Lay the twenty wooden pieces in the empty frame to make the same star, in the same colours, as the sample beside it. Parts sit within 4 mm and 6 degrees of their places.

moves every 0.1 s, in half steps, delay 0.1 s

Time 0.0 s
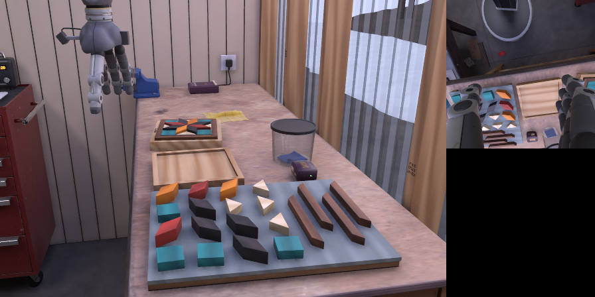C521 R430563508500600500505500600152t500408676i530590678m500590678r470590678e338492472

hold
Ri500503499r500503499
Ri500513494r500513494
Ri500520490r500520490
Ri500528483r500528483
Ri500521485r500521485
Ri500511491r500511491
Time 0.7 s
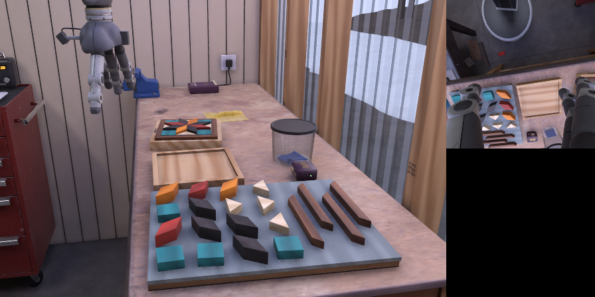C521 R430563508500600500505500600152t500407676i530616665m500590678r470616665e338492472

Ri500505496r500505496
hold
Rt500501500i500507494m500499500r500507494
R500498500t500509500m500491500
R500494500t500512500i500503497m500488500r500503497
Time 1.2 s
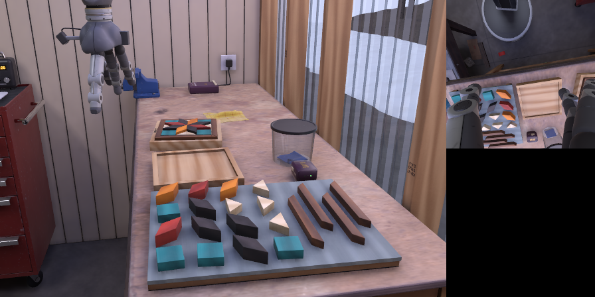C521 R430563508500600500505500600152t500408676i530623659m500589678r470623659e338492472

R500494500t500511499m500489499
Rt500509499m500490499
Rt500507500m500489500
Rt500507500m500488500
Rt500507500m500488500
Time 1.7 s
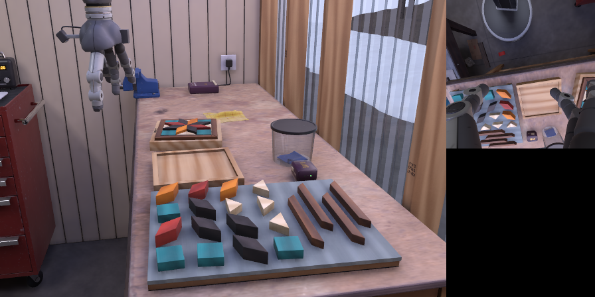C521 R430562509500600500505500600122t500424676i530625657m500570678r470625657e338492472

Rt500507500m500488500
Rt500508500m500488500
Rt500508499m500488500
Rt500509499m500488497
Rt500509500m500488492
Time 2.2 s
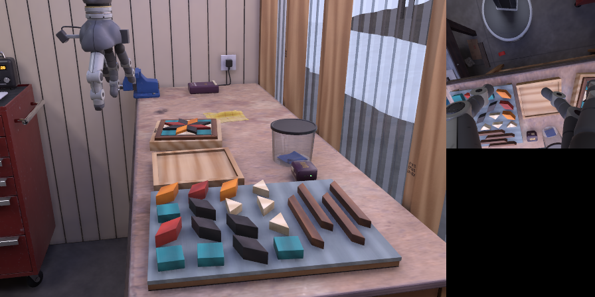C521 R430562509500600500505500600093t500435676i530625657m500551678r470625657e338492472

Rt500509500m500487486
Rt500510500m500488485e500490500
Rt500510500m500489490
Rt500511496m500490496e500484500
Rt500512490m500490499e500480500
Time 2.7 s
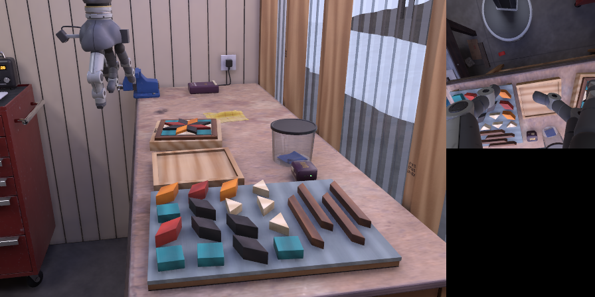C521 R430562508500600500505500600057t500450675i530625657m500530660r470625657e338489473

R500500500t500512486m500495500e500476500
Rt500513486m500495500e500476500
Rt500510491m500496500e502474500
Rt500508495m500496500e502472500
Rt500506499e502470502
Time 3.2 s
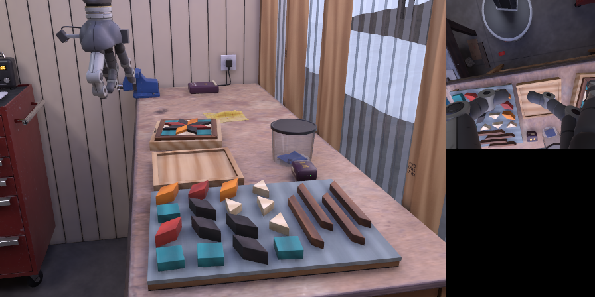C521 R430562509500600500505500600031t500467658i530625657m500522660r470625657e338484473

Rt500505500e502468502
Rt500507501e504466501
Re506464501
Rt500505500e506462501
Rt500500499i500499501m500498499r500499501e506462501
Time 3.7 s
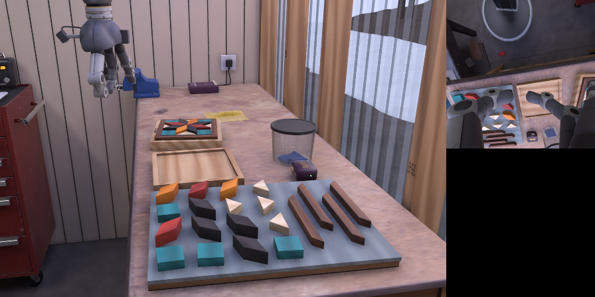C521 R430562509500600500505500600021t500476658i530625657m500520660r470625657e340475473

Rt500500499i500494505m500497499r500494505e509462502
Ri500500501m500499500r500500501e509462502
R500502500t500502499i500497503m500498499r500497503e509462502
Rt500502501i500503497m500502501r500503497e511462502
Re511462502
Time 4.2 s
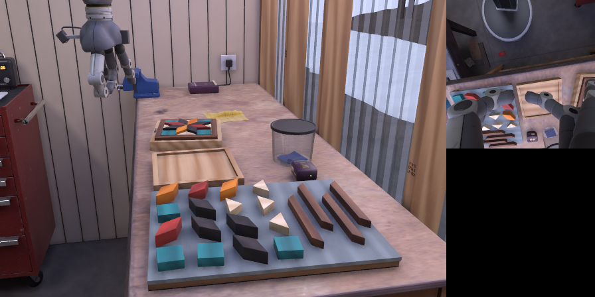C521 R430562508500600500505500600018t500477657i530622659m500518659r470622659e342464474

Ri500502498r500502498e511462502
Ri500503497m500501500r500503497e513462504
Ri500503497r500503497e513462504
Ri500505496r500505496e515464503
Ri500503497r500503497e515464503
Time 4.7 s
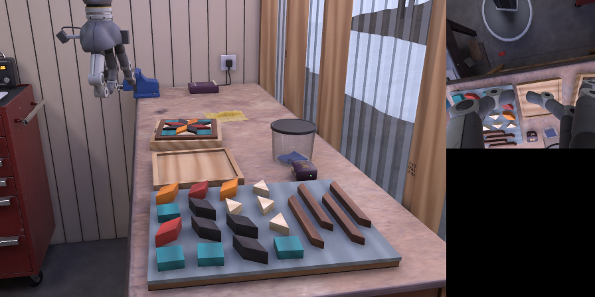C521 R430562509500600500505500600018t500478658i530620661m500520660r470620661e346454475

Re515464503
Ri500505496r500505496e515464503
Ri500505496r500505496e517466503
Re517466505
R500498500i500503497r500503497e517466505
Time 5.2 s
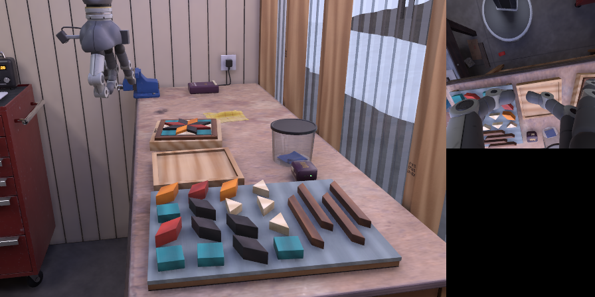C521 R430562509500600500505500600019t500478658i530623658m500520660r470623658e352442476

Re519466504
Re519466504
Re519468504
Re517472505
Re513478504
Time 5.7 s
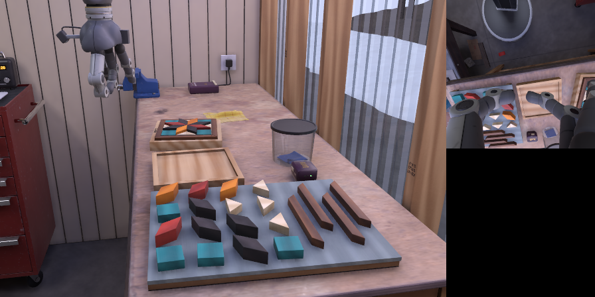C521 R430562509500600500505500600019t500478658i530625657m500520660r470625657e357433477

Re511482502
Re511482502
R500496498e509484502
Re506488501
hold
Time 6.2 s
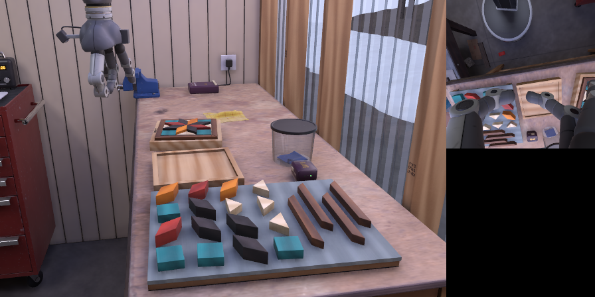C521 R430562508500600500505500600019t500478658i530625657m500520660r470625657e360429478

Re504492501
hold
hold
R500500500
hold
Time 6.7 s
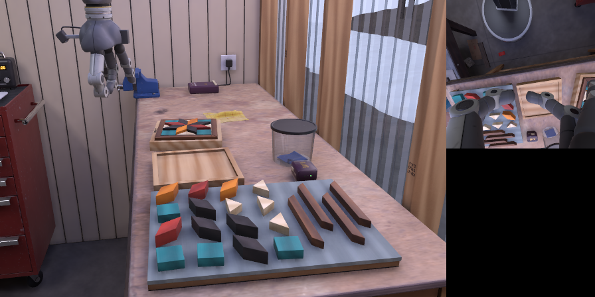C521 R430562508500600500505500600019t500478658i530625657m500520660r470625657e361428478

hold
B500500501
B500500507
B500500517
B501500529
R498498502 B501500539
B501500548
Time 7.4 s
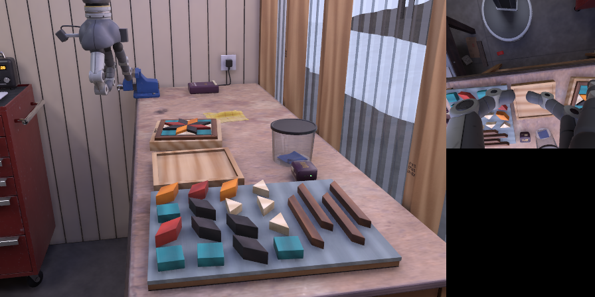C521 R426562518500600500497500600019t500478658i530625657m500520660r470625657e360428483

R498500502 B501500556
B501500562
B501500568
B502500572
B502500575
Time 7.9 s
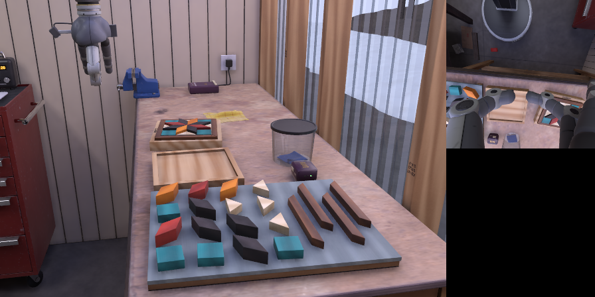C521 R413562544500600500475500597019t500478658i530625657m500520660r470625657e357428493

B502500577
B501500577
B501500575
B501500572
B502500567
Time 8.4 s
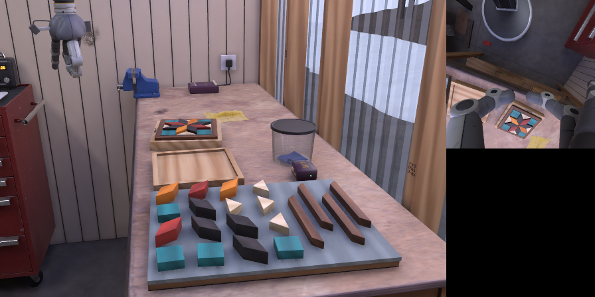C521 R384562574500600500446500584019t500478658i530625657m500520660r470625657e346428509

B502500560
B501500553
B501500545
B501500536
B500500525
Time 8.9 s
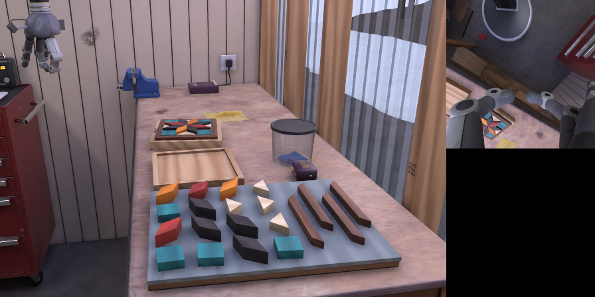C521 R364562586500600500431500573019t500478658i530625657m500520660r470625657e339428515

R503500500 B500500515
R504498498 B502500504
B508500495
B518500488
R503502502 B530500481
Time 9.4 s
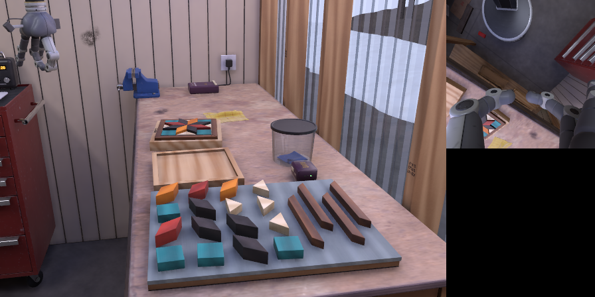C521 R363561589500600500429500571019t500478658i530625657m500520660r470625657e338428518

B540499475
B548499469
B555498466
R503500499 B560498463
B563498462
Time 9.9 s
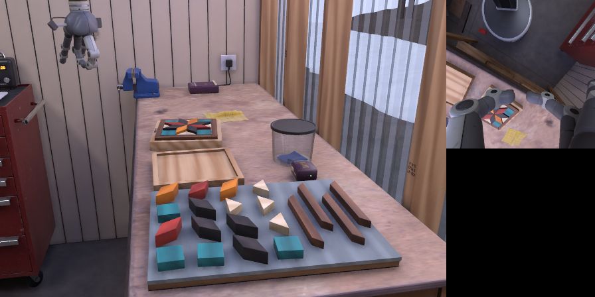C521 R395561599500600500438500578019t500478658i530625657m500520660r470625657e360428530

B564498462
B563498461
B559498463
B553498467
B546498472
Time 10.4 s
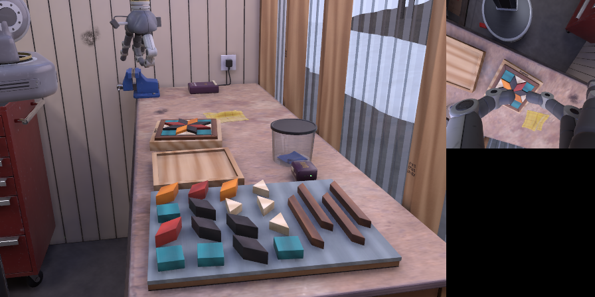C521 R440562608500600500450500587019t500478658i530625657m500520660r470625657e395428545

B537499478
B527499485
R494498500 B516499491
hold
hold
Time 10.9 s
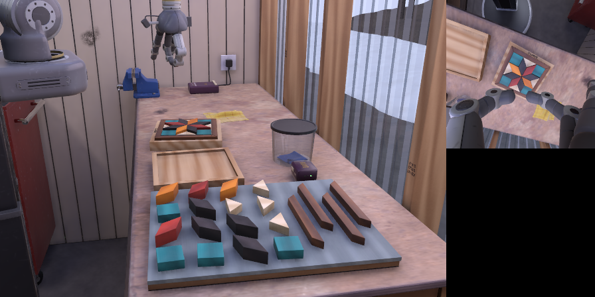C521 R460562610499600500456500590019t500478658i530625657m500520660r470625657e414428550

hold
hold
hold
hold
hold
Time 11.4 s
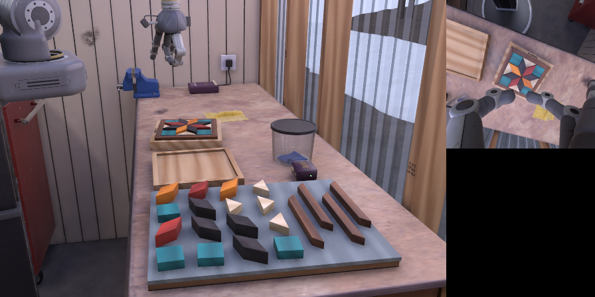C521 R459562610500600500455500590019t500478658i530625657m500520660r470625657e414428550

R503500492 B500500500
R509500486500502500500
R513500475500506500500
R517500461500508500500
R528500440500514500500
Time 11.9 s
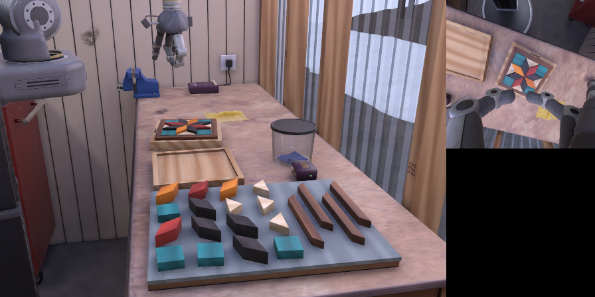C521 R462562605500600500459500591019t500478658i530625657m500520660r470625657e414427548

R542500419500522500500
R548498406500528500500
R550500401500532500500
R550500401500536500500
R548500400498538499500
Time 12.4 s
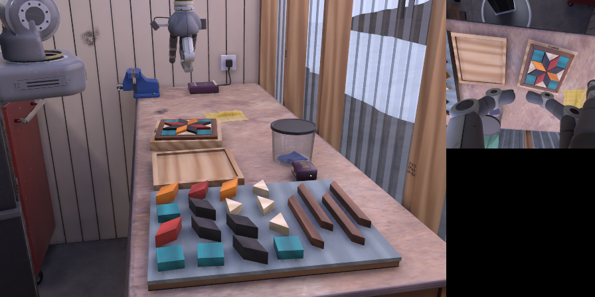C521 R473562582500600501482499598019t500478658i530625657m500520660r470625657e414425541

R549500403498540499500
R549500403500542500500
R549500404500544500500
R546500406498544499500
R546500406498544499500
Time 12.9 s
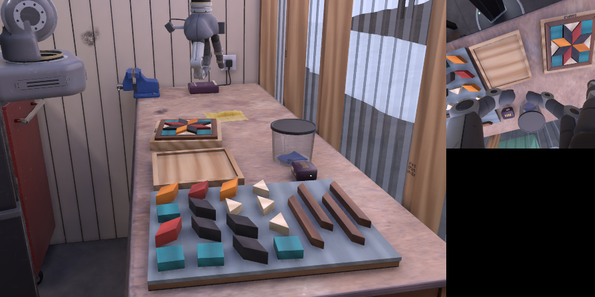C521 R489562552500600501527499596019t500478658i530625657m500520660r470625657e418426534

R546500406498546499500
R548498406500546500500
R546500406500544500500
R546500406498544499500
R548500406498544499500
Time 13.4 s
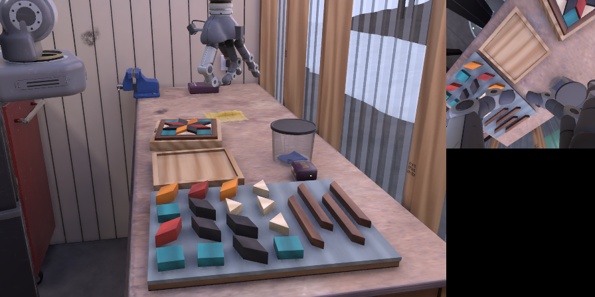C521 R501562529500600501562500578019t500478658i530625657m500520660r470625657e425428530

R548500406498544499500
R547500404500544500500
R547500404501542498500e545526485
R549502403499538497500
R549510403498536499500
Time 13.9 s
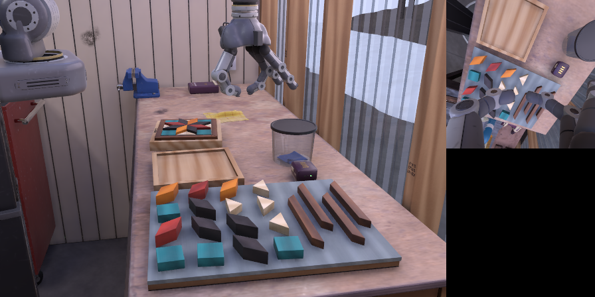C521 R514562502500600501589500546019t500478658i530625657m500520660r470625657e436434526

R549520404500534500500
R544534411500530500500
R539542422499524497500
R526542447499518497500
R515538469499512497500
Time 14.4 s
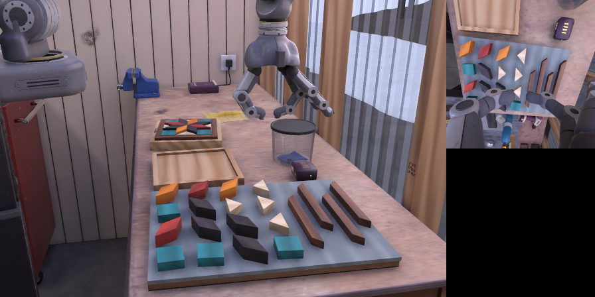C521 R527570478499600500598501518019t500478658i530625657m500520660r470625657e452446518

R507530485499506497500
R504520495
R501514498498502499500
R500510500
hold
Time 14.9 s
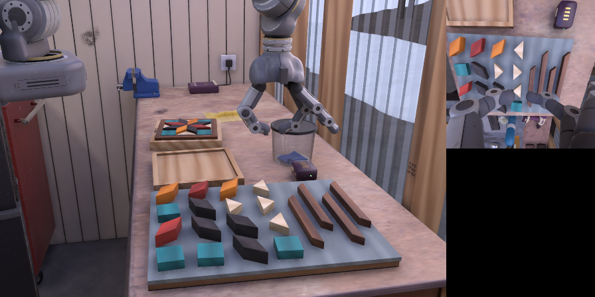C521 R528576475500600500599500513019t500478658i530625657m500520660r470625657e457452515

hold
R500500500
R500500500
R502500501
R507500504
R514500509
R527500515
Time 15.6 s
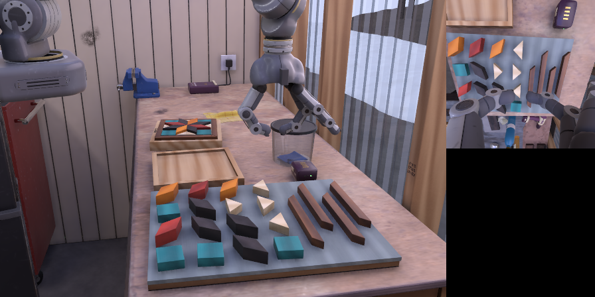C521 R529577475500600500599500513019t500478658i530625657m500520660r470625657e458453516

R541502522
R563518533
R577540542
R564578536
R545608523
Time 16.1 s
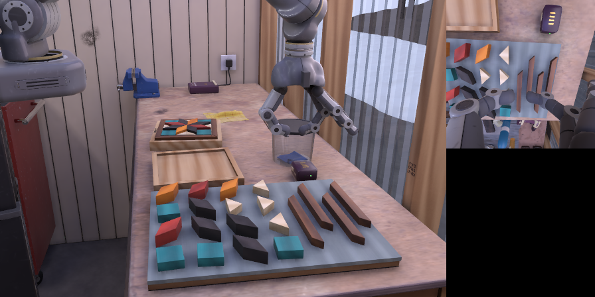C521 R545583484499600500599501513019t500478658i530625657m500520660r470625657e468467518

R525618513
R515614507
R508592503501498496500
R502568501
R499544497
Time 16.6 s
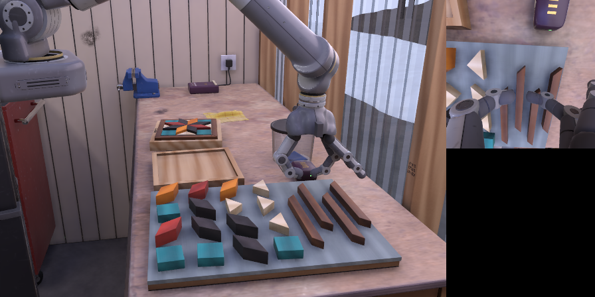C521 R550612487499600500599501514019t500478658i530625657m500520660r470625657e477485516

R499528497
R500516500
R498512499
R498506499
hold
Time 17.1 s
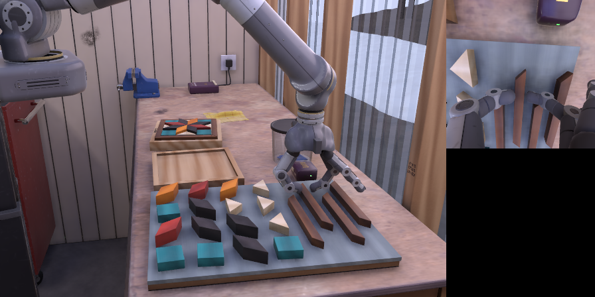C521 R550618487500600500599500514019t500478658i530625657m500520660r470625657e478488516

hold
R500502500t500505500m500495500
R499504497
Rt500505500m500495500e501504509
Rt500500499i500499501m500499499r500499501
R499502502499500502500t500500498i500495504m500497498r500495504
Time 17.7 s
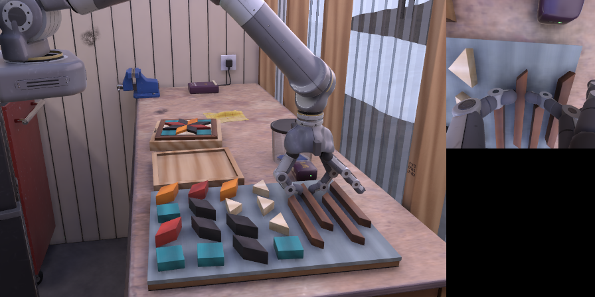C521 R550619486501600500599499514013t500481659i530625657m500517661r470625657e478489516

Ri500493506r500493506
R499500502t500502499i500492506m500496499r500492506
R498500506i500493506m500497499r500493506
R497500520t500502500i500493505r500493505
R495500534
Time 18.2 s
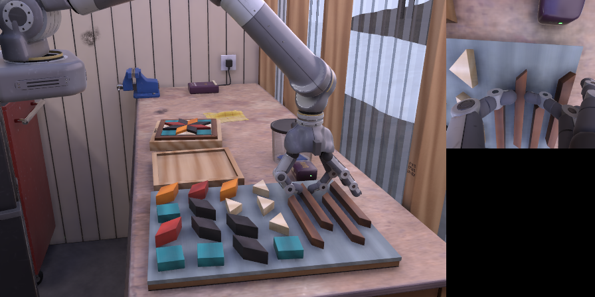C521 R550619487500600500599500514012t500481657i530616664m500516660r470616664e478489517

R495500540
R495502540
R496502539
R495500534i500499501r500499501
R496502526
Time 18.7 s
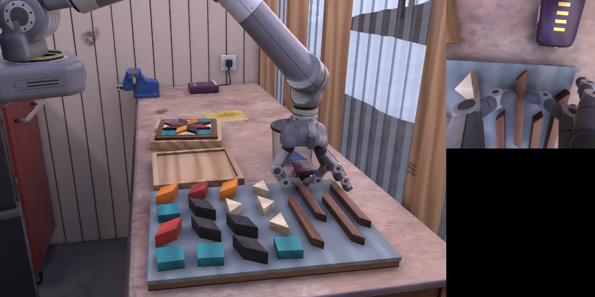C521 R548619497500600500599500514012t500481658i530611667m500516660r470611667e477486523

R498502512
R501500504
hold
hold
hold
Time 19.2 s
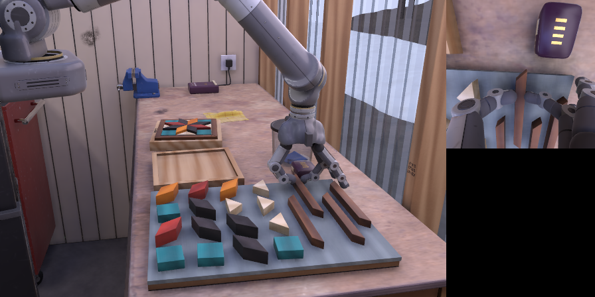C521 R548619501500600500599500514012t500481658i530611668m500516660r470611668e477486525

Rt500501500m500499500
Rt500500499m500499500
Rt500498500m500502500
Rt500497500m500503500
hold
Ri500503498r500503498
R500496500i500508494m500501500r500508494
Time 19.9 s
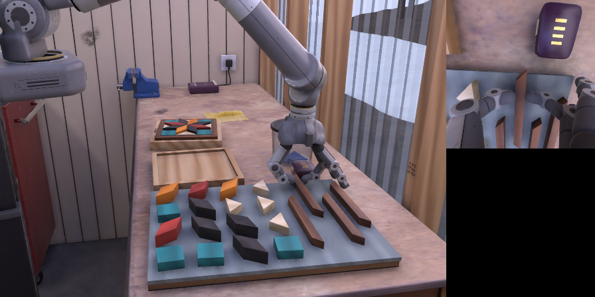C521 R548619501500600500599500514017t500478658i530611668m500519660r470611668e477486525

R500488500i500511492r500511492
R499476497i500510492r500510492
R500464494
R503462472i500502498r500502498
R508470437i500504496r500504496
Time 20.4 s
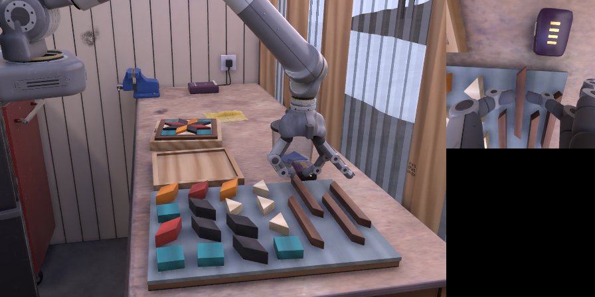C521 R548612498500600500599500514018t500478658i530621661m500520660r470621661e475481524

R509496429
R506526449
R504538476i500503497r500503497
R502532494
R500522500
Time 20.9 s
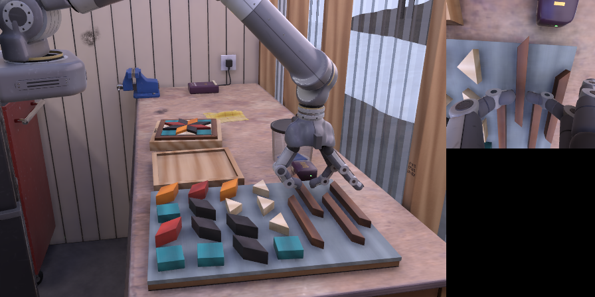C521 R550616487499600500599501514018t500478658i530620661m500520660r470620661e477488516

R498514499i500503497r500503497
R500508500
Ri500503497r500503497
Ri500503497r500503497
Ri500506494r500506494
hold
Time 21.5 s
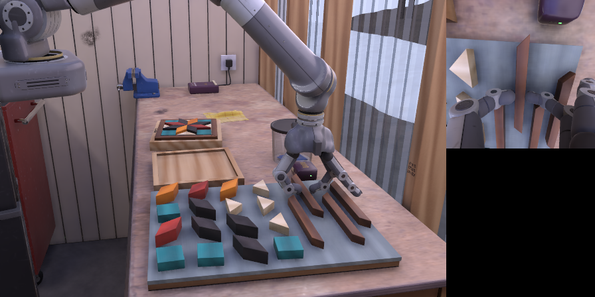C521 R550619487500600500599500514018t500478658i530618663m500520660r470618663e478489516

Rt500505500m500495500
R500498500501500498500
Rm500495500
R500498500t500499500m500499500
Rt500500499i500504497m500497498r500504497
Ri500501499r500501499
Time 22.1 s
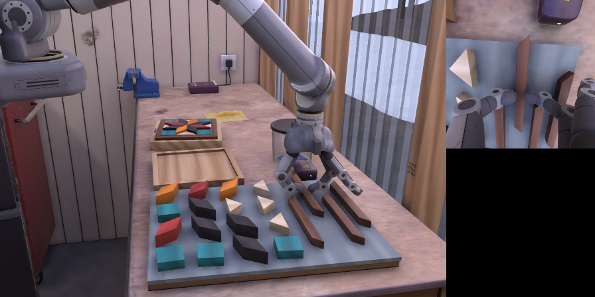C521 R550618487501600500599499514012t500480658i530619662m500516660r470619662e478488516

Rt500502499i500499500m500497499r500499500
Ri500497502r500497502
Ri500494504r500494504
Ri500493505r500493505
R500496500
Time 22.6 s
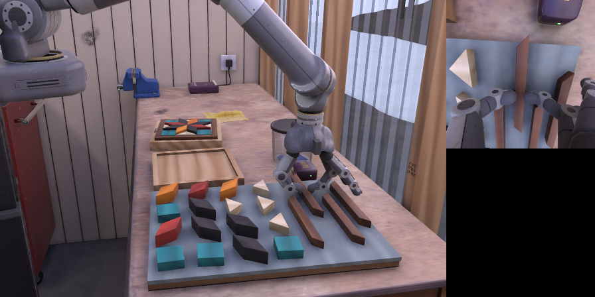C521 R550618487501600500599499514012t500480658i530616664m500515660r470616664e478488516

R500490500
R500478500
R500468500
R496462505
R487466515
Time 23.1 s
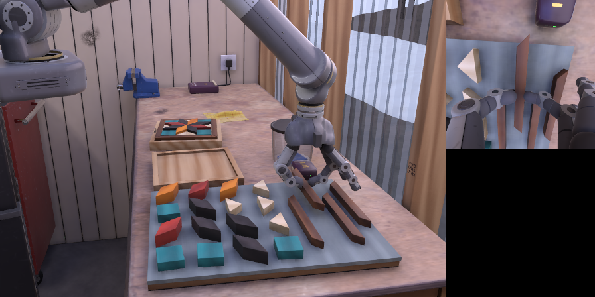C521 R550613487501600500599499514012t500480658i530612667m500516660r470612667e477485516

R476474528
R463482542497500501500
R451490558496500501500
R441494569496498501500
R435496575496498501500
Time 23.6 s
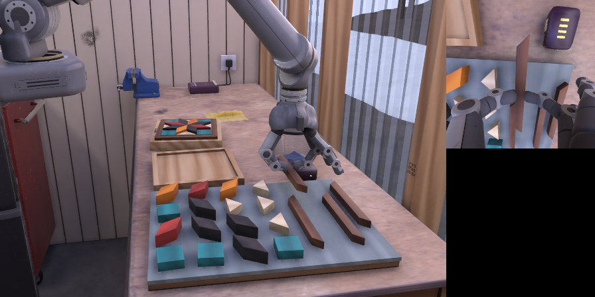C521 R538607500501600498599499515012t500480658i530612667m500516660r470612667e470470527

R434498577496498501500
R434500577496498501500
R435500575496498501500e467468563
R435500575496500501500
R434500577496500501500
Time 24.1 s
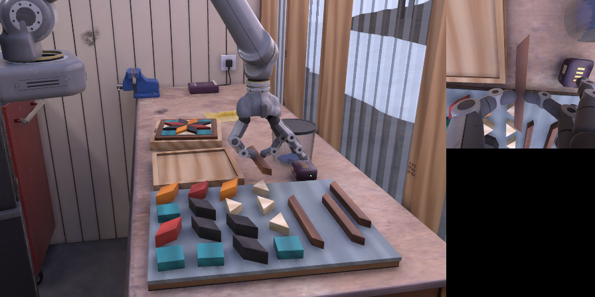C521 R520607521502600494599499516012t500480658i530611667m500516660r470611667e461460543

R435502575496498501500
R439508570
R449512559497498501500
R462514544
R476516528
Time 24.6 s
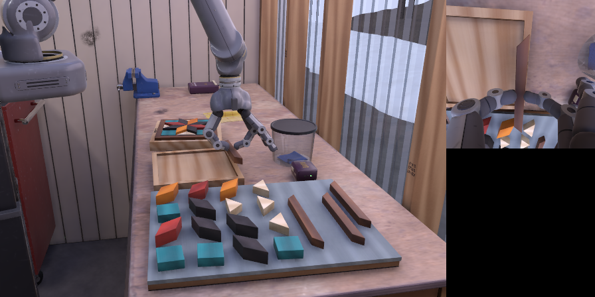C521 R505609537502600491598499517012t500480658i530611667m500516660r470611667e454456554

R487516515
R493514508
R497512503
R500508500
hold
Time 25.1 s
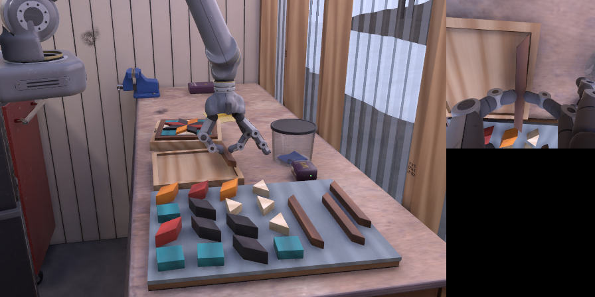C521 R502613541502600491598500517012t500480658i530611667m500516660r470611667e453458557

hold
hold
R500502500
R503506499498500499500
R503510499
R501512503
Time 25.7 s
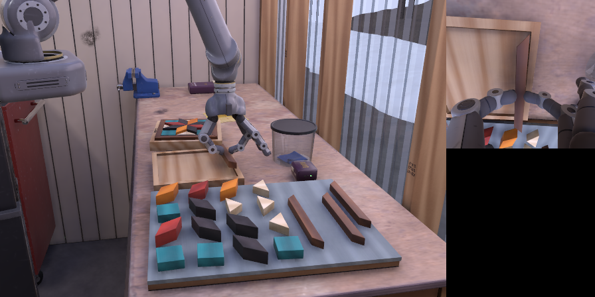C521 R503614540502599490598500517012t500480658i530611667m500516660r470611667e454459558

R500508506
R500504506
R502502507
R501504504503500499500
R502506501506500500500
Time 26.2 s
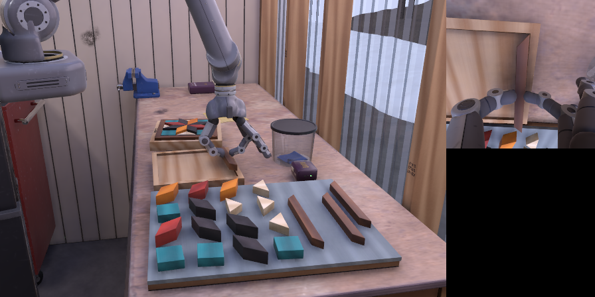C521 R503616542502599490598500517012t500480658i530611667m500516660r470611667e455461559

R501508496510500501500
R501508496510500501500
R501508498510500501500
R502506501508500501500
R503504499506500502500
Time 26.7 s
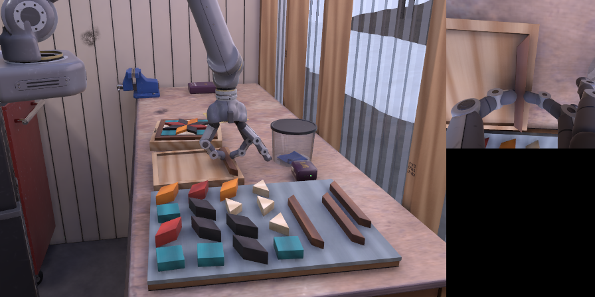C521 R503618542501600498598499517012t500480658i530611667m500515660r470611667e459461549

hold
hold
hold
Rt500501499m500498499
Rt500501500m500499500
Rt500498500m500502500
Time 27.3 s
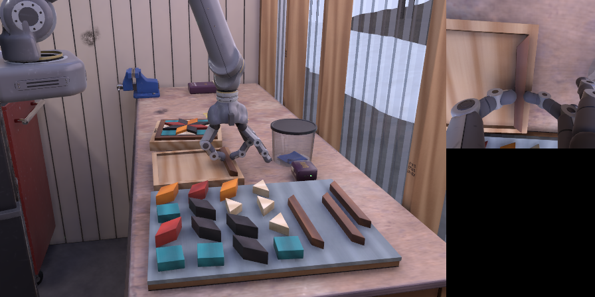C521 R503619542501600500598499517012t500480658i530611667m500515660r470611667e460461547

Rt500497500m500504500
Rt500497500
Ri500504497m500503500r500504497
Rt500500499i500508494r500508494
Ri500510492r500510492
R498498499i500509493r500509493
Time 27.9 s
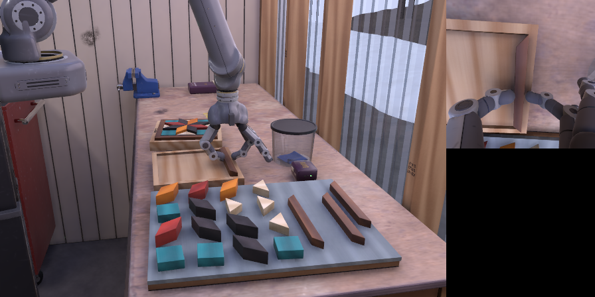C521 R504619542501600500598499517018t500477658i530615665m500519660r470615665e460461547

R498490499
R501480496
R504470493i500501499r500501499
R518464478
R535462453500502500500
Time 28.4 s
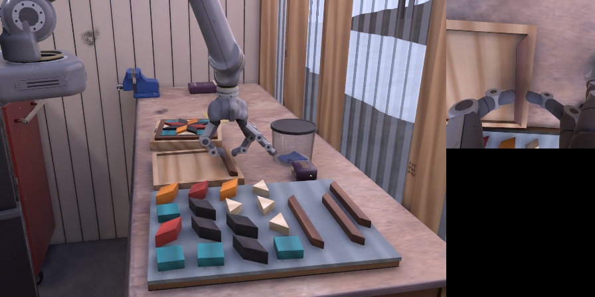C521 R504615541501600500598499517018t500478657i530624658m500520660r470624658e458458547

R554470427501502498500
R564482409
R568492404501502498500i500501500r500501500e529522451
R568498404
R567500406
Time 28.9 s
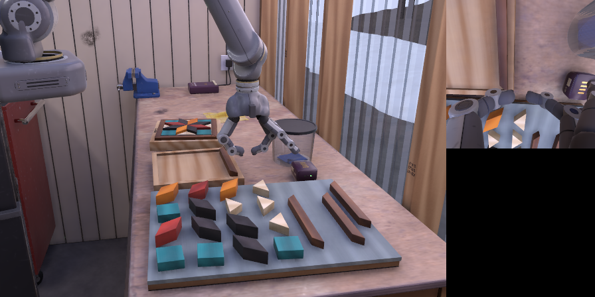C521 R521608518502600500599498516018t500478657i530625657m500520660r470625657e463460533

R569500405499502496500
R569500405
R568500404501500496500
R568500404501502496500
R568500404499502496500
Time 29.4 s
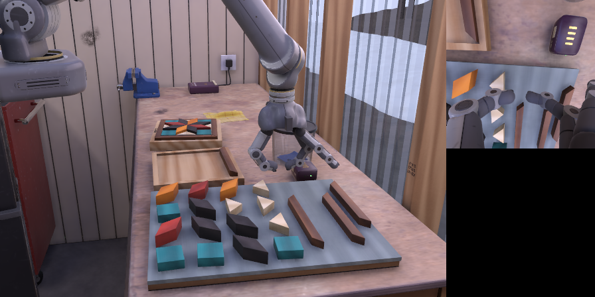C521 R538608495504600501599496515018t500478657i530625657m500520660r470625657e470470520

R569500405499502496500
R569502407
R564510409499500496500
R559518418
R545526439
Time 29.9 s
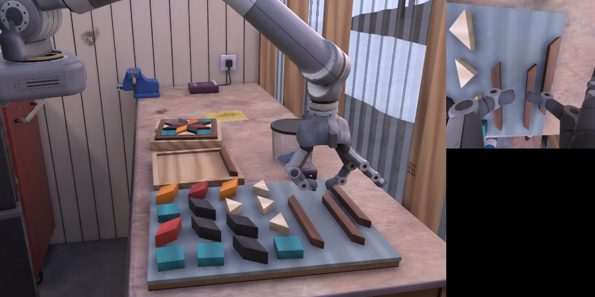C521 R557609469505600501599494514018t500478657i530625657m500520660r470625657e476489504

R528532465
R513530485
R506524496
R502518501
R501512503501502498500
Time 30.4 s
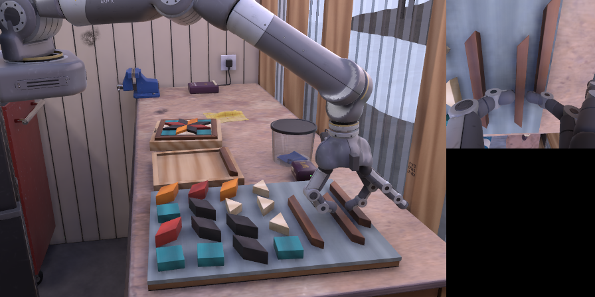C521 R564616459506600501599494514018t500478657i530625657m500520660r470625657e478507496

R499506502
hold
R500500500
hold
hold
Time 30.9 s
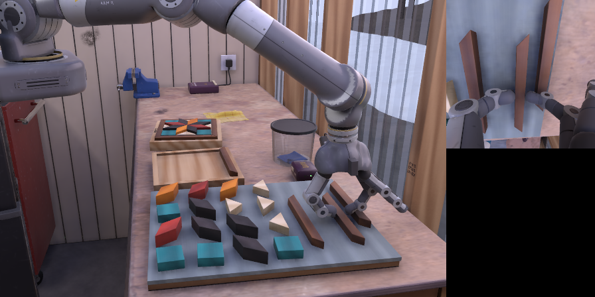C521 R564618459507600501599493513018t500478657i530625657m500520660r470625657e478508496

Rt500505501m500495500
hold
Rm500495500
Rt500499500m500499500
Rt500501498i500497503m500497498r500497503
Ri500494505r500494505
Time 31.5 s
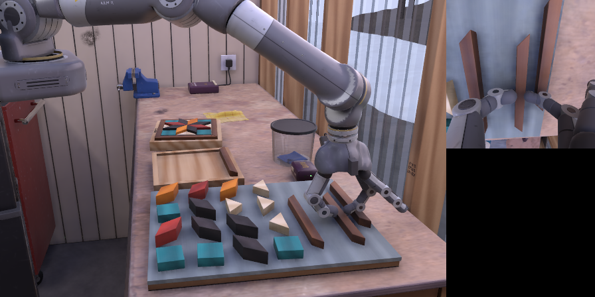C521 R564618459507600501599493513012t500481658i530624657m500516660r470624657e478508496

Rt500502499i500494505m500496498r500494505
Ri500495504m500497499r500495504
R500496500i500494504r500494504
R500488500i500494504r500494504
R500476500i500494504r500494504
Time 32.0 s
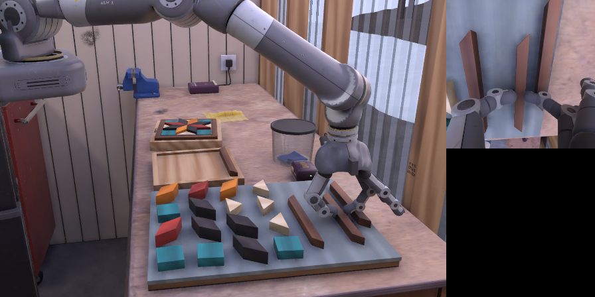C521 R565617459507600501599493513012t500481658i530614665m500516660r470614665e478507496

R499464502
R492462506500502500500
R483466513500508500500
R467474525499518502500e496436539
R448482535499526502500
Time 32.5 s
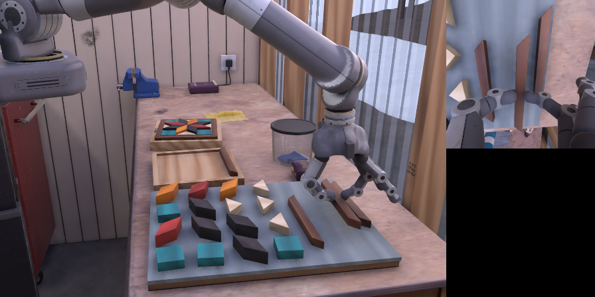C521 R562609461507600501599493509012t500481658i530611667m500516660r470611667e477498498

R439488545498534499500
R434494548497540501500
R434496548499546502500
R436500546499548502500
R437500544499550504500
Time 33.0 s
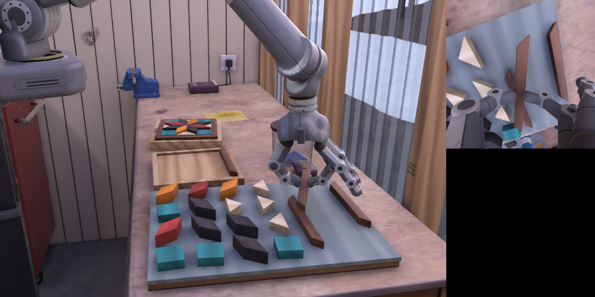C521 R543607474507600496594492467012t500481658i530611667m500516660r470611667e473475516

R439500543499550504500
R442500542499552504500
R444500542499554504500
R444500542499554502500
R444500541499554502500
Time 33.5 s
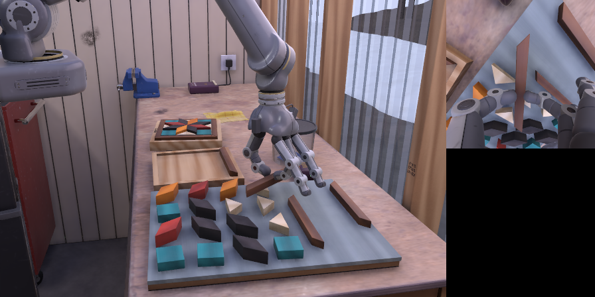C521 R526607486503600493565493424012t500481658i530611667m500516660r470611667e468468533

R445500539499554504500
R445502539501554504500
R447500539501556503500
R447500539499556502500
R445500539499556504500e483502558
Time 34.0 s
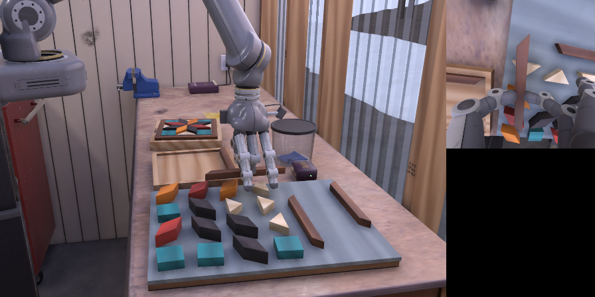C521 R510607497497600493517494402012t500481658i530611667m500516660r470611667e463465547

R445500539501556504500e482502553
R448500537501554503500e481500544
R446500537501554503500
R445500539501554503500
R444500541501554503500
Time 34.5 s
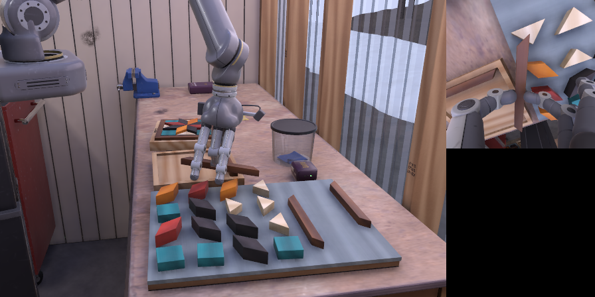C521 R495607507492600497463494407012t500481658i530611667m500516660r470611667e457465560

R445500539501554503500
R442500540501554503500
R440500541501552503500
R437500542502550501500
R437500542502548501500
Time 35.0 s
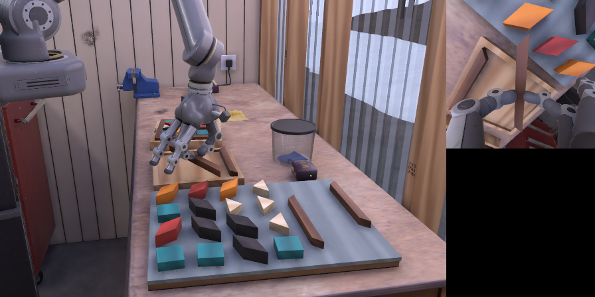C521 R478607519491600503422495438012t500481658i530611667m500516660r470611667e449462570

R437502544503546503500
R434504546503544503500
R434508546502540501500
R441510539502532501500
R454512529502524501500
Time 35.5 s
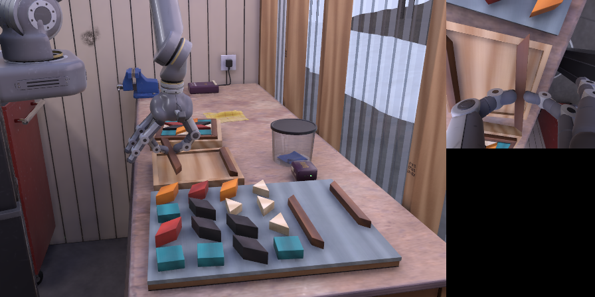C521 R460608531492599508404495474012t500481658i530611667m500516660r470611667e441459577

R470516520500516500500
R484516511499508502500
R492514506501504503500
R497512503
R500508500
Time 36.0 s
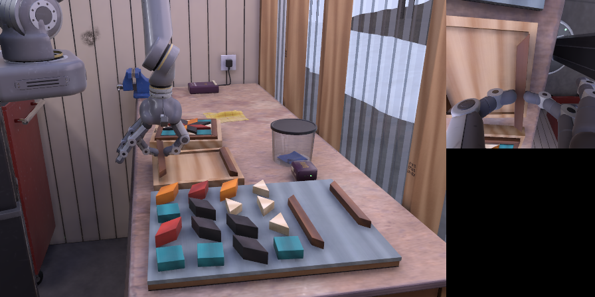C521 R456612534492599509402494482012t500481658i530611667m500516660r470611667e440462580

hold
hold
hold
R502504501
R502508501499500497500
R500510500
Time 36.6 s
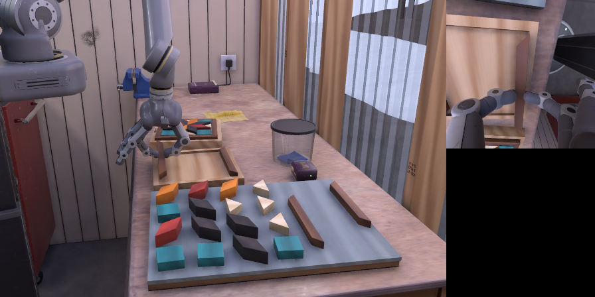C521 R456613534492599509402494482012t500481658i530611667m500516660r470611667e441463580

R499512497
R498510493
R498504493
R498502493
R497502495498500499500
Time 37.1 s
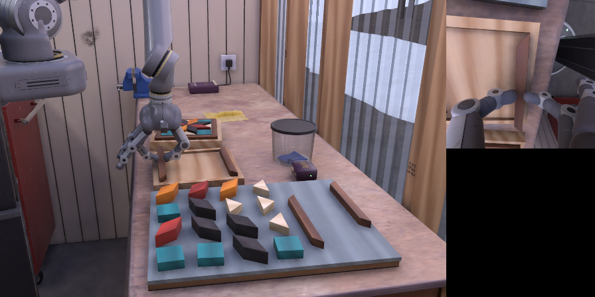C521 R456616533493599509402495482012t500481658i530611667m500516660r470611667e443466580

R498506499494500500500
R499508502492500499500
R499508502490500499500
R499508502490500499500
R499508502492500497500
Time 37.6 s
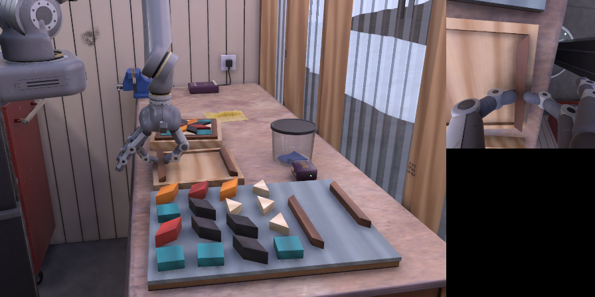C521 R455618533494600503402495482012t500481658i530611667m500516660r470611667e440468584

R499506502
R497502501498500499500
hold
hold
Rt500501499m500498499
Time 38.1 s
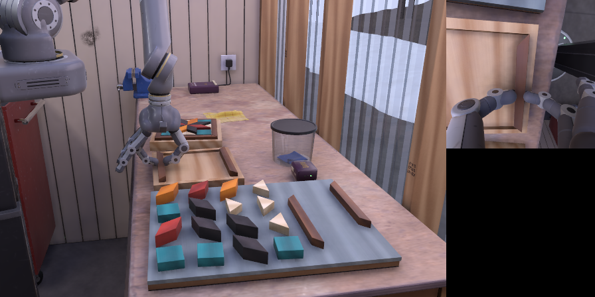C521 R455619533495600499402495483012t500480658i530611667m500515660r470611667e438469588

Rt500501500m500501500
Rt500498500m500502500
Rt500497500m500503500
R500500500t500496500m500504500
Rt500498500i500502498r500502498
Ri500508495r500508495
Rt500501500i500510493r500510493
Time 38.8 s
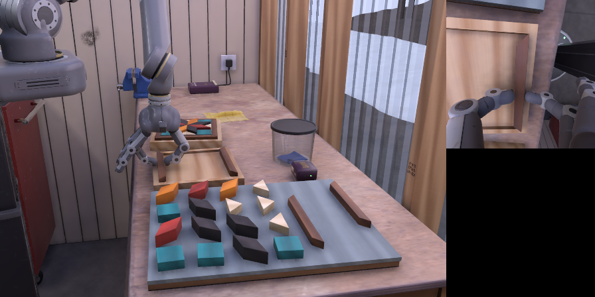C521 R455619533495600499402495483019t500477658i530611667m500519660r470611667e438469588

R500496500i500509493r500509493
R500490500
R501480498i500505496r500505496
R504470495
R521466480499500502500
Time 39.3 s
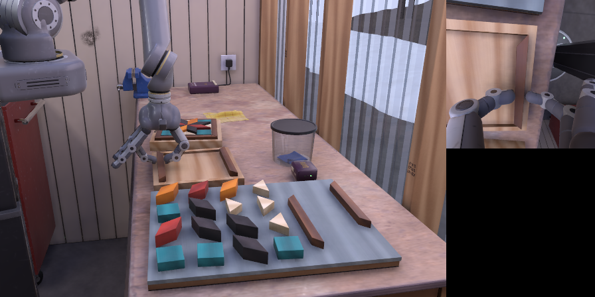C521 R455616533495600499402495483018t500478658i530621660m500520660r470621660e437467587

R547464459e516482472
R571470439499500502500e537500464
R583484427501500504500
R587494421501502504500
R587498421499502504500
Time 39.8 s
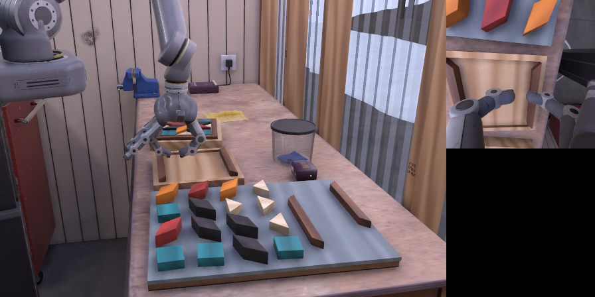C521 R470608521493600499402493483018t500478658i530625657m500520660r470625657e444464578

R587498421499502504500
R589500422499502504500
R590500420499500504500
R590500420499500504500
R587500421499502504500
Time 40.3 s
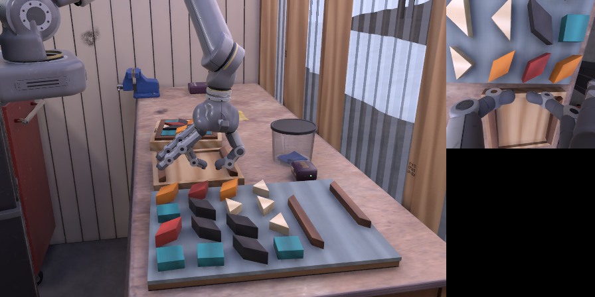C521 R495608499488599498402488484018t500478658i530625657m500520660r470625657e462476564

R587500421
R589500422499500502500
R590500420499502504500
R587502423
R583502427500500500500
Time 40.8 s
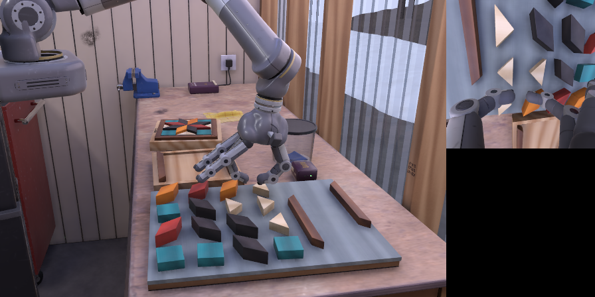C521 R520608477482598498403482486018t500478658i530625657m500520660r470625657e476491543

R578506431500500500500
R571516439
R563526449498500499500
R543530466
R522532484
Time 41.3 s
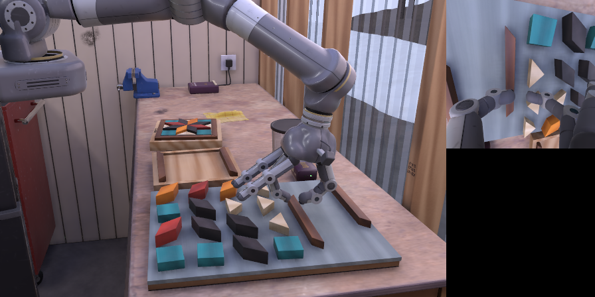C521 R540611458479598497403479487018t500478658i530625657m500520660r470625657e482509518

R509528497501500496500
R504522501
R502514501
R502508501
R500504500
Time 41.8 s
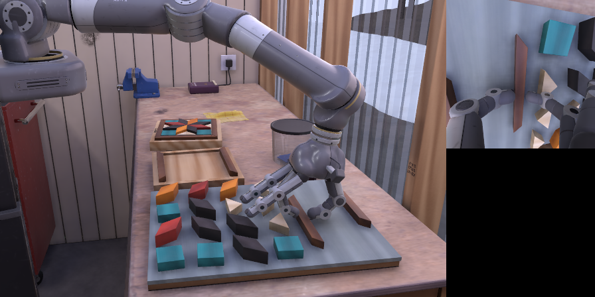C521 R543618456480598498403480487018t500478658i530625657m500520660r470625657e481516512

hold
hold
Rt500501500m500499500
Rt500505500m500495500
hold
Rt500505500m500495500
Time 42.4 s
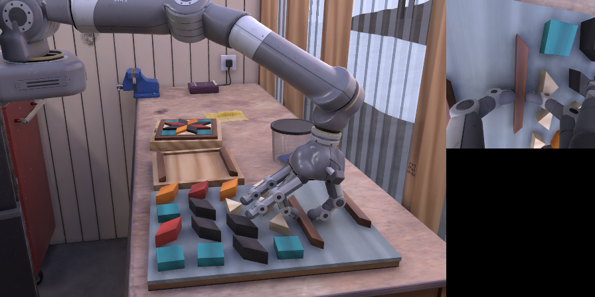C521 R543619456481598498403480487016t500479658i530625657m500518660r470625657e481517512

Rt500500499m500498499
Rt500500498i500496503m500496497r500496503
Ri500494505r500494505
Rt500502499i500493506r500493506
Ri500492506m500497499r500492506
R500496500i500493505r500493505
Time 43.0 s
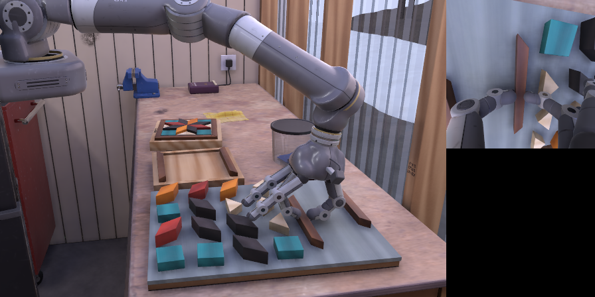C521 R543619456481598498403480487012t500480658i530619661m500516660r470619661e481516512

R500488500
R500474500i500496502r500497502
R500460500
R495458509500498500500
R484466522500494500500
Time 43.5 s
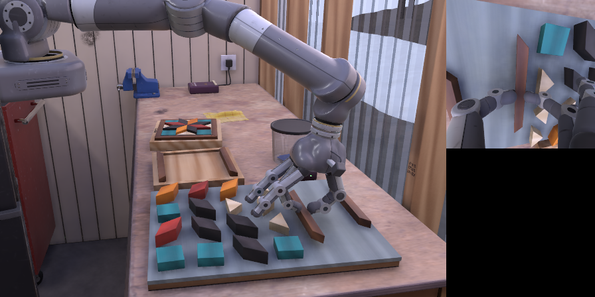C521 R543612456481598497403481486012t500481658i530610667m500516660r470612667e481511515

R473476542500488500500
R463482559501482503500e492454582
R455488573501476503500
R449494578502472501500
R446498581502468501500
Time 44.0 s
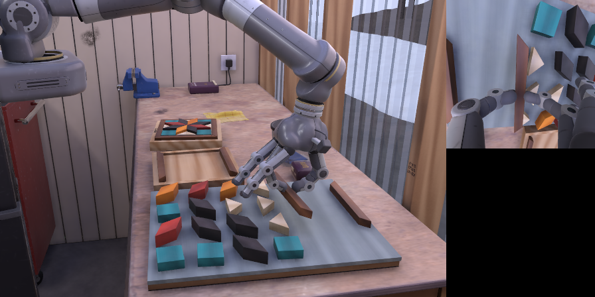C521 R534607471482598495406481470012t500481658i530610667m500516660r470612667e478496537

R448498580501466503500
R450500580501464503500
R451500578503462503500
R449500576503462503500
R450498574502460501500
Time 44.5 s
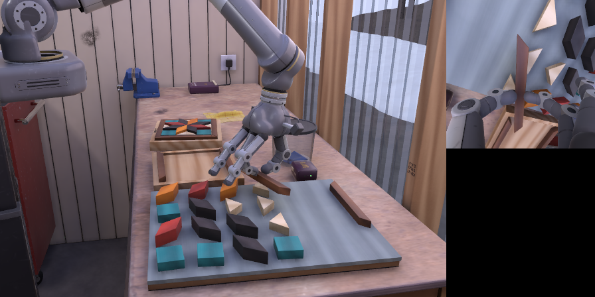C521 R520607491484598492420482443012t500481658i530610667m500516660r470612667e471484553

R451500577504460501500
R451500577503460503500
R452500575501460503500
R453498573501460503500
R452498575503460503500
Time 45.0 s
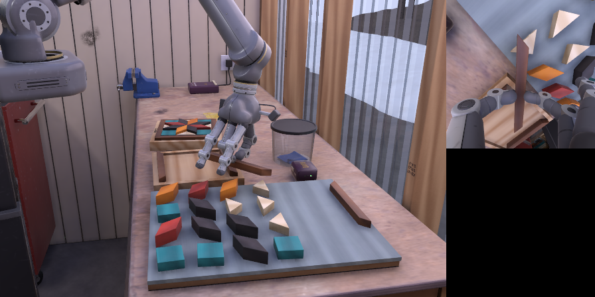C521 R506607512487598488449483416012t500481658i530610667m500516660r470612667e459472566

R451500577503460503500
R451500577503462505500
R449500576501462504500
R449500578501464503500
R448500580501466503500
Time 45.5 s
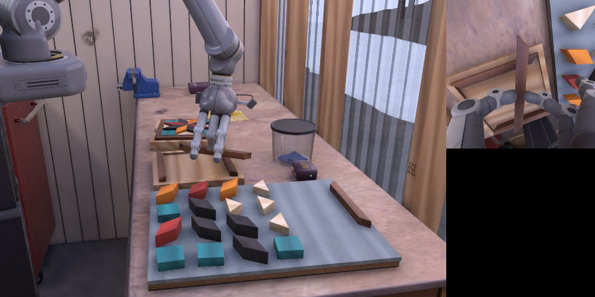C521 R492607533490598485485484402012t500481658i530610667m500516660r470612667e446462575

R448502580501470503500
R448504580501472503500
R454506569501478503500
R465506554502486501500
R477508537502490501500
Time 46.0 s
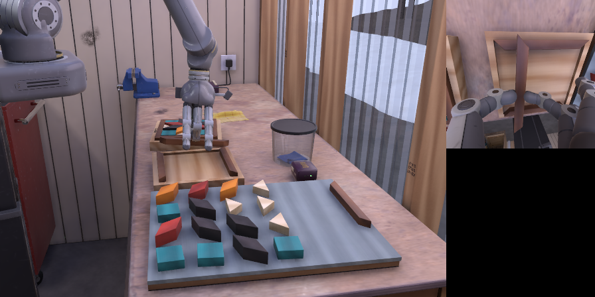C521 R477608555493598483515485402012t500481658i530610667m500516660r470612667e430457584

R486510523
R492510510499498502500
R499510504
R500508500
hold
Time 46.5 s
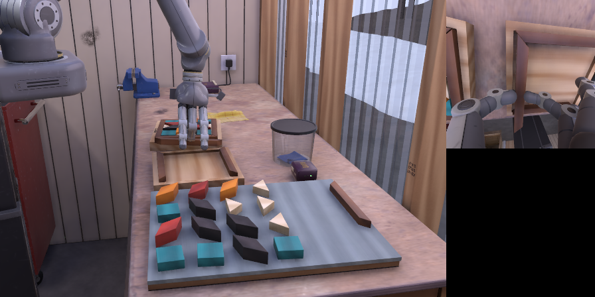C521 R474610560493598483518485403012t500481658i530610667m500516660r470612667e429459586

hold
R500498500
hold
R500502500503500499500
R500506500504500499500
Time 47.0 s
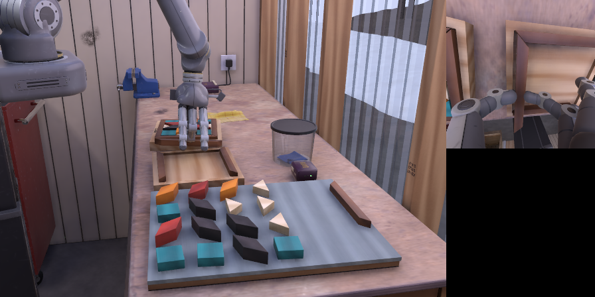C521 R474611560493598483518485403012t500481658i530610667m500516660r470612667e429459586

R501510498
R500514500
R500518500
R502518501
R504512501
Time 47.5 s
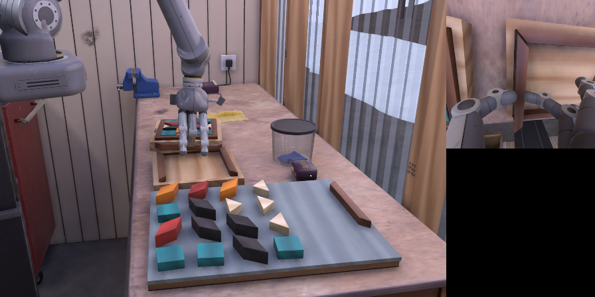C521 R474615560493599485518486403012t500481658i530610667m500516660r470612667e432460585

R507506504
R507504504
R503502503501500498500
R501504503501500496500
R499508502503500492500
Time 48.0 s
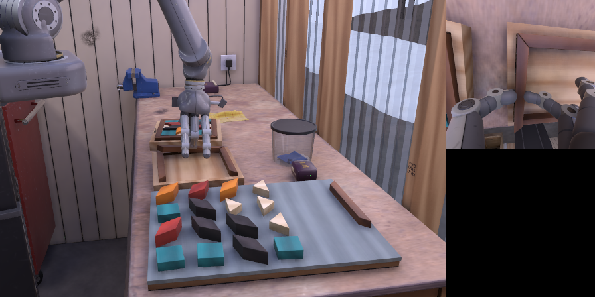C521 R476616561494599485518487403012t500481658i530610667m500516660r470612667e434462586

R498510499501500490500
R498508499501500490500
R496506499503500492500
R498504499502500494500
R497504501
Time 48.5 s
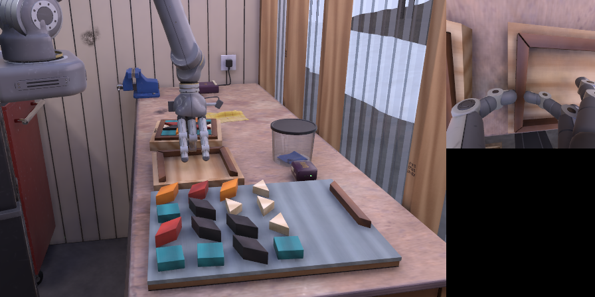C521 R475619561501599487517487402012t500481658i530610667m500516660r470612667e435461584

R497502501501500498500
hold
hold
Rm500497499r500499501
Rt500501500m500499500r500499500
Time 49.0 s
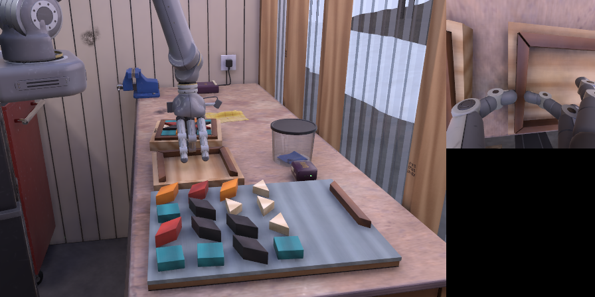C521 R475619561503599487517487402012t500481658i530610667m500516660r470612667e435460583

Rt500499500m500501500r500500499
Rt500497500m500502500r500501499
Rt500496500m500503500
R502500501t500498500
Rt500499500i500505497r500504498
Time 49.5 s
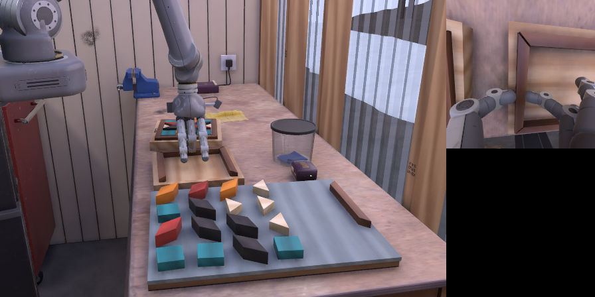C521 R475619561503599487517487402017t500478658i530610667m500519661r470612666e435460583

Ri500509494r500508495
R500498500i500509494r500509493
R500492500i500508494r500507494
R501482498i500506495r500504496
R506470494500502500500r500503497
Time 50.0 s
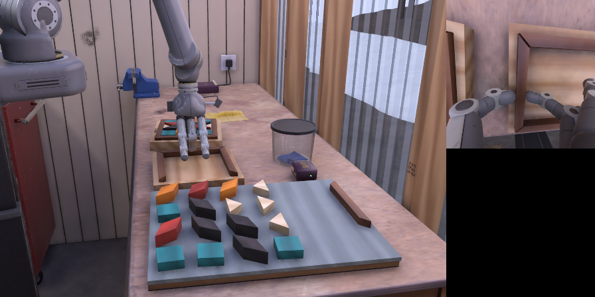C521 R475618561503599487517487402018t500478658i530621660m500520661r470619662e434460583

R516464484500508500500i500503498
R542462461502516501500
R566466440502522501500r500507494
R583480427504530501500r500507494
R587492421504536501500r500505496
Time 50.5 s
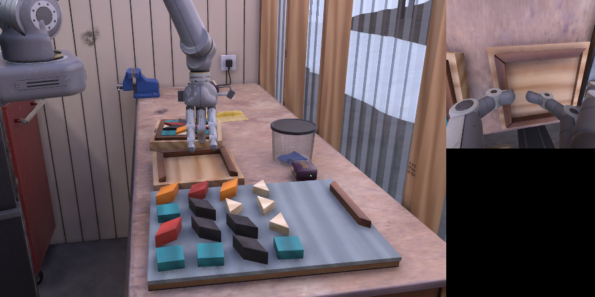C521 R486608551501599488503488401018t500478658i530625657m500520661r470620661e435456579

R585498421504538499500r500503497
R585498423505542497500
R582500424505544497500
R582500424505544497500r500503497
R582500426505546497500
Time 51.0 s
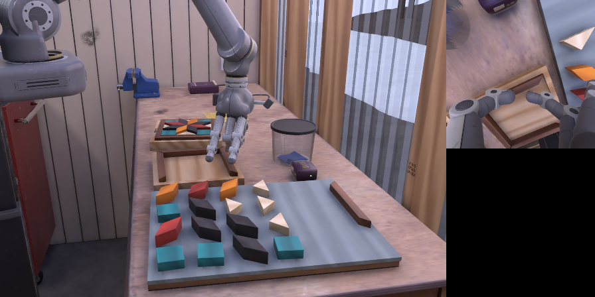C521 R513608528497600494460494409018t500478658i530625657m500520661r470622660e456468567

R581500428506546496500r500504496
R580500425504546495500
R579500427504548495500
R581500428504546493500
R582500426504544493500
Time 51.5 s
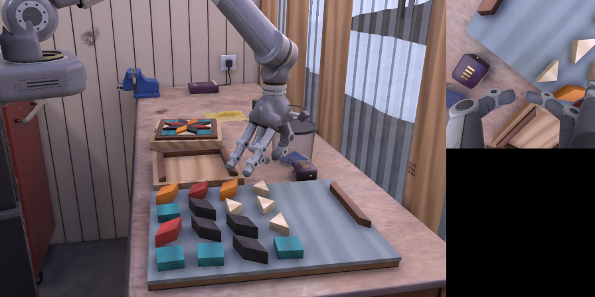C521 R536608508499600500423499436018t500478658i530625657m500520661r470622659e470482554

R582498424502544494500
R582500424502542494500
R584500425503540492500
R584502425503536492500
R575508432500528494500
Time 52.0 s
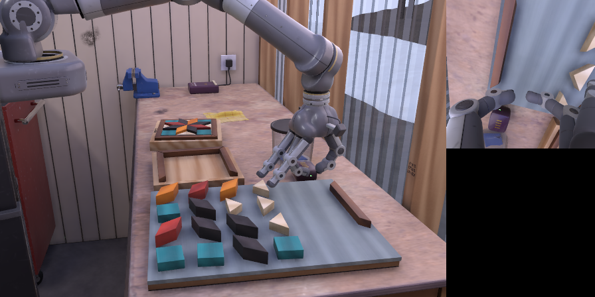C521 R557608489503600501405503468018t500478658i530625657m500520661r470622659e478496539

R566516442500522494500
R553522454500518494500
R539530466499512496500
R523532480501506496500
R510528495501502496500
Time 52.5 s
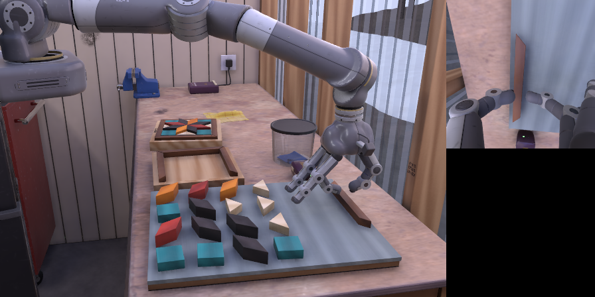C521 R571614476505600501401505486018t500478658i530625657m500520661r470622659e482516516

R504520501
R501512503
R500508500
hold
hold
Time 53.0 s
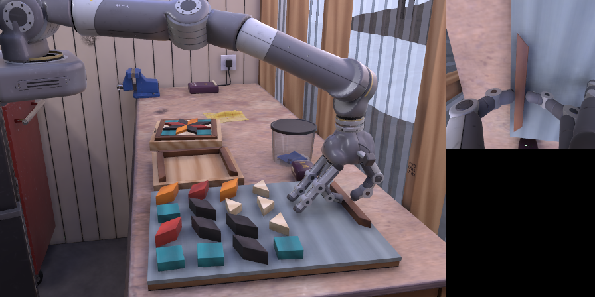C521 R572618476506600501401506486018t500478658i530625657m500520661r470622659e481521513

hold
R500500500t500504500m500495499r500503497
Rt500505500m500494499
hold
Rt500499500m500499500r500503497
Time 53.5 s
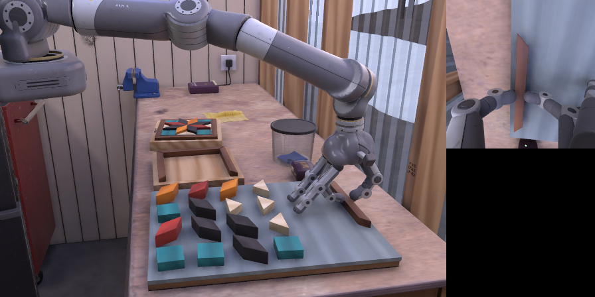C521 R572618476506600501401506486012t500481658i530625657m500516660r470621660e481521513

Rt500501499i500498502m500497499r500502498
Ri500496504r500499501
Rt500502499i500495505r500498501
Ri500495504m500497499r500498501
R500498500i500496503r500498501
R500492500r500494504
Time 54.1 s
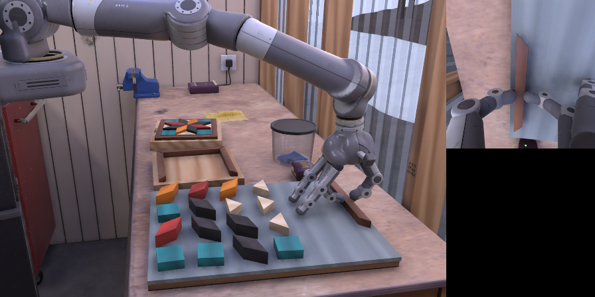C521 R572618476506600501401506486012t500480658i530616665m500516660r470618663e481521513

R500484500i500501499r500493505
R500470500
R497458501500498500500
R485460506500486500500
R470472513499470502500
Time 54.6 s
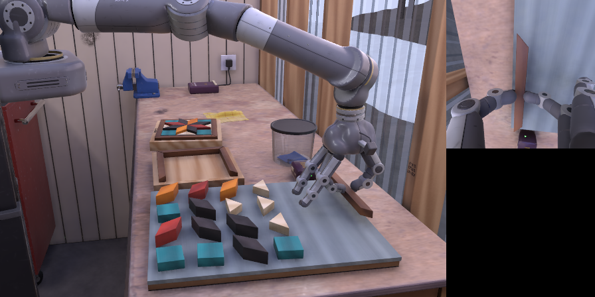C521 R572611476507600501402507484012t500480658i530613667m500515660r470611667e482516515

R457480522499456502500e498446552
R449486525501444503500
R448492523501438503500
R451496522501436503500
R453498520501434503500
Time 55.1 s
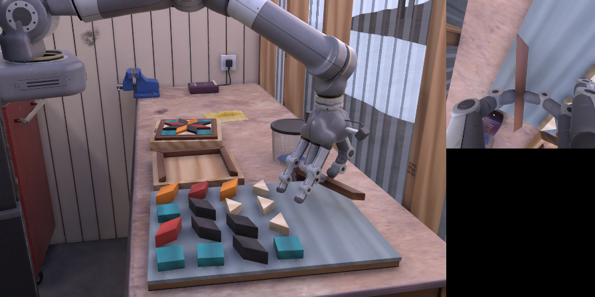C521 R559607481504600504421506439012t500480658i530613667m500515660r470611667e480500527

R457498522501434503500
R458498520499434502500
R460498518499432502500
R460498518501432504500
R461500516499432504500
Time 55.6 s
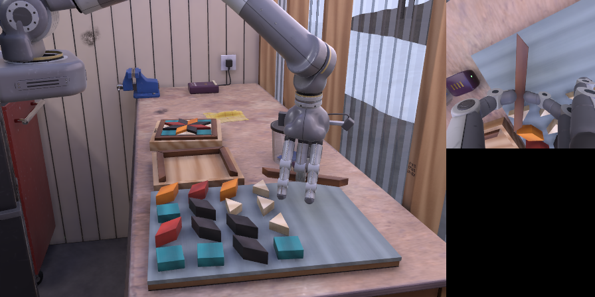C521 R547607487500600506475505403012t500480658i530613667m500515660r470611667e477487529

R463500517499432502500
R464498520499432502500
R465498518499430504500
R465500518499430504500
R463500517499432502500
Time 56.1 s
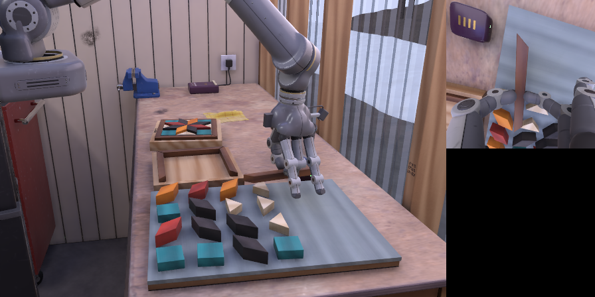C521 R535607492494600502547504412012t500480658i530613667m500515660r470611667e473476529

R463500517499432502500
R465500518499432502500
R465500518499430502500
R465498516497430501500
R463498515497432501500
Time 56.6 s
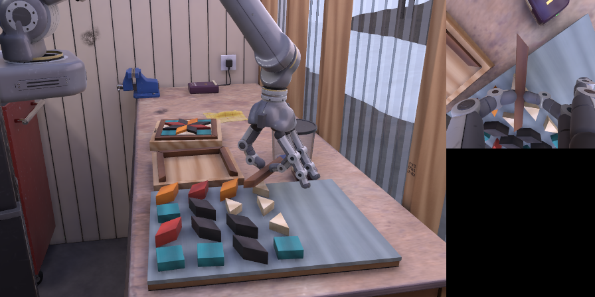C521 R525607497494600497592504461012t500480658i530613667m500515660r470611667e468466528

R463500517497432501500
R463500517499432502500
R463500517499432502500
R463500517498432499500
R460500518498432499500
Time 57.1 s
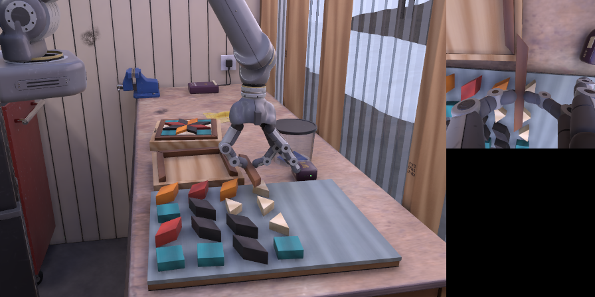C521 R516607501497600493598504520012t500480658i530613667m500515660r470611667e463459526

R460498518500434500500
R460498518500434500500
R460500518498432499500
R458500520498434499500
R455500521501436498500
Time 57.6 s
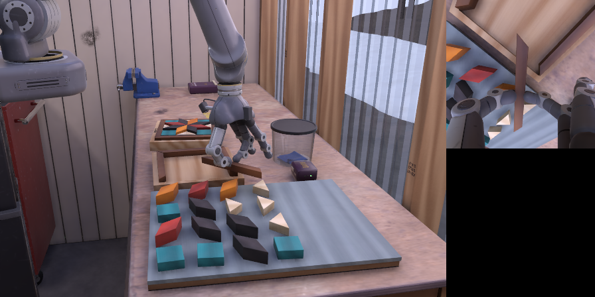C521 R505607506504600491564504577012t500480658i530613667m500515660r470611668e457451521

R453500520501436498500
R451502520500436500500
R451504522500438500500
R450504523500444500500
R456504519500456500500
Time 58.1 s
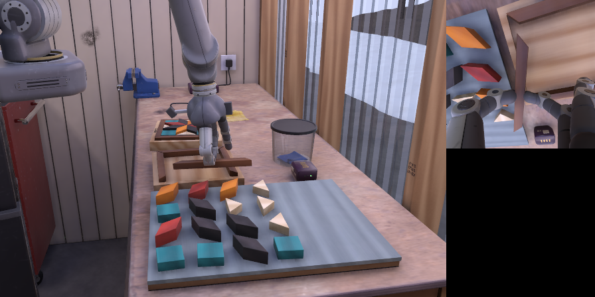C521 R491608512509599496507504600012t500480658i530613667m500515660r470611668e452446516

R465506516503468499500
R475508511502480501500
R485508506500488500500
R493510502
R498510499
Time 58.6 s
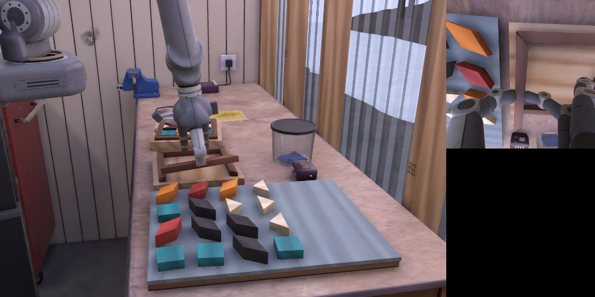C521 R484609515511599499483503599012t500480658i530613667m500515660r470611668e451445516

hold
hold
hold
R499500502
hold
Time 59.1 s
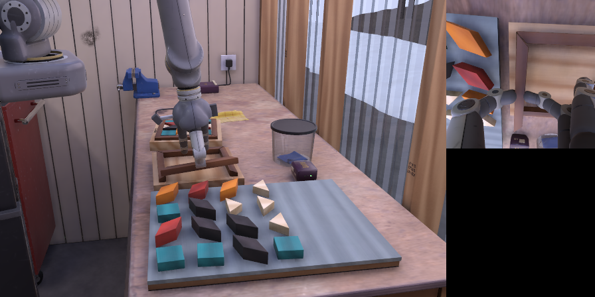C521 R484610515511599499484503599012t500480658i530613667m500515660r470611668e452446516

R500504500500498500500
R500506500
R501512498
R500518500
R498518499
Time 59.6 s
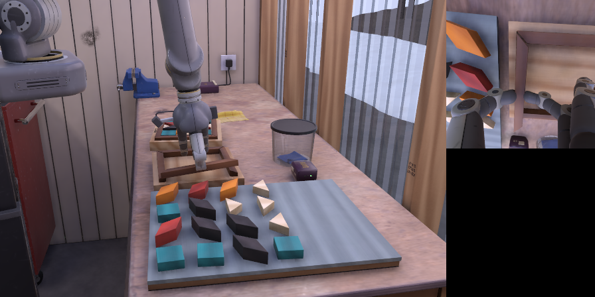C521 R484613515510599499483503598012t500480658i530613667m500515660r470611668e454448517

R498516499
R495510496
R493504496
R495502496
R497502497499500502500
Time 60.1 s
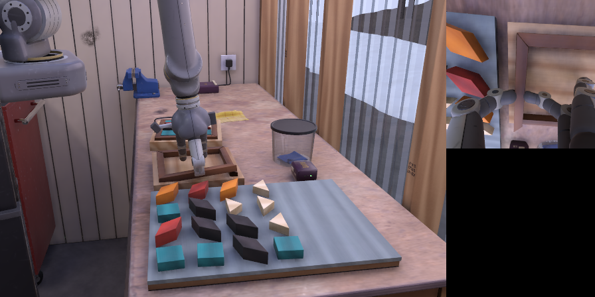C521 R483616514511599499483503598012t500480658i530613667m500515660r470611668e456450517

R499506497500500506500
R500508500499500508500
R500510500499500510500
R502510501499500510500
R503506499497500508500
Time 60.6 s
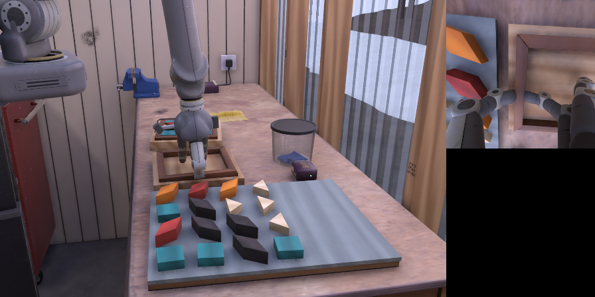C521 R483618514504600498482503598012t500480658i530613667m500515660r470611668e458452515

R503504499499500504500
R503502499499500502500
hold
Rt500503498
hold
R500502500t500502499i500503498m500498499
Rt500501500i500501499m500499500
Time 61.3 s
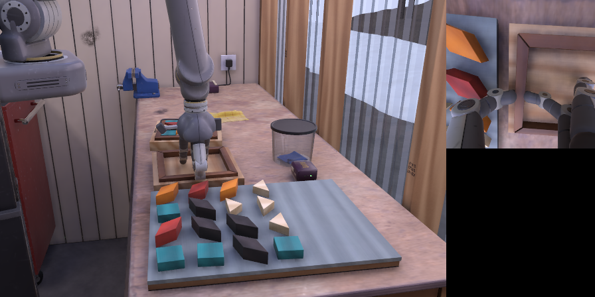C521 R483619514501600497482503598012t500481658i530613667m500516660r470611668e459454515

R500500500t500499500i500501500m500501500
Rt500497500m500502500
Rt500496500i500501499m500504500
Rt500493500i500502499m500507500r500502498
Rt500487500i500507495m500514500r500508494
Rt500486501i500508493m500515500r500511492
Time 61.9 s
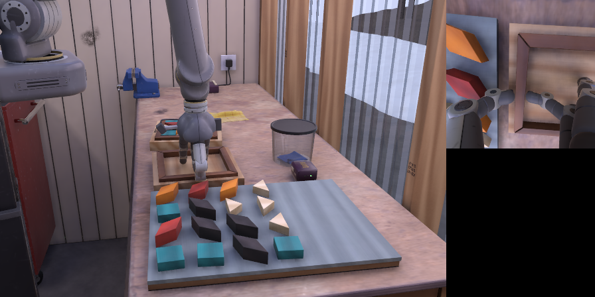C521 R483619514501600497482503598022t500476658i530614666m500521660r470612667e459454515

Ri500508493
Ri500506495r500506495
R500498500r500504497
R500492500t500499499
R500484500
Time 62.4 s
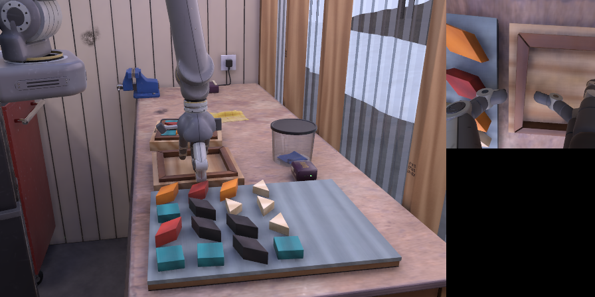C521 R483618514501600497482503598048t500463658i530624657m500535660r470625657e458453515

R502474494
R508466482i500500499
R524462453502502501500e473480453
R542466423i500502498
R556478403504502501500i500503497
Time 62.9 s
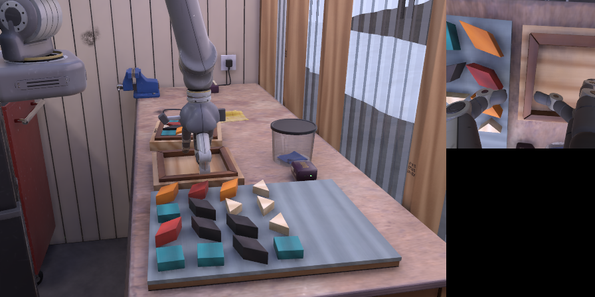C521 R489609504501600497483503599048t500464658i530621661m500535660r470625657e452448505

R561490394504504501500i500503497
R559498391502504501500i500505496
R559500393503504499500i500503497
R559500393504504499500
R559500391502504501500i500504496
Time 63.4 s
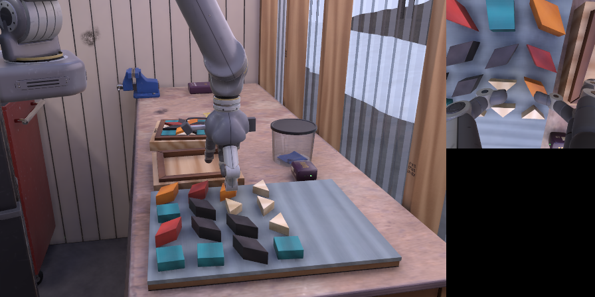C521 R506608474500600501486499599048t500464658i530620661m500535660r470625657e451457482

R561500392503506499500
R561500394503506499500i500505496
R559502391503504499500i500505496
R559504393503504499500
R557510399i500501499
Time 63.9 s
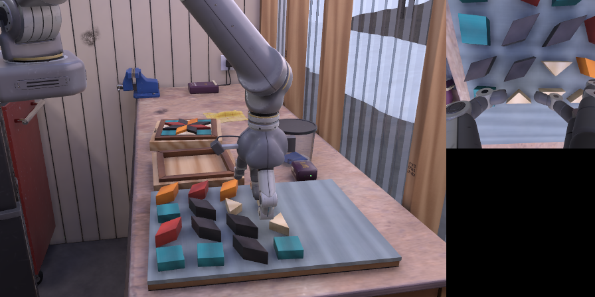C521 R523608444499600505491495599048t500464658i530624658m500535660r470625657e453474467

R551518410501502498500i500501499
R536526436
R521532463
R511528485
R505522497
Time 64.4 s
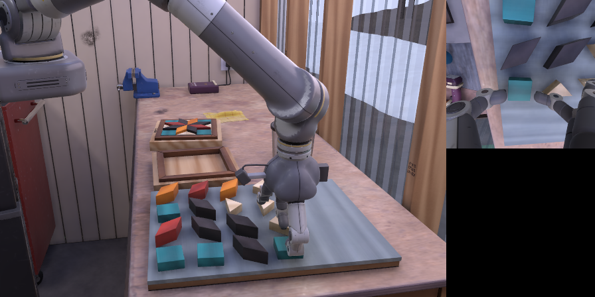C521 R531615429499600506492494599048t500463658i530623658m500535660r470624657e457491462

R500516500
R500510500
hold
hold
hold
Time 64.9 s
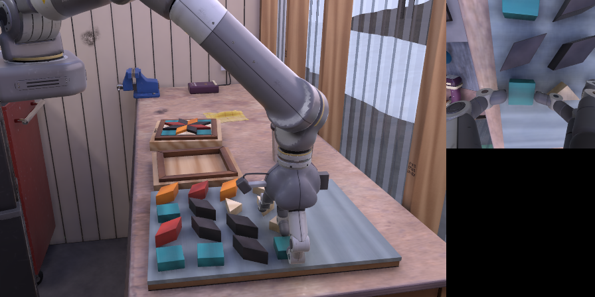C521 R532618429500600505492495600048t500463658i530623658m500535660r470625657e458494461

hold
R500500500t500503500m500496499
Rt500504500m500495499
Rm500495500
Rt500505500m500495500
Rt500502500i500501499m500499500
Rt500503500i500498502m500498499r500497503
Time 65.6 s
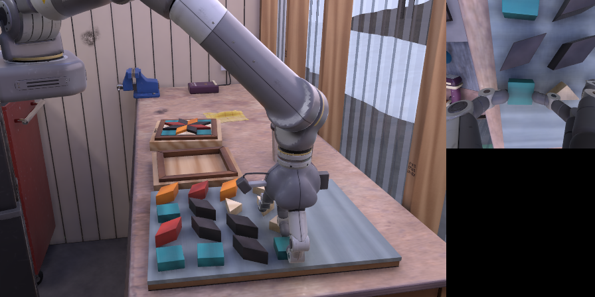C521 R532618429500600505492495600041t500467658i530623658m500531660r470625657e458493461

Ri500496503r500495504
Rt500503499i500496503m500496498r500494505
Ri500497502r500495504
R499494502m500496499r500494504
R499484502
R500470500i500504497r500495503
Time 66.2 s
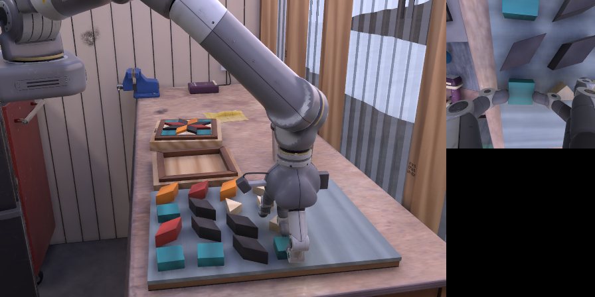C521 R531617429500600505492495600041t500467658i530613667m500531660r470617664e458493461

R497462503r500496503
R487464519
R480470535
R468476557
R459482573
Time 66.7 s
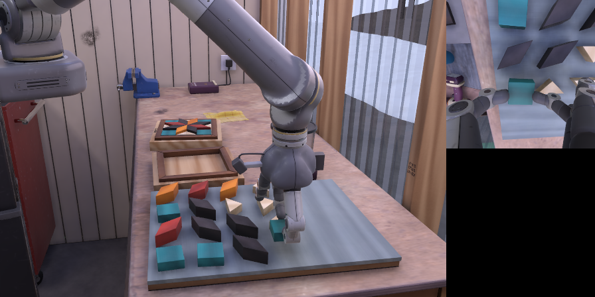C521 R529609433500600505492495600041t500467658i530615665m500531660r470611668e455483463

R453490584499498502500
R451496589
R451498591502498501500
R448500592502498501500
R446500592
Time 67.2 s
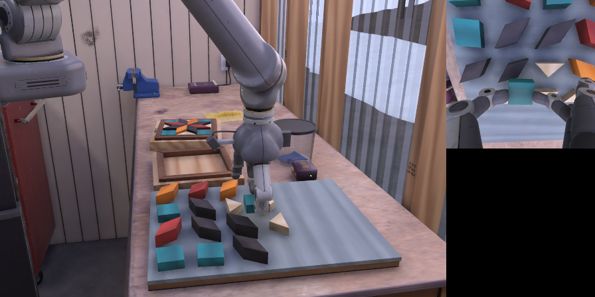C521 R515606459500600505490495599041t500467658i530615665m500531660r470610668e450463473

R449500590501498503500
R449498590501496503500
R449500590
R449500590500498500500
R448500592500496500500
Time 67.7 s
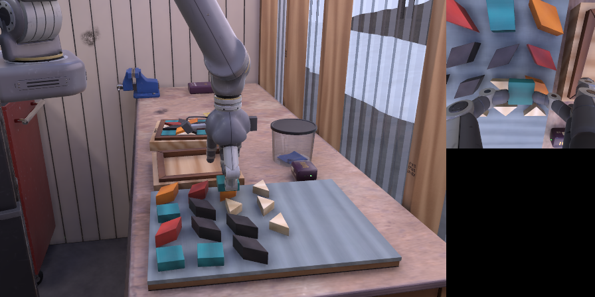C521 R501606481500600505488495599041t500467658i530615665m500531660r470610668e449454483

R450500593
R449500591
R449498590502498501500
R448498592502496501500
R448500592
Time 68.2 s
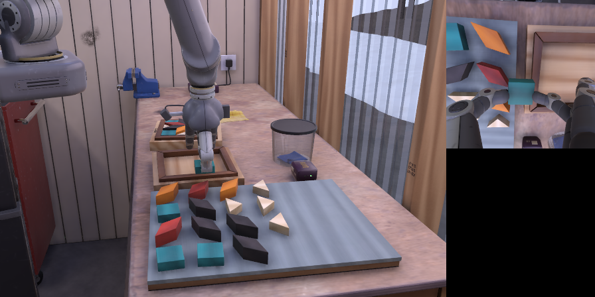C521 R487606507500600504486496599041t500467658i530615665m500531660r470610668e448446498

R449500591499498502500
R449500591499498502500
R451502591502496501500
R451506589
R453508584
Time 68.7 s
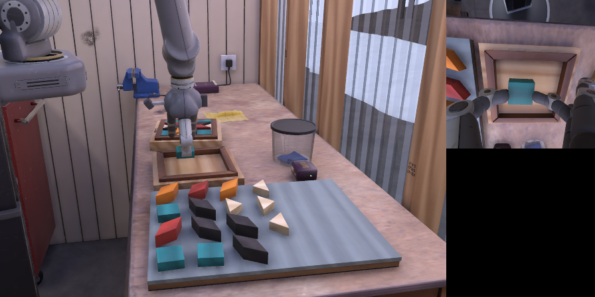C521 R471607535499600505483495599040t500467658i530615665m500531660r470610668e448442523

R461512565
R472516546
R485516527
R493516515500498500500
R498514506
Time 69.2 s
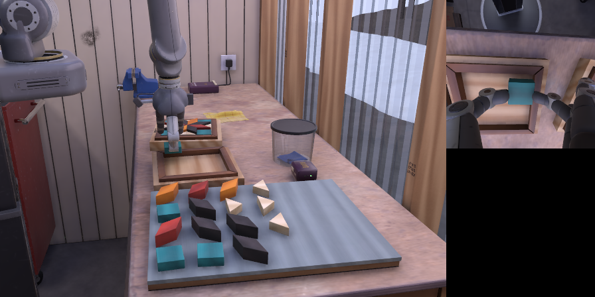C521 R463610548499600505483495598040t500467658i530615665m500531660r470610668e448444534

R499510502
R500504500
hold
hold
R498502499
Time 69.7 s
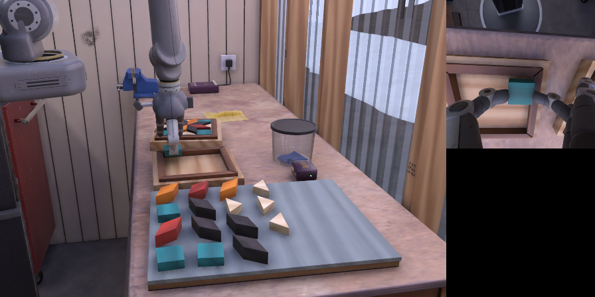C521 R462612549499600504482495598040t500467658i530615665m500531660r470610668e450446536

R499506497
R501512498498502499500
R501516498
R500516500
R499514502
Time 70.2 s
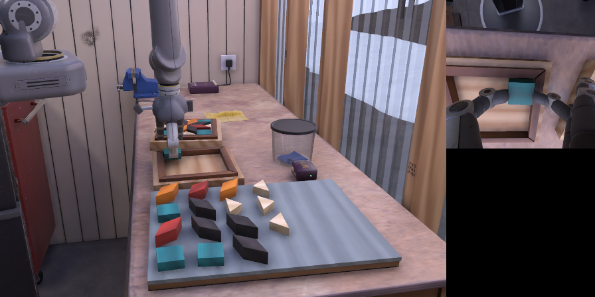C521 R462615549499600504483496599040t500467658i530615665m500531660r470610668e452448538

R497512501
R495506503
R494502504
hold
hold
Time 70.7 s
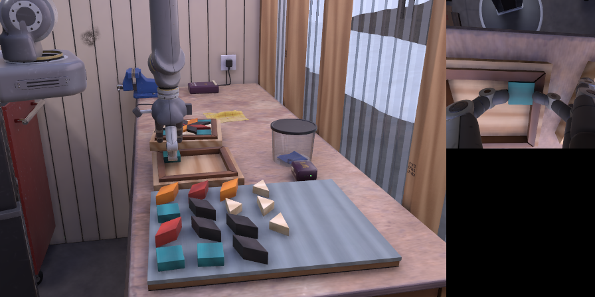C521 R461618550500600504483496599040t500467658i530615665m500531660r470610668e453450541

hold
Rt500501500i500501499m500498499
Rt500499500i500501500m500499500
Rt500498500m500502500
Rt500497500i500501499m500503500
Rt500496500i500503497r500504497
Rt500497500i500506495r500509493
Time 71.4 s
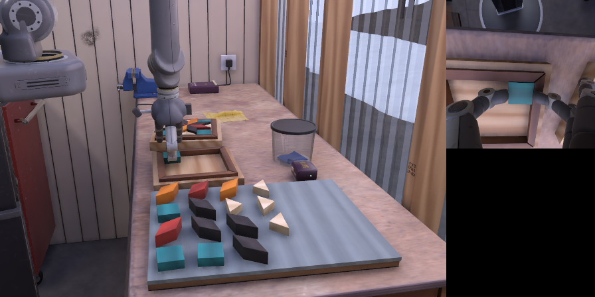C521 R461618550499600504483496599044t500465658i530615665m500533661r470610668e453450541

Ri500507494r500511492
Ri500507495r500509493
R500496500r500506495
R500490500i500503498
R499480496
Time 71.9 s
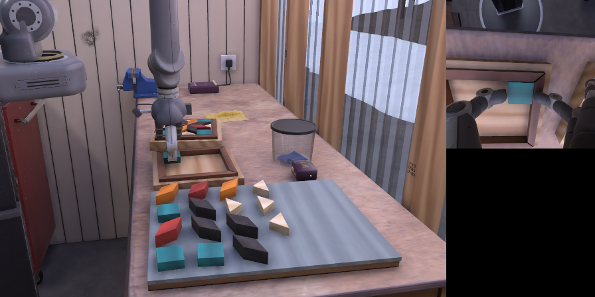C521 R461617550500600504483496599047t500463658i530623658m500534661r470622659e453450541

R499470489500502500500r500501499
R503466465502510501500
R506468430502518501500i500501499
R509476402502524501500
R511488390502530501500i500502498
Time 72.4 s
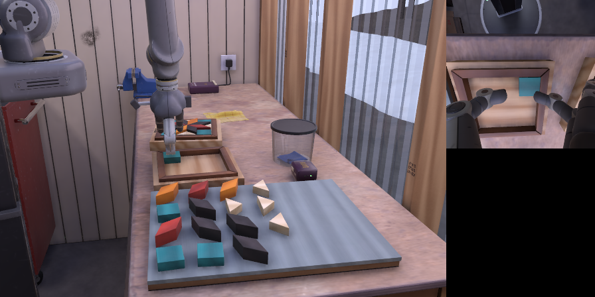C521 R462609539500600504493496600047t500463658i530623659m500534661r470624657e448442524

R510496387502534501500
R510498387500538500500
R511500390500540500500
R511500392501542498500
R509500391501542498500
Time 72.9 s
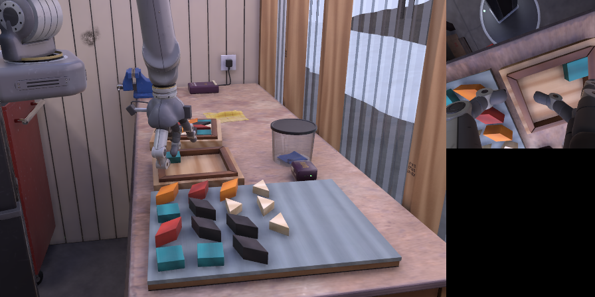C521 R465608511501600506524494597047t500463658i530623659m500534661r470624657e445442502

R509500391502544501500
R510500394502544501500e473510434
R510500394501544498500e474510445
R510500394501544498500
R508500393501544498500
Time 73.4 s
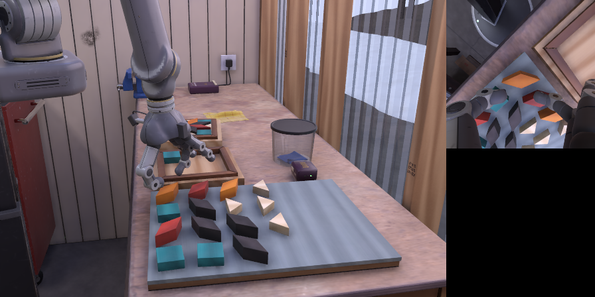C521 R469608481505600507562492578047t500463658i530623659m500534661r470624657e437444481

R509500391501544498500
R511500392501542498500
R511500392501538498500
R512500388499536497500
R511502392498532499500
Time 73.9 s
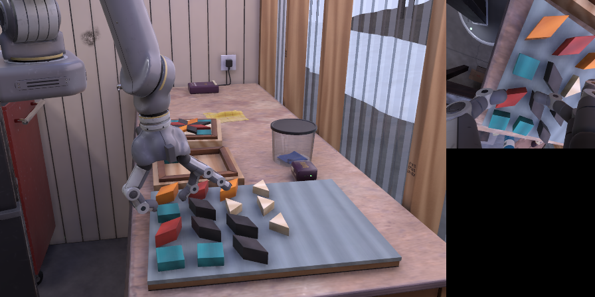C521 R472608450509599505588490547047t500463658i530623659m500534661r470624657e430449467

R509504396498528499500
R508506412499522497500
R505508434501514498500
R503510459500508500500
R503514480498504499500
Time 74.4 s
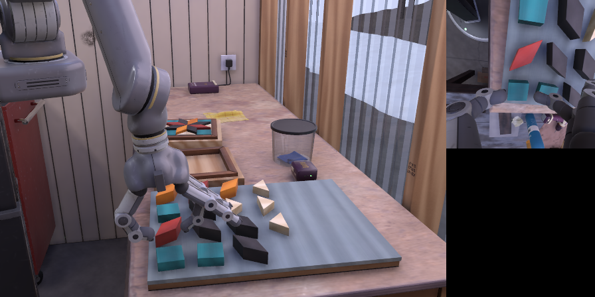C521 R474609424511599504596489524047t500463658i530623659m500534661r470624657e429457458

R503514492
R499512496
R498508499
hold
R501500503
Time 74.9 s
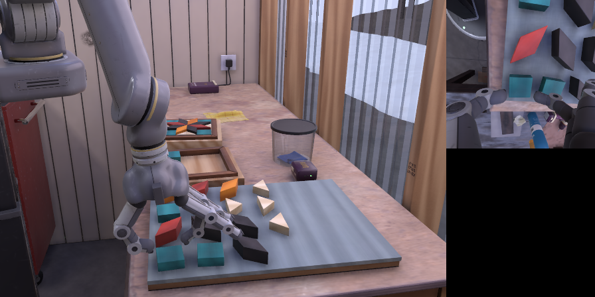C521 R475613421511599503597489522047t500463658i530623659m500534661r470624657e429460455

hold
hold
R499506502
R501512503
R501518503500502500500
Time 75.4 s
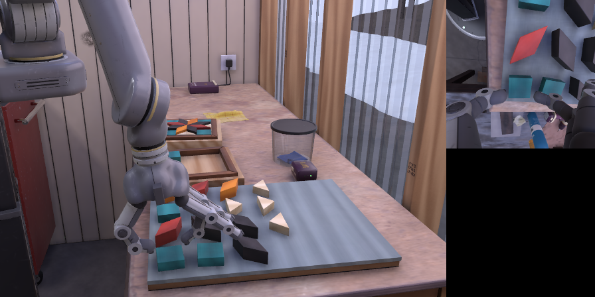C521 R475613421511599503597489523047t500463658i530623659m500534661r470624657e430460455

R500522500
R500518500
R500510500
R499504502
hold
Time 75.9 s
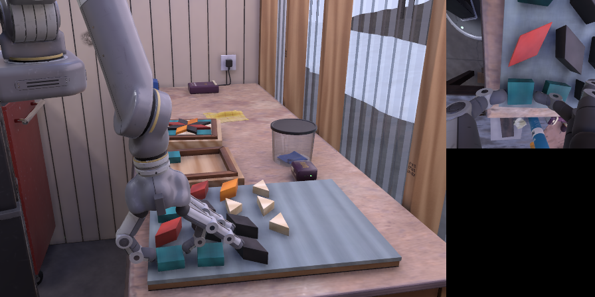C521 R475618421511599502597489522047t500463658i530623659m500534661r470624657e431464454

R500500500
hold
Rt500504500i500502498m500497500
Rm500496500
Rt500504500m500495500
Rt500504500m500495500
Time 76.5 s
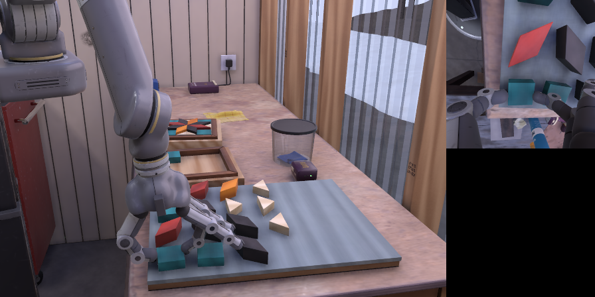C521 R475618421511599502597489522042t500466658i530622660m500531661r470624657e431464454

Rt500503499i500502498m500498499r500499501
Ri500499500m500497498r500494505
Ri500498502r500493506
Ri500498502r500492506
Rr500493506
R500494500i500499500r500494505
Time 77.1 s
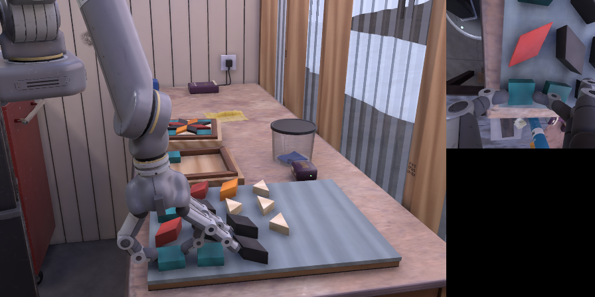C521 R475618421511599502597489522041t500467658i530618663m500531660r470617663e431464454

R500484500
R499472502i500498501r500501499
R498464506i500494504
R498464518
R498470537r500499500
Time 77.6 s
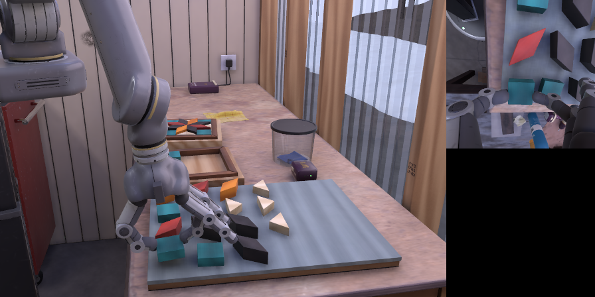C521 R475611423511599502597489522041t500467658i530612667m500531660r470615665e429458457

R497476560
R496480577499500502500r500497502
R495488591r500497502
R493496599501502503500
R493500603
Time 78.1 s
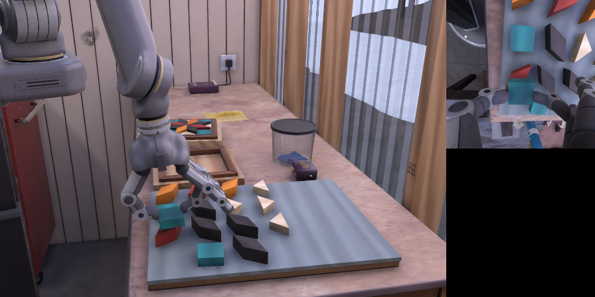C521 R473606442510599502597490521041t500467658i530611668m500531660r470611667e430450466

R493500603
R493500603499502502500
R493500603
R494498601
R492500601502502501500
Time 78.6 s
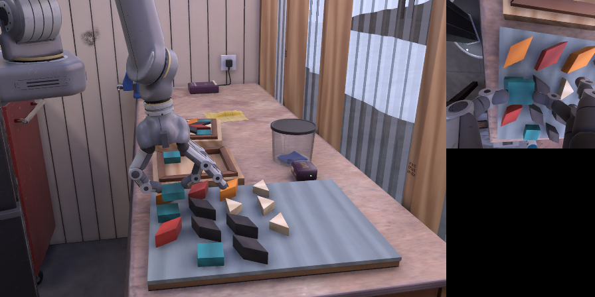C521 R471606471509600501598491520041t500467658i530611668m500531660r470611668e436444481

R494500601
R493500603501500503500
R493500603501500503500
R494502601
R493506599500502500500
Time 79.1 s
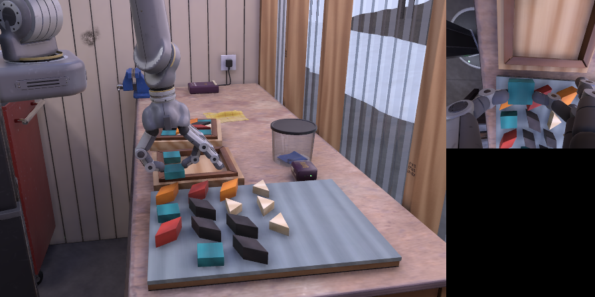C521 R469607502508600502598492518041t500467658i530611668m500531660r470611668e443441503

R493510590
R495512572
R496514549502500501500
R497516528
R499516515
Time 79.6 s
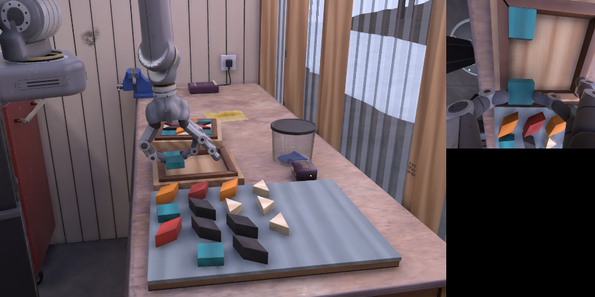C521 R467610519508600501598492517041t500467658i530611668m500531660r470611668e448442515

R500514506
R501510503
hold
R501500498
hold
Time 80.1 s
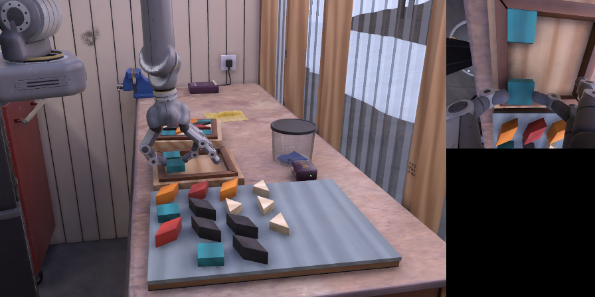C521 R467613521508600502598492517041t500467658i530611668m500531660r470611668e451445515

hold
R500500500499500504500
R500504500
R500510500497500501500
R501516498
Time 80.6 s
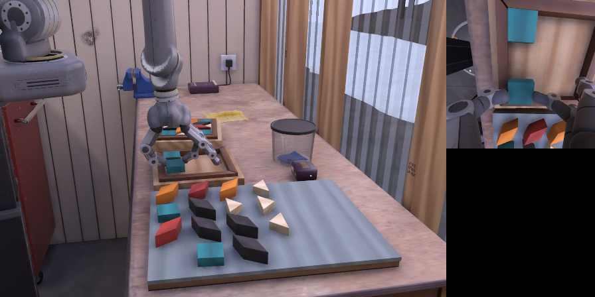C521 R467614520506600501598494517041t500467658i530611668m500531660r470611668e452446517

R501514498
R499512497
R497508497
R495504496
R497502497
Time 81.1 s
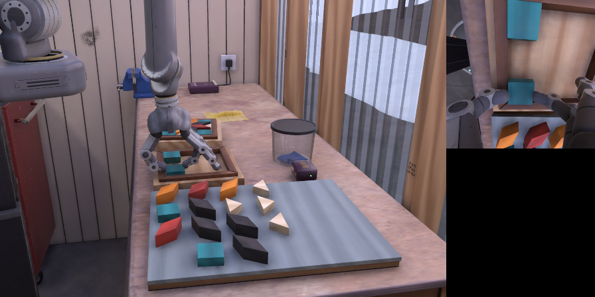C521 R467616520506600500598494517041t500467658i530611668m500531660r470611668e455449516

R497502497
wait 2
Rm500497499
Rt500501500m500499500
Rt500499500m500501500
Rt500497500m500502500
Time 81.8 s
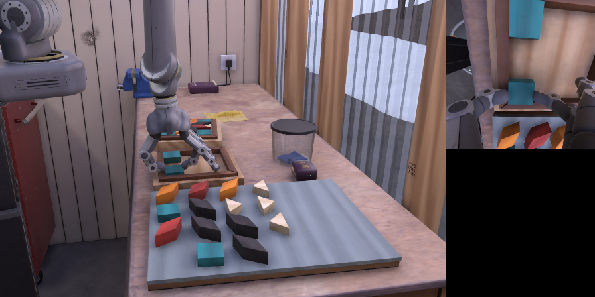C521 R466617519506600500598494517041t500467658i530611668m500531660r470611668e455449515

hold
Ri500505496r500505496
R501498498i500509493r500509493
R501492498i500511492r500511492
R501484498
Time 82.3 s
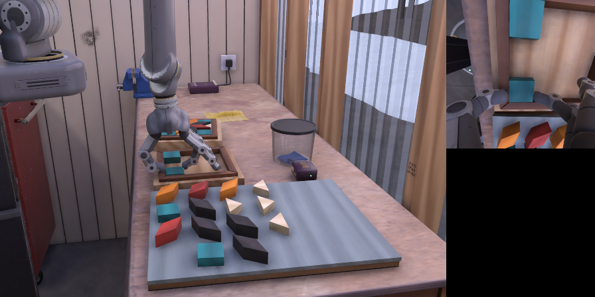C521 R466617519506600500598494518045t500465658i530615665m500533660r470615665e455449515

R508474494499500502500i500505496r500505496
R522468484i500503498r500503498
R551470462501502503500
R575476439501502504500
R593486423498502506500e513512498
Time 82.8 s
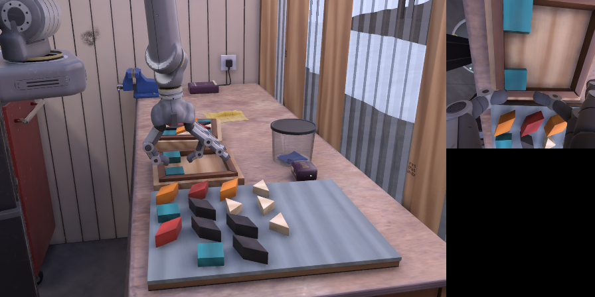C521 R474609513505600501598495517045t500465658i530624657m500533660r470624657e450444516

R600494421498502506500e528528497
R602498422500502506500e537538489
R600500420498502506500e540544482
R599502419499502504500e541548478
R598502421499504504500e542554476
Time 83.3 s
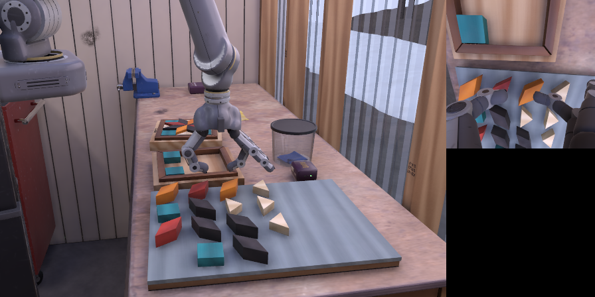C521 R499608493499600500599501515045t500465658i530624657m500533660r470624657e457452513

R595508424499502504500e541562471
R587516430499502502500
R564526447
R540532469498500499500
R519530487
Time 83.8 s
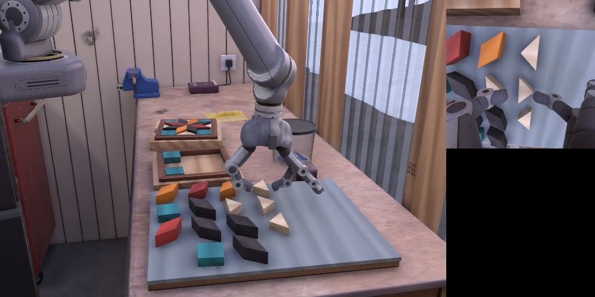C521 R523612474494600500599505513045t500465658i530624657m500533660r470624657e468469506

R505524497
R500516500
R500510500
hold
R499502502
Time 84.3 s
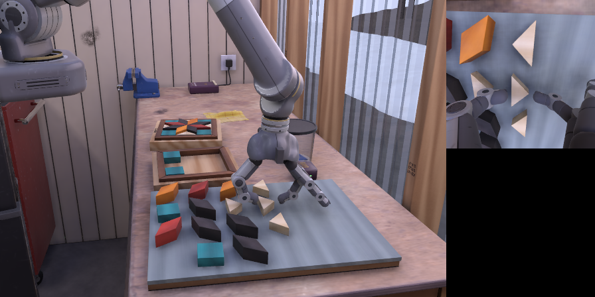C521 R526618472495600499599505513045t500465658i530624657m500533660r470624657e471475504

hold
hold
Rt500502500m500496500
Rt500510500m500488500
Rm500488500
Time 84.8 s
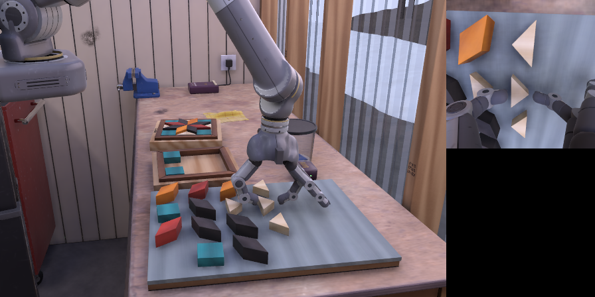C521 R526618472495600499599505513039t500467658i530624657m500529660r470624657e471475504

Rt500502499m500499499
Rt500502499i500497502m500499498r500497503
Rt500502499i500495504m500499499r500495505
Ri500493506r500494505
Rt500502500i500503497m500498501r500502498
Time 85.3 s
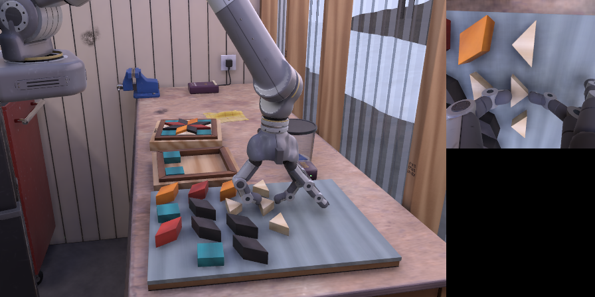C521 R526618472495600499599505513027t500473657i530620661m500523659r470619662e471475504

Rt500500501m500501501
Rt500501500i500502498m500498500r500505495
R500500500i500495504m500498499r500501499
Rt500502499i500495504m500497499r500499501
R500498500i500494505r500499501
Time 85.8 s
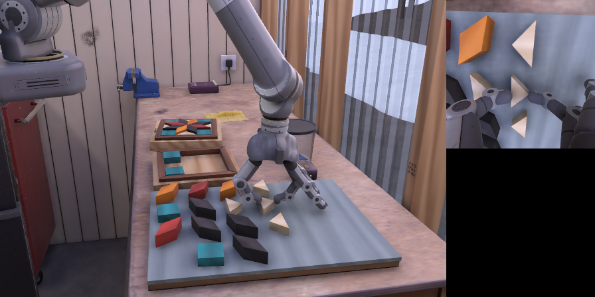C521 R526618472495600499599505513027t500473658i530620661m500523659r470618663e471475504

R500494500i500495504
R500486500i500495504
R499472502i500495504r500499501
R497464503i500496503
R485466512
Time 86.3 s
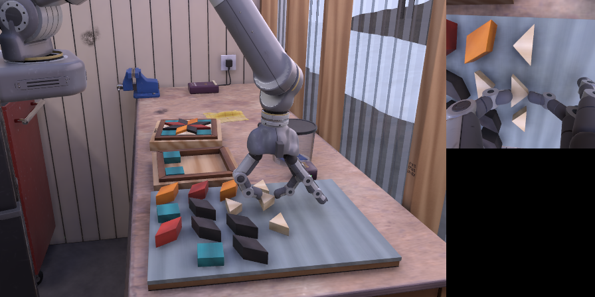C521 R526612473495600499599505513027t500473658i530612667m500523660r470617663e469471505

R473470525
R458476543
R446482556
R436490565500498500500
R431496570
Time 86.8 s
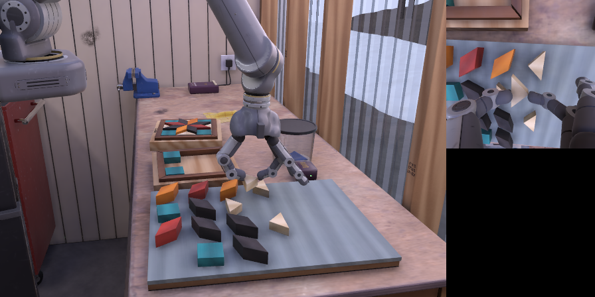C521 R515607483496600499599504513027t500473658i530611668m500523660r470617664e464461510

R427498573502498501500
R429498573
R427500573500498500500
R427500573
R427500573
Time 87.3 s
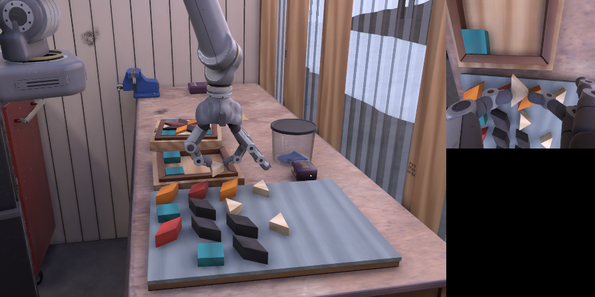C521 R494606503497600499599503516027t500473658i530611668m500523660r470617664e456450519

R429500573502498501500
R429500573
R428502571500498500500
R431506570
R436508565
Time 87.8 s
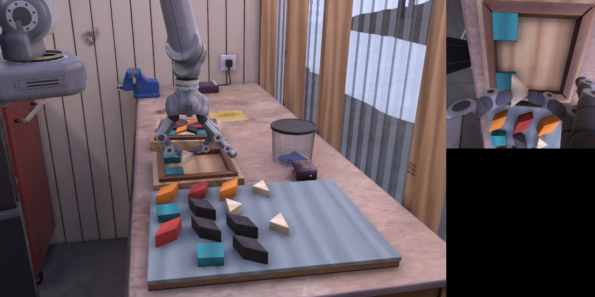C521 R474607523497600499599503517027t500473658i530611668m500523660r470617664e449443529

R450512549
R465514535502498501500
R479514520
R488514511
R496512505
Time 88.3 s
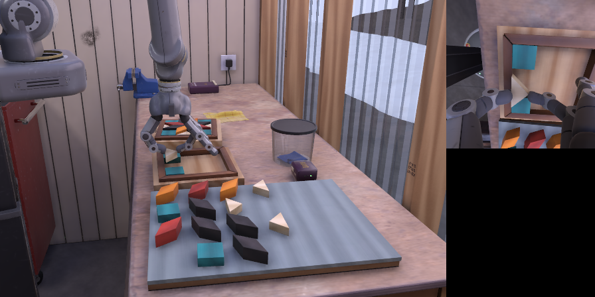C521 R463611534497600499598503518026t500473658i530611668m500523660r470617664e448444535

R499510502
hold
hold
hold
R500504500501500498500
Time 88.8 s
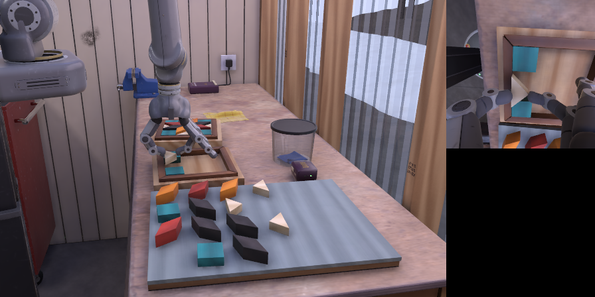C521 R463612534497600500598503517026t500473658i530611668m500523660r470617664e450445535

R500508500
R500514500501500498500
R502518501
R500518500
R500514500
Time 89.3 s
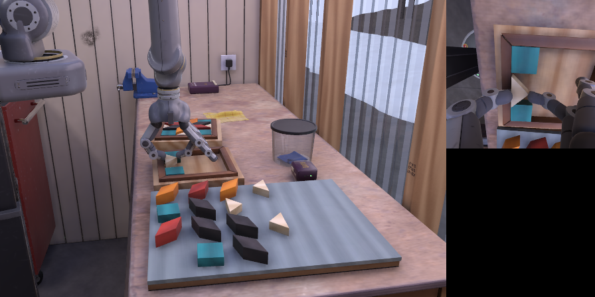C521 R463615534499600500598501518026t500473658i530611668m500523660r470617664e453447533

R498508499
R496506499
R496504499
hold
R498500499
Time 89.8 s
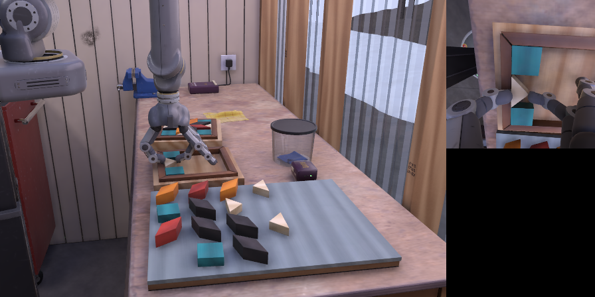C521 R463617534499600500598501518026t500473658i530611668m500523660r470617664e455450533

hold
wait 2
Rt500501500m500499500
Rt500500501m500499500
Rt500498500m500502500
Rt500497500m500503500
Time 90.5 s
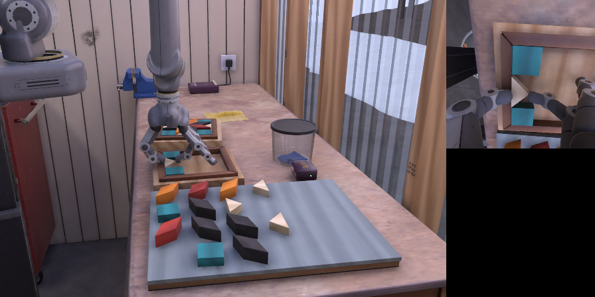C521 R463617534499600500598501517027t500473658i530611668m500523660r470617664e455450532

Rt500495500i500502499m500506500r500501499
Rt500491500i500507495m500510500r500504497
Ri500510492r500506495
Rt500495500i500509492r500506495
Ri500507494r500504496
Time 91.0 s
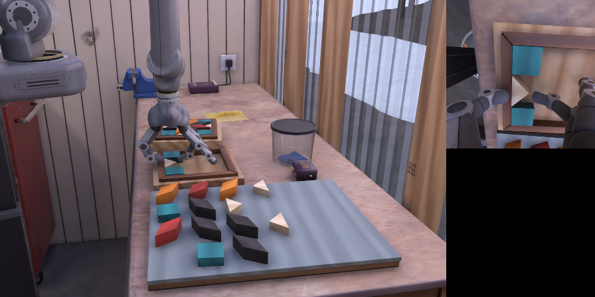C521 R462617534499600500598501518045t500465658i530618662m500533660r470621660e455450532

hold
R500496500i500503498r500502498
R500488500r500505496
R499478496
R500470487r500503497
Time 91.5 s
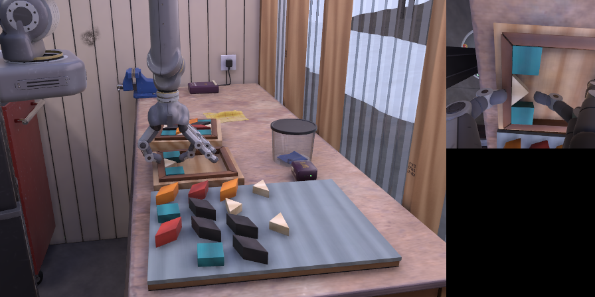C521 R463616534499600500598501518048t500463658i530625657m500534660r470623658e453447532

R504468463499500497500
R506470426
R507476401501498496500
R508488393502498494500
R508496393502498494500
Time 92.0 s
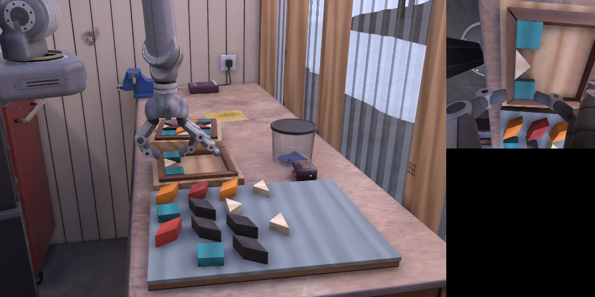C521 R464608516502600500598498519048t500463658i530625657m500534660r470625657e447441515

R508498393500498494500
R508500393500498494500
R507502389500500494500
R509502385502500494500e471510415
R507508389502498494500e473518417
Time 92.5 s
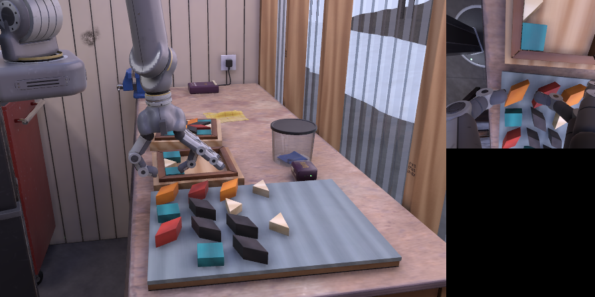C521 R467608489507600501598493520048t500463658i530625657m500534660r470625657e442442493

R509518389500498494500e476528414
R507526416e487532432
R503532453
R502530482
R501524496
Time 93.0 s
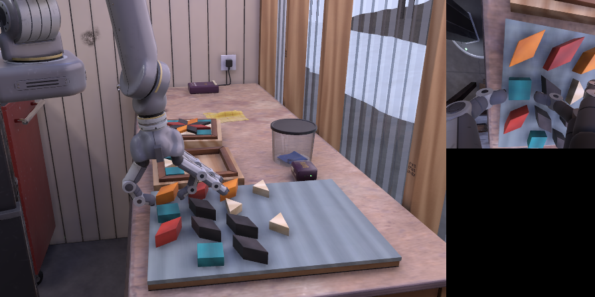C521 R469614465510599503597489521048t500463658i530625657m500534660r470625657e437449474

R500518500
R500512500
hold
R499502502
hold
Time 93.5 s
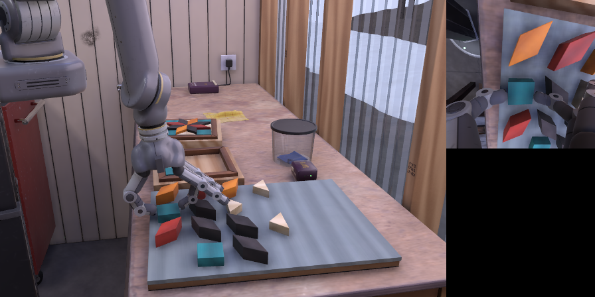C521 R469618464510599502597489521048t500463658i530625657m500534660r470625657e440453471

R500500500
Rt500502500m500498500
Rt500504500m500495500
Rt500504500
Rm500495500
Rm500499500
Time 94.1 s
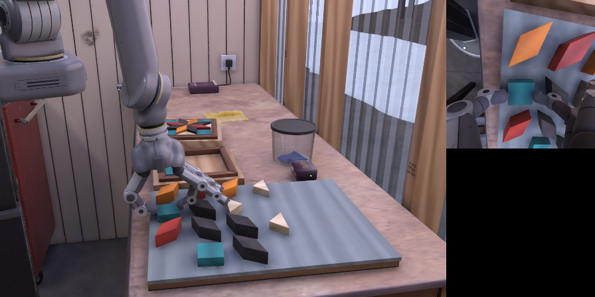C521 R469618464510599502597489521041t500466658i530625657m500531660r470625657e440453471

Rt500503499i500497502m500497499r500495504
Ri500495504r500493506
Ri500495505r500493506
Ri500492506m500496498r500493505
R500494500i500492506r500493505
R500488500
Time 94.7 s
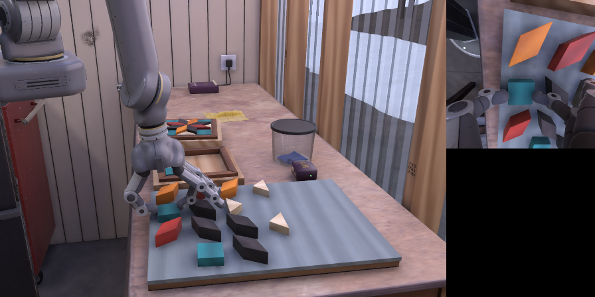C521 R469618464510599502597489521041t500467658i530615665m500531660r470615665e439453472

R499476502i500496503r500496503
R501464503
R508462515
R515468532
R524476554
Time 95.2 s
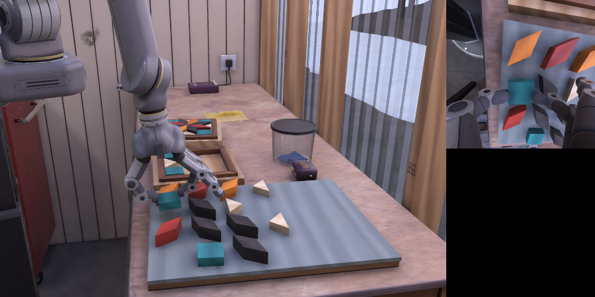C521 R470609468511599502597489521041t500467658i530611667m500531660r470611668e437446479

R534482570
R538488582499502502500
R541494592
R544498595499502502500
R542500594
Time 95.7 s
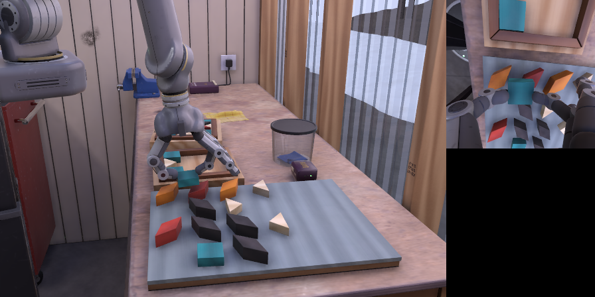C521 R481606491509600501598491519041t500467658i530611668m500531660r470611668e445443499

R542500594
R542500594502502501500
R542504590501502503500
R539508587
R533512572500500500500
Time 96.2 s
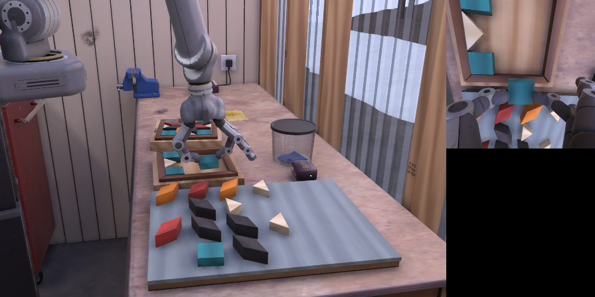C521 R491607514508600502598492518041t500467658i530611668m500531660r470611668e451445517

R525514551
R513516530
R508516515
R502514507
R501510503
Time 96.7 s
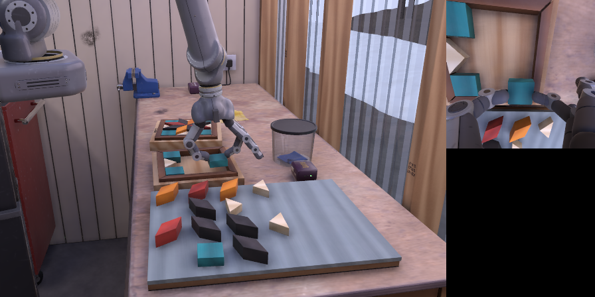C521 R496612525508600502598492518041t500467658i530611668m500531660r470611668e456450528

hold
hold
R501504498499502502500
R503510499
R502514501
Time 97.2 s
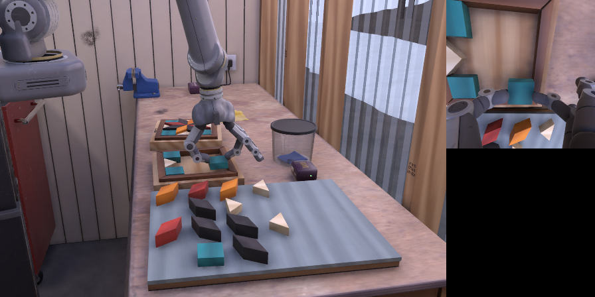C521 R496613525507600501598493517041t500467658i530611668m500531660r470611668e457451528

R500516500
R500516500
R500516500
R503512499
R506506496
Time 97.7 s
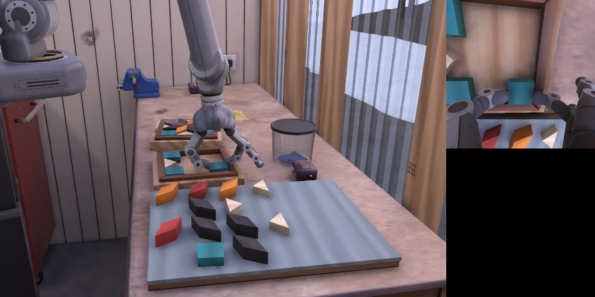C521 R497618525507600501598493517041t500467658i530611668m500531660r470611668e460455527

R506502496
R503502497
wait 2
Rm500498499
Rt500501500m500499500
Rt500499500m500501500
Rt500498500m500502500
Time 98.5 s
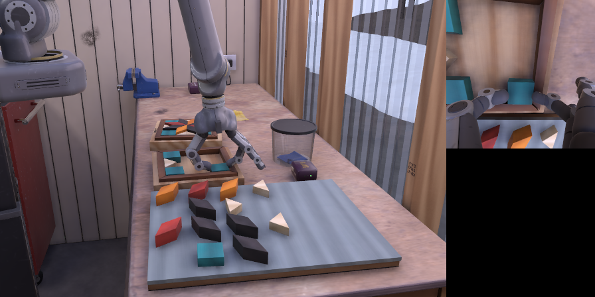C521 R497618524507600501598493517041t500466658i530611668m500530660r470611668e461456527

Rt500498500
hold
R500498500
R500492500i500505496r500505496
R498484499i500509493m500501500r500509493
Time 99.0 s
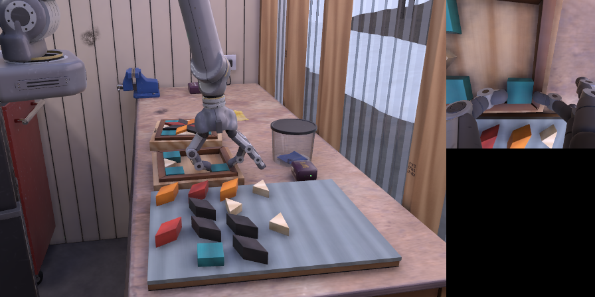C521 R498618524507600501598493517044t500465658i530611667m500532660r470611668e460456527

R496474492499500502500i500510492r500511492
R497464478499498502500i500508494r500508494
R490464446499494502500i500505496r500505496
R485470411499492502500i500503497r500503498
R482482389501488504500e485488430
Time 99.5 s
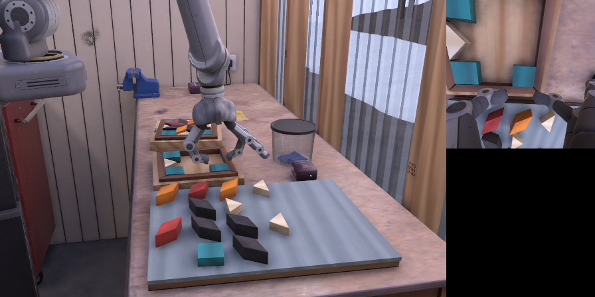C521 R496610516506600501598494520045t500465658i530623658m500533660r470623658e456450524

R480492382500484506500e491498425
R481498380498484506500r500500499
R479500379499484504500i500501500r500502498
R480506384499486504500r500503497
R480512394497490503500r500503497
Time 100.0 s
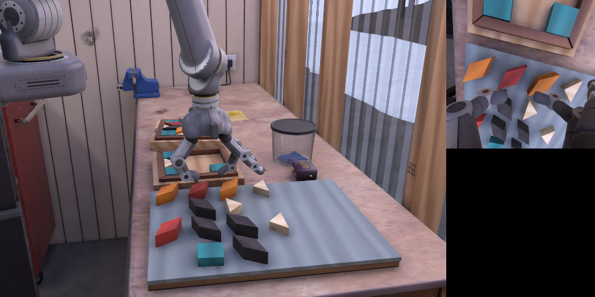C521 R490608479501600501593498536045t500465658i530626656m500533660r470622660e452450498

R487518424497494501500r500504496
R492522453499496502500
R495524477r500503497
R500522494
R500516500
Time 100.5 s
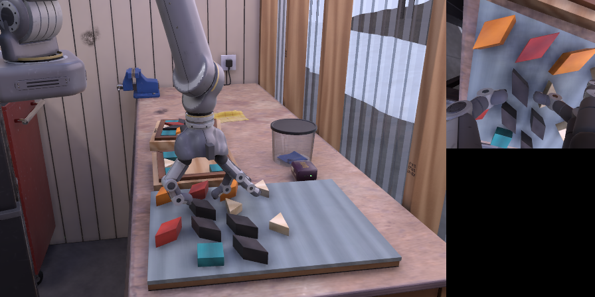C521 R488614467500600501592500539045t500465658i530625657m500533660r470621661e453454489

R499510502r500503497
R499506502
Rr500503497
Rr500503497
Rr500503497
Rt500502500m500496500r500506494
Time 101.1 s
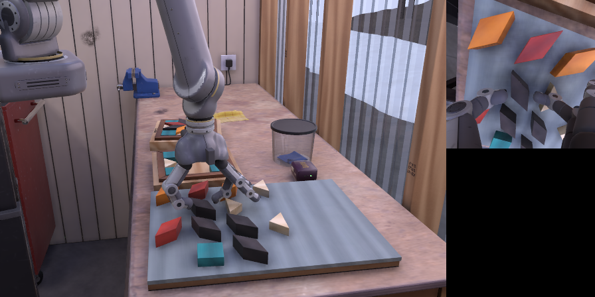C521 R488616467500600500592500539045t500465658i530625657m500533660r470618663e454456489

Rt500510500m500488500
Rm500488500
Rt500502500m500499500
Rt500502499i500497502m500499499r500504497
Rt500498499i500499500m500498499r500506495
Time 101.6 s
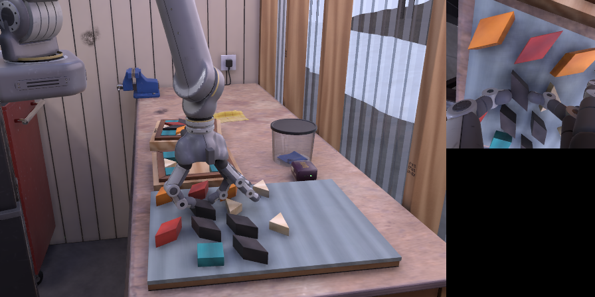C521 R488616467500600500592500539030t500471658i530625657m500524660r470619662e454456489

Rt500500499i500498502m500495499r500503498
Ri500494505r500498501
Rt500505501i500502499m500497501r500502498
Rt500502500i500502498m500499500r500503498
Ri500499501m500498499r500498502
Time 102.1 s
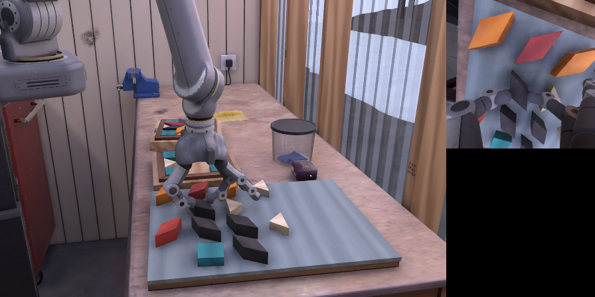C521 R488616467500600500592500539027t500472658i530621660m500522660r470622659e454456489

Ri500494504r500494505
R500498500t500503499i500493506m500496499r500495504
R500492500i500494505r500499501
R500484500i500494504r500501499
R499472502500502500500i500498501m500496498
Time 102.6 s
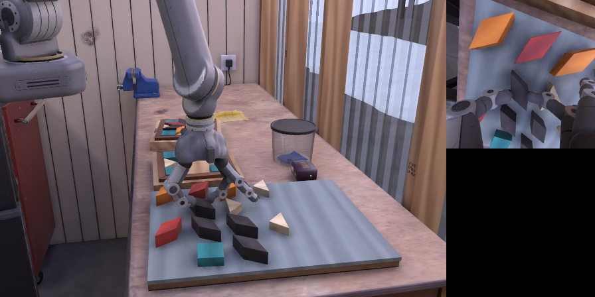C521 R488615467500600500592500539026t500472658i530615665m500522660r470615665e454456489

R498462506500506500500i500499501
R494462523500514500500i500498501r500498501
R488470542500524500500
R485480558500538500500i500499500r500496503
R481486570500548500500i500499500r500496503
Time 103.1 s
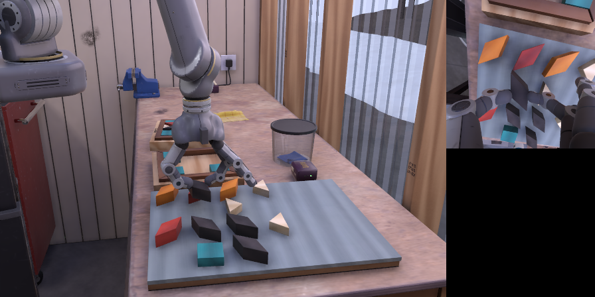C521 R486605476501600500598499520026t500472658i530611668m500522660r470614666e449447498

R480492571499554502500
R482496568499558502500
R482498566500558500500
R483500564500558500500
R484500562502558501500
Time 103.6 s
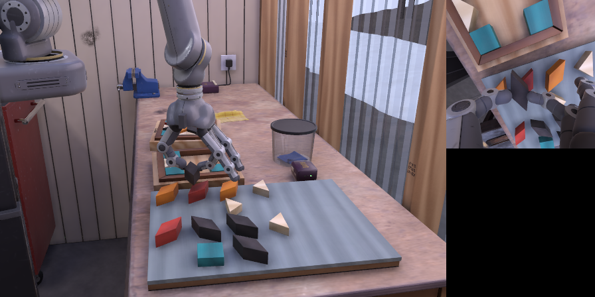C521 R481604493500600499596500471026t500472658i530610668m500522660r470611668e449444512

R484500562502560501500
R483500564500560500500
R483500564500558500500
R482502566500558500500
R482502568500556500500
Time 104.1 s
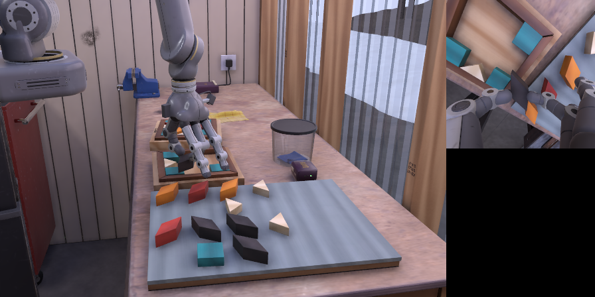C521 R476604512500600500559500419026t500472658i530610668m500522660r470611668e447442531

R482504568500554500500e489504570
R481508570500548500500
R484512560500536500500
R487514544500526500500
R493514527502516501500
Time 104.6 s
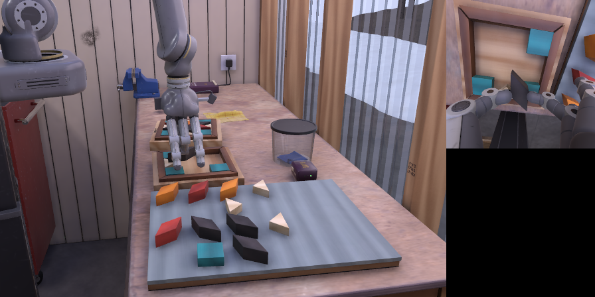C521 R471607529500600499521499402026t500472658i530610668m500522660r470611668e445444547

R497514514502508501500
R498512506
R499510502
R500506500500500500500
hold
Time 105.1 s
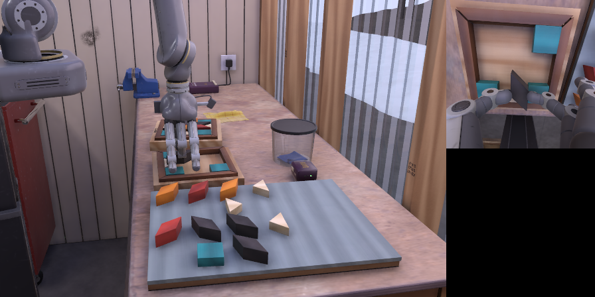C521 R470610531500600500518500402026t500472658i530610668m500522660r470611668e447446547

hold
R500502500
R501506498501502498500
R501514498
R500520500
R500520500
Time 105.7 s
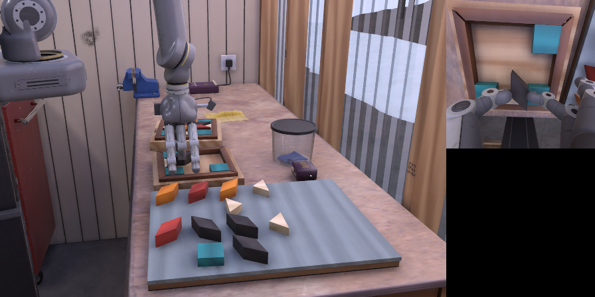C521 R470612531501600500517500401026t500472658i530610668m500522660r470611668e449447544

R500518500
R496514499
R495508496
R495502496
R497502497
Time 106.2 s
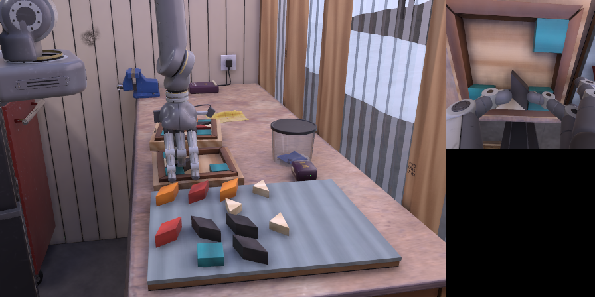C521 R470616531501600500517500401026t500472658i530610668m500522660r470611668e454450539

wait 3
Rt500501499m500498499
Rt500499500m500499500
R500500500t500498500m500502500
Rt500497500m500503500
Rt500496500m500504500
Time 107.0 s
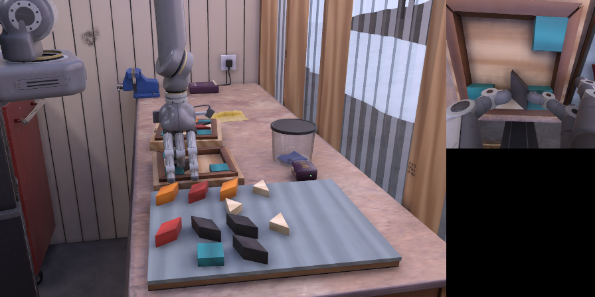C521 R469616530501600500517500401028t500471658i530610668m500523660r470611668e454450537

Rt500499500i500506497m500504500r500505496
Ri500509494m500503500r500509493
Rt500501500i500510492r500511492
R500496500i500508493r500509493
R500488500t500501500i500506495
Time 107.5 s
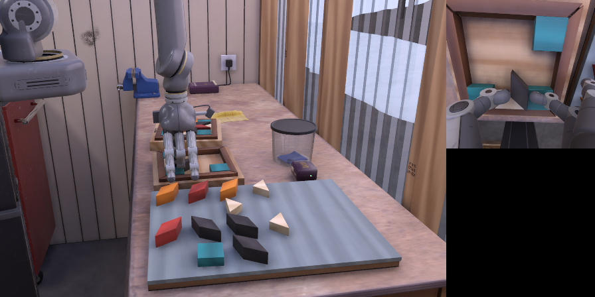C521 R469616530501600500517500401034t500469658i530619661m500527660r470621661e454450537

R500478494500498500500i500504497r500503498
R503470484498496499500
R513470460497488501500
R526474427497478501500
R537484403496468499500r500501499
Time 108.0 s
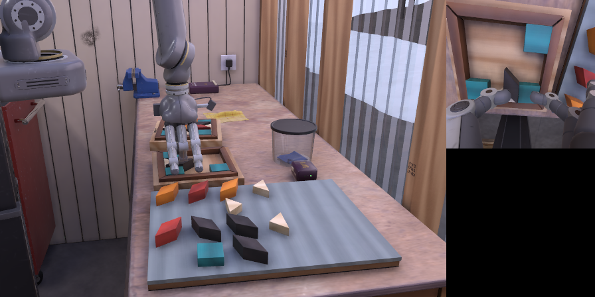C521 R472609524501600499524499403034t500470658i530624657m500527660r470623658e449446542

R538492392496462499500
R538500392496460499500
R537506396494464498500r500502498
R531514413494472498500
R523520438496482499500
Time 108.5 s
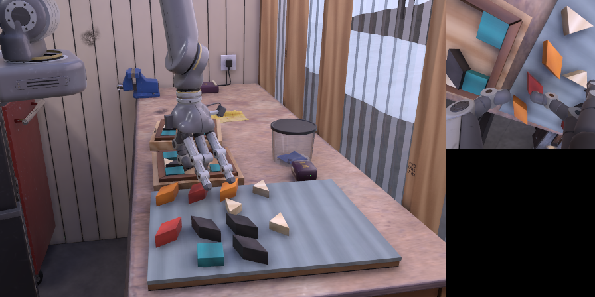C521 R482609495503600496556495417034t500470658i530624657m500527660r470623659e453447525

R513524462498492499500
R504524487r500503497
R500520500
R502514501499500497500
R500508500
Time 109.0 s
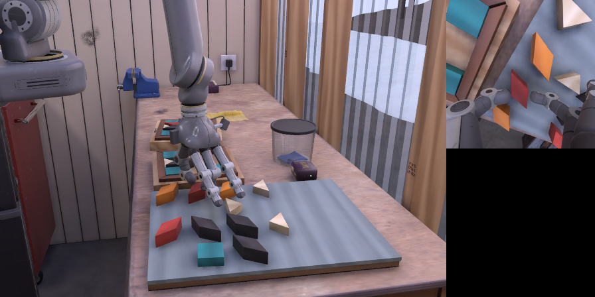C521 R485615488503600495561494421034t500470658i530624657m500527660r470622659e458453516

hold
hold
hold
Rt500505500m500495500r500502498
hold
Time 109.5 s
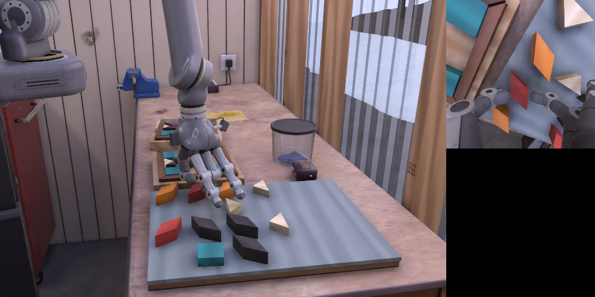C521 R485616488504600495561493421033t500470658i530624657m500527660r470622659e459453514

Rm500495500
Rt500503500m500496500
Rt500500499i500499501m500498499
Ri500494505m500497498r500499500
Rt500501499i500493506m500495498r500498502
Rt500502499i500492506m500496499r500498502
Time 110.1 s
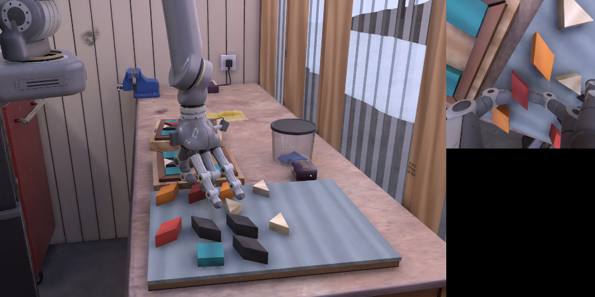C521 R485616488504600495561493421027t500473658i530621660m500523660r470619662e459453514

R500496500i500493505
R500490500i500494504r500499500
R499478502
R499464504500502500500i500497502r500498501
R495460515500508500500r500495504
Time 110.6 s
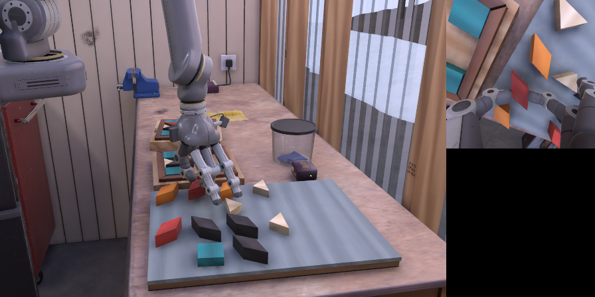C521 R485612488504600495560493421026t500473658i530612666m500523661r470616664e457452516

R489468532500518500500
R485476552501530503500
R480484565501542503500r500499500
R476490572500548500500
R476494572500552500500
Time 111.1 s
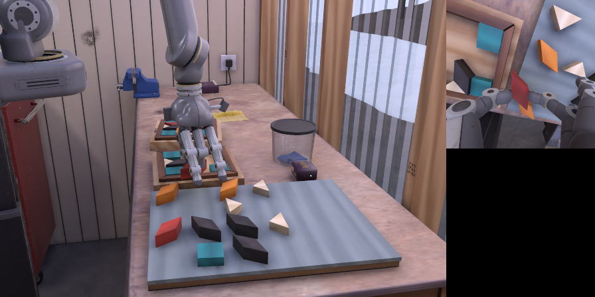C521 R481605501502600495536494407026t500473658i530611667m500523661r470611668e451446531

R477498568500556500500r500499500
R480500567499556502500
R478502566499556502500
R477502568500556500500
R477502570503554499500
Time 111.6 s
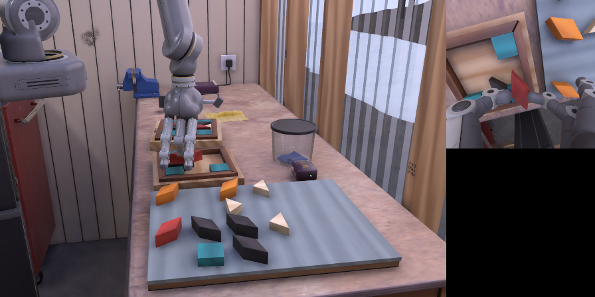C521 R474604520499600494482494402026t500473658i530611667m500523661r470610667e445447553

R477502570502550501500
R479504565500542500500
R482506555500530500500
R487508540500518500500
R492510525502510501500
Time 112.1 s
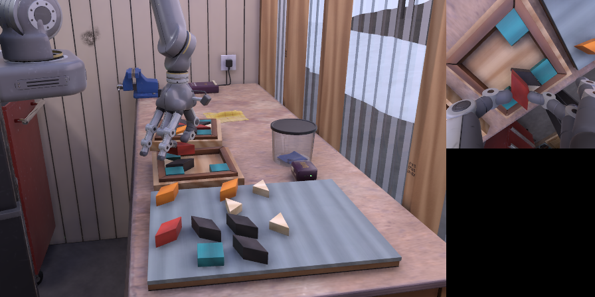C521 R468605538497600495446495416026t500473658i530611667m500523661r470610667e435449570

R497510514502506501500
R499510504
R500506500
hold
R500500500
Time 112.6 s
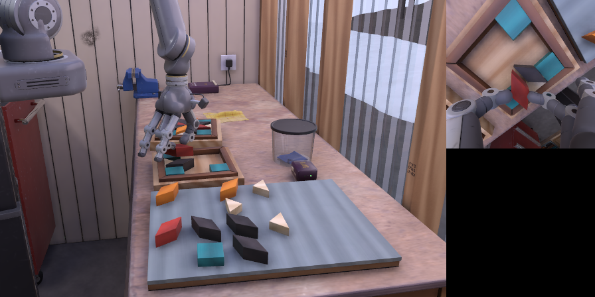C521 R467608540497600496442495418026t500473658i530611667m500523661r470610667e435451573

hold
hold
R500502500
R500504500
R500508500
R500510500
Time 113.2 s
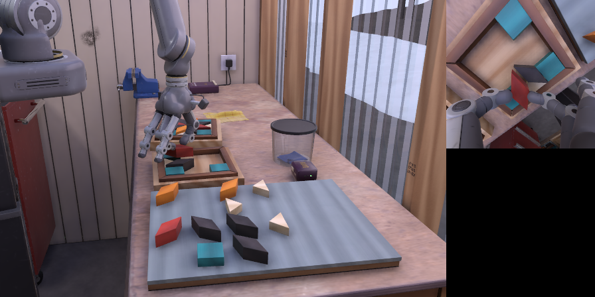C521 R467609540497600496443495418026t500473658i530611667m500523661r470610667e436451573

R503508497
R506506496
R505504497
R503504499
R500510500
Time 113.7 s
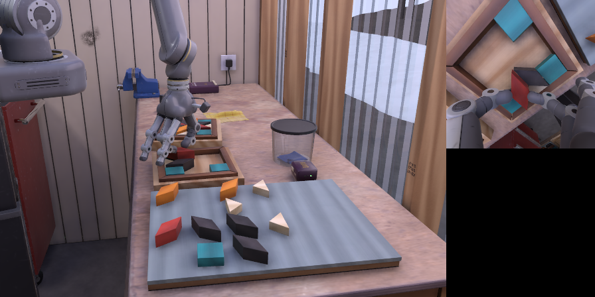C521 R468611540497600496443495418026t500473658i530611667m500523661r470610667e438453572

R498518499
R500520500
R500520500
R498514499
R496506499
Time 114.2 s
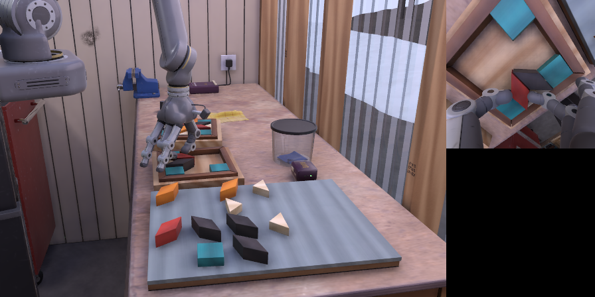C521 R468616540497600496443495418026t500473658i530611667m500523661r470610667e442456572

R496502501
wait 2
Rt500502499m500497498
Rt500501500m500499500
Rt500499500m500501500
Rt500497500m500502500
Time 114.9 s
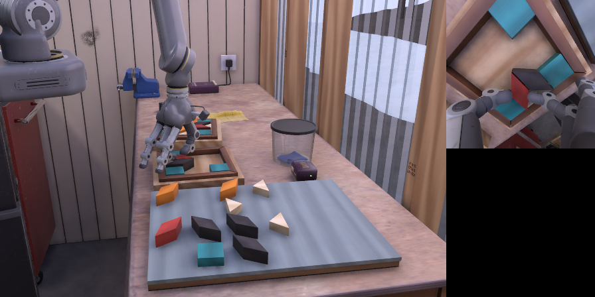C521 R467616540497600496443495418027t500473658i530611667m500523661r470610667e443457572

Rt500496500m500504500
Rt500498500i500504497m500504500r500504497
Ri500509494r500509494
Ri500510492r500509494
Ri500508494r500508495
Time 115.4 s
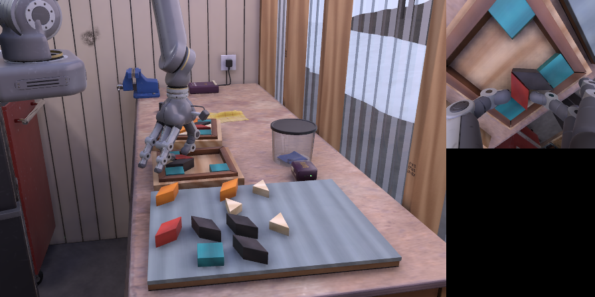C521 R467616540497600496443495418034t500470658i530617663m500527661r470616664e443456572

R500492500i500505496r500506495
R501484498i500503497r500504496
R503476491500502500500i500501499
R511470478500506500500i500501498r500502498
R527474450500514500500i500503497
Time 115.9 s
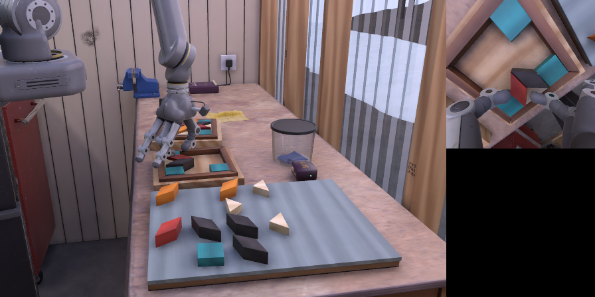C521 R469611538497600496441495420034t500470658i530621660m500527661r470624657e440453571

R543480422501520498500i500505496
R551488403501528498500i500503497
R555494398503534499500i500504497
R554498400503536499500
R554500402501538498500
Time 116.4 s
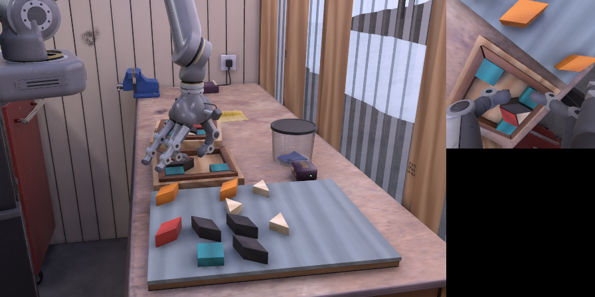C521 R481608515497600498423497436034t500470658i530625657m500527661r470624657e449456562

R554500402501540498500
R554500400501540498500
R552500399499538496500
R552502399499534496500
R551508403499530497500
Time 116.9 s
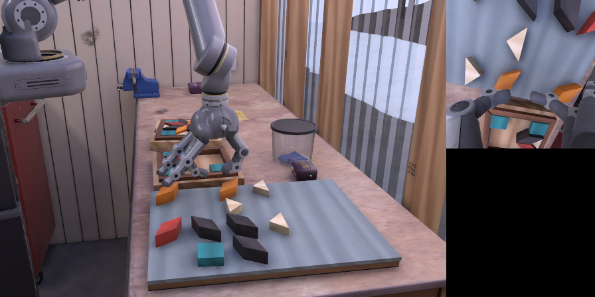C521 R496608487499600500405499469034t500470658i530624658m500527661r470624657e463466549

R548518413499524497500
R535528438501516498500
R518530464501510498500
R507528485499504497500
R503522497
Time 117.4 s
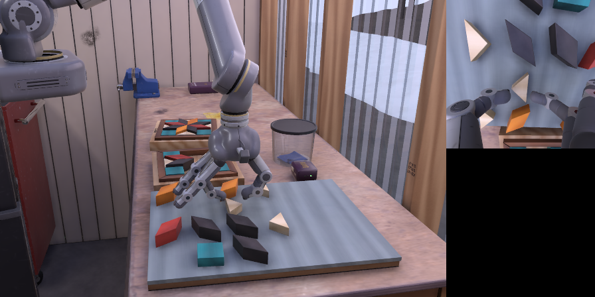C521 R506614470499600501401499486034t500470658i530624658m500527661r470624657e473479537

R502516501
R499510502
R497506501
hold
R500500500
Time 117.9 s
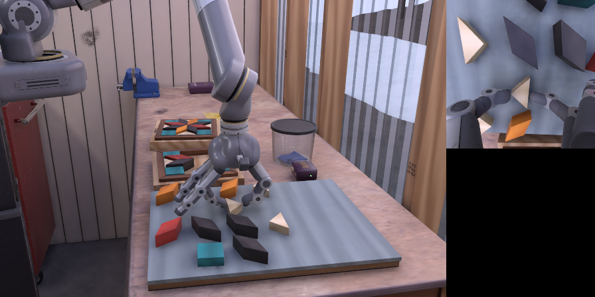C521 R506618470500600500401500486034t500470658i530624658m500527661r470624657e475482536

hold
Rt500505500m500495500
hold
Rt500505500m500494500
Rm500495500
Rt500500499i500499500m500497498r500499502
Ri500497503m500497497r500496503
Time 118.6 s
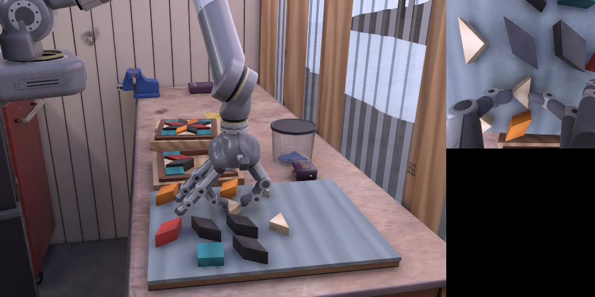C521 R506618470500600500401500486026t500474659i530624658m500523661r470624657e475482536

Ri500496503m500497498r500494505
Rt500503499i500497502m500496499r500492506
R500498500t500503499
R500492500i500494504r500495504
R500484500i500493505r500496503
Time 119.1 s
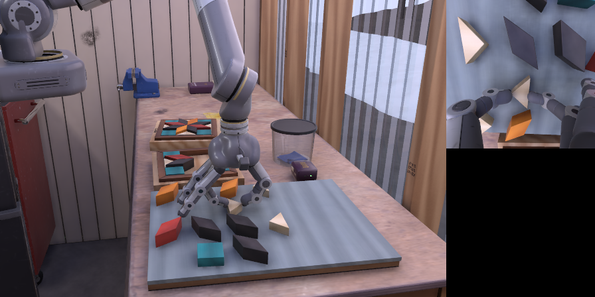C521 R506617470500600500401500486026t500473658i530617663m500522660r470616664e474482536

R499472502500498500500r500496503
R498462506500494500500
R489464522500486500500r500497502
R481472538500474500500
R476478553500460500500
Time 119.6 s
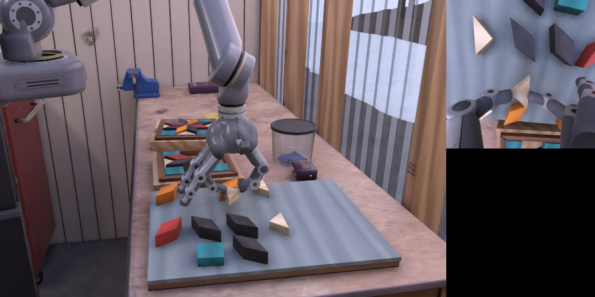C521 R505609473500600500403500478026t500473658i530611667m500522660r470611667e471475538

R473484563499450502500
R470492564499444502500
R472496560500442500500
R473498556502440501500
R475500557501440503500
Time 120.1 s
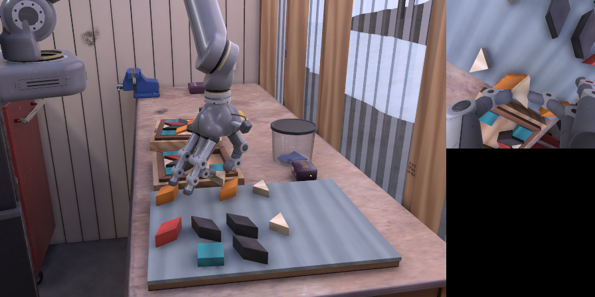C521 R497606490501600499426500432026t500473658i530611667m500522660r470611667e463462543

R475500557501440503500
R475500557499440502500
R472500558500442500500
R472502560502442501500
R472506560502444501500
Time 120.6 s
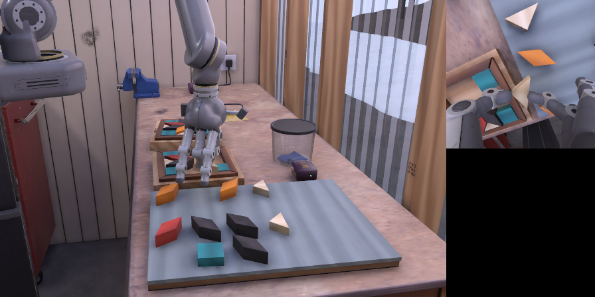C521 R488606507500600500482500402026t500473658i530611667m500522660r470611667e454452544

R474508561500450500500
R477510551500462500500
R480514540502476501500
R487514525502486501500
R494514513500492500500
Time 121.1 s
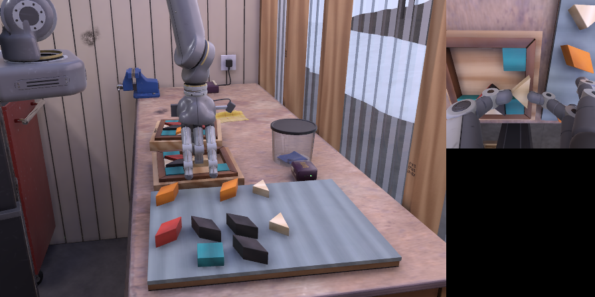C521 R483609519500600500514500401026t500473658i530611668m500522660r470611667e452450544

R497514508500496500500
R499510502
hold
hold
R500500500
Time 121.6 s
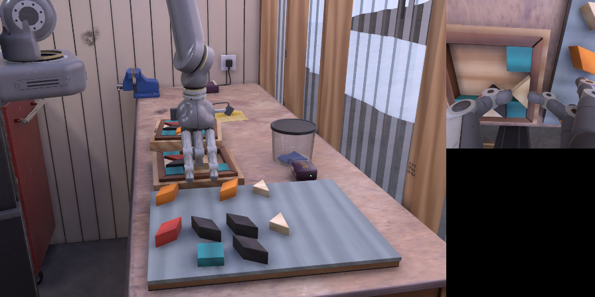C521 R482612521500600500517500401026t500473658i530611668m500522660r470611667e453451543

R500500500500498500500
R500500500
hold
R500502500
R500506500
R500514500
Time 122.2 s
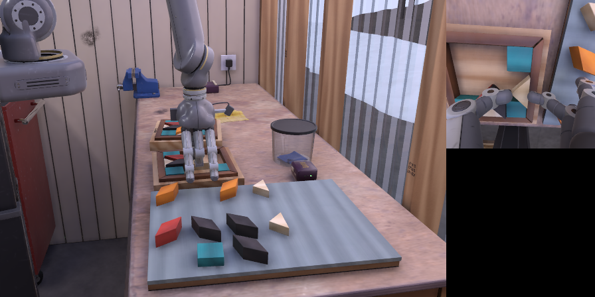C521 R482612521500600500518500402026t500473658i530611668m500522660r470611667e454451543

R501520498
R501516498
R500510500
R500506500
R501506498
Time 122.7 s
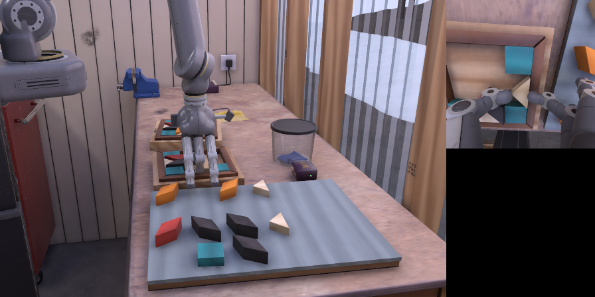C521 R482616520500600500518500402026t500473658i530611668m500522660r470611667e457454541

R501504496
hold
R498500499
hold
hold
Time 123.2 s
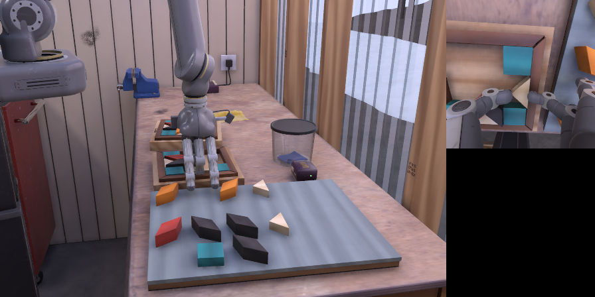C521 R482617520500600500518500402026t500473658i530611668m500522660r470611667e457454540

hold
Rt500501499m500498499
Rt500499500m500499500
Rt500498500m500502500
Rt500497500m500503500
Rt500497500i500503498m500506500r500503498
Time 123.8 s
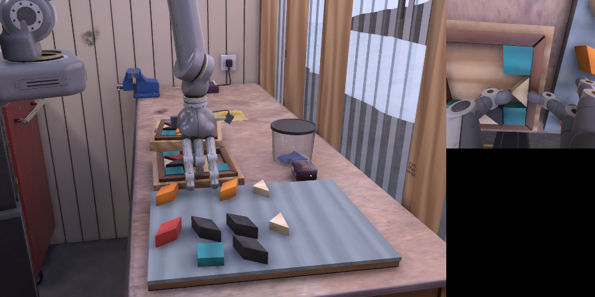C521 R482617520500600500518500402029t500471658i530611668m500524660r470611667e457454540

Rt500499500i500508494m500504500r500508494
Ri500510492r500511492
Ri500509493r500509493
R500496500i500506495r500506495
R500488500i500504497r500504497
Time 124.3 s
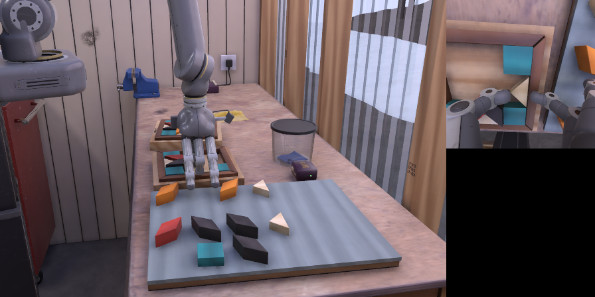C521 R482617520500600500518500402034t500470658i530621660m500527661r470621660e457454540

R503480497500496500500
R507472492500488500500r500501499
R516470478500474500500
R530472461500454500500
R539480447500438500500
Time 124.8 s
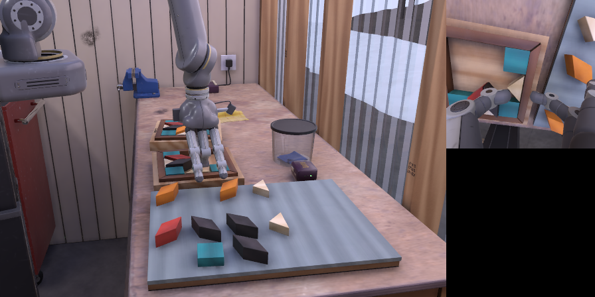C521 R486610515500600500538500408034t500470658i530624657m500527661r470624657e454450539

R540488442500428500500
R540494444499424502500
R539498446500422500500
R541504446500426500500e516516446
R542508444500432500500e518522451
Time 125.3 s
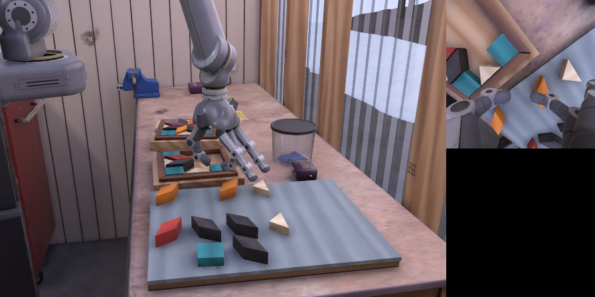C521 R497608501500600500587500450034t500470658i530624657m500528661r470624657e457451526

R535514453500444500500
R527520465500462500500
R516522478501480498500
R507522492
R501518498
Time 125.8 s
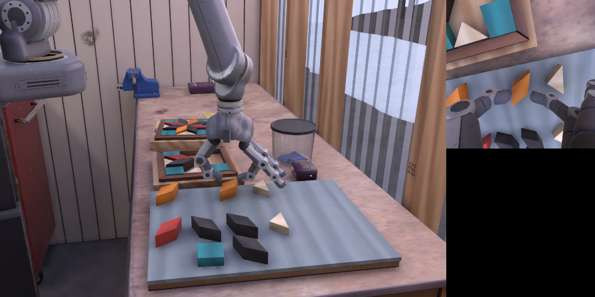C521 R504613491500600501599500487034t500470658i530624657m500528661r470624657e462457515

R499514502
R499508502
hold
R500500500
hold
hold
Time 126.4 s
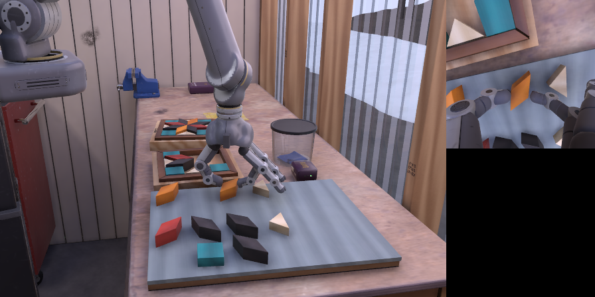C521 R504616491500600500599500487034t500470658i530624657m500528661r470624657e463459513

Rt500505500m500494500
hold
Rt500505500m500494500
Rt500500499m500499500
Ri500498501m500496498r500498502
Ri500496504r500494505
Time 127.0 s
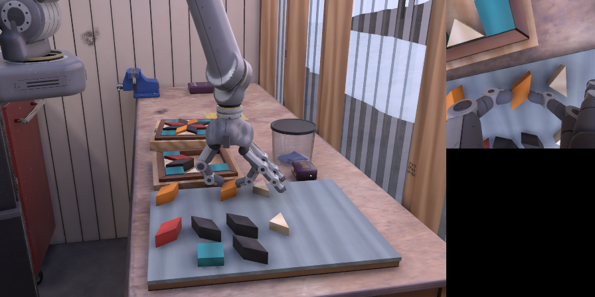C521 R504616491500600500599500487027t500473658i530624657m500523661r470624657e463459513

Rt500502499i500493506m500496498r500493506
Ri500492506r500492506
R500496500i500495504r500493505
R500490500i500496503r500494505
R500478500i500496503r500496503
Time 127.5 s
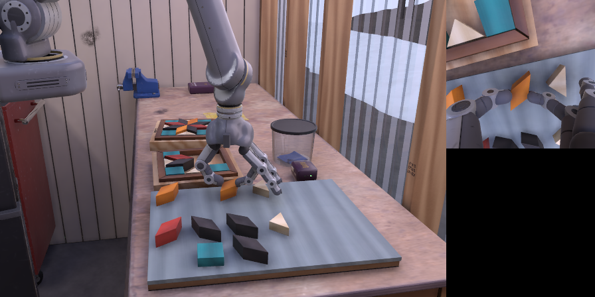C521 R504615491500600500599500487026t500472658i530616664m500522660r470614665e463459513

R497466501
R491464509499498502500
R482468523499494502500
R470474541500490500500
R456480557500486500500
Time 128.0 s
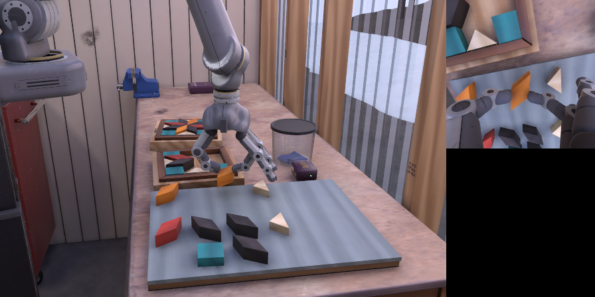C521 R501607495500600500600500490026t500472658i530612667m500522660r470611667e458453517

R448488569500482500500
R443494576500478500500
R443500578500478500500
R444502574499480502500
R449504565499484502500
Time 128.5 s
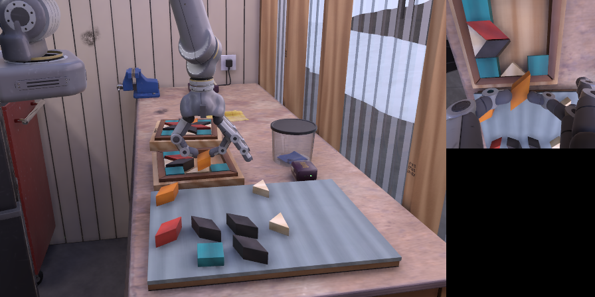C521 R486605515501600500600499509026t500472658i530612667m500522660r470611667e450444524

R462506551500488500500
R474508534
R485510520501496503500
R492510512
R496510505
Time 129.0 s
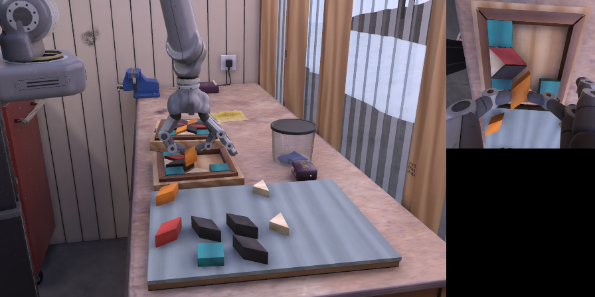C521 R478607525500600500598500517026t500472658i530612667m500522660r470611667e448443531

hold
R501502498
hold
hold
R500500500501500498500
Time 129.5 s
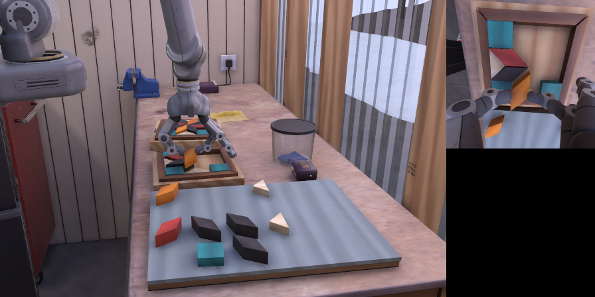C521 R478608525500600500598500517026t500472658i530612667m500522660r470611667e449444530

hold
hold
R499502502
R501506503
R502508501
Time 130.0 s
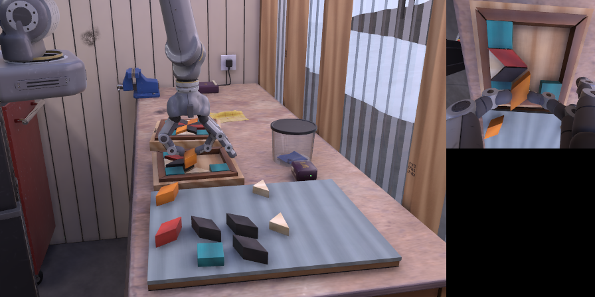C521 R478608526501600500598499517026t500472658i530612667m500522660r470611667e449444530

R500510500
R499508504
R500506506
R501504504
R499504502
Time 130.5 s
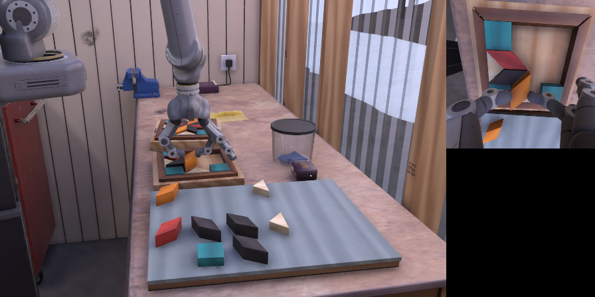C521 R478611527500600500598499517026t500472658i530612667m500522660r470611667e451446530

R500510500
R500516500
R500518500
R500516500
R499510497
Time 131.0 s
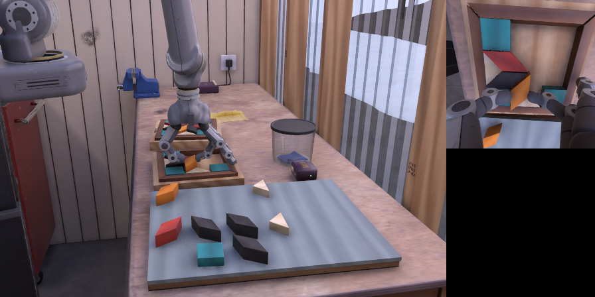C521 R478615527501600500598499517026t500472658i530612667m500522660r470611667e455449529

R497506495
hold
R499502497
hold
hold
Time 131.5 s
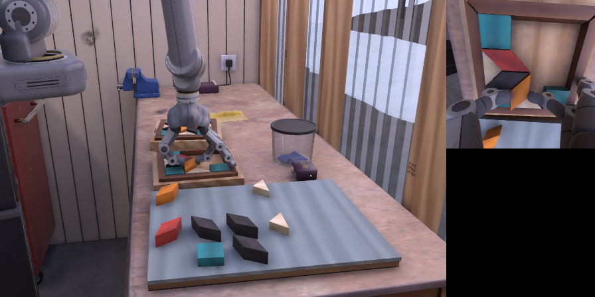C521 R477616526501600500599499517026t500472658i530612667m500522660r470611667e456450528

hold
Rt500501500m500499500
Rt500501500m500499500
Rt500498500m500502500
Rt500497500m500503500
Rt500496500i500502499m500505500r500502499
Rt500498500i500507495r500507495
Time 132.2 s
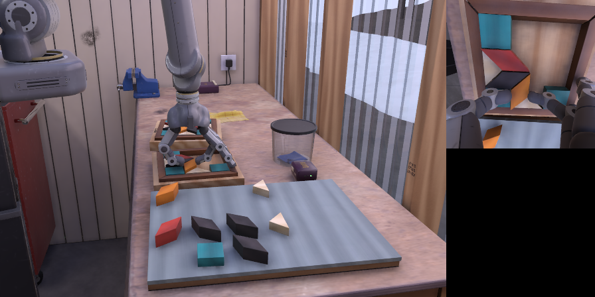C521 R477616526501600500598499517030t500471658i530612667m500524660r470611667e456450528

Ri500509493r500509493
Rt500501500i500508493r500509493
R500496500i500506495r500507494
R500488500i500504496
R502480494
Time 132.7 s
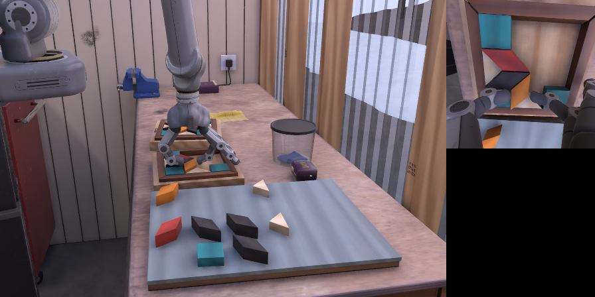C521 R477615526501600500599499517034t500470658i530622659m500527660r470622659e455450528

R503474486499498502500i500501499r500502499
R513474462499492502500i500503497
R525478430500484500500i500503497
R533484406500478500500i500505496
R537492394500474500500
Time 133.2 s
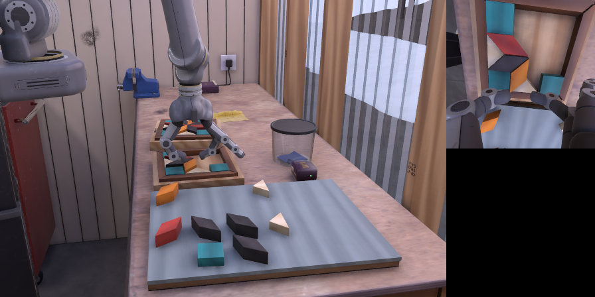C521 R480609517500600500597500524034t500470658i530620661m500527660r470625657e451445523

R538498392500470500500i500505496
R537500394500466500500i500503497
R535500394500466500500
R535500394498464499500e501520435
R535500394498462499500e500524437
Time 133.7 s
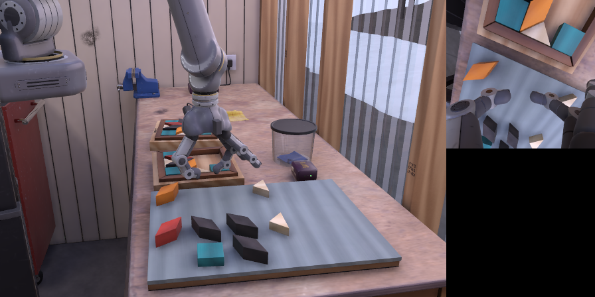C521 R492608485500600500584500555034t500470658i530625657m500527660r470625657e452450498

R537500396500462500500e497526434
R537500396500464500500
R537500394498464499500
R537500394499466497500
R537500394501468498500
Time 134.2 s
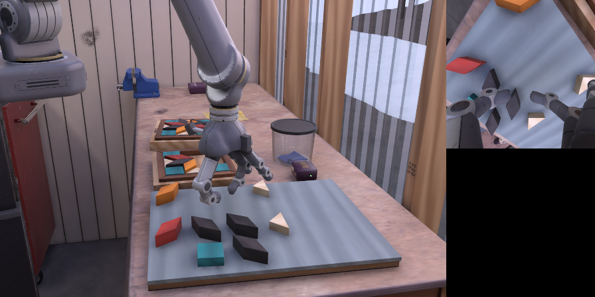C521 R503608455499600500558500581034t500470658i530625656m500527660r470625657e451459479

R535502394500472500500
R533508399498476499500
R529516419499482497500
R520522446499490497500
R509522472498494499500
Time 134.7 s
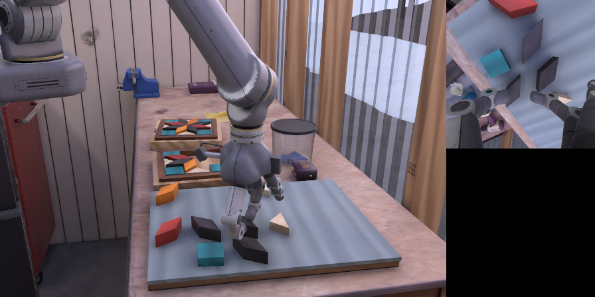C521 R512610429500600501538500592034t500470658i530625656m500527660r470625657e452473465

R505522491
R502518501
R500512500
R498508499
R499504502
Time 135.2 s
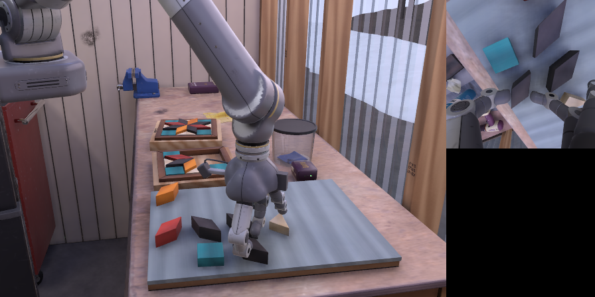C521 R513615427500600500536500593034t500470658i530625656m500527660r470625657e453477464

hold
hold
hold
Rt500505500m500494500
hold
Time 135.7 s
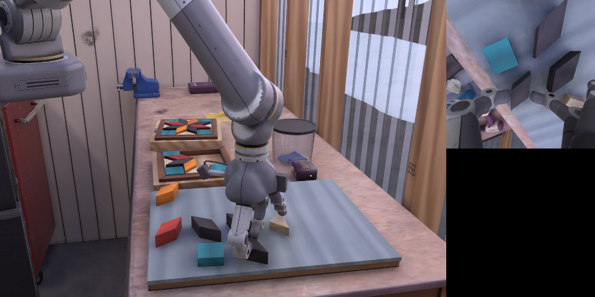C521 R513616427500600500537500593033t500470658i530625656m500527660r470625657e453477464

hold
Rt500499499m500499499
Rt500500499i500497503m500496498r500497502
Ri500493506r500494505
Rt500502499i500493506r500493506
Ri500494505r500493505
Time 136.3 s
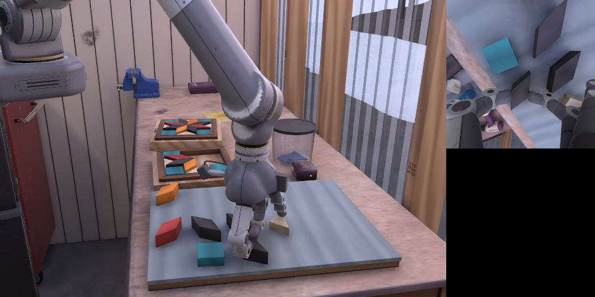C521 R513616427500600500537500593027t500472658i530622659m500522660r470622659e453477464

R500496500i500494504r500493505
R500490500i500495504r500494504
R500478500i500496503r500496503
R499466502i500496503
R496462513i500498501
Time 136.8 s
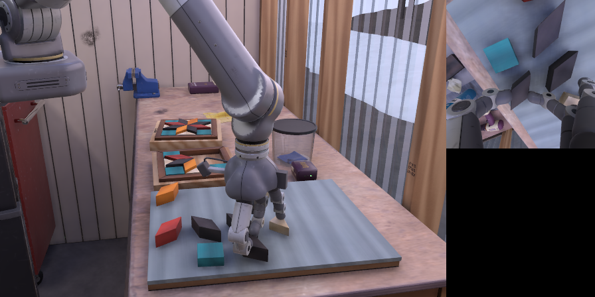C521 R513612427500600500537500593027t500472658i530613666m500522660r470612667e452474465

R492466531500502500500
R487474551500504500500i500499500
R482480572502504501500
R477488587502504501500
R476494597500506500500
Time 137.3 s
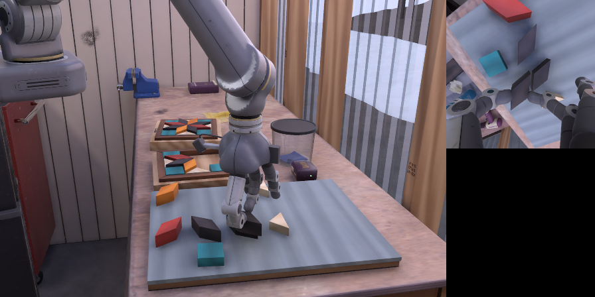C521 R510605438500600500539500592027t500472658i530610668m500522660r470611668e450465471

R475498599500508500500
R475498601502508501500
R475500601501508503500
R475500601499508502500
R474500603500508500500
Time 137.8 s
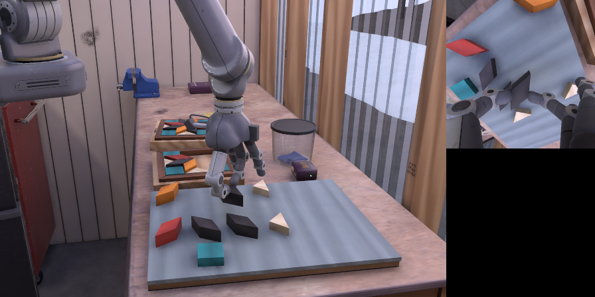C521 R503604465500600500545500589027t500472658i530610668m500522660r470611668e450454485

R475500601502508501500
R475500601502508501500
R475498599502506501500
R475500601502506501500
R475500601502506501500
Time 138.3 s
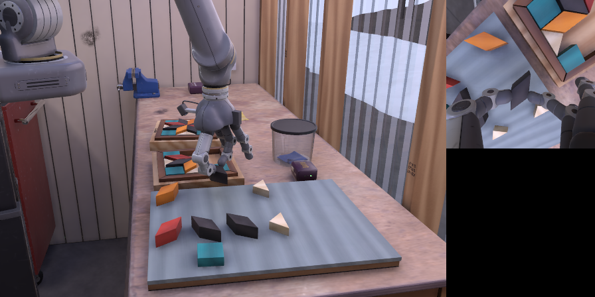C521 R496604494500600500552500586027t500472658i530610668m500522660r470611668e450447502

R475502599502506501500
R476502597500506500500
R478504585
R485506565500502500500
R488508542502502501500
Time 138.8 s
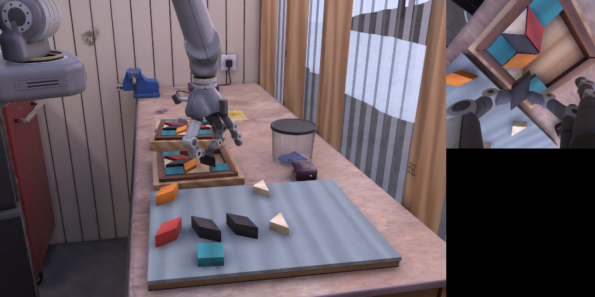C521 R489605521501600500556500583026t500472658i530610668m500522660r470611668e450444520

R494510525
R497510514
R500510506
R499506502
hold
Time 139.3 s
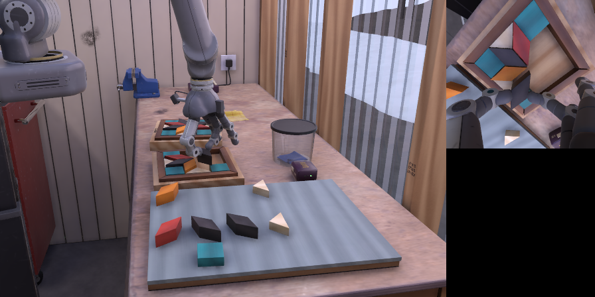C521 R487608528500600501557499582027t500472658i530610668m500522660r470611668e452446524

R501500498
hold
hold
R500502500497502501500
R500506500
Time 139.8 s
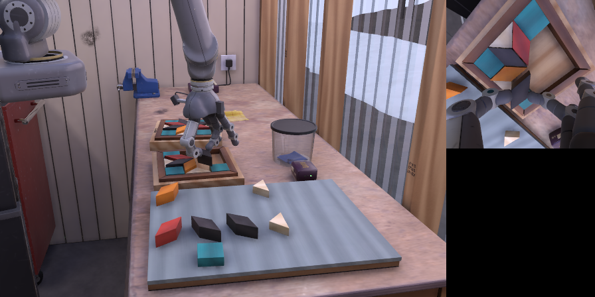C521 R487608528500600501557499582027t500472658i530610668m500522660r470611668e452446524

R499510502
R497510501
R495508503
R494504504
R496504505
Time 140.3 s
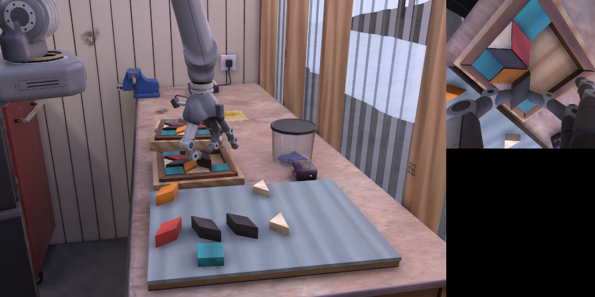C521 R486610528500600500558500582027t500472658i530610668m500522660r470611668e454448526

R497506501
R500510500
R501516498
R500520500
R500518500
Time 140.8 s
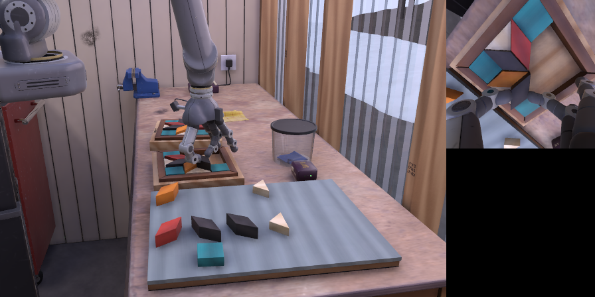C521 R486613528500600500558500582027t500472658i530610668m500522660r470611668e455450526

R501512498
R499506496
R501502496
R501502496
hold
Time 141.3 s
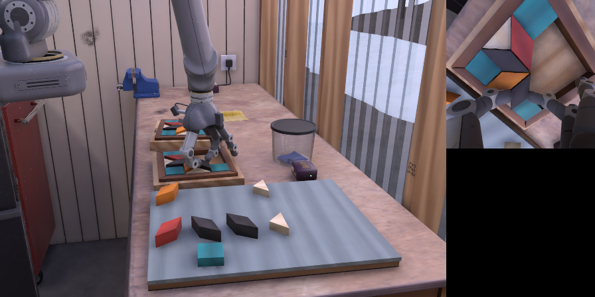C521 R486616528500600500558500582027t500473658i530610668m500523660r470611668e458452526

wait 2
Rm500499500
Rt500501500m500499500
Rt500498500m500502500
Rt500496500m500503500
Rt500495500m500505500
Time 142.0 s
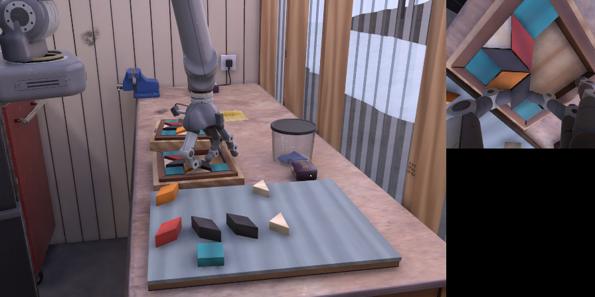C521 R486616527500600500558500582027t500473658i530610668m500523660r470611668e458452525

Rt500491500i500505497m500510500r500504497
Rt500493500i500509494r500509494
Ri500511492r500511492
Rt500498500i500508493r500508493
Ri500505495r500504496
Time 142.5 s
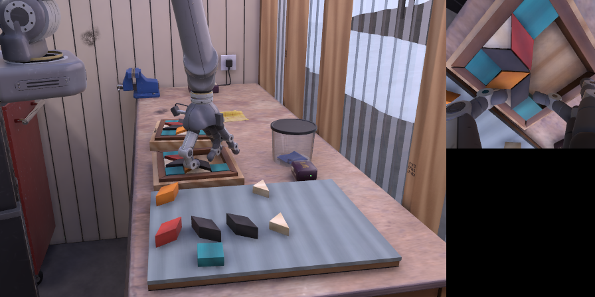C521 R486616527500600500558500582046t500464658i530620661m500533661r470621660e458452525

R500496500i500503497r500504496
R500490500i500503498r500503497
R499480496r500503497
R498474487500502500500r500503497
R502472463500506500500r500506495
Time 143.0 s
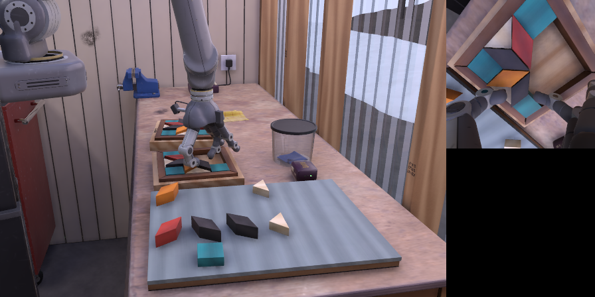C521 R486614527500600500558500582047t500463658i530626656m500534661r470619662e456450525

R505474428500512500500
R507482401500518500500r500505496e488490441
R507492389500524500500r500503497e492498434
R506498386503528499500e494504429
R506500386503530499500e492508428
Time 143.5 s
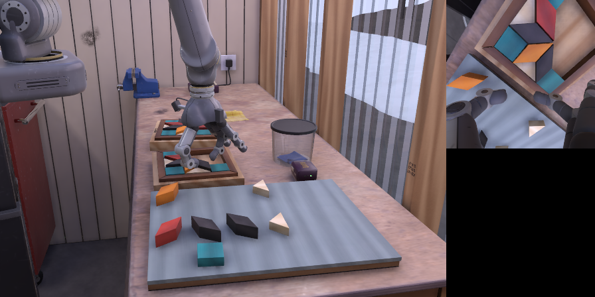C521 R488608506500600500569500573047t500463658i530625657m500534661r470623658e452447512

R507500384501532498500e491510432
R506500386501534498500e492512436
R507498389501534498500e490514440
R507500389501534498500
R506500388499534497500
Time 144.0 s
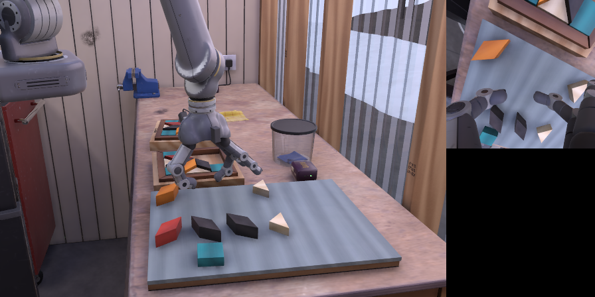C521 R490608472502600501589497545047t500463658i530625657m500534661r470625657e449451489

R506500388499532497500
R506500388501530498500
R506500386501528498500
R507506389499526497500
R507516397499522497500
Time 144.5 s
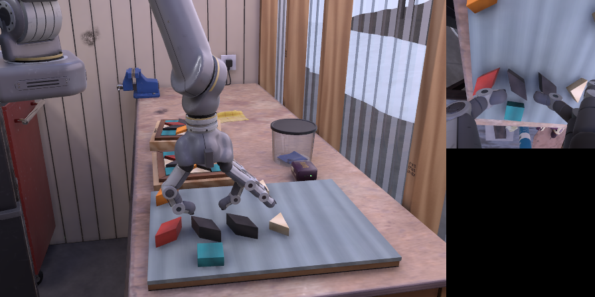C521 R492608443504600501598496519047t500463658i530625657m500534661r470625657e448457478

R506524420499514497500
R502528448498508499500
R502528475498504499500
R502524494
R500518500
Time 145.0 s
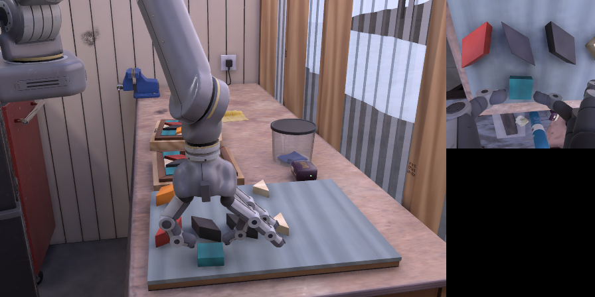C521 R494614424504600500600495506047t500463658i530625657m500534661r470625657e449467468

R500514500
hold
R499502502
R499500502
hold
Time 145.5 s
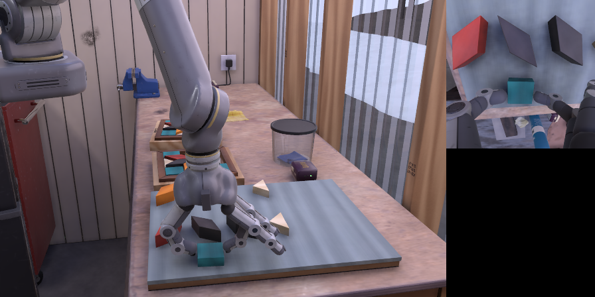C521 R494618424505600500600495506047t500463658i530625657m500534661r470625657e450469467

hold
Rt500505500m500496499
hold
Rt500504500m500495500
Rm500499500
Rt500503499i500498502m500497499r500497503
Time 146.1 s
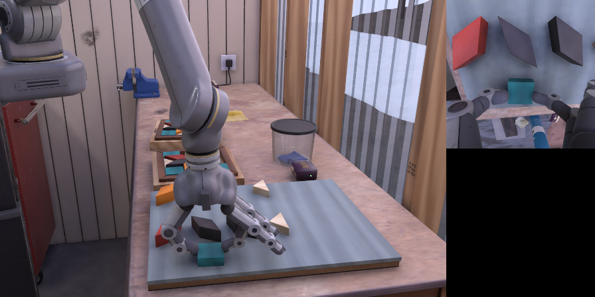C521 R494618424505600500600495506041t500467658i530625657m500531660r470625657e450469467

Ri500495504r500493506
Ri500494505r500493506
Ri500495504r500495504
R500496500i500494505r500495504
R500488500i500494505r500495503
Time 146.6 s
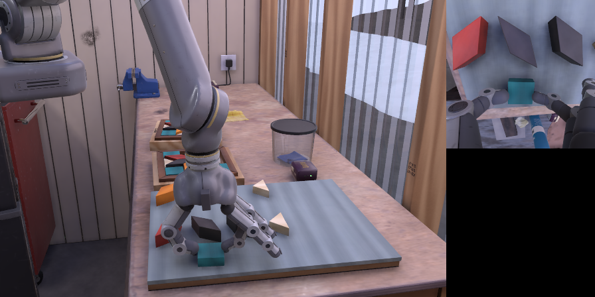C521 R494618424505600500600495506041t500467658i530619662m500531660r470618663e450469467

R499478502
R499466504i500499500r500496502
R500462513i500502498r500497502
R500466532i500501499
R500476557i500496502
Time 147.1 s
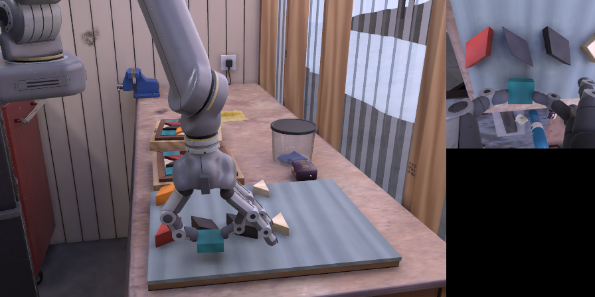C521 R494610426505600500600495506041t500467658i530615665m500531660r470611667e448464469

R501482578
R500488595502498501500
R498494601
R499498605500498500500
R500500608499496502500
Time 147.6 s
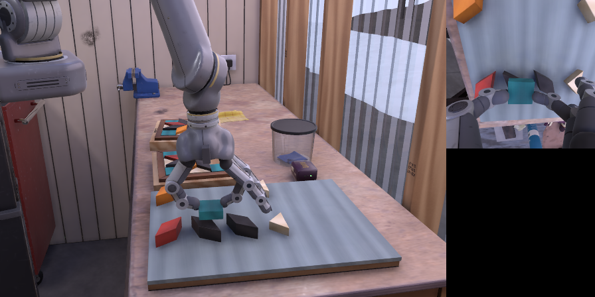C521 R493606450505600500600495507041t500467658i530610668m500531660r470610668e448454481

R500500608501496503500
R499498605502496501500
R496500606
R498500607502498501500
R500500608502496501500
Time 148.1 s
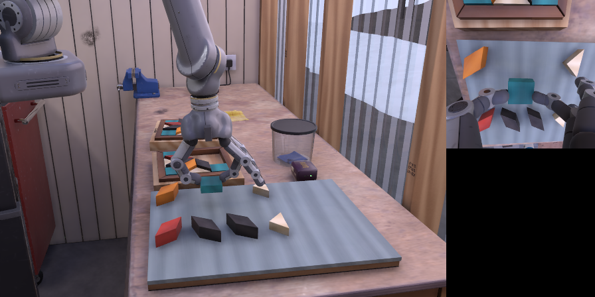C521 R493606480505600501599495510041t500467658i530610668m500531660r470610668e451449498

R501500606500496500500
R499500605500496500500
R498500607
R498500607502496501500
R499500605
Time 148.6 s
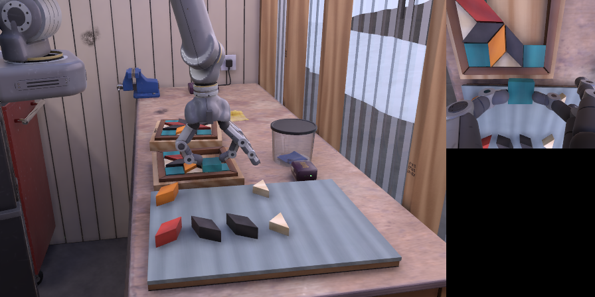C521 R492606510505600501599495514041t500467658i530610668m500531660r470610668e452446516

R501498606500496500500
R500498608
R499502605500498500500
R499506603
R500510589500498500500
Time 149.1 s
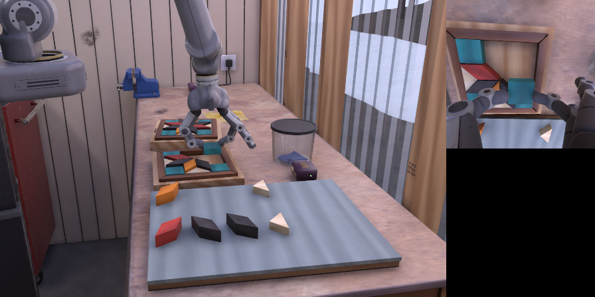C521 R492607542505600501599495516041t500467658i530610668m500531660r470610668e450447541

R499514567
R500516544
R500516525
R498516512
R501512504
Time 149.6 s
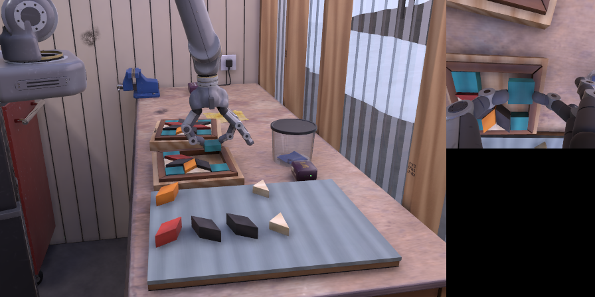C521 R491611554504600500598496517041t500467658i530610668m500531660r470610668e451451550

R500508500
hold
hold
hold
R500502500
R500506500
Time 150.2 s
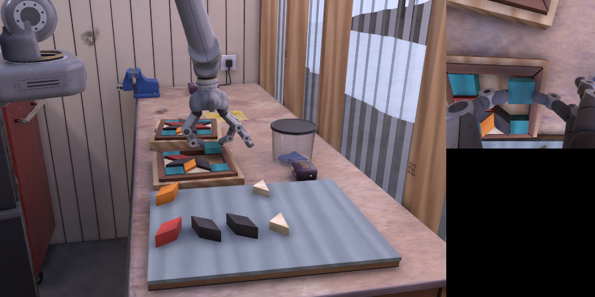C521 R491612554505600501598495517041t500467658i530610668m500531660r470610668e451452550

R498512499
R500516500
R500516500
R500514500
R501508503
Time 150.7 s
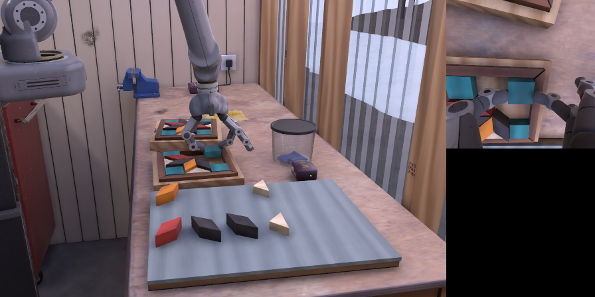C521 R491616554504600501598496517041t500467658i530610668m500531660r470610668e454455550

R503504505
R503504505
hold
R502500501
hold
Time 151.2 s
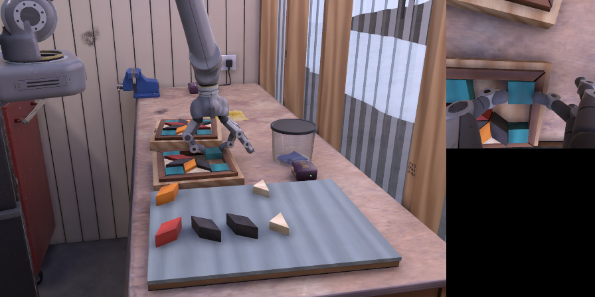C521 R492617555504600501598495517041t500467658i530610668m500531660r470610668e455456551

hold
Rt500501500m500498499
Rt500500501m500499500
Rt500498500m500502500
Rt500498500m500503500
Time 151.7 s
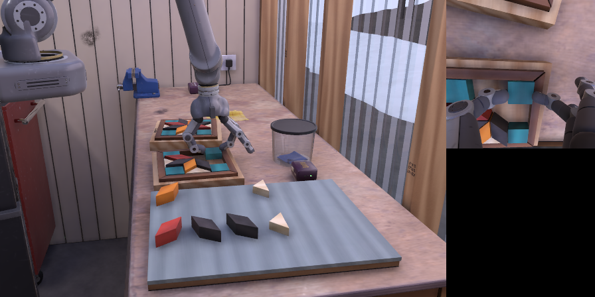C521 R492617555504600501598495517041t500467658i530610668m500531660r470610668e455456551

Ri500501499r500501499
Ri500508495m500501500r500507495
R500496500i500510494r500510493
R500490500i500509493r500510493
R501480496i500506495r500508494
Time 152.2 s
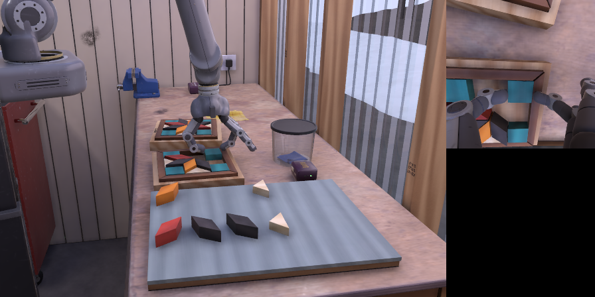C521 R492617555505600501598495517045t500465658i530619662m500533660r470618662e454455551

R504470489i500505496
R515466467i500504497r500502498
R532468437499500502500e499484464
R544476411r500501499e513494449
R551488397501502503500r500504497e523506438
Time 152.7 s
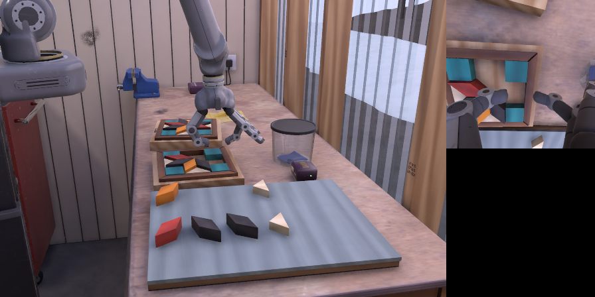C521 R497609545504600500598496517045t500465658i530625657m500533660r470622660e452450546

R555496392501504503500e528514435
R556500390499502504500r500502498e530520436
R555500392499502504500e529524438
R553502391
R550506394498502499500
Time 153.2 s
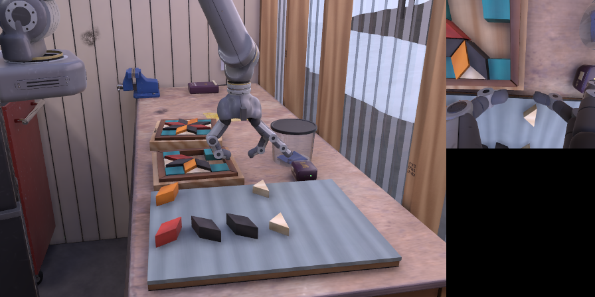C521 R512608515501600501599499515045t500465658i530625657m500533660r470625656e460454528

R547514404497502501500
R540522425
R524530453
R512530477
R504526493
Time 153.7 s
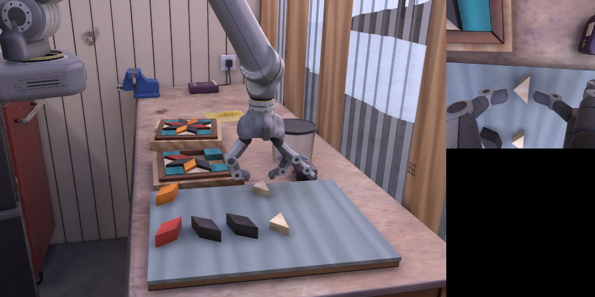C521 R523614494499600500599501514045t500465658i530625657m500533660r470625657e468466515

R500520500
R499512502
R500506500
hold
hold
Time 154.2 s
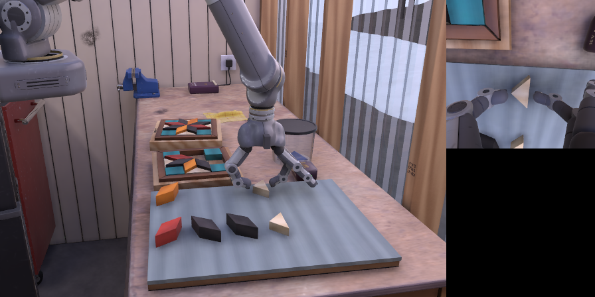C521 R523618494500600500599500514045t500465658i530625657m500533660r470625657e469468514

hold
Rt500510500m500491500
Rt500513500m500488500
Rm500488500
Rt500501499i500499501m500498499r500498502
Rt500500498i500496503m500499498r500494505
Rt500501498i500495504m500498498r500493506
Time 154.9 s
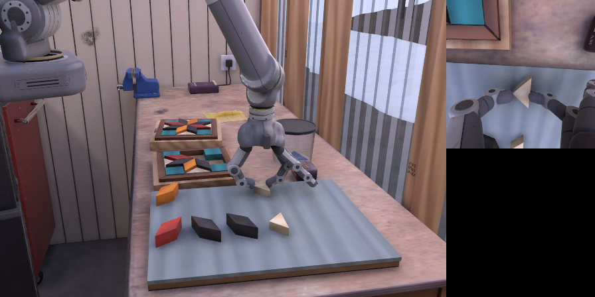C521 R523618494500600500599500514027t500474659i530624657m500524661r470625657e469468514

Ri500495504r500494505
Ri500493506r500493505
R500496500i500493506m500497499
R500490500i500496503r500495503
R499480502i500501499r500497502
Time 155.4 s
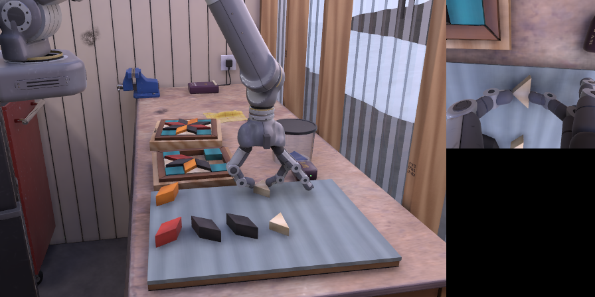C521 R523617494500600500599500514027t500474658i530616665m500524660r470614665e469468514

R499468502r500498502
R493462508500496500500
R482468522502488501500
R473474537502478501500
R462480551500470500500
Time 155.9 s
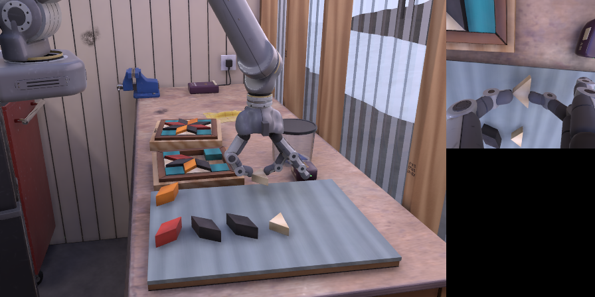C521 R521610496500600500598500519027t500474658i530613667m500524660r470611668e465461515

R455486561500462500500
R454492563499456502500
R455498559499454502500
R456500557500452500500
R456500557500450500500
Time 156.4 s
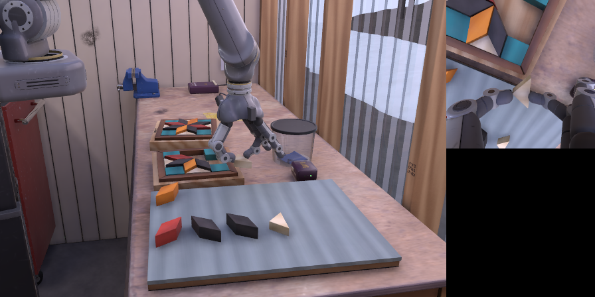C521 R508606513500600500582500558027t500474658i530613667m500524660r470611668e457451520

R458500556499448502500
R458500556501448503500
R460500556502450501500
R456500555500450500500
R456500557500450500500
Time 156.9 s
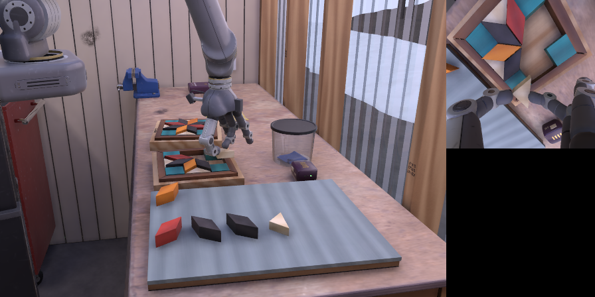C521 R497606527500600500548500588027t500474658i530613667m500524660r470611668e454448524

R457500560500452500500
R455502559500454500500
R455504559502456501500
R455506559502460501500
R460508552499468502500
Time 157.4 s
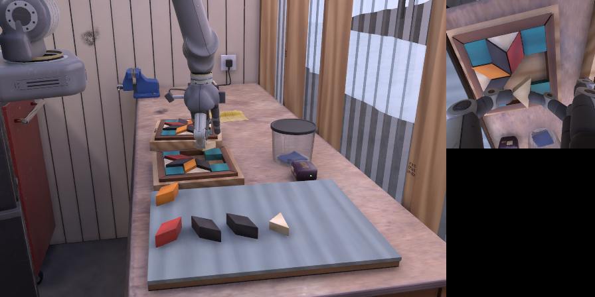C521 R485607544500600501503499600027t500474658i530613667m500524660r470611668e451445531

R469512542500478500500
R480514529500486500500
R489514515500492500500
R494512506
R497512501502500501500
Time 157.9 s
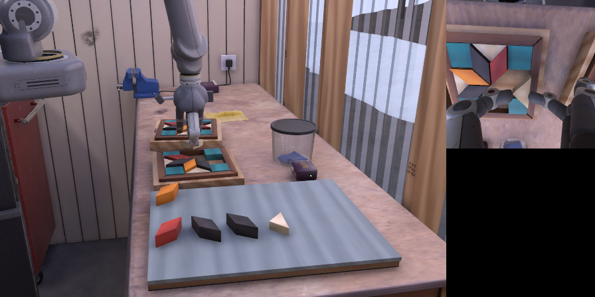C521 R477610554500600500483500599027t500474658i530613667m500524660r470611668e451447540

hold
R503502499500500500500
R500500500
hold
hold
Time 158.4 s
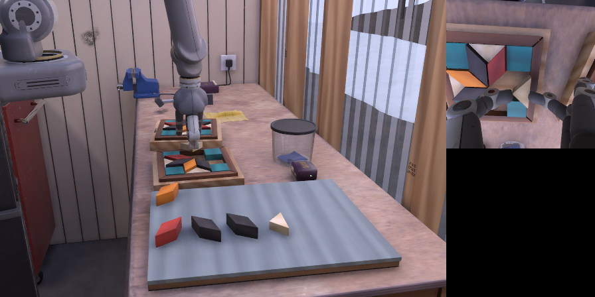C521 R477612554500600501483499599027t500474658i530613667m500524660r470611668e452448539

R501502498
R501506496500498500500
R501514498
R498520499
R498520499
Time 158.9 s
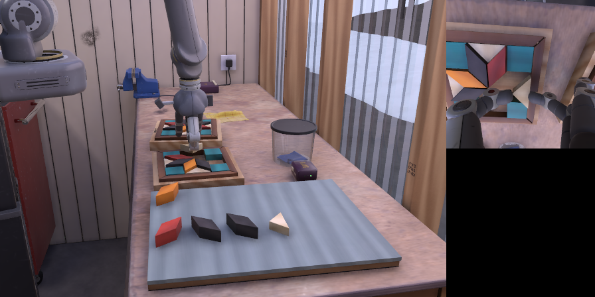C521 R477614554500600501482499598027t500474658i530613667m500524660r470611668e454450540

R502514501
R499510502
R499506504
R499502504
R499502504
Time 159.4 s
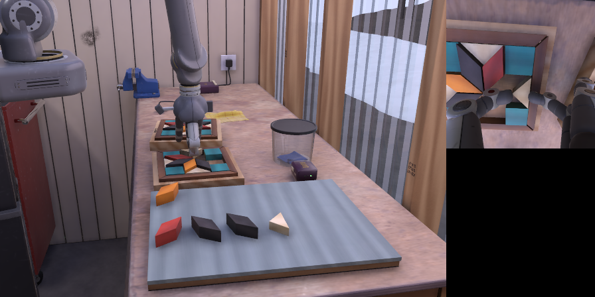C521 R477617554500600501482499598027t500474658i530613667m500524660r470611668e455452542

hold
hold
hold
Rt500501500i500502499m500499500
R500498500t500501500i500501500m500500501
Rt500498500m500502500
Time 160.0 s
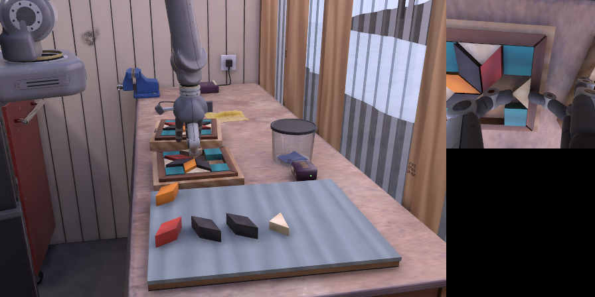C521 R476618554500600501482499598027t500474658i530613667m500524660r470611668e455453542

Rt500497500m500503500
Rr500501499
Rt500498500i500506495m500502500r500507495
Rr500510492
Rt500499500i500509492r500510492
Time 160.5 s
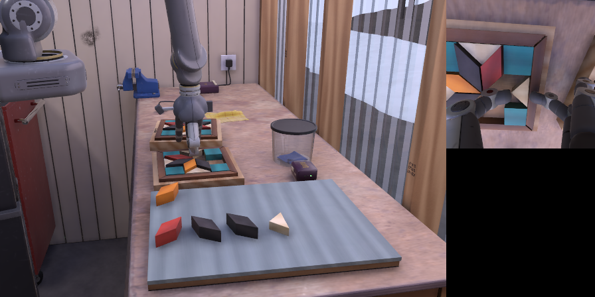C521 R476617554500600501482499598032t500471658i530613667m500527660r470613666e455452542

R500496500i500509492r500507494
R500490500i500509492
R501480496500502500500r500502498
R503472491500504500500i500507494
R509468467500508500500i500507494r500501499
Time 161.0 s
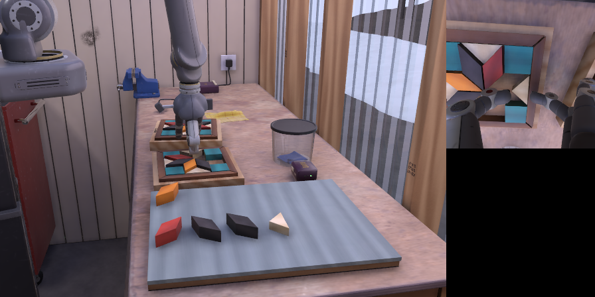C521 R477614554500600501483499599033t500471658i530618663m500527660r470623658e453449540

R520468435500516500500i500503497
R528476410500526500500i500505496
R532488399500532500500
R533496395500536500500
R532498397500538500500e506506439
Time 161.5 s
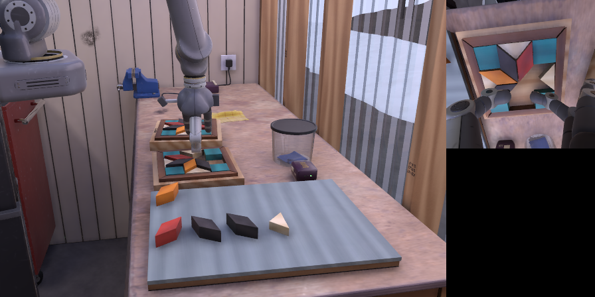C521 R483608533500600501505499600033t500471658i530622659m500527660r470624657e452446521

R532500397500540500500e504508444
R530500398500542500500
R530500398499544502500
R532500399498546499500
R531500401498546499500
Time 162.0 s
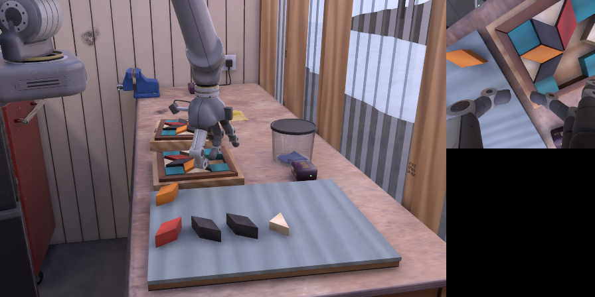C521 R491608507500600501541499591033t500471658i530623658m500527660r470624657e453448508

R531500401500544500500
R532500399500542500500
R530500396498542499500
R530500396498540499500
R532500397500538500500
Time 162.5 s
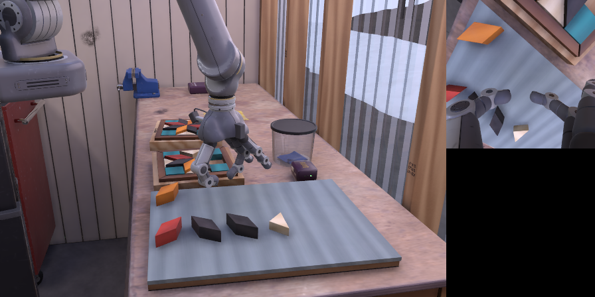C521 R501608476500600500578500563033t500471658i530623658m500527660r470624657e455455493

R532504399500532500500
R530510404498526499500
R524514422498520499500
R517520449498512499500
R509524473499506497500
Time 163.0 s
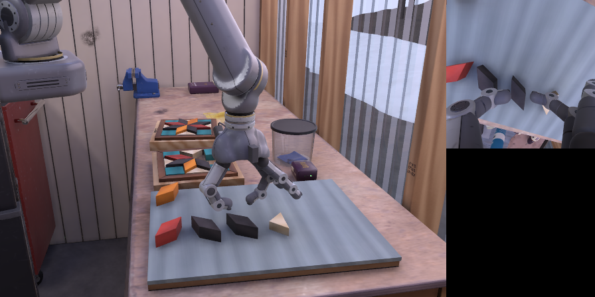C521 R509610452499600500591500541033t500471658i530623658m500527660r470624657e457463484

R503522491
R499518497
R500512500500500500500
R499508502
hold
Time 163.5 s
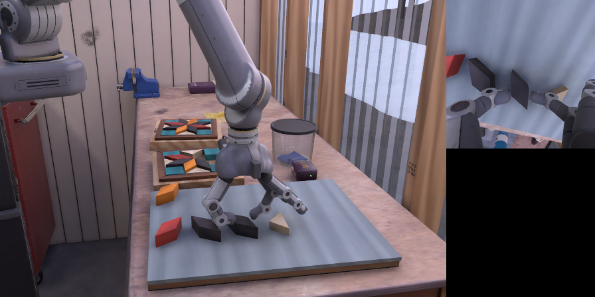C521 R510615448500600500592500539033t500471658i530623658m500527660r470624657e459468481

hold
hold
Rt500505500i500501499m500495500
hold
Rm500495500
Rt500499500i500502498m500499500
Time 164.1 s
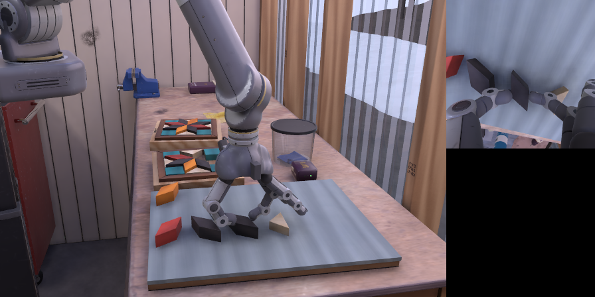C521 R510616448500600500592500539027t500474658i530622659m500524660r470624657e459468481

Rt500500499i500501499m500497498r500498502
Ri500498501r500493506
R500500500t500501499i500497502m500497499
Rt500502499i500497502r500493505
R500496500r500494504
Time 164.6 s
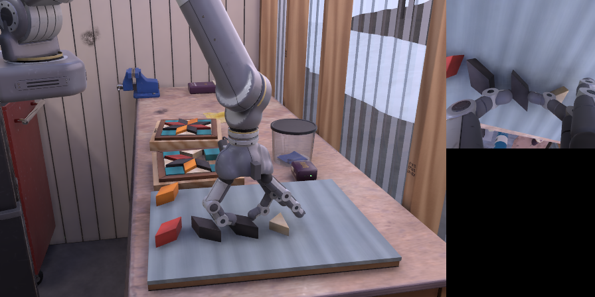C521 R510616448500600500592500539027t500473658i530614666m500523660r470617663e459468481

R500488500i500503498r500494504
R499478502
R499466502
R496462513
R488466530500502500500
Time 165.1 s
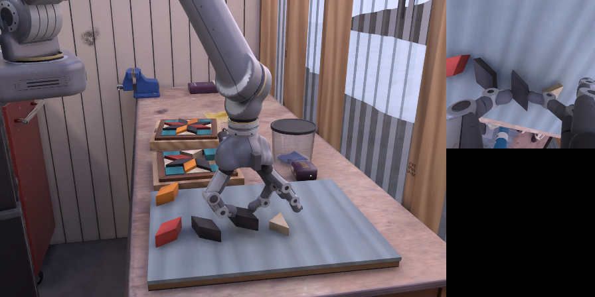C521 R510610449500600500592500539027t500473658i530616664m500523660r470612667e458465482

R483474551
R476480572500504500500
R469488587499506502500
R467494594499506502500
R465498600500506500500
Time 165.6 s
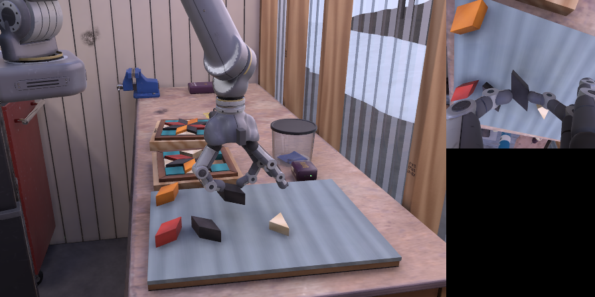C521 R503604467500600500594500535027t500473658i530617664m500523660r470612667e454455492

R465500600502506501500
R465500600502506501500
R465500600500508500500
R465500600499508502500
R465498600501506503500
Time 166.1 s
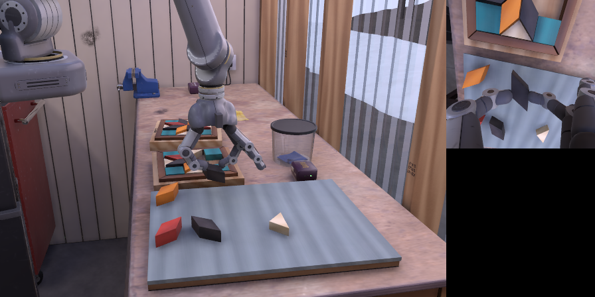C521 R493604495501600500596499529027t500473658i530617664m500523660r470612667e452447508

R465500600502506501500
R465500598502508501500
R465500598502508501500e487490571
R465500600500506500500e484490575
R465500600500506500500
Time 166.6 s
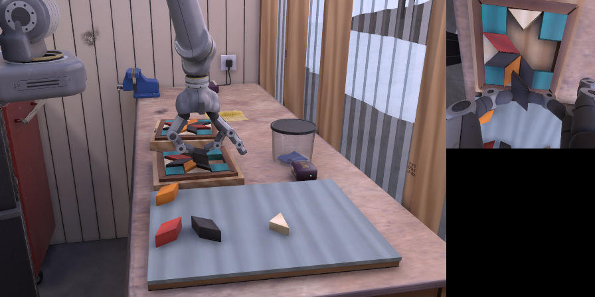C521 R482604526500600500598500521027t500473658i530617664m500523660r470612667e447443530

R466502596
R470504583502504501500
R477506564
R484508543
R491510527
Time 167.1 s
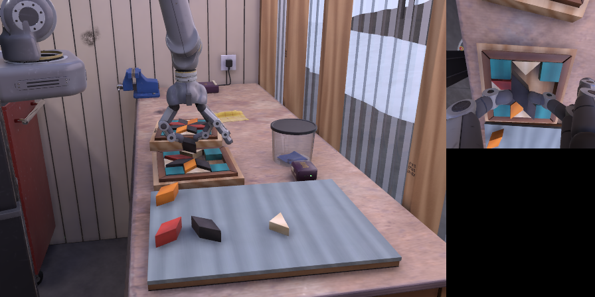C521 R475605545500600500598499518027t500473658i530617664m500523660r470612667e444442543

R495510515
R498510506500500500500
R500506500
hold
hold
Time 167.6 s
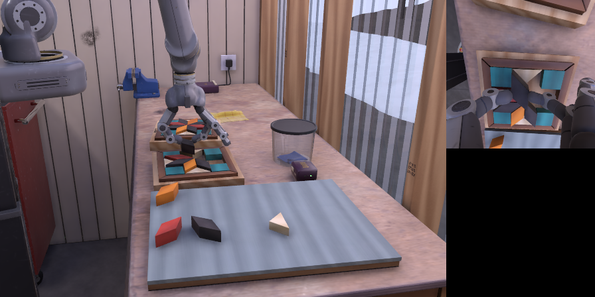C521 R474608548500600500598500518027t500473658i530617664m500523660r470612667e445444546

R500500500
hold
R500502500500502500500
R500504500
R500508500
R498510499
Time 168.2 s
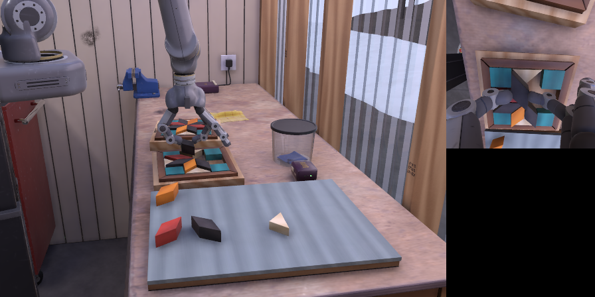C521 R474608548500600500599500517027t500473658i530617664m500523660r470612667e445444546

R499510497
R500506494500498500500
R500504494
R499504496
R499508497
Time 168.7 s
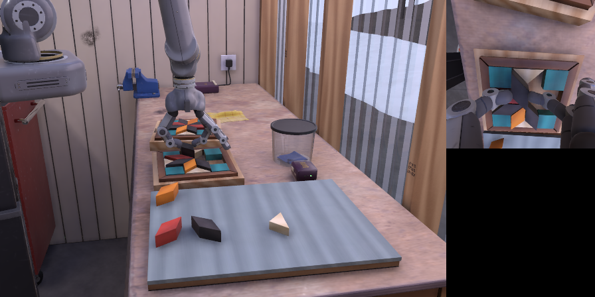C521 R474611547500600500598500518027t500473658i530617664m500523660r470612667e448446545

R500514500
R499518502
R499516502
R500512500
R500508500500502500500
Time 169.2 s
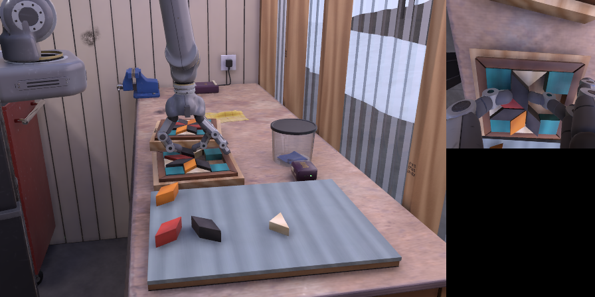C521 R474615547500600500598500518027t500473658i530617664m500523660r470612667e451449545

R499504502
R499502502
R499502502
hold
hold
Rr500499501
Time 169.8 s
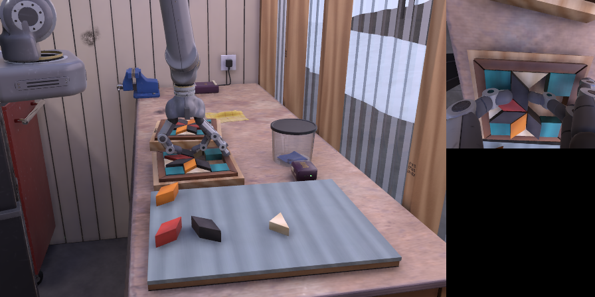C521 R473616547500600500599500517027t500473658i530617664m500523660r470612667e452450545

Rt500501500m500499500
Rt500499500m500501500r500500499
Rt500497500m500502500r500500499
Rt500496500m500504500r500501499
Rt500498500i500502498r500505497
Ri500505496r500509494
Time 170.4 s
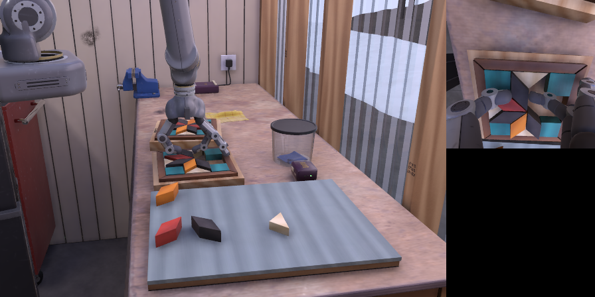C521 R473616547500600500599500517032t500470658i530617664m500526660r470612666e452450545

Rr500508494
R498498499r500508494
R498492499i500505495r500506496
R501484498r500504497
R505476491i500504496
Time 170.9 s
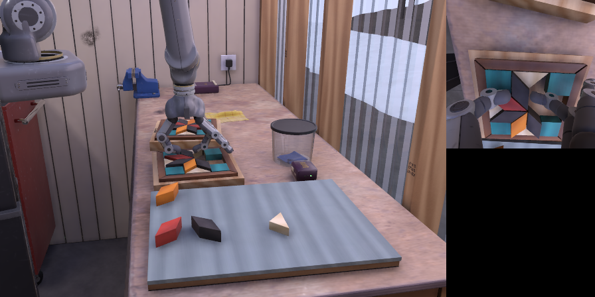C521 R473614547500600500599500517034t500470658i530621660m500527660r470624657e450449545

R511472478
R529474451i500505496
R545482422i500505496
R556490403500502500500
R559496393
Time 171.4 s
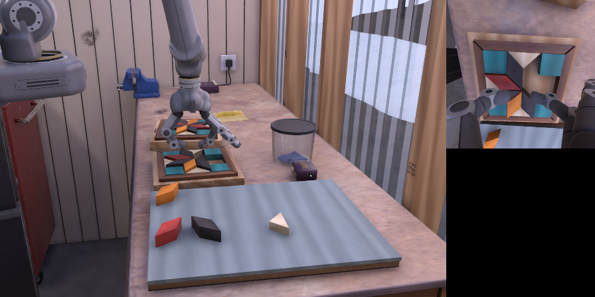C521 R481608534500600500599500517034t500470658i530624658m500527660r470624658e450446534

R559498393
R561498394
R561500394
R561500394498502499500
R558500395
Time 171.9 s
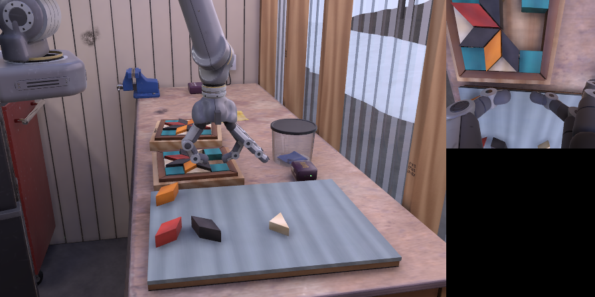C521 R497608507500600500599500516034t500470658i530624658m500527660r470624658e455449518

R558500395r500501499
R559500393500502500500e521536450
R561500394
R561500394
R558502395
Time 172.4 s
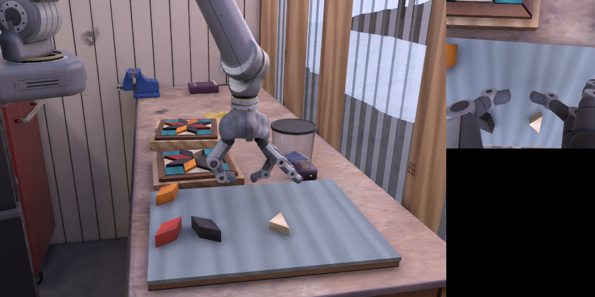C521 R514608477499600500599501515034t500470658i530624658m500527660r470623658e461459503

R554510400499502497500
R550520413
R535528440
R520530466
R508528488
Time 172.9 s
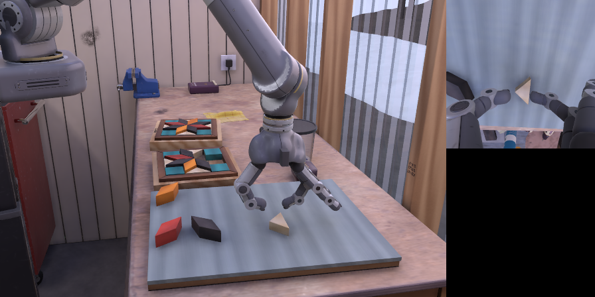C521 R528613452499600500599501514034t500470658i530624658m500527660r470623658e467477489

R503522499
R499516502
R500510500
hold
hold
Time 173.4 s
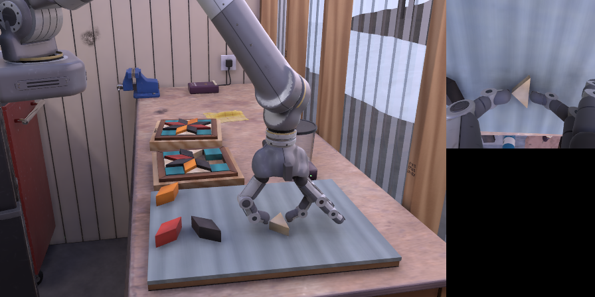C521 R529618451500600500599500514034t500470658i530624658m500527660r470623658e468480488

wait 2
Rt500504500m500496500
Rt500505500m500495500
Rm500495500
Rt500504500m500495500
Rt500499500i500501499m500498499r500501499
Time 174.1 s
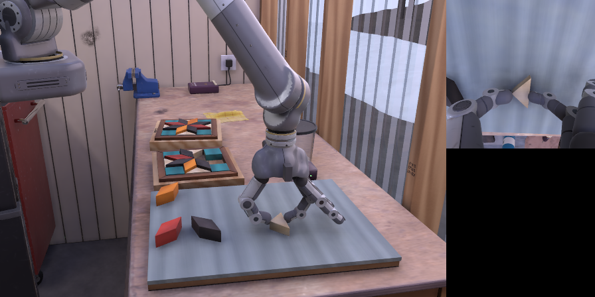C521 R529618451500600500599500514026t500474658i530624658m500523661r470623658e468479488

Rt500500499i500498502m500497498r500498501
Rt500502499i500496503m500495498r500496503
Ri500496504m500496499r500497503
hold
R500494500i500499500r500501499
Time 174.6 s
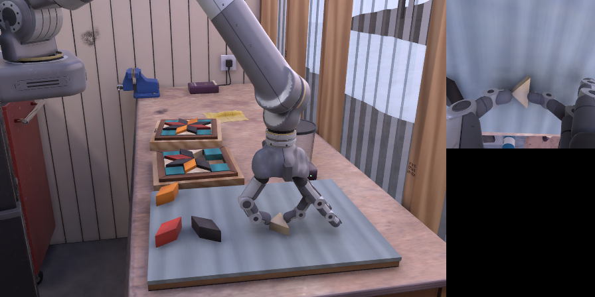C521 R529618451500600500599500514026t500473658i530618663m500522660r470617663e468479488

R499484502i500499501
R499470502i500496503r500498501
R498460506i500495503r500497502
R492464523i500499501r500496503
R484472541i500498501r500495503
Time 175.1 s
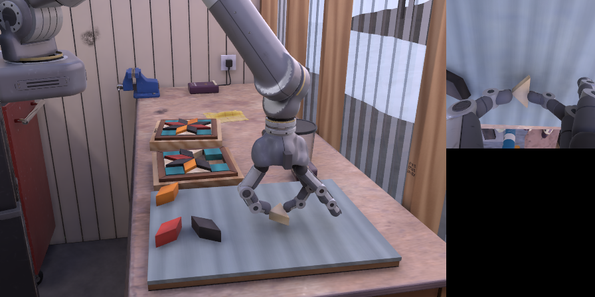C521 R528611452500600500599500514026t500473658i530613666m500523661r470615665e467475490

R477478564
R470484583i500499500
R467492594500498500500i500498501
R465496598
R465498600
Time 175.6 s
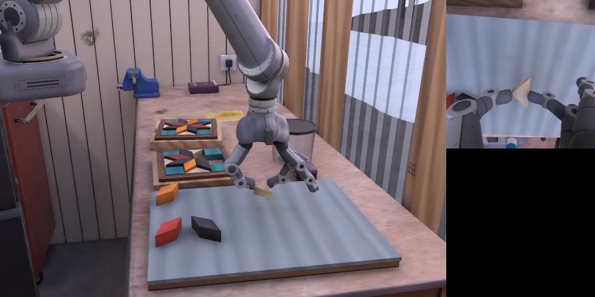C521 R521606473501600500599499515026t500473658i530612667m500523661r470610668e463463500

R464500602
R464500602501498503500
R465500600
R467500601
R464500602
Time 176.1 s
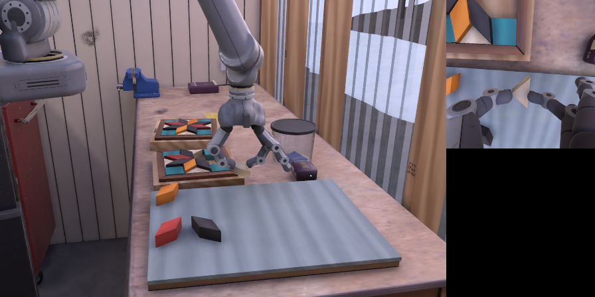C521 R510606501500600500599500516026t500473658i530610668m500523661r470610668e460454515

R464500602502498501500
R465500600
R465504598
R467508592
R473510575500498500500
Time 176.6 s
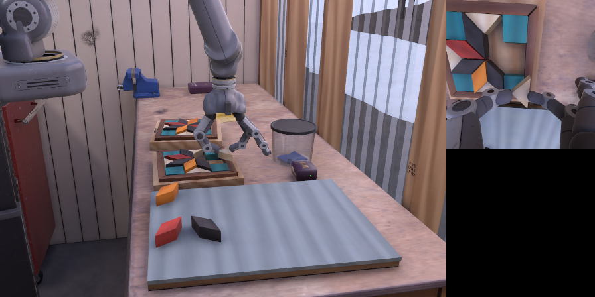C521 R499607532500600500599500517026t500473658i530610668m500523661r470610668e455450534

R480514553
R487516532
R494516517
R497514508
R499510502
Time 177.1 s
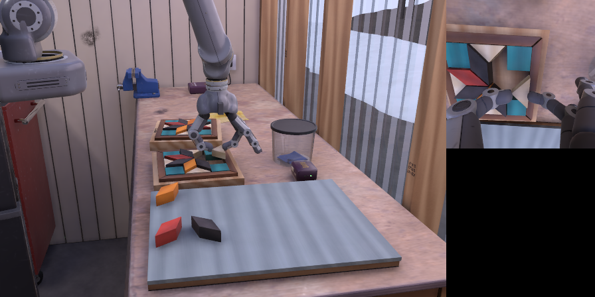C521 R496611540500600500598500517026t500473658i530610668m500523661r470610668e455452540

R500504500
hold
hold
R500502500
R500506500
R500514500
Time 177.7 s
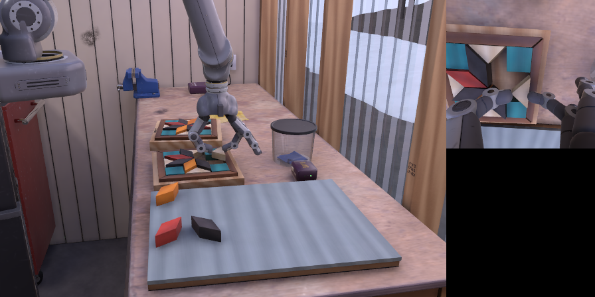C521 R496612540500600500598500517026t500473658i530610668m500523661r470610668e456453540

R500520500
R500518500499500497500
R502512501
R502508501500500500500
R502506501
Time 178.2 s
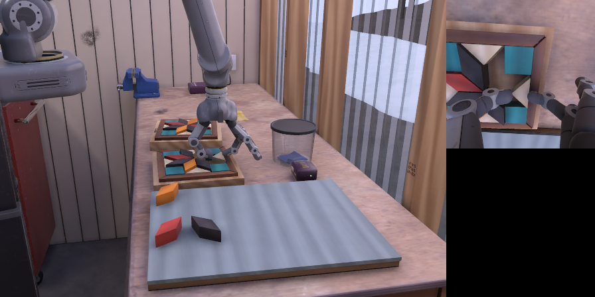C521 R496617540501600500598499517026t500473658i530610668m500523661r470610668e459456540

R503504499
hold
R502500501
hold
hold
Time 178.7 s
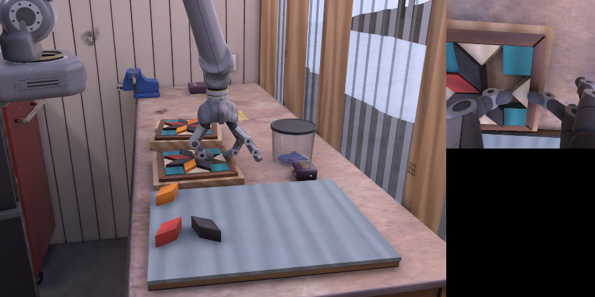C521 R497617540501600500598499517026t500473658i530610668m500522661r470610668e459457540

Rt500502499m500498499
Rt500501500m500499500
Rt500499500m500501500
Rt500498500m500503500
Rt500496500m500504500
Ri500502499m500505500r500502499
Rt500499500i500508495r500508495
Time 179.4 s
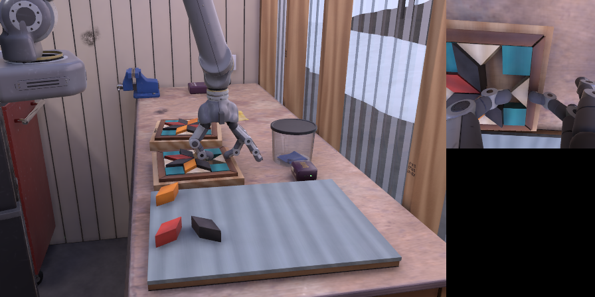C521 R497617540501600500598499518031t500470659i530611668m500525661r470610668e459457540

Rt500500499i500510492r500510492
R500498500i500509493r500509493
R500492500i500505496m500500499r500507494
R499484497
R497474491i500504496
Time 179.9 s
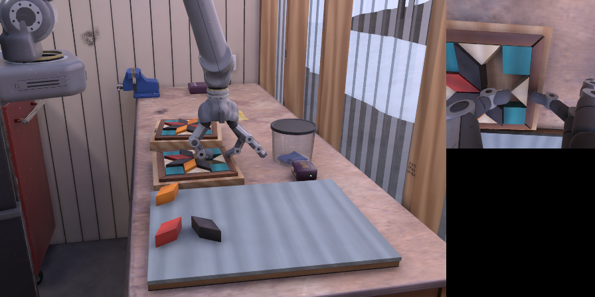C521 R497616540501600500598499518034t500470658i530621660m500528660r470623659e459456540

R492468479500502500500
R485468444500504500500i500504496r500501499
R477472410500506500500i500503497
R471484389501510498500
R468494382501512498500
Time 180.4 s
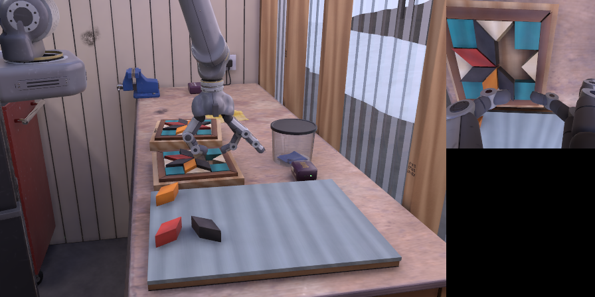C521 R493608525502600500599498514034t500470658i530621661m500528660r470624657e454449532

R468498380501512498500i500503497
R468500380501512498500
R468500380500512500500i500503497
R468500380498514499500i500503497
R468500380499514497500i500503497
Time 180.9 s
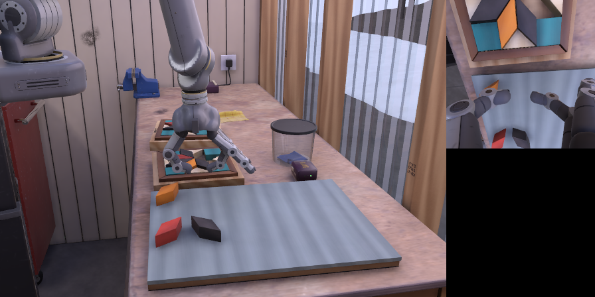C521 R485608491503600500600497502034t500470658i530618662m500528660r470624657e451446507

R468500382499512497500i500503497
R468500380499512497500i500503497
R468502382501512498500i500504496e473510430
R470504387501510498500e477514436
R473510396498508499500i500506495e478518438
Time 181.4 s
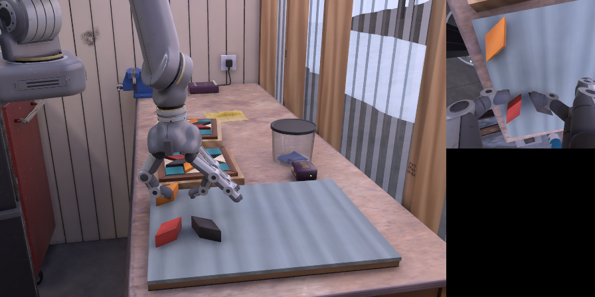C521 R476608458506600500599494490034t500470658i530615665m500528660r470624657e443448485

R479518423498506499500e485522449
R486524453
R494522479i500505496
R499520496i500505496
R500516500i500505496
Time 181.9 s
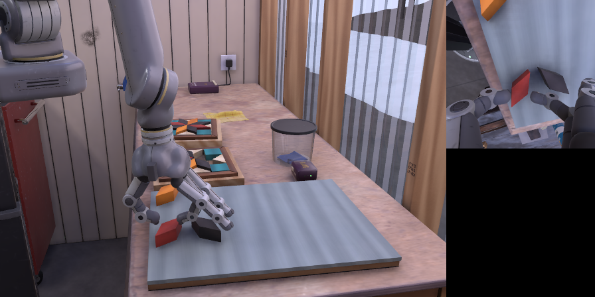C521 R472614443506600499599494487034t500470658i530619662m500528660r470624657e440453472

R500512500i500504496
Ri500503497
hold
hold
hold
Rt500504500m500496500
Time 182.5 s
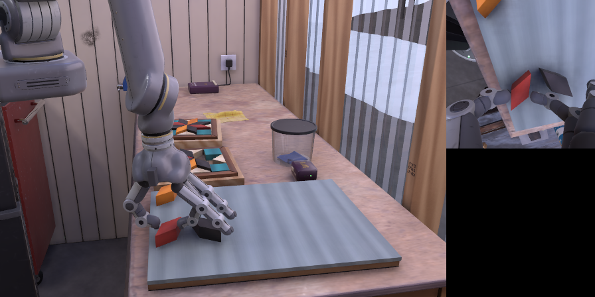C521 R472616443506600499599494487034t500470658i530624657m500528660r470624657e441455471

Rt500505500m500495500
hold
Rt500503500m500495500
Rt500498500m500499500
Rt500500499i500496503m500497498r500496503
Ri500493506r500494505
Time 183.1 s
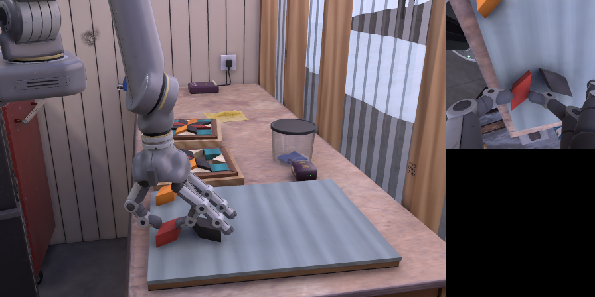C521 R472616443506600499599494487027t500473658i530625657m500524661r470624657e441455471

Rt500502499i500493506m500497499r500494505
Ri500493505r500495504
R500494500i500493505r500494504
R502484501i500494504r500494504
R501470503500502500500
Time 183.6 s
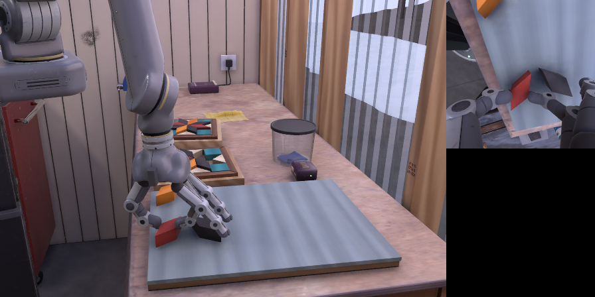C521 R472615443506600499599494487027t500473658i530614665m500523660r470616663e441455471

R500462506
R503464522500506500500r500498502
R510472541500512500500
R515480564500518500500
R517484582501526503500
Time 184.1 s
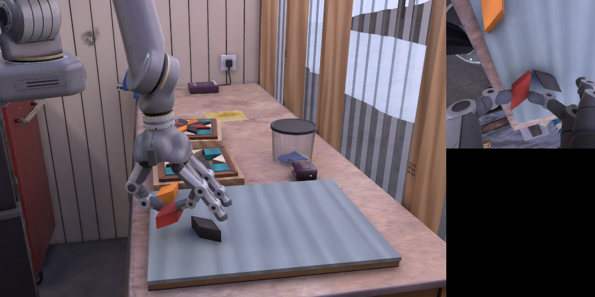C521 R473607448507600499598493482027t500473658i530611667m500523660r470612667e439448478

R519490589501532503500
R520496591500534500500
R521500589500536500500
R519500589500538500500
R519500589502540501500
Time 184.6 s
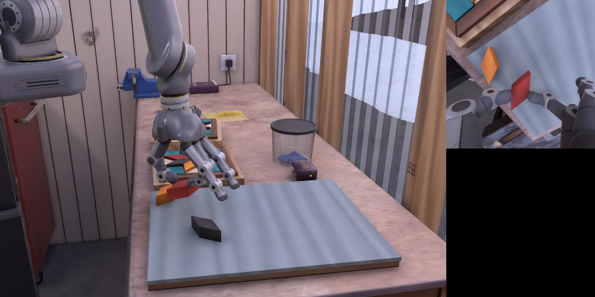C521 R478604472505600497588494453027t500473658i530611667m500523660r470611667e446444498

R520500587502540501500
R520500587500540500500
R518500586499542502500
R518500586499540502500
R519500589500538500500
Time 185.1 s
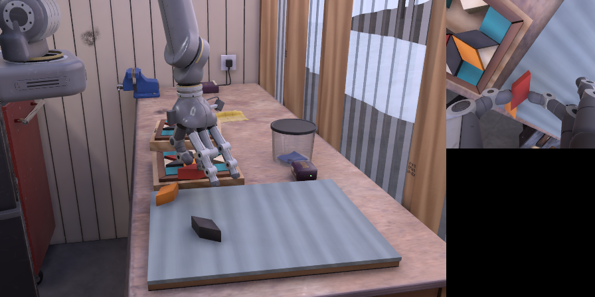C521 R483604496503600496562495422027t500473658i530611667m500523660r470611667e450444523

R519500589501538498500
R519500589500536500500
R521502589502532501500
R519504589502528501500
R517506571500522500500
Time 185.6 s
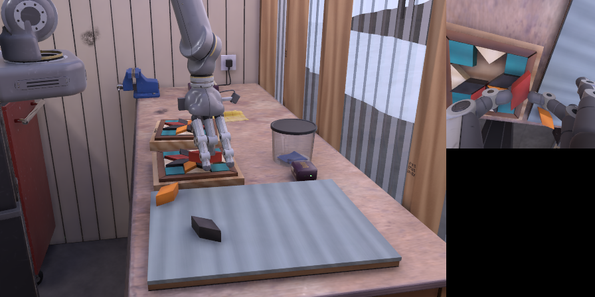C521 R488605521501600495531495405027t500473658i530611667m500523660r470611667e448448548

R511508554500514500500
R508508534501508498500
R504508520501504498500
R503508509
R501510503
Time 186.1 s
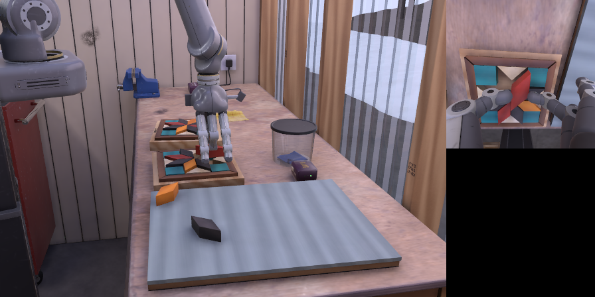C521 R491607535501600495518495402027t500473658i530611667m500523660r470611667e447452560

hold
hold
hold
hold
R500502500499502502500
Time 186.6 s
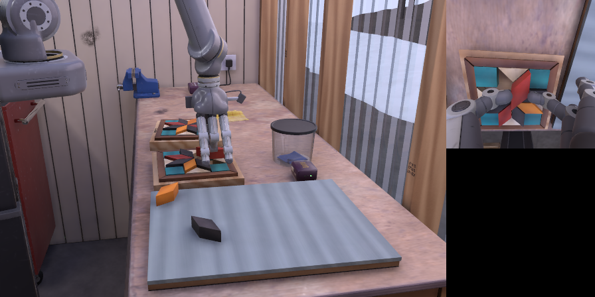C521 R491608535501600495518495402027t500473658i530611667m500523660r470611667e447453560

R501504498497502501500
R500508500
R498510499
R497508497
R495504496
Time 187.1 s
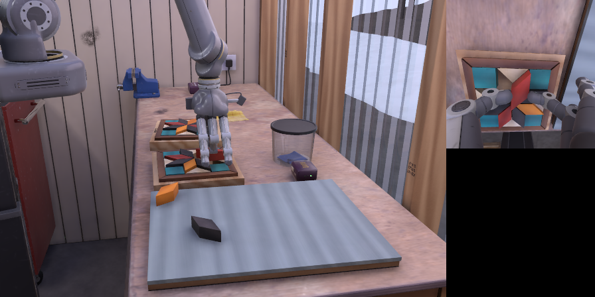C521 R491610535501600494517494402027t500473658i530611667m500523660r470611667e448454561

R494504498
R497506501
R500512500
R500516500
R500520500
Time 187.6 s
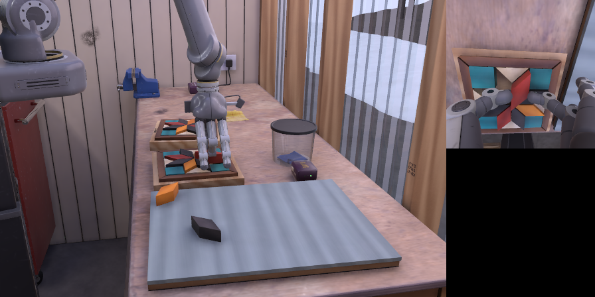C521 R490612535501600494517494402027t500473658i530611667m500523660r470611667e449455560

R500518500500502500500
R503512499
R503508499
hold
hold
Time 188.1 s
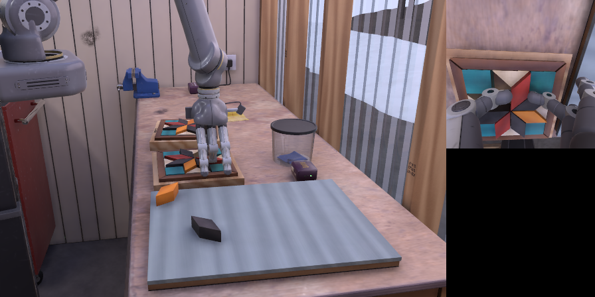C521 R491616534501600494516494402027t500473658i530611667m500523660r470611667e452458560

R502500501
hold
R500500500
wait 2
Rt500501500m500499500
Rt500499500m500501500
Rt500497500m500502500
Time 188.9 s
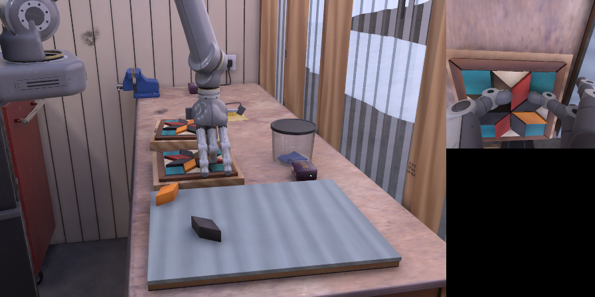C521 R491616534501600494516494402027t500473658i530611667m500523660r470611667e453458560

Rt500496500m500504500
Rt500498500i500505497m500504500r500505497
Ri500509494r500509493
Ri500510493r500510492
R500498500i500507494r500508494
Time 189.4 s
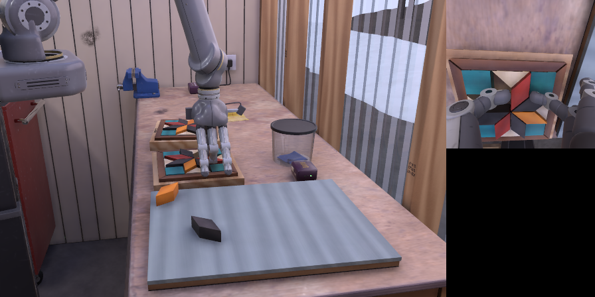C521 R491616534501600494516494402034t500470658i530620661m500527660r470619662e452458560

R500492500i500504496r500505496
R501486498i500504497r500503498
R499478491
R498472480500502500500
R499474451500506500500
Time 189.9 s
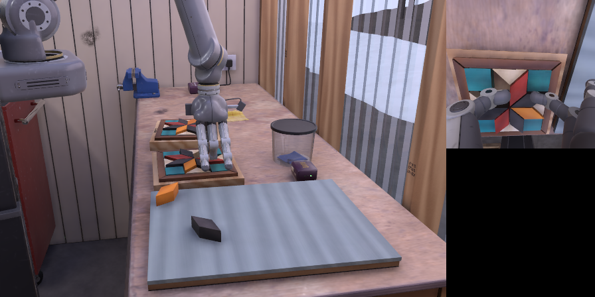C521 R491612533501600494516494402034t500470658i530624658m500527660r470624658e451456560

R499478420499510502500r500502498
R500486399500516500500r500502498
R499494388500520500500
R498498386500522500500
R497500387500522500500r500503497
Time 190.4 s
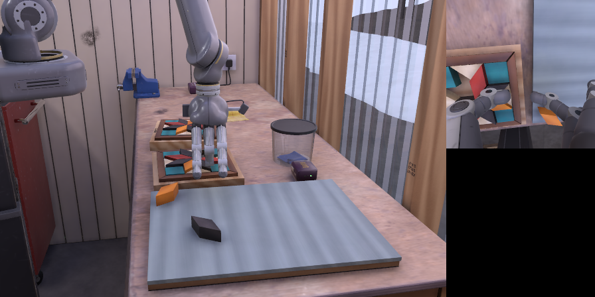C521 R491608508500600494502494400034t500470658i530625657m500527660r470623659e454453547

R500500386500524500500
R500500386500524500500
R499500388498524499500
R497500387498524499500
R497500387500522500500
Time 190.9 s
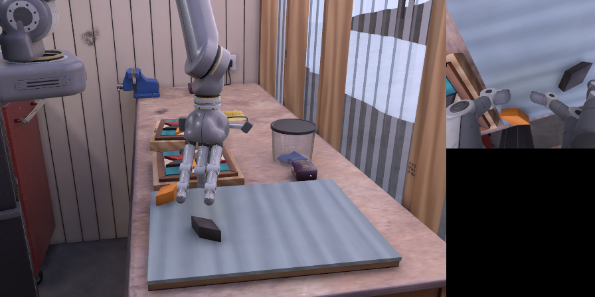C521 R491608477499600494479494402034t500470658i530625657m500527660r470623659e461457529

R499502388500520500500
R499506394498516499500
R498512411498512499500
R497518438498508499500
R500522462
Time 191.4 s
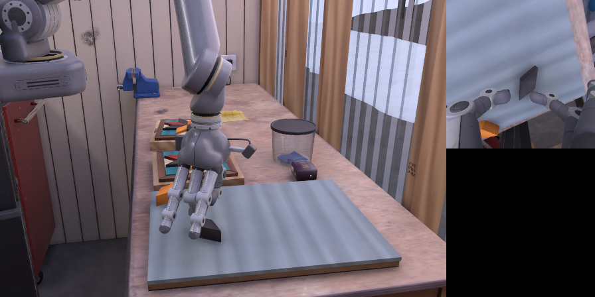C521 R491610448497600495464494407034t500470658i530625657m500527660r470623659e467465512

R501522484
R501520498
R499514502
R499510502
hold
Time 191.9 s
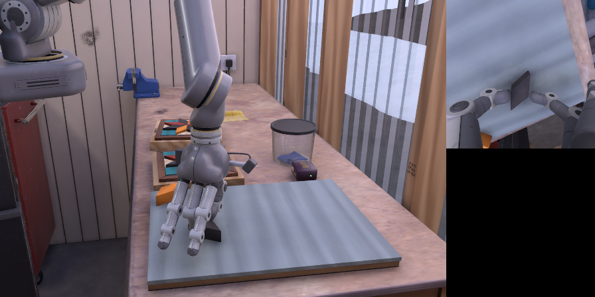C521 R491615445497600494463494407034t500470658i530625657m500527660r470623659e469470507

hold
hold
Rt500504500m500496500r500502498
Rt500505500m500495500
Rm500495500
Rt500503500m500495500
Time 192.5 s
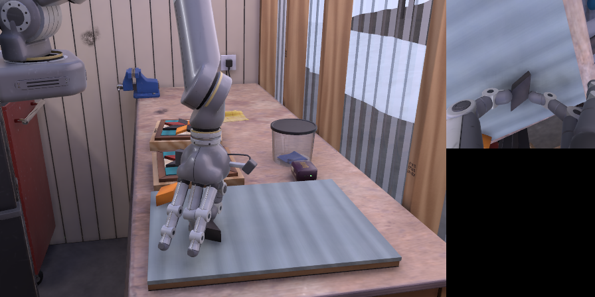C521 R491616445498600494463494407027t500473658i530625657m500524660r470622660e469470507

Rt500499500m500499499
Rt500500499i500495504m500497498r500501499
Ri500493506r500498501
Rt500502499i500493506m500496499r500497502
R500498500i500493505r500498501
R500492500i500493505m500497499r500501499
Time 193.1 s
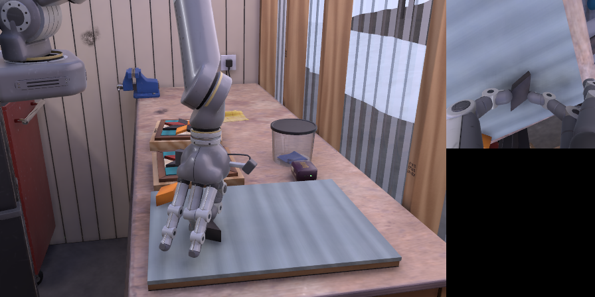C521 R491616445498600494463494407027t500473658i530618662m500523660r470615665e469470507

R500486500i500494504
R500474500
R499464504
R499464521500496500500
R499470540500490500500
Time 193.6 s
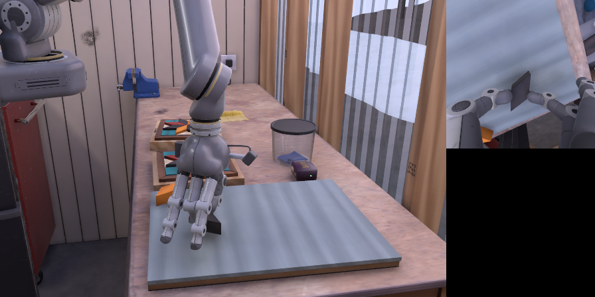C521 R491609446498600494464494407027t500473658i530612667m500523660r470613667e466465511

R501476559500482500500
R500484576502476501500
R499490586502472501500
R500496589500468500500
R500500589500464500500
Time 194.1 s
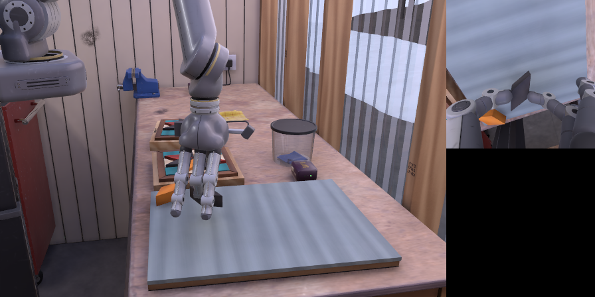C521 R491604466499600494484494401027t500473658i530611667m500523660r470613667e460455521

R500500589502462501500
R501500587502462501500
R501500585502462501500
R499500584502460501500
R499500584500460500500
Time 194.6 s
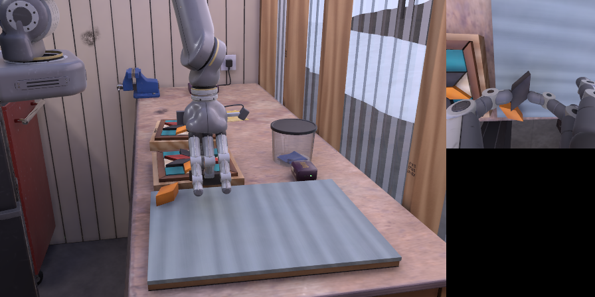C521 R491604488501600495518494402027t500473658i530611667m500523660r470613667e456450528

R499498584500460500500
R499498586502460501500
R501500587502462501500
R501500585502462501500
R500500589502464501500
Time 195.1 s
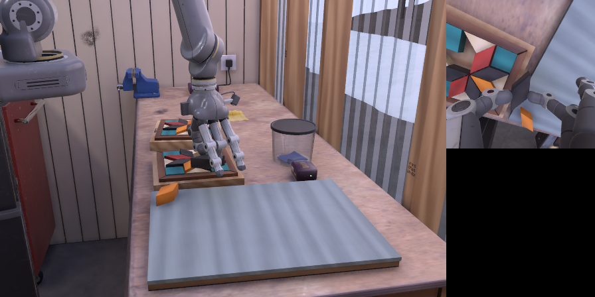C521 R490604514503600496557495418027t500473658i530611667m500523660r470613667e450446539

R498500588500466500500
R498502588500470500500
R499504584500474500500
R501506568500480500500
R501508549502488501500
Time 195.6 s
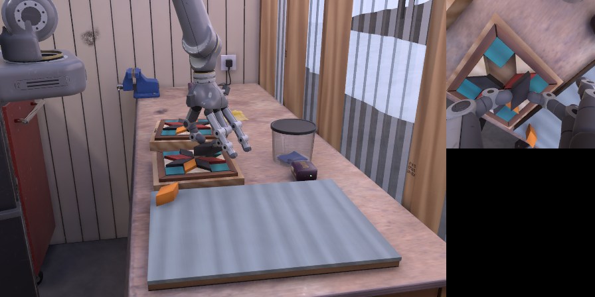C521 R490605538504600497579495439027t500473658i530611667m500523660r470613667e446447551

R500510532502494501500
R501510517500496500500
R501508509
R501508503
hold
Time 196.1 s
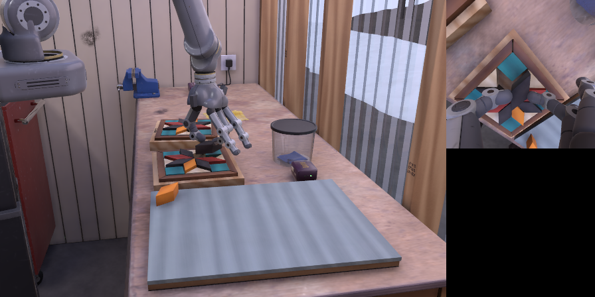C521 R490607544504600497582495443027t500473658i530611667m500523660r470613667e447449554

hold
hold
hold
R500502500
R500506500
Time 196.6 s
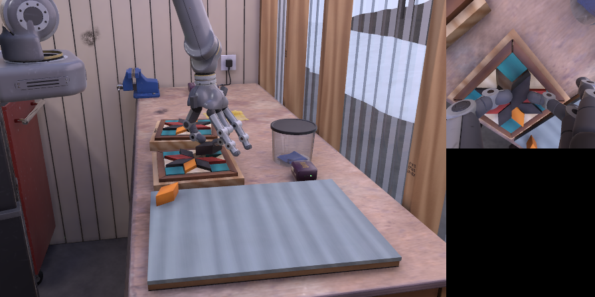C521 R490608544504600497582495442027t500473658i530611667m500523660r470613667e447449553

R500510500502498501500
R498510499
R497508495500500500500
R496504494
R497504497
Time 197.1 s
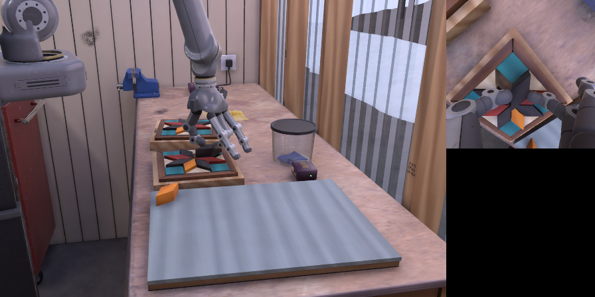C521 R490610544504600498582496443027t500473658i530611667m500523660r470613667e449450552

R498504499
R500510500
R500518500
R500520500
R500518500
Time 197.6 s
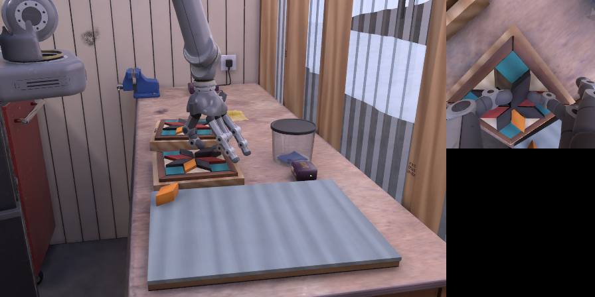C521 R489614543504600498582496443027t500473658i530611667m500523660r470613667e452453552

R500512500
R502506501
R504504501
hold
hold
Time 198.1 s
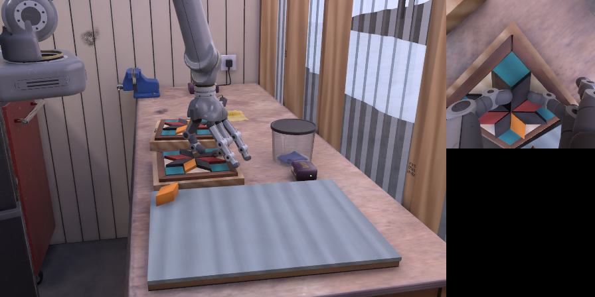C521 R490616544504600498582496443027t500473658i530611667m500523660r470613667e453454552

hold
Rt500501500m500499500r500502498
Rt500499500m500499500r500501500
Rt500498500m500502500
Rt500497500m500503500
Ri500504498m500505500r500504497
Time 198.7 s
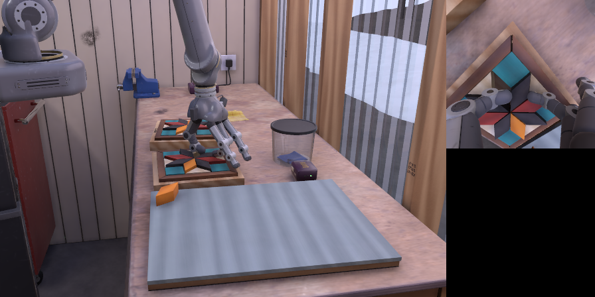C521 R490616544504600498582496443029t500471658i530611667m500524660r470612667e453454551

Ri500508494r500508494
Ri500509493r500509493
Ri500508494r500507494
R500496500i500506495r500505496
R500490500r500503497
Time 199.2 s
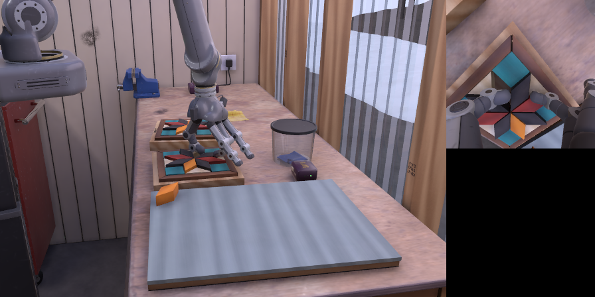C521 R490616544504600498582496443034t500470658i530623659m500528660r470622660e453454551

R499482497r500503497
R495474490500502500500t500501500i500501499
R487472470500504500500
R475474441500508500500
R466480417500512500500
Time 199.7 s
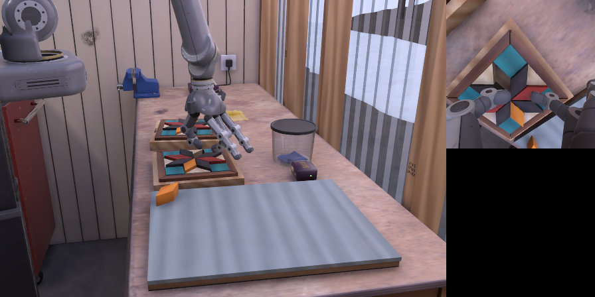C521 R488610539504600497581495441034t500470658i530624657m500528660r470624657e450450550

R459490402500514500500
R456496397498516499500
R456498397498518499500
R456500397500520500500
R457502395500520500500
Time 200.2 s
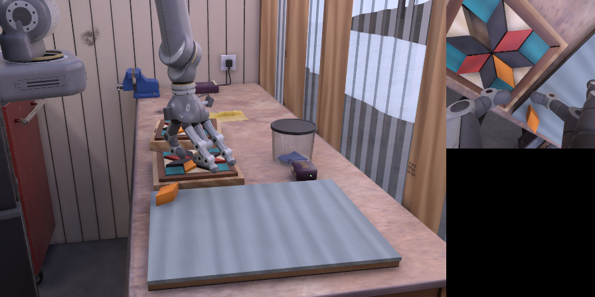C521 R477608511504600496571494430034t500470658i530624657m500528660r470624657e449444528

R458506399500516500500
R462510411499512502500
R470516431497508501500
R482522458498506499500
R490524480
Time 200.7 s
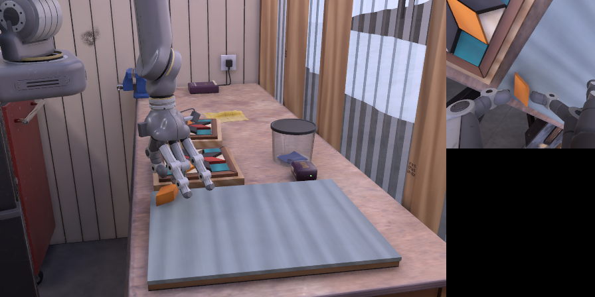C521 R467611487504600496561494421034t500470658i530624657m500528660r470624657e448444504

R496522492
R501516498
R502512501
R500508500
hold
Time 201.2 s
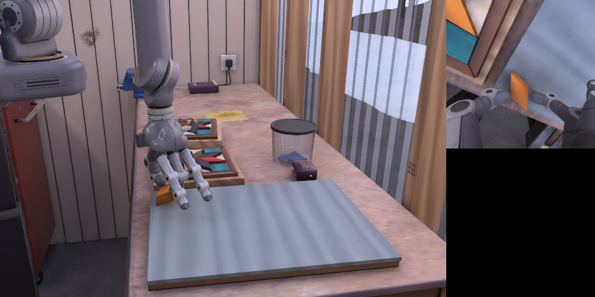C521 R466616486504600495561494421034t500470658i530624657m500528660r470624657e451449497

hold
hold
Rt500505500m500495500
hold
Rm500495500
Rt500503500m500495500
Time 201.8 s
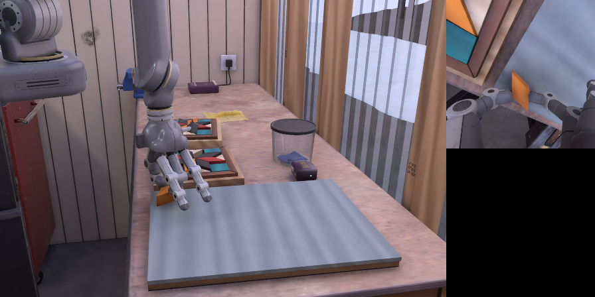C521 R466616486504600495561494421027t500474658i530624657m500524661r470624657e451449497

Rt500499499i500499501m500497498r500498501
Rt500500499i500494505m500497498r500494505
Ri500493506r500493506
Rt500502499i500492506m500496499
R499496502i500493506r500493505
R499490502i500494505r500493505
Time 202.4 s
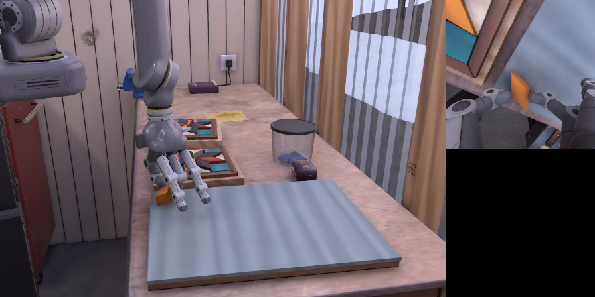C521 R466616486504600495561494421027t500473658i530617663m500523660r470617663e451449497

R500478500
R502466501i500500499
R503462511500498500500
R507468530500496500500i500500499
R513476549500494500500i500498502
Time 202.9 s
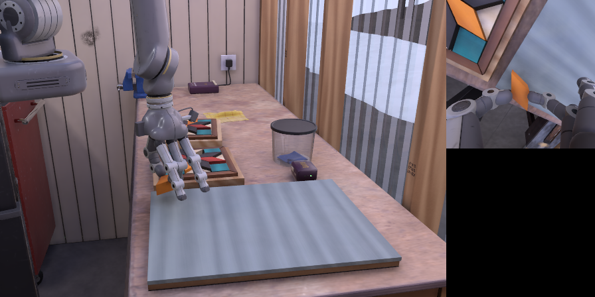C521 R466608488504600495561494421027t500473658i530613666m500523660r470611667e447443503

R517482569499492502500
R521486583499490502500
R524494592500488500500
R527498597500486500500i500501499
R527500597502484501500
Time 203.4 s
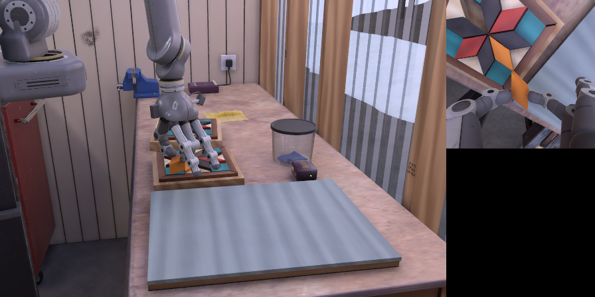C521 R472604509504600496569494428027t500473658i530611668m500523660r470611667e445440523

R526500599502484501500
R525500597500484500500i500499501
R525500595500484500500
R526502593502486501500
R522506581502490501500i500501499e489516564
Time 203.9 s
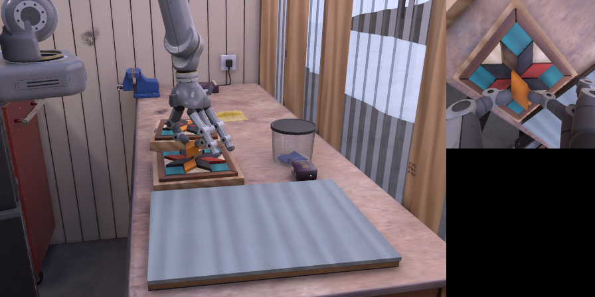C521 R480605539504600497580495440027t500473658i530611668m500523660r470611667e443443549

R516506560500494500500e491514552
R510506541501496498500e497510528
R506508525i500499500e504510514
R504510512e507508504
R503510505e509508499
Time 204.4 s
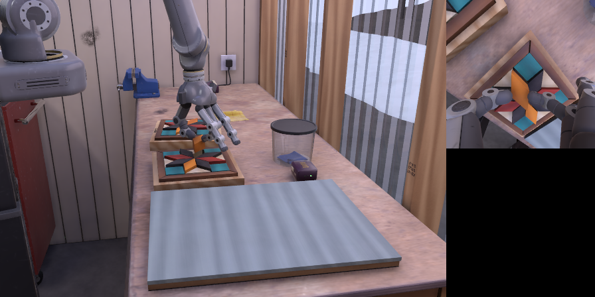C521 R482607550505600497582495442026t500473658i530611667m500523660r470611667e442446558

R500508500e508506496
Re503502497
hold
hold
R500502500
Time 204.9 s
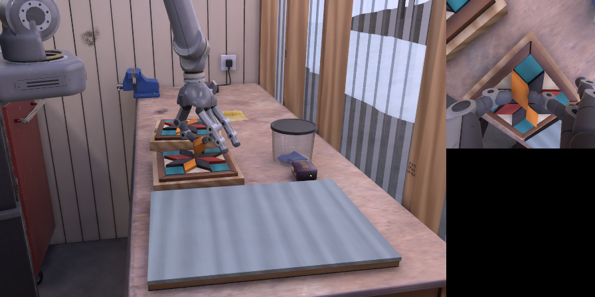C521 R482608550505600497582495442026t500473658i530611667m500523660r470611667e443447557

R500504500499498502500
R500508500
R501510498
R498508493
R497506489
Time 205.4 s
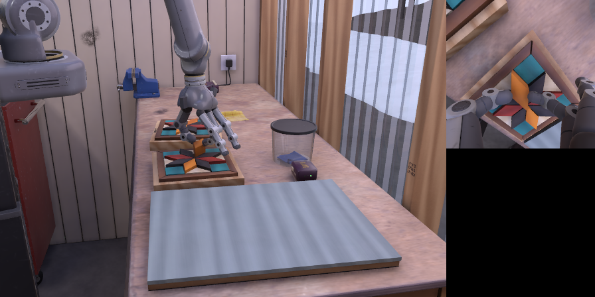C521 R482610549504600497582495443026t500473658i530611667m500523660r470611667e445449557

R498504493
R499506497
R500512500
R500516500
R500514500
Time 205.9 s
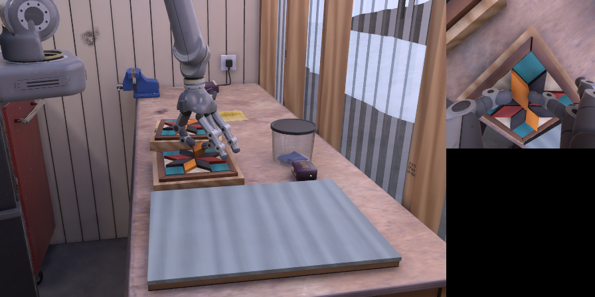C521 R482612548504600497582495443026t500473658i530611667m500523660r470611667e447450556

R500510500
R500506500
R499504502
R499504502
hold
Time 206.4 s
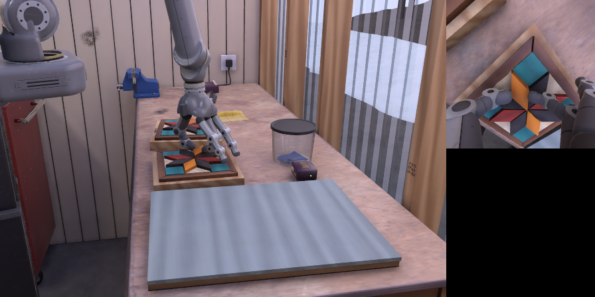C521 R482615549504600497582495443026t500473658i530611667m500523660r470611667e449452556

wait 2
Rt500501499m500498499
Rt500501500m500499500
Rt500498500m500502500
Rt500497500m500503500
Ri500502499m500505500r500502499
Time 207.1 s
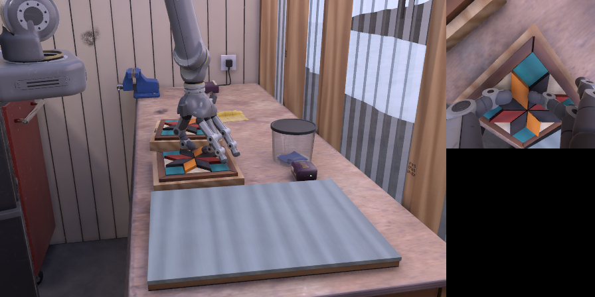C521 R482615549504600497582495443029t500472658i530611667m500524661r470611667e449452556

Rt500499500i500508495m500503500r500507495
Ri500510493r500510493
Ri500509493r500509493
R500496500i500506495r500507494
R500492500i500504496
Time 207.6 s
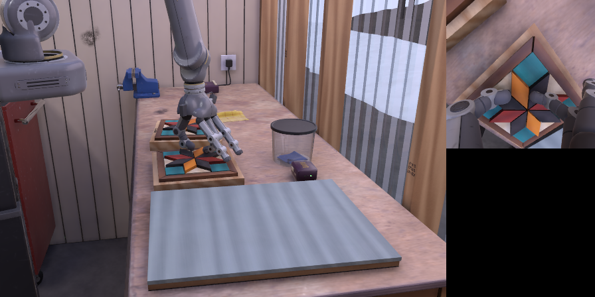C521 R482615549504600497582495443033t500471658i530622659m500527661r470622659e449452556

R500484500
R500476500
R500466500
R500456500i500501499
R500464500
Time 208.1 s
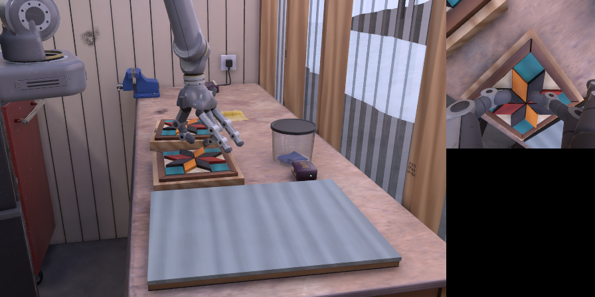C521 R482608549504600497582495443033t500471658i530624657m500527661r470624657e444448557

R500484500
hold
hold
hold
R498492499t500496500m500504499
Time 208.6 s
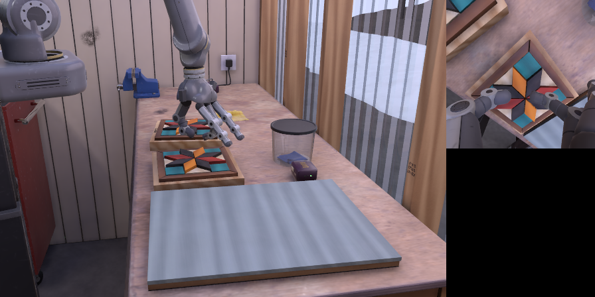C521 R482605549504600497582495443033t500471658i530624657m500527661r470624657e440445557

R500482500t500491504m500512507
R500470500t500486513m500518517
R500458500t500474517m500525516
R504430501501500503500t500471513m500524509
R507406504503500503500t500472506m500524502
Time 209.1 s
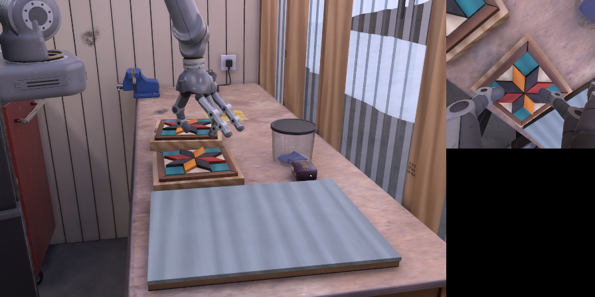C521 R482596549504600497582495443077t500451672i530624657m500551677r470624657e435441557

R511396506503500505500
R516402509503500505500t500491500m500509500
R527432515t500496500
R532464519
R530486518499500502500
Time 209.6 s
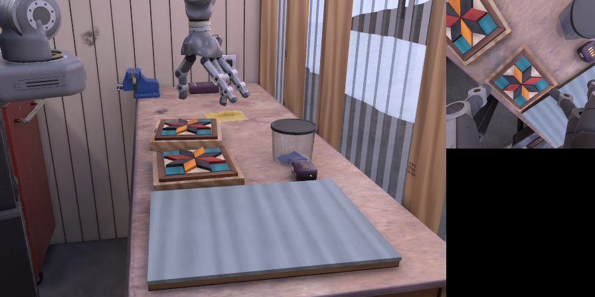C521 R487573552501600500582499443120t500427676i530625657m500571678r470624657e419430551

R523498514
R514500509
R509500505
R505500504
hold
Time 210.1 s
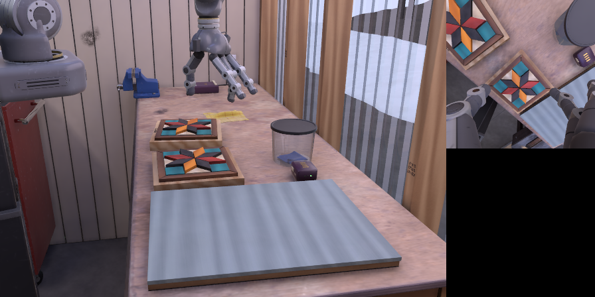C521 R491572555501600500582499443121t500427676i530625657m500571678r470624657e421432554

hold
hold
hold
hold
hold
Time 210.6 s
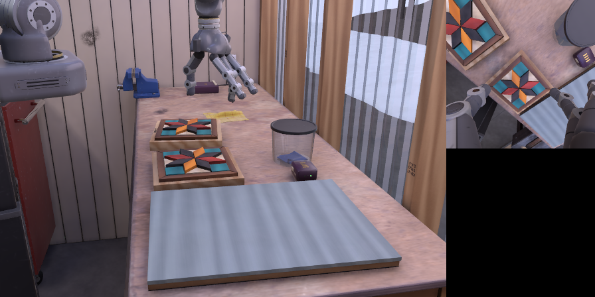C521 R491572555501600500582499443121t500427676i530625657m500571678r470624657e422432554

hold
hold
hold
hold
hold
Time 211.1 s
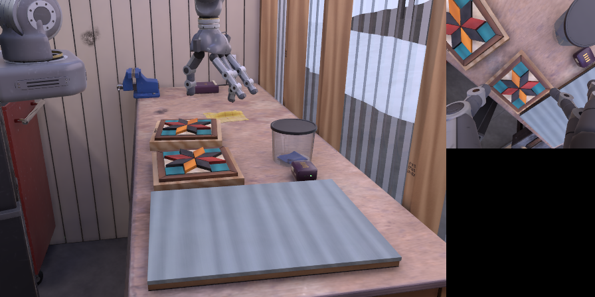C521 R491572555501600500582499443121t500427676i530625657m500571678r470624657e422432554

done
